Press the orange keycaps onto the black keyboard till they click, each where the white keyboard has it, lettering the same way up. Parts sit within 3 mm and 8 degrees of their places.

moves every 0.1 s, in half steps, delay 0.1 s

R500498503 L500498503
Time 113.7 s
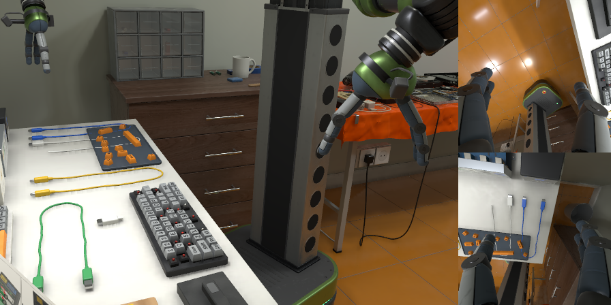C522 R365559561498600498441501581126t500425646i512574647m488574647e436490605 L556559412500600497401500514126t500575645i512426647m488426647e564492497

hold
hold
R502500501
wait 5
R504498501t500501500i500499500m500499500 L500500503
R516502490497500503500t500509500i500491500m500491500 L494506511
R533506473495498506500t500512500i500488500m500488500 L484516523500504497500
R558514449491498511500t500511499i500489499m500489499 L466534544501506496500
R577518432489498517500t500510499i500490499m500490499 L449550564502510494500
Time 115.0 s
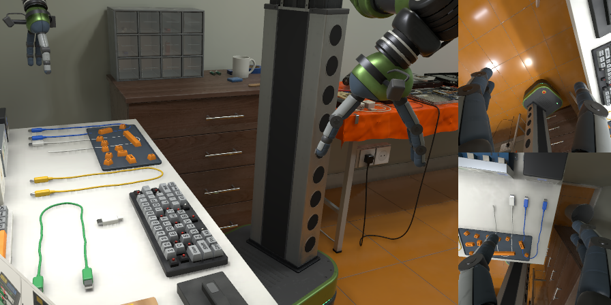C522 R367559559496600497441501581114t500433646i512565647m488565647e439491605 L555560413500600497401500514126t500575645i512426647m488426647e563493498

R588522422487498518500t500511500i500489500m500489500 L438562581502512494500
R592522420485496518500t500512500i500488500m500488500 L436564590501512493500
R592524418485496518500t500512500i500488499m500488499 L439564598499512492500
R592524418485496518500t500512495i500488494m500488494 L444562602500514490500
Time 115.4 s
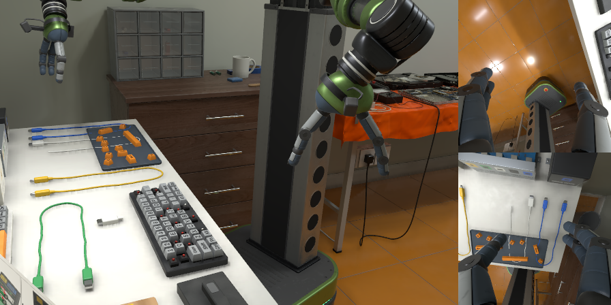C522 R381563545486598489440500580087t500447646i512552647m488552647e454498606 L545571426504600498402504521126t500575645i512426647m488426647e559498509

R592524418485496518500t500512489i500487488m500487488 L449560608502514491500
R593524419485496518500t500513485i500487486m500487486 L455556611502514491500
R593524419485496518500t500511489i500489490m500489490 L462554614499514492500
R593524419483496517500t500511494i500490495m500490495 L470550618498516490500
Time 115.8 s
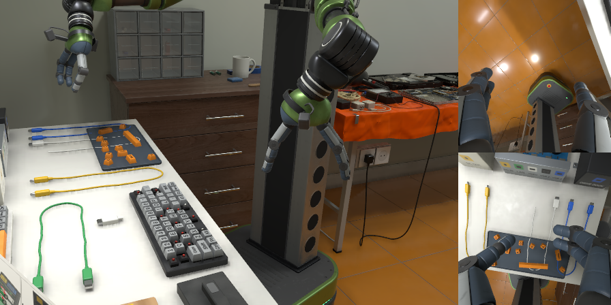C522 R397567530475595481438500578053t500463635i512534635m488534635e467501608 L535582444510599498405510529126t500575645i512426647m488426647e556502524

R592522418483496517500t500510498i500491499m500491499 L477548621498518490500
R590522419483496517500t500512500i500488500m500488500 L483544624498518490500
R590524419483496517500t500502499i500498499m500498499 L492540626498518490500
R590524419483496517500t500508496i500494497m500494497 L500536628499518489500
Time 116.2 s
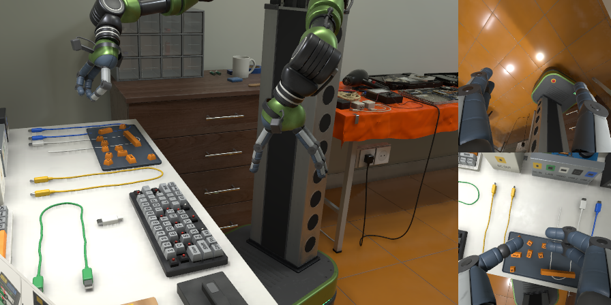C522 R413572514465589472436500577027t500477630i512522631m488522631e474502610 L530591466516599495409517539126t500575645i512426647m488426647e558504540

R590524419483496517500t500503500i500498500m500498500 L510530628499520489500
R584522424486496517500t500507498i500495499m500495499 L519526627498522490500
R567516441489498514500t500500502i500499501m500499501 L530520626495522491500
R546510460491498508500t500503499i500498499m500498499 L539516626495522491500
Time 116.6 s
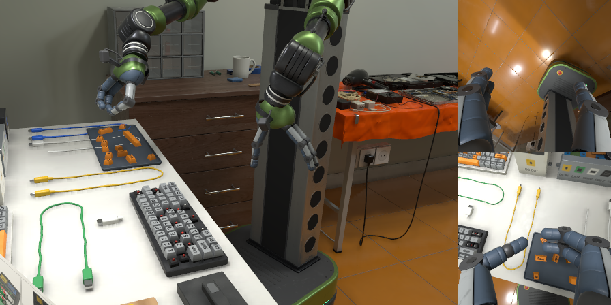C522 R429576500456582463435500576017t500483628i512517630m488517630e477502608 L532597488522597491416523549126t500575645i512426647m488426647e565502556

R525504479t500508496i500494498m500494498 L548510623493524489500
Rt500501500i500499500m500499500 L558502618493526489500
R503498500t500503499i500497500m500497500 L567494613493526489500
Rt500496503i500502502m500502502 L577488608493528489500
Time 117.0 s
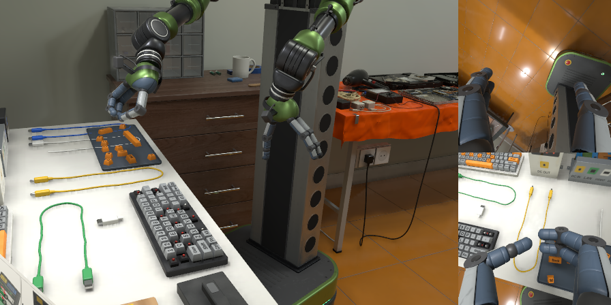C522 R435577494454579459434500575008t500488626i512513629m488513629e477502605 L540599510527595484426531560126t500575645i512426647m488426647e578496571

L583482597493528489500
L586478584492528491500
L571478562494522492500
L552482541494516495500
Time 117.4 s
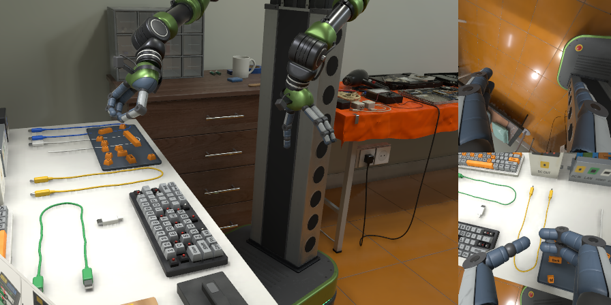C522 R435577494454579459434500575013t500485629i512515630m488515630e477502606 L554596527529592475440538570126t500575645i512426647m488426647e594486582

L527490520
L512496510
hold
hold
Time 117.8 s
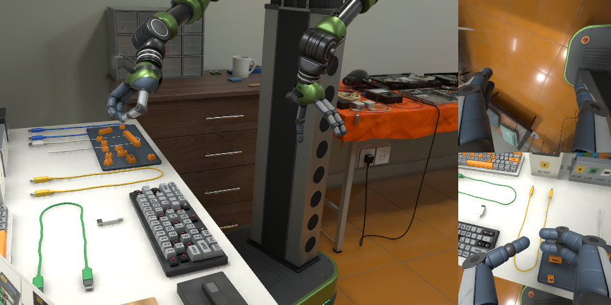C522 R435577494454579459434500575013t500484629i512515630m488515630e477502606 L561594533529591470446541573126t500575645i512426647m488426647e602481584

hold
hold
hold
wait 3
B501502499
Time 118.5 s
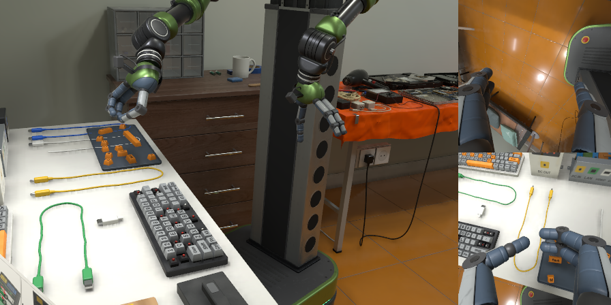C522 R435577494454579459434500575013t500484629i512515630m488515630e477502606 L561594533529591470446541573126t500575645i512426647m488426647e602481583

B504507497
B508514494
B513522491
R502502494502500501500 B517529488
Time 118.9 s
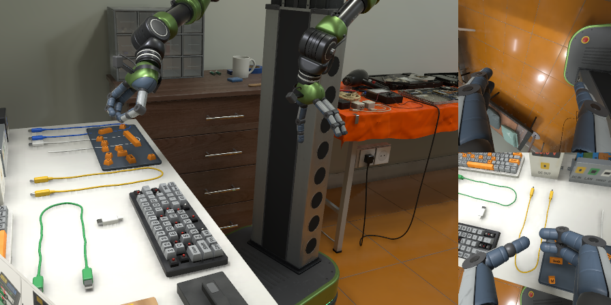C522 R435577493454579459435501576013t500484629i512515630m488515630e478502603 L561593530529591470446542573126t500575645i512426647m488426647e603481579

B521536486
B525542484
B528547481
B530550479
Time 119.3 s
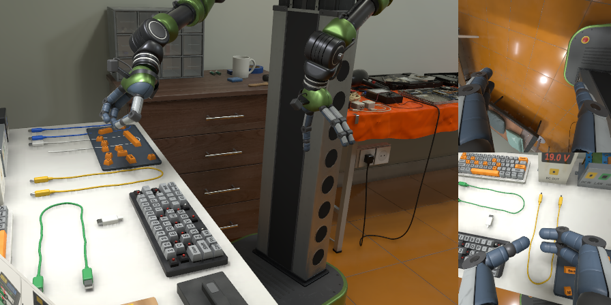C522 R435577479452579462438500578013t500484629i512515630m488515630e482502588 L562594511528591469449542576126t500575645i512426647m488426647e606481559

B532554477
B534557476
B535558476
B536559476
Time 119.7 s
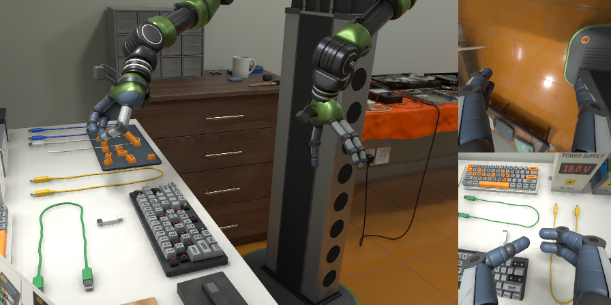C522 R432577460449579465443500582013t500484629i512515630m488515630e487502565 L562594483526591467455541579126t500575645i512426647m488426647e609481527

B536559476
B535558476
B533556477
B531553478
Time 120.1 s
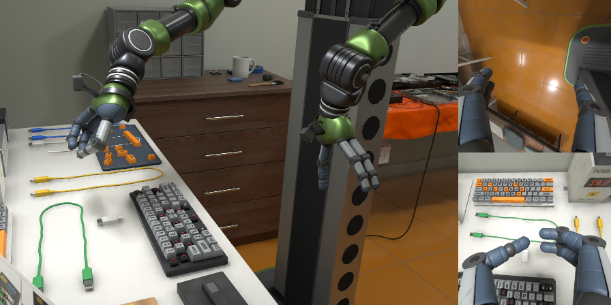C522 R428577437447579469450500586013t500484629i512515630m488515630e491502539 L559594451523591465461541582126t500575645i512426647m488426647e609481492

B529549480
B526544482
B523538484
B520532487
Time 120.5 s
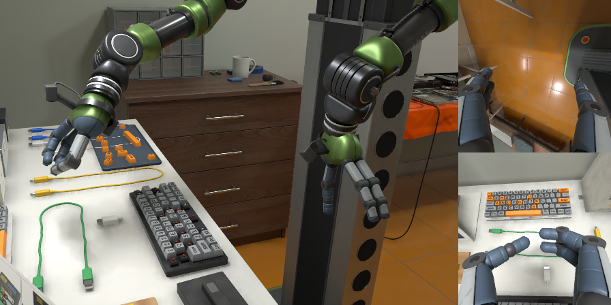C522 R424577419445579473455500589013t500484629i512515630m488515630e493502517 L555594424521591464466541585126t500575645i512426647m488426647e608481463

B516526489
B511519492
B506511495
R502496505
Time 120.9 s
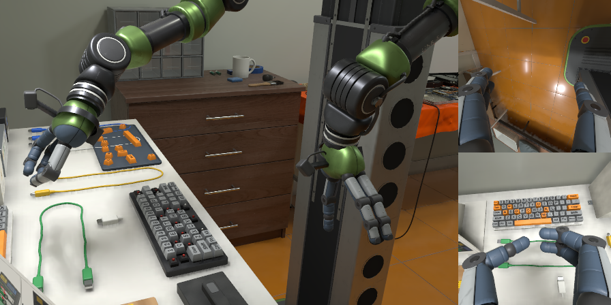C522 R420578409444579475458500591013t500484629i512515630m488515630e493502505 L552594410520591463469541586126t500575645i512426647m488426647e606481447

hold
hold
hold
hold
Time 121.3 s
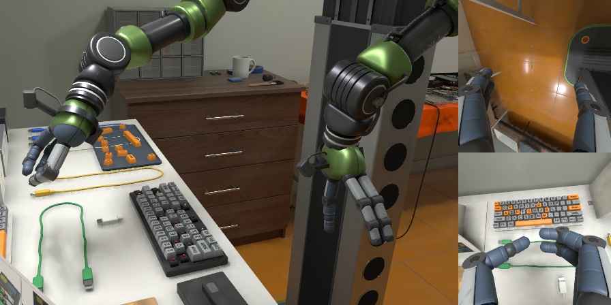C522 R421577410444579475459500591013t500484629i512515630m488515630e493502504 L552594410519591463469541586126t500575645i512426647m488426647e606481446

hold
hold
hold
hold
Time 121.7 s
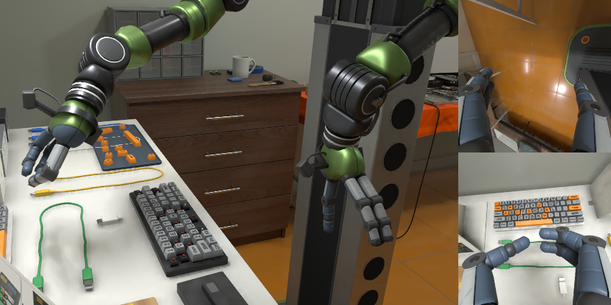C522 R420577409444579475459500591013t500484629i512515630m488515630e493502504 L552594409519591463469541586126t500575645i512426647m488426647e606481446

hold
R501504503 L501504503
R500520500e500518500 L500520500e500518500
R500536500e500536500 L500536500e500536500
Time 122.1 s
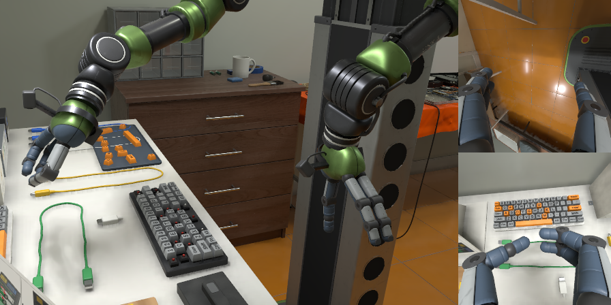C522 R420577409444579475459500591013t500484629i512515630m488515630e493502504 L552594410519591463469541586126t500575645i512426647m488426647e606481446

R500546500e502550501 L500546500e501548503
R500542500e501548503 L502542501e502544501
R501528503e502532501 L502528501e502530501
hold
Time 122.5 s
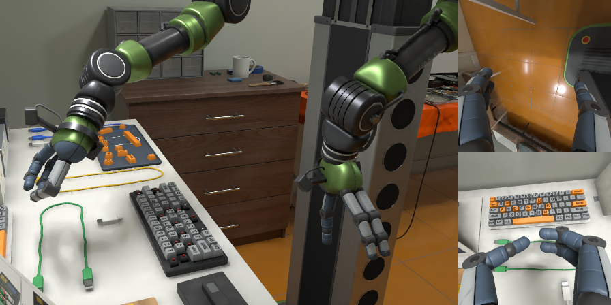C522 R420585409444579475459500591013t500484629i512515630m488515630e493509503 L552601410519591463469541586126t500575645i512426647m488426647e606489446

hold
hold
R500500522501500498500
R500500548502500494500
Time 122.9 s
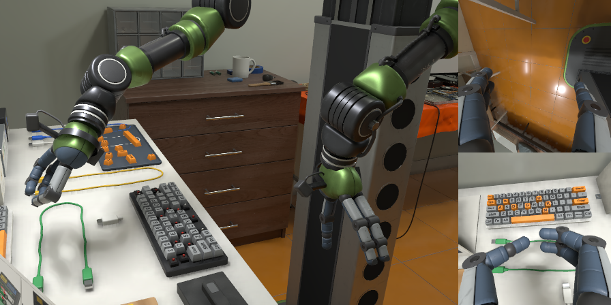C522 R420586409444579475459500591013t500484629i512515630m488515630e493511504 L552603410519591463469542586126t500575645i512426647m488426647e606490446

R499504584504500491500 L499500502
R497504611505500489500
R497504627505500489500
R497504631505500489500
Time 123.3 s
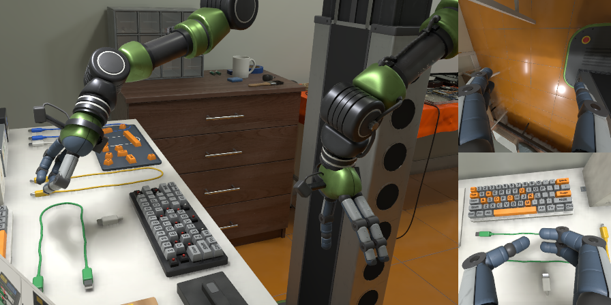C522 R420587425449582476458500591013t500484629i512515630m488515630e497512511 L552603410519591463469541586126t500575645i512426647m488426647e606490446

R499506632506500490500
R497506631507500488500
R498506629506500490500
R498506629506502490500
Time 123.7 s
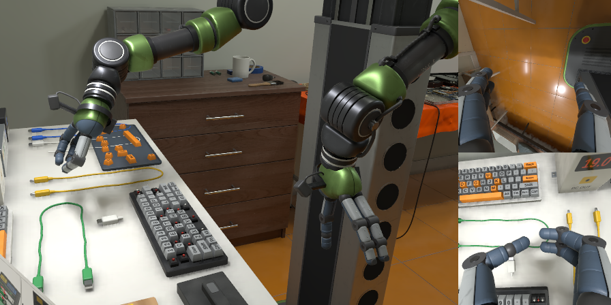C522 R420588448455587479458500591013t500484629i512515630m488515630e506512519 L552603410519591463469541586126t500575645i512426647m488426647e606490445

R497506631506502492500
R497506631506500492500
R497506631506500492500
R497506631506500492500
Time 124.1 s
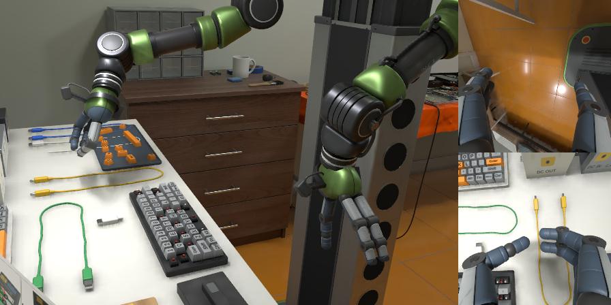C522 R419589472460589481458500591013t500484629i512515630m488515630e513512520 L552603410519591463469541586126t500575645i512426647m488426647e606490445

R497508631506502492500
R499508632506502492500
R503508632505502493500
R510506630505500493500
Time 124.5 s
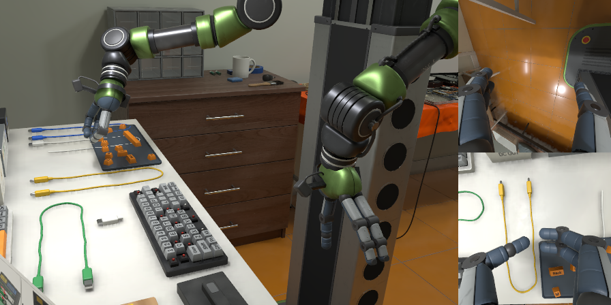C522 R419590495464592483458501591013t500484629i512515630m488515630e514512517 L552603410519591463469541586126t500575645i512426647m488426647e606490445

R519506630505500493500
R526506628505500493500
R536508626
R543508624504500495500
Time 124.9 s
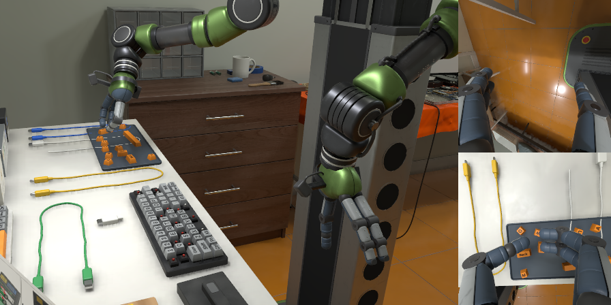C522 R423591518467593484458501591013t500484629i512515630m488515630e511512514 L552603410519591463469541586126t500575645i512426647m488426647e606490445

R549506620
R549506612
R538504585
R526504557
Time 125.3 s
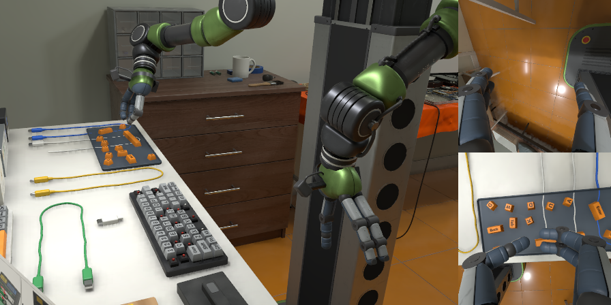C522 R432592539468593484458501591013t500484629i512515630m488515630e507512514 L552603410519591463469541586126t500575645i512426647m488426647e606490445

R515502532
R508502516
hold
R501500503
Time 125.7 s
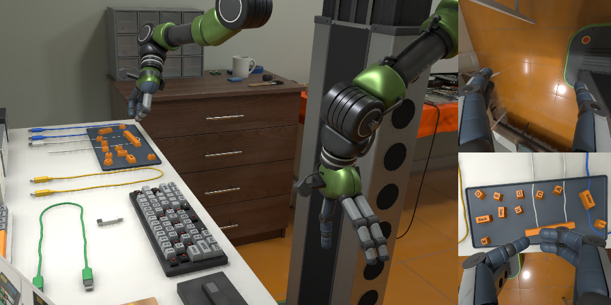C522 R434593545468594485458500591013t500484629i512515630m488515630e505512515 L552603410519591463469541586126t500575645i512426647m488426647e606490445

hold
hold
R498484504501502498500
R494468510502506496500
R482460532504518491500
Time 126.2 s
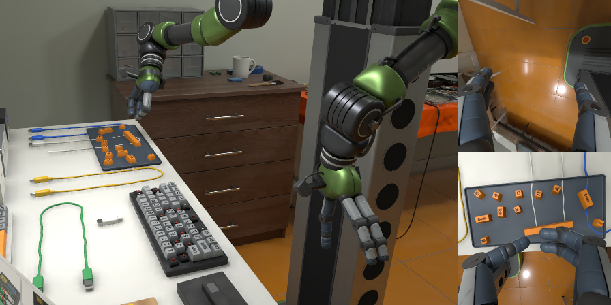C522 R434591546469594486459500591013t500484629i512515630m488515630e505512515 L552603410519591463469541586126t500575645i512426647m488426647e606490445

R470464557506530485500
R459476576506536481500
R455486585504538480500
R454498589504540480500
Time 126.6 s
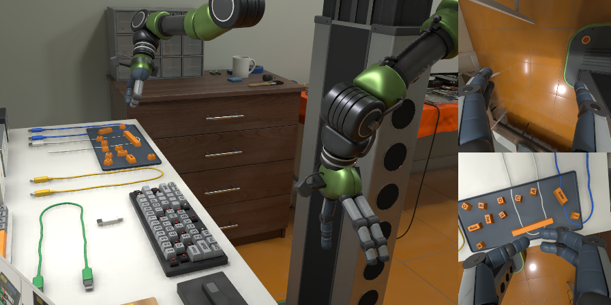C522 R429586556476597494475500597013t500484629i512515630m488515630e501512519 L552603410519591463469541586126t500575645i512426647m488426647e606490445

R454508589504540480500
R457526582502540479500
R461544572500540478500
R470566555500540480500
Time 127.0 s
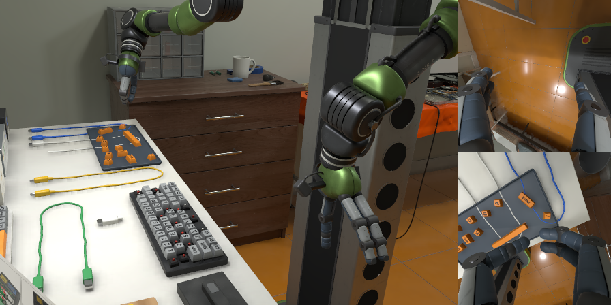C522 R421589572488599499500501600013t500484629i512515630m488515630e489510530 L552603410519591463469541586126t500575645i512426647m488426647e606490445

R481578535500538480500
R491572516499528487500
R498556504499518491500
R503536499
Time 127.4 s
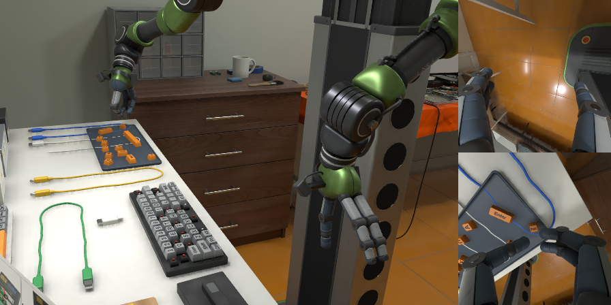C522 R418602578499600500521501598013t500484629i512515630m488515630e478506542 L552603410519591463469541586126t500575645i512426647m488426647e606490445

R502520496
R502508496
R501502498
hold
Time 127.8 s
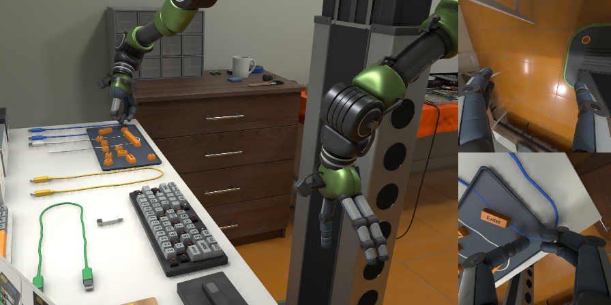C522 R418605578500600500524500597013t500484629i512515630m488515630e475504544 L552603410519591463469541586126t500575645i512426647m488426647e606490445

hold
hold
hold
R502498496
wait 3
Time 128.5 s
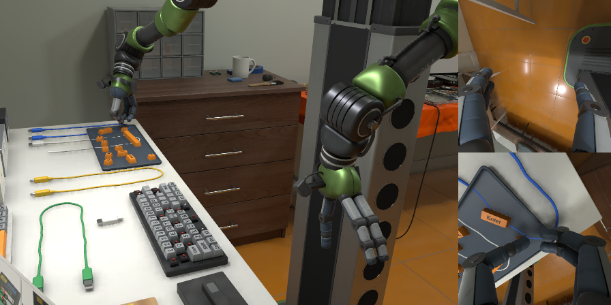C522 R418606578500600500523500597013t500484629i512515630m488515630e475504544 L552603410519591463469541586126t500575645i512426647m488426647e606490445

R510484496
R523470492
R547458487
R562454483
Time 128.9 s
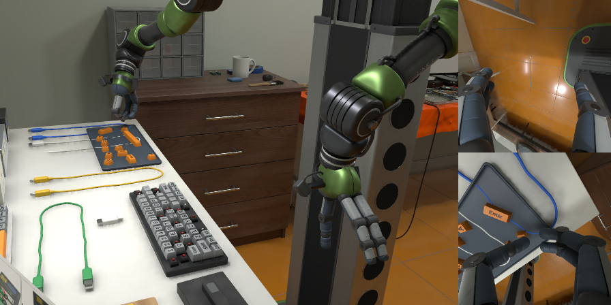C522 R420602577500600500523500597013t500484629i512515630m488515630e478505542 L552603410520591463469542586126t500575645i512426647m488426647e606490445

R559460484
R544472488
R525484493
hold
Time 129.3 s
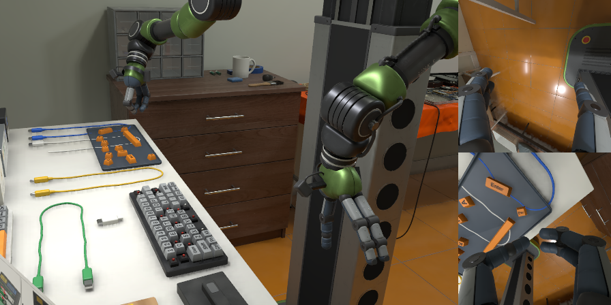C522 R430596575500600500523500597013t500484629i512515630m488515630e488510533 L552603410519591463469541586126t500575645i512426647m488426647e606490445

hold
hold
hold
R488496493500502500500
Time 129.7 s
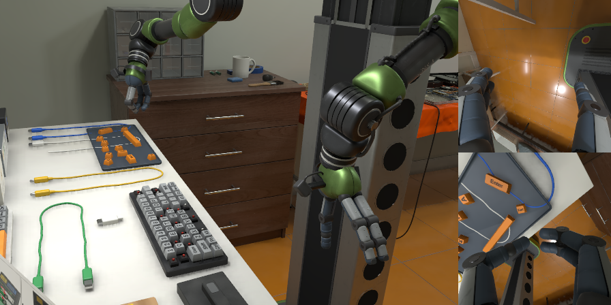C522 R430596574500600500523500597013t500484629i512515630m488515630e489510532 L552603410519591463469542586126t500575645i512426647m488426647e606490445

R473498487500504500500
R457514480500506500500
R449534476500508500500
R460544481
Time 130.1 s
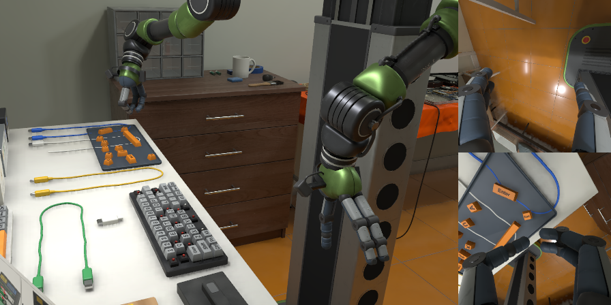C522 R425597572500600500526500597013t500484629i512515630m488515630e487510533 L552603410519591463469541586126t500575645i512426647m488426647e606490445

R479542489500506500500
R494530498
R501518498
hold
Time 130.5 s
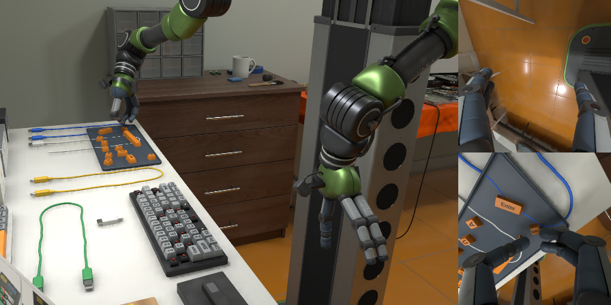C522 R421604570501600500529500596013t500484629i512515630m488515630e482508536 L552603410519591463469541586126t500575645i512426647m488426647e606490445

R501502498
hold
hold
R500504500500498500500
R502508501500496500500
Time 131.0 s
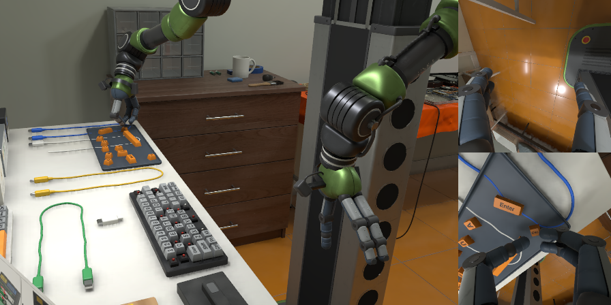C522 R421605570500600500529500596013t500484629i512515630m488515630e482508536 L552603410519591463469541586126t500575645i512426647m488426647e606490445

R502512501
R503514499
R501512498
R501508498
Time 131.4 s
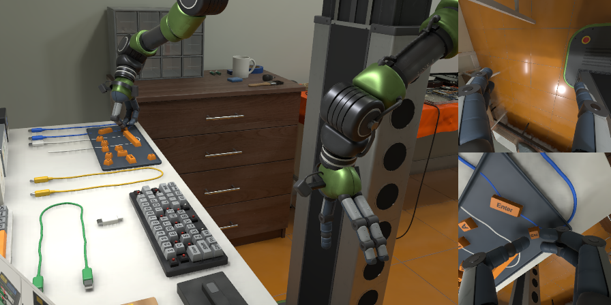C522 R421607570501600500527500596013t500484629i512515630m488515630e480507538 L552603410519591463469541586126t500575645i512426647m488426647e606490445

R500504500
hold
hold
hold
Rt500504500i500496500m500496500
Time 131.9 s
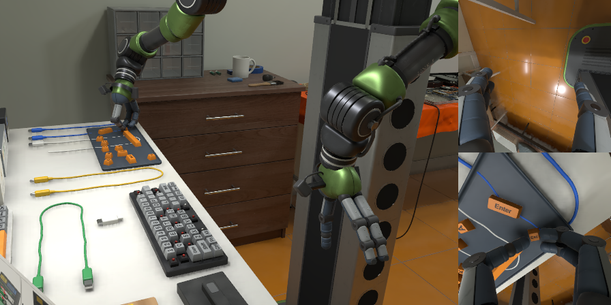C522 R421608571501600500527500596013t500484629i512515630m488515630e480507538 L552603410519591463469541586126t500575645i512426647m488426647e606490445

Ri500495500m500495500
Rt500505500i500495500m500495500
Rt500505500i500495500m500495500
Rt500499500i500500499m500495500
Ri500500499m500495500
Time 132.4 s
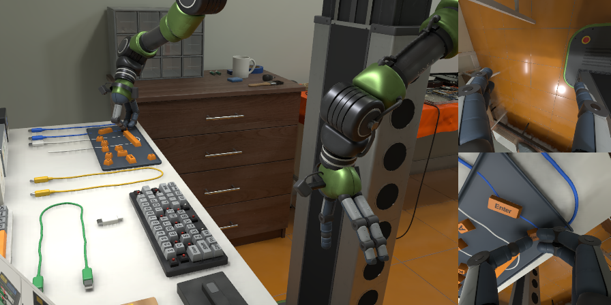C522 R421608571500600500527500596004t500489629i512511631m488510631e480507538 L552603410519591463469541586126t500575645i512426647m488426647e606490445

Rt500502499i500498498m500500499
hold
Ri500498500
R501498498
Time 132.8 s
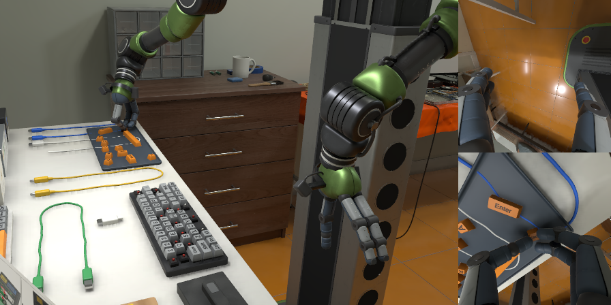C522 R421608571500600500527500596003t500489629i512512630m488507630e480507538 L552603410519591463469541586126t500575645i512426647m488426647e606490445

Rt500501500i500497499
R501496498
R501494498
R501488498
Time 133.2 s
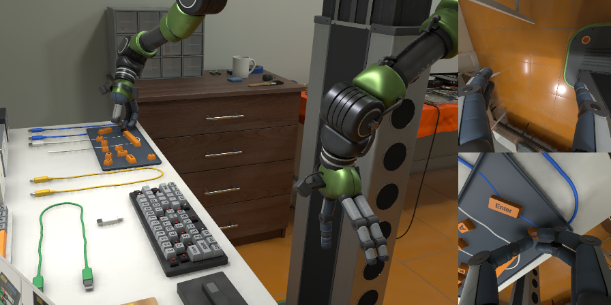C522 R421608571500600500527500596003t500490629i512512631m488508630e480507538 L552603410519591463469541586126t500575645i512426647m488426647e606490445

R502478496
R503452477502496501500
R506432450500494500500
R507436416500492500500
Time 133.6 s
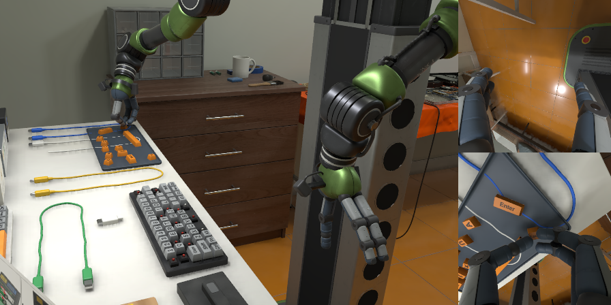C522 R421604570500600500527500596003t500489630i512511631m488508630e482508535 L552603410519591463469542586126t500575645i512426647m488426647e606490445

R507456390500490500500
R510478374500490500500
R509490369499490502500
R513496371497490501500
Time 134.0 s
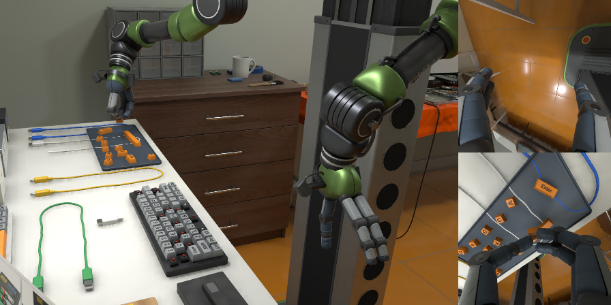C522 R422595552500600501521499598003t500489630i512511631m488508630e493512524 L552603410519591463469541586126t500575645i512426647m488426647e606490445

R517500373497488501500
R523500373498488499500
R529500373500490500500
R537500375500490500500
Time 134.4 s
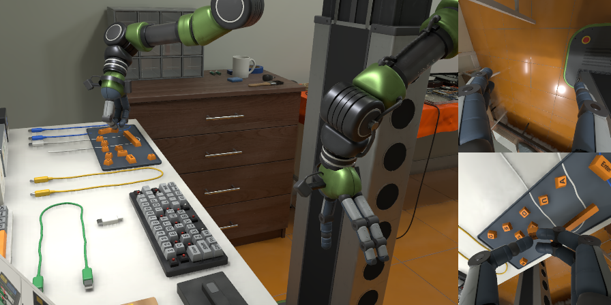C522 R424595529500600500515500599003t500489630i512511631m488508630e503512517 L552603410519591463469541586126t500575645i512426647m488426647e606490445

R541500376497490501500
R547500379497490501500
R550500382497490501500
R551500383497488501500
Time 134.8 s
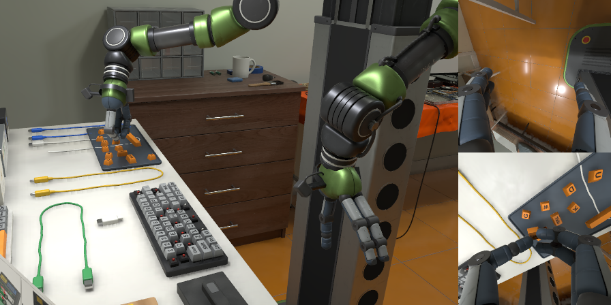C522 R431595507500600501508499600003t500489630i512511631m488508630e514512516 L552603410519591463469541586126t500575645i512426647m488426647e606490445

R551500383497488501500
R553500384498490499500
R554500382498490499500
R554500382498490499500
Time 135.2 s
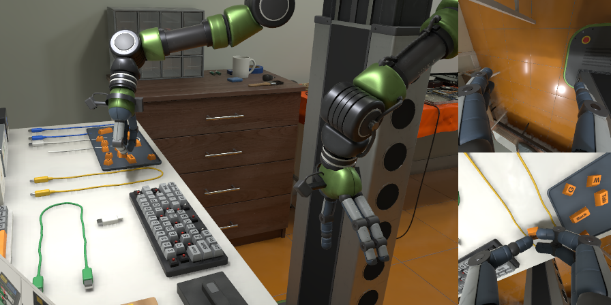C522 R441595486500600501501499600003t500489630i512511631m488508630e520511521 L552603410519591463469541586126t500575645i512426647m488426647e606490445

R552500381497490501500
R551500383497490501500
R552500381498490499500
R552500381498488499500
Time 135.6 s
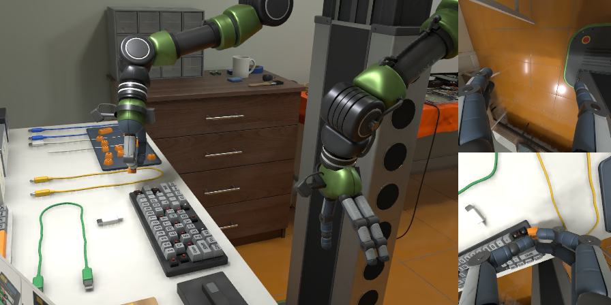C522 R450595465500600501495499600003t500489630i512511631m488508630e518511527 L552603410519591463469541586126t500575645i512426647m488426647e606490445

R552500381498488499500
R550498380498490499500
R550498380498490499500
R550498380498490499500
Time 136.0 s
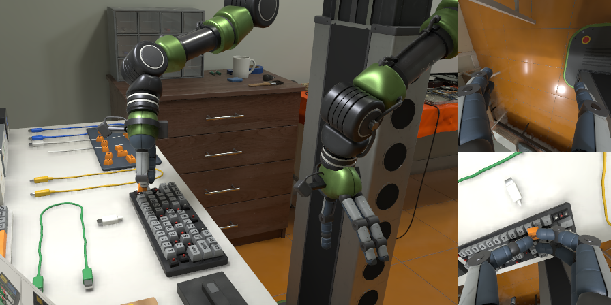C522 R460595444500600501488499599003t500489630i512511631m488508630e509512525 L552603410519591463469541586126t500575645i512426647m488426647e606490445

R552500381498490499500
R552500381498490499500
R554502382498488499500
R553506384498488499500
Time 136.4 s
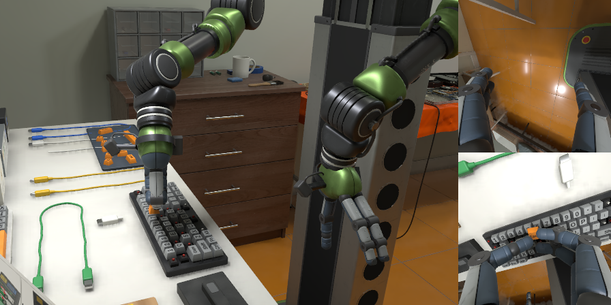C522 R469595422500600501482499598003t500489630i512511631m488508630e501512513 L552603410519591463469541586126t500575645i512426647m488426647e606490445

R550512391498490499500
R537520418
R524526449498496499500
R511522479
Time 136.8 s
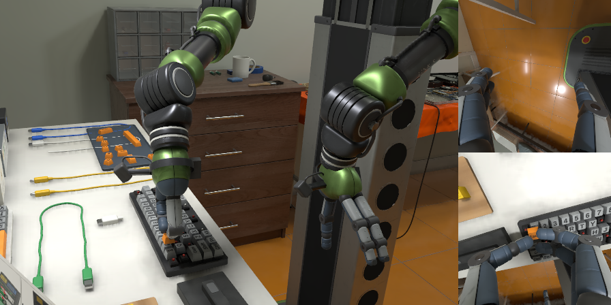C522 R478597403500600500476500597003t500489630i512511631m488508630e497510497 L552603410519591463469541586126t500575645i512426647m488426647e606490445

R503514493
R500508500
hold
hold
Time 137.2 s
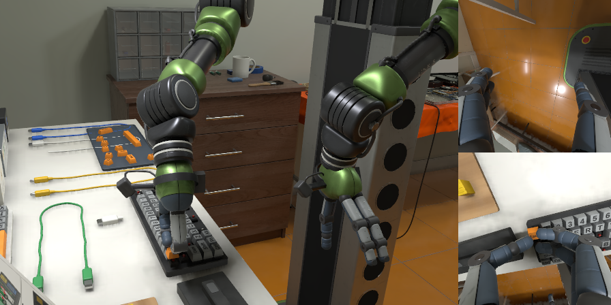C522 R479600400500600500475500597003t500489630i512511631m488508630e496509492 L552603410519591463469541586126t500575645i512426647m488426647e606490445

hold
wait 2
R500500504
hold
hold
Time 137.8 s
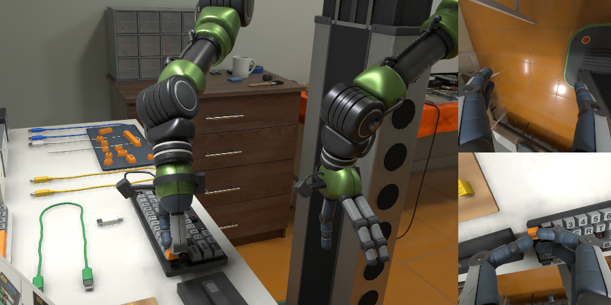C522 R479601400500600500475500597003t500489630i512511631m488508630e496509492 L552603410519591463469541586126t500575645i512426647m488426647e606490445

R499500502
hold
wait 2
R502500505500498496500
R503500508499496493500
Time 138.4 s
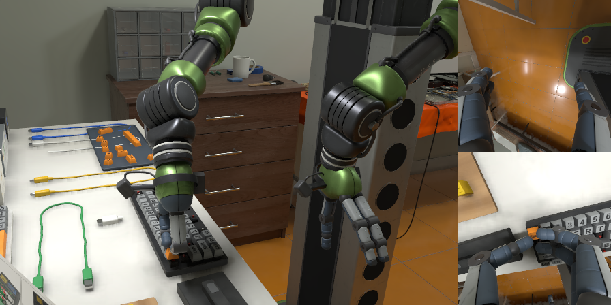C522 R479601400500600500475500597003t500489630i512511631m488508630e496509493 L552603410519591463469541586126t500575645i512426647m488426647e606490445

R502506510499496493500
R502510505
R501512503
R500510500
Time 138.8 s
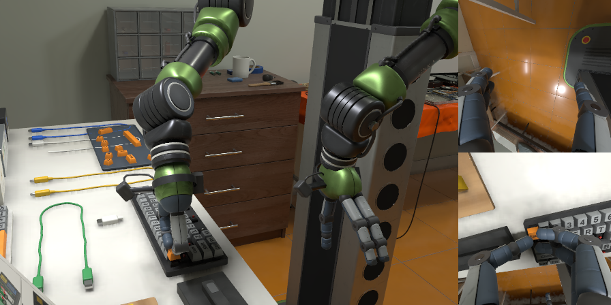C522 R480602401504600499473502596003t500489630i512511631m488508630e496509493 L552603410519591463469541586126t500575645i512426647m488426647e606490445

R500510500
R500508500
R501504503
hold
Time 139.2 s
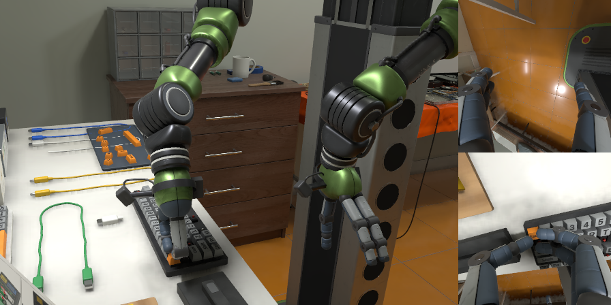C522 R480604401504600499473502596003t500489630i512511631m488508630e495509491 L552603410519591463469541586126t500575645i512426647m488426647e606490445

hold
R501498503i500499499
R501496503t500500499i500501500
R499490502t500498500i500502500m500502500
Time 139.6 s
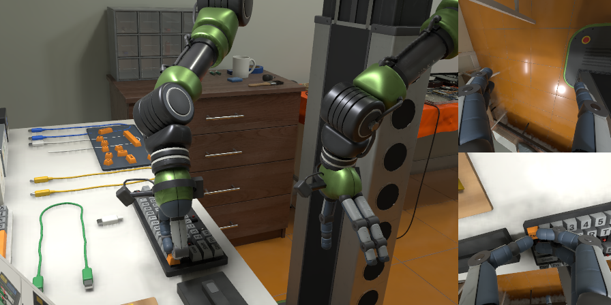C522 R480604401504600499473502596002t500489629i512511630m488508630e495509492 L552603410519591463469541586126t500575645i512426647m488426647e606490445

R499486502t500496500i500504500m500503500
R499480502t500491500i500509500m500510500
R498472506t500484500i500515500m500517501
R486456529500506500500t500487500i500512500
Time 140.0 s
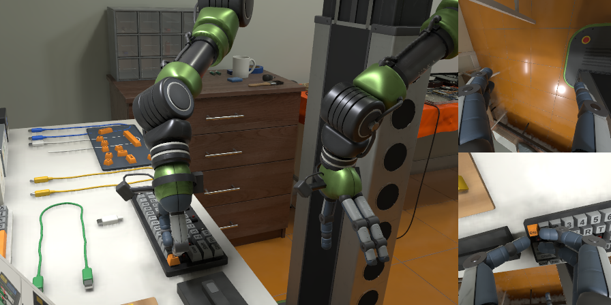C522 R480601401504600499473502596015t500483629i512517631m488514630e496509493 L552603410519591463469541586126t500575645i512426647m488426647e606490445

R470444555499512502500
R454454585499518502500m500504500
R444472602500520500500
R439488613500522500500
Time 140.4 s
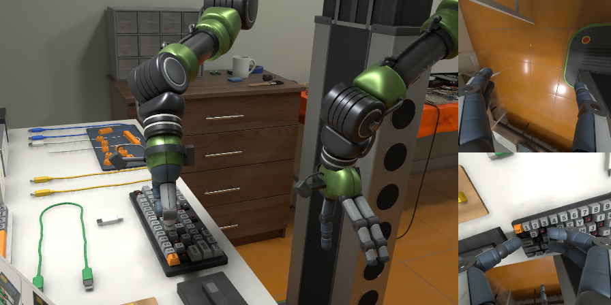C522 R474593411503600498480502598037t500472629i512527631m488526631e498511504 L552603410519591463469541586126t500575645i512426647m488426647e606490445

R437496614500524500500
R437500614502524501500
R437500614502522501500
R439500615501522503500
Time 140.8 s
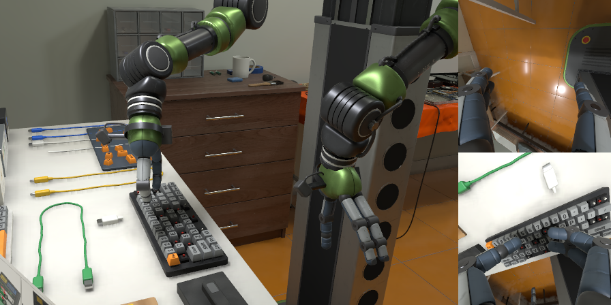C522 R463592432503600498495503600037t500472629i512527631m488527631e504512519 L552603410519591463469541586126t500575645i512426647m488426647e606490445

R437500614501522503500
R437500613501522503500
R437500613502522501500
R437502614504524502500
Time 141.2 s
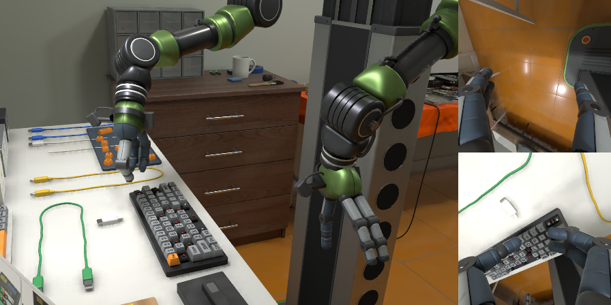C522 R451592452502600497508503600037t500472629i512527631m488527631e512512526 L552603410519591463469541586126t500575645i512426647m488426647e606490445

R437502614504524502500
R437502614504522502500
R436500612502522501500
R435500614502522501500
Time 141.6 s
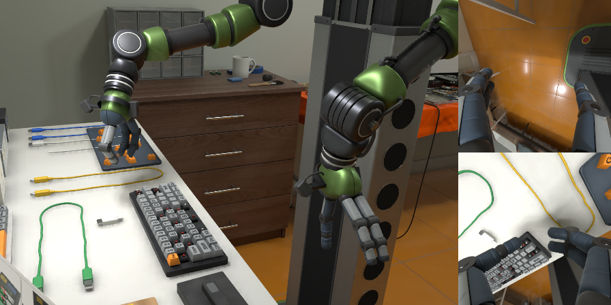C522 R440592472502600498523502597037t500472629i512527631m488527631e518511524 L552603410519591463469541586126t500575645i512426647m488426647e606490445

R435502614504524502500
R435502614504524502500
R435502614504522502500
R436500616502522501500
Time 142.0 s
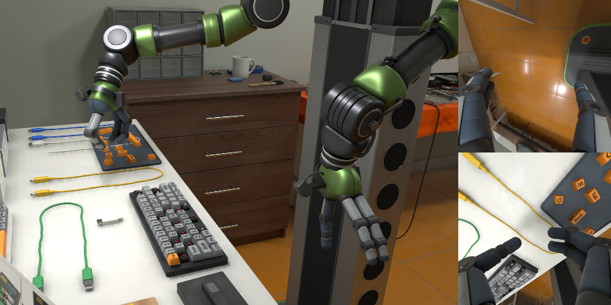C522 R429592493501600498537502593037t500472629i512527631m488527631e517511519 L552603410519591463469541586126t500575645i512426647m488426647e606490445

R440500618502522501500
R445500620502522501500
R449500622504522502500
R455500622504524500500
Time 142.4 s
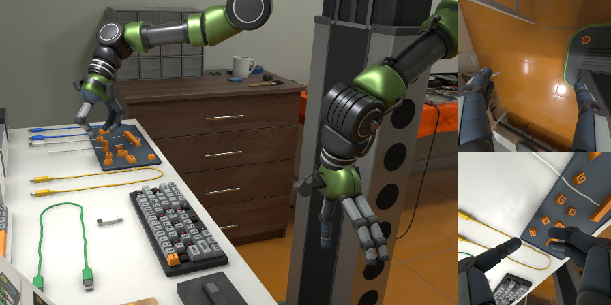C522 R418592514501600498549502587037t500472629i512527631m488527631e509512516 L552603410519591463469541586126t500575645i512426647m488426647e606490445

R463500625504524500500
R469500626503522499500
R474500628502522501500
R479504628502522501500
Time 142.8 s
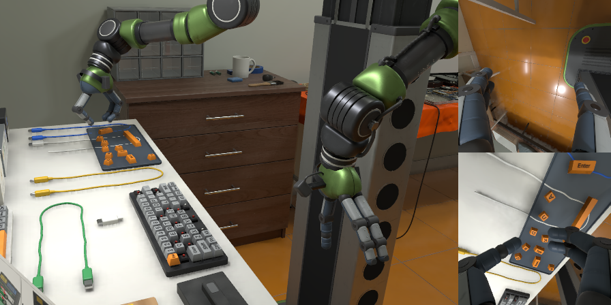C522 R412592536500600499561501579037t500472629i512527631m488527631e500512518 L552603410519591463469541586126t500575645i512426647m488426647e606490445

R482510625502524501500
R483528617503522499500
R485546602503522499500
R491554568503516499500
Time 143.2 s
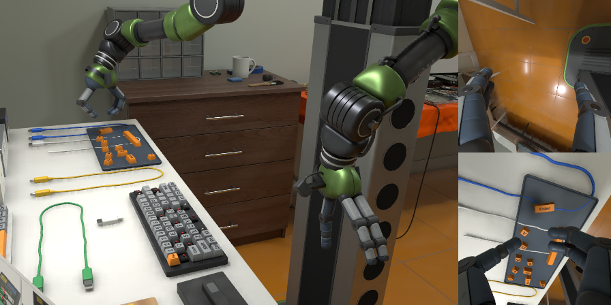C522 R408596558500600499571501570037t500472629i512527631m488527631e490511525 L552603410519591463469541586126t500575645i512426647m488426647e606490445

R495552533502510501500
R499536508
R502520501
R503508499
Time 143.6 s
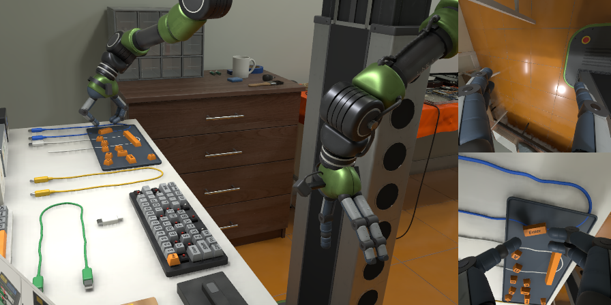C522 R407604565500600499576500566037t500472629i512527631m488527631e483509532 L552603410519591463469541586126t500575645i512426647m488426647e606490445

hold
R501500498
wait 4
R502498496
hold
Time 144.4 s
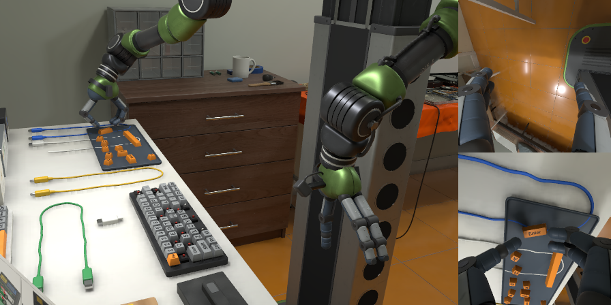C522 R407605565500600499576500566037t500472629i512527631m488527631e482509532 L552603410519591463469541586126t500575645i512426647m488426647e606490445

hold
hold
R503502499
R503508497
R503512497
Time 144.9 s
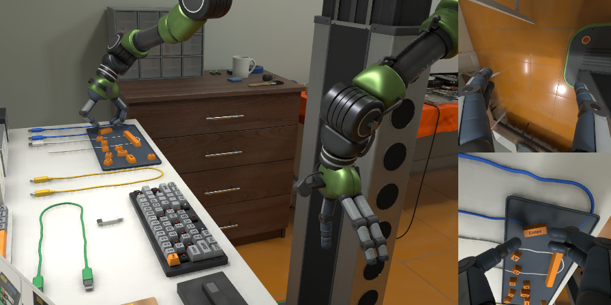C522 R407605564500600499576500566037t500472629i512527631m488527631e483509532 L552603410519591463469541586126t500575645i512426647m488426647e606490445

R501514498
R500512500
R500508500
R501504498
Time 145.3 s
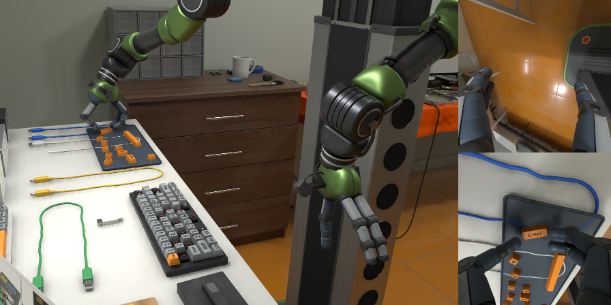C522 R408608564500600499576500566037t500472629i512527631m488527631e482509532 L552603410519591463469541586126t500575645i512426647m488426647e606490445

hold
hold
hold
Rt500505500i500495500m500495500
hold
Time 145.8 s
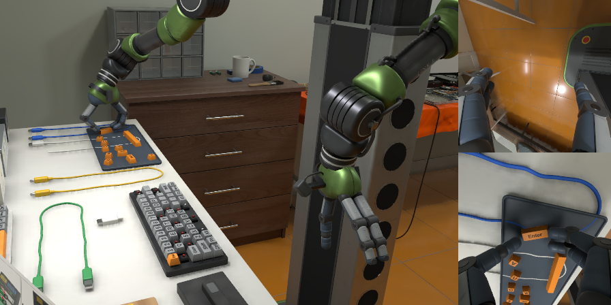C522 R408608564500600499576500566037t500472629i512527631m488527631e481508533 L552603410519591463469541586126t500575645i512426647m488426647e606490445

Rt500505500i500495500m500495500
Rt500505500i500495500m500495500
Rt500499500i500500499m500495500
Ri500500499m500495500
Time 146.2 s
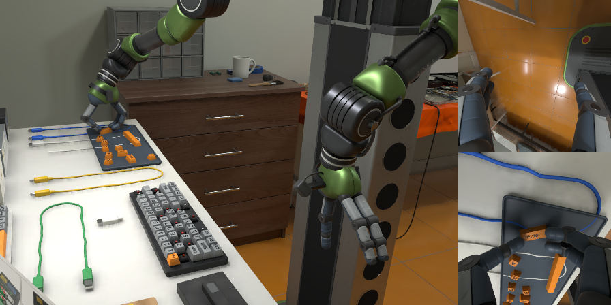C522 R408608564500600499576500566027t500477629i512523631m488521631e481508533 L552603410519591463469541586126t500575645i512426647m488426647e606490445

Rt500498500m500495500
Rm500495500
Rm500495500
Rm500495500
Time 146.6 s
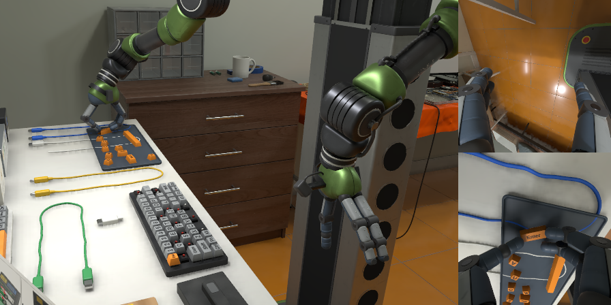C522 R408608564500600499576500566026t500476629i512523630m488515631e481509533 L552603410519591463469541586126t500575645i512426647m488426647e606490445

Rm500495500
Rm500495500
Rm500495500
Rm500498500
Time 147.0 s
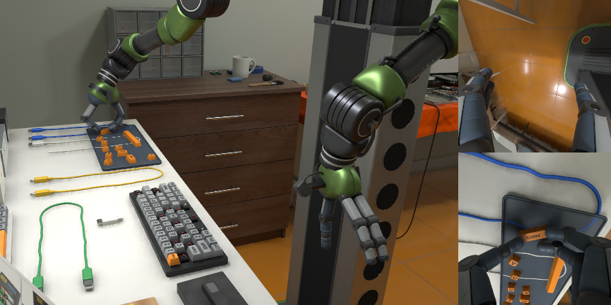C522 R408608564500600499576500566023t500476629i512523630m488509631e481509533 L552603410519591463469541586126t500575645i512426647m488426647e606490445

Rt500502499i500499500m500500499
hold
hold
R502498501t500501500
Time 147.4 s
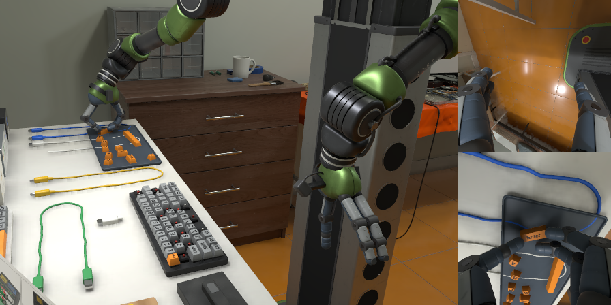C522 R408608564500600499576500566021t500477629i512523630m488507630e481509533 L552603410519591463469541586126t500575645i512426647m488426647e606490445

R502496501
R500494500
R501490498i500499500
R501484498
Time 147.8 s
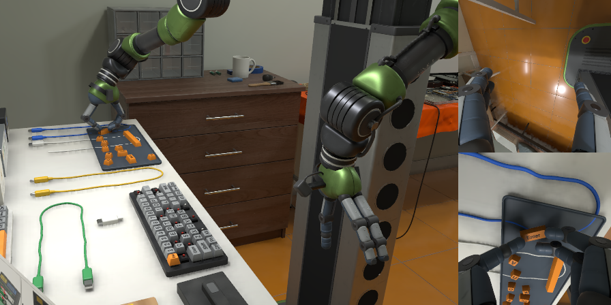C522 R408608564500600499576500566020t500478629i512522630m488507630e481509533 L552603410519591463469541586126t500575645i512426647m488426647e606490445

R506466485500496500500t500502501i500497500m500498501
R511440463500486500500t500504501i500495500m500497501
R521432431502476501500
R528446401500468500500t500505500i500495500m500498500
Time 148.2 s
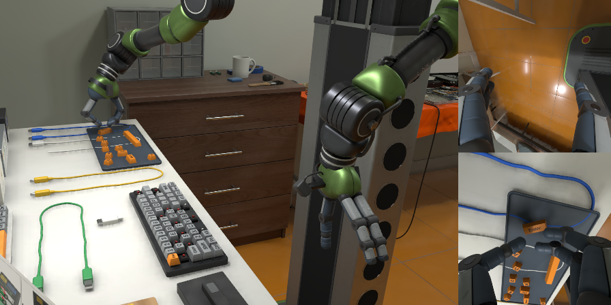C522 R408602562500600499574500568016t500480629i512520630m488506631e485510529 L552603410520591463469542586126t500575645i512426647m488426647e606490445

R537470381500464500500t500505500i500495500
R531486400500472500500t500505500i500495500
R518496442500484500500t500505500i500495500
Rt500505500i500495500
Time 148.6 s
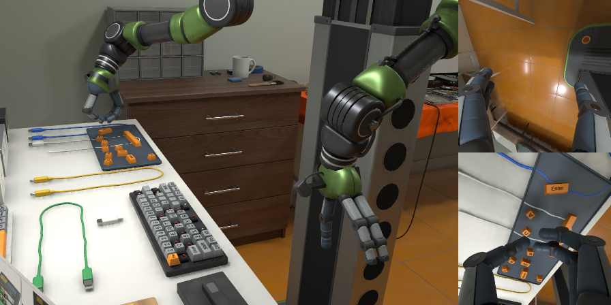C522 R414595544500600500559500581006t500485630i512514630m488504631e497512520 L552603410519591463469541586126t500575645i512426647m488426647e606490445

Rt500505500i500495500
Rt500505500i500495500
R500492500t500493500i500507500m500512500
R501478503t500483500i500517500m500519500
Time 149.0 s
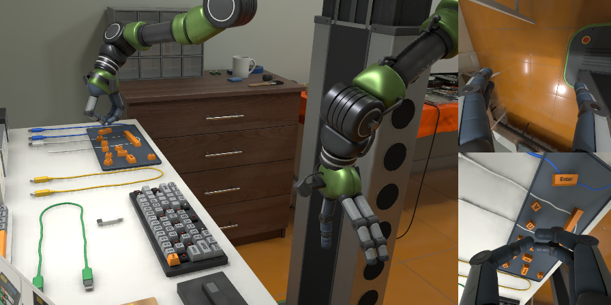C522 R414595541500600500557500582000t500491630i512508631m488504631e498512520 L552603410519591463469541586126t500575645i512426647m488426647e606490445

R495464517500504500500t500482500i500517500
R486460548500510500500i500512500m500513500
R476470579500514500500
R470494598500516500500
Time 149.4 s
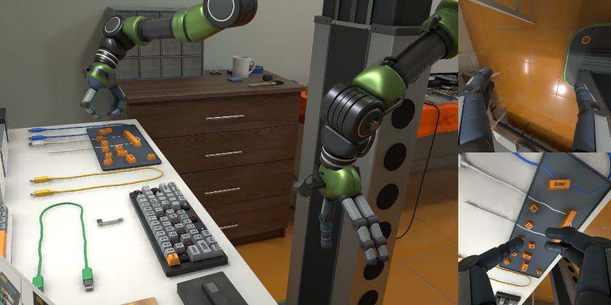C522 R413590545500600500559500581032t500474630i512524631m488522631e497512520 L552603410519591463469541586126t500575645i512426647m488426647e606490445

R469528593500516500500t500499500m500502500
R477564571500516500500
R487578542501514498500
R497570518502510501500
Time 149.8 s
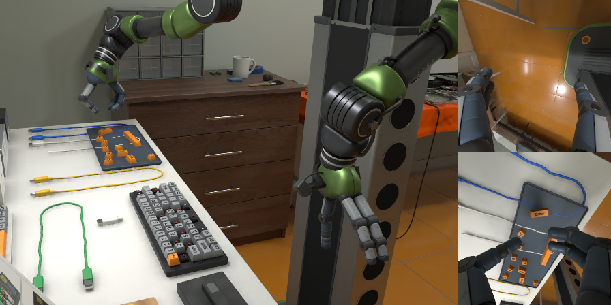C522 R408594561500600499567501575037t500472630i512527631m488527631e487510528 L552603410519591463469541586126t500575645i512426647m488426647e606490445

R500548504502506501500
R503528499
R501514498
hold
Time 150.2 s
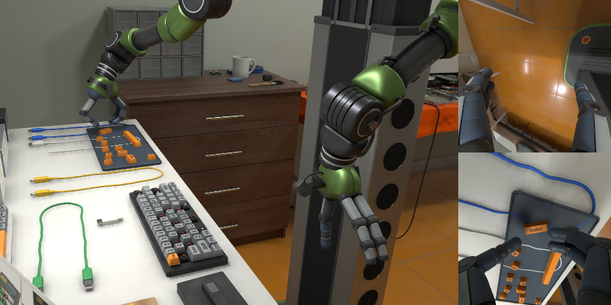C522 R408604563500600500570500571037t500472630i512527631m488527631e482509532 L552603410519591463469541586126t500575645i512426647m488426647e606490445

hold
hold
R501504503
R502508505500502500500
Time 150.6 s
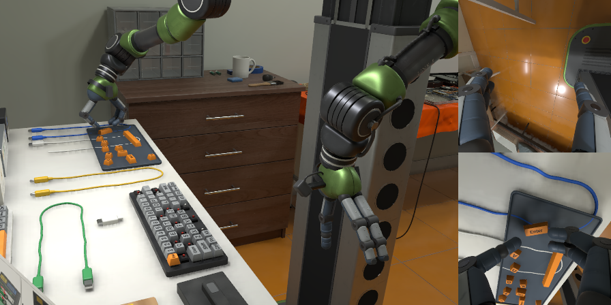C522 R407605563500600500570500571037t500472630i512527631m488527631e482509532 L552603410519591463469541586126t500575645i512426647m488426647e606490445

R502512505
R501514503
R500512500
R500510500
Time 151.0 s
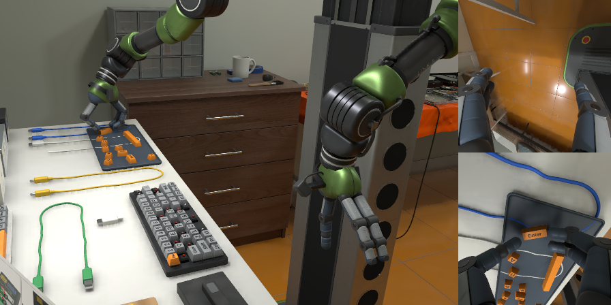C522 R407607564500600500571500571037t500472630i512527631m488527631e481508533 L552603410519591463469541586126t500575645i512426647m488426647e606490445

hold
hold
hold
Rt500504500i500496500m500496500
Rt500505500i500495500m500495500
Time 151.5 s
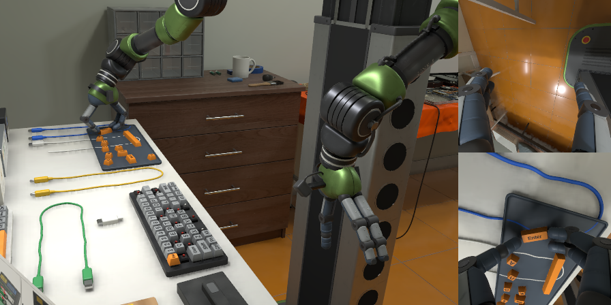C522 R407609564500600500571500571037t500472630i512527631m488527631e480508534 L552603410519591463469541586126t500575645i512426647m488426647e606490445

Rt500505500i500495500m500495500
Rt500501500i500499500m500495500
Rm500495500
Rm500495500
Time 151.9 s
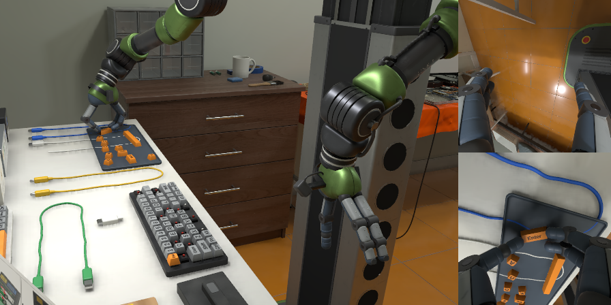C522 R407608564500600500571500571029t500476630i512524631m488520631e480508534 L552603410519591463469541586126t500575645i512426647m488426647e606490445

Rm500495500
Rm500495500
Rm500495500
Rm500495500
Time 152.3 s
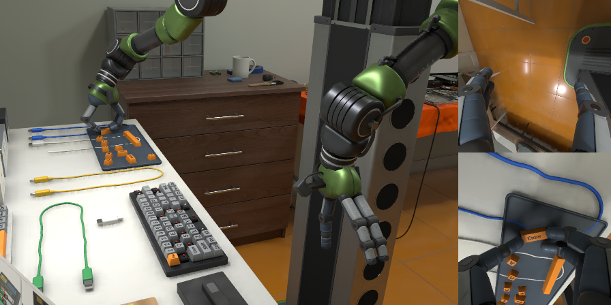C522 R407608564500600500571500571027t500475630i512524631m488514631e480508534 L552603410519591463469541586126t500575645i512426647m488426647e606490445

Rm500495500
Rm500495500
Rm500495500
Rm500495500
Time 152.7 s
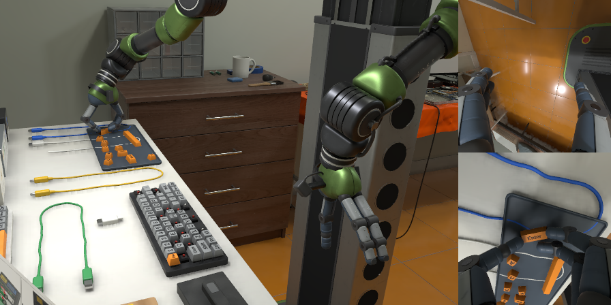C522 R407608564500600500571500571024t500475630i512524631m488509631e480508534 L552603410519591463469541586126t500575645i512426647m488426647e606490445

Rt500503499i500498499m500500499
hold
Ri500497499m500501499
R501498498
R501496498
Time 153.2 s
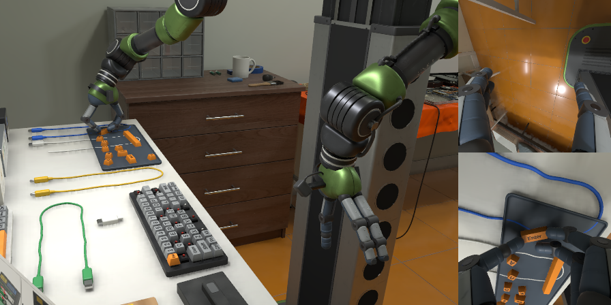C522 R407608564500600500571500571022t500476630i512524631m488507630e480508534 L552603410519591463469541586126t500575645i512426647m488426647e606490445

R501494498
R503492499
R503488499
R502478496500498500500
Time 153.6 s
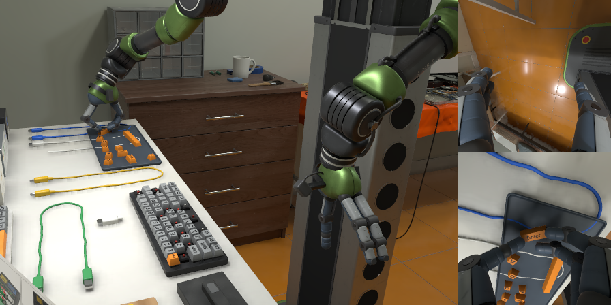C522 R407608564500600500571500571020t500478629i512522630m488507630e480508533 L552603410519591463469541586126t500575645i512426647m488426647e606490445

R507452477500492500500t500501500
R515430450500482500500
R525436415500474500500m500499500
R533456390500468500500t500504501i500496501m500497501
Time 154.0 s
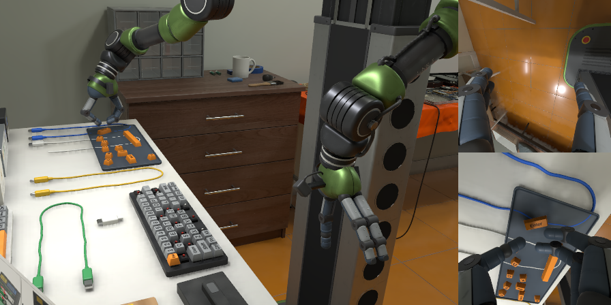C522 R408601560500600500567500574018t500479629i512521630m488507630e486510529 L552603410520591463469542586126t500575645i512426647m488426647e606490445

R539478376500466500500
R539492371500464500500t500505500i500495500
R540498369498464499500t500505500i500495500
R537500381498468499500t500505500i500495500
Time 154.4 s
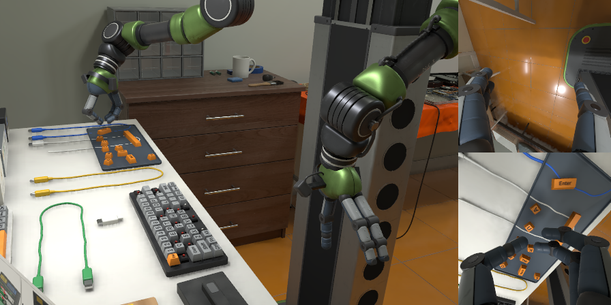C522 R415595540500600501551499586011t500483630i512518631m488505631e497512520 L552603410519591463469541586126t500575645i512426647m488426647e606490445

R526500422498480499500t500505500i500495500
Rt500505500i500495500
Rt500505500i500495500
Rt500505500i500495500
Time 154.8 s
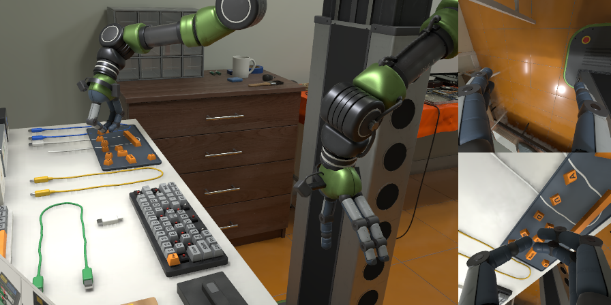C522 R420595524501600500538499593002t500489630i512512631m488504631e504512517 L552603410519591463469541586126t500575645i512426647m488426647e606490445

R500498500500500500500t500497500i500501500m500507500
R500488500502498501500t500492500i500506500m500511500
R501476503501492503500
R500474506501480507500
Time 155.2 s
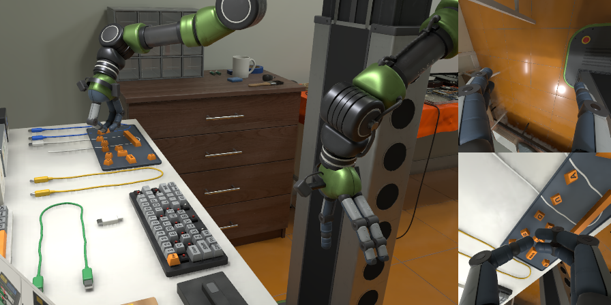C522 R419595524500600500538499593004t500488630i512511631m488510631e505512517 L552603410519591463469541586126t500575645i512426647m488426647e606490445

R501480509502468510500
R498486510503460512500
R497490512503458512500
R496490514505456513500
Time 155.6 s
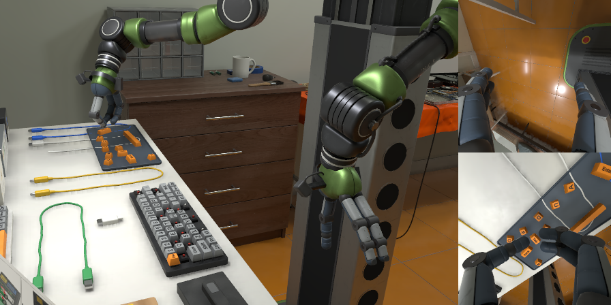C522 R419591526495600502522500598014t500484630i512514631m488515631e505512516 L552603410519591463469541586126t500575645i512426647m488426647e606490445

R497492516505456513500
R497494516507456514500
R496494516510456513500
R496494516511458511500
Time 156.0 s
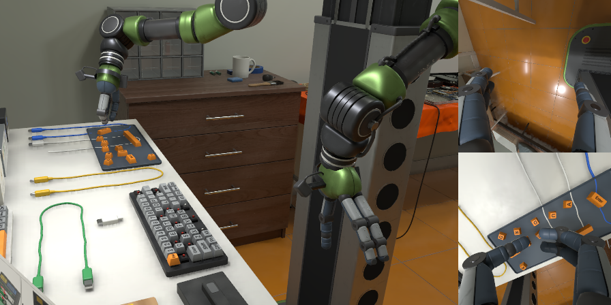C522 R418589528486599502495497600014t500484630i512515631m488515631e504512517 L552603410519591463469541586126t500575645i512426647m488426647e606490445

R496494516512458512500
R497496516513458510500
R497498516513456510500
R497498516516456509500
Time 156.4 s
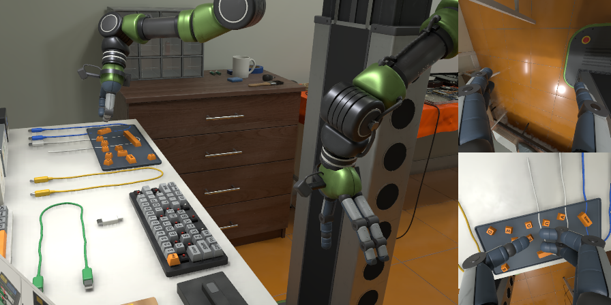C522 R417588531477597504469489594014t500484630i512515631m488515631e503512517 L552603410519591463469541586126t500575645i512426647m488426647e606490445

R496498516516458509500
R496498516516458509500
R496498516517458507500
R497498516518458508500
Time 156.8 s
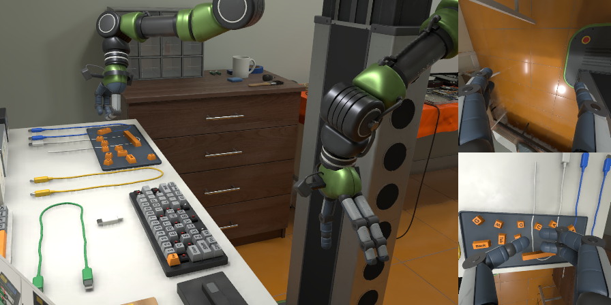C522 R416588534470595506446478581014t500484630i512515631m488515631e503512517 L552603410519591463469541586126t500575645i512426647m488426647e606490445

R497498516519458506500
R497498516519458506500
R496498516520458504500
R495498517523458503500
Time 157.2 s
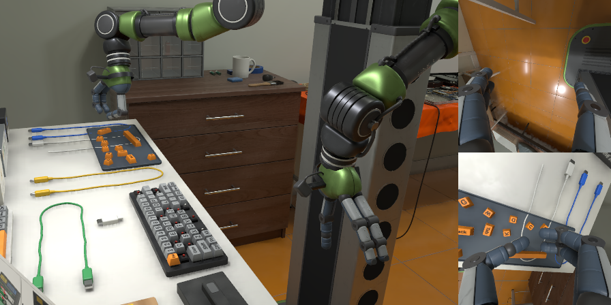C522 R416588537464593508428467561014t500484630i512515631m488515631e503512517 L552603410519591463469541586126t500575645i512426647m488426647e606490445

R495498517523460503500
R495498517521460502500
R496500516522460500500
R496500516522460499500
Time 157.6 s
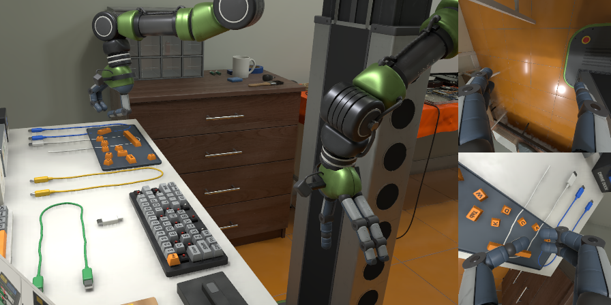C522 R414588541460591511416459536014t500484630i512515631m488515631e503512517 L552603410519591463469541586126t500575645i512426647m488426647e606490445

R496500516522460499500
R495498517522460499500
R495498517523458497500
R495500517523460497500
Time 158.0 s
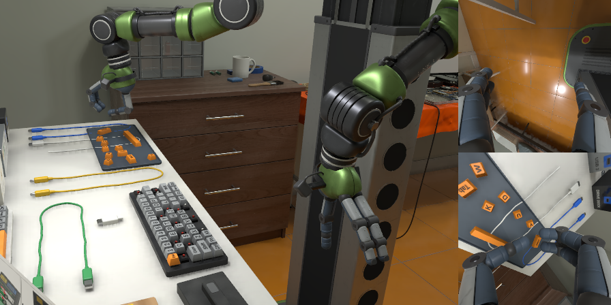C522 R413588544458590512410456508014t500484630i512515631m488515631e503512517 L552603410519591463469541586126t500575645i512426647m488426647e606490445

R495500517524460495500
R496500516522460494500
R496500516522460494500
R496500516523460492500
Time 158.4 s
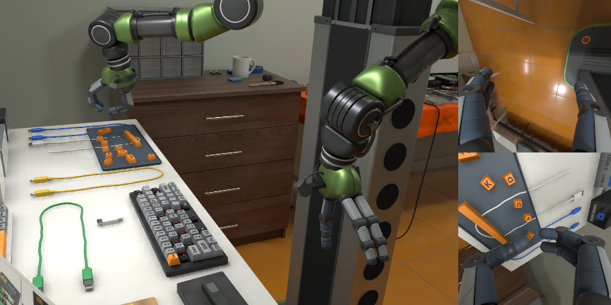C522 R412588547457589514411460479014t500484630i512515631m488515631e503512517 L552603410519591463469541586126t500575645i512426647m488426647e606490445

R495502517523460492500
R495502517521460491500
R495500517519460491500
R495500517520460489500
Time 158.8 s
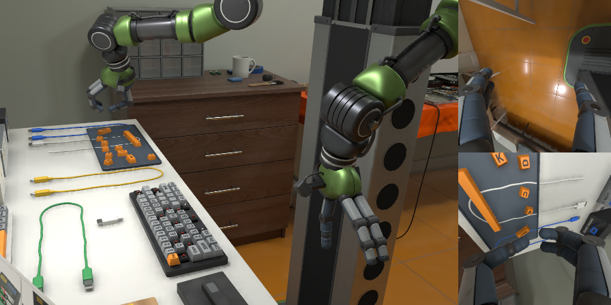C522 R411588550457589515418469452014t500484630i512515631m488515631e503512517 L552603410519591463469541586126t500575645i512426647m488426647e606490445

R495502517520460489500
R495504517518460488500
R495502517518458488500
R495502517519458486500
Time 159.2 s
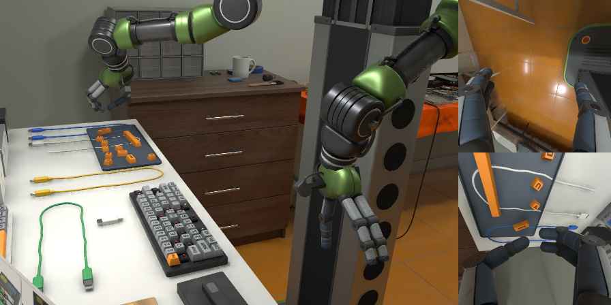C522 R410589553460590515431481430014t500484630i512515631m488515631e502512517 L552603410519591463469541586126t500575645i512426647m488426647e606490445

R496504516517458485500
R496504516515460485500
R496504516514460487500
R493504517514458487500
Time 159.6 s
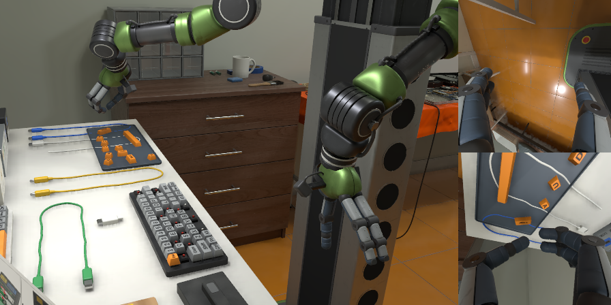C522 R410589556465592514451495413014t500484630i512515631m488515631e502512517 L552603410519591463469541586126t500575645i512426647m488426647e606490445

R493506517513458486500
R494508515511458485500
R496508514511458485500
R496508514511458485500
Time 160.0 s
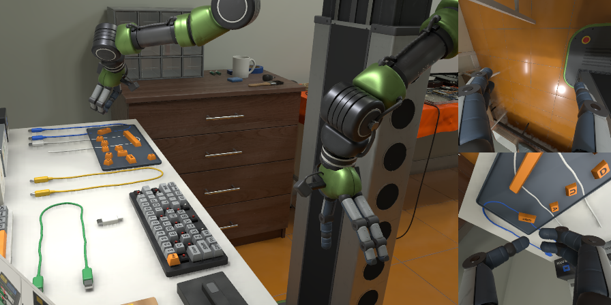C522 R408591559470594513475505403014t500484630i512515631m488515631e501512517 L552603410519591463469541586126t500575645i512426647m488426647e606490445

R496510516509458484500
R495510513507458483500
R495512511507458483500
R495512511504456484500
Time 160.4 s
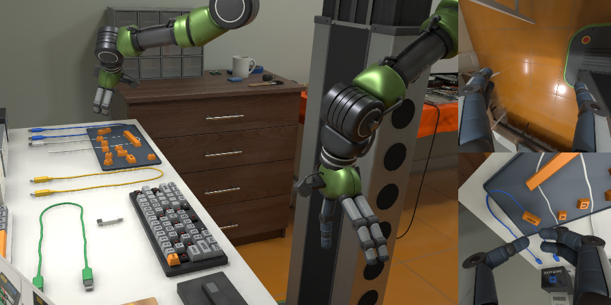C522 R408593562476597511502512401014t500484630i512515631m488515631e500512518 L552603410519591463469541586126t500575645i512426647m488426647e606490445

R498514510504456484500
R496514509502456486500
R497514507502456486500
R498514506500456485500
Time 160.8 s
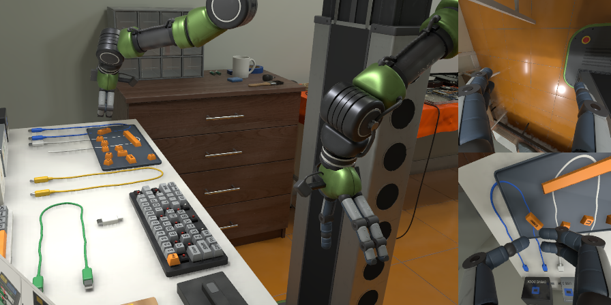C522 R407595564483598508530513405014t500484630i512515631m488515631e499512518 L552603410519591463469541586126t500575645i512426647m488426647e606490445

R498516506500456485500
R498516504499456487500
R499516502497456486500
R499516502497458486500
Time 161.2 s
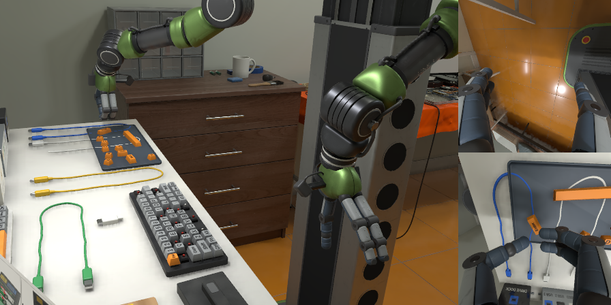C522 R407598564491600504556508417014t500484630i512515631m488515631e496512520 L552603410519591463469541586126t500575645i512426647m488426647e606490445

R499516502497458488500
R500520500498468490500
R500524500498478495500
R500522500
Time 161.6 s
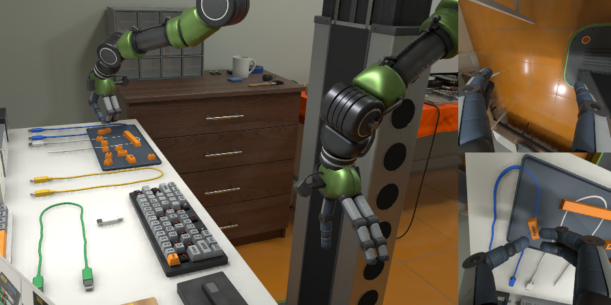C522 R407602565499600501575502434014t500484630i512515631m488515631e493512521 L552603410519591463469541586126t500575645i512426647m488426647e606490445

R502516501498496499500
R503508499
hold
hold
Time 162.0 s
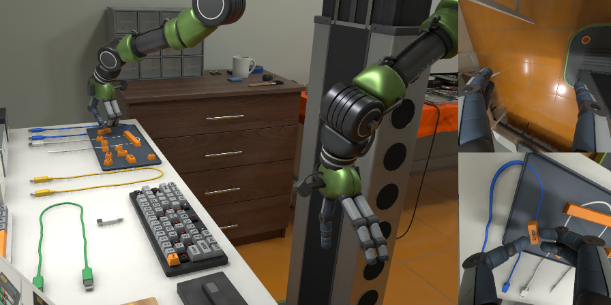C522 R407605565500600500578500437014t500484630i512515631m488515631e491512522 L552603410519591463469541586126t500575645i512426647m488426647e606490445

R500506500500494500500
R500512500500488500500
R500516500
R500516500500494500500
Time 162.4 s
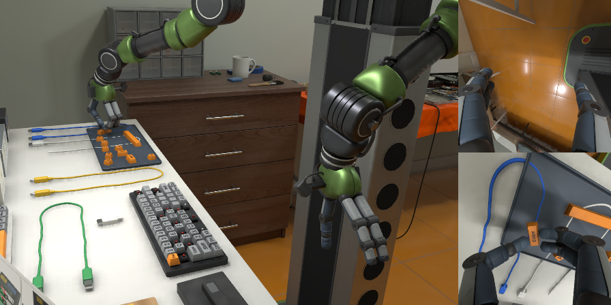C522 R407606565500600500580500441014t500484630i512515631m488515631e491511523 L552603410519591463469541586126t500575645i512426647m488426647e606490445

R500512500
R501510498
hold
hold
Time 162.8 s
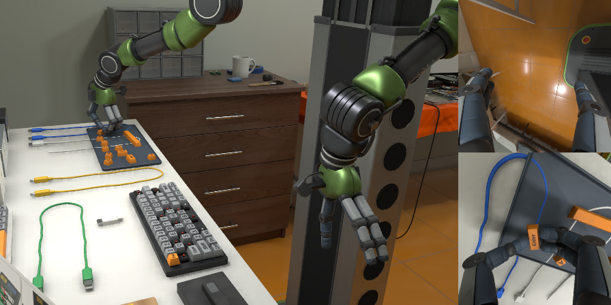C522 R406609565500600500581500442014t500484630i512515631m488515631e489511523 L552603410519591463469541586126t500575645i512426647m488426647e606490445

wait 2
Rt500505500i500495500m500496500
Rm500495500
Rt500506500i500495500m500495500
Rt500502499i500498499m500499499
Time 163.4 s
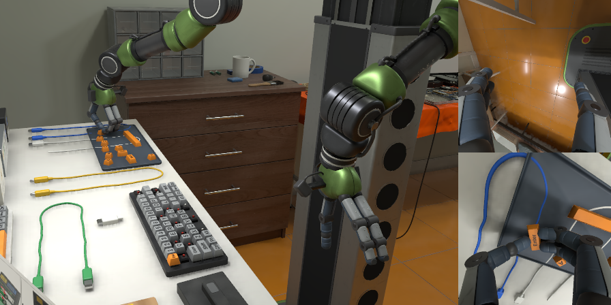C522 R406609565500600500581500442009t500486630i512513632m488513631e489511523 L552603410519591463469541586126t500575645i512426647m488426647e606490445

Rt500504496i500497497m500497497
hold
hold
Rt500503498m500498499
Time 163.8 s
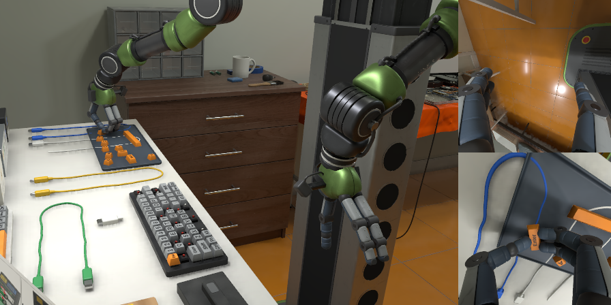C522 R406609565500600500581500442009t500487629i512513631m488513630e489511523 L552603410519591463469541586126t500575645i512426647m488426647e606490445

hold
R500498500
hold
R500496500
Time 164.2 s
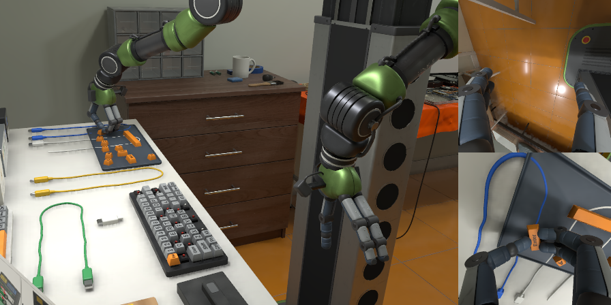C522 R406609565500600500581500442009t500487629i512513631m488513630e489511523 L552603410519591463469541586126t500575645i512426647m488426647e606490445

hold
R502494501
R503494499
R501488498
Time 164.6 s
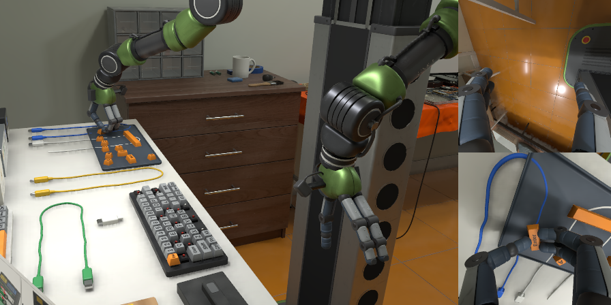C522 R406608565500600500581500442009t500487629i512513631m488513630e490511523 L552603410519591463469541586126t500575645i512426647m488426647e606490445

R500480496502498501500
R496452479504492506500
R493428454505486513500
R488432421507478518500
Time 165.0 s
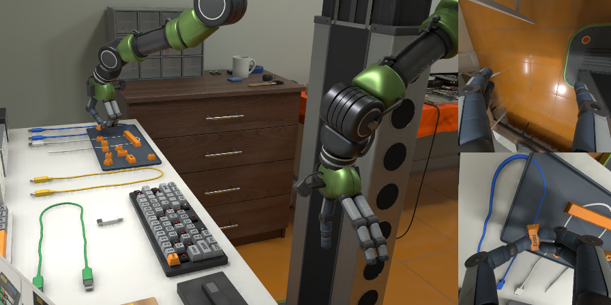C522 R406603563498600501583502444009t500487629i512513631m488513630e492512522 L552603410520591463469542586126t500575645i512426647m488426647e606490445

R484454393508472523500
R483478376507470525500
R488492369505470524500
R503500369503470523500
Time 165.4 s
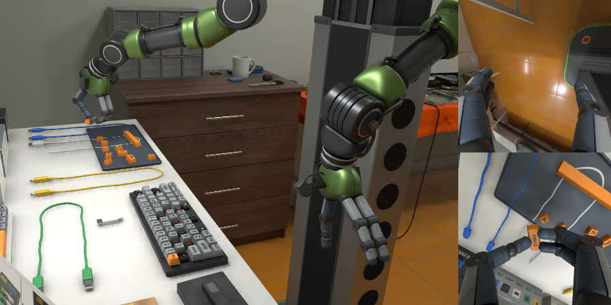C522 R403595544484599505590516459009t500487629i512513631m488513630e505512517 L552603410519591463469541586126t500575645i512426647m488426647e606490445

R522502370500468520500
R545502378499468517500t500502499
R561500385499468513500
R578502392497470507500
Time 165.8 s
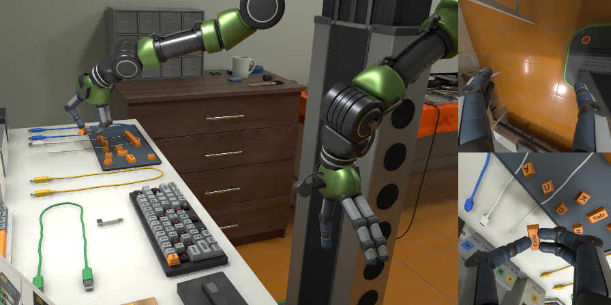C522 R407595522472596502593527477009t500487629i512513631m488513630e516512517 L552603410520591463469541586126t500575645i512426647m488426647e606490445

R586502397496470505500
R590502404496468500500
R592502404497468497500
R592502406498468490500
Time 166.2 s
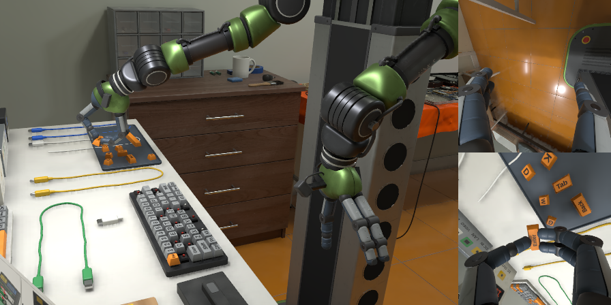C522 R422595504470595495595530494009t500487629i512513631m488513630e529509522 L552603410519591463469541586126t500575645i512426647m488426647e606490445

R592502406499468487500
R592502406501468483500
R592502404504470480500
R592502404507470479500
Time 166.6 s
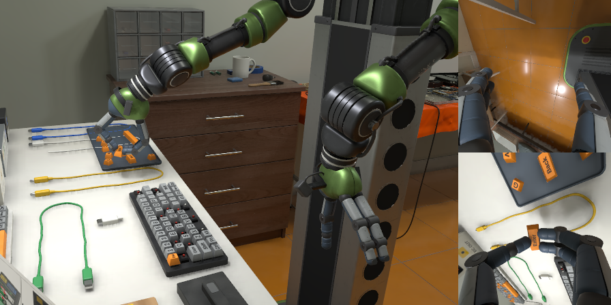C522 R438595487479597491597522513009t500487629i512513631m488513630e532506534 L552603410519591463469541586126t500575645i512426647m488426647e606490445

R590504404510470476500
R590510404513468475500
R586516408515470476500
R566524430512478481500
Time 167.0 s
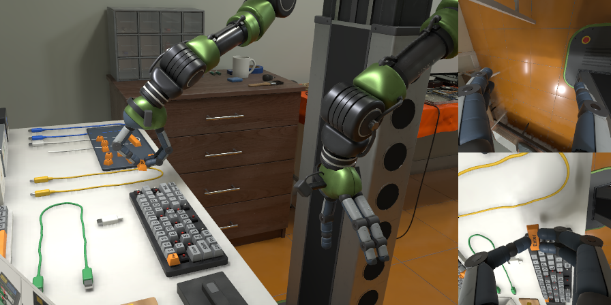C522 R455596470493600495594508532009t500487629i512513631m488513630e523507542 L552603410519591463469541586126t500575645i512426647m488426647e606490445

R543528455509486489500
R520526478
R508518490
hold
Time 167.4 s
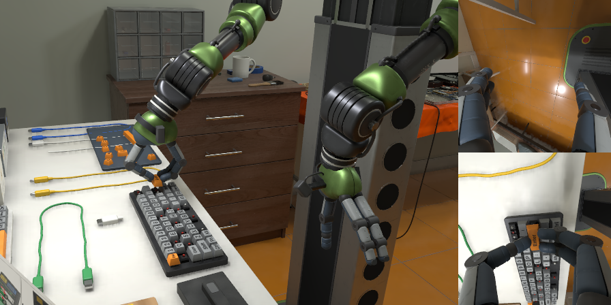C522 R462600462499600500592500540009t500487629i512513631m488513630e515509539 L552603410519591463469541586126t500575645i512426647m488426647e606490445

R500504500
hold
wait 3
R500502500
hold
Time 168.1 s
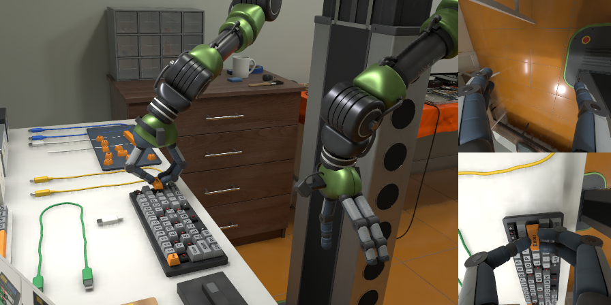C522 R462601462500600500592500540009t500487629i512513631m488513630e514509539 L552603410519591463469541586126t500575645i512426647m488426647e606490445

hold
R498500499t500502500i500496498m500497498
hold
hold
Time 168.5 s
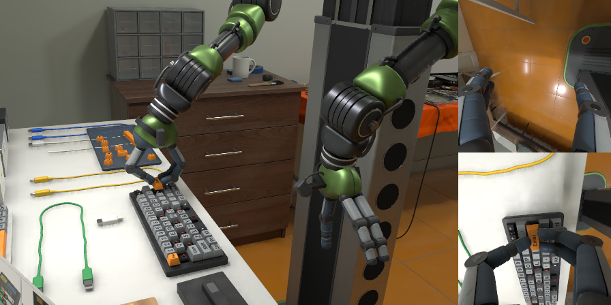C522 R462601462500600500592500540009t500486629i512512631m488513630e514509539 L552603410519591463469541586126t500575645i512426647m488426647e606490445

R499498502506506500500
R498498504513510501500
R498502504513510501500t500503499
R499508502
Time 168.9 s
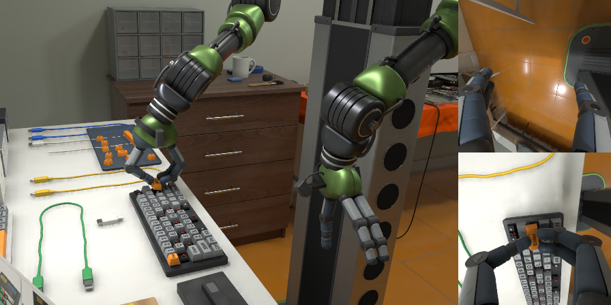C522 R462601463500600503593499538008t500487630i512511630m488512630e513510537 L552603410519591463469541586126t500575645i512426647m488426647e606490445

R500512500
R500512500
R500510500
R499508502
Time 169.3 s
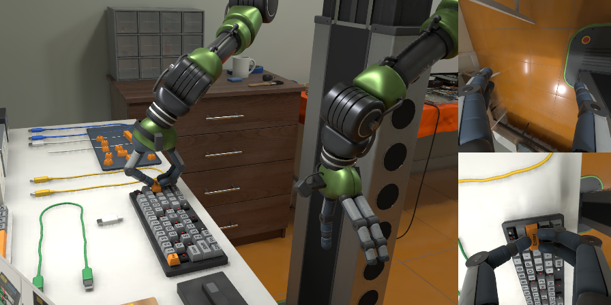C522 R462603463500600506594498535008t500487630i512512630m488512630e512510536 L552603410519591463469541586126t500575645i512426647m488426647e606490445

R500506500
hold
hold
hold
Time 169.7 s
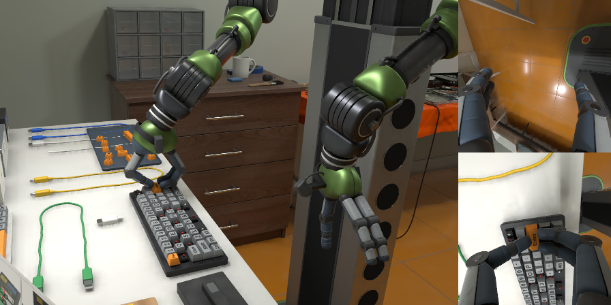C522 R462604463500600506594498535007t500487630i512512630m488512629e512510535 L552603410519591463469541586126t500575645i512426647m488426647e606490445

R500498500t500501499i500498499m500499500
R500496500t500499500i500499500m500499500
R500492500t500498500i500502500m500502500
R500486500t500498500i500503500m500503500
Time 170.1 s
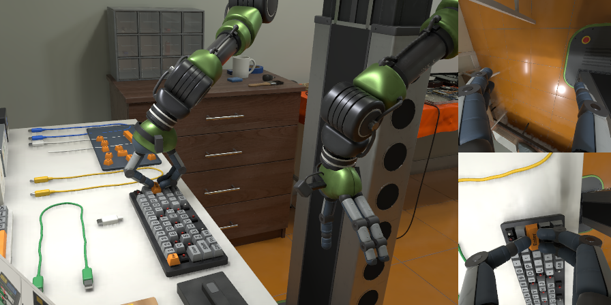C522 R462604463500600506594498535009t500486630i512512631m488512630e512510535 L552603410519591463469541586126t500575645i512426647m488426647e606490445

R500480500
R496474505t500499500m500501500
R480458526500506500500t500499500
R461446551498514499500m500500501
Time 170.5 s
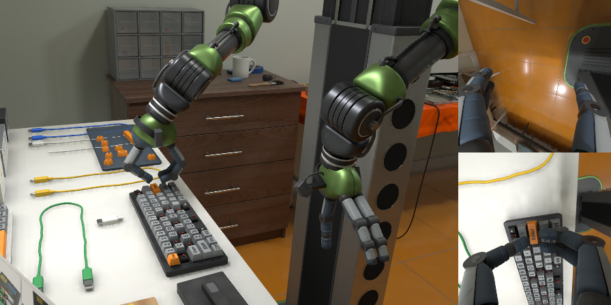C522 R461600463500600506594498535013t500484630i512514631m488515630e513510537 L552603410519591463469541586126t500575645i512426647m488426647e606490445

R441452577497520501500
R428470593497524501500
R422488604497526501500
R419496605497526501500
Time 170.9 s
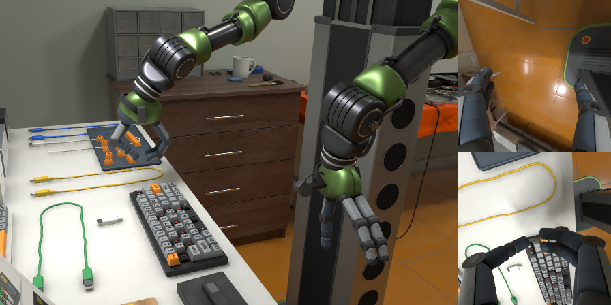C522 R451592477501600504597498523014t500484630i512515631m488515631e521508539 L552603410519591463469541586126t500575645i512426647m488426647e606490445

R418500607497526501500
R417500604499526502500
R418504607499526502500
R419512605499526502500
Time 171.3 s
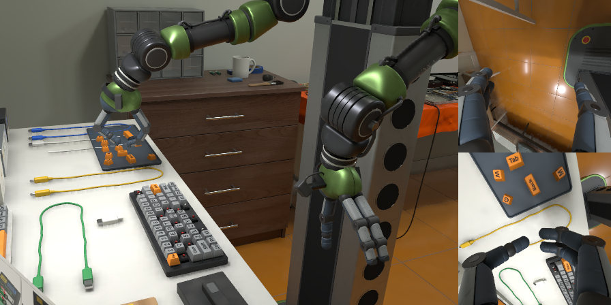C522 R436592496501600502600499507014t500484630i512515631m488515631e528508529 L552603410519591463469541586126t500575645i512426647m488426647e606490445

R424532598498526504500
R433552587498524504500
R456560558499518502500
R477556529
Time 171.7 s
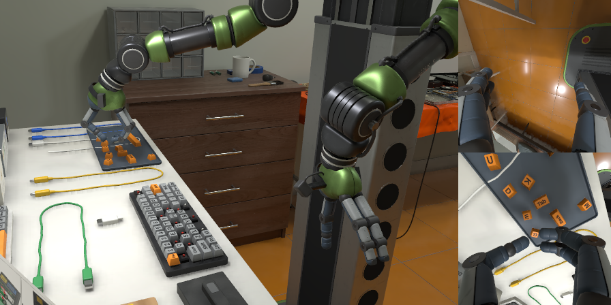C522 R424598512500600500600500492014t500484630i512515631m488515631e522510519 L552603410519591463469541586126t500575645i512426647m488426647e606490445

R494540508500504500500
R499522502
hold
R500504500
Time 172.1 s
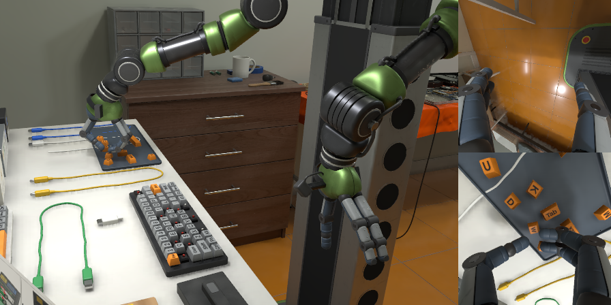C522 R422605515500600500599500489014t500484630i512515631m488515631e517511518 L552603410519591463469541586126t500575645i512426647m488426647e606490445

hold
hold
hold
R499504502500502500500
R500506506500504500500
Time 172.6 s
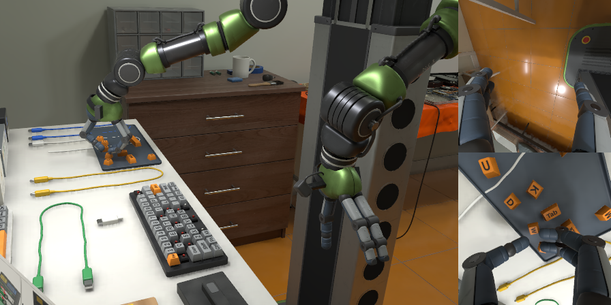C522 R422605515500600500599500489014t500484630i512515631m488515631e516511518 L552603410519591463469541586126t500575645i512426647m488426647e606490445

R500512506
R498514504
R499512502
R500510500
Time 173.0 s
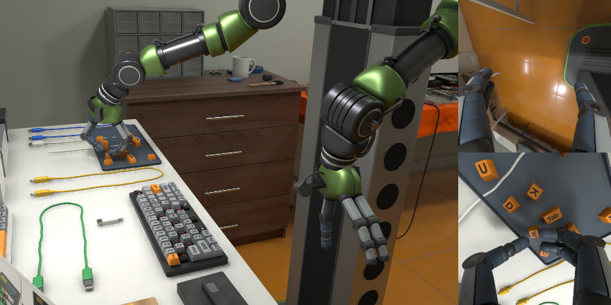C522 R422607515500600500599500487014t500484630i512515631m488515631e515512518 L552603410519591463469541586126t500575645i512426647m488426647e606490445

hold
hold
hold
Rt500505500i500496500m500496500
Ri500495500m500495500
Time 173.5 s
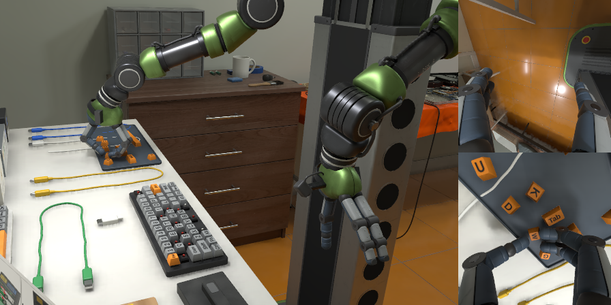C522 R422608515500600500599500487014t500484630i512515631m488515631e515512518 L552603410519591463469541586126t500575645i512426647m488426647e606490445

Rt500505500i500495500m500495500
Rt500501500i500500499m500495500
Ri500500499m500495499
Rt500501499i500499499m500497500
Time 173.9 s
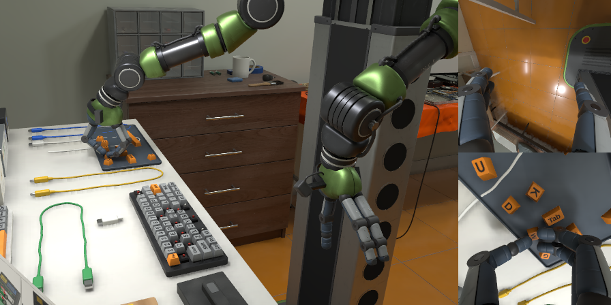C522 R422608515500600500599500487006t500488630i512512631m488509631e515512518 L552603410519591463469541586126t500575645i512426647m488426647e606490445

Rt500503498i500497499m500500499
hold
Rt500502499
hold
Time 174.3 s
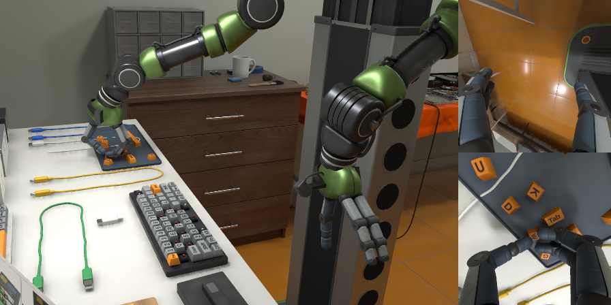C522 R422608515500600500599500487004t500489629i512512631m488507630e515512518 L552603410519591463469541586126t500575645i512426647m488426647e606490445

R500498500
R500496500
R500494500
R500488500
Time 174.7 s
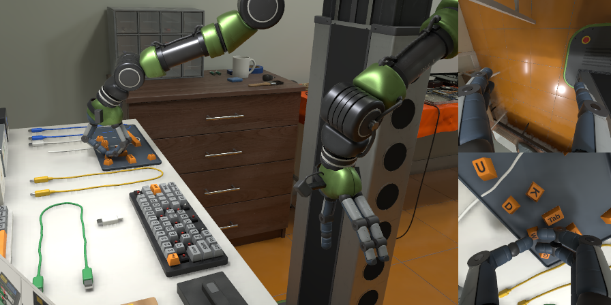C522 R422608515500600500599500487003t500489629i512512631m488507630e515512518 L552603410519591463469541586126t500575645i512426647m488426647e606490445

R501480498500502500500
R504460491500512504500
R509444480499522508500
R513446464498532510500
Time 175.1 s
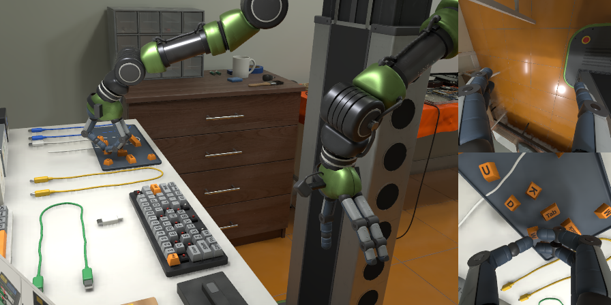C522 R422603515499600500599501483003t500489629i512511631m488507630e517511518 L552603410519591463469541586126t500575645i512426647m488426647e606490445

R516460452496538514500
R520476443495542513500
R518484441492544514500
R517490438490544513500
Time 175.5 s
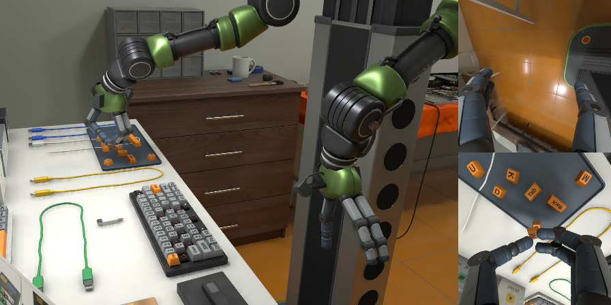C522 R425596506491600499592508461003t500489629i512511631m488507630e522510522 L552603410519591463469541586126t500575645i512426647m488426647e606490445

R517494438488544512500
R518498436485544511500
R518500436483544510500
R520500437482544507500
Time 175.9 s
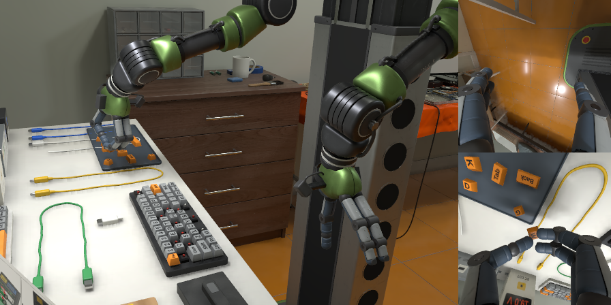C522 R428595495482598495577511437003t500489629i512511631m488507630e521510527 L552603410519591463469541586126t500575645i512426647m488426647e606490445

R520500437481544505500
R518500436480542502500
R518500436480542500500
R520500437481542499500
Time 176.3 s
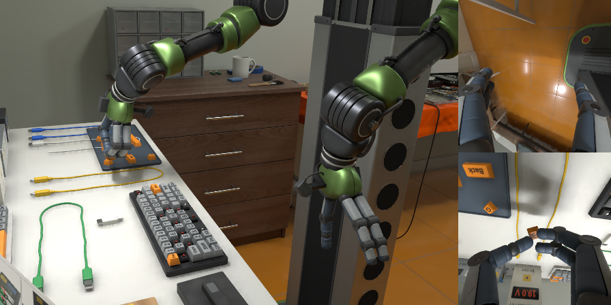C522 R431595483477597489557505418003t500489629i512511631m488507630e516511528 L552603410519591463469541586126t500575645i512426647m488426647e606490445

R520500437480542496500
R524500438479542493500
R524500438480540491500
R527500440480540490500
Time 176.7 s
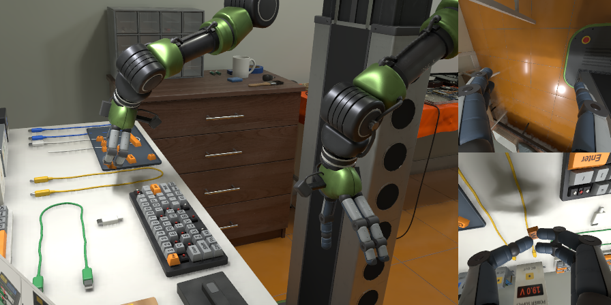C522 R435595472475595484533493406003t500489629i512511631m488507630e510512525 L552603410519591463469541586126t500575645i512426647m488426647e606490445

R528500438483540489500
R529500441484542487500
R529498441485542485500
R533498442485542483500
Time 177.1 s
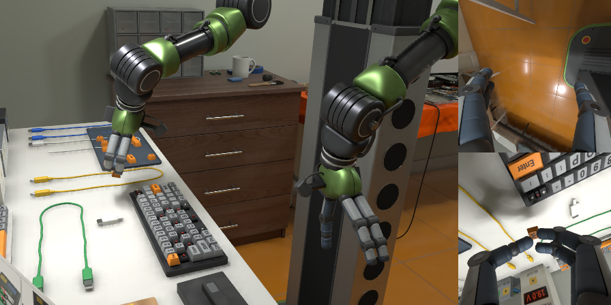C522 R440595461476595480507481402003t500489629i512511631m488507630e505512520 L552603410519591463469541586126t500575645i512426647m488426647e606490445

R535500443487540484500
R537500444488540482500
R538500446491540481500
R540498447493542480500
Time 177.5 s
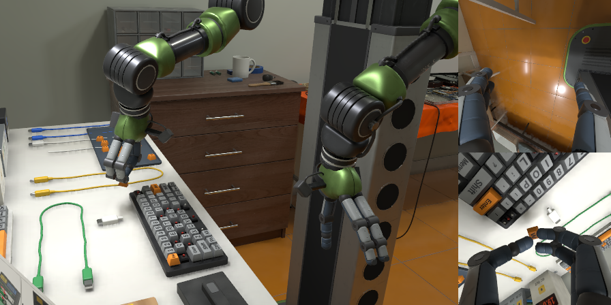C522 R447595450480596478480474405003t500489629i512511631m488507630e501512515 L552603410519591463469541586126t500575645i512426647m488426647e606490445

R540498447495542481500
R541498448495542481500
R543500449497542481500
R542500451500542480500
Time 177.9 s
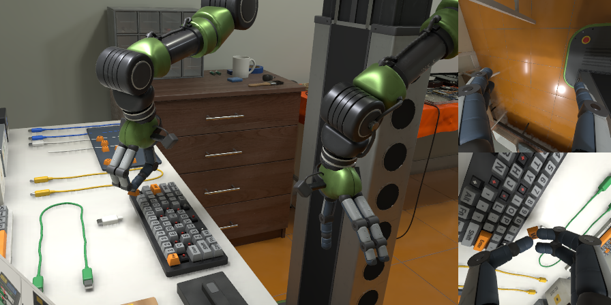C522 R454595441486597480453475415003t500489629i512511631m488507630e497512508 L552603410519591463469541586126t500575645i512426647m488426647e606490445

R542500451501542481500
R542498451503542482500
R543500449507542483500
R543500449509542484500
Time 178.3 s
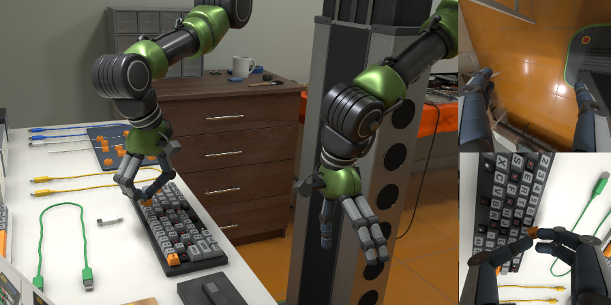C522 R462595432492598484430483431003t500489629i512511631m488507630e494511501 L552603410519591463469541586126t500575645i512426647m488426647e606490445

R543500449508544486500
R542502451510544487500
R542504451511544489500
R542506452513542490500
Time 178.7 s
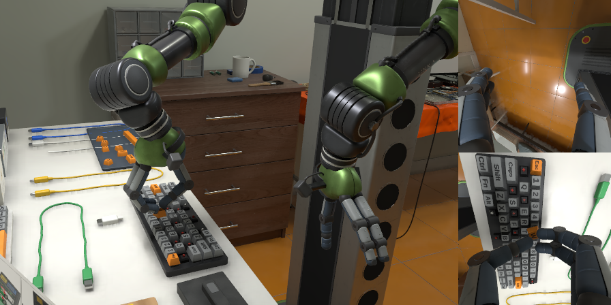C522 R470596422496600492413493451003t500489629i512511631m488507630e491508492 L552603410519591463469541586126t500575645i512426647m488426647e606490445

R539510454512542492500
R530518465509532495500
R520524478505520498500
R511522489501510498500
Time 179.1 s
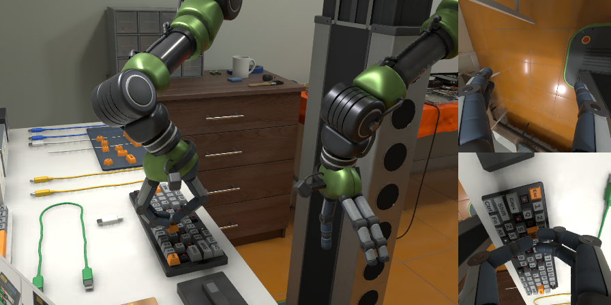C522 R476598415499600500404499473003t500489629i512511631m488507630e489505483 L552603410519591463469541586126t500575645i512426647m488426647e606490445

R505516498
R500508500
R499504502
hold
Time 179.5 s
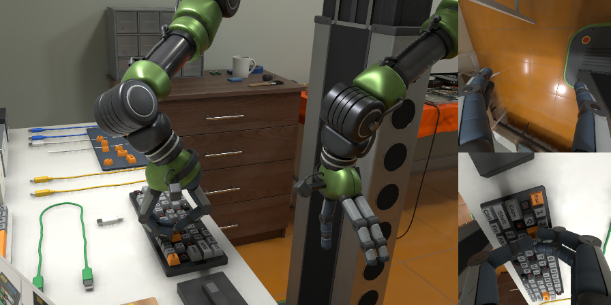C522 R477601414500600500403500475003t500489629i512511631m488507630e488503480 L552603410519591463469541586126t500575645i512426647m488426647e606490445

hold
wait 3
R500498504
hold
hold
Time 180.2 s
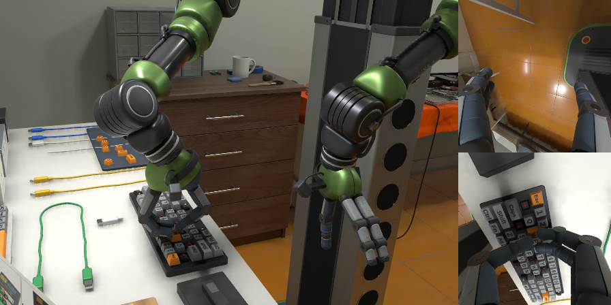C522 R477601414500600500403500475003t500489629i512511631m488507630e488503480 L552603410519591463469541586126t500575645i512426647m488426647e606490445

R501500503
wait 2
R504498502504504502500
R506500502505506504500
R504504502503506503500
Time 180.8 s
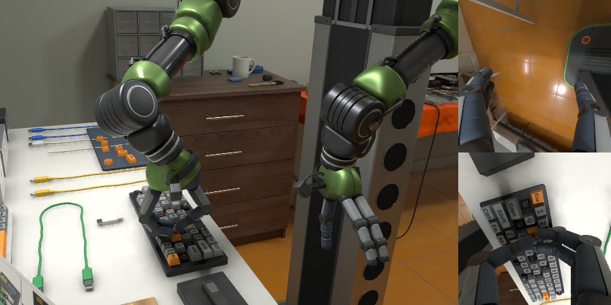C522 R477601414500600500403500476003t500489629i512511631m488507630e488504480 L552603410519591463469541586126t500575645i512426647m488426647e606490445

R501508503
R499510502
R499512502
R501510503
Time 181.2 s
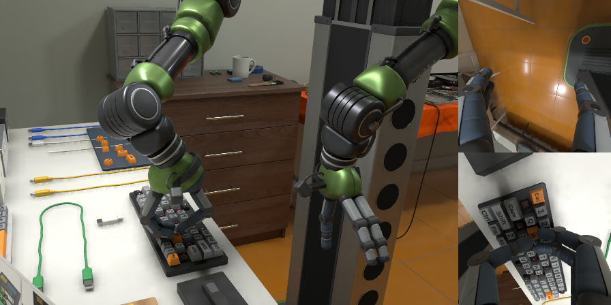C522 R478603415498600502402499479003t500489629i512511631m488507630e488503479 L552603410519591463469541586126t500575645i512426647m488426647e606490445

R501508503
hold
hold
hold
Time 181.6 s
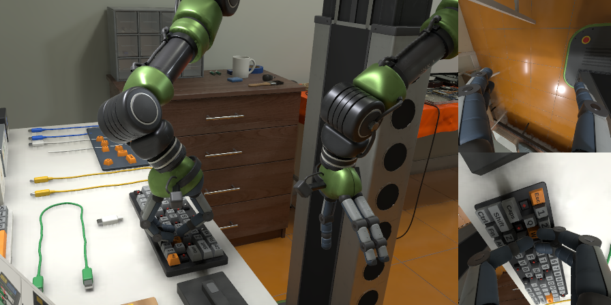C522 R478604415498600502402499479003t500490629i512511631m488507630e488503478 L552603410519591463469541586126t500575645i512426647m488426647e606490445

hold
R500496500i500499500
R500490500t500499500i500501500m500501500
R501484503t500497500i500502500m500503500
R501480503t500495500i500505500m500506500
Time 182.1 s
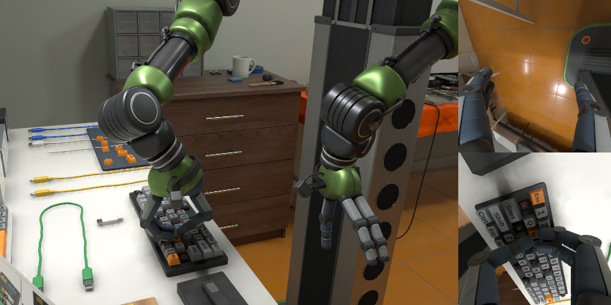C522 R478604414499600502402499478003t500489629i512511631m488508630e488503478 L552603410519591463469541586126t500575645i512426647m488426647e606490445

R500474506i500503500m500506500
R488458523490506502500m500505501
R474446547478512506500
R461454577468518508500
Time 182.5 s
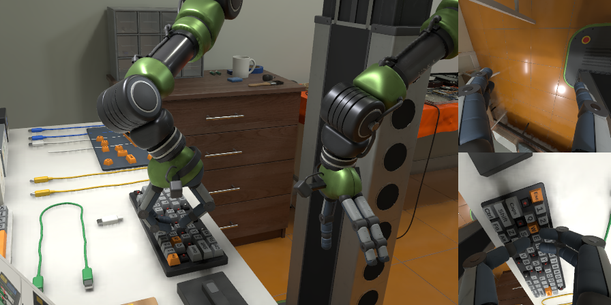C522 R477599415498600500402498479012t500485629i512515631m488514630e490505484 L552603409519591463469541586126t500575645i512426647m488426647e606490445

R453470595465522511500
R448486608463524515500
R443494610464526518500
R441498614469526517500
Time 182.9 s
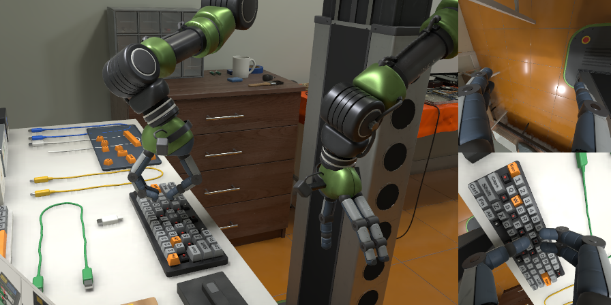C522 R469593430491598481401489493013t500485629i512515631m488515631e499512510 L552603410519591463469541586126t500575645i512426647m488426647e606490445

R438500617474528520500
R437502619481530518500
R435502618489530517500
R434500615499530513500
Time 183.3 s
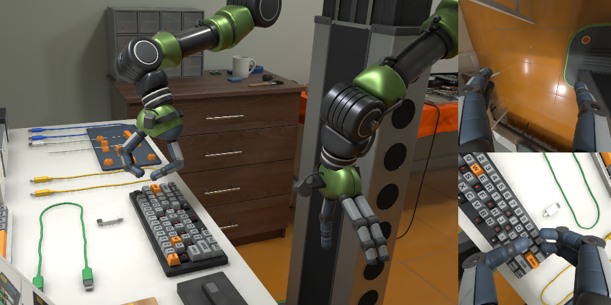C522 R458592450477592467403480512013t500485629i512515631m488515631e514511527 L552603410519591463469541586126t500575645i512426647m488426647e606490445

R434500615506530507500
R432500615513532501500
R432502615518532493500
R430502614521530485500
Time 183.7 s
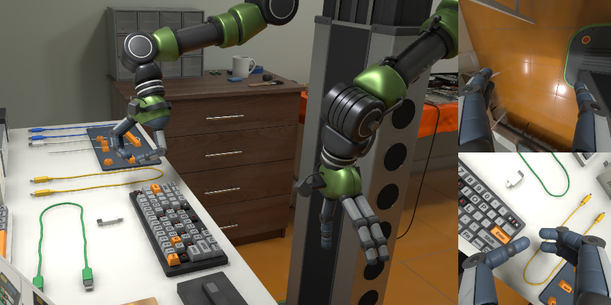C522 R446592471467590473408475530013t500485629i512515631m488515631e522510526 L552603410519591463469541586126t500575645i512426647m488426647e606490445

R430502614523530477500
R432506610521528470500
R435514603519526465500
R442532591516526461500
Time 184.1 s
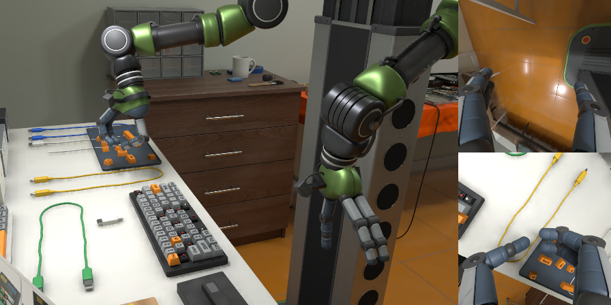C522 R434593492475596489412482543013t500485629i512515631m488515631e514512519 L552603410519591463469541586126t500575645i512426647m488426647e606490445

R450548577514524462500
R468554550508518471500
R483548525504510480500
R497534507
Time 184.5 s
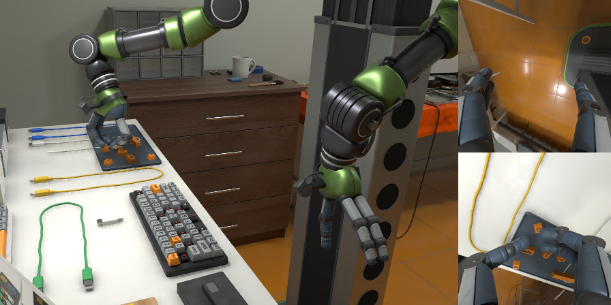C522 R426600506496600499416497555013t500485629i512515631m488515631e493512517 L552603410519591463469541586126t500575645i512426647m488426647e606490445

R499520502
hold
R501504498
hold
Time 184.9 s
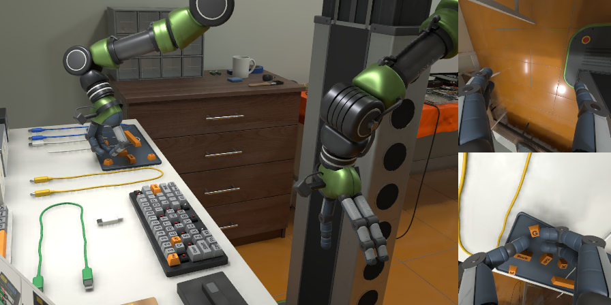C522 R425605507500600500417500556013t500485629i512515631m488515631e487511517 L552603410519591463469541586126t500575645i512426647m488426647e606490445

hold
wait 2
R502498501
R503500503
R502504505500498500500
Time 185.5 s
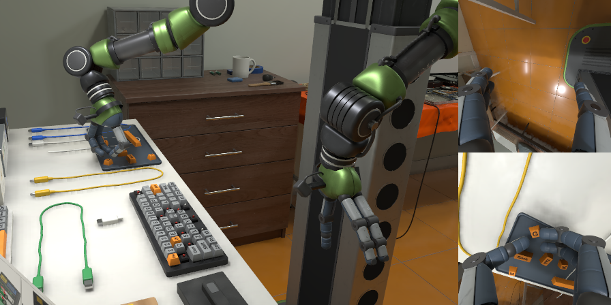C522 R425605507500600500417500556013t500485629i512515631m488515631e487511517 L552603410519591463469541586126t500575645i512426647m488426647e606490445

R502510505500496500500
R501514503
R502514501
R500510500
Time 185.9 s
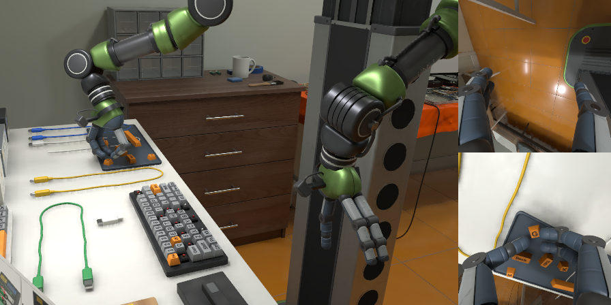C522 R425607507500600500416500555013t500485629i512515631m488515631e487511517 L552603410519591463469541586126t500575645i512426647m488426647e606490445

R500506500
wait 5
R503500499
hold
hold
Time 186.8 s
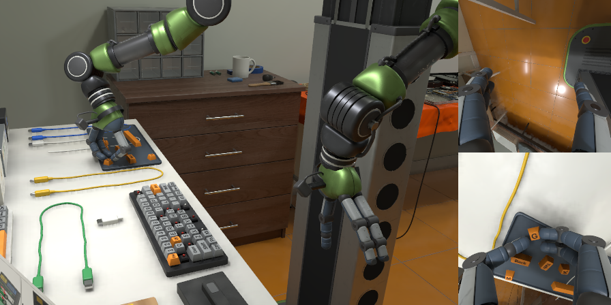C522 R425608507500600500416500555013t500485629i512515631m488515631e486511517 L552603410519591463469541586126t500575645i512426647m488426647e606490445

hold
Rt500504501i500496500m500496500
Ri500495500m500495500
Rt500505500i500495500m500495500
Rt500501500i500499500m500495500
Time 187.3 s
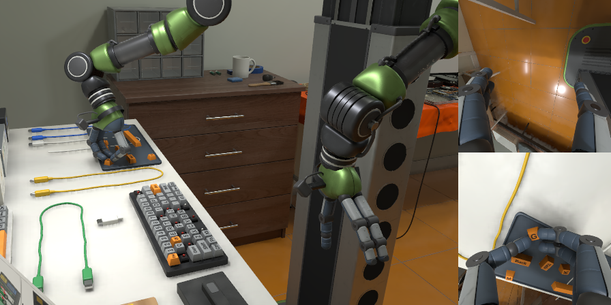C522 R425608507500600500416500555007t500487630i512512631m488511631e486511517 L552603410519591463469541586126t500575645i512426647m488426647e606490445

R501500498i500500499m500495500
Rm500495500
Rt500502499i500498499m500500499
Ri500497499
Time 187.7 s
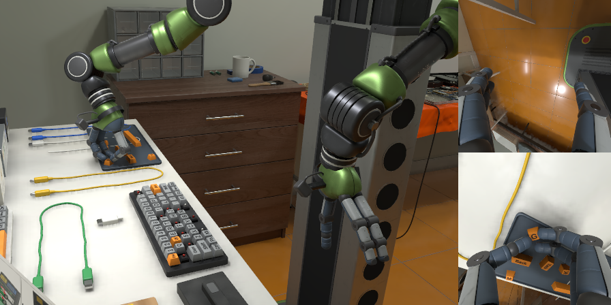C522 R425608507500600500416500555004t500488630i512513631m488506631e486511517 L552603410519591463469541586126t500575645i512426647m488426647e606490445

Rt500503499
R502498501t500502499
R502496501
hold
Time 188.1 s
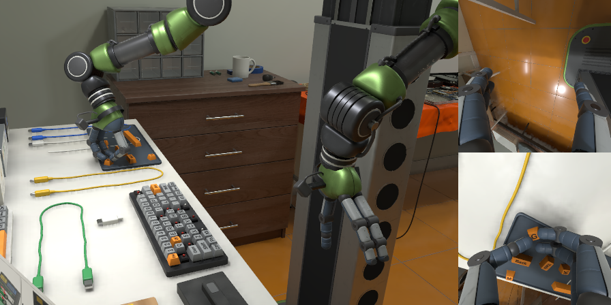C522 R425608507500600500416500555004t500489629i512512631m488508630e486511517 L552603410519591463469541586126t500575645i512426647m488426647e606490445

R500494500
R500488500
R502478496501502503500
R515454480498508510500
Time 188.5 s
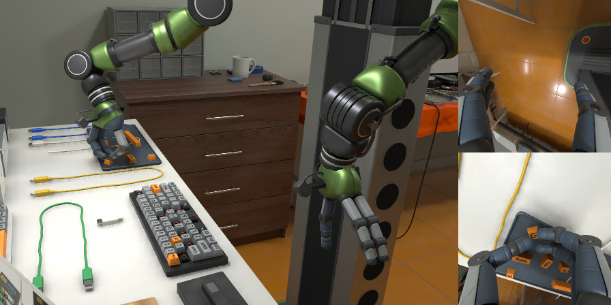C522 R425607507500600500416500555003t500489629i512511631m488508630e487511517 L552603410519591463469541586126t500575645i512426647m488426647e606490445

R530434459495514517500
R553438431489520526500
R569456408484526528500
R579478394478528526500
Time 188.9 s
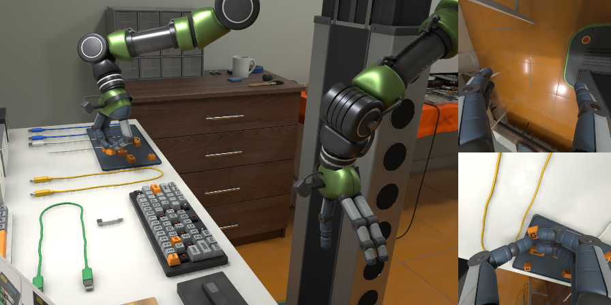C522 R431597499489599497422493562003t500489629i512511631m488508630e502512517 L552603410520591463469541586126t500575645i512426647m488426647e606490445

R581490391473528519500
R579498390472528510500
R577500389471528501500
R577502389475528492500
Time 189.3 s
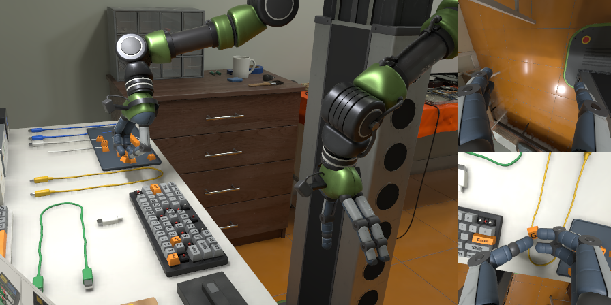C522 R445595479477596486435496576003t500489629i512511631m488508630e522510522 L552603410519591463469541586126t500575645i512426647m488426647e606490445

R575502388478528484500
R576502387487528479500
R577500385496528474500
R575500384505528472500
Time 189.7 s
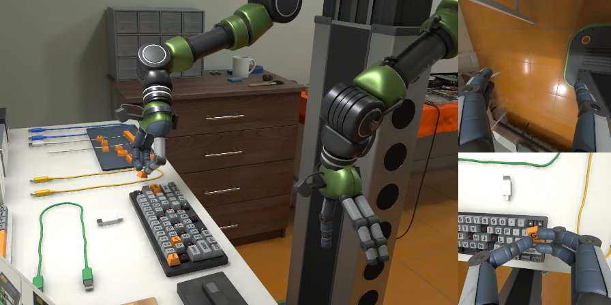C522 R458595459483596480449509586003t500489629i512511631m488508630e524509530 L552603410519591463469541586126t500575645i512426647m488426647e606490445

R575502384513528473500
R573508383521530476500
R571512389524528480500
R555520415520522484500
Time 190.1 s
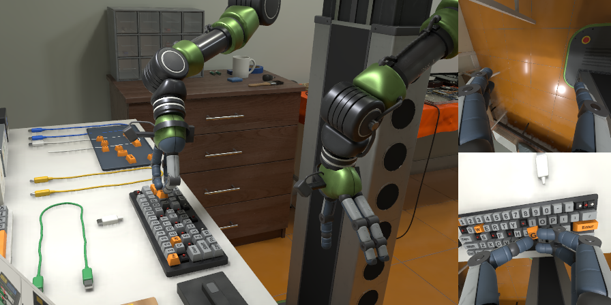C522 R471596439495600492467506594003t500489629i512511631m488508630e512511530 L552603410519591463469541586126t500575645i512426647m488426647e606490445

R536526446513514490500
R519524475
R506516490503502499500
R502510501
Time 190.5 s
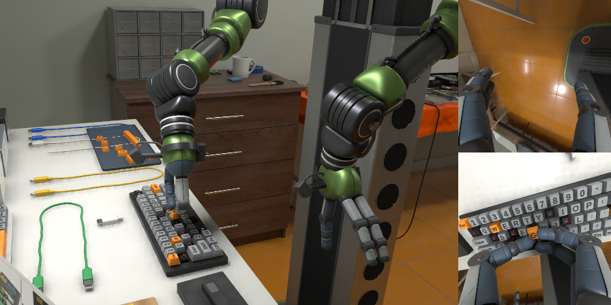C522 R478600430500600500475500597003t500489629i512511631m488508630e505512521 L552603410519591463469541586126t500575645i512426647m488426647e606490445

hold
hold
hold
R500500500496504494500
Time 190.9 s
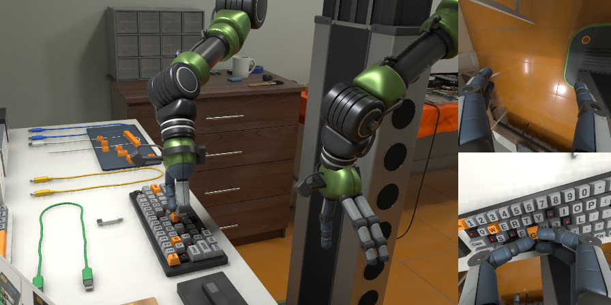C522 R478601430500600500475500597003t500489629i512511631m488508630e504512520 L552603410519591463469541586126t500575645i512426647m488426647e606490445

R498500499495508491500
R500504500495508491500
R500508500
R500512500
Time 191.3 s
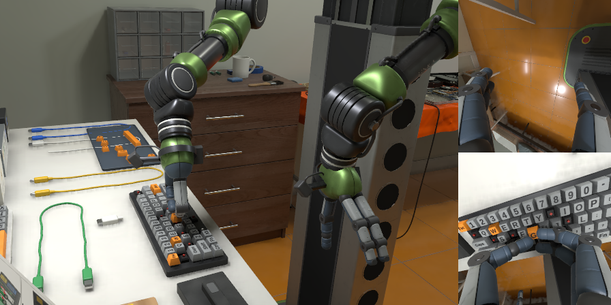C522 R478602430504600498479503598003t500489629i512511631m488508630e505512520 L552603410519591463469541586126t500575645i512426647m488426647e606490445

R500512500
R500510500
R500508500
hold
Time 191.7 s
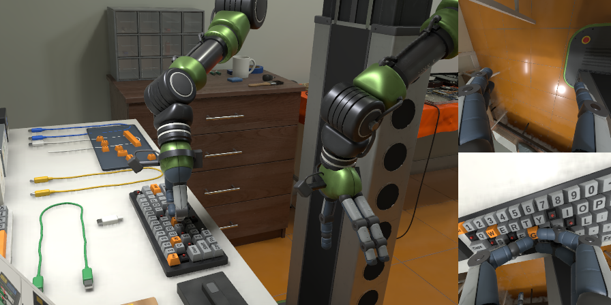C522 R478604430505600498479503598003t500489629i512511631m488508630e504512519 L552603410519591463469541586126t500575645i512426647m488426647e606490445

Ri500498499
hold
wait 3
R501502503
hold
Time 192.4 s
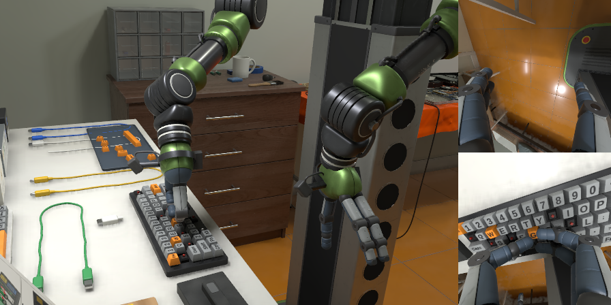C522 R478604430505600498479503598003t500489629i512511631m488508630e504512519 L552603410519591463469541586126t500575645i512426647m488426647e606490445

hold
R499500502i500499500
R499498502t500501500i500500501
R499492502t500498500i500502500m500502500
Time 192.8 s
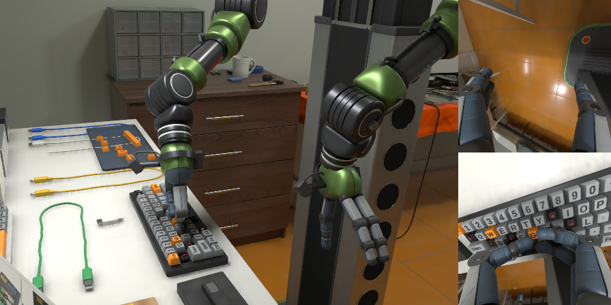C522 R478604430505600498479503598003t500489629i512511631m488508630e504512519 L552603410519591463469541586126t500575645i512426647m488426647e606490445

R500486500t500497500i500503500m500503500
R500480500t500495500i500504500m500506500
R497472503
R476458520495502502500m500504501
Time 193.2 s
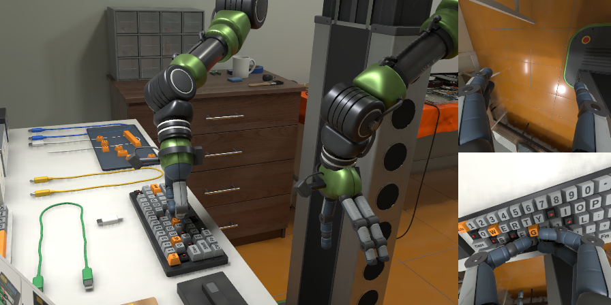C522 R478602430505600498479503598010t500486629i512514631m488512630e505512520 L552603410519591463469541586126t500575645i512426647m488426647e606490445

R451444540487506505500
R427454560483508510500
R413470574481510514500
R403488581482510516500
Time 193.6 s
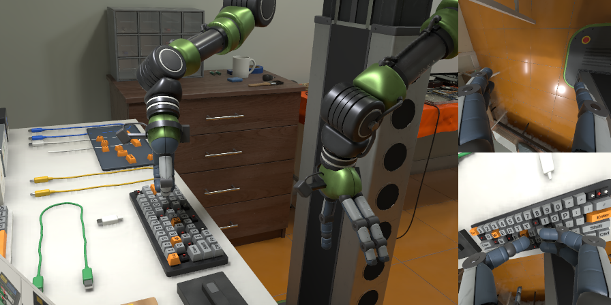C522 R468593437501599490482510598013t500484629i512515631m488515631e509512527 L552603410519591463469541586126t500575645i512426647m488426647e606490445

R401496582484510517500
R399500579488510519500
R401502580492510518500
R401502582496510520500
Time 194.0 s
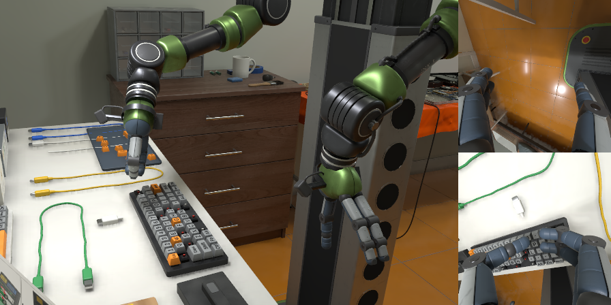C522 R451592451490598480487518597013t500484629i512515631m488515631e517511529 L552603410519591463469541586126t500575645i512426647m488426647e606490445

R403502585499512517500
R409500592502512516500
R418500598505512513500
R429502607509512510500
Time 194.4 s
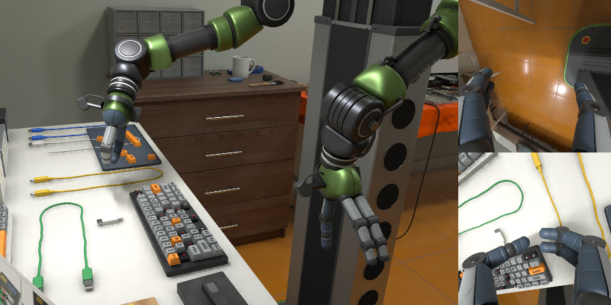C522 R433592467479596480492519598013t500484629i512515631m488515631e519511524 L552603410519591463469541586126t500575645i512426647m488426647e606490445

R439502613512512507500
R452500619514512502500
R462500621516512498500
R471500625516512494500
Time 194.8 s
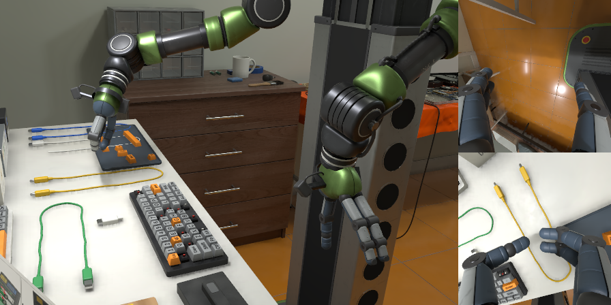C522 R423592487474596487498512599013t500484629i512515631m488515631e518511519 L552603410519591463469541586126t500575645i512426647m488426647e606490445

R477500627515510491500
R479500628513510486500
R479502628512510481500
R479506628511510479500
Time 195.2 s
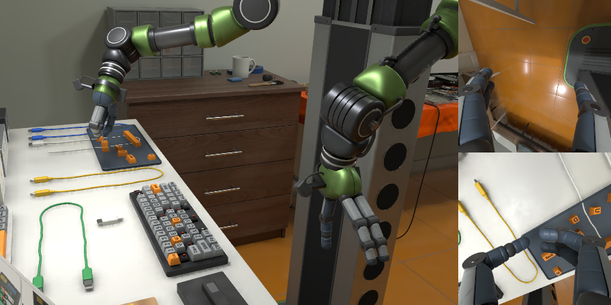C522 R419592510479598496505505600013t500484629i512515631m488515631e513512515 L552603410519591463469541586126t500575645i512426647m488426647e606490445

R479512628507510477500
R478530619504510476500
R481548603502510475500
R489556567501508481500
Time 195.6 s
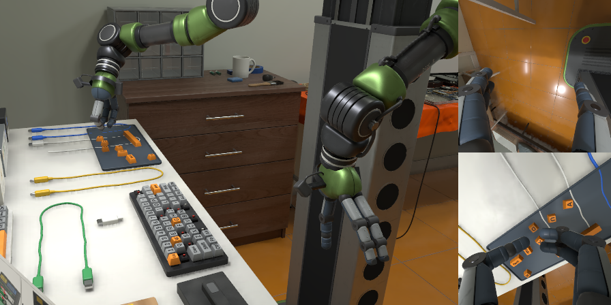C522 R415596532493600500511501599013t500484629i512515631m488515631e499512518 L552603410519591463469541586126t500575645i512426647m488426647e606490445

R495552533500504489500
R501536509
R500520500501500498500
R501508498
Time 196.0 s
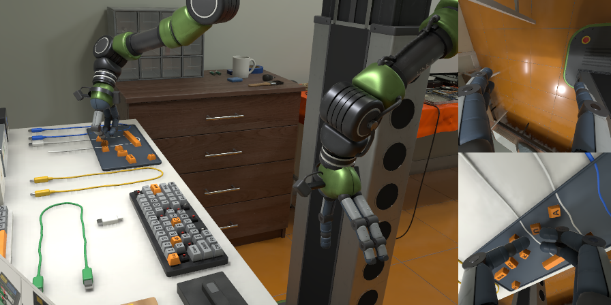C522 R414605539500600500514500599013t500484629i512515631m488515631e488511524 L552603410519591463469541586126t500575645i512426647m488426647e606490445

hold
hold
R500500500
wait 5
R503498499
R503498497
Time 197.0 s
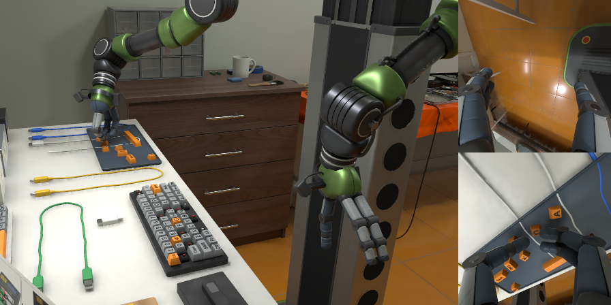C522 R414605539500600500514500599013t500484629i512515631m488515631e487511524 L552603410519591463469541586126t500575645i512426647m488426647e606490445

hold
R501498498
hold
hold
R499502502
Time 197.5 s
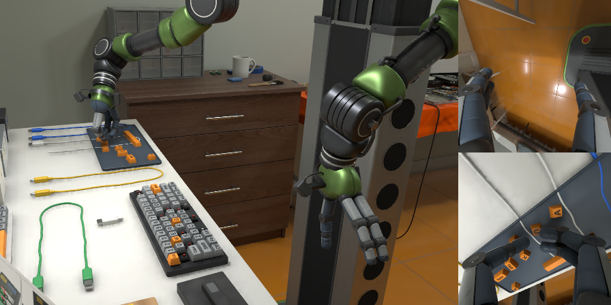C522 R415605538500600500514500599013t500484629i512515631m488515631e487511524 L552603410519591463469541586126t500575645i512426647m488426647e606490445

R500508504500498500500
R500512504
R501514503
R502512501
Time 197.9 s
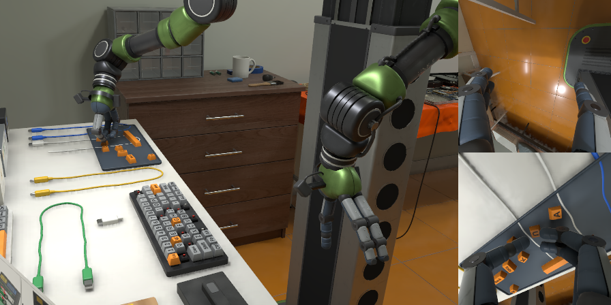C522 R414607539500600500513500599013t500484629i512515631m488515631e486511525 L552603410519591463469541586126t500575645i512426647m488426647e606490445

R502510501
R500504500
hold
hold
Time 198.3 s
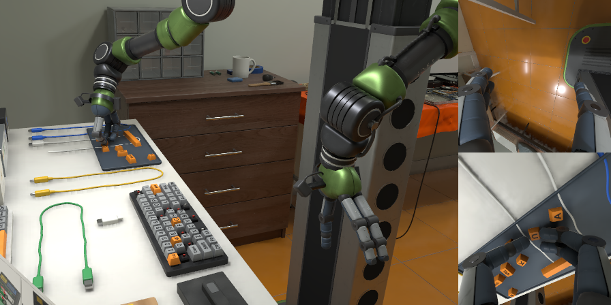C522 R414608539500600500513500599013t500484629i512515631m488515631e485510525 L552603410519591463469541586126t500575645i512426647m488426647e606490445

hold
Rt500505500i500495500m500495500
hold
Rt500505500i500494500m500495500
Rt500500501i500499499m500495500
Rt500499500m500495500
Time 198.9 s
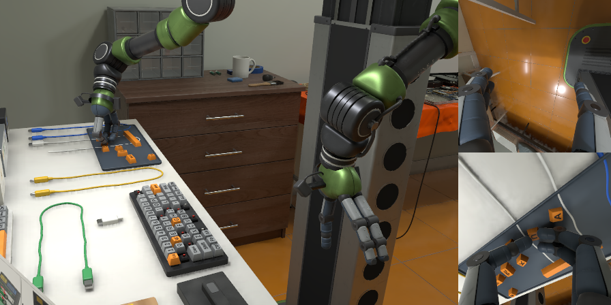C522 R414608539500600500513500599006t500488630i512512632m488510631e485510525 L552603410519591463469541586126t500575645i512426647m488426647e606490445

Rt500501500i500498499m500498500
Rt500503498m500500499
hold
Rt500502499i500497499
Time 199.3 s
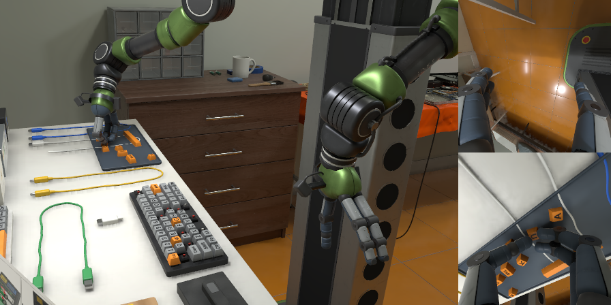C522 R414608539500600500513500599004t500488630i512512631m488507631e485510525 L552603410519591463469541586126t500575645i512426647m488426647e606490445

hold
R501498498
R500496500
R500490500
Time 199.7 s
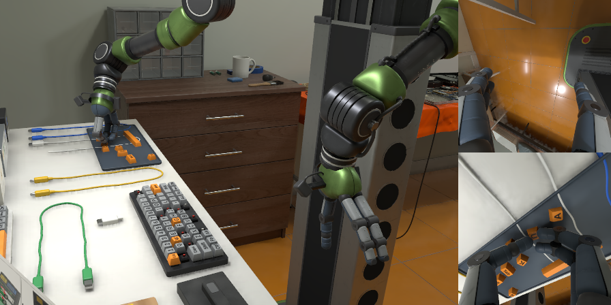C522 R414608539500600500513500599003t500489629i512512631m488507630e485510525 L552603410519591463469541586126t500575645i512426647m488426647e606490445

R502484501
R504468491501494503500
R509446478503484508500
R514438456503474512500
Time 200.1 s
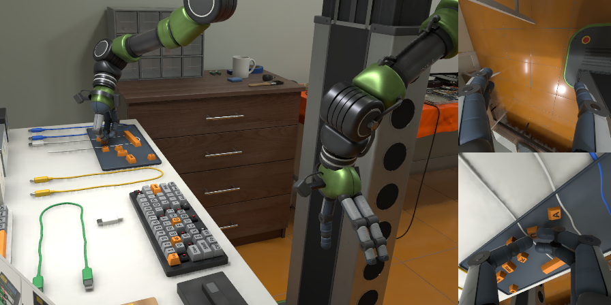C522 R414605539500600500512500599003t500489629i512511631m488507630e487511524 L552603410519591463469541586126t500575645i512426647m488426647e606490445

R520448437504466517500
R524466421503460519500
R528482414502458520500
R528492412503456519500
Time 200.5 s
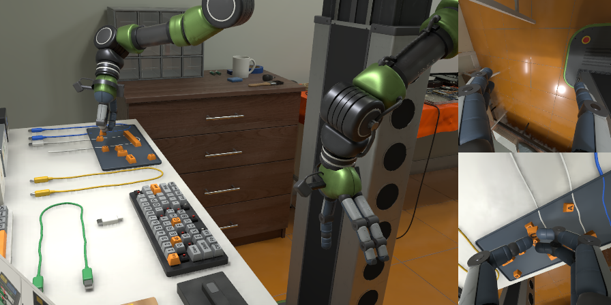C522 R417596529490600502493498600003t500489629i512511631m488507630e498512519 L552603410519591463469541586126t500575645i512426647m488426647e606490445

R529498410503456519500
R527500409501456518500
R528500408500456515500
R528498408498454514500
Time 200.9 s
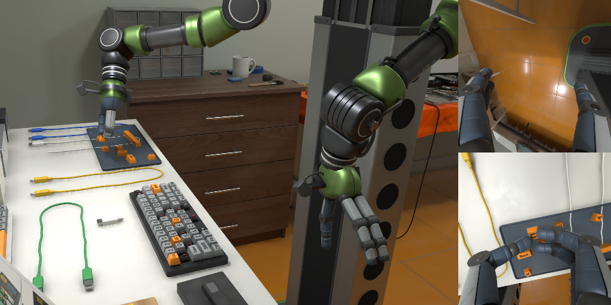C522 R422595513479598500467493594003t500489629i512511631m488507630e508512516 L552603410519591463469541586126t500575645i512426647m488426647e606490445

R531500407499454513500
R532500407500454511500
R537500407500454506500
R541500409500454504500
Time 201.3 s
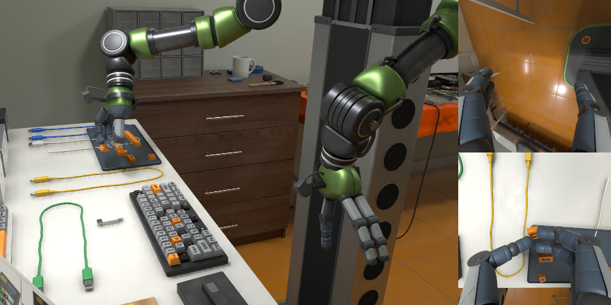C522 R427595496472596493443489581003t500489629i512511631m488507630e514512517 L552603410519591463469541586126t500575645i512426647m488426647e606490445

R544500410501452503500
R548500412502452501500
R552500413503452497500
R553500416505454493500
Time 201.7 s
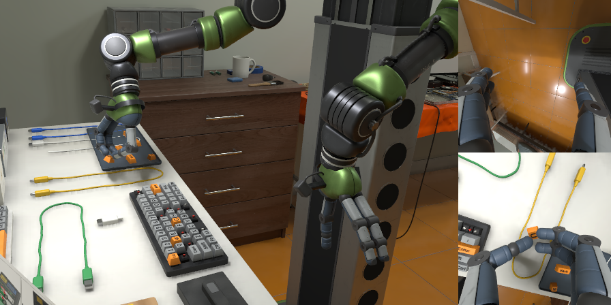C522 R435595480473595486422486561003t500489629i512511631m488507630e514512520 L552603410519591463469541586126t500575645i512426647m488426647e606490445

R556500419508454492500
R559498423508454492500
R560498425510456491500
R559498427511456489500
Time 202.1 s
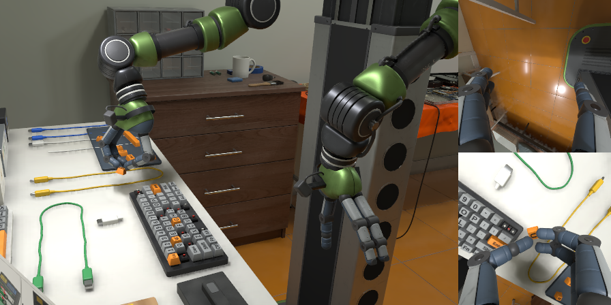C522 R445595465481597484407487535003t500489629i512511631m488507630e510512521 L552603410519591463469541586126t500575645i512426647m488426647e606490445

R557500426514456488500
R559502427514456488500
R557502426515456489500
R556504428517458490500
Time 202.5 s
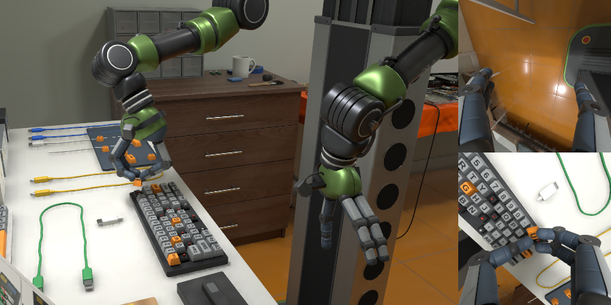C522 R456595451490599488401491508003t500489629i512511631m488507630e502512516 L552603410519591463469541586126t500575645i512426647m488426647e606490445

R555508430517458490500
R549516440515464491500
R536524456511474494500
R521526476506486496500
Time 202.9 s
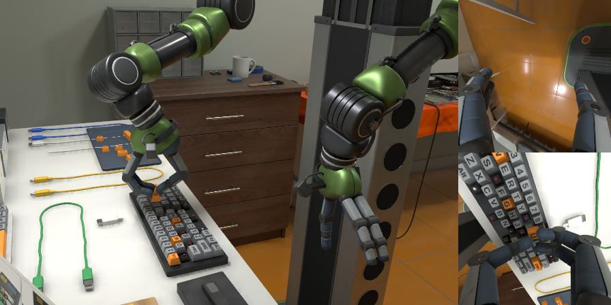C522 R466597439498600497402498482003t500489629i512511631m488507630e495511505 L552603410519591463469541586126t500575645i512426647m488426647e606490445

R508520490
hold
R501504503
R501502503500500500500
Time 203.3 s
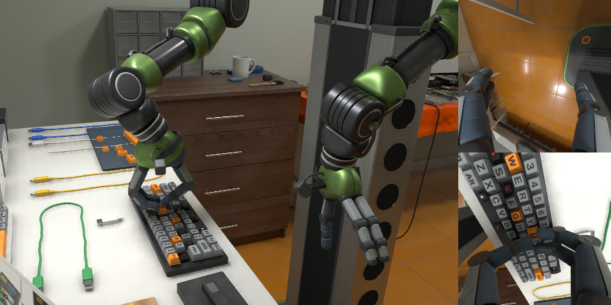C522 R468601436500600500403500475003t500489629i512511631m488507630e492510499 L552603410519591463469541586126t500575645i512426647m488426647e606490445

hold
R500500500
hold
hold
hold
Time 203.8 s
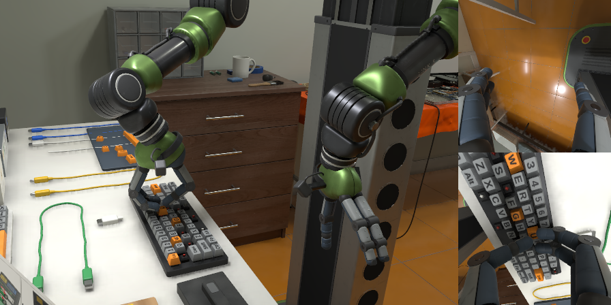C522 R468601436500600500403500475003t500489629i512511631m488507630e492510499 L552603410519591463469541586126t500575645i512426647m488426647e606490445

hold
R499500502
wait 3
R498498504504500500500
R498498504506502500500
R498504504506502500500
R501510503
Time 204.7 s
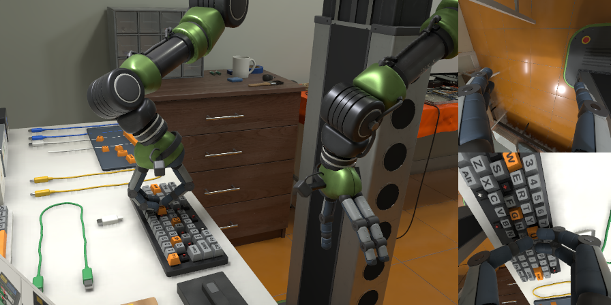C522 R468601436500600502403500476003t500489629i512511631m488507630e492510498 L552603410519591463469541586126t500575645i512426647m488426647e606490445

R500512500
R500510500
R500510500
R501508503
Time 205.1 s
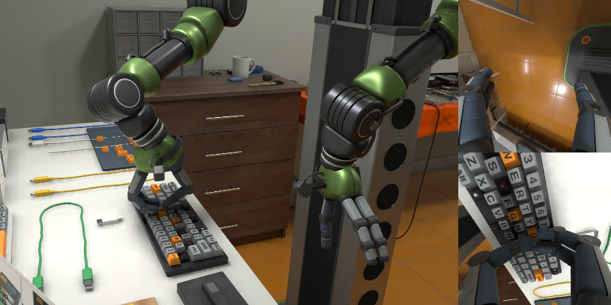C522 R468603436500600504403501476003t500489629i512511631m488507630e491509497 L552603410519591463469541586126t500575645i512426647m488426647e606490445

hold
hold
hold
R500498500t500501500
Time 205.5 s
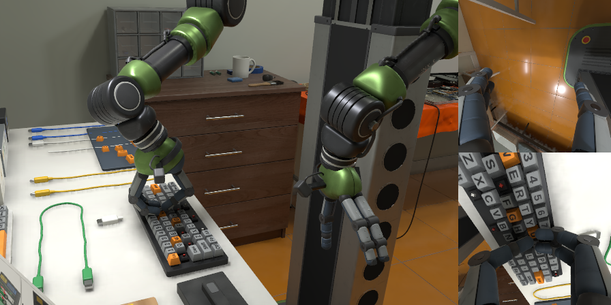C522 R468604437500600504403500476001t500490629i512509630m488507630e491509496 L552603410519591463469541586126t500575645i512426647m488426647e606490445

R500496500t500499500i500501500m500502500
R500490500t500496500i500504500m500505500
R499486502t500494501i500506501m500507501
R501480503m500506501
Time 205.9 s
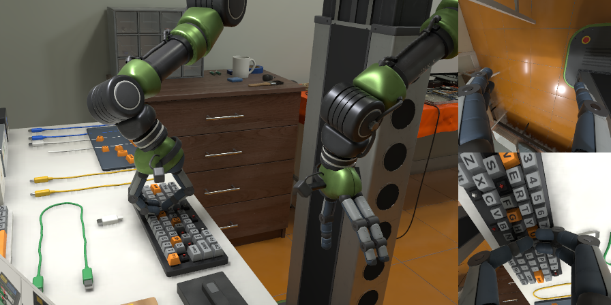C522 R468603436500600504403500476004t500489629i512510630m488509630e491509496 L552603410519591463469541586126t500575645i512426647m488426647e606490445

R498472506t500497500i500503500
R488458529491498505500t500499500
R473446560480496511500
R460454594473494519500
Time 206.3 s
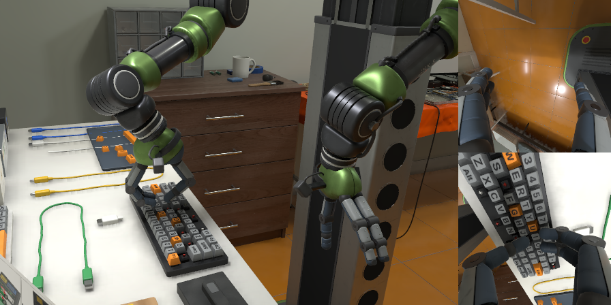C522 R467599438499600502403499476014t500484630i512515631m488515631e493510500 L552603410519591463469541586126t500575645i512426647m488426647e606490445

R453470612470492524500
R449486622474492530500
R446496623480492533500
R444500622487494536500
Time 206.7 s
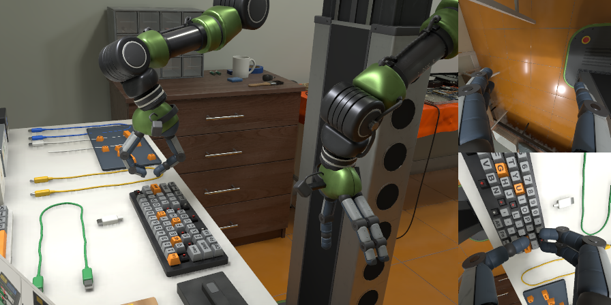C522 R459592455486598485405483474014t500484630i512515630m488515631e506512520 L552603410519591463469541586126t500575645i512426647m488426647e606490445

R443500619494494534500
R443500619503496534500
R443500619511496531500
R443502619520498526500
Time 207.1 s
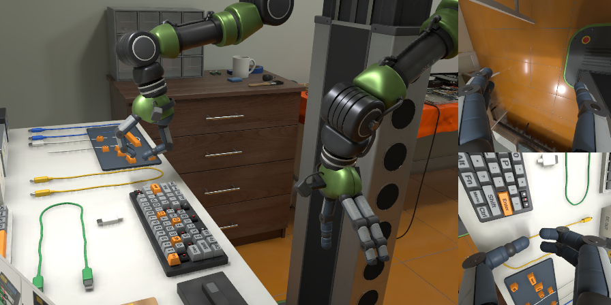C522 R448592476468592478412463472014t500484630i512515630m488515631e520510528 L552603410519591463469541586126t500575645i512426647m488426647e606490445

R441502619525498519500
R441502619528498510500
R443500619530498502500
R448500624529496493500
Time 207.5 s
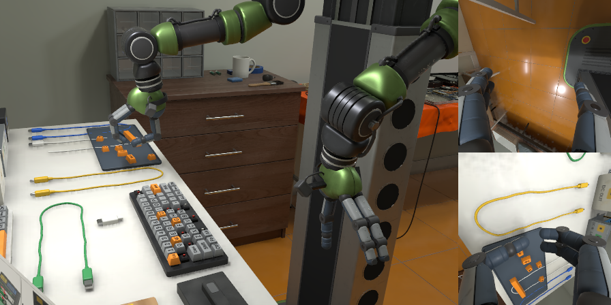C522 R438592498457590488417456465014t500484630i512515630m488515631e525509524 L552603410519591463469541586126t500575645i512426647m488426647e606490445

R454500626526496485500
R464500628523496477500
R474500630519496471500
R485502633512494466500
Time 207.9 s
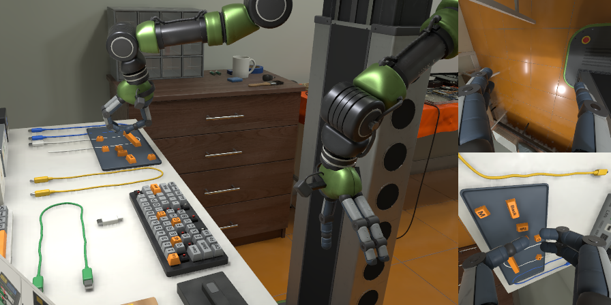C522 R430592520464593501416468457014t500484630i512515630m488515631e517511518 L552603410519591463469541586126t500575645i512426647m488426647e606490445

R494508632507494462500
R500528624500492459500
R501550607495492461500
R501558570493494469500
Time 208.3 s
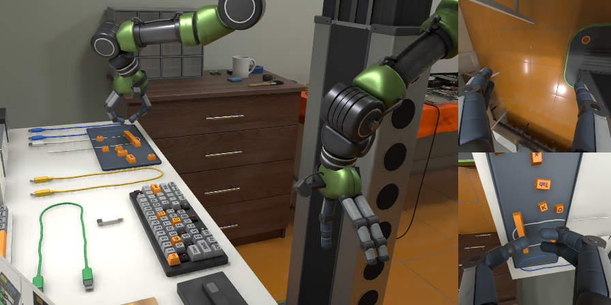C522 R429594543486599504413489452014t500484630i512515630m488515631e502512517 L552603410519591463469541586126t500575645i512426647m488426647e606490445

R501556535495496481500
R502538512
R501522503
R503508499
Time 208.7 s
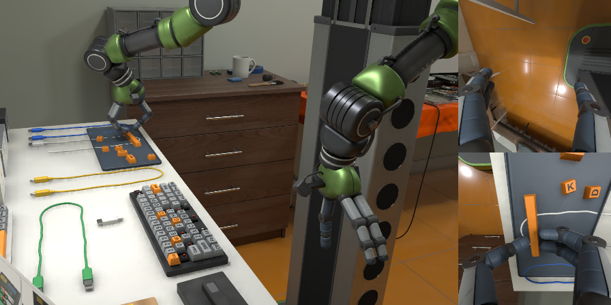C522 R429604552500600500413500450014t500484630i512515630m488515631e489511521 L552603410520591463469541586126t500575645i512426647m488426647e606490445

hold
hold
R500500500
hold
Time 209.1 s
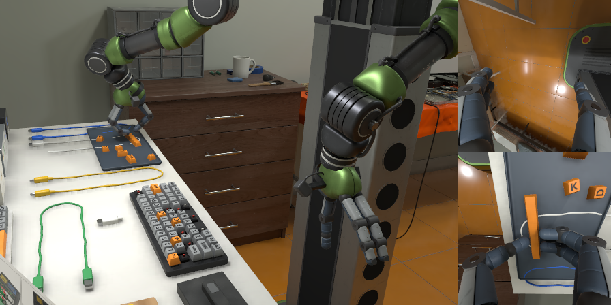C522 R429605552500600500413500450014t500484630i512515630m488515631e488511521 L552603410519591463469541586126t500575645i512426647m488426647e606490445

R500500500
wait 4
R501498498
hold
hold
R503500499
hold
hold
R503502499
R503506497
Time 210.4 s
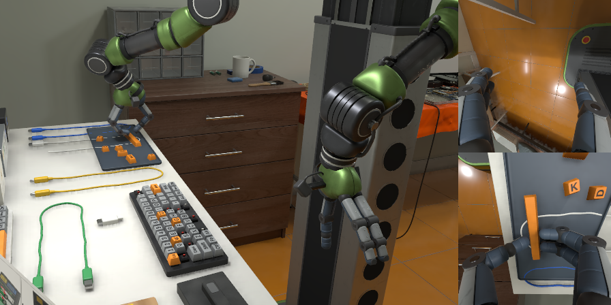C522 R429605552500600500413500450014t500484630i512515630m488515631e488511521 L552603410519591463469541586126t500575645i512426647m488426647e606490445

R504512495
R503514497
R503512499
R500508500
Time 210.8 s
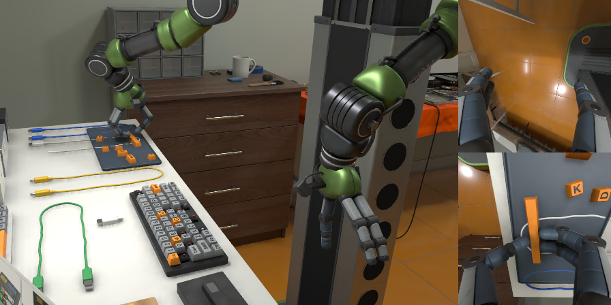C522 R430607551500600500413500450014t500484630i512515630m488515631e488511521 L552603410519591463469541586126t500575645i512426647m488426647e606490445

R500504500
R500502500500502500500
R500500500
hold
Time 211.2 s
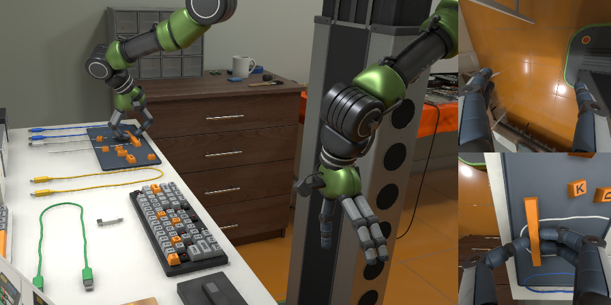C522 R430608551500600500413500450014t500484630i512515630m488515631e487511522 L552603410519591463469541586126t500575645i512426647m488426647e606490445

hold
Rt500505500i500495500m500495500
hold
Rt500505500i500495500m500495500
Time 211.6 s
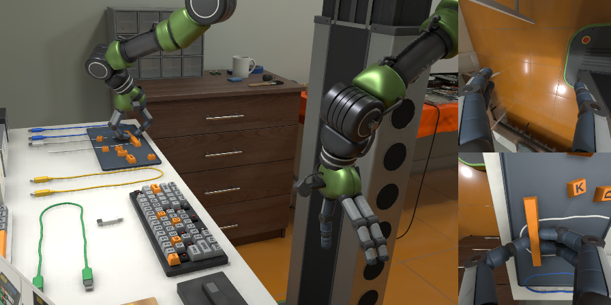C522 R430608552500600500413500451010t500486630i512513631m488513631e487511522 L552603410519591463469541586126t500575645i512426647m488426647e606490445

Rt500501499i500500499m500499499
Rt500503498i500498499m500498498
Rt500504497i500498498m500497497
Ri500497499
Rm500497499
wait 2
R501498498
hold
R500496500
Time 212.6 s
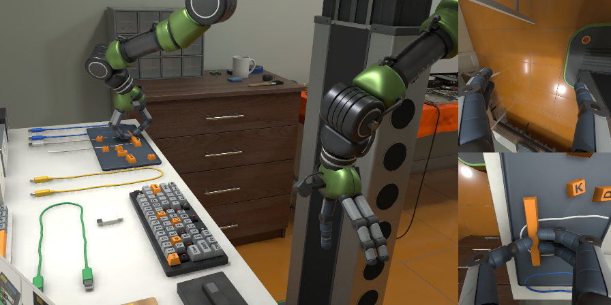C522 R430608551500600500413500451005t500489628i512511631m488511631e487511522 L552603410519591463469541586126t500575645i512426647m488426647e606490445

R500494500
R502490501
R502486501
R503468488502500505500
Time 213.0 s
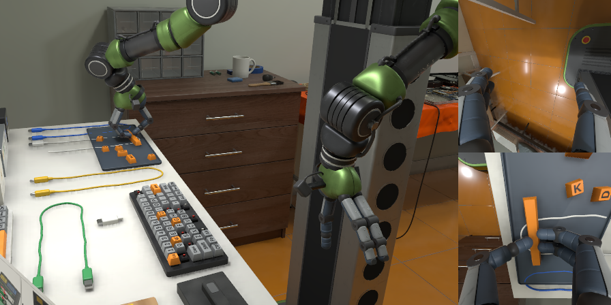C522 R430607552500600500413500451005t500489628i512511631m488511631e487511522 L552603410519591463469541586126t500575645i512426647m488426647e606490445

R505438463506500516500
R510430430507502525500
R513446397508502534500
R517470377502502538500
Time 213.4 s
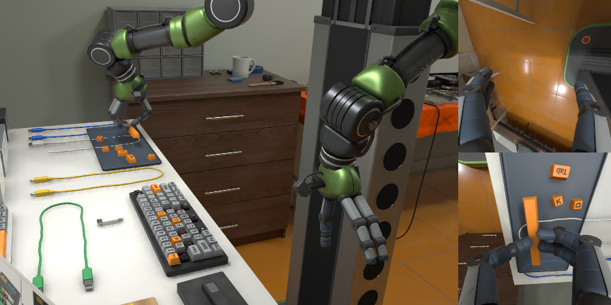C522 R430598544490599504413493451005t500489628i512511631m488511631e498512518 L552603410520591463469542586126t500575645i512426647m488426647e606490445

R523488369496502540500
R532498368489502537500
R539502371482500532500
R548502375477498525500
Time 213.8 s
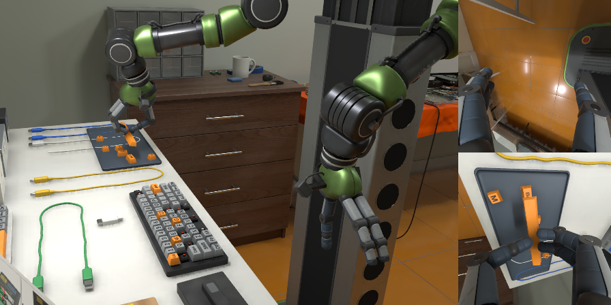C522 R434595521468595502416473452005t500489628i512511631m488511631e517511518 L552603410519591463469541586126t500575645i512426647m488426647e606490445

R557502379473498519500
R565502382470498509500
R570502384469498502500
R571500387471496492500
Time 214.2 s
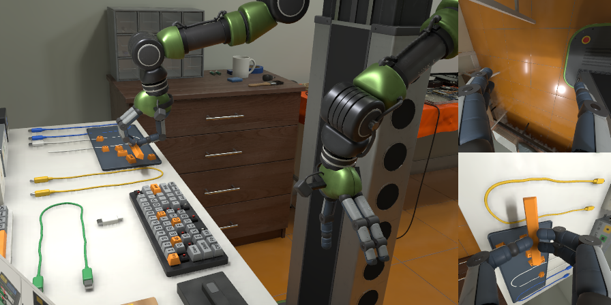C522 R444595499458590488420457457005t500489628i512511631m488511631e528509526 L552603410519591463469541586126t500575645i512426647m488426647e606490445

R571500387472496484500
R570500386480496476500
R570502384486496470500
R571502382494498467500m500497499
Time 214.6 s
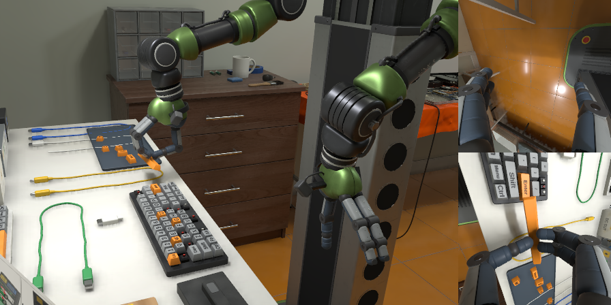C522 R457595479467591475417459462003t500490628i512510630m488510630e527508533 L552603410519591463469541586126t500575645i512426647m488426647e606490445

R571500382501498466500t500501500i500499499
R569500382512500466500t500501502i500498501m500498501
R570500380520500467500t500502502i500496501m500496501
R570504380528502470500t500503502
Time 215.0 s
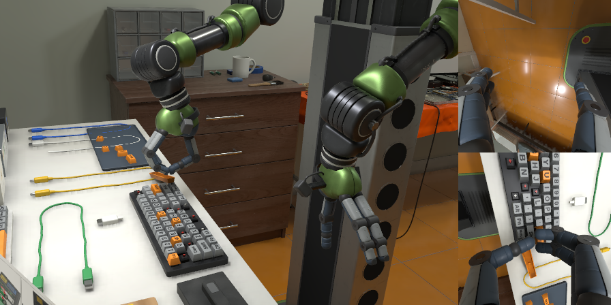C522 R469595458485596478411477461000t500492629i512509630m488508630e514511530 L552603410519591463469541586126t500575645i512426647m488426647e606490445

R570510380532502475500t500501500i500499500m500499500
R559514401529502482500t500503499i500498499m500498499
R536510439t500504498i500497499m500497499
Rt500503498m500497499
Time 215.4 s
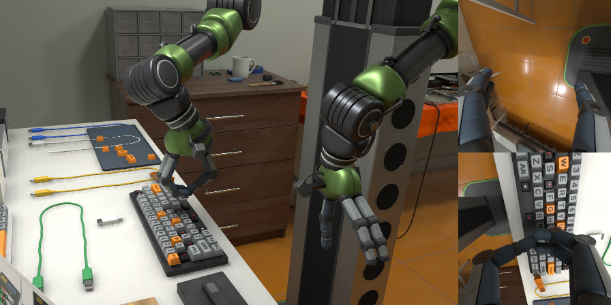C522 R481597439498600496409496459000t500494629i512506630m488505630e500512511 L552603410519591463469541586126t500575645i512426647m488426647e606490445

R505502498501500498500t500501499i500499499m500498499
Rt500501500i500499500
hold
Ri500499500
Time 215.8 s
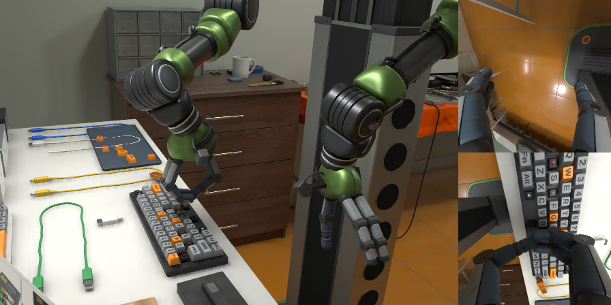C522 R482598438499600497409498459000t500495629i512505630m488504630e499512507 L552603410519591463469541586126t500575645i512426647m488426647e606490445

hold
hold
hold
hold
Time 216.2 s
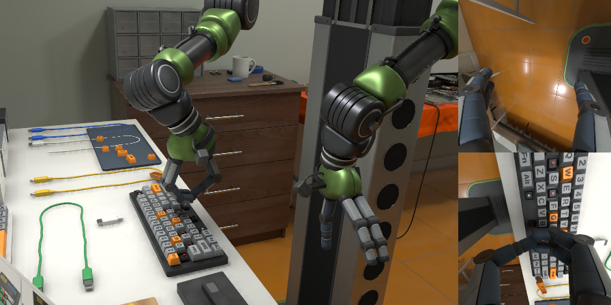C522 R482598438499600497409498459000t500495629i512505630m488504630e499512507 L552603410519591463469541586126t500575645i512426647m488426647e606490445

hold
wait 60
R499484502500502500500t500500501i500500501m500500501
R498470504500506500500t500486511i500512509m500512509
R495462513502516496500t500458517i500542517m500538518
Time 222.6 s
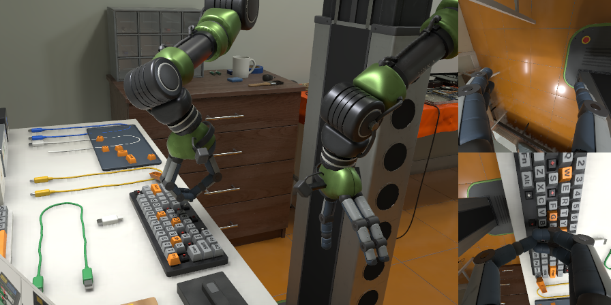C522 R482596438499600497408498460000t500494630i512505632m488505631e499512507 L552603410519591463469541586126t500575645i512426647m488426647e606490445

R489464526502528494500t500442513i500553514m500553514
R483470536503538493500t500454505i500543506m500544506
R478476541501542492500t500474499i500526499m500528499
R477484545501544492500i500513498m500515498
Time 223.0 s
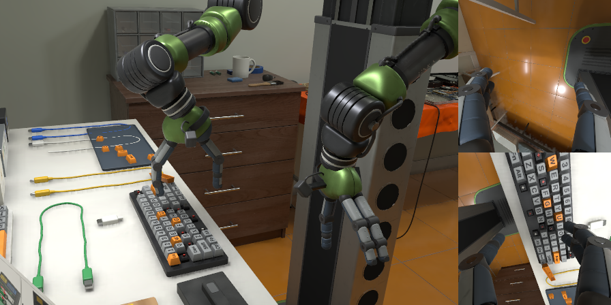C522 R480590442502600498403501477103t500437647i512558648m488557648e500512512 L552603410519591463469541586126t500575645i512426647m488426647e606490445

R476488546501544492500t500497499
R475492548501542492500
R475494548499542491500
R474496547499542491500
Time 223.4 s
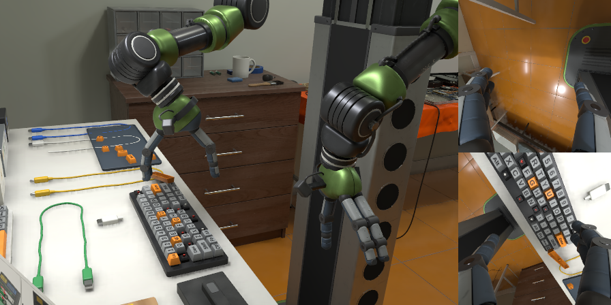C522 R476588451507600497400507504117t500432646i512567647m488567647e504512519 L552603410519591463469541586126t500575645i512426647m488426647e606490445

R475498548499544491500
R475500550499542493500
R475500548499542493500
R475502548497542492500
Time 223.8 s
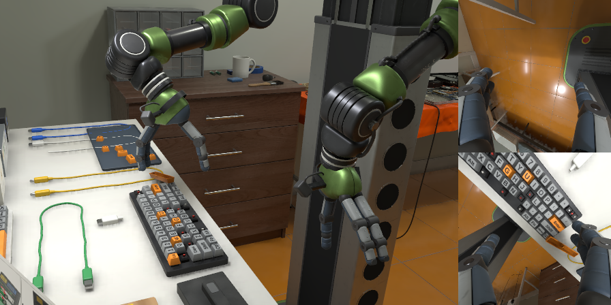C522 R471588459511599494405513530118t500432645i512567646m488567647e509512523 L552603410519591463469541586126t500575645i512426647m488426647e606490445

R475502548497544492500
R475502548496544494500
R475502548496542494500
R475506548496542494500
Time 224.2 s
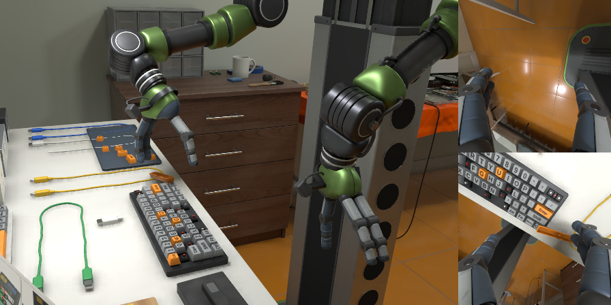C522 R467588468514598488418518554118t500432645i512567646m488567647e515511524 L552603410519591463469541586126t500575645i512426647m488426647e606490445

R475508548496542494500
R476512546495542496500
R480516543495540496500
R484524532497530497500
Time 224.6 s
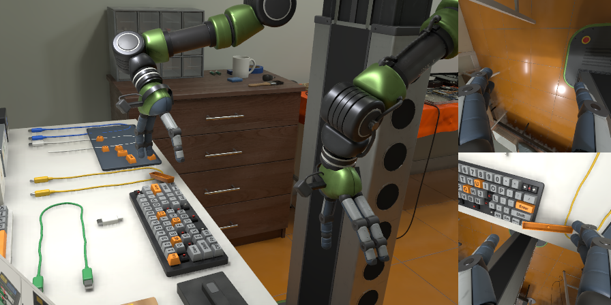C522 R462589476514597481435523572118t500432645i512567646m488567647e520511523 L552603410519591463469541586126t500575645i512426647m488426647e606490445

R490528520498518499500
R496524509
R497516503500502500500
R499508502
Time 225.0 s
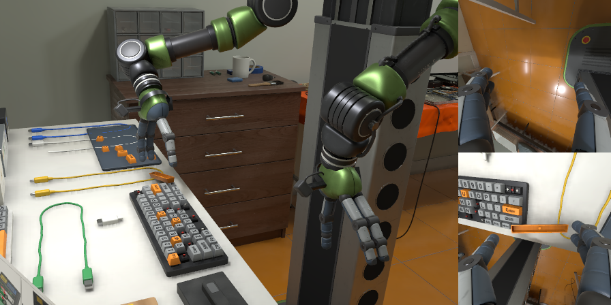C522 R461594480513597478444525579118t500432645i512567646m488567647e522511520 L552603410519591463469541586126t500575645i512426647m488426647e606490445

R500504500
hold
hold
R500500500
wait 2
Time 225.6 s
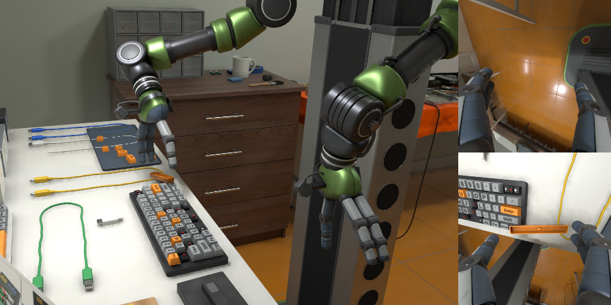C522 R461595480513597478444525579118t500432645i512567646m488567647e521511520 L552603410519591463469541586126t500575645i512426647m488426647e606490445

hold
hold
hold
R498500499
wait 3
R501506498t500496500i500504500m500504500
R501512498502500501500t500495500i500505500
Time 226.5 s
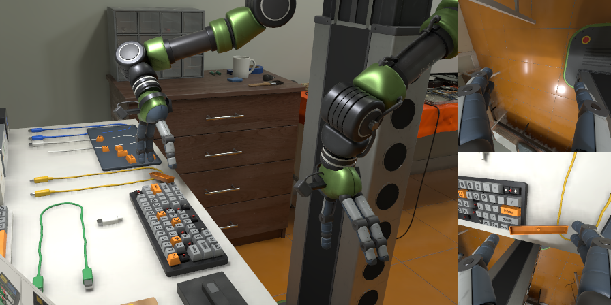C522 R460595480513597478444525579118t500432645i512567646m488567647e521511520 L552603410519591463469541586126t500575645i512426647m488426647e606490445

R501520498m500503500
R501524498t500499500
R500526500
R500524500
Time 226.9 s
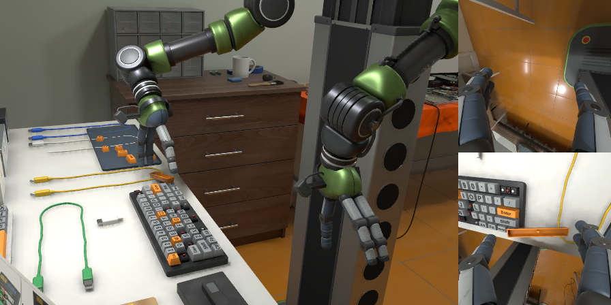C522 R460598479513597479444524579126t500427645i512572646m488571646e520511520 L552603410519591463469541586126t500575645i512426647m488426647e606490445

R498522499
R498518499
R500514500
R500510500
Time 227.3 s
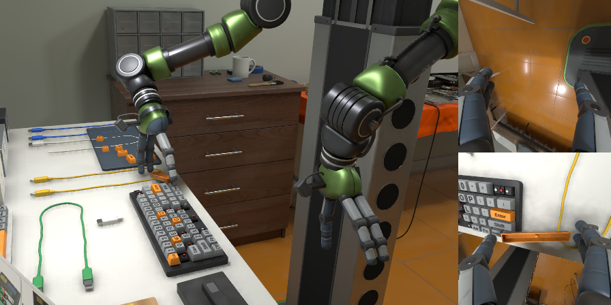C522 R460602479513597479444524579126t500428645i512572646m488571646e517511520 L552603410519591463469541586126t500575645i512426647m488426647e606490445

hold
hold
hold
Rt500505500i500494500m500495500
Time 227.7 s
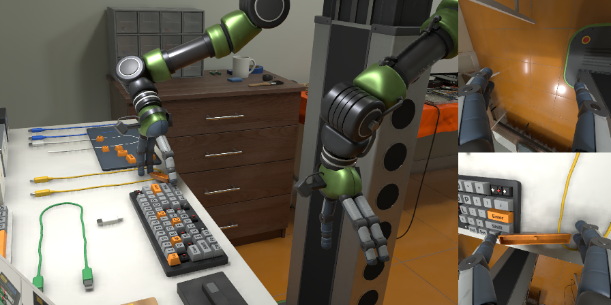C522 R460603479512597479444524579126t500428645i512572646m488571646e517511520 L552603410519591463469541586126t500575645i512426647m488426647e606490445

R502504501
Rt500505500i500495500m500494500
Rt500505500i500495500m500493501
R503502499t500501500i500499500m500497501
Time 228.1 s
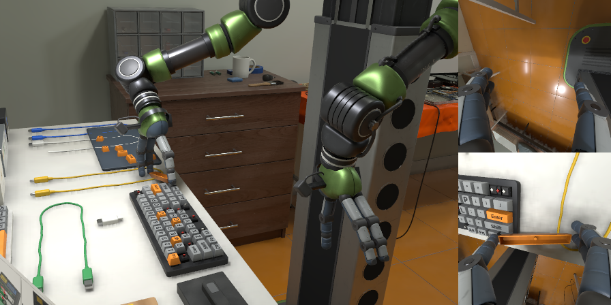C522 R460603479512597480444524579116t500433646i512565647m488568646e517511520 L552603410519591463469541586126t500575645i512426647m488426647e606490445

Rt500504501i500497501m500494502
Rt500507502i500495502m500491503
Rt500509502i500493502m500490503
R501500498i500495501m500489503
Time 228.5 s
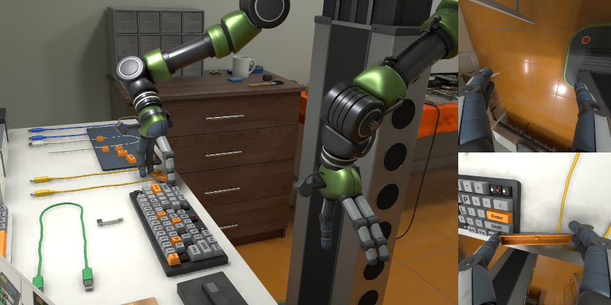C522 R460603479512597480444524579111t500436646i512561648m488568646e517511520 L552603410519591463469541586126t500575645i512426647m488426647e606490445

R501496498t500507501m500488502
R500492500i500498500
R500486500i500498500
R500480500
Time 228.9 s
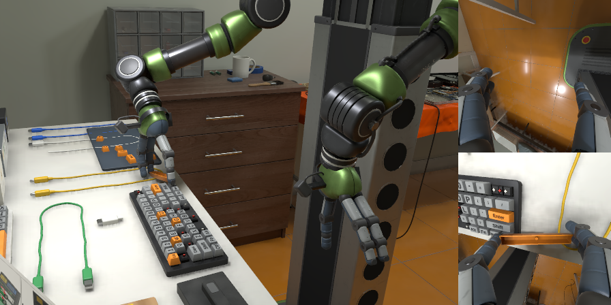C522 R460602479512597479444524579108t500437646i512557648m488567646e517511520 L552603410519591463469541586126t500575645i512426647m488426647e606490445

R500478500
R500482500
hold
hold
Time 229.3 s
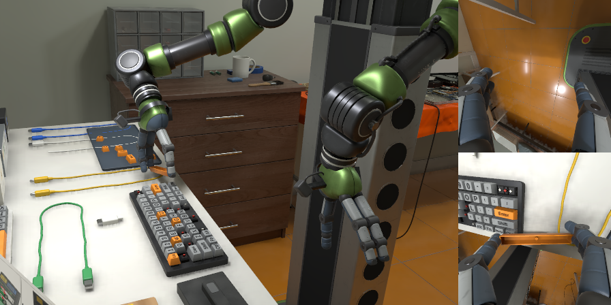C522 R460599479512597479444524579107t500437646i512556648m488567646e519511520 L552603410519591463469541586126t500575645i512426647m488426647e606490445

hold
R497488497498500504500
R493478491495500507500
R485474479487500516500
R477478467479500524500
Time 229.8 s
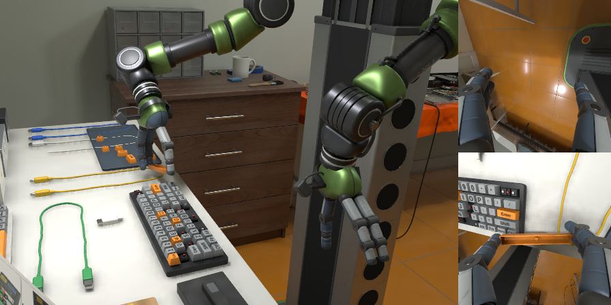C522 R460597479511597478443524579107t500437646i512556648m488567646e520511520 L552603410519591463469541586126t500575645i512426647m488426647e606490445

R470486457474500530500
R466492453471502533500
R466496451471504533500
R466498451471504533500
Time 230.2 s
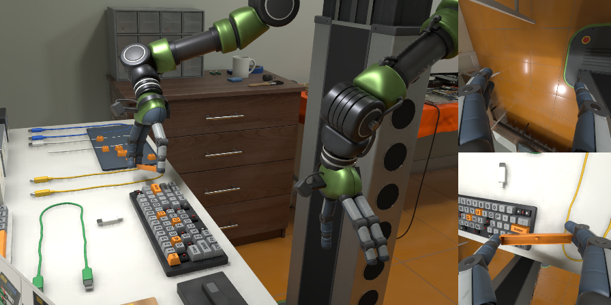C522 R455594471495593464439525575107t500437646i512556648m488567646e523510521 L552603410519591463469541586126t500575645i512426647m488426647e606490445

R466500451473504534500
R464500450472506536500
R463500450473508534500
R459502448473508534500
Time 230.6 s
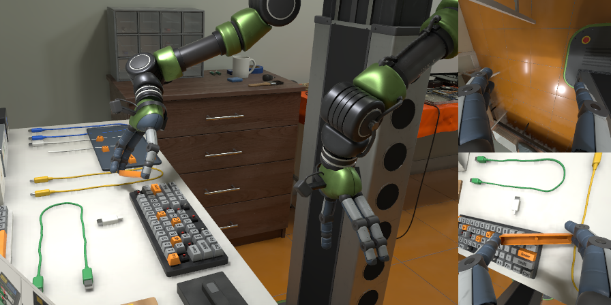C522 R448594462475582449436525572107t500437646i512556648m488567646e523510522 L552603410519591463469541586126t500575645i512426647m488426647e606490445

R453502448476510536500
R446504453478512536500
R438502476484514539500
R437502506488516538500
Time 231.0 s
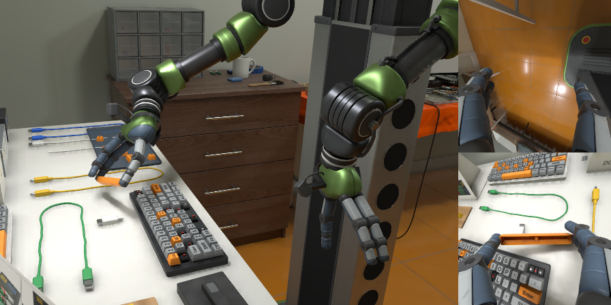C522 R439594452455566440435522573107t500437646i512556648m488567646e519511523 L552603410519591463469541586126t500575645i512426647m488426647e606490445

R445502542496518540500
R459504572502520538500
R471506594506522537500
R477512605511524535500
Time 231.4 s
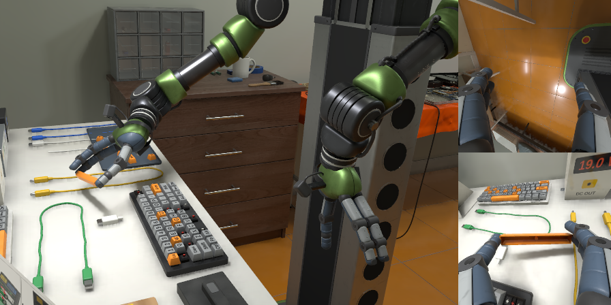C522 R428594457435551443439510579107t500437646i512556648m488567646e517511521 L552603410519591463469541586126t500575645i512426647m488426647e606490445

R480530604515524532500
R483546593515522530500
R487554562511516520500
R493550532508508512500
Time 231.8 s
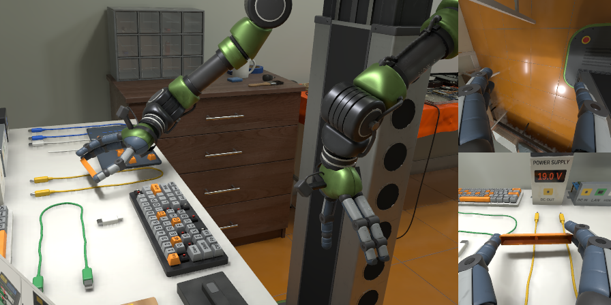C522 R424598476419539456450493586107t500437646i512556648m488567646e518511517 L552603410519591463469541586126t500575645i512426647m488426647e606490445

R495536511
R499522502
R500510500
hold
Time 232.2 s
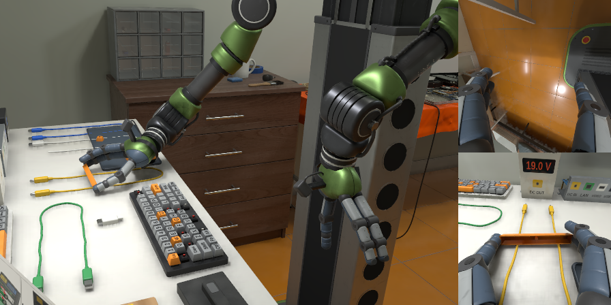C522 R423605480415536460454487588107t500437646i512556648m488567646e511512517 L552603410519591463469541586126t500575645i512426647m488426647e606490445

hold
R501502498
hold
hold
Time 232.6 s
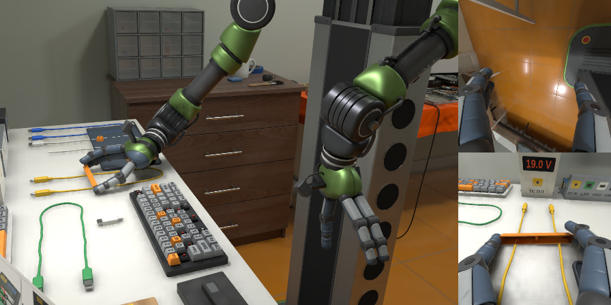C522 R423606480415536461454487588107t500438646i512556648m488568646e510512517 L552603410519591463469541586126t500575645i512426647m488426647e606490445

hold
hold
hold
hold
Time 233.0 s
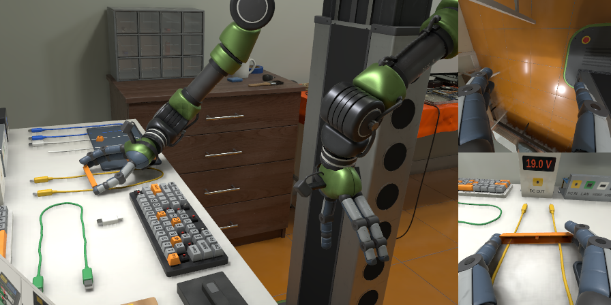C522 R423606480415536460454487588107t500438646i512556648m488568646e510512517 L552603410519591463469541586126t500575645i512426647m488426647e606490445

Rt500505501m500487503
hold
hold
Rt500503501i500501500m500491503
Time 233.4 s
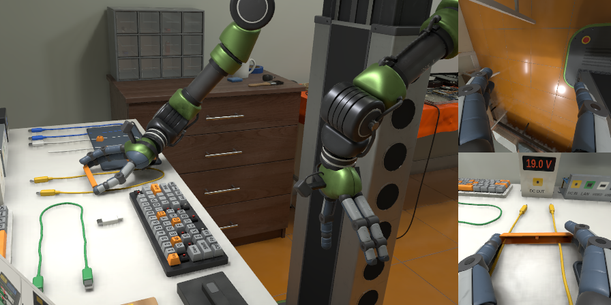C522 R423606480415536460454488588107t500438646i512556648m488568646e510512517 L552603410519591463469541586126t500575645i512426647m488426647e606490445

Rt500501500i500501500m500497501
Rt500499500m500501500
Rt500498500i500502500m500502500
Rt500497500i500504500m500503500
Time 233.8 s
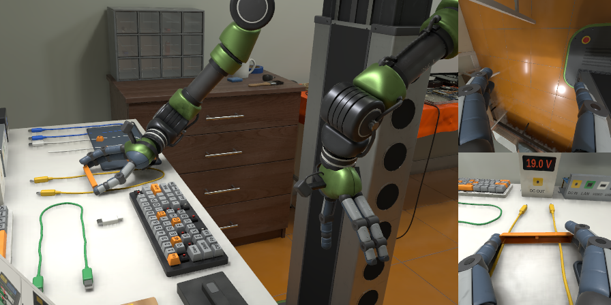C522 R423606480415536460454488588109t500437646i512557648m488569646e510512517 L552603410519591463469541586126t500575645i512426647m488426647e606490445

Rt500496500i500505500m500504500
Rt500493500i500510499
Ri500510499m500500501
Ri500508499m500498501
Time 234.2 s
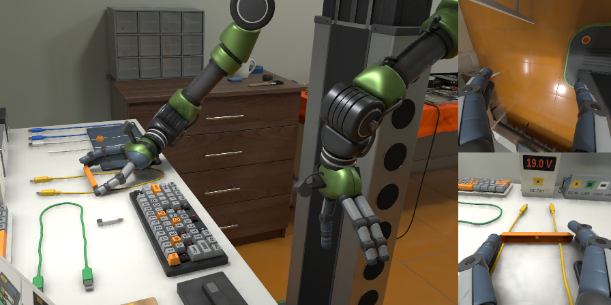C522 R423606480415536460454487588120t500431646i512563648m488574646e510512517 L552603410519591463469541586126t500575645i512426647m488426647e606490445

Ri500504499
Rt500499499i500502499
R500496500
R500492500
R500486500
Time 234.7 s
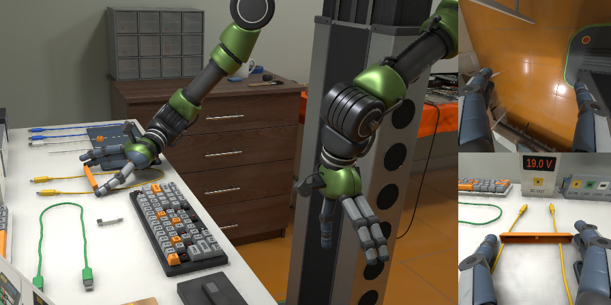C522 R423606480415536460454487588126t500428645i512571647m488572646e510512517 L552603410519591463469541586126t500575645i512426647m488426647e606490445

R500480500501500498500
R500480500505500487500
R496482498513500475500
R494484498517500466500
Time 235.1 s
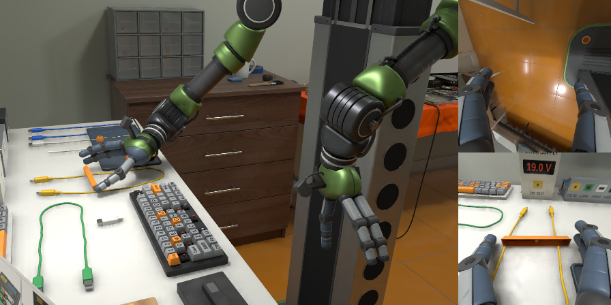C522 R423603480416538461453488588126t500427645i512571647m488572646e515512517 L552603410519591463469541586126t500575645i512426647m488426647e606490445

R494486500518500462500
R494488500518500462500
R492488499518500462500
R492490499519500460500
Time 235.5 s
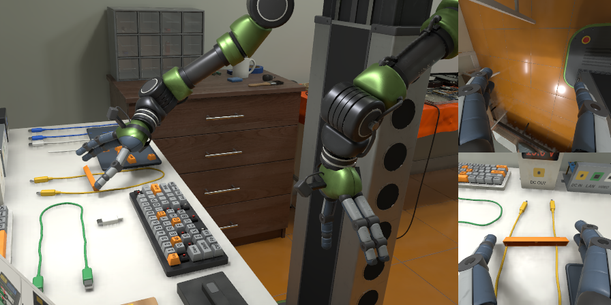C522 R423601480427560466450489586126t500427645i512571647m488572646e520511518 L552603410519591463469541586126t500575645i512426647m488426647e606490445

R492492499519500460500
R492494499519500460500
R493494497519500460500
R493496497519500460500
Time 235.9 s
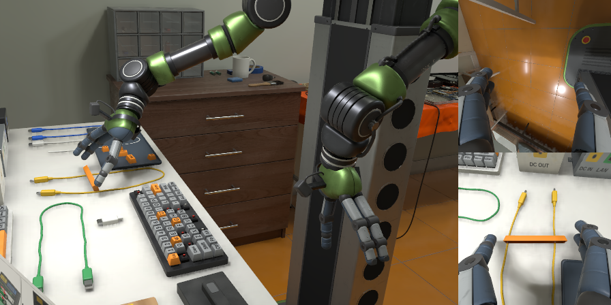C522 R422600480444579474448491585126t500427645i512571647m488572646e517511519 L552603410519591463469541586126t500575645i512426647m488426647e606490445

R493498497521500461500
R492500499519500460500
R494502500519498460500
R492502499518498462500
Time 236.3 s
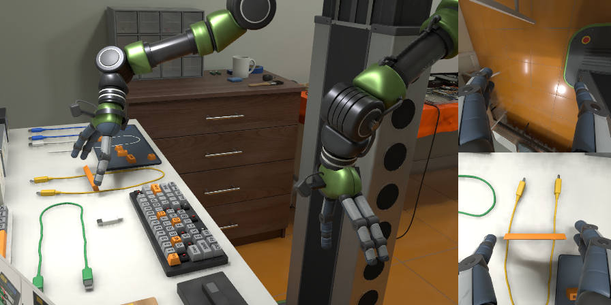C522 R421600479465592484446494584126t500427645i512571647m488572646e508512518 L552603410519591463469541586126t500575645i512426647m488426647e606490445

R493502497518498462500
R493502497517500464500
R494502498516500468500
R496502498512500477500
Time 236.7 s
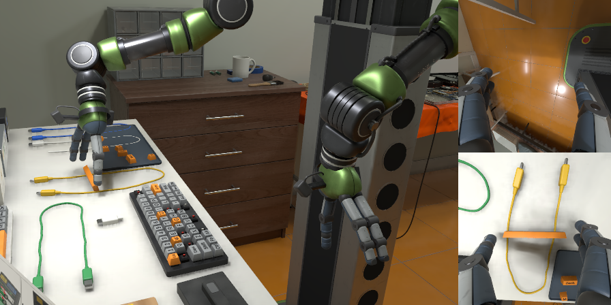C522 R420601479488599494444498583126t500427645i512571647m488572646e494512515 L552603410519591463469541586126t500575645i512426647m488426647e606490445

R498500499509500484500
R500500500
hold
hold
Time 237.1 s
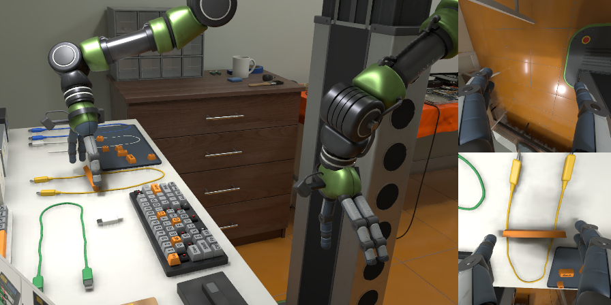C522 R420601479500600501444499583126t500427645i512571647m488572646e487511513 L552603410519591463469541586126t500575645i512426647m488426647e606490445

hold
R503506499500502500500
R504516500
R504522500500502500500
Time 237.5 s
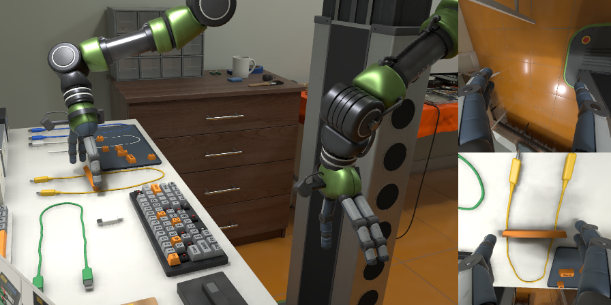C522 R420602479500600501444499583126t500427645i512571647m488572646e486511513 L552603410519591463469541586126t500575645i512426647m488426647e606490445

R502522501
R502520501
R502516501
R502510501
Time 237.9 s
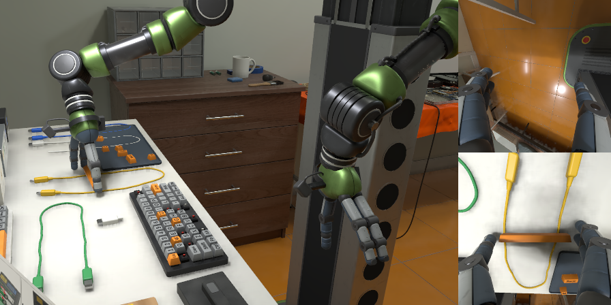C522 R420606479500600501445499583126t500427645i512571647m488572646e485511512 L552603410519591463469541586126t500575645i512426647m488426647e606490445

hold
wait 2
Rt500506500i500495500m500495500
hold
Rt500506500i500495500m500495500
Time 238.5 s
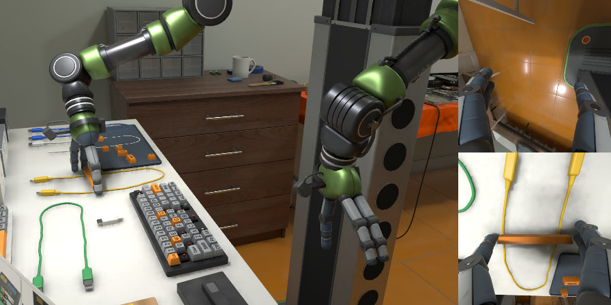C522 R420607479500600501445499583124t500429645i512570647m488571647e484510512 L552603410519591463469541586126t500575645i512426647m488426647e606490445

Rt500505500i500496500m500495500
Rt500502500i500499500m500498500
Rt500504501i500499500m500497501
Rt500507502i500496501m500494502
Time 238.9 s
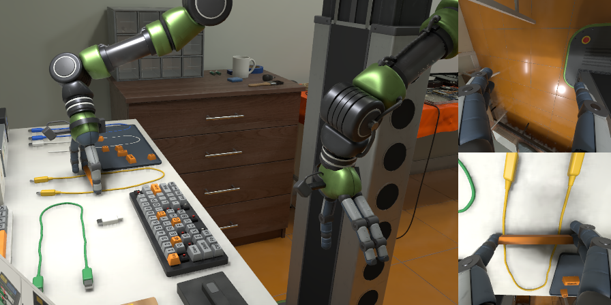C522 R420607479500600501445499583113t500435645i512564647m488566646e484510512 L552603410519591463469541586126t500575645i512426647m488426647e606490445

Rt500509502i500494501m500492502
Rm500491502
Rt500508501i500495501m500489502
R500498500t500508501m500488502
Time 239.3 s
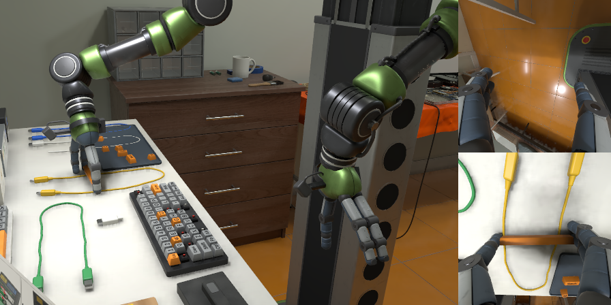C522 R420607479500600501445499583108t500438646i512559648m488567646e484510512 L552603410519591463469541586126t500575645i512426647m488426647e606490445

R500496500
R500490500t500506501i500500499m500490502
R502484501t500504501i500501500m500491502
R497476501498504506500t500503501i500502500m500492502
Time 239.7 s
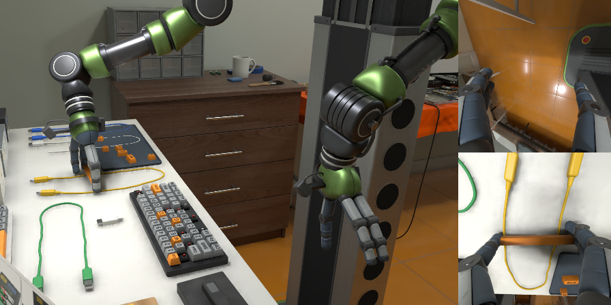C522 R420606479500600501445499583106t500439646i512556648m488567646e485510512 L552603410519591463469541586126t500575645i512426647m488426647e606490445

R490468504491508516500t500502501i500503500m500493502
R479466509487514525500m500492502
R472474510485516531500t500506501i500499500m500490502
R465486511485518535500t500509501i500497500m500489502
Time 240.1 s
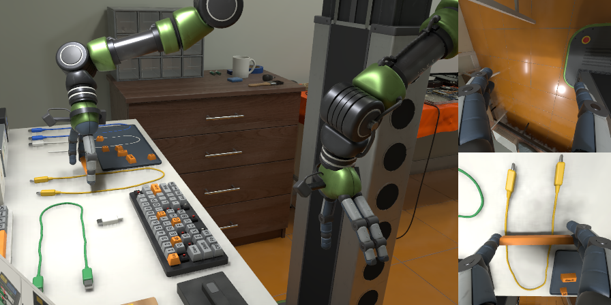C522 R417600480490599496450498587109t500437646i512559648m488566646e491512514 L552603410519591463469541586126t500575645i512426647m488426647e606490445

R462494512486520538500m500489502
R461498514486520538500
R461498514488520538500t500505501i500501500m500491502
R463500517488518538500t500503501i500502500m500492502
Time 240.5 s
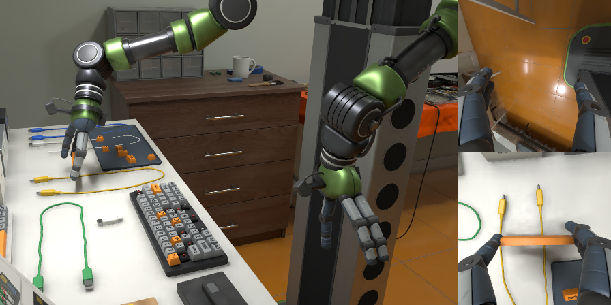C522 R410599482467594490461496592106t500439646i512557648m488567646e499512516 L552603410519591463469541586126t500575645i512426647m488426647e606490445

R467502523490518539500t500502500i500503499m500493501
R471502527492520540500t500502500i500503499
R478502532492520540500i500502500m500491502
R482500538494520539500m500494502
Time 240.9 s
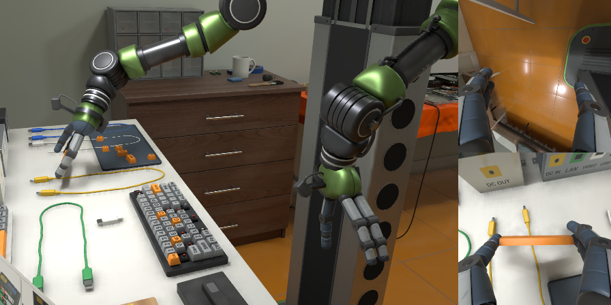C522 R403599486445583490474494596109t500437645i512559647m488566646e504512517 L552603410519591463469541586126t500575645i512426647m488426647e606490445

R489502541494518539500t500502501i500501500
R495502543496518540500i500501500
R499504543496520540500t500504501m500493502
R501506544498520540500t500507501i500498500m500492501
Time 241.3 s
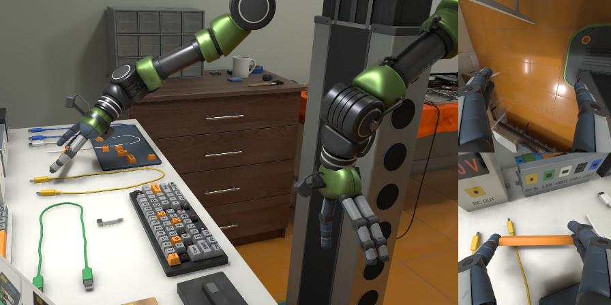C522 R401599493426567494486493599109t500436645i512561648m488565647e510512517 L552603410519591463469541586126t500575645i512426647m488426647e606490445

R502508542501520539500t500509501i500496500m500491501
R503514540501518539500m500490502
R502518538503518540500t500505501i500499500m500491502
R502524531503516534500t500502501i500502500m500492502
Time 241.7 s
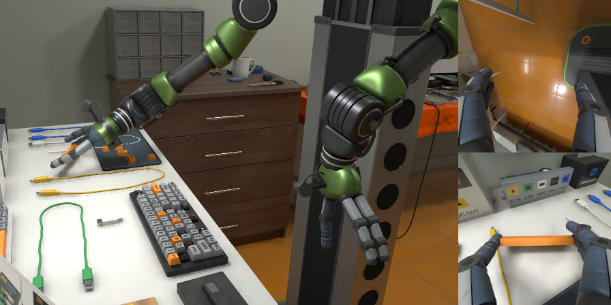C522 R401601501412547504500492600106t500439645i512558648m488566646e511512517 L552603410519591463469541586126t500575645i512426647m488426647e606490445

R500528522503512523500t500501501i500503500m500493502
R500526511502508512500i500503500m500494502
R498520504
R500512500t500506501i500499500m500492502
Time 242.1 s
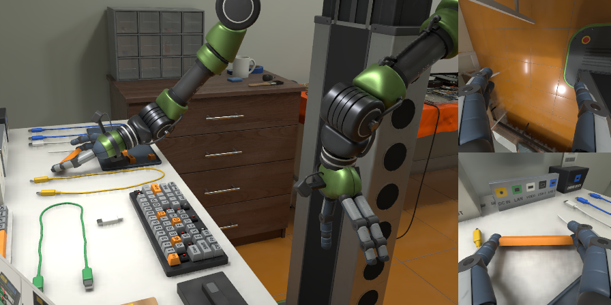C522 R400605505407535511508491599109t500437646i512560648m488565647e502512517 L552603410519591463469541586126t500575645i512426647m488426647e606490445

Rt500509501i500496500m500490501
hold
R500500500m500489502
Rt500504501i500500501m500491502
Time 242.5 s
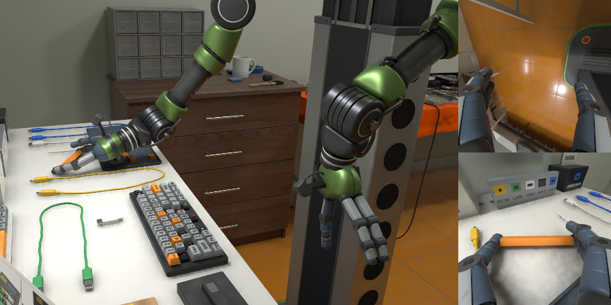C522 R400606505407535511508491599106t500439646i512557648m488566646e499512517 L552603410519591463469541586126t500575645i512426647m488426647e606490445

Rt500502501i500502500m500492502
Rt500501501i500503500m500493502
Rt500502500i500503499m500494501
Rt500502500i500501500m500497501
Rt500501500i500498500m500501500
Rt500499501i500500501m500502500
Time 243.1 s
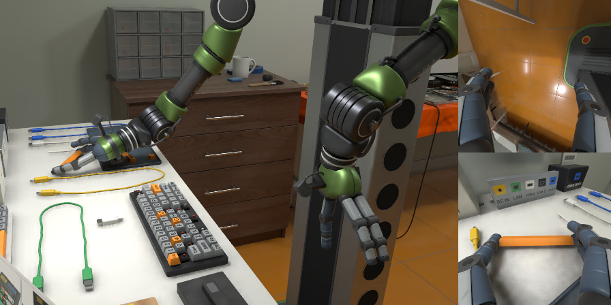C522 R400607505407535511508491599109t500437645i512560648m488566646e499512517 L552603410519591463469541586126t500575645i512426647m488426647e606490445

Rt500498501i500502501m500503500
Rt500496500i500504500m500504500
Rt500493499i500508499m500505500
Rt500494500i500508499m500502501
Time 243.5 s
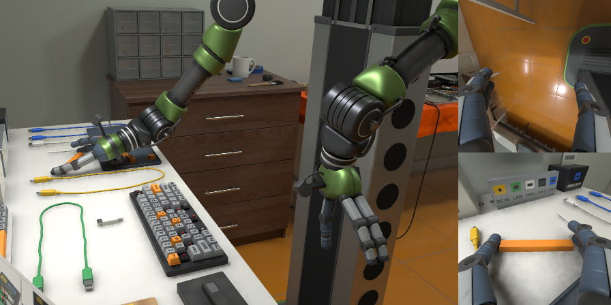C522 R400607505407535511508491599114t500434646i512562648m488570646e499512517 L552603410519591463469541586126t500575645i512426647m488426647e606490445

Rt500496500m500499501
Ri500503499
Ri500502499
R500498500
R500496500
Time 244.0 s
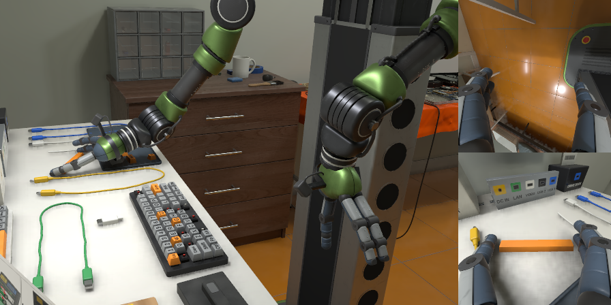C522 R400607505407535511508491599125t500428646i512570647m488571647e499512517 L552603410519591463469541586126t500575645i512426647m488426647e606490445

R501490498500498496500
R501480498498498488500
R501470498498500480500
R500462500496500468500
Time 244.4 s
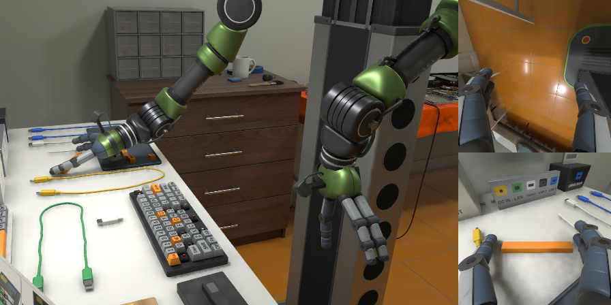C522 R400605504408539510507492599126t500428646i512571647m488571647e503512517 L552603410519591463469541586126t500575645i512426647m488426647e606490445

R499460502496502464500
R498466504497502462500
R498478504497502471500
R498490504
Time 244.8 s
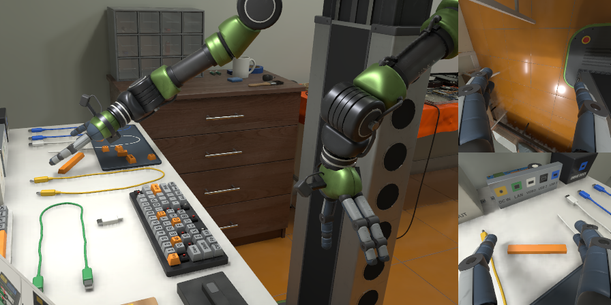C522 R400598504419558509506492600126t500428646i512571647m488571647e514512517 L552603410519591463469541586126t500575645i512426647m488426647e606490445

hold
R500500500501500498500
hold
hold
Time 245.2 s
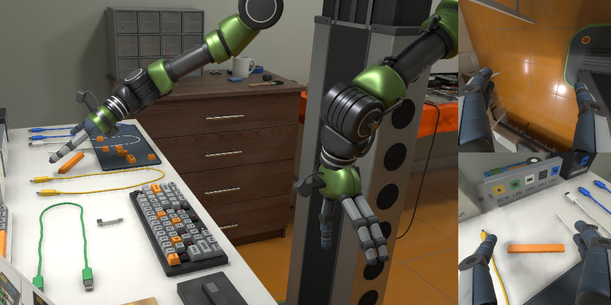C522 R400598505422561509506492600126t500428646i512571647m488571647e515512517 L552603410519591463469541586126t500575645i512426647m488426647e606490445

hold
R500496500502492486500t500508500i500491500m500492500
R500494500503486471500t500512500i500488500m500488500
R499492502504482460500t500511500i500488500m500489500
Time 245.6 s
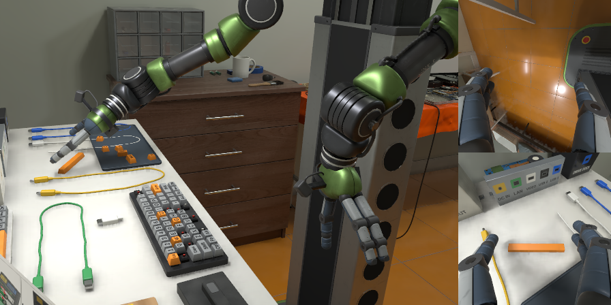C522 R400598504424565507503492600116t500433646i512565647m488566647e515512517 L552603410519591463469541586126t500575645i512426647m488426647e606490445

R501494503504482458500t500511500i500489500m500489500
R498492504505480457500t500511500i500488500m500489500
R498492504505480457500t500511500i500488500m500489500
R498492504505480457500t500511498i500488496m500489498
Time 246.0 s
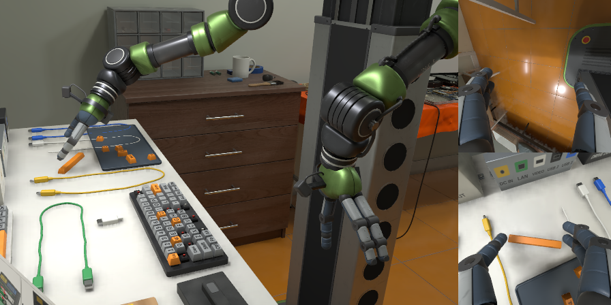C522 R401597505442582501488490599087t500447646i512550647m488552647e510512517 L552603410519591463469541586126t500575645i512426647m488426647e606490445

R500492504507480457500t500511493i500488490m500489493
R499492502507480457500t500512488i500487485m500488488
R497492501504480458500t500512486i500489488m500488486
R498492499504482458500t500511490i500490493m500489490
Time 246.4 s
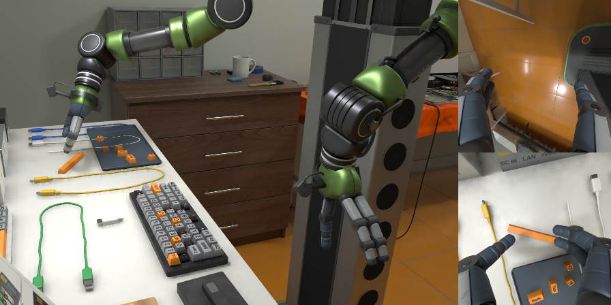C522 R401596505466594499474491596055t500463637i512533634m488536638e498512517 L552603410519591463469541586126t500575645i512426647m488426647e606490445

R500492500504482458500t500511495i500490498m500490495
R500492500505480457500t500509499i500488500m500491499
R498494499504476458500t500513500i500489500m500488500
R498494499505460472500t500503499i500499500m500498500
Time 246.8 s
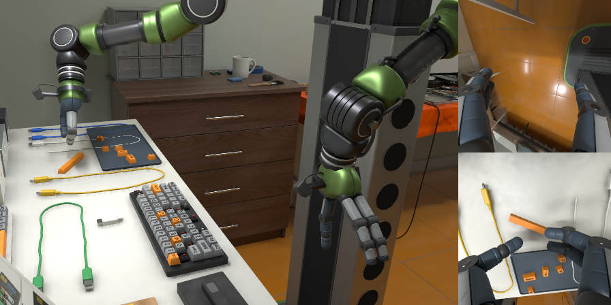C522 R402595505491600499461497592029t500476630i512520631m488523631e483510518 L552603410519591463469541586126t500575645i512426647m488426647e606490445

R500496500504438486500t500509496i500495498m500494498
R502498501502412496500t500502500i500499500m500498500
R503498499500392500500t500506497i500495498m500495498
R503498499500380500500t500501502i500499501m500498501
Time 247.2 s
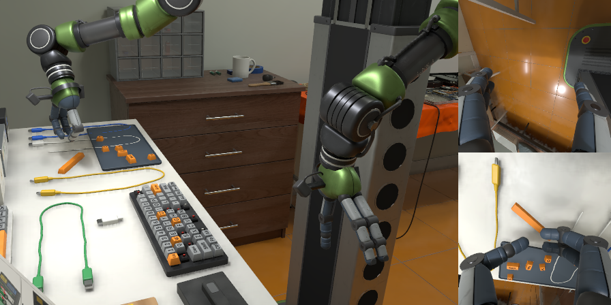C522 R401595505500600500427500568016t500483628i512516630m488518630e470506517 L552603410520591463469541586126t500575645i512426647m488426647e606490445

R501498498501372498500t500502499i500498499m500498499
R501498498501370498500t500506497i500495498m500495498
R501498498501368498500t500499501i500500501m500499501
R503498499501368498500
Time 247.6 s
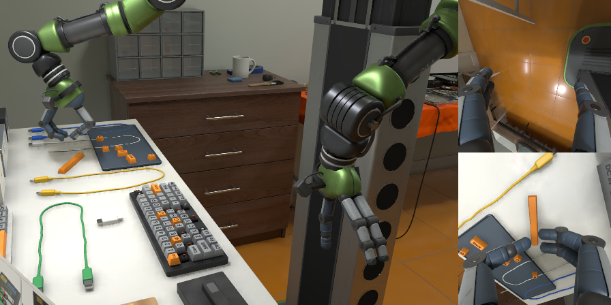C522 R401595505499600500400499496008t500488626i512513629m488514629e462503513 L552603410520591463469541586126t500575645i512426647m488426647e606490445

R503498499500368500500
R504498500500368500500
R504498500502368501500
R504498500502368501500
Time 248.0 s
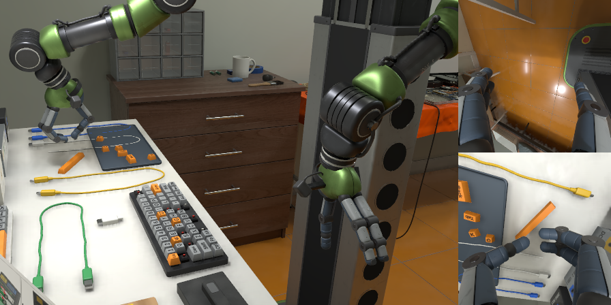C522 R401595505500600499435499424013t500484629i512515631m488515631e466505509 L552603410520591463469541586126t500575645i512426647m488426647e606490445

R502498501502368501500
R502498501502368501500
R504498502502370501500
R504500502500372500500
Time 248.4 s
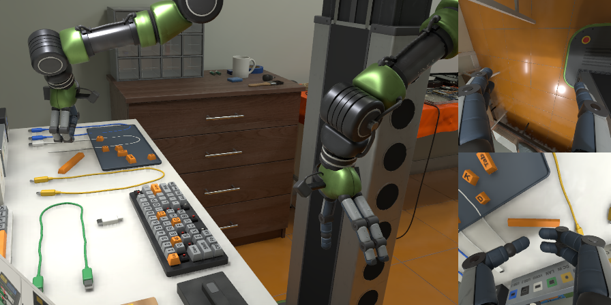C522 R401595505500600500511500401013t500484629i512515631m488515631e479509510 L552603410520591463469541586126t500575645i512426647m488426647e606490445

R504500502500376500500
R502498501499392502500
R502500501499410502500
R500504500499428502500
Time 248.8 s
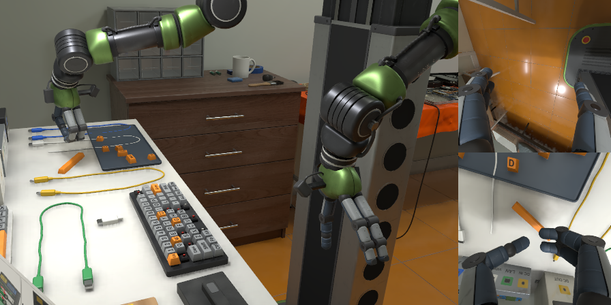C522 R402594505501600500575499433013t500484629i512515631m488515631e492512514 L552603410519591463469541586126t500575645i512426647m488426647e606490445

R500510500499442502500
R499518502499452502500
R502526501499456502500
R502532501499460502500
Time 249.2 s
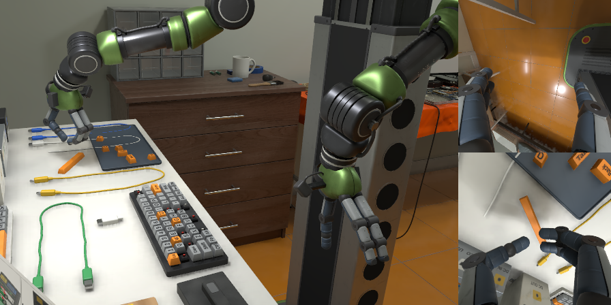C522 R401597505500600500593500464013t500484629i512515631m488515631e497512516 L552603410519591463469541586126t500575645i512426647m488426647e606490445

R502536501500462500500
R500536500500470500500
R500532500500478500500
R502524501500486500500
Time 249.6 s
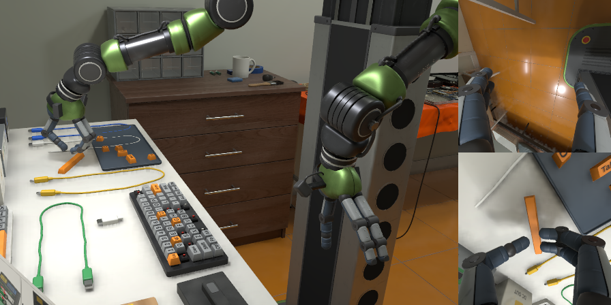C522 R401603505500600500599500486013t500484629i512515631m488515631e497512516 L552603410519591463469541586126t500575645i512426647m488426647e606490445

R502516501
hold
R501504498
hold
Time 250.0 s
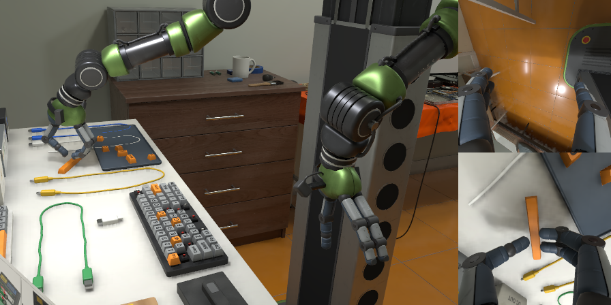C522 R402606505500600500600500490013t500484629i512515631m488515631e495512516 L552603410519591463469541586126t500575645i512426647m488426647e606490445

hold
hold
R502504501
R502508501500502500500
R502512501
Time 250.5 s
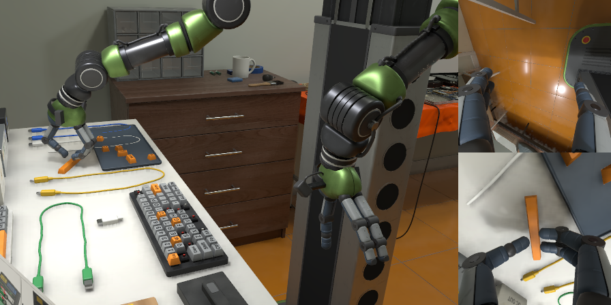C522 R402607505500600500599500490013t500484629i512515631m488515631e495512516 L552603410519591463469541586126t500575645i512426647m488426647e606490445

R500514500
R502514501
R500510500
hold
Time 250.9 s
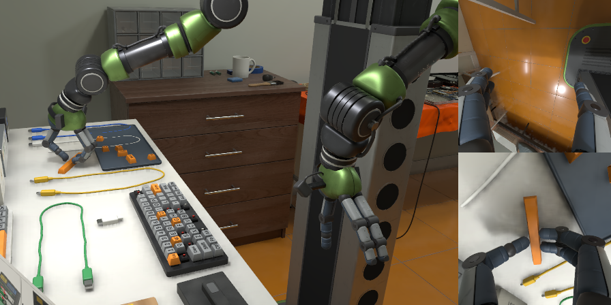C522 R402609505500600500599500489013t500484629i512515631m488515631e494512515 L552603410519591463469541586126t500575645i512426647m488426647e606490445

hold
hold
Rt500504500i500495500m500496500
Rt500505500m500495500
R502500501t500505500i500495500m500495500
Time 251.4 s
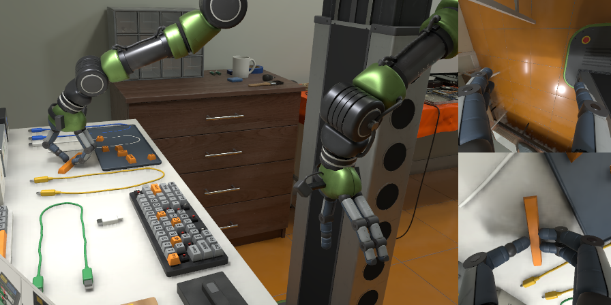C522 R402610505500600500599500489010t500486629i512513631m488513631e493512515 L552603410519591463469541586126t500575645i512426647m488426647e606490445

Rt500500499i500499499m500499499
Rt500502498i500498498m500498498
Rt500503498i500497498
Rm500498499
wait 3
R500498500
hold
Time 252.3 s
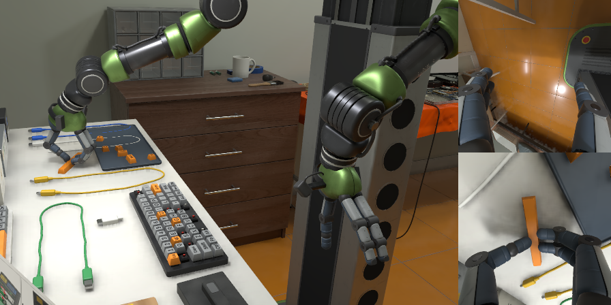C522 R402610505500600500599500489007t500487629i512511631m488512631e493512515 L552603410519591463469541586126t500575645i512426647m488426647e606490445

R501496498
R503496499t500502499m500498499
R502494501
R500490500i500497499
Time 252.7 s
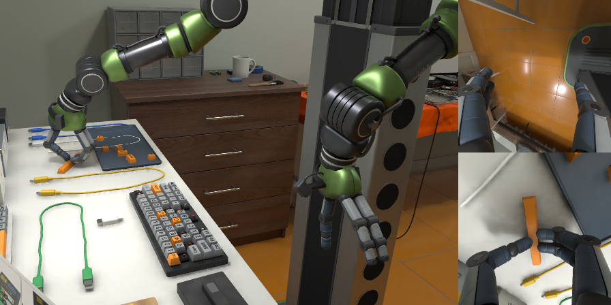C522 R402609505500600500599500489005t500488628i512511631m488511630e494512515 L552603410519591463469541586126t500575645i512426647m488426647e606490445

R503480499499498502500
R516452487499496508500
R535428473497492516500
R561430454495488522500
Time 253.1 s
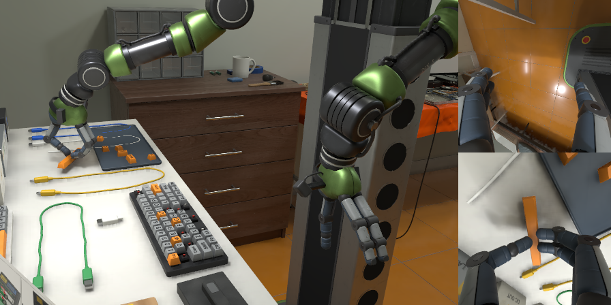C522 R403604504498600500600502491005t500488628i512511631m488511630e497512516 L552603410520591463469541586126t500575645i512426647m488426647e606490445

R581450436494484526500
R595474425491484527500
R598490422490482524500
R599498420487482521500
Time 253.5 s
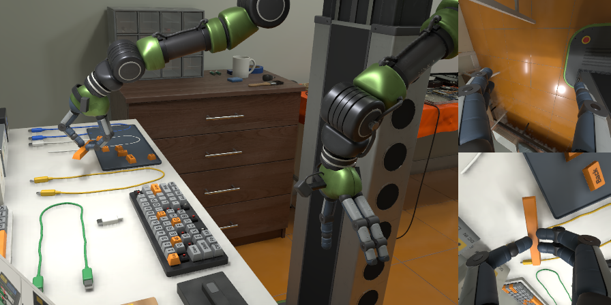C522 R417595493482598495598517499005t500488628i512511631m488511630e517511521 L552603410519591463469541586126t500575645i512426647m488426647e606490445

R598500422487482516500
R596502421487482510500
R596502421488482503500
R595502418490482498500
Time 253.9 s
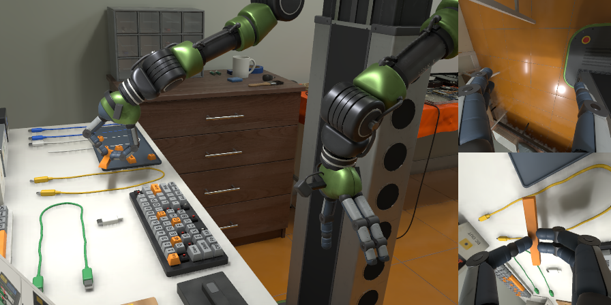C522 R434595478474596486596527508005t500488628i512511631m488511630e526508533 L552603410519591463469541586126t500575645i512426647m488426647e606490445

R595502418492482494500
R595500418496482490500
R594500420499480487500
R595500418505482483500
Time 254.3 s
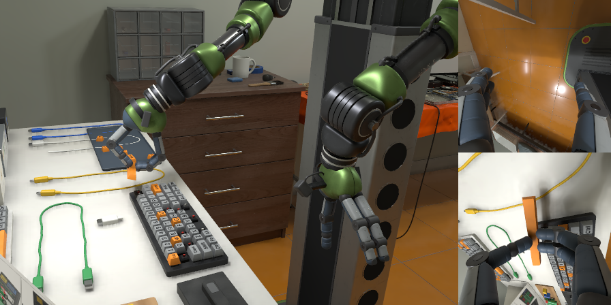C522 R451595464479596480595525518005t500488628i512511631m488511630e521507543 L552603410519591463469541586126t500575645i512426647m488426647e606490445

R595502418510482480500
R596502417517482481500
R596504417521482481500
R594508416525482482500
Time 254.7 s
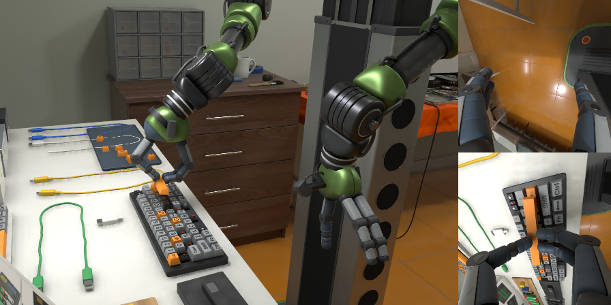C522 R468595450490598485594514530005t500488628i512510631m488511630e510509542 L552603410519591463469541586126t500575645i512426647m488426647e606490445

R590514421526484485500
R568522442522488490500
R542526463514492493500
R520524484
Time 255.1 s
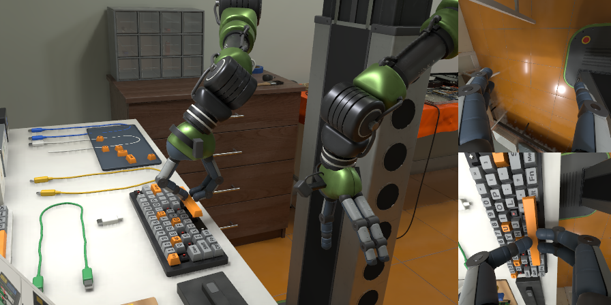C522 R483598437498600498592502539005t500488628i512510631m488511630e504512527 L552603410519591463469541586126t500575645i512426647m488426647e606490445

R507516494
hold
R499504502
hold
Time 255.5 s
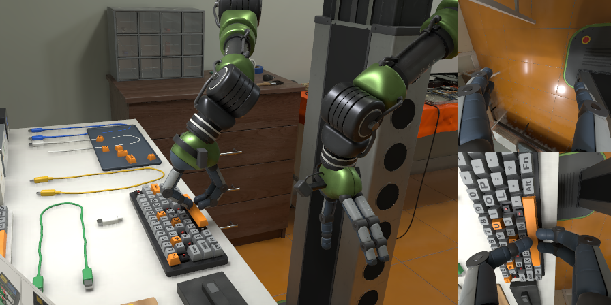C522 R484601436500600500592500540005t500488628i512510631m488511630e503512523 L552603410519591463469541586126t500575645i512426647m488426647e606490445

hold
hold
R500500500
R503502499
R503506499
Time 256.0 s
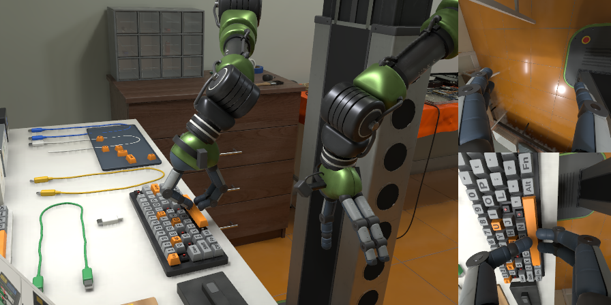C522 R484601436500600500592500540005t500488628i512510631m488511630e503512523 L552603410519591463469541586126t500575645i512426647m488426647e606490445

R500510500
R499512502
R499512502
R500510500
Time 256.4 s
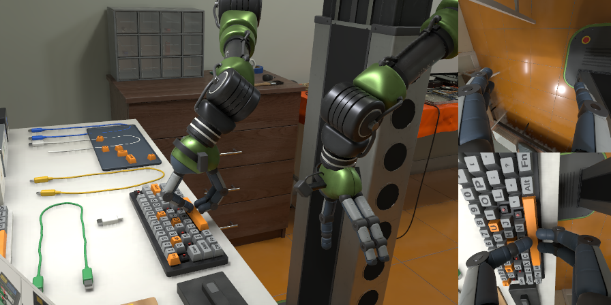C522 R484603436500600500592500540005t500488628i512510631m488511630e503512522 L552603410519591463469541586126t500575645i512426647m488426647e606490445

R500508500
hold
R500502500
hold
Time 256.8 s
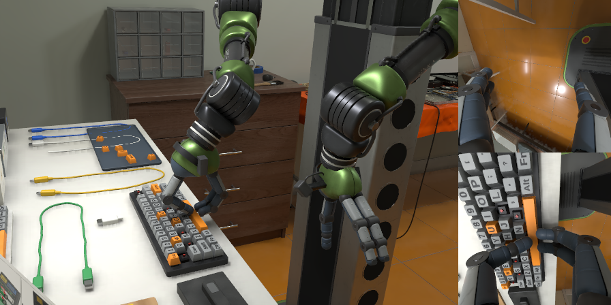C522 R484604436500600500592500540005t500488628i512510631m488511630e503512521 L552603410519591463469541586126t500575645i512426647m488426647e606490445

hold
R500498500t500501499i500498499m500499500
R500494500t500499500i500499500m500499500
R500490500t500498500i500502500m500502500
R499486502t500497500i500504500m500504500
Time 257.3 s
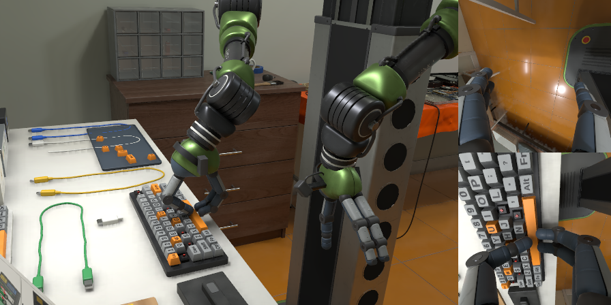C522 R484604436500600500592500540005t500488628i512510631m488510630e503512521 L552603410519591463469541586126t500575645i512426647m488426647e606490445

R499480502i500505500m500504500
R496474505500502500500t500498501
R483458521495510502500
R465446542488520503500t500499501
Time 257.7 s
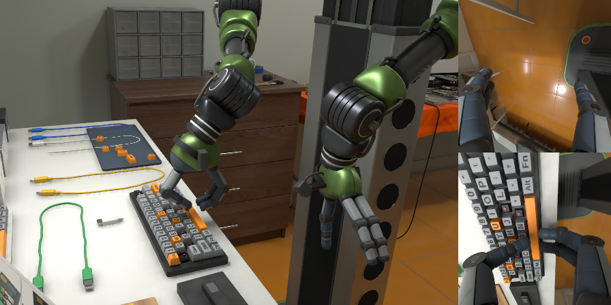C522 R484601436500600500592500540012t500485629i512514631m488514630e503512523 L552603410519591463469541586126t500575645i512426647m488426647e606490445

R447454564481530505500m500501500
R435472581477536508500
R428488589478538510500
R424496592480540511500
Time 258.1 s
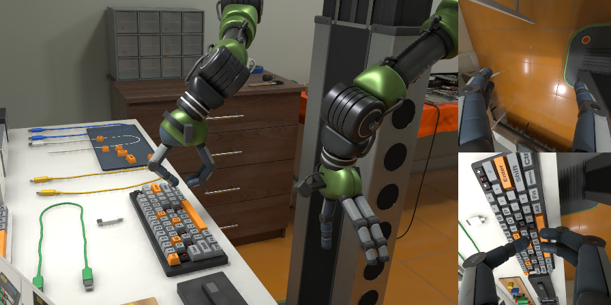C522 R476593446497599490597506525013t500484629i512515631m488515630e506510536 L552603410519591463469541586126t500575645i512426647m488426647e606490445

R423498591482540512500
R422500593484542513500
R421500595489542515500
R418500598494544515500
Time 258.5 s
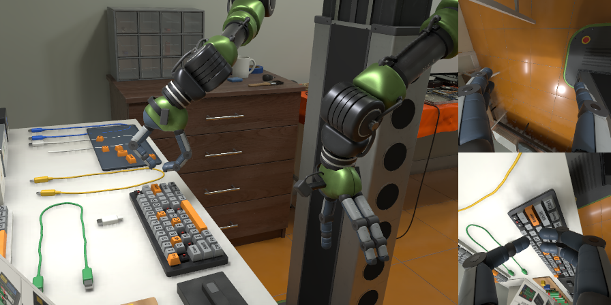C522 R462592462486597480599514499013t500484629i512515631m488515630e514507547 L552603410519591463469541586126t500575645i512426647m488426647e606490445

R416500597498544510500
R415500599500546506500
R415500599503546503500
R416500601507546499500
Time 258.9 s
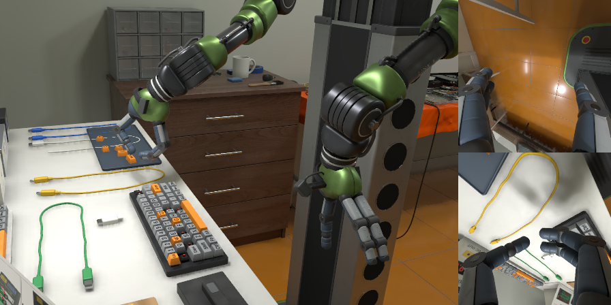C522 R447592479476595482594519472013t500484629i512515631m488515630e525505545 L552603410519591463469541586126t500575645i512426647m488426647e606490445

R422500604508544492500
R431500608507544488500
R441500610506542485500
R451502612508542482500
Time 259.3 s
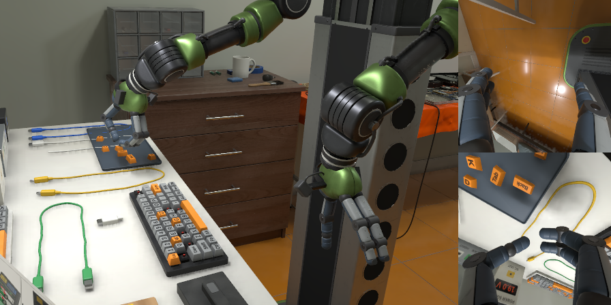C522 R433592498476597492583517448013t500484629i512515631m488515630e530507532 L552603410519591463469541586126t500575645i512426647m488426647e606490445

R461504614505540478500
R471510611504540476500
R479528602502538475500
R484546584499536476500
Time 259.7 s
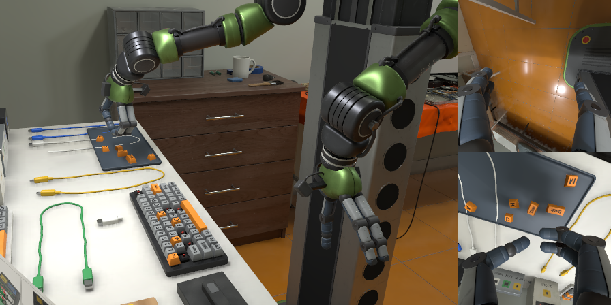C522 R426593519487599499569509428013t500484629i512515631m488515630e525510521 L552603410519591463469541586126t500575645i512426647m488426647e606490445

R489556556500528480500
R493552527501518487500
R499538508
R500522500501502498500
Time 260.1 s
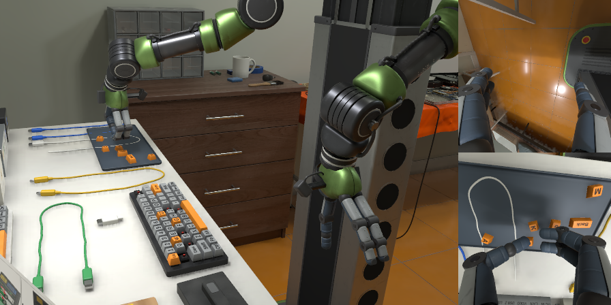C522 R424602530499600500556500417013t500484629i512515631m488515630e514512517 L552603410519591463469541586126t500575645i512426647m488426647e606490445

hold
hold
hold
R500506500500498500500
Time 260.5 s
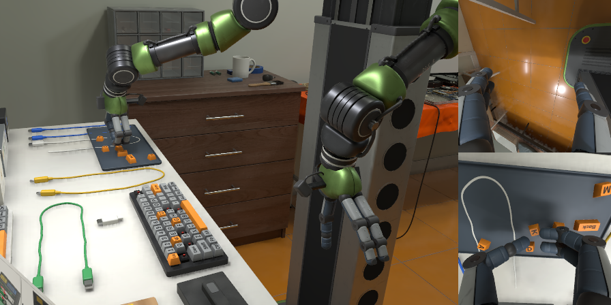C522 R424605530500600500555500416013t500484629i512515631m488515630e512512517 L552603410519591463469541586126t500575645i512426647m488426647e606490445

R500512500
R500516500500498500500
R500516500500498500500
R501514498
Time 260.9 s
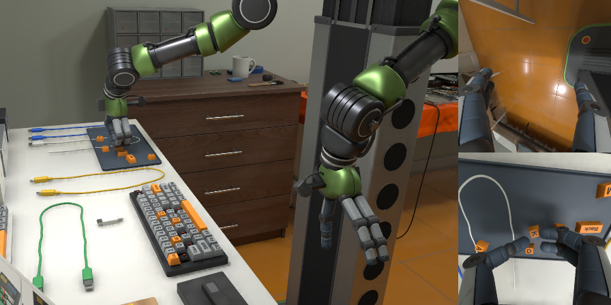C522 R424607530500600500556500417013t500484629i512515631m488515630e511512517 L552603410519591463469541586126t500575645i512426647m488426647e606490445

R500510500
hold
hold
hold
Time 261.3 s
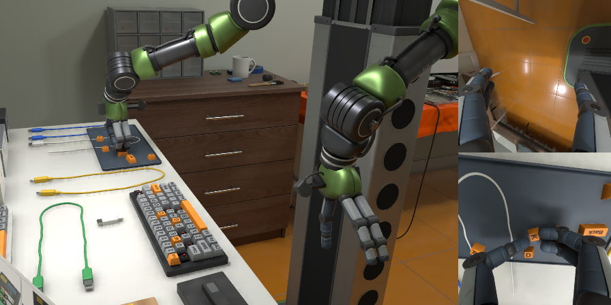C522 R424609530500600500556500417013t500484629i512515631m488515630e510512517 L552603410519591463469541586126t500575645i512426647m488426647e606490445

Rt500504500i500495500m500496500
Rt500505500
Rt500505500i500495500m500495500
Rt500500499i500500499m500495500
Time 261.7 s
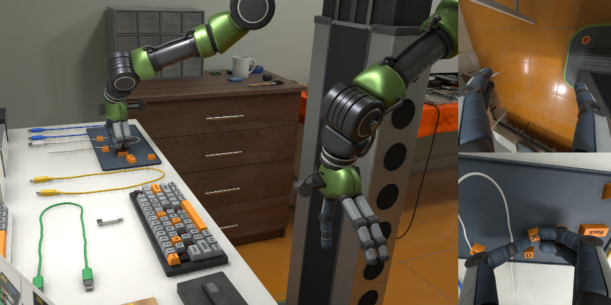C522 R424609530500600500556500417008t500487630i512512631m488513630e510512517 L552603410519591463469541586126t500575645i512426647m488426647e606490445

Rt500499499m500495500
Rm500495500
Rt500501500i500499500m500501500
Ri500498500m500501500
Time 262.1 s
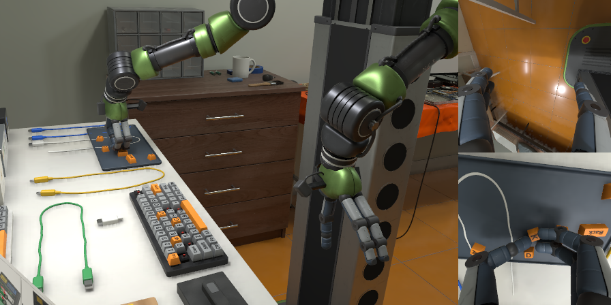C522 R424609530500600500556500417006t500487629i512513631m488507630e510512517 L552603410519591463469541586126t500575645i512426647m488426647e606490445

hold
R501498498t500502499i500498499
hold
R500496500
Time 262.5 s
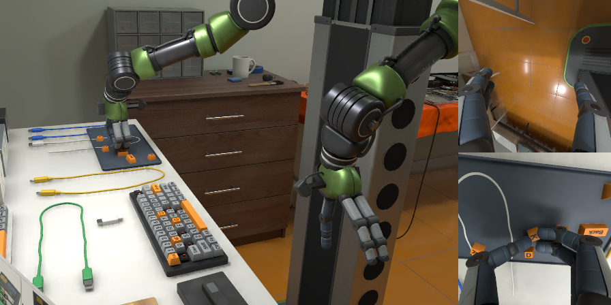C522 R424609530500600500556500417005t500488629i512512631m488508630e510512517 L552603410519591463469541586126t500575645i512426647m488426647e606490445

R500494500
R500488500t500501500
R503480499500502500500
R506458490500510504500
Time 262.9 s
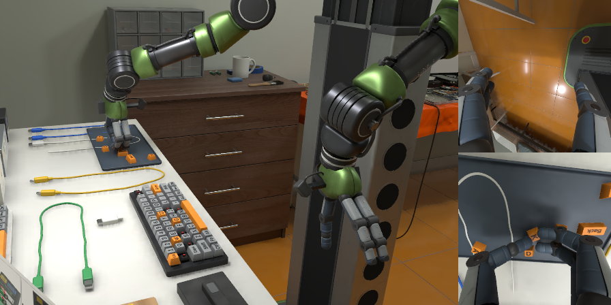C522 R424608530500600500556500417005t500488629i512513631m488508630e511512517 L552603410519591463469541586126t500575645i512426647m488426647e606490445

R513440479502520512500
R522442464500530515500
R530458450499536519500
R534476440494540519500
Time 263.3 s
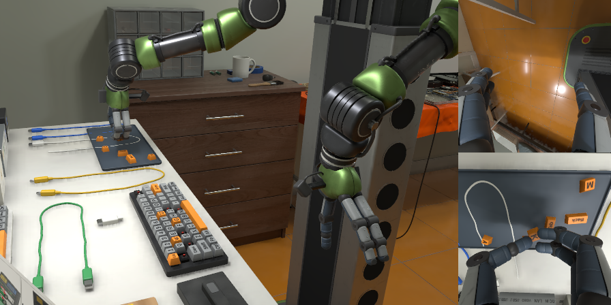C522 R426599527495600501547503412005t500488629i512513631m488508630e517511518 L552603410519591463469541586126t500575645i512426647m488426647e606490445

R535486439492540518500
R535492437489540517500
R535496437487540516500
R536498435484540513500
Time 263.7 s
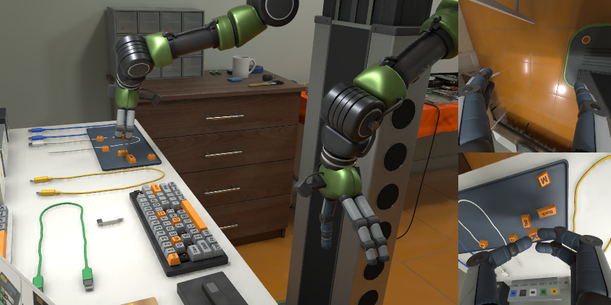C522 R432595516483598500524504403005t500488629i512513631m488508630e522510523 L552603410519591463469541586126t500575645i512426647m488426647e606490445

R536500435483540510500
R534500434480538507500
R536502435478538506500
R536500435478538501500
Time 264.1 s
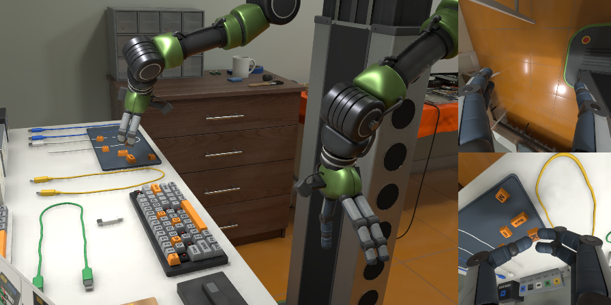C522 R438595504474597495499495400005t500488629i512513631m488508630e523510528 L552603410519591463469541586126t500575645i512426647m488426647e606490445

R536500435477538499500
R534500434476538494500
R535500432477538493500
R533500431479538489500
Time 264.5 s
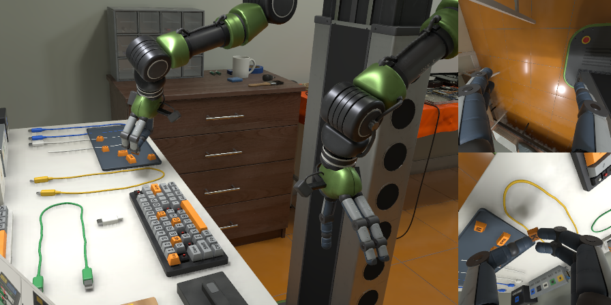C522 R445595492472595489476481405005t500488629i512513631m488508630e521510530 L552603410519591463469541586126t500575645i512426647m488426647e606490445

R533500431480538485500
R532500433482538481500
R534500434484538480500
R532498433489538480500
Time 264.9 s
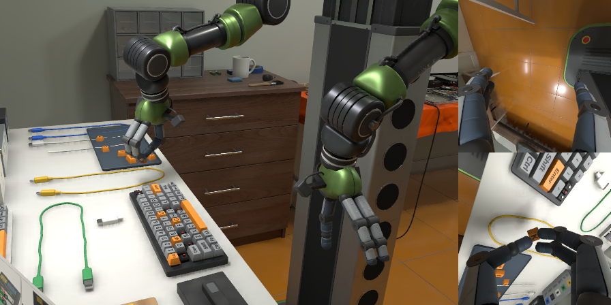C522 R451595480476596484452473416005t500488629i512513631m488508630e517511529 L552603410519591463469541586126t500575645i512426647m488426647e606490445

R532500433491538479500
R533498431496540479500
R532500433499540478500
R532500433503540477500
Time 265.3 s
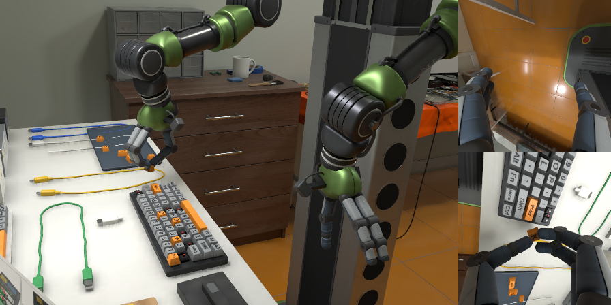C522 R457595468483597484431476432005t500488629i512513631m488508630e511512525 L552603410519591463469541586126t500575645i512426647m488426647e606490445

R532500433505538478500
R532502433507538479500
R532504433510540482500
R532508435513540486500
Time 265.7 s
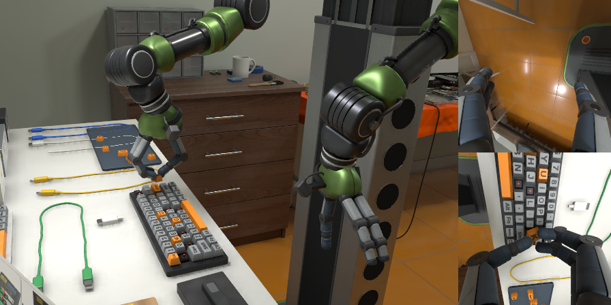C522 R463595456492599490414488451005t500488629i512513631m488508630e504512518 L552603410519591463469541586126t500575645i512426647m488426647e606490445

R529512441514538488500
R524520454511528489500
R517524470508518492500
R508522486503510497500
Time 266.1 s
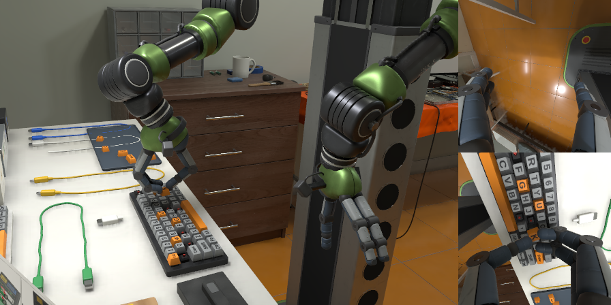C522 R469598445499600499404498471005t500488629i512513631m488508630e497512508 L552603410519591463469541586126t500575645i512426647m488426647e606490445

R504516495
hold
R499504502
hold
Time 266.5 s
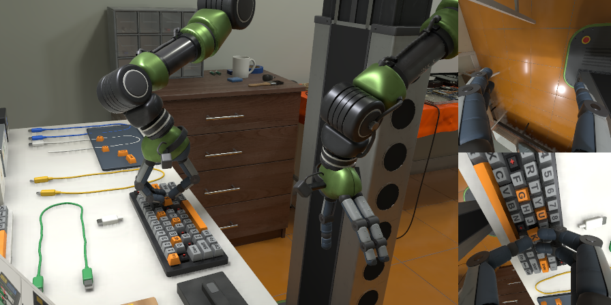C522 R470601443500600501403500476005t500488629i512513631m488508630e496511506 L552603410519591463469541586126t500575645i512426647m488426647e606490445

hold
hold
R503498499499514502500
R503500497498524506500
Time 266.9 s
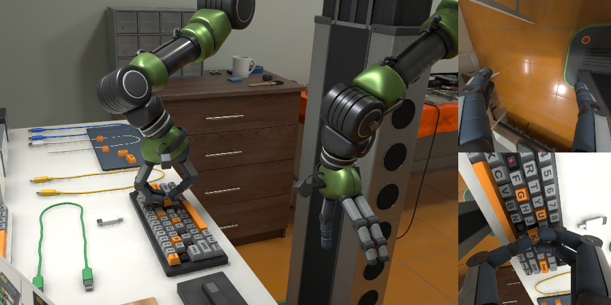C522 R470601443500600500403500476005t500488629i512513631m488508630e496511505 L552603410519591463469541586126t500575645i512426647m488426647e606490445

R504504500498522506500
R504510502
R502512501
R500512500
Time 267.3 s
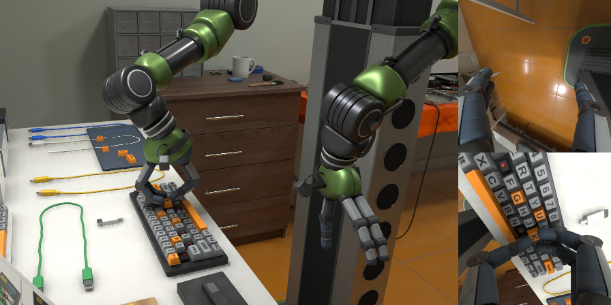C522 R470602443497600500401497487005t500488629i512513631m488508630e497512508 L552603410519591463469541586126t500575645i512426647m488426647e606490445

R500510500
R500508500
hold
hold
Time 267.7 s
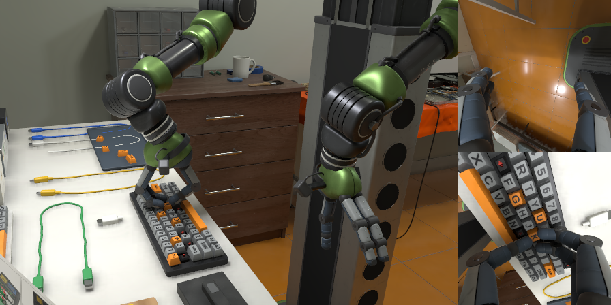C522 R470604443497600500401497487005t500488629i512513631m488508630e497512507 L552603410519591463469541586126t500575645i512426647m488426647e606490445

hold
hold
hold
R499498502t500501500
R499496502t500499500i500499500
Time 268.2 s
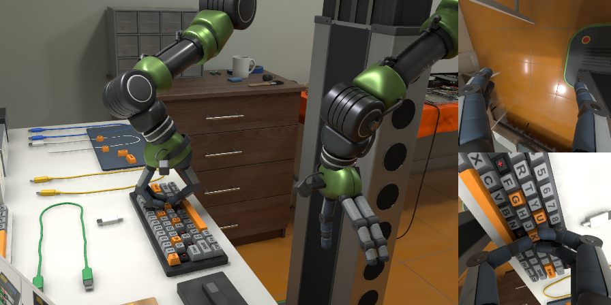C522 R470604443497600500401497487005t500488629i512513631m488508630e496512507 L552603410519591463469541586126t500575645i512426647m488426647e606490445

R500490500t500498500i500502500m500502500
R500486500t500497500i500503500m500503500
R502480501t500497500m500507500
R500472506
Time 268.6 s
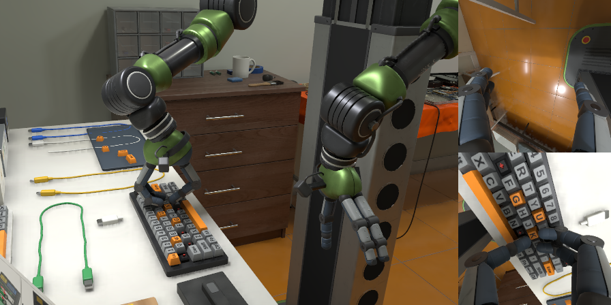C522 R470602443497600500401497487009t500486629i512514631m488510630e497512507 L552603410519591463469541586126t500575645i512426647m488426647e606490445

R488456529491496505500
R473444560482492512500
R461454592474486520500
R453472612475484524500i500500499
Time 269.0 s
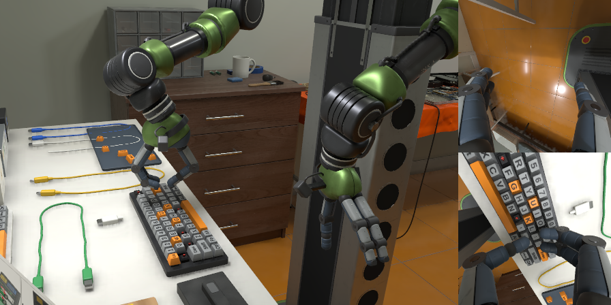C522 R467595449493599493402492484014t500484629i512515631m488515630e501512514 L552603409519591463469541586126t500575645i512426647m488426647e606490445

R448488624482482527500
R445496625490482528500
R444500622500484526500
R443500619510484522500
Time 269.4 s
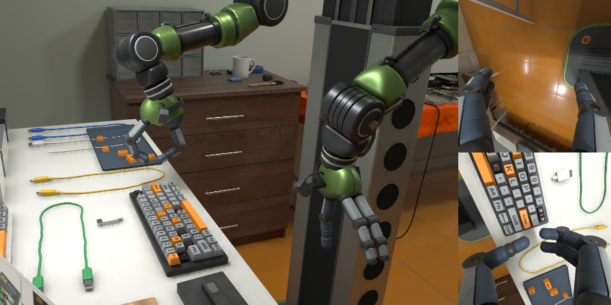C522 R457592470480596480406475476014t500484629i512515630m488515630e516511528 L552603410519591463469541586126t500575645i512426647m488426647e606490445

R441500619519484512500
R441502620525484502500
R438506621528484490500
R439512620528484479500
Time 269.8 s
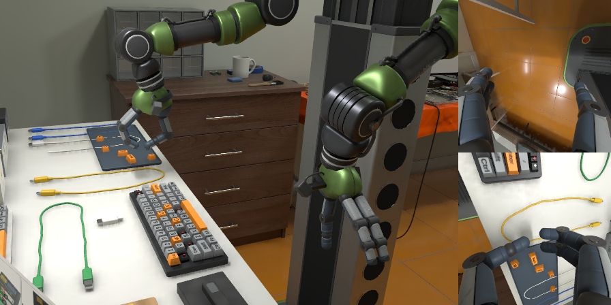C522 R447592492476596487411473464014t500484629i512515630m488515631e522510526 L552603410519591463469541586126t500575645i512426647m488426647e606490445

R443532610524484469500
R450550594519484465500
R465558561512486471500
R482552532508492482500
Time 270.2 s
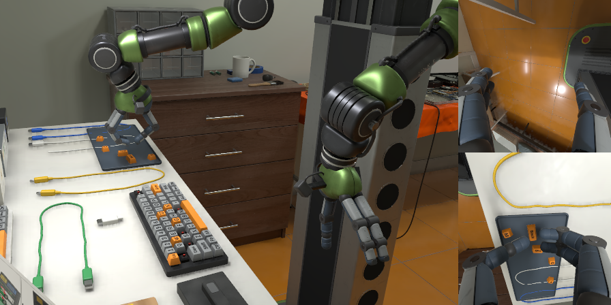C522 R438598510494600498412494453014t500484629i512515630m488515631e508512518 L552603410519591463469541586126t500575645i512426647m488426647e606490445

R495538511504496491500
R499522502
R502510501
hold
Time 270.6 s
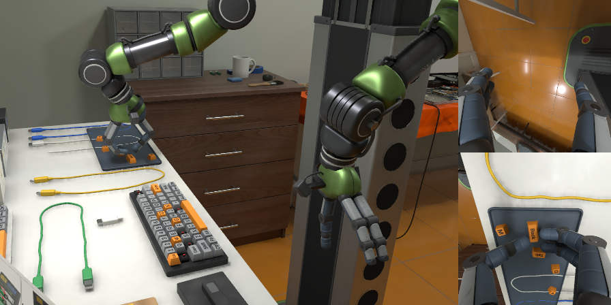C522 R437605513500600500413500450014t500484629i512515630m488515630e498512516 L552603410519591463469541586126t500575645i512426647m488426647e606490445

hold
hold
R501504498
R503508499
R503512499
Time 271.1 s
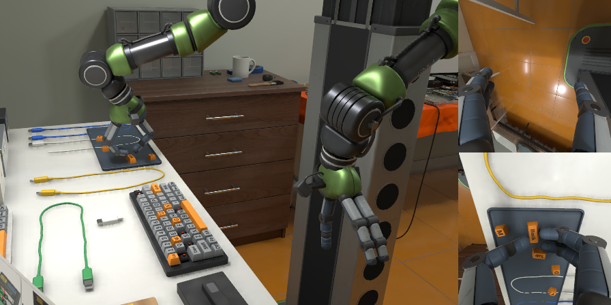C522 R437606513500600500413500450014t500484629i512515630m488515630e498512516 L552603410519591463469541586126t500575645i512426647m488426647e606490445

R503514499
R501512498
R500510500
R500506500
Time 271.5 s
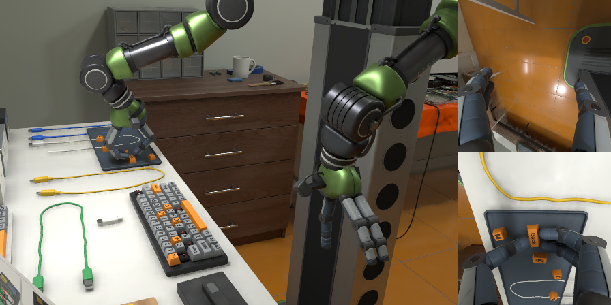C522 R437608513500600500413500450014t500484629i512515630m488515631e497512516 L552603410519591463469541586126t500575645i512426647m488426647e606490445

hold
R502500501
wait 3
Rt500504500i500496500m500496500
Rt500505500i500495500m500495500
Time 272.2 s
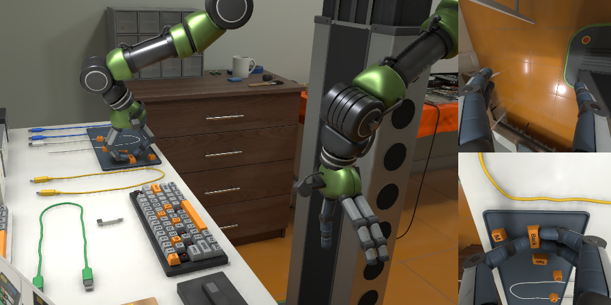C522 R437609513500600500413500450014t500484629i512515630m488515630e497512516 L552603410519591463469541586126t500575645i512426647m488426647e606490445

Rt500505500m500495500
Rt500501500i500499500m500499500
Rt500502498i500499499m500499499
Rt500503497i500498498m500498498
hold
Rt500503499i500497499m500497499
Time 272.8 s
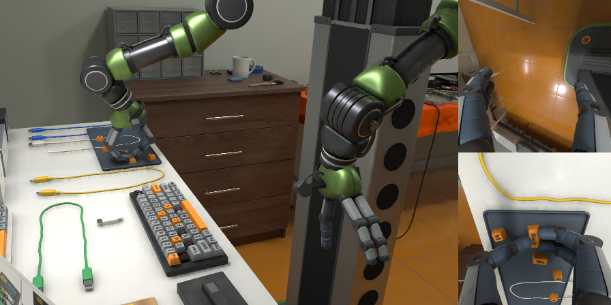C522 R437608513500600500413500450006t500489628i512512630m488512630e497512516 L552603410519591463469541586126t500575645i512426647m488426647e606490445

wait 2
R500500500i500498499
R500498500
hold
R500496500
R500494500
R500488500
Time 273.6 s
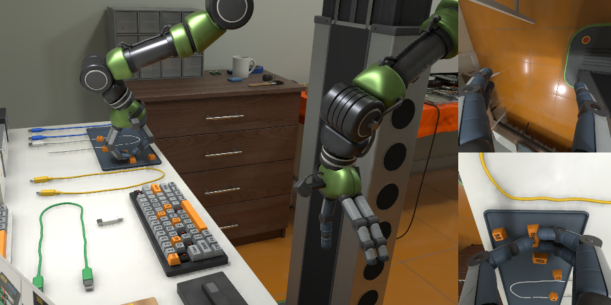C522 R437608513500600500413500450005t500489629i512511630m488511631e497512516 L552603410519591463469541586126t500575645i512426647m488426647e606490445

R501480498499502502500
R505458489498506510500
R514438478495512517500
R550444464495514517500
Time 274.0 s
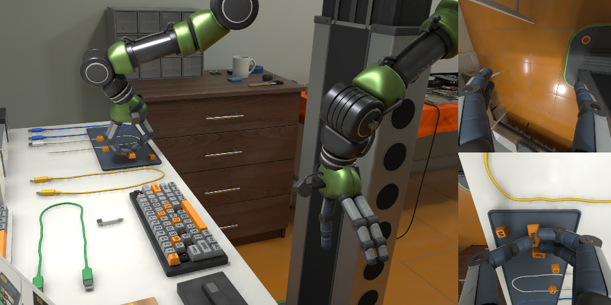C522 R437603512497600499412497452005t500489629i512511630m488511631e500512516 L552603410520591463469541586126t500575645i512426647m488426647e606490445

R587464454495514511500
R600484433496506505500
R586494415496496500500
R549498393494490498500
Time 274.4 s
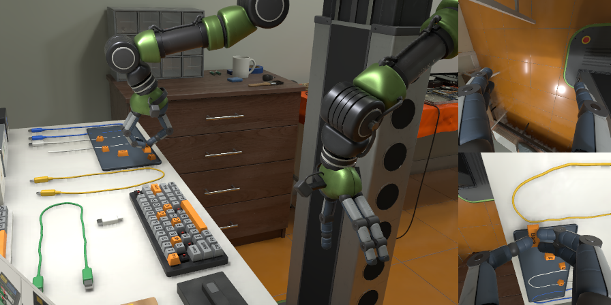C522 R451597502490599498410490458005t500489629i512511630m488511631e516511521 L552603410519591463469541586126t500575645i512426647m488426647e606490445

R514502378494490498500
R489502367495494496500
R477502364498500495500
R479502365499506491500
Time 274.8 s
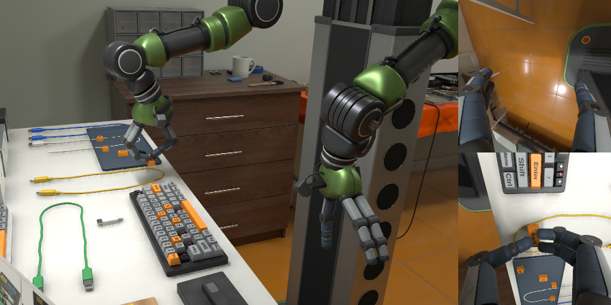C522 R454597481491599495412490454005t500489629i512511630m488511631e512512523 L552603410519591463469541586126t500575645i512426647m488426647e606490445

R484506372503512488500
R495514404505510487500
R502520444507508488500
R505520478
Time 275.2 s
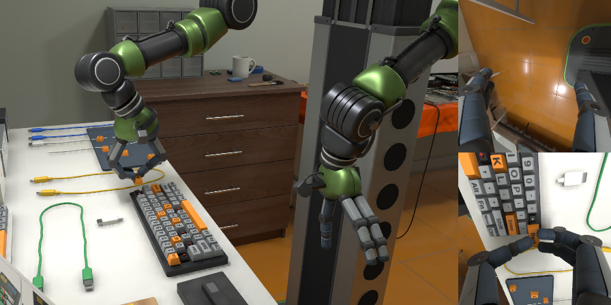C522 R452598461497600499409497459005t500489629i512511630m488511631e497512511 L552603410519591463469541586126t500575645i512426647m488426647e606490445

R503514493
R502508501
hold
R500502500
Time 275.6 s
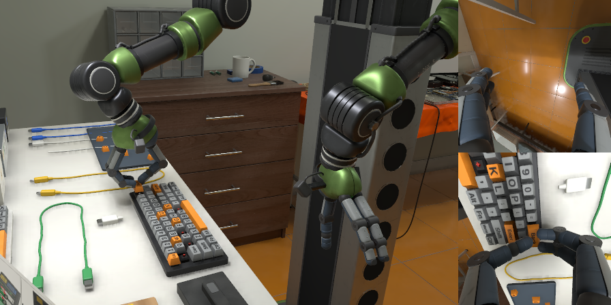C522 R452601459500600500408500460005t500489629i512511630m488511631e493511507 L552603410519591463469541586126t500575645i512426647m488426647e606490445

hold
hold
hold
Rt500503498i500499500
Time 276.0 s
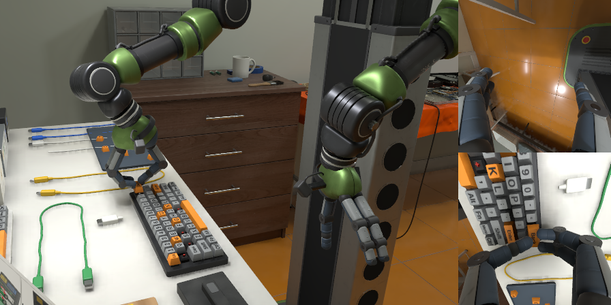C522 R452601459500600500408500460005t500489629i512511630m488511630e493511507 L552603410519591463469541586126t500575645i512426647m488426647e606490445

hold
R501498503500496500500
R501498503500494500500i500498500
R502502501
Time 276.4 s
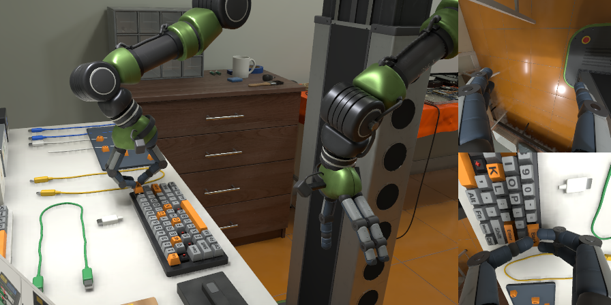C522 R452601459500600500409500459005t500490628i512511630m488511631e493511507 L552603410519591463469541586126t500575645i512426647m488426647e606490445

R502508501
R500512500
R500512500
R500510500
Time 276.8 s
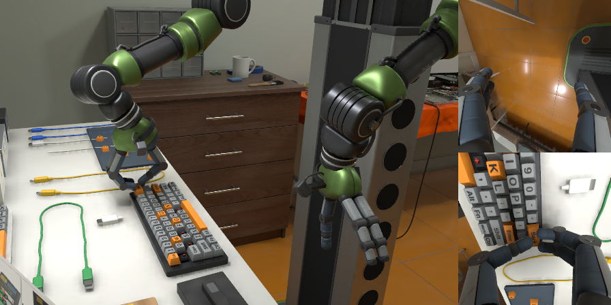C522 R452603459500600500410500457004t500490628i512511631m488511631e493511507 L552603410519591463469541586126t500575645i512426647m488426647e606490445

R502508501
hold
hold
Rt500502500i500498499m500498500
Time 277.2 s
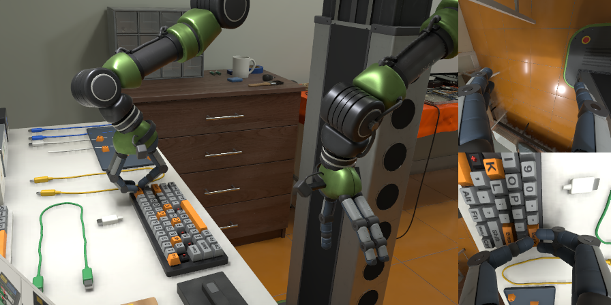C522 R452604459500600500409500457002t500490628i512510630m488510630e492511506 L552603410519591463469541586126t500575645i512426647m488426647e606490445

Rm500499500
Rm500499500
Rt500503499m500499499
hold
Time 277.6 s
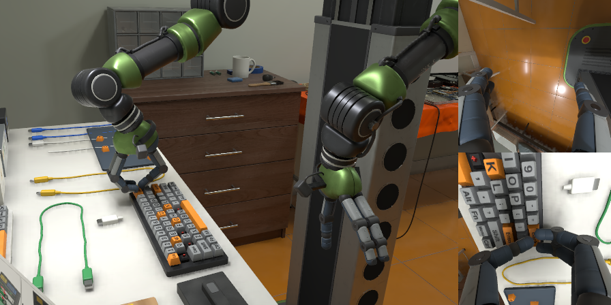C522 R452604459500600500409500457001t500490629i512509630m488508630e492511506 L552603410519591463469541586126t500575645i512426647m488426647e606490445

R498498499t500500499i500501500m500501500
R498496499t500496500i500504500m500504501
R498490499t500494501i500506501m500507501
R499486502t500494501m500506501
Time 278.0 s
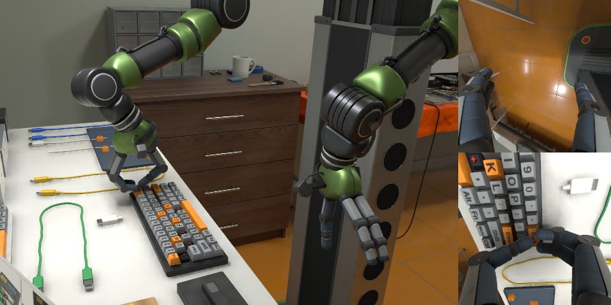C522 R452603459500600500409500457005t500489628i512511630m488510630e492511506 L552603410519591463469541586126t500575645i512426647m488426647e606490445

R501480503
R497472501497500501500i500502500
R478454495492498510500
R453434493484496517500
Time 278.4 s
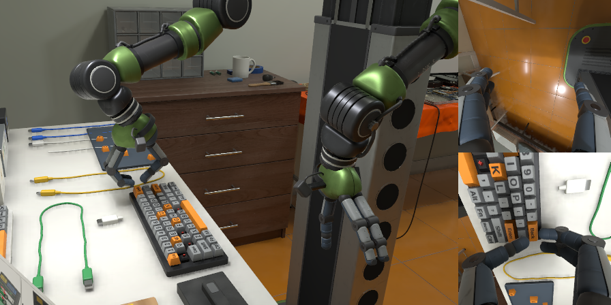C522 R452599459499600499409499457014t500484629i512515630m488515630e493511507 L552603410519591463469541586126t500575645i512426647m488426647e606490445

R430424501480498526500
R418424515479500528500
R412432534483502530500
R411440552487504527500
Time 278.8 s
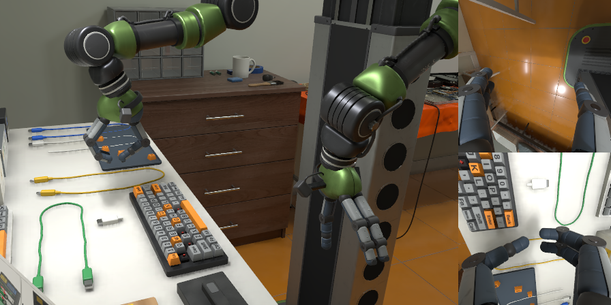C522 R439586459484598487412480458014t500484629i512515630m488515630e497512512 L552603410519591463469541586126t500575645i512426647m488426647e606490445

R418458572493508521500
R425474586499512517500
R433492598504514510500
R442506606506514507500
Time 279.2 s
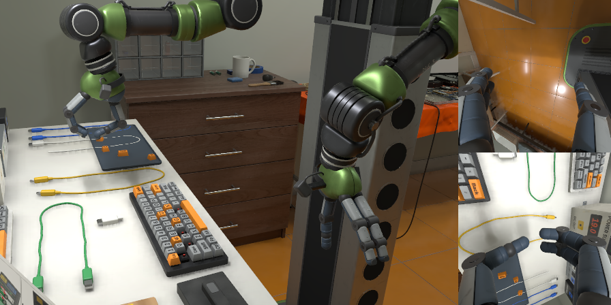C522 R424579472472595484413468463014t500484629i512515630m488515630e500512515 L552603410519591463469541586126t500575645i512426647m488426647e606490445

R452520610508514501500
R462528612510512498500
R465532613511510494500
R470534613512510492500
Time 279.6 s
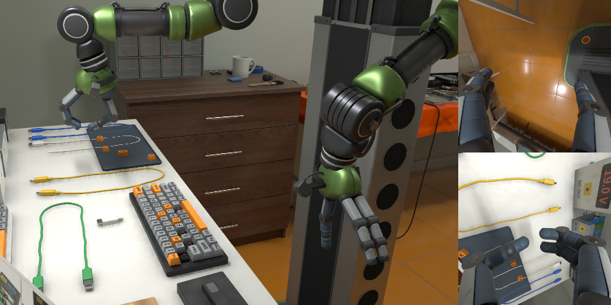C522 R415583492470595490410469469014t500484629i512515630m488515630e498512516 L552603410519591463469541586126t500575645i512426647m488426647e606490445

R473534615511510489500
R478536614510508487500
R485542613509506484500
R496550609507504479500
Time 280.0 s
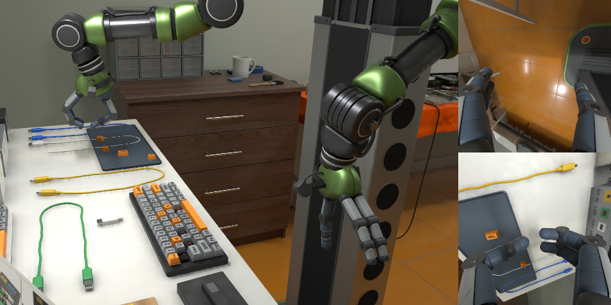C522 R410589513477597497407477472014t500484629i512515630m488515630e492512516 L552603410519591463469541586126t500575645i512426647m488426647e606490445

R516558591505500472500
R531562570505496467500
R535554541503494471500
R527542518501496481500
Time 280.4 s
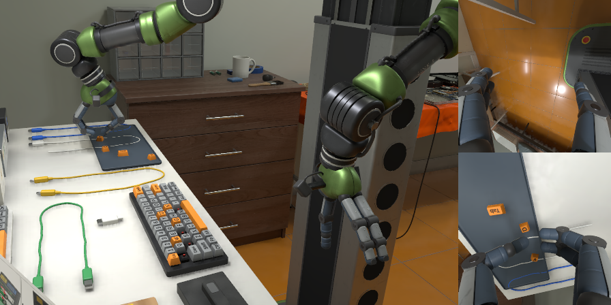C522 R413600529494600500404494471014t500484629i512515630m488515630e481510518 L552603410519591463469541586126t500575645i512426647m488426647e606490445

R516526504
R507514499
R505506498501498498500
R503502499
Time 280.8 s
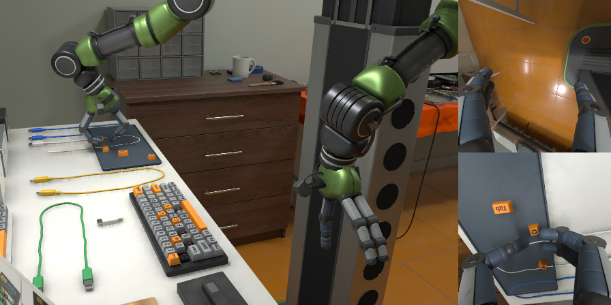C522 R416605530500600500405500470014t500484629i512515630m488515630e476508519 L552603410519591463469541586126t500575645i512426647m488426647e606490445

R500502500500500500500
R500500500
hold
hold
hold
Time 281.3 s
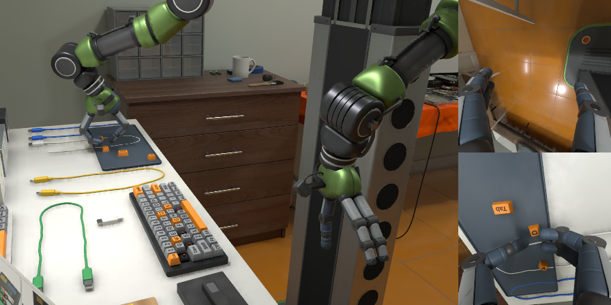C522 R416605530500600500405500470014t500484629i512515630m488515630e475508519 L552603410519591463469541586126t500575645i512426647m488426647e606490445

hold
hold
R503498499
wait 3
R500504500500496500500
R500508500500494500500
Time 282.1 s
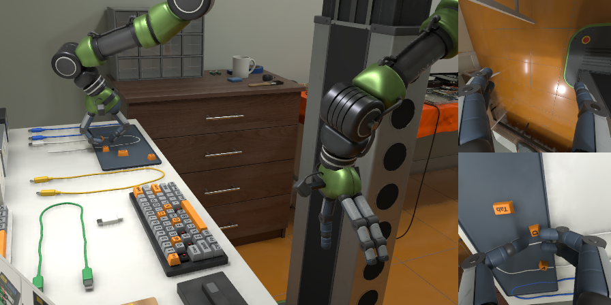C522 R416605530500600500405500470014t500484629i512515630m488515630e475508519 L552603410519591463469541586126t500575645i512426647m488426647e606490445

R500512500500494500500
R500514500
R502512501
R502508501
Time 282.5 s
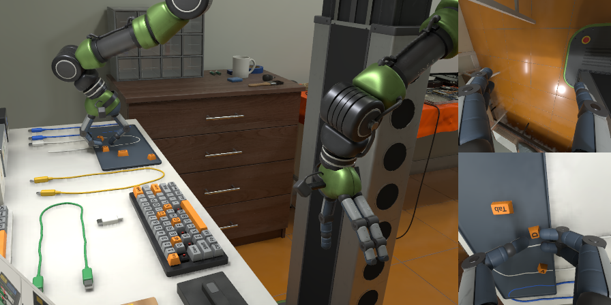C522 R416607530500600500406500467014t500484629i512515630m488515630e474508519 L552603410519591463469541586126t500575645i512426647m488426647e606490445

R502506501
hold
hold
hold
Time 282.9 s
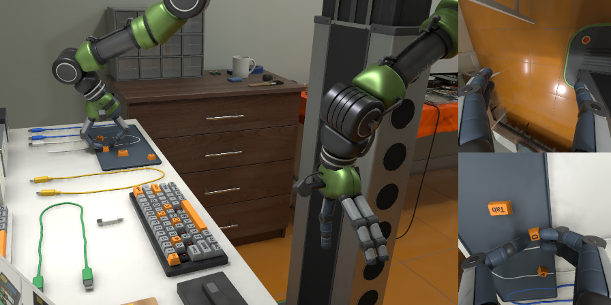C522 R416608530500600500406500467014t500484629i512515630m488515630e473507519 L552603410519591463469541586126t500575645i512426647m488426647e606490445

Rt500504500i500496500m500496500
Rt500505500i500495500m500495500
Rt500505500i500495500m500495500
Rt500505500i500495500m500495500
Rt500499500i500501500m500495500
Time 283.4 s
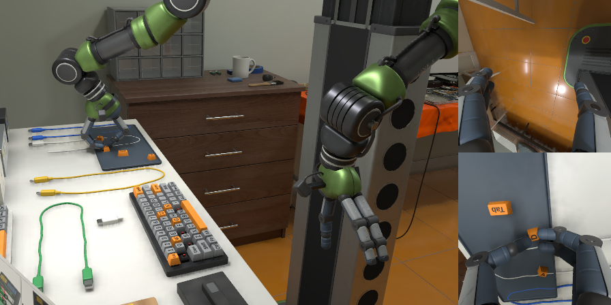C522 R416608530500600500406500467007t500487630i512512631m488511631e473507519 L552603410519591463469541586126t500575645i512426647m488426647e606490445

Ri500500499m500495500
Rt500502499i500498499m500500499
Rt500504499
hold
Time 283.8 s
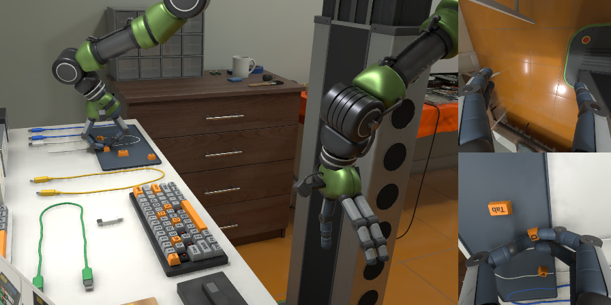C522 R416608530500600500406500467004t500487630i512512631m488506630e473507519 L552603410519591463469541586126t500575645i512426647m488426647e606490445

R502498501t500502499
R503496499i500497499
hold
R500494500
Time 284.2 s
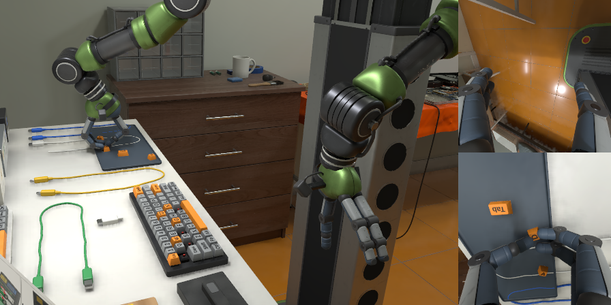C522 R416608530500600500406500467003t500490629i512512631m488508630e473508519 L552603410519591463469541586126t500575645i512426647m488426647e606490445

R500488500
R501480498500498500500
R506462492501490507500
R511444485503480514500
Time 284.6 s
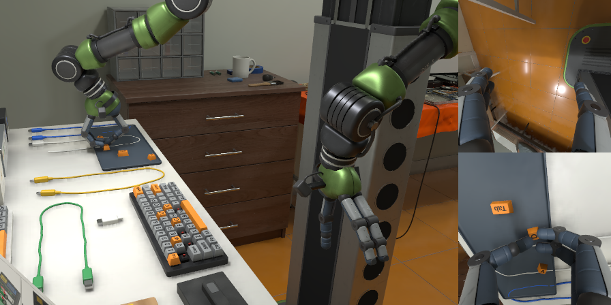C522 R416606530500600500406500466003t500489629i512512631m488508630e475508519 L552603410519591463469541586126t500575645i512426647m488426647e606490445

R520446474503470519500
R526458463504466521500
R532474455505462524500
R531482452505462524500
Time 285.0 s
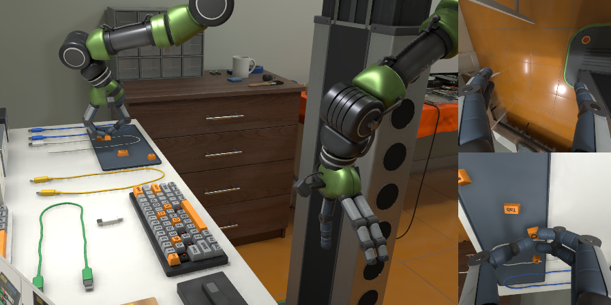C522 R419598526490600501413492452003t500489629i512512631m488508630e490511517 L552603410520591463469541586126t500575645i512426647m488426647e606490445

R532490450505460524500
R532494450505462524500
R534496449505460524500
R534498449503460523500i500497498
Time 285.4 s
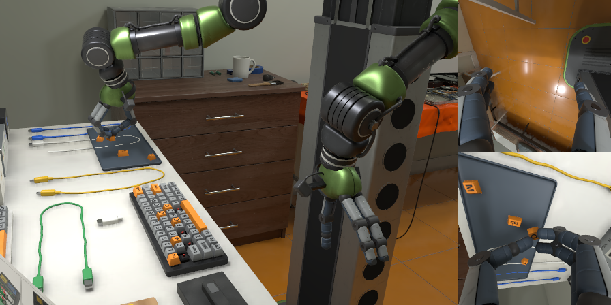C522 R424595517475597501429482432003t500489629i512512631m488508630e506512517 L552603410519591463469541586126t500575645i512426647m488426647e606490445

R534498449503460523500
R532500449503460523500
R532500449504460521500
R533502447504460521500
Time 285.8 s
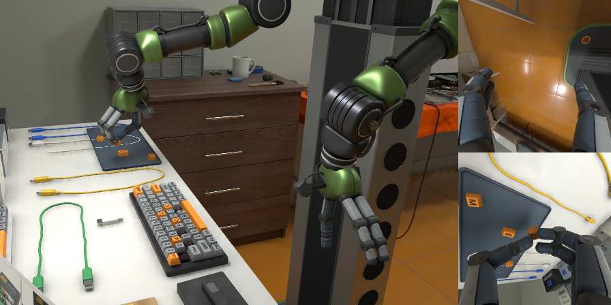C522 R430595508462593496450476417003t500489629i512511631m488508630e519511522 L552603410519591463469541586126t500575645i512426647m488426647e606490445

R533502447502460520500
R533502447503458519500
R533500447503458519500
R534500445504458517500
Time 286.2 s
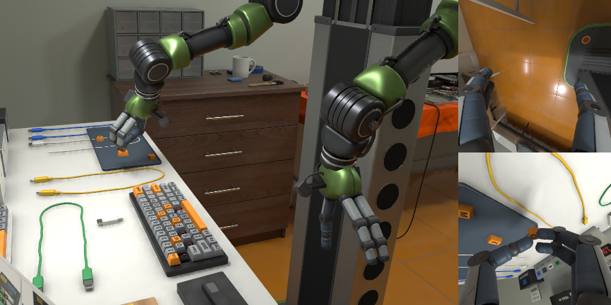C522 R435595498453587487476474407003t500489629i512511631m488508630e525509531 L552603410519591463469541586126t500575645i512426647m488426647e606490445

R535500443503458514500
R535502443503456512500
R536500441503456512500
R536500441504456510500
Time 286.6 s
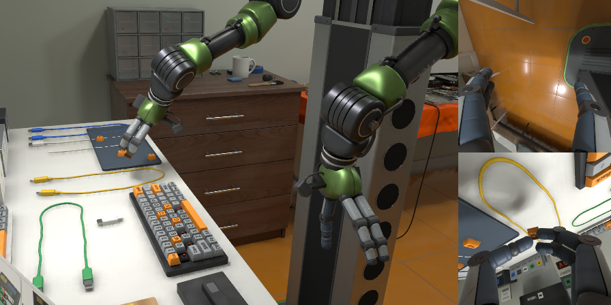C522 R441595488450583476504475403003t500489629i512511631m488508630e525507539 L552603410519591463469541586126t500575645i512426647m488426647e606490445

R536500441505456509500
R534500440508454508500
R534500440508454506500
R534500440508456506500
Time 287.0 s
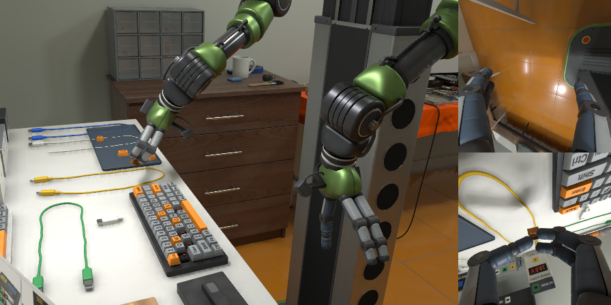C522 R448595477453581466532480407003t500489629i512511631m488508630e520507545 L552603410519591463469541586126t500575645i512426647m488426647e606490445

R534500440511456505500
R534500440512456503500
R532500440514456502500
R532500440515458500500
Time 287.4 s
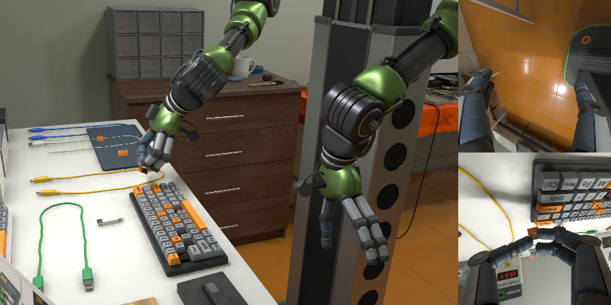C522 R454595466460582459557487419003t500489629i512511631m488508630e514507545 L552603410519591463469541586126t500575645i512426647m488426647e606490445

R532498440515458500500
R533500442518458499500
R530498443520458500500
R530500443520458500500
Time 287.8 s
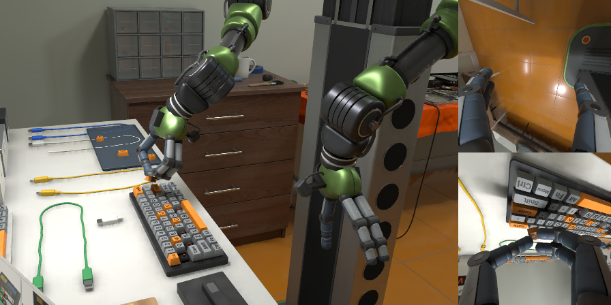C522 R460595455471586459576495435003t500489629i512511631m488508630e510509542 L552603410519591463469541586126t500575645i512426647m488426647e606490445

R530498443520460498500
R530500445520460498500
R530498445522460499500
R529498447522460499500
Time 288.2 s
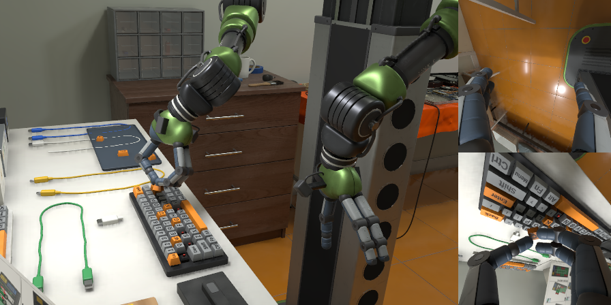C522 R466595445481592465590501456003t500489629i512511631m488508630e506511535 L552603410519591463469541586126t500575645i512426647m488426647e606490445

R529498447523460497500
R529500447523460497500
R527500446523462497500
R528502449525462497500
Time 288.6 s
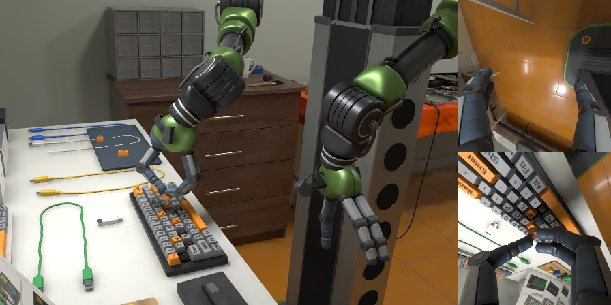C522 R471595436490596475598505481003t500489629i512511631m488508630e504512526 L552603410519591463469541586126t500575645i512426647m488426647e606490445

R528502449525462497500
R528504449523462497500
R526508448524462495500
R525512452522464494500
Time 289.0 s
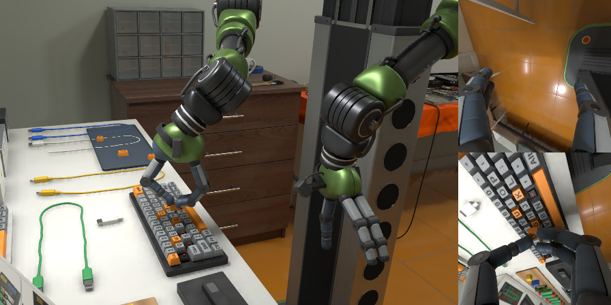C522 R477596427496599488600504505003t500489629i512511631m488508630e503512515 L552603410519591463469541586126t500575645i512426647m488426647e606490445

R519518465517472496500
R514522478510482498500
R506522490
R503516497
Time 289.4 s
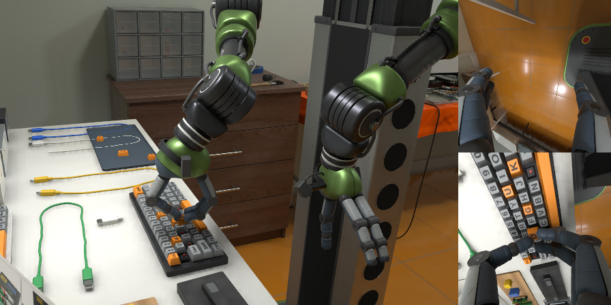C522 R480599420500600499597500523003t500489629i512511631m488508630e502512504 L552603410519591463469541586126t500575645i512426647m488426647e606490445

R500508500
R499502502500500500500
hold
hold
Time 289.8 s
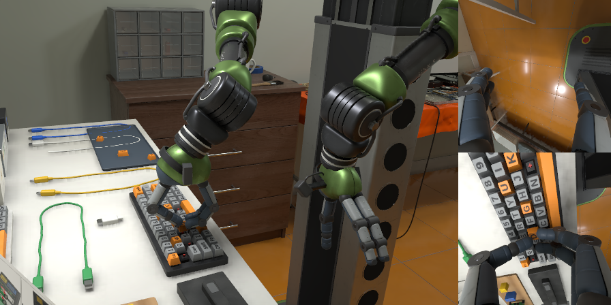C522 R481601419500600500597500525003t500489629i512511631m488508630e502511503 L552603410519591463469541586126t500575645i512426647m488426647e606490445

R500500500
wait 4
R498500504
hold
hold
hold
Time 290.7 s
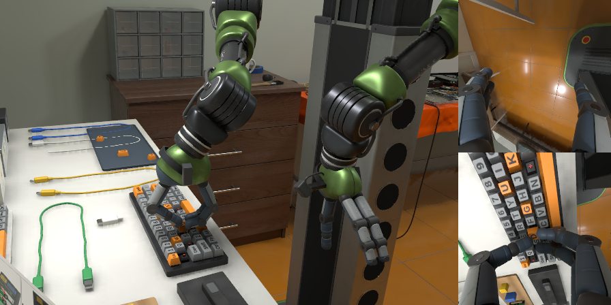C522 R481601419500600500597500525003t500489629i512511631m488508630e502511503 L552603410519591463469541586126t500575645i512426647m488426647e606490445

R499500502496500505500
R501500503492500508500
R501504503
R501510503
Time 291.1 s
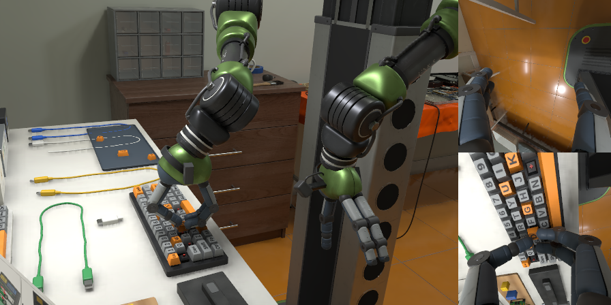C522 R481601419497600497597503525003t500489629i512511631m488508630e502512504 L552603410519591463469541586126t500575645i512426647m488426647e606490445

R499514502499500502500
R500512500
R500510500
R499508502
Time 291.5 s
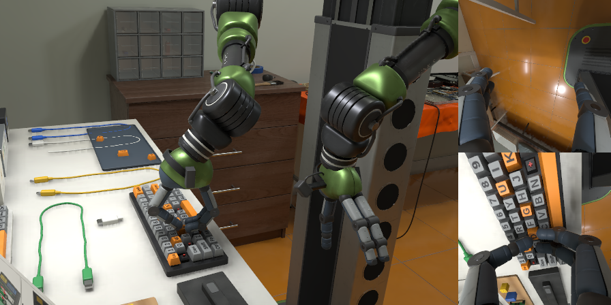C522 R481603420496600497597505525003t500489629i512511631m488508630e503511504 L552603410519591463469541586126t500575645i512426647m488426647e606490445

hold
R499502502
Ri500499500
hold
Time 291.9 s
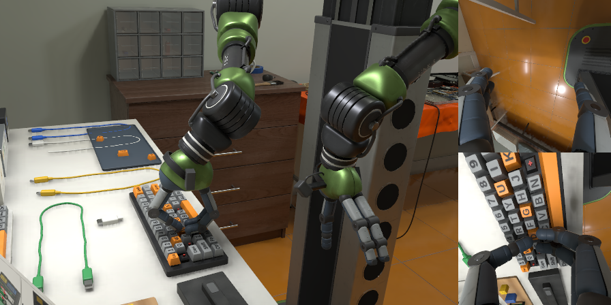C522 R481604420496600497597505525003t500489629i512511630m488508630e503511503 L552603410519591463469541586126t500575645i512426647m488426647e606490445

hold
R500498500
R500496500t500499500i500499500
R499492502t500498500i500502500m500502500
R499486502t500497500i500503500m500503500
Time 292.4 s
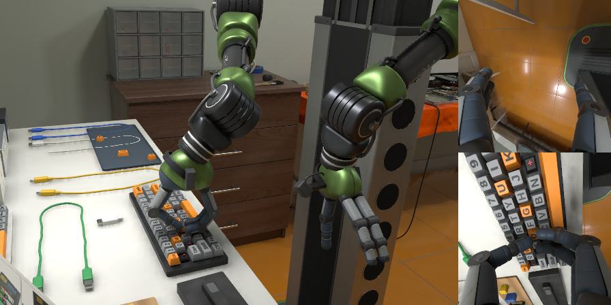C522 R481604420496600497597505525003t500489629i512511631m488508630e503511503 L552603410519591463469541586126t500575645i512426647m488426647e606490445

R499480502t500496500i500504500m500506500
R498472504498502499500m500505501
R490458524493510501500t500498500m500504501
R478448547488520503500
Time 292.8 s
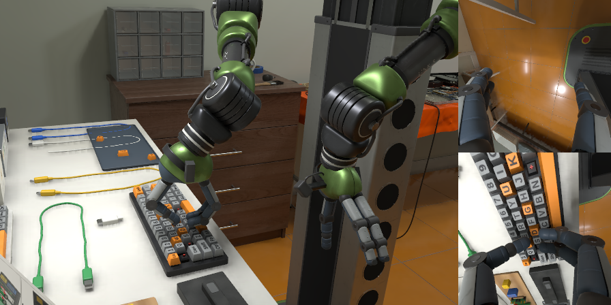C522 R480600420496600496597505524012t500485629i512514631m488513630e503512505 L552603410519591463469541586126t500575645i512426647m488426647e606490445

R468454571483530504500
R461470588479534504500
R455486596479538504500
R454496600479538504500
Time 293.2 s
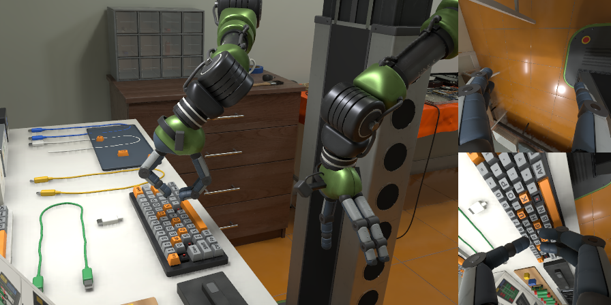C522 R475593432492599486600508505013t500484629i512515631m488515630e503512520 L552603410519591463469541586126t500575645i512426647m488426647e606490445

R454498600481540505500
R453500602484542506500
R450500603486542507500
R450500605489542506500
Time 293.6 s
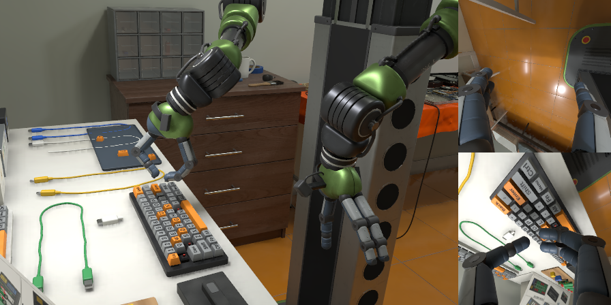C522 R466592450485596478597510479013t500484629i512515631m488515631e507510536 L552603410519591463469541586126t500575645i512426647m488426647e606490445

R449500606491544505500
R448500608496544505500
R448500608500544504500
R449500606504544502500
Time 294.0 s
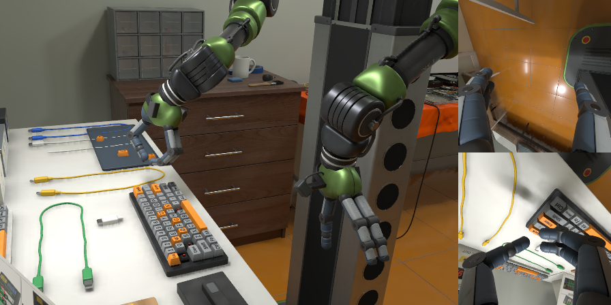C522 R456592469476595478588511454013t500484629i512515631m488515631e514507546 L552603410519591463469541586126t500575645i512426647m488426647e606490445

R450500605506544496500
R448500602508544492500
R449500600508544490500
R448500598510542487500
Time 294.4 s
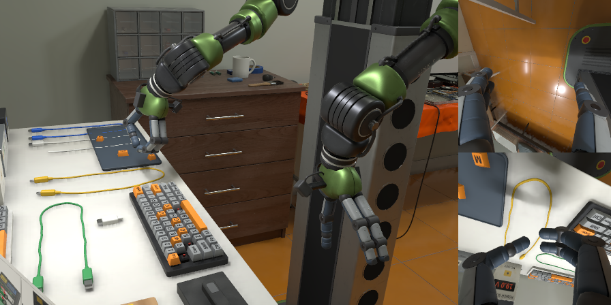C522 R447592489474596487572510432013t500484629i512515631m488515631e525506544 L552603410519591463469541586126t500575645i512426647m488426647e606490445

R448500598509540484500
R449502596506540481500
R450508594505540478500
R451516590503538477500
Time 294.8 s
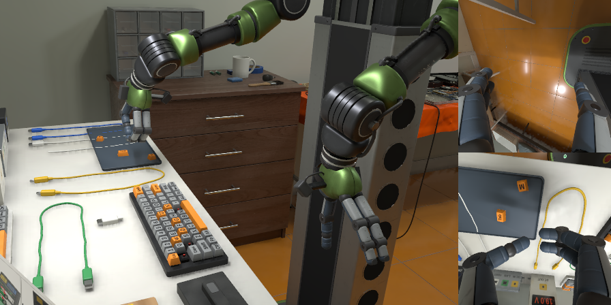C522 R438592506483598497554507416013t500484629i512515631m488515631e529507532 L552603410519591463469541586126t500575645i512426647m488426647e606490445

R455532581504536476500
R461546568501534477500
R473552543501526483500
R486548522500518489500
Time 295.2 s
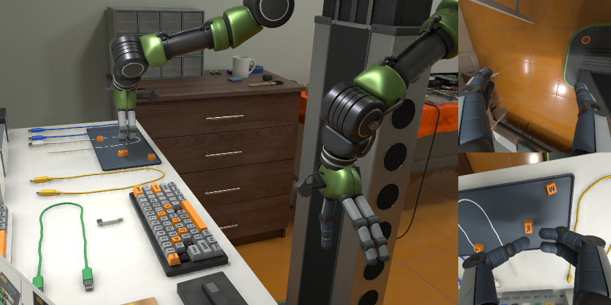C522 R431599520497600499535501406013t500484629i512515631m488515631e520511521 L552603410519591463469541586126t500575645i512426647m488426647e606490445

R497534507
R500520500
hold
hold
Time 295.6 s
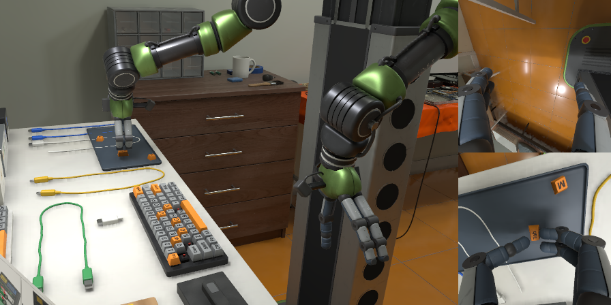C522 R430605522500600500529500404013t500484629i512515631m488515631e513512519 L552603410519591463469541586126t500575645i512426647m488426647e606490445

R500500500
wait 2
R498506499500498500500
R498512499
R498516499
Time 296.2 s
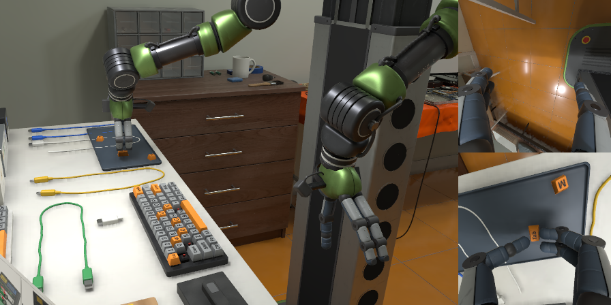C522 R430605522500600500530500405013t500484629i512515631m488515631e512512519 L552603410519591463469541586126t500575645i512426647m488426647e606490445

R498514499
R500512500
R500510500
hold
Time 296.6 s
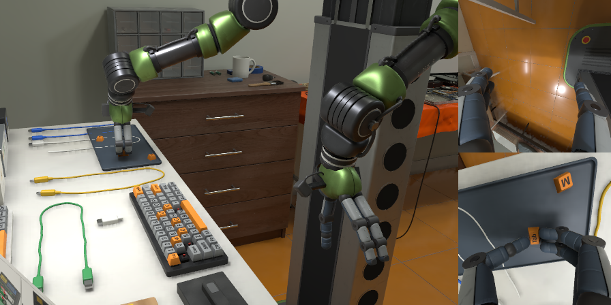C522 R430608522500600500530500405013t500484629i512515631m488515631e511512518 L552603410519591463469541586126t500575645i512426647m488426647e606490445

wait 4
R501500498
hold
hold
hold
Rt500504500i500496500m500496500
Ri500495500m500495500
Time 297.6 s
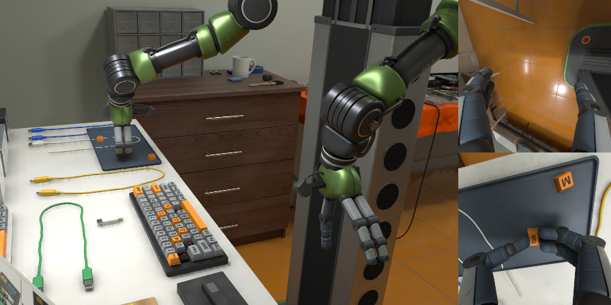C522 R430609522500600500530500405013t500485629i512515631m488515631e510512518 L552603410519591463469541586126t500575645i512426647m488426647e606490445

Rt500505500i500495500m500495500
Rt500501500i500500499m500500499
Rt500502498i500498498m500499498
Rt500503497m500498498
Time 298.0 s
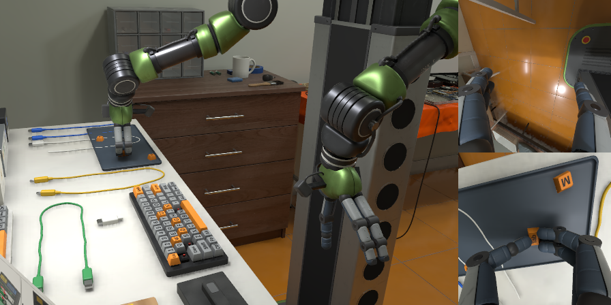C522 R430608522500600500530500405008t500487630i512512631m488512631e510512518 L552603410519591463469541586126t500575645i512426647m488426647e606490445

Rt500503498i500497499m500497499
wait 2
R500500500
hold
R500498500
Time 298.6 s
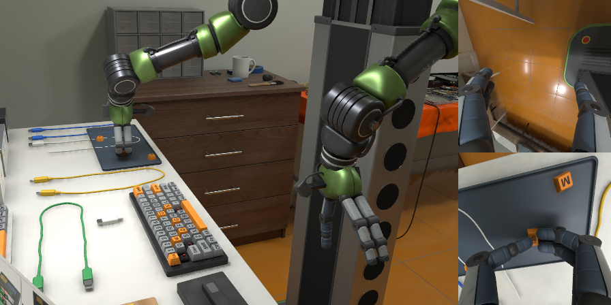C522 R430608522500600500530500405005t500488628i512511630m488511630e510512518 L552603410519591463469541586126t500575645i512426647m488426647e606490445

hold
R500496500
R500494500
R500488500
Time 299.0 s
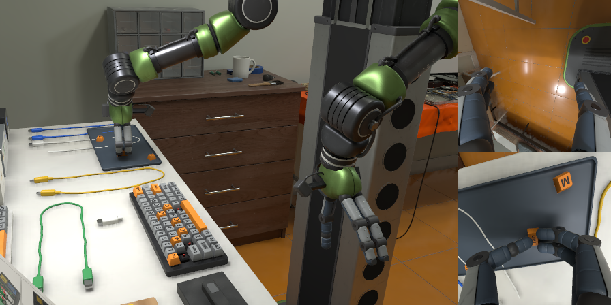C522 R430608522500600500530500405005t500488628i512511630m488511630e510512518 L552603410519591463469541586126t500575645i512426647m488426647e606490445

R502480496500498500500
R509456484500490504500t500503499
R518436467502480512500
R528438443501470518500
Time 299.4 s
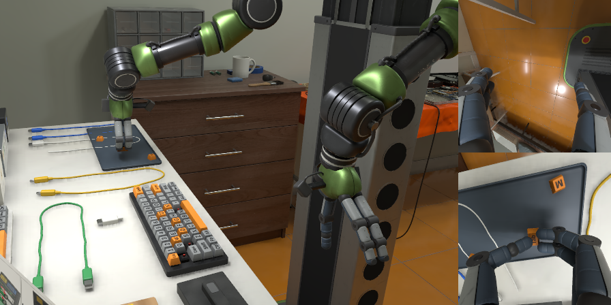C522 R431603520498600500533501406005t500489629i512511630m488511630e513512519 L552603410519591463469541586126t500575645i512426647m488426647e606490445

R538456420499466519500
R545478408496462520500
R545490404496460520500
R546498402494458519500
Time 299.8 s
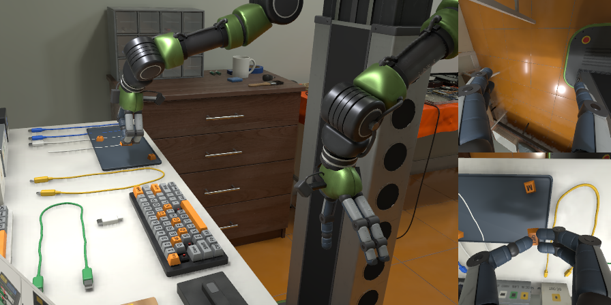C522 R437595506487599498552506415005t500489629i512511630m488511630e524509527 L552603410519591463469541586126t500575645i512426647m488426647e606490445

R544500399490458518500
R548502396489458515500
R549502395489458511500
R549500393490456509500
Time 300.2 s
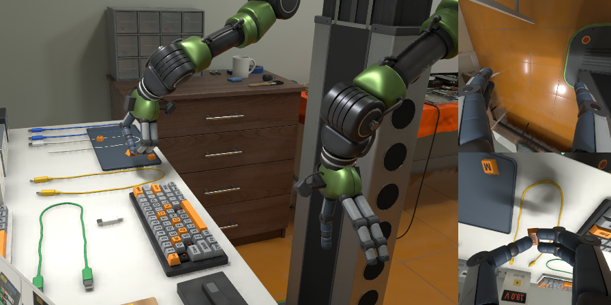C522 R445595488477597490571509431005t500489629i512511630m488511630e524507538 L552603410519591463469541586126t500575645i512426647m488426647e606490445

R549502393491456505500
R548502390494454504500
R547502388496454500500
R548500386498454499500
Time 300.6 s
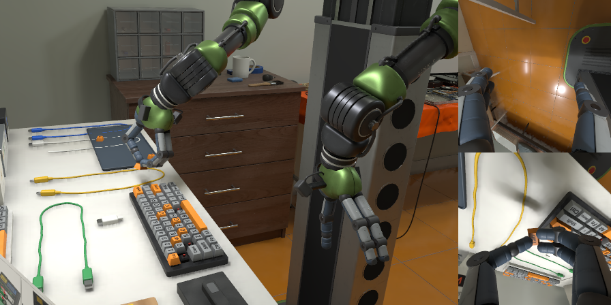C522 R454595469478595480587510452005t500489629i512511630m488511630e516508543 L552603410519591463469541586126t500575645i512426647m488426647e606490445

R550500386502454496500
R549500388506456496500
R549500388508456497500
R547500389510456496500
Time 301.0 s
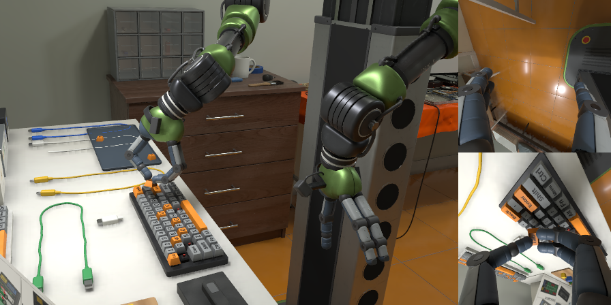C522 R463595449485596476597510478005t500489629i512511630m488511630e508510536 L552603410519591463469541586126t500575645i512426647m488426647e606490445

R546498391513456495500
R544498395518458494500
R545498398518460494500
R543500397519460495500
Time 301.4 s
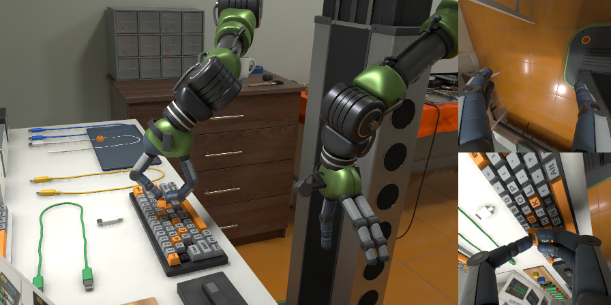C522 R471595429493598483600508505005t500489629i512511630m488511630e504512522 L552603410519591463469541586126t500575645i512426647m488426647e606490445

R543502399519460495500
R542506400521460496500
R540512410519464497500
R531520431514472497500
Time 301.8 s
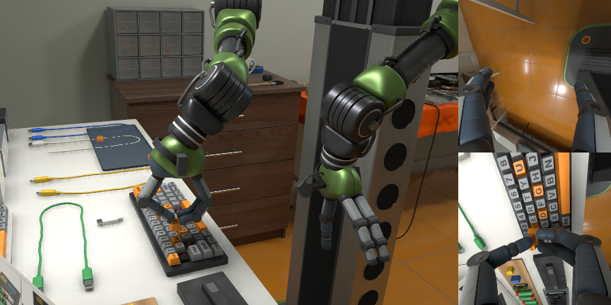C522 R479596411498600495595503530005t500489629i512511630m488511630e502511503 L552603410519591463469541586126t500575645i512426647m488426647e606490445

R520526458510482498500
R509522480
R502516494
hold
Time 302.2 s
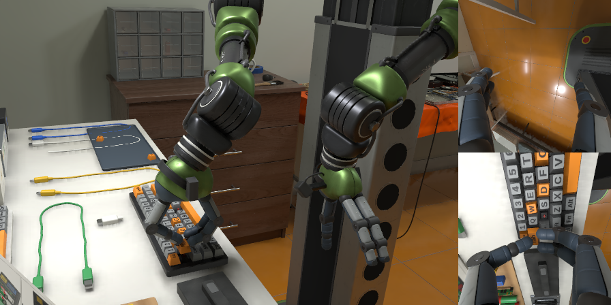C522 R483600404500600501591500540005t500489629i512511630m488511630e502508489 L552603409519591463469541586126t500575645i512426647m488426647e606490445

hold
R499500502
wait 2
R501500503
R503502503
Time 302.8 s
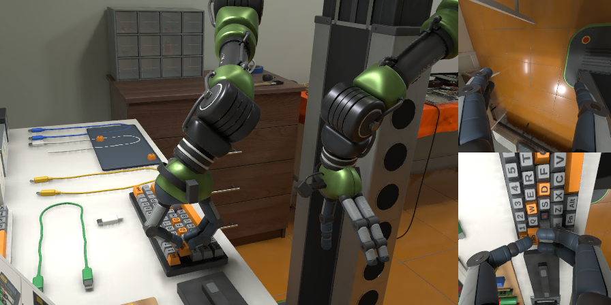C522 R483601403500600500591500540005t500489629i512511630m488511630e502508488 L552603410519591463469541586126t500575645i512426647m488426647e606490445

R503506503498500499500
R502508501
R500510500t500503498m500498500
R500510500
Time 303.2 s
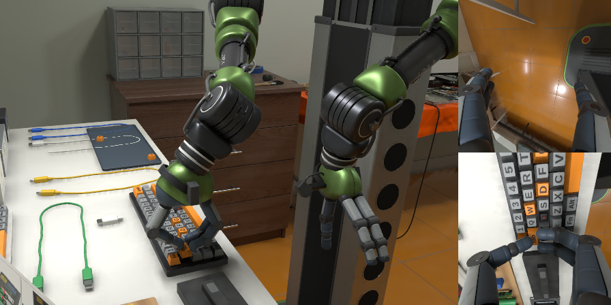C522 R483602404500600500591500540005t500489629i512511630m488511630e502508488 L552603410519591463469541586126t500575645i512426647m488426647e606490445

R499510502
R499510502
hold
hold
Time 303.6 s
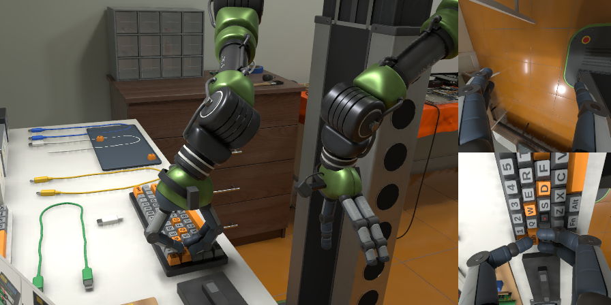C522 R483604404500600499591500540005t500489628i512511631m488511631e502508487 L552603410519591463469541586126t500575645i512426647m488426647e606490445

hold
hold
hold
R500500504
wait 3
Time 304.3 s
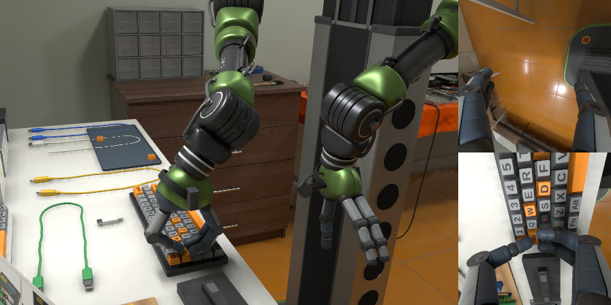C522 R483604404500600499591500540005t500489628i512511631m488511631e502508487 L552603410519591463469541586126t500575645i512426647m488426647e606490445

R499498502t500502499i500499500m500499499
R499494502t500501500i500499500m500499500
R499490502t500498500i500502500m500502500
R501486503t500497500i500503500m500503500
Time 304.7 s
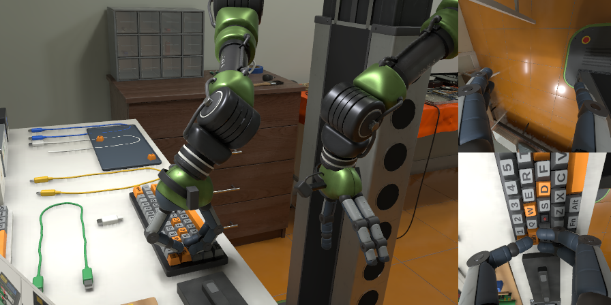C522 R483604404500600499591500540005t500489628i512511631m488511631e502508487 L552603410519591463469541586126t500575645i512426647m488426647e606490445

R501480503t500496500i500504500m500504500
R500472506500502500500t500497501
R492458525493510501500t500498501
R484446549488520503500
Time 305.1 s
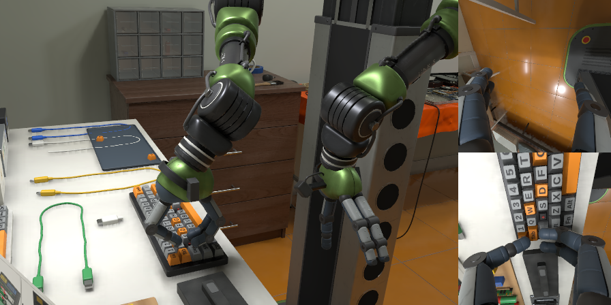C522 R483600404500600499592500540012t500485629i512515631m488515631e502508490 L552603410519591463469541586126t500575645i512426647m488426647e606490445

R477454579481530503500
R472470597479534504500t500499500
R470486607477538503500
R470494609477538503500
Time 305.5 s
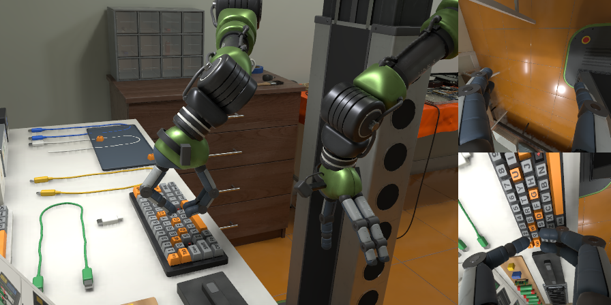C522 R479593418497599488597505523013t500484629i512515631m488515631e502512508 L552603410519591463469541586126t500575645i512426647m488426647e606490445

R468498612480540502500
R468500612481540503500
R467500614484540502500
R466500616486542503500
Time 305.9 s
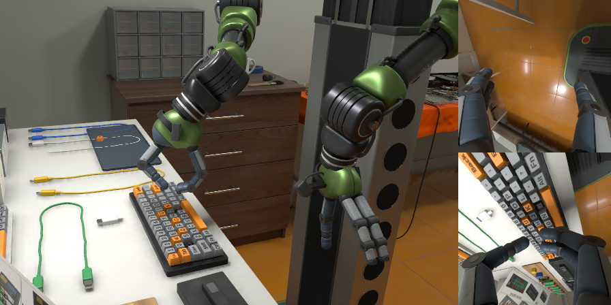C522 R473592437491597477600508497014t500484629i512515631m488515631e504512528 L552603410519591463469541586126t500575645i512426647m488426647e606490445

R465500620490542502500
R465502620493544501500
R465500620497544501500
R465500620502544501500
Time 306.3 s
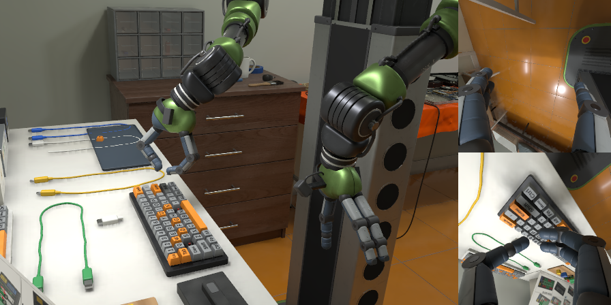C522 R466592459484595474595508471014t500484629i512515631m488515631e509508544 L552603410519591463469541586126t500575645i512426647m488426647e606490445

R466500618507544499500
R465500615508544497500
R466500612511542494500
R467500610512542492500
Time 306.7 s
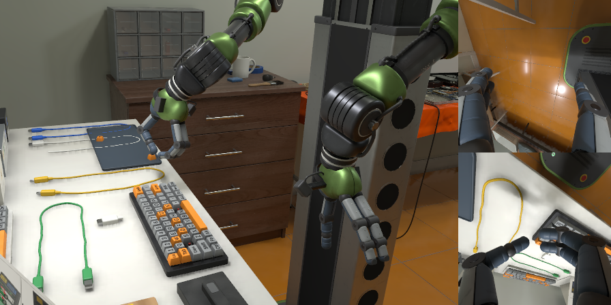C522 R460592480480596482584508446014t500484629i512515631m488515631e518505552 L552603410519591463469541586126t500575645i512426647m488426647e606490445

R467500605514540488500
R467502605513540484500
R466506603512538481500
R465514598510538480500
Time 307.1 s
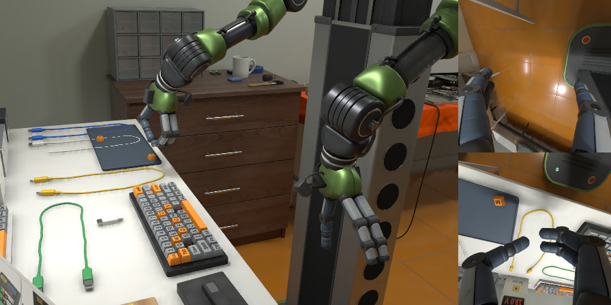C522 R454592500485599493569506427014t500484629i512515631m488515631e531503546 L552603410519591463469541586126t500575645i512426647m488426647e606490445

R469532589509538480500
R473548575505534478500
R481554551503526484500
R487550525502516490500
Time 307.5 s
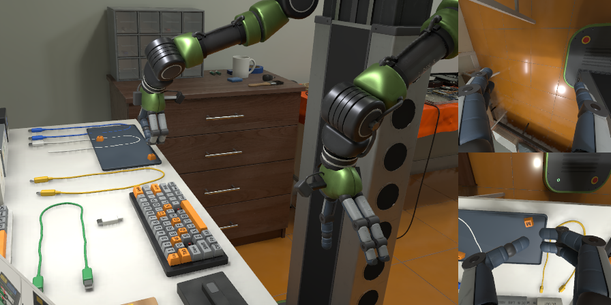C522 R450599515497600499551501414014t500484629i512515631m488515631e534506530 L552603410519591463469541586126t500575645i512426647m488426647e606490445

R495536507
R497520501
R500508500
R500504500
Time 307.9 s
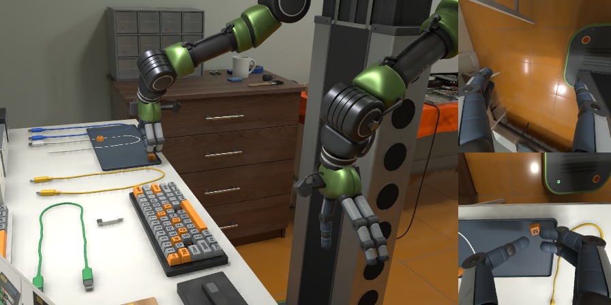C522 R448605517500600500547500412014t500484629i512515631m488515631e529508526 L552603410519591463469541586126t500575645i512426647m488426647e606490445

hold
hold
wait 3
R501498498
hold
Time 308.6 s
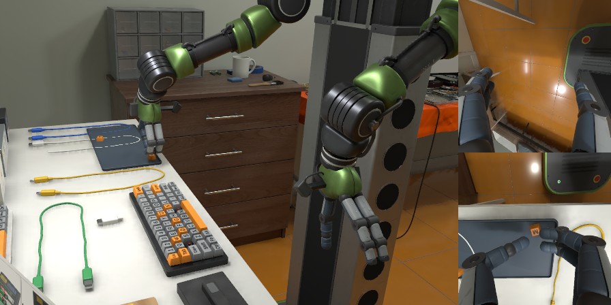C522 R448605517500600500547500412014t500484629i512515631m488515631e529508526 L552603410519591463469541586126t500575645i512426647m488426647e606490445

R501500498
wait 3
R501504498
R501508498500498500500
R501514498
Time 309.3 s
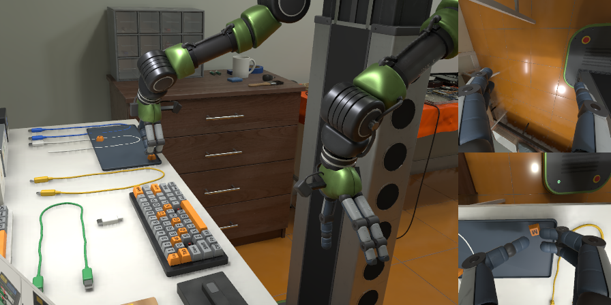C522 R449605517500600500547500412014t500484629i512515631m488515631e529508526 L552603410519591463469541586126t500575645i512426647m488426647e606490445

R500514500
R500514500
R500510500
R500506500
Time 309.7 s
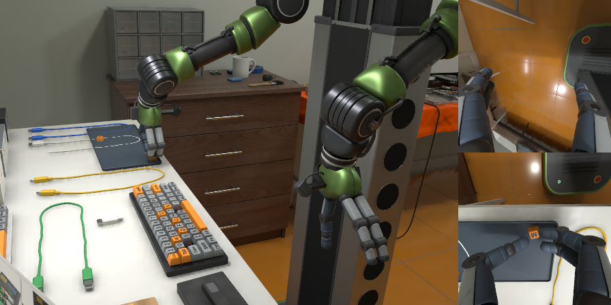C522 R449607517500600500548500412014t500484629i512515631m488515631e528509526 L552603410519591463469541586126t500575645i512426647m488426647e606490445

hold
hold
hold
Rt500505500i500495500m500495500
hold
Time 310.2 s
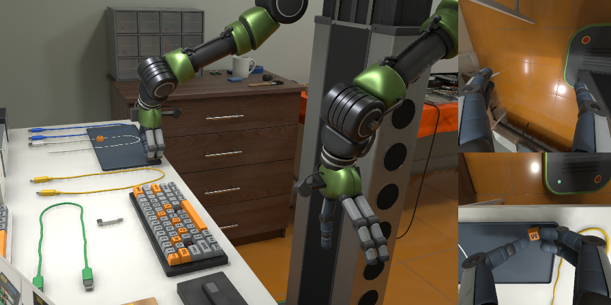C522 R449608517500600500548500412014t500484629i512515631m488515631e527509525 L552603410519591463469541586126t500575645i512426647m488426647e606490445

Rt500505500i500495500m500494500
Rt500505500i500495499m500494499
Rt500499500i500500499m500494499
Rt500501499i500498498m500500499
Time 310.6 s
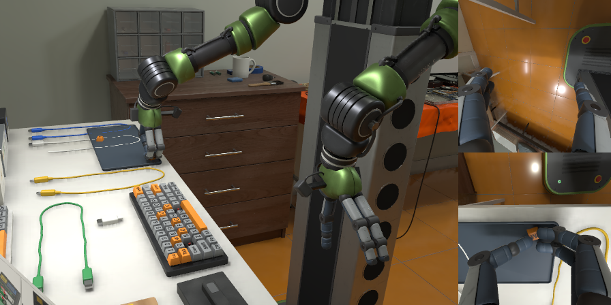C522 R449608517500600500548500412003t500489630i512512632m488508631e527509525 L552603410519591463469541586126t500575645i512426647m488426647e606490445

Ri500497498m500501500
Rt500502499
hold
R500498500
hold
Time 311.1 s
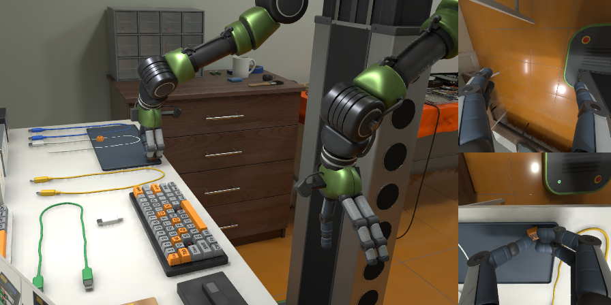C522 R449608517500600500548500412003t500489629i512511631m488507630e528509525 L552603410519591463469541586126t500575645i512426647m488426647e606490445

R500496500
R500492500
R500486500
R503466488500500504500
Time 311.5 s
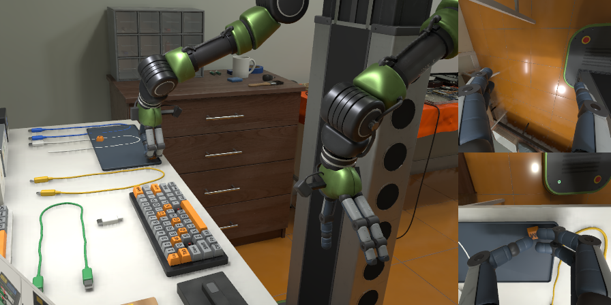C522 R449607517500600500548500412003t500489629i512511631m488507630e528509526 L552603410519591463469541586126t500575645i512426647m488426647e606490445

R512440466498504514500
R523432436494506526500
R536448409487510531500
R542470390479510530500
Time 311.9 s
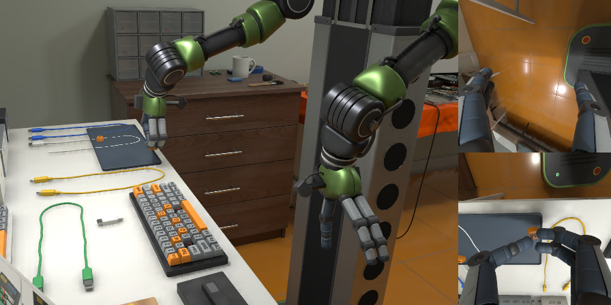C522 R451598509490599498545503411003t500489629i512511631m488507630e532507532 L552603410519591463469541586126t500575645i512426647m488426647e606490445

R543488382473510523500
R543496377471510512500
R542500374474510500500
R541502372480508490500
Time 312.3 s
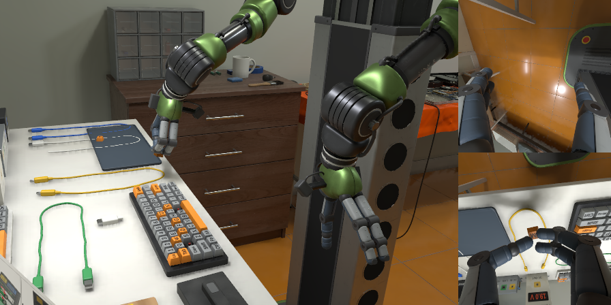C522 R459595488476596485539496408003t500489629i512511631m488507630e524505546 L552603410519591463469541586126t500575645i512426647m488426647e606490445

R541502372488508482500
R542500370497510477500
R542500370507510473500
R541504367519510471500
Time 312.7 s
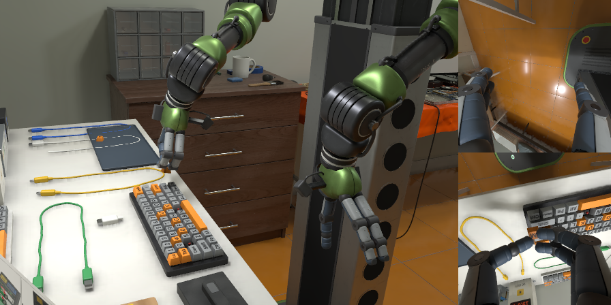C522 R466595466484597481533487407003t500489629i512511631m488507630e512510538 L552603410519591463469541586126t500575645i512426647m488426647e606490445

R540510369527510472500
R534516388529510477500
R524522423521508485500
R513524460512504492500
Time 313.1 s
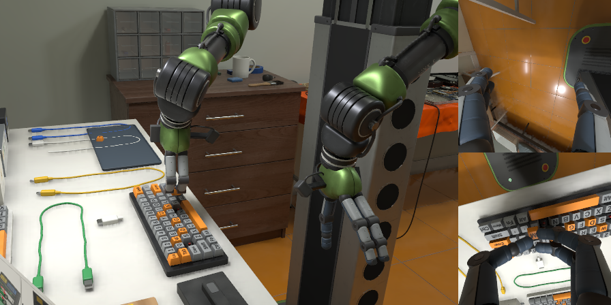C522 R473597445498600496526497403003t500489629i512511631m488507630e501512511 L552603410519591463469541586126t500575645i512426647m488426647e606490445

R506520485
R503512497
R501506503500500500500
hold
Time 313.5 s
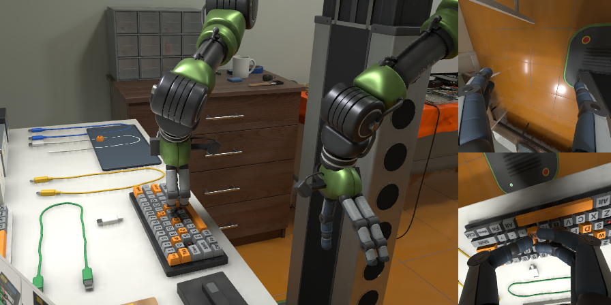C522 R475601441500600500525500403003t500489629i512511631m488507630e499511501 L552603410519591463469541586126t500575645i512426647m488426647e606490445

hold
R498500499
hold
hold
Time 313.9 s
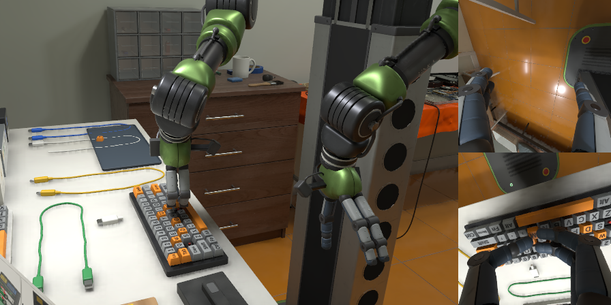C522 R474601441500600500525500403003t500489629i512511631m488507630e499511501 L552603410519591463469541586126t500575645i512426647m488426647e606490445

hold
hold
hold
R501500503
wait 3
R502500501502500505500
R502500501505498509500
R502504501
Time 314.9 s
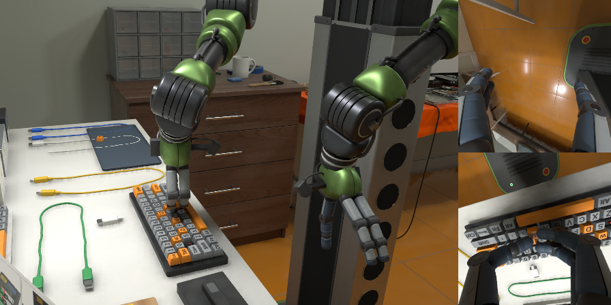C522 R474601442499600500525501403003t500489629i512511631m488507630e499511501 L552603410519591463469541586126t500575645i512426647m488426647e606490445

R502508501503500503500
R500512500
R500512500
R499510502
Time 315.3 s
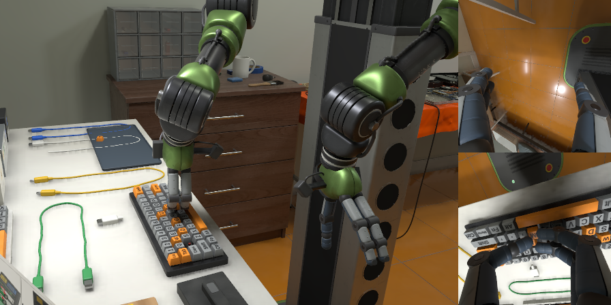C522 R475602441496600503525504403003t500489629i512511631m488507630e499511499 L552603410519591463469541586126t500575645i512426647m488426647e606490445

R499508502
hold
hold
hold
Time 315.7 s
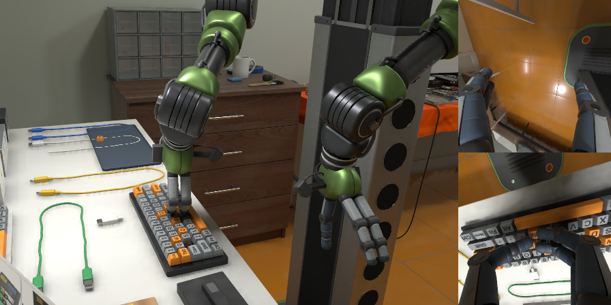C522 R474604441496600503525504403002t500489629i512511631m488507630e499510498 L552603410519591463469541586126t500575645i512426647m488426647e606490445

R502498501i500499500
R502496501t500501500i500499500
R499492502t500498500i500502500m500502500
R499486502t500495500i500505500m500507500
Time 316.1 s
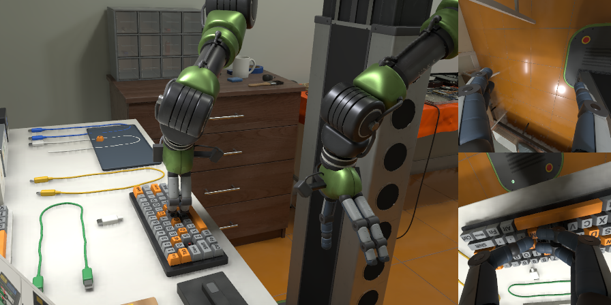C522 R475604441496600503525504403001t500490629i512510631m488507630e499510498 L552603410519591463469541586126t500575645i512426647m488426647e606490445

R499480502t500495500m500507500
R498472506497500501500t500496501
R483458530490502504500i500501500
R466446560481506509500
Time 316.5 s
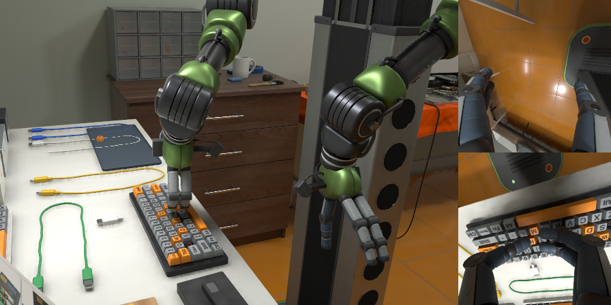C522 R474600442496600502525503403012t500485629i512515631m488514630e499511500 L552603410519591463469541586126t500575645i512426647m488426647e606490445

R449454589471510516500
R438472606467514521500
R433488617471514527500
R431494617477516529500
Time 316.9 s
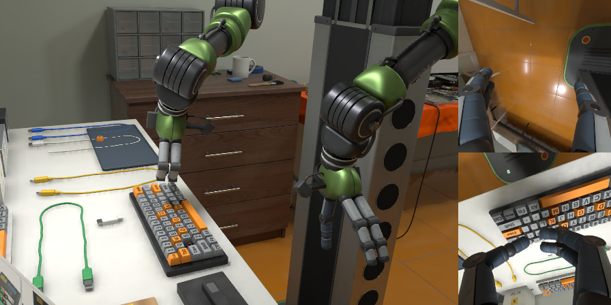C522 R466593454488598488520490403013t500484630i512515631m488515630e505512522 L552603410519591463469541586126t500575645i512426647m488426647e606490445

R432498615483516530500
R430500614489516530500
R430502614499516528500
R430502614506518526500
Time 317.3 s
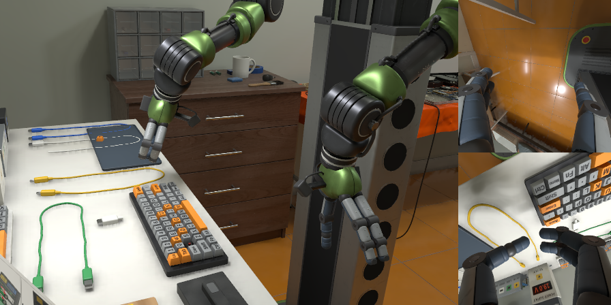C522 R454592475470593478513481403013t500484630i512515631m488515630e517509538 L552603410519591463469541586126t500575645i512426647m488426647e606490445

R429500611511518520500
R429500611516518513500
R427500611517518505500
R427502612518518499500
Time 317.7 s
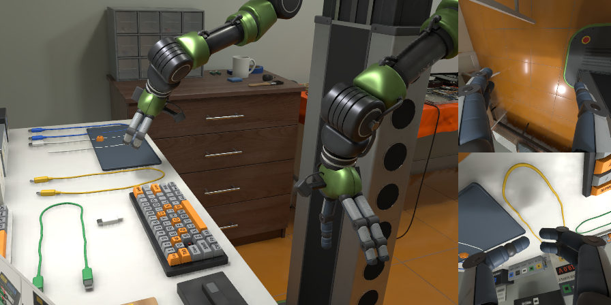C522 R441592495457589486505487401013t500484630i512515631m488515630e526507537 L552603410519591463469541586126t500575645i512426647m488426647e606490445

R424502613517518490500
R424500613516518483500
R422500613512516477500
R422500613508516471500
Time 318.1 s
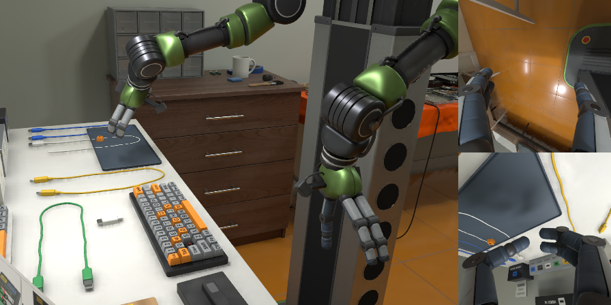C522 R428592516460592499494497400014t500484630i512515631m488515630e525510525 L552603410519591463469541586126t500575645i512426647m488426647e606490445

R421504615503516467500
R421510615498516462500
R426528608495514461500
R434546596493514460500
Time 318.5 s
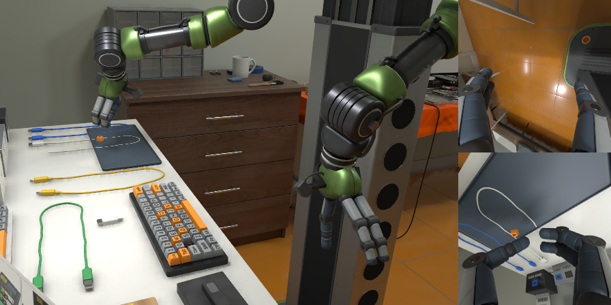C522 R415593536479598504485501401014t500484630i512515631m488515630e506512517 L552603410519591463469541586126t500575645i512426647m488426647e606490445

R455554566493510469500
R477550534495506481500
R496536509
R502520501
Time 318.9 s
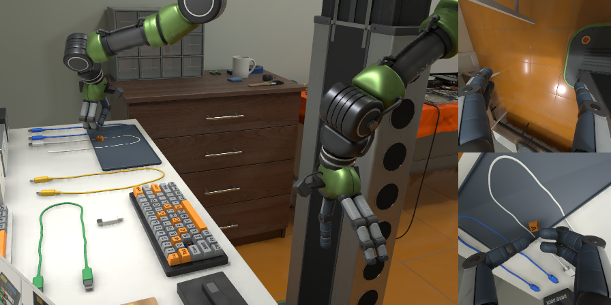C522 R406602549499600500479500402014t500484630i512515631m488515630e481510520 L552603410520591463469541586126t500575645i512426647m488426647e606490445

R503508499
R501502498
hold
hold
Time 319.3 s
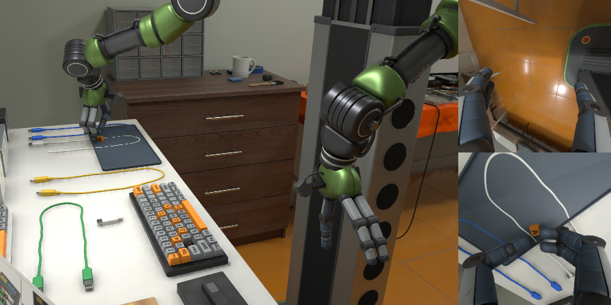C522 R406605549500600500478500402014t500484630i512515631m488515630e478509521 L552603410519591463469541586126t500575645i512426647m488426647e606490445

R500500500
hold
hold
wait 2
R503498499
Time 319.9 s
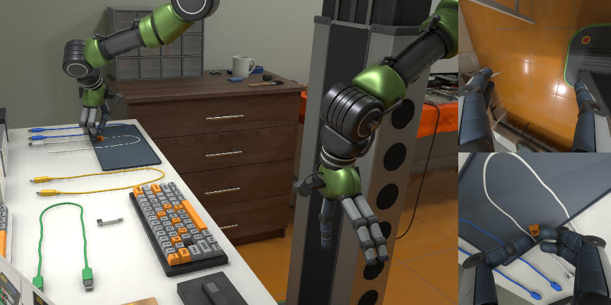C522 R406605549500600500478500402014t500484630i512515631m488515630e478509521 L552603410519591463469541586126t500575645i512426647m488426647e606490445

hold
hold
R501498498
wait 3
R501504498500494500500
R501508498500488500500
R501512498
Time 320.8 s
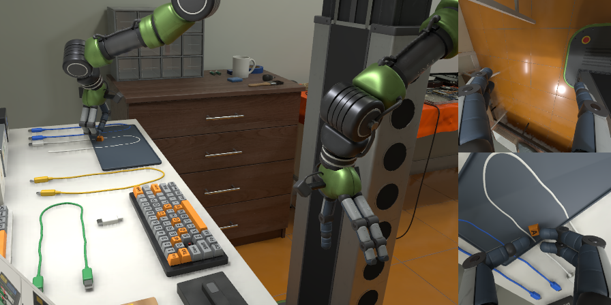C522 R406605549500600500479500402014t500484630i512515631m488515630e478509521 L552603410519591463469541586126t500575645i512426647m488426647e606490445

R501514498
R500512500500498500500
R500508500
R502504501
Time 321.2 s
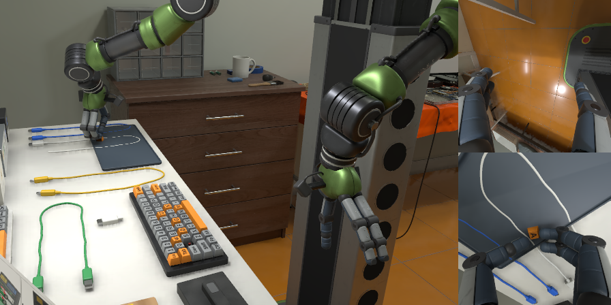C522 R406608548500600500484500401014t500484630i512515631m488515630e477509521 L552603410519591463469541586126t500575645i512426647m488426647e606490445

hold
hold
hold
Rt500505500i500495500m500495500
hold
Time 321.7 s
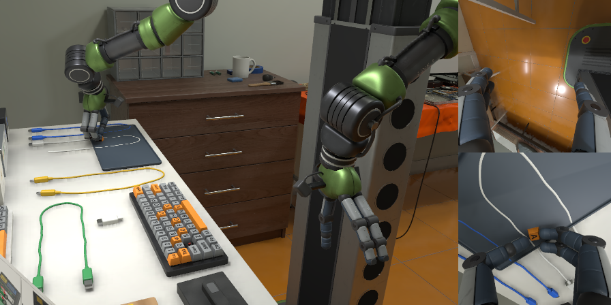C522 R406608549500600500484500401014t500484630i512515631m488515630e477509521 L552603410519591463469541586126t500575645i512426647m488426647e606490445

Rt500505500i500495500m500495500
Rt500501500i500499500m500495500
Rm500495500
Rm500495500
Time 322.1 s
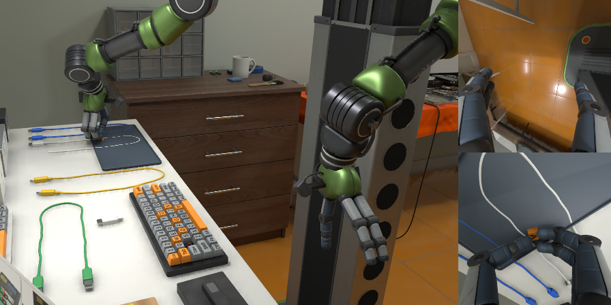C522 R406608549500600500484500401005t500488630i512512632m488509630e477509521 L552603410519591463469541586126t500575645i512426647m488426647e606490445

Rt500503499i500498499m500500499
hold
Ri500497499
R501498498
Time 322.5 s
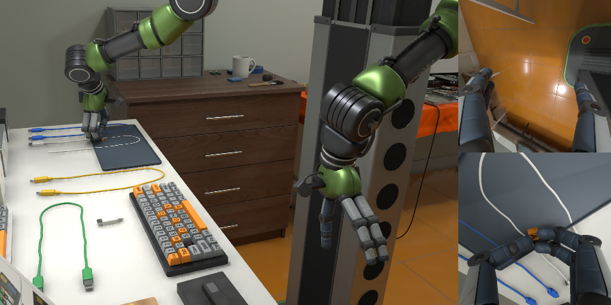C522 R406608549500600500484500401003t500489630i512512631m488506630e477509521 L552603410519591463469541586126t500575645i512426647m488426647e606490445

R501496498
R500496500
R500492500
R500486500
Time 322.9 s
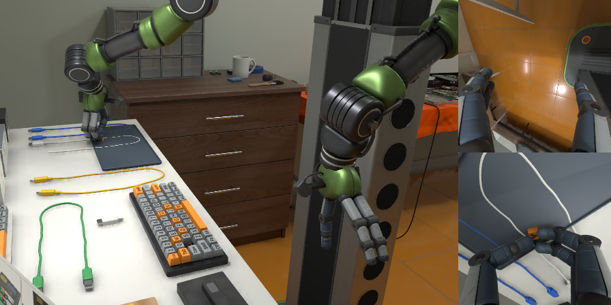C522 R406608548500600500484500401002t500490630i512512632m488507630e477509521 L552603410519591463469541586126t500575645i512426647m488426647e606490445

R509466489500504504500
R520438467503510514500
R540430436503518523500
R558444409503524529500
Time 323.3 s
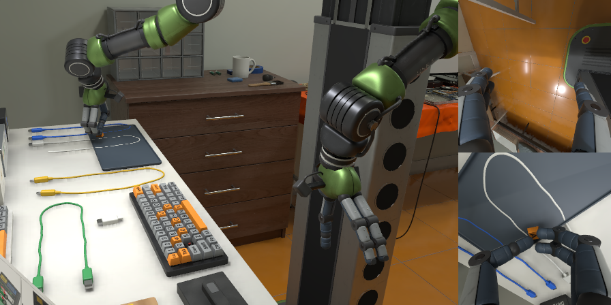C522 R407603546497600501482500402002t500490630i512511632m488507630e483510519 L552603410520591463469542586126t500575645i512426647m488426647e606490445

R569468392499528532500
R572486385494528534500
R571496382487528531500
R571500382481526529500
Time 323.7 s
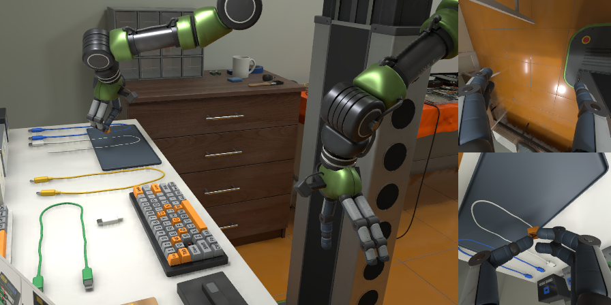C522 R417595529478598503467496406002t500490630i512511632m488507630e505512517 L552603410519591463469541586126t500575645i512426647m488426647e606490445

R571502382475524524500
R572502385470524520500
R570502384466524514500
R570502384463522506500
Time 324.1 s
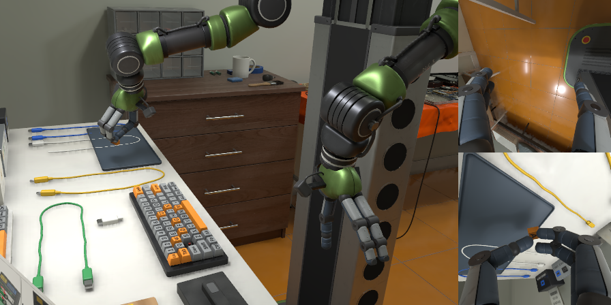C522 R430595508463593496455478414002t500490630i512511632m488507630e519511523 L552603410519591463469541586126t500575645i512426647m488426647e606490445

R569502383461520499500
R569502383461520490500
R567500383464520483500
R567500381466520477500
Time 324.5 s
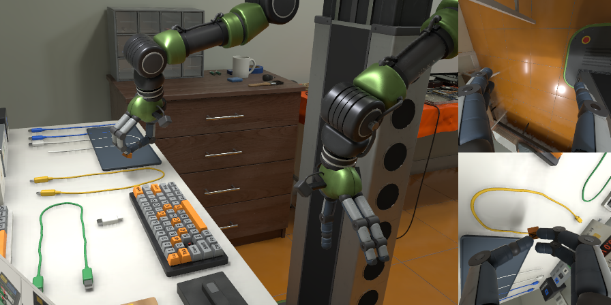C522 R442595487460590481444460427002t500490630i512511632m488507630e522510530 L552603410519591463469541586126t500575645i512426647m488426647e606490445

R566500380473520471500
R566500380479520467500
R566500380487522464500i500497498
R566500380494522463500
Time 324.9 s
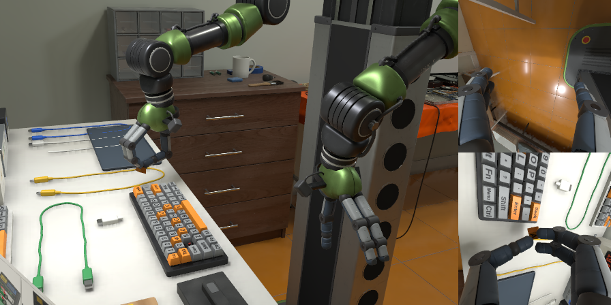C522 R454595466470591471430458443002t500490630i512511632m488507630e516511530 L552603410519591463469541586126t500575645i512426647m488426647e606490445

R566500378502524464500
R566500378509526467500
R567498376515526469500
R567500376521526472500
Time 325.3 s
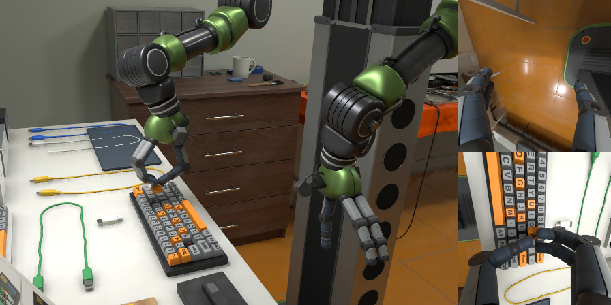C522 R466595444485595474415474454003t500489630i512511631m488507630e505512520 L552603410519591463469541586126t500575645i512426647m488426647e606490445

R567502376525528476500
R566508378530528480500
R557514396528526486500
R542524426519518491500
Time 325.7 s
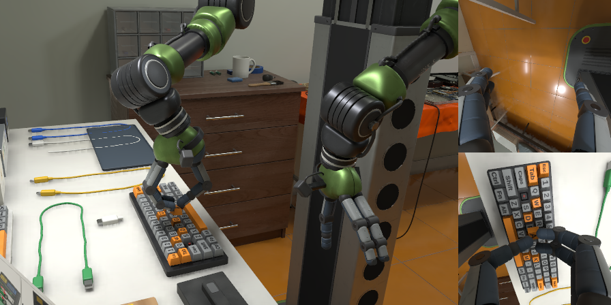C522 R478596423496599490406493467003t500489630i512511631m488507630e495510498 L552603410519591463469541586126t500575645i512426647m488426647e606490445

R523526460511510494500
R511520485
R503510497
hold
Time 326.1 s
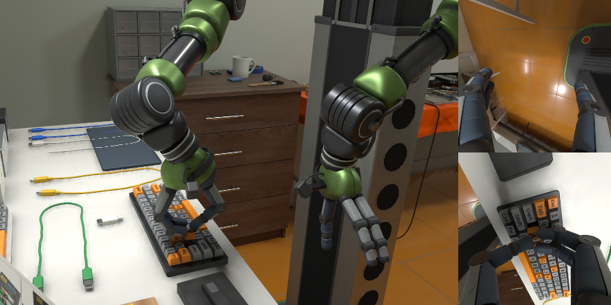C522 R483600413500600501403500475003t500489630i512511631m488507630e491505481 L552603409519591463469541586126t500575645i512426647m488426647e606490445

R501502503
hold
hold
R500500500
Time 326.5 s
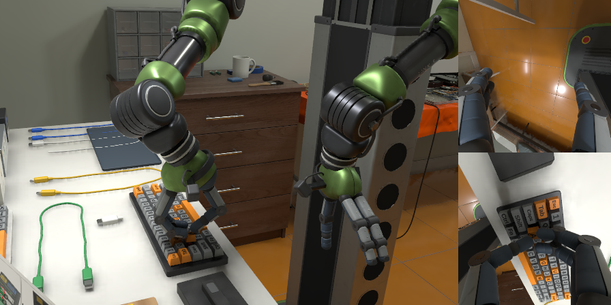C522 R484601413500600500403500475003t500489630i512511631m488507630e491504481 L552603410519591463469541586126t500575645i512426647m488426647e606490445

hold
hold
R499500502503496497500
R498500499507492494500
R498504499
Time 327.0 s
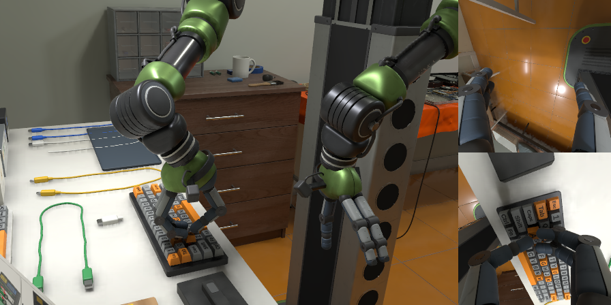C522 R484601413501600501403501474003t500489630i512511631m488507630e490504480 L552603410519591463469541586126t500575645i512426647m488426647e606490445

R500508500
R499512502
R499512502
R499510502
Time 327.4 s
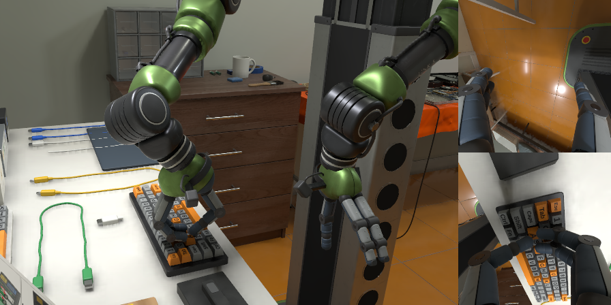C522 R483602413503600504404504471003t500489630i512511631m488507630e489501475 L552603409519591463469541586126t500575645i512426647m488426647e606490445

R500506500
hold
R501502503t500502499
hold
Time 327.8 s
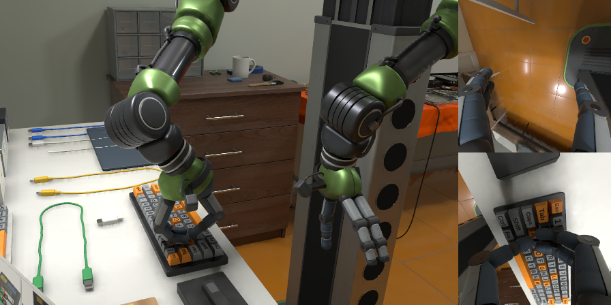C522 R483604413503600504404504472001t500490630i512509630m488507630e488501474 L552603410519591463469541586126t500575645i512426647m488426647e606490445

hold
hold
R499498502m500500501
R499494502t500494503i500507504m500507504
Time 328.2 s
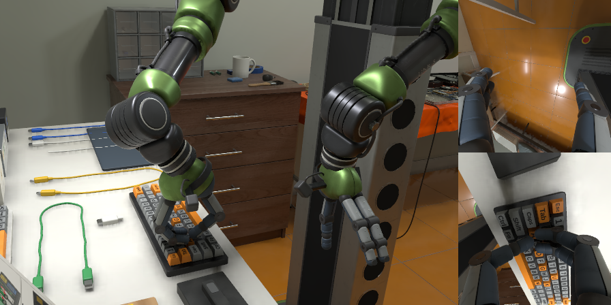C522 R484604413503600503404504471000t500490629i512509630m488507630e488501474 L552603410519591463469541586126t500575645i512426647m488426647e606490445

R499490502t500481506i500519507m500520507
R500486500t500472508i500527508m500526508
R500480500t500475505m500522506
R500476500t500486502i500519503m500523503
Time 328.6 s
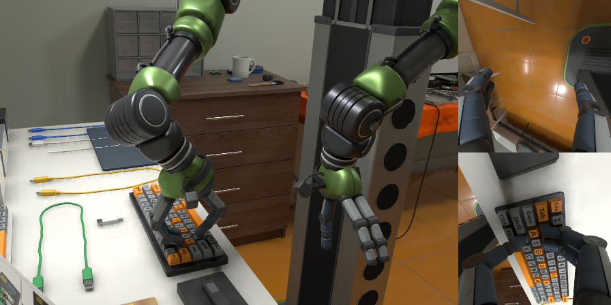C522 R483603413503600503404504471031t500474635i512523636m488521636e489501475 L552603410519591463469541586126t500575645i512426647m488426647e606490445

R501468503488506497500t500495501i500509501m500515501
R502462501474510494500t500499500i500503500m500504500
R503464497464514492500i500499500m500498500
R505472489458516491500t500501500m500496500
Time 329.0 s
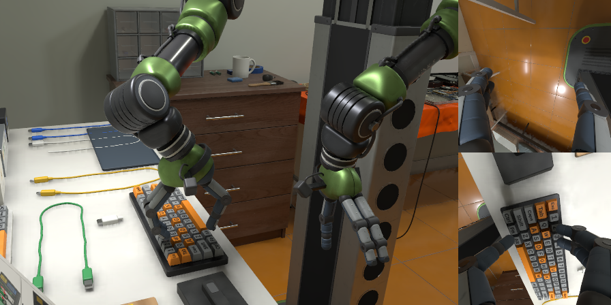C522 R484597413504600497403503474063t500460638i512540639m488542639e491505483 L552603409519591463469541586126t500575645i512426647m488426647e606490445

R508482482457518493500
R507488477457518495500i500499500
R509494473457518495500
R509498473456516497500
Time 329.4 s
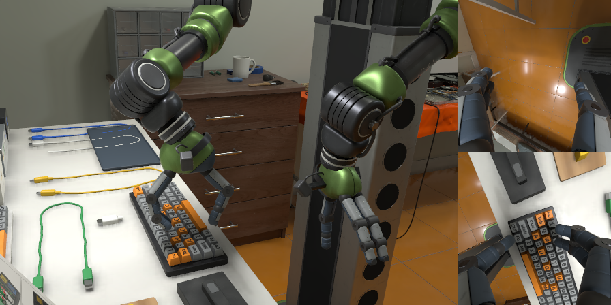C522 R485593409507596471401502484060t500461638i512539639m488538639e494510496 L552603410519591463469541586126t500575645i512426647m488426647e606490445

R509502473456516497500
R511504474455518498500
R511504474454518500500
R510506476458516502500
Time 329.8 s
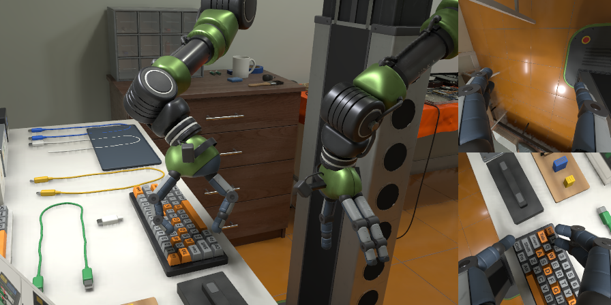C522 R486593403505584446400501493060t500461638i512538639m488538639e497511504 L552603410519591463469541586126t500575645i512426647m488426647e606490445

R508510482467512501500
R505512487476510501500
R503514493
R501512498
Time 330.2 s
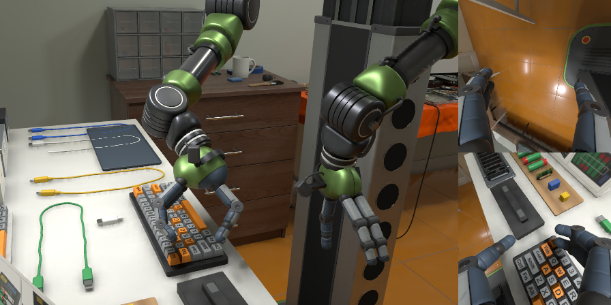C522 R488594399499571429400500502060t500461638i512538639m488538639e499512508 L552603410519591463469541586126t500575645i512426647m488426647e606490445

hold
hold
R500500500
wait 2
R500506500
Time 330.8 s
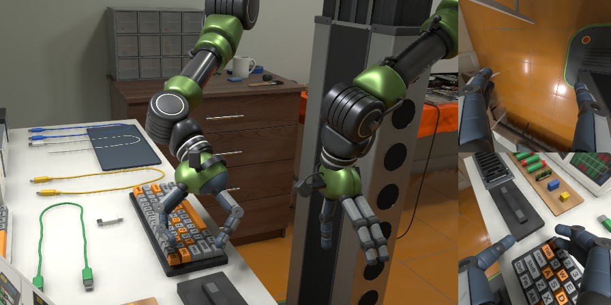C522 R488596398498569428400500503060t500461638i512538639m488538639e499512507 L552603410519591463469541586126t500575645i512426647m488426647e606490445

R501512498
R501514498
R500516500
R501518503
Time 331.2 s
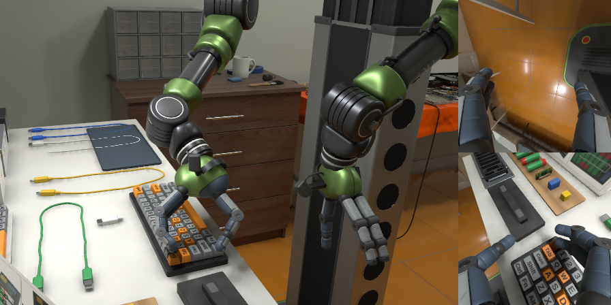C522 R488598398498569428400500503060t500461638i512538639m488538639e498512506 L552603410519591463469541586126t500575645i512426647m488426647e606490445

R502522505
R502524505
R505528509
R504526510
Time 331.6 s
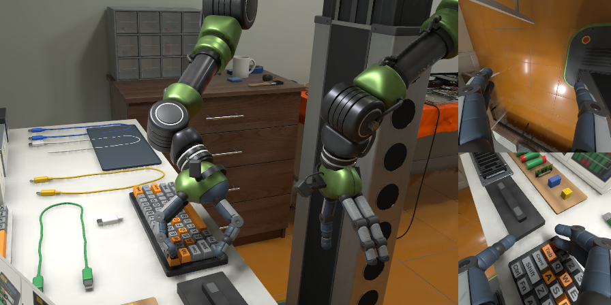C522 R488600398497568427400499503059t500461638i512538639m488537638e498511504 L552603410519591463469541586126t500575645i512426647m488426647e606490445

Rm500501502
R502512510m500501503
R501498507
R501488507m500502504
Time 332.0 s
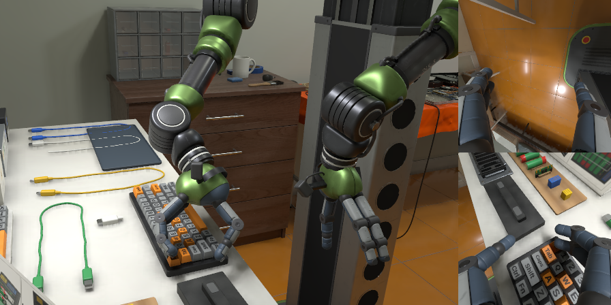C522 R488600398496568427400497503059t500461638i512538639m488537636e498511503 L552603410519591463469541586126t500575645i512426647m488426647e606490445

R502482505500504496500
R515484511493516497500
R528490516487526499500m500499500
R525500517487522499500m500499499
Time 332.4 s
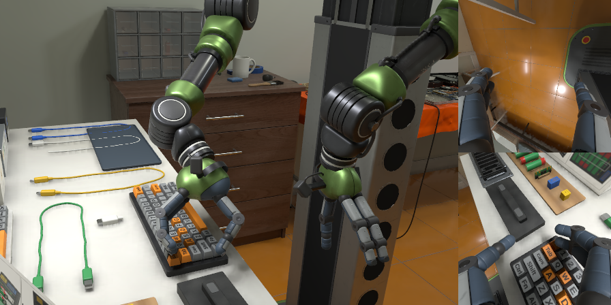C522 R488598398495568427400499506060t500461638i512538639m488539640e499512507 L552603410519591463469541586126t500575645i512426647m488426647e606490445

R513508510
R503516503
R499520502500502500500m500500499
R500524504
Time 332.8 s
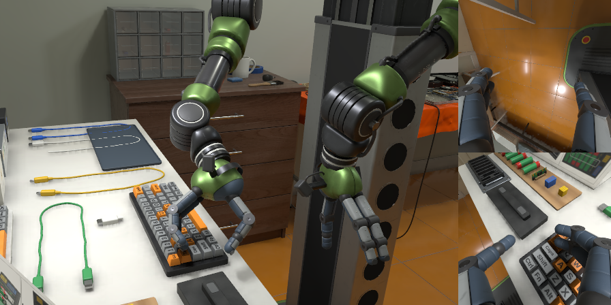C522 R492599401488564424401500515060t500461638i512538639m488538639e501512512 L552603410519591463469541586126t500575645i512426647m488426647e606490445

R503528508
R504528510
R504522510m500501503
R503510508
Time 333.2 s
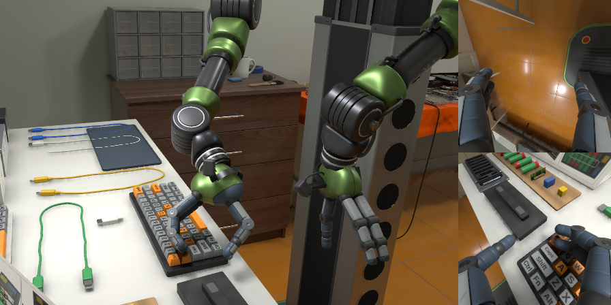C522 R491600400486563424401498516060t500461638i512538639m488538636e501512510 L552603410519591463469541586126t500575645i512426647m488426647e606490445

R502498505m500501504
R500490504m500501504
R501482509
R506484533
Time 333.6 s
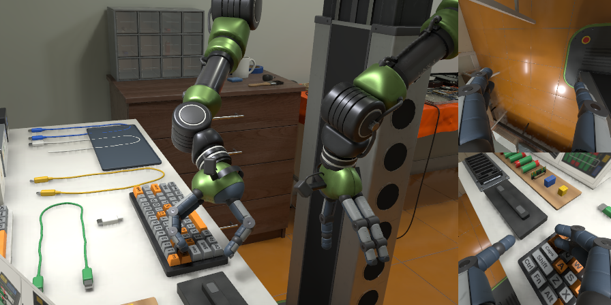C522 R492600400487564425401498516060t500461638i512538639m488538639e501512512 L552603410519591463469541586126t500575645i512426647m488426647e606490445

R510488558m500500499
R510500554m500499499
R505508530m500499499
R501516509m500500499
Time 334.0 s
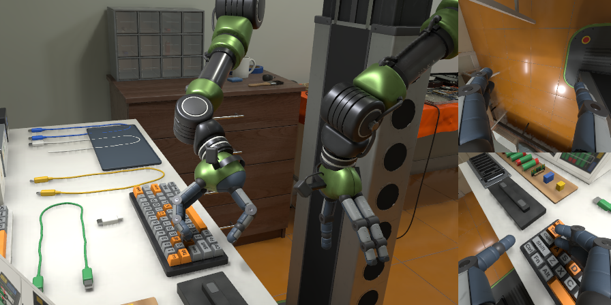C522 R493598408488565425401500516060t500461638i512538639m488538640e504512520 L552603410519591463469541586126t500575645i512426647m488426647e606490445

R500522504
R501524503
R503526508
R504526510
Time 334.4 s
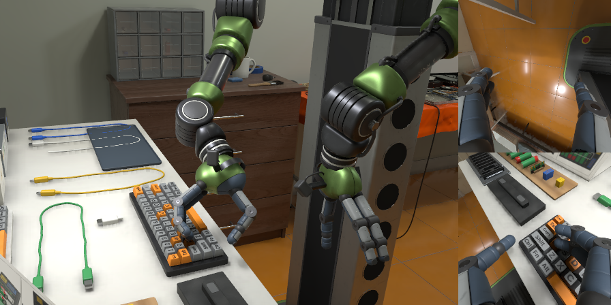C522 R493600409487564424401499516059t500461638i512538639m488537637e504512519 L552603410519591463469541586126t500575645i512426647m488426647e606490445

R504522510m500501503
R503510508
R500498504m500501504
R501490503
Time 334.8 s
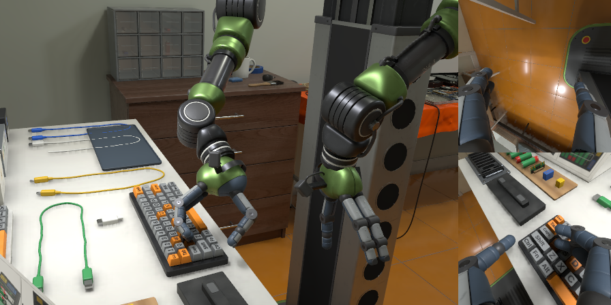C522 R493600409486563424401497516060t500461638i512538639m488538637e504512519 L552603410519591463469541586126t500575645i512426647m488426647e606490445

R495484502
R476484505m500502502
R459488509m500500499
R465500507
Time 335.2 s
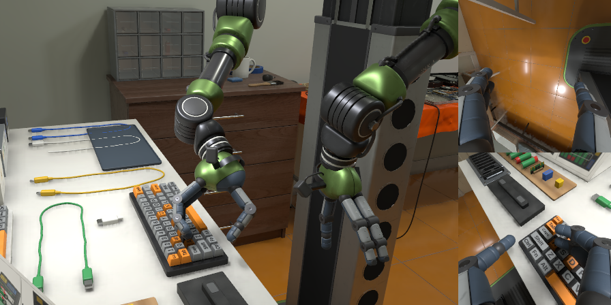C522 R492598409487565425401500516060t500461638i512538639m488539640e504512521 L552603410519591463469541586126t500575645i512426647m488426647e606490445

R481508503
R495516502
R500520504
R502524505
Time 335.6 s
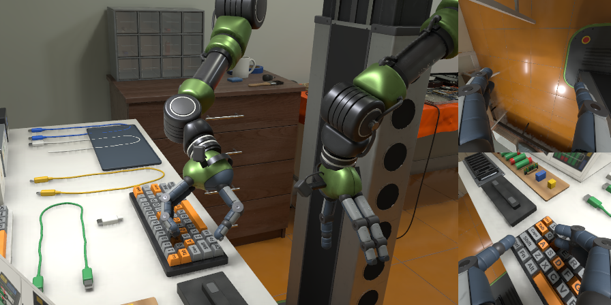C522 R487599410488564424401500516060t500461638i512538639m488538639e504512519 L552603410519591463469541586126t500575645i512426647m488426647e606490445

R503528508
hold
hold
R503510508m500501503
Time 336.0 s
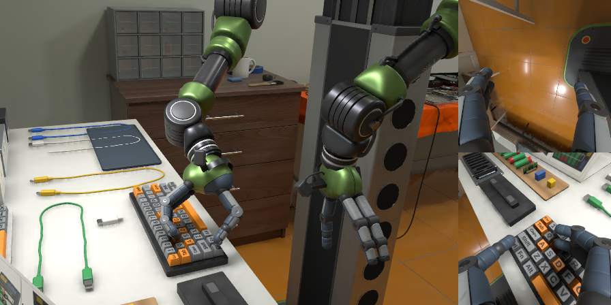C522 R487600410486563424401498516059t500461638i512538639m488537636e503512518 L552603410519591463469541586126t500575645i512426647m488426647e606490445

R502498505m500501504
R503488503
R502484505m500502503
R507484529
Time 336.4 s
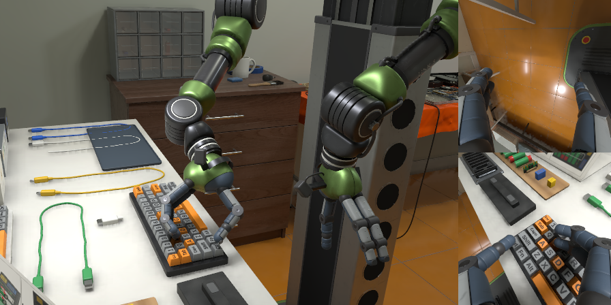C522 R487600410487565425401498516060t500461638i512538639m488538639e504513519 L552603410519591463469541586126t500575645i512426647m488426647e606490445

R513490551m500500499
R513500547
R507508525
R503516508
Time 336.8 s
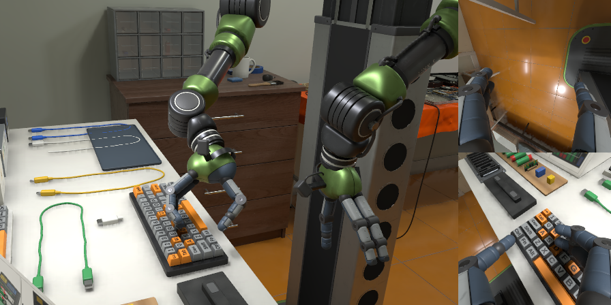C522 R489598417488565425401500516060t500461638i512538639m488539639e507512526 L552603410519591463469541586126t500575645i512426647m488426647e606490445

R501520503
R501522503
R504526506
R505526509m500500501
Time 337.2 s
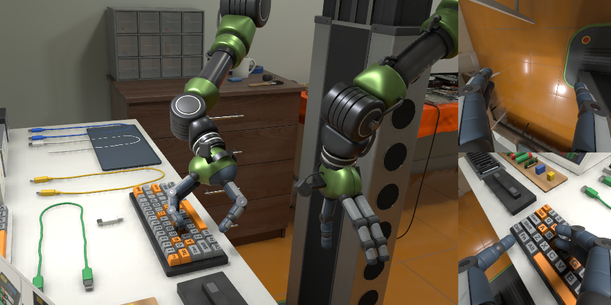C522 R489600417487564424401499516060t500461638i512538639m488538638e507512525 L552603410519591463469541586126t500575645i512426647m488426647e606490445

R505522509
R503510508m500500503
R502498505
R500490504
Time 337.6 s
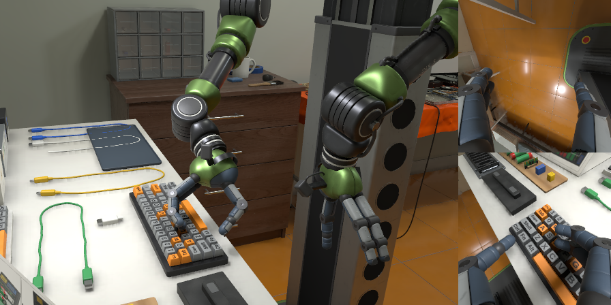C522 R489600417486563424401497516060t500461638i512538639m488538637e506512525 L552603410519591463469541586126t500575645i512426647m488426647e606490445

R499484502m500500502
R498484499
Rm500500499
hold
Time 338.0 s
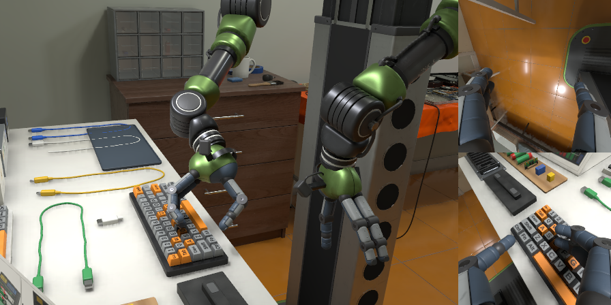C522 R489598418487565425401500516060t500461638i512538639m488538640e507512526 L552603410519591463469541586126t500575645i512426647m488426647e606490445

hold
hold
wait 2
R500502500
hold
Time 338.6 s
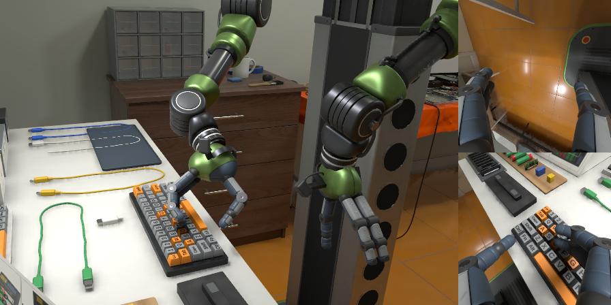C522 R489598418488564425401500516060t500461638i512538639m488538639e507512526 L552603410519591463469541586126t500575645i512426647m488426647e606490445

hold
hold
R483498534
R472498562
R473504560
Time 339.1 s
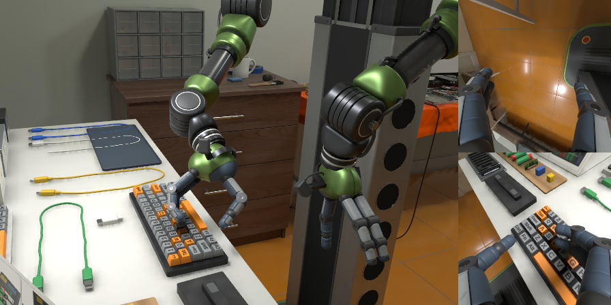C522 R488598419488564424401500516060t500461638i512538639m488538639e508512527 L552603410519591463469541586126t500575645i512426647m488426647e606490445

R487510531
R496518509
R501520503
R502522501
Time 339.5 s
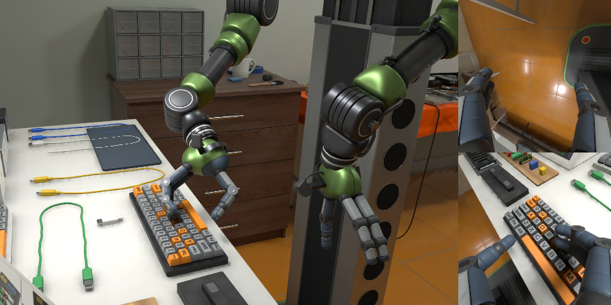C522 R485599426488564424401500516060t500461638i512538639m488538639e511511529 L552603410519591463469541586126t500575645i512426647m488426647e606490445

R504526506
R506526507
R506522507m500501503
R504510506m500501504
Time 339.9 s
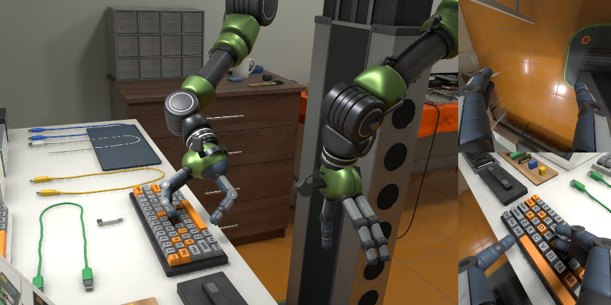C522 R485600426486563424401497516059t500461638i512538639m488537636e510511529 L552603410519591463469541586126t500575645i512426647m488426647e606490445

R503498503m500501505
R501490503
R505484504
R527486522
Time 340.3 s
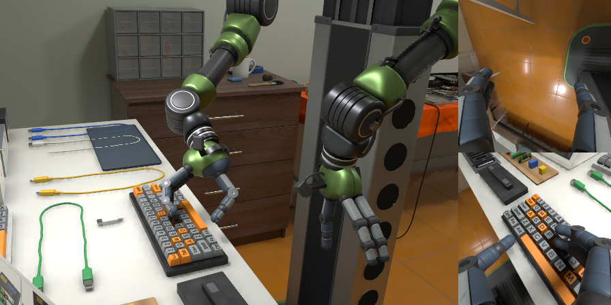C522 R485600427487565425401498516060t500461638i512538639m488538639e511511530 L552603410519591463469541586126t500575645i512426647m488426647e606490445

R551490543m500500499
R548500542
R527508524
R508516508m500500499
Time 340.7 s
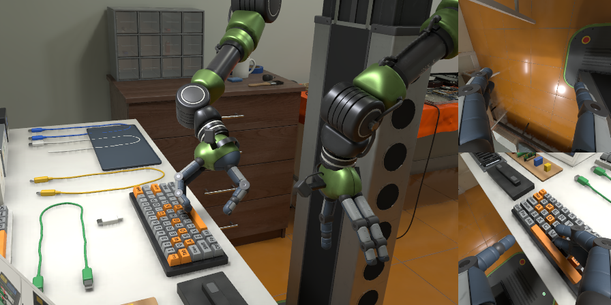C522 R491598432488565425401500516060t500461638i512538639m488538640e514510537 L552603410519591463469541586126t500575645i512426647m488426647e606490445

R503522503
R501522503
R502526505
R504524506
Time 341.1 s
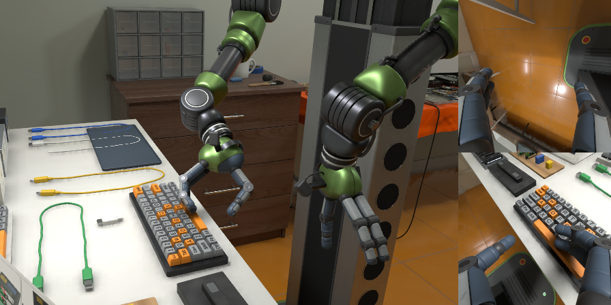C522 R492600433487564424401499516060t500461638i512538639m488538637e514510537 L552603410519591463469541586126t500575645i512426647m488426647e606490445

R506520507m500501503
R504510506
R501498503m500501504
R499490502m500501504
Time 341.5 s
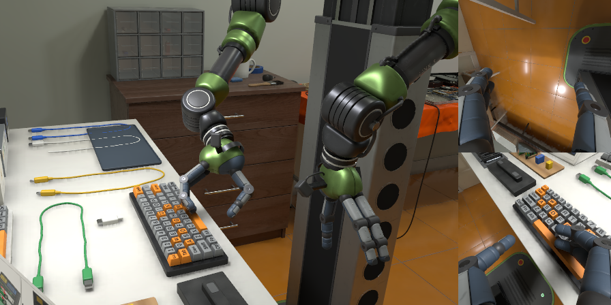C522 R492600433486564424401497516060t500461638i512538639m488538637e513510537 L552603410519591463469541586126t500575645i512426647m488426647e606490445

R494484504
R468486524
R445490542m500499499
R450500537
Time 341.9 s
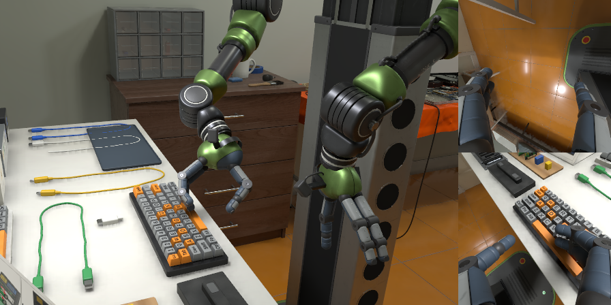C522 R491598434488565425401500516060t500461638i512538639m488539640e515509537 L552603410519591463469541586126t500575645i512426647m488426647e606490445

R472508521
R491516505m500500499
R499520502
R502522501
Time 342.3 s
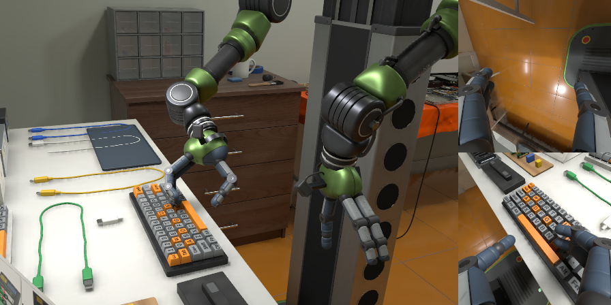C522 R485599439488564424401500516060t500461638i512538639m488538639e518510534 L552603410519591463469541586126t500575645i512426647m488426647e606490445

R505526504
hold
Rm500502503
R506510507
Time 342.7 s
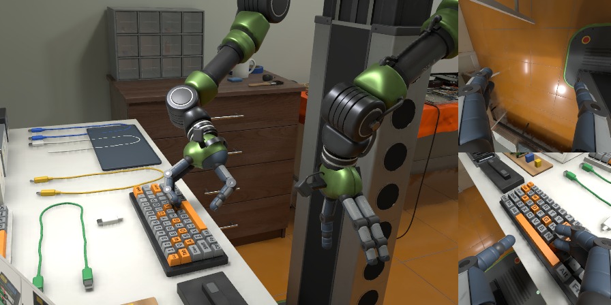C522 R484600438486563424401498516059t500461638i512538639m488537636e518510534 L552603410519591463469541586126t500575645i512426647m488426647e606490445

R504498506m500503504
R502490505
R494484498
R470486472
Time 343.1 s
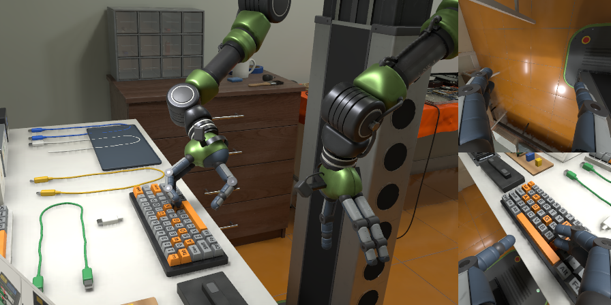C522 R485600439487564425401498516060t500461638i512538639m488538639e518510535 L552603410519591463469541586126t500575645i512426647m488426647e606490445

R448490448m500500499
R454502455m500499499
R474510474m500499499
R494516493
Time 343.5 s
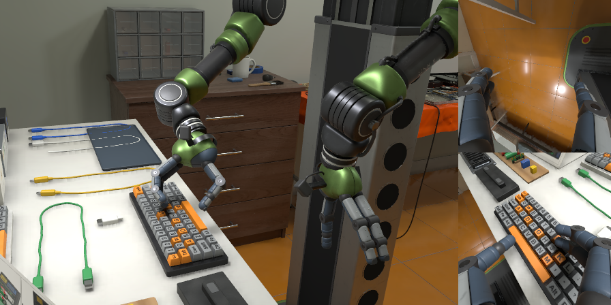C522 R478598433488564424401500516060t500461638i512538639m488539639e514511529 L552603410519591463469541586126t500575645i512426647m488426647e606490445

R502518501
R505522504
R508526508
R508524508
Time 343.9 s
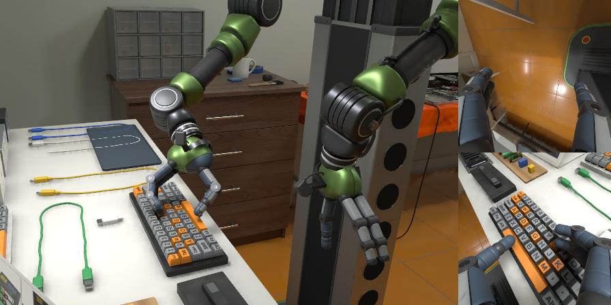C522 R477600432487564424401499516061t500461638i512538639m488540638e512511527 L552603410519591463469541586126t500575645i512426647m488426647e606490445

R508520508m500497501
R506508507m500496501
R504496506m500495502
R503488503m500494502
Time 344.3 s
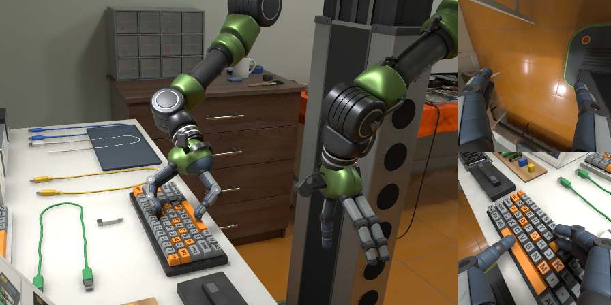C522 R477601431486564424401497516061t500461638i512538639m488541638e512511527 L552603410519591463469541586126t500575645i512426647m488426647e606490445

R503482508
R509482530m500494500
R515488552m500499499
R513500547m500502499
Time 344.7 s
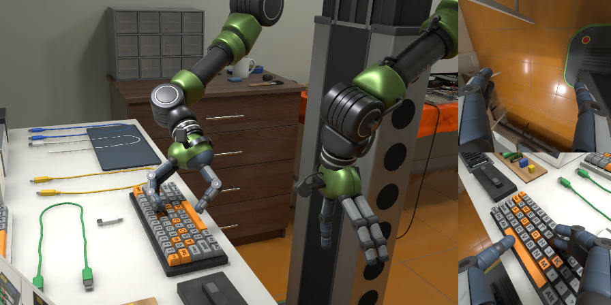C522 R478598433488565425401500516059t500461638i512538639m488536640e514511529 L552603410519591463469541586126t500575645i512426647m488426647e606490445

R507510525
R501516507
R500520500
R502522501
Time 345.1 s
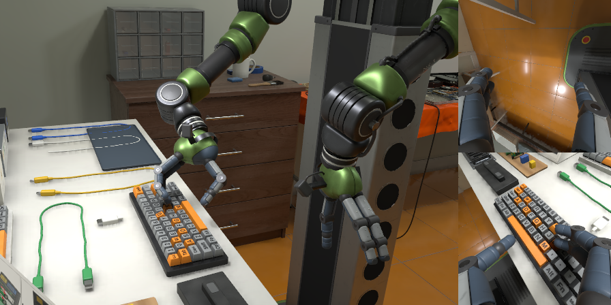C522 R479599439488564424401500516060t500461638i512538639m488538639e518510531 L552603410519591463469541586126t500575645i512426647m488426647e606490445

R505526504
hold
Rm500503503
R505510504
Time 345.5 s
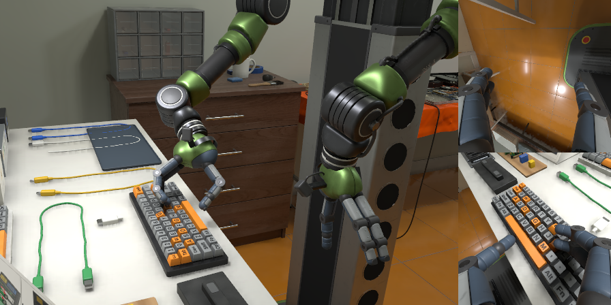C522 R479600439486563424401497516059t500461638i512538639m488536636e517510530 L552603410519591463469541586126t500575645i512426647m488426647e606490445

R503498503m500503504
R501490503m500503504
R499484502m500503504
R498486499m500503502
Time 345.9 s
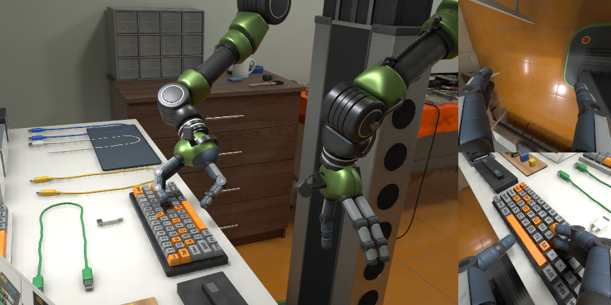C522 R479600439487564425401498516060t500461638i512538639m488538639e518510531 L552603410519591463469541586126t500575645i512426647m488426647e606490445

Rm500499499
Rm500498498
hold
hold
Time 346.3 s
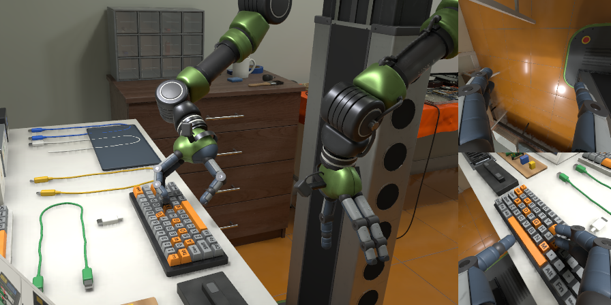C522 R479598439488564425401500516060t500461638i512538639m488538639e518510532 L552603410519591463469541586126t500575645i512426647m488426647e606490445

R482500538
R466498577
R453498606
R456500605
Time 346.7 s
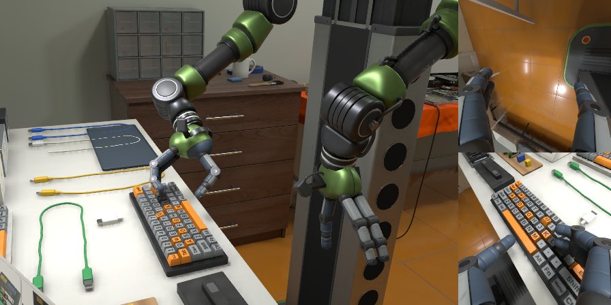C522 R475598447488564424401500516060t500461638i512538639m488538639e521510530 L552603410519591463469541586126t500575645i512426647m488426647e606490445

R469506574
R484512537
R495518511
R501520503
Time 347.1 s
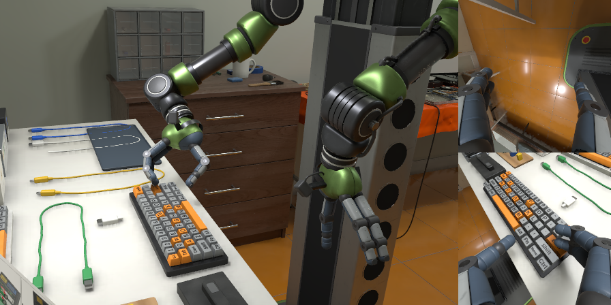C522 R470599459488564424401500516060t500461638i512538639m488538639e525510523 L552603410519591463469541586126t500575645i512426647m488426647e606490445

R503520499
R506524500
R506522500
R506518502
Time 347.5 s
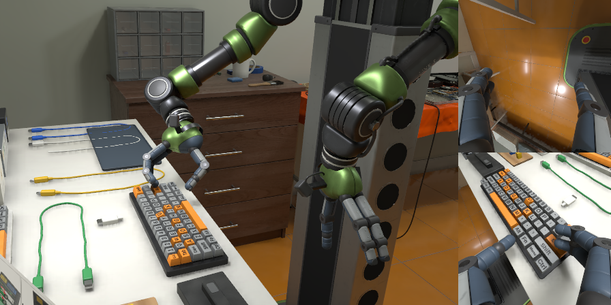C522 R470600459486564424401498516059t500461638i512538639m488537637e524510523 L552603410519591463469541586126t500575645i512426647m488426647e606490445

R503510503m500501503
R501498503
R501490503m500501504
R494484500
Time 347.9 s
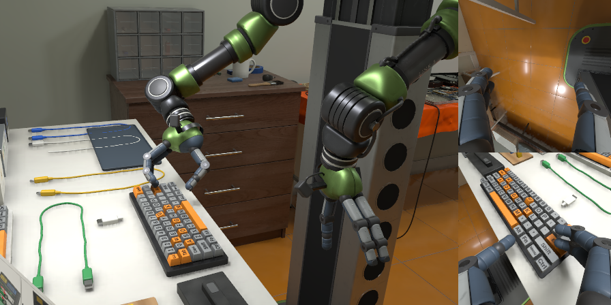C522 R470600459487564425401498516060t500461638i512538639m488538638e524510523 L552603410519591463469541586126t500575645i512426647m488426647e606490445

R464484487
R437490476m500500499
R442500478
R468510489m500499499
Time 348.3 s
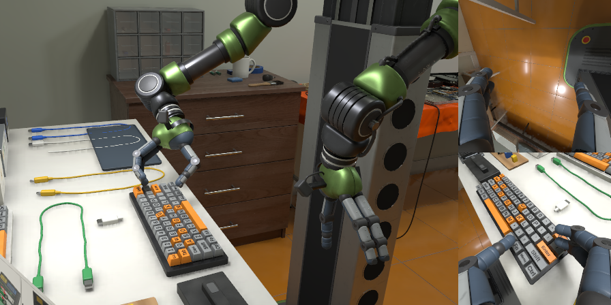C522 R464598457487564425401500516060t500461638i512538639m488539640e521511522 L552603410519591463469541586126t500575645i512426647m488426647e606490445

R493516497
R502520501
R506520500
R508526501m500501500
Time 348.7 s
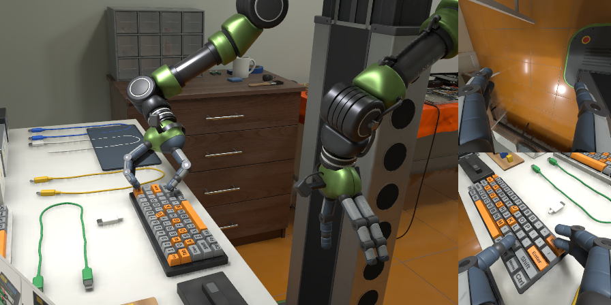C522 R461600456487564424401499516059t500461638i512538639m488537638e516511521 L552603410519591463469541586126t500575645i512426647m488426647e606490445

hold
hold
R507510503m500501503
R505500504m500501504
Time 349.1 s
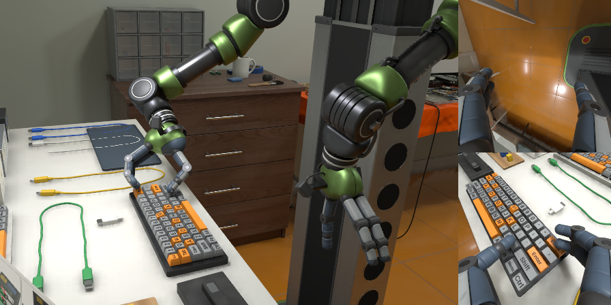C522 R461600455486564424401496516060t500461638i512538639m488538636e516511521 L552603410519591463469541586126t500575645i512426647m488426647e606490445

R503490503
R501486503m500500504
R500486500m500500502
Rm500499500
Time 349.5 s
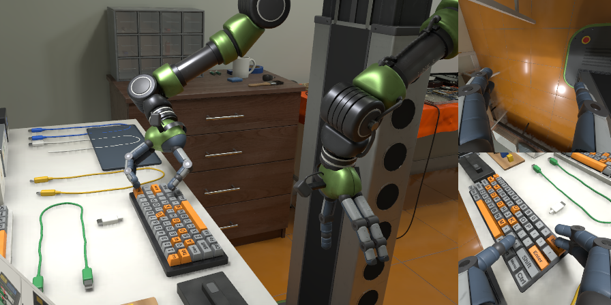C522 R461599456487565425401499516060t500461638i512538639m488539640e517511521 L552603410519591463469541586126t500575645i512426647m488426647e606490445

Rm500499498
R500500500
hold
R500498500
R502488490503496499500
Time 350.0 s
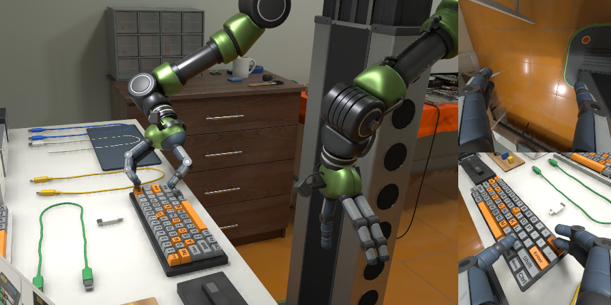C522 R461598456488564425401500516060t500461638i512538639m488538639e517511521 L552603410519591463469541586126t500575645i512426647m488426647e606490445

R504476476507492499500
R505466448516486498500
R507464421525480497500
R509466402529476499500
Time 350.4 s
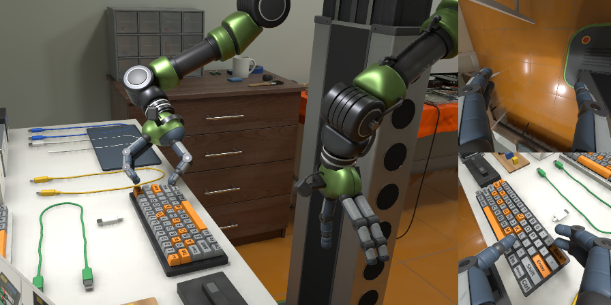C522 R462594450493569428401500510060t500461638i512538639m488538639e517511523 L552603410519591463469541586126t500575645i512426647m488426647e606490445

R511470396530474500500
R512474405526476500500
R510478420522480500500
R508484445515486500500
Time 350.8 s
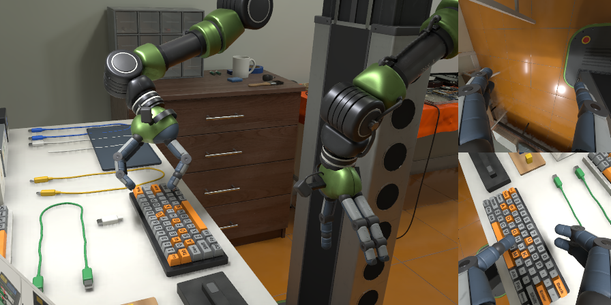C522 R464589433502581442400500495060t500461638i512538639m488538639e506512520 L552603410519591463469541586126t500575645i512426647m488426647e606490445

R507490464511490500500
R503494482
hold
hold
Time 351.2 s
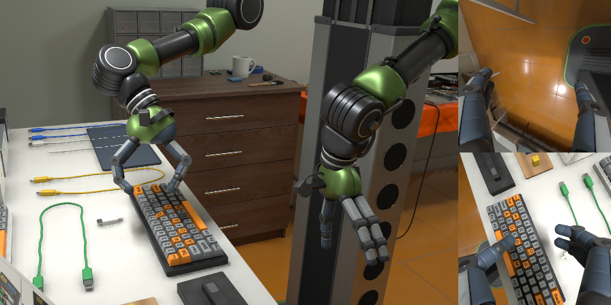C522 R465587426505585447401500490060t500461638i512538639m488538639e500512514 L552603410519591463469541586126t500575645i512426647m488426647e606490445

hold
R507504505496502498500
R513510510492504499500
R528520516484508497500
R540528523477512499500
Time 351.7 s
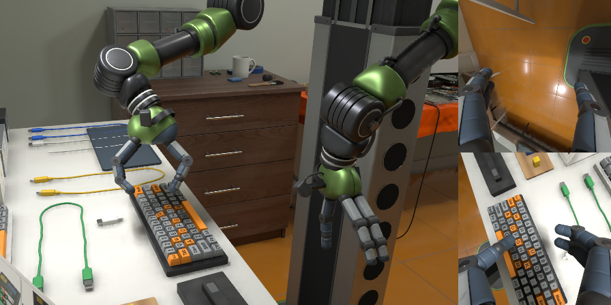C522 R466588427505584445400500491060t500461638i512538639m488538639e501512515 L552603410519591463469541586126t500575645i512426647m488426647e606490445

R547532526472516499500
R547534526470516500500
R536528522476512501500
R524522515485508500500
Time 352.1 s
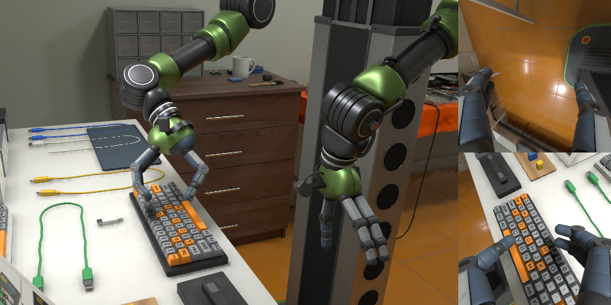C522 R474593431501574433400500499060t500461638i512538639m488538639e509512523 L552603410519591463469541586126t500575645i512426647m488426647e606490445

R510516506491504501500
R506512502
R502508501
R500504500
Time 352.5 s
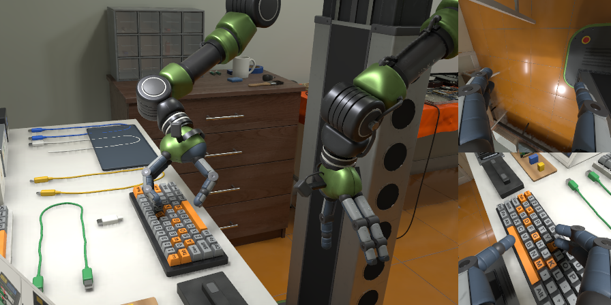C522 R477596432498569427400500503060t500461638i512538639m488538639e511512525 L552603410519591463469541586126t500575645i512426647m488426647e606490445

hold
hold
hold
R500508500
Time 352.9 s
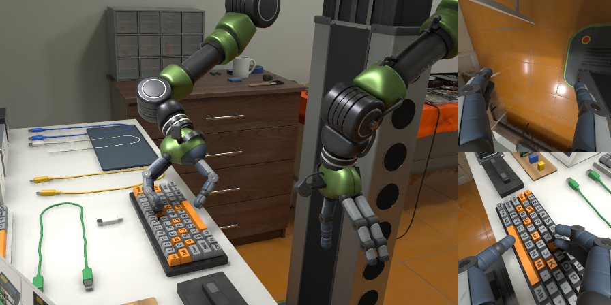C522 R477597432498569427400500503060t500461638i512538639m488538639e511512525 L552603410519591463469541586126t500575645i512426647m488426647e606490445

R499514502
R501516503
R501514503
R502508501
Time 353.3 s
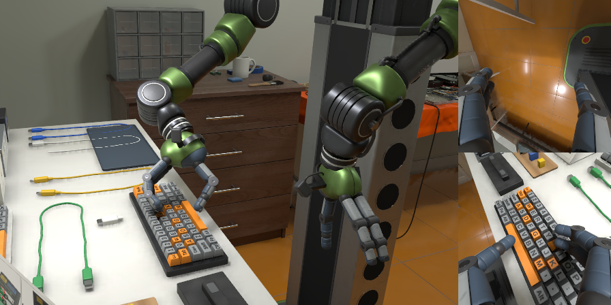C522 R477599433498569427400500503060t500461638i512538639m488538639e510512524 L552603410519591463469541586126t500575645i512426647m488426647e606490445

R502504501
R504502502
R506502502
R507502503
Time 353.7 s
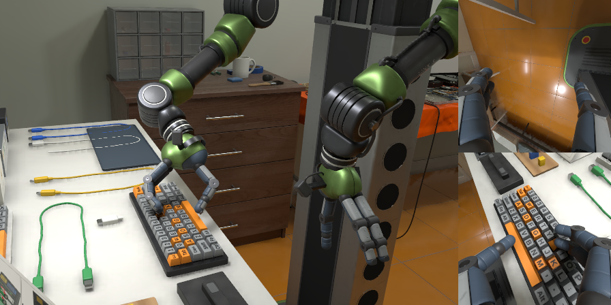C522 R477600433498569427400500503060t500461638i512538639m488538639e510512524 L552603410519591463469541586126t500575645i512426647m488426647e606490445

R507500503
hold
Rm500498500
R502496501m500498500
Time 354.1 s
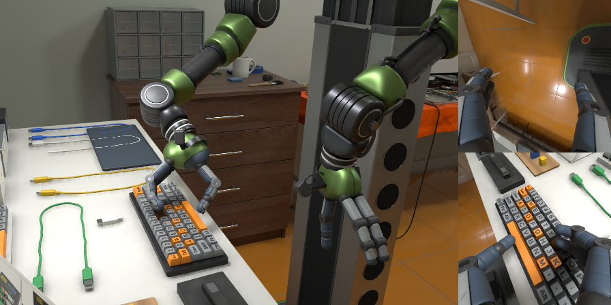C522 R478600433498569427400499502060t500461638i512538639m488539639e510512525 L552603410519591463469541586126t500575645i512426647m488426647e606490445

R502492501m500498500
R500486500
R495484507
R477490534m500501500
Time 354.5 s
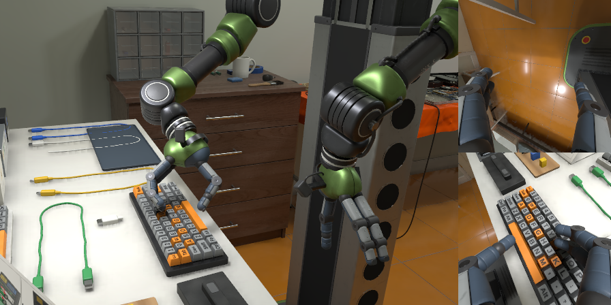C522 R478598433498569427400500502060t500461638i512538639m488538639e511512525 L552603410519591463469541586126t500575645i512426647m488426647e606490445

R455494566
R440498586
R438500591
R444500583
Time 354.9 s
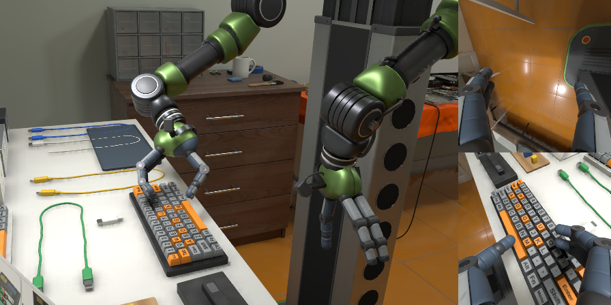C522 R470597445498568427400500502060t500461638i512538639m488538639e514511525 L552603410519591463469541586126t500575645i512426647m488426647e606490445

R453500569
R466502549
R479504530
hold
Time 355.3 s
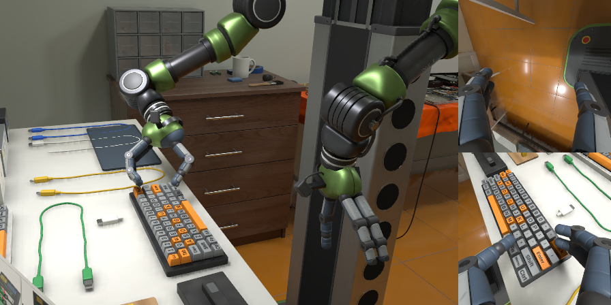C522 R463597456498568427400500502060t500461638i512538639m488538639e514512521 L552603410519591463469541586126t500575645i512426647m488426647e606490445

R496500505
hold
hold
hold
R499506502
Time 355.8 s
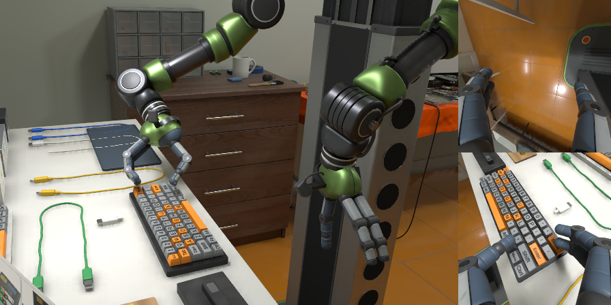C522 R462597457498569427400500502060t500461638i512538639m488538639e514512520 L552603410519591463469541586126t500575645i512426647m488426647e606490445

R499512502
R499516502
R502520501
R503520499
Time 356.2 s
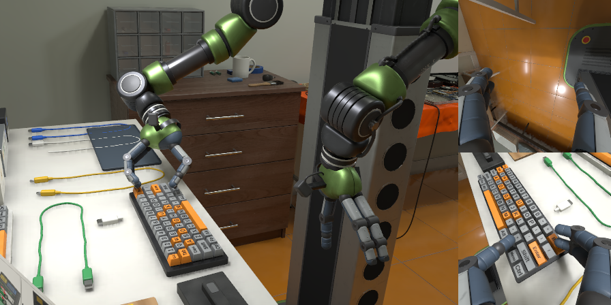C522 R462600457498569427400500503060t500461638i512538639m488538639e513512520 L552603410519591463469541586126t500575645i512426647m488426647e606490445

R506522500m500500501
R508522501
Rm500501503
R506508502
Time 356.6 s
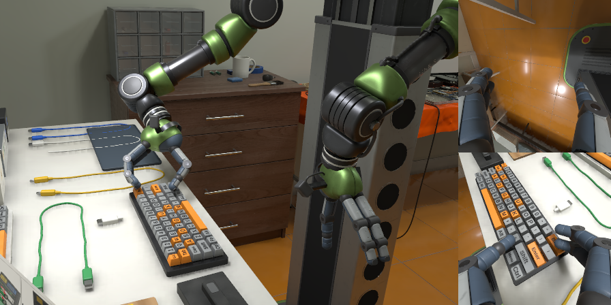C522 R462600457496568427400497502060t500461638i512538639m488538636e512512520 L552603410519591463469541586126t500575645i512426647m488426647e606490445

R501498503m500501504
R499490502
R502484496m500500503
R520486467
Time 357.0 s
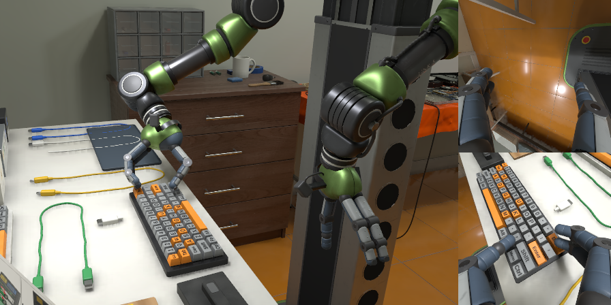C522 R462599458497569428400498503060t500461638i512538639m488539639e513512520 L552603410519591463469541586126t500575645i512426647m488426647e606490445

R542490437m500499500
R556496417m500499499
R559496412
R560498410m500500499
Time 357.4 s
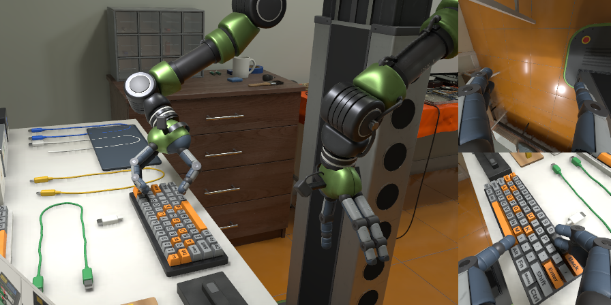C522 R469598447498569428400500503060t500461638i512538639m488538640e514512523 L552603410519591463469541586126t500575645i512426647m488426647e606490445

R557500416
R538504440
R519510471
R506514492
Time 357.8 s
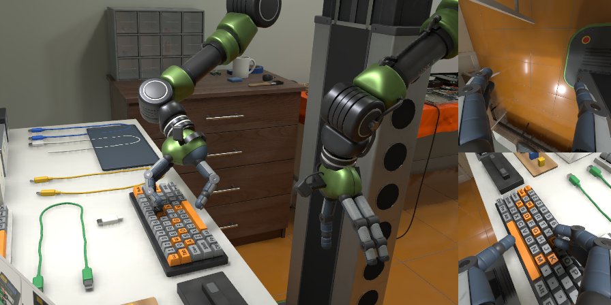C522 R477598434498569428400500503060t500461638i512538639m488538639e512512525 L552603410519591463469541586126t500575645i512426647m488426647e606490445

R504520502
R504520502
R505524504
R507524505
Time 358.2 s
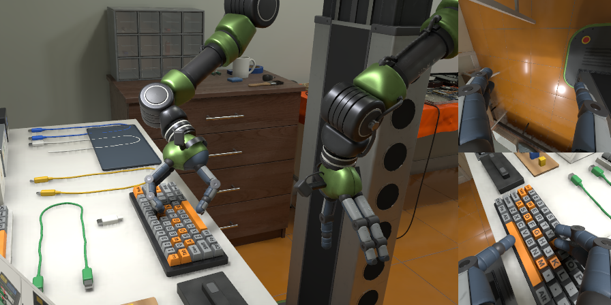C522 R478600433497568427400498503060t500461638i512538639m488538637e510512524 L552603410519591463469541586126t500575645i512426647m488426647e606490445

R507520505
R505510504m500501503
R503498503m500501504
R501490503
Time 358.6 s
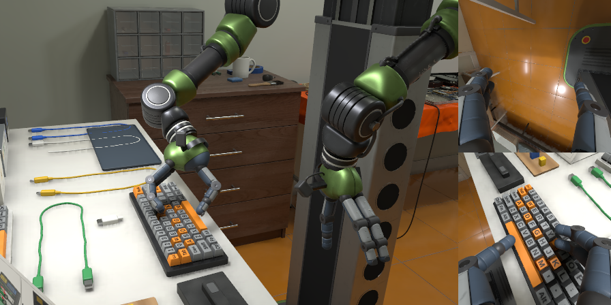C522 R478600433496568427400497502060t500461638i512538639m488538637e510512524 L552603410519591463469541586126t500575645i512426647m488426647e606490445

R499484502
R498484499m500500502
R500490500m500499500
Rm500499499
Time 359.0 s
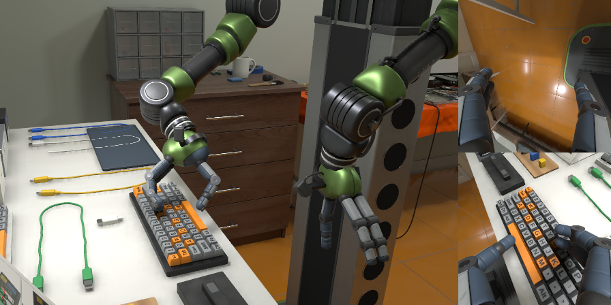C522 R478598433498569427400499503060t500461638i512538639m488539640e511512525 L552603410519591463469541586126t500575645i512426647m488426647e606490445

hold
Rm500500499
R498498499
R491488496503504499500
R480476490507508499500
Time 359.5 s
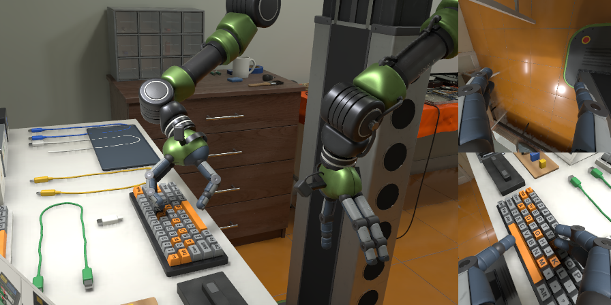C522 R478598433498569427400500503060t500461638i512538639m488538639e511512525 L552603410519591463469541586126t500575645i512426647m488426647e606490445

R455468477513514499500
R430464464520520500500
R413466455523524497500
R409468453524526495500
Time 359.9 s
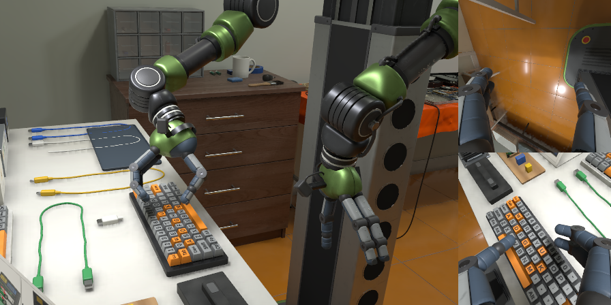C522 R469592429492575434401500512060t500461638i512538639m488538639e510512524 L552603410519591463469541586126t500575645i512426647m488426647e606490445

R418474459521524496500
R431478467519520497500
R451486477514514497500
R469490485510510498500
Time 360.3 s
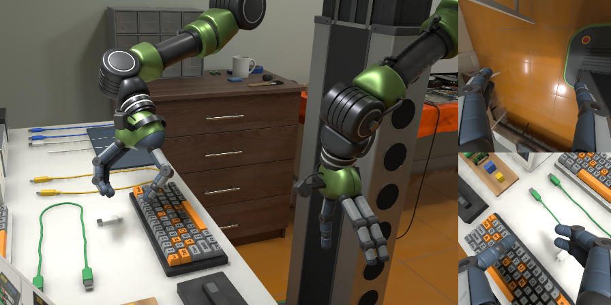C522 R454588422486583446403500526060t500461638i512538639m488538639e502512516 L552603410519591463469541586126t500575645i512426647m488426647e606490445

R485496494
R494498498
hold
hold
hold
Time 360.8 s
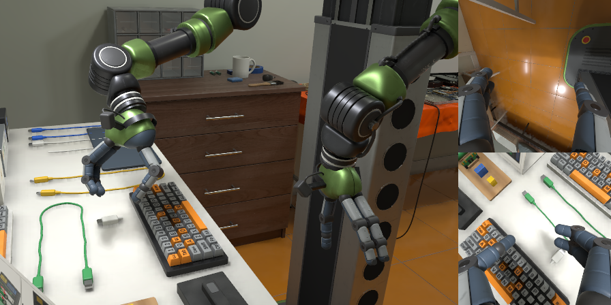C522 R451587420485585449404500529060t500461638i512538639m488538639e499512513 L552603410519591463469541586126t500575645i512426647m488426647e606490445

R505502515497496501500
R511506535493492501500
R519512569488488503500
R523518594482482506500
R529520612481478505500
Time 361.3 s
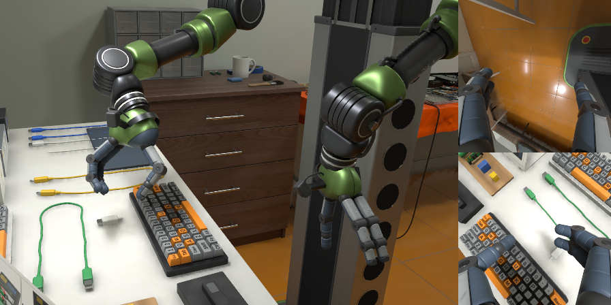C522 R453588426486583446403500525060t500461638i512538639m488538639e502512516 L552603410519591463469541586126t500575645i512426647m488426647e606490445

R530522615479478504500
R530524615477478503500
R529528607480478502500
R524528582484482502500
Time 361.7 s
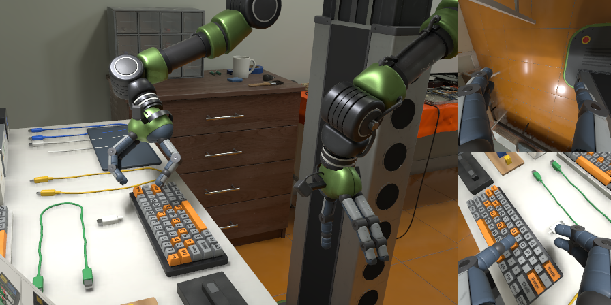C522 R458592446492574434401500512060t500461638i512538639m488538639e512512522 L552603410519591463469541586126t500575645i512426647m488426647e606490445

R516526555491488501500
R508520527
R502514512
R501508503
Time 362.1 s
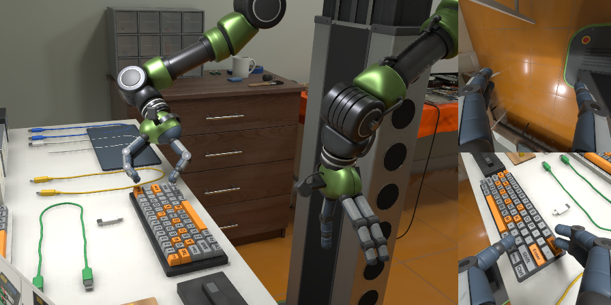C522 R462596457498569427400500503060t500461638i512538639m488538639e514512521 L552603410519591463469541586126t500575645i512426647m488426647e606490445

R500504500500500500500
R500502500
hold
hold
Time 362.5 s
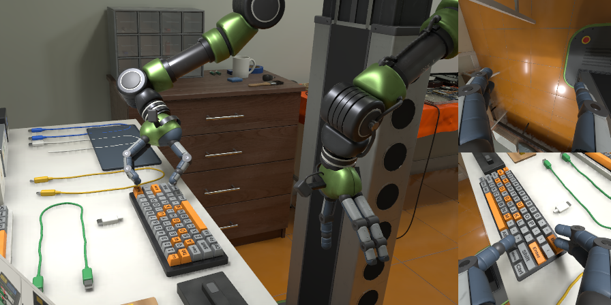C522 R462597458498569427400500503060t500461638i512538639m488538639e514512520 L552603410519591463469541586126t500575645i512426647m488426647e606490445

R500506500
R500512500
R501520498
R503522499
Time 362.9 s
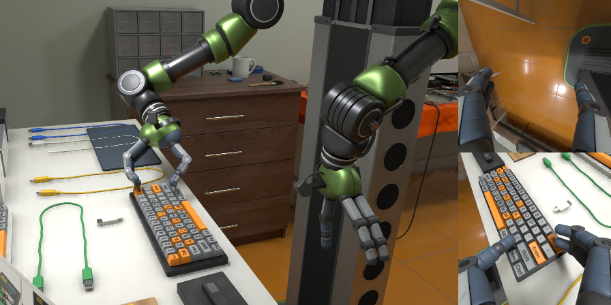C522 R462599458498569427400500503060t500461638i512538639m488538639e513512520 L552603410519591463469541586126t500575645i512426647m488426647e606490445

R503524499
R506528500
hold
hold
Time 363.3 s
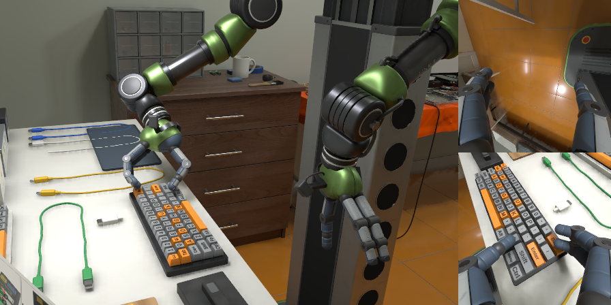C522 R461601457496568427400497503059t500461638i512538639m488537636e512512520 L552603410519591463469541586126t500575645i512426647m488426647e606490445

R507522503m500502504
Rm500502505
hold
R507520503m500502506
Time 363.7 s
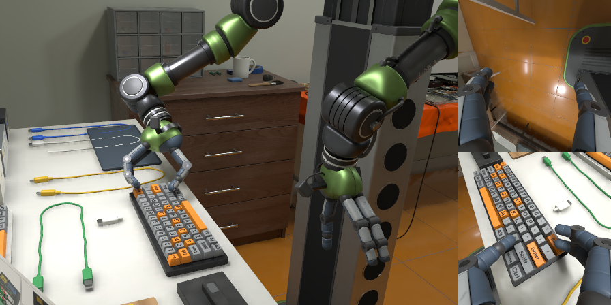C522 R461601457495568427400496502059t500461638i512538639m488537636e512512520 L552603410519591463469541586126t500575645i512426647m488426647e606490445

R505508504
R503498503m500503507
R499490502
R499484497
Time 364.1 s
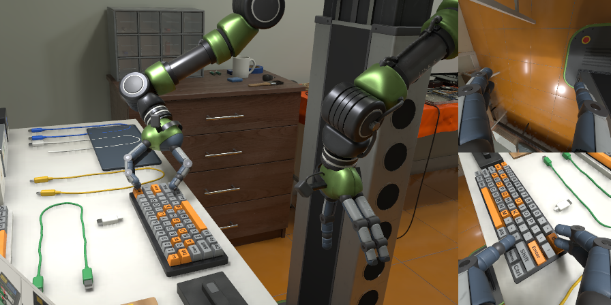C522 R462600458496569428400497503060t500461638i512538639m488538640e513512520 L552603410519591463469541586126t500575645i512426647m488426647e606490445

R501476492500496494500
R509470484502490496500m500499498
R522468468503480499500m500498497
R534470449504468500500m500498497
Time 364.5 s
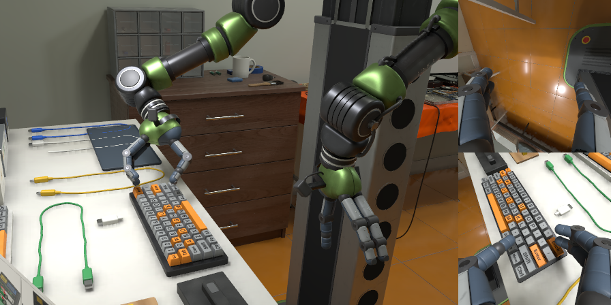C522 R463596456500570428400500499060t500461638i512538639m488539642e514512521 L552603410519591463469541586126t500575645i512426647m488426647e606490445

R542472437504462500500m500499498
R543476434504460500500
R541478433504460500500
R543480434504460500500
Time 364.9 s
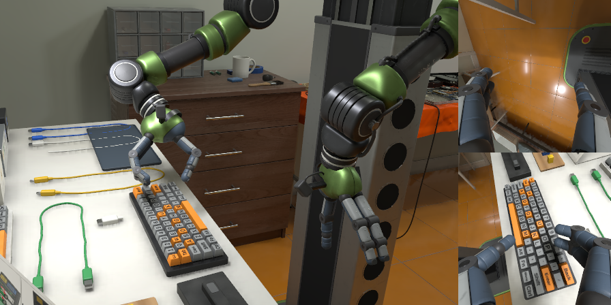C522 R470591445516572432403500477060t500461638i512538639m488538639e510512521 L552603410519591463469541586126t500575645i512426647m488426647e606490445

R538482440504464502500
R534484449504470502500
R524490464502478501500
R516492478502486501500
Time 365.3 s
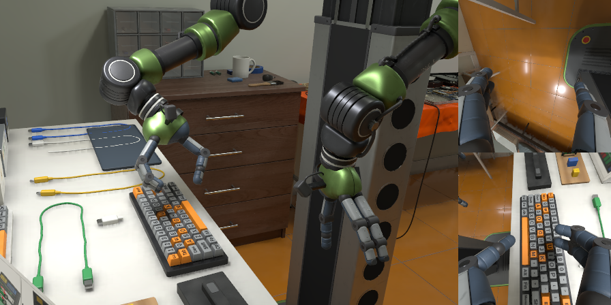C522 R477588435529574439410500457060t500461638i512538639m488538639e503512517 L552603410519591463469541586126t500575645i512426647m488426647e606490445

R506496490
R503498497
hold
hold
hold
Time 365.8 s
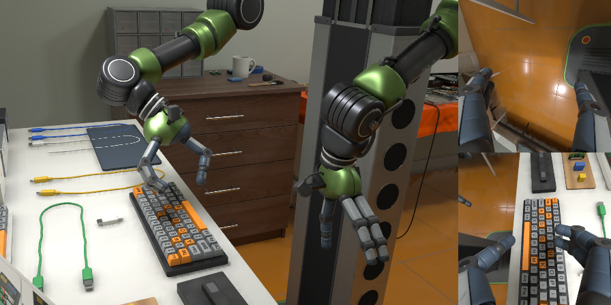C522 R479587433531574441412500453060t500461638i512538639m488538639e501512514 L552603410519591463469541586126t500575645i512426647m488426647e606490445

R497478507494510498500
R493452517489520495500
R491430527485530494500
R489422530483534493500
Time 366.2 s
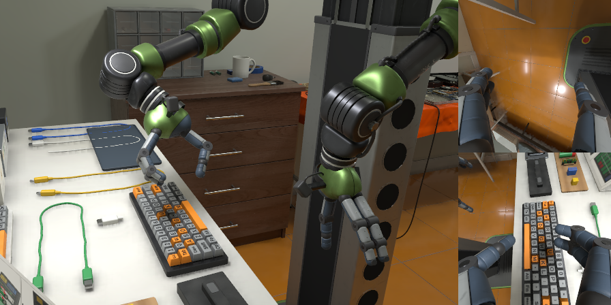C522 R478582434528572436409500460060t500461638i512538639m488538639e503512517 L552603410519591463469541586126t500575645i512426647m488426647e606490445

R492430525484530496500
R493448517486522496500
R494472508493512497500
R497488503496506498500
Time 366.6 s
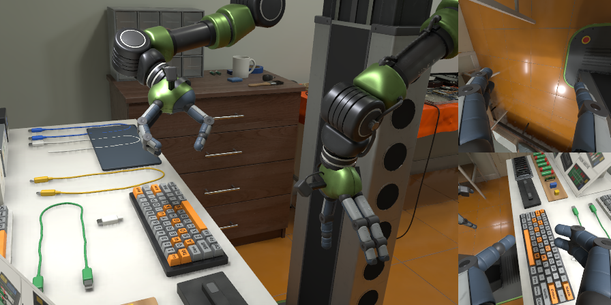C522 R476571438518565426403500475060t500461638i512538639m488538639e514511525 L552603410519591463469541586126t500575645i512426647m488426647e606490445

hold
hold
hold
hold
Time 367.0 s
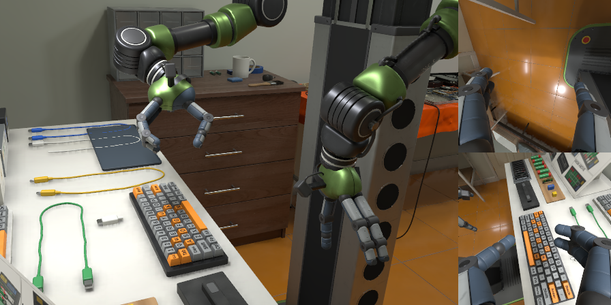C522 R476570438517564425403500477060t500461638i512538639m488538639e515511526 L552603410519591463469541586126t500575645i512426647m488426647e606490445

hold
hold
hold
hold
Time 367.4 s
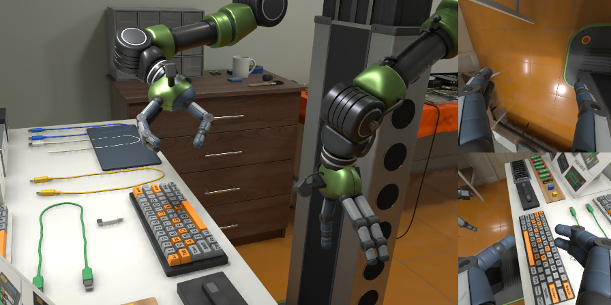C522 R476570438517564425403500477060t500461638i512538639m488538639e515511526 L552603410519591463469541586126t500575645i512426647m488426647e606490445

hold
hold
hold
hold
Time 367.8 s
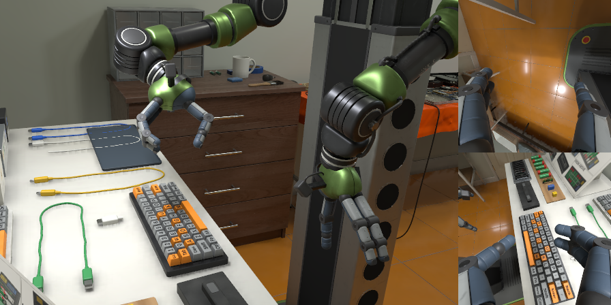C522 R476570438518564425403500477060t500461638i512538639m488538639e515511526 L552603410519591463469541586126t500575645i512426647m488426647e606490445

done
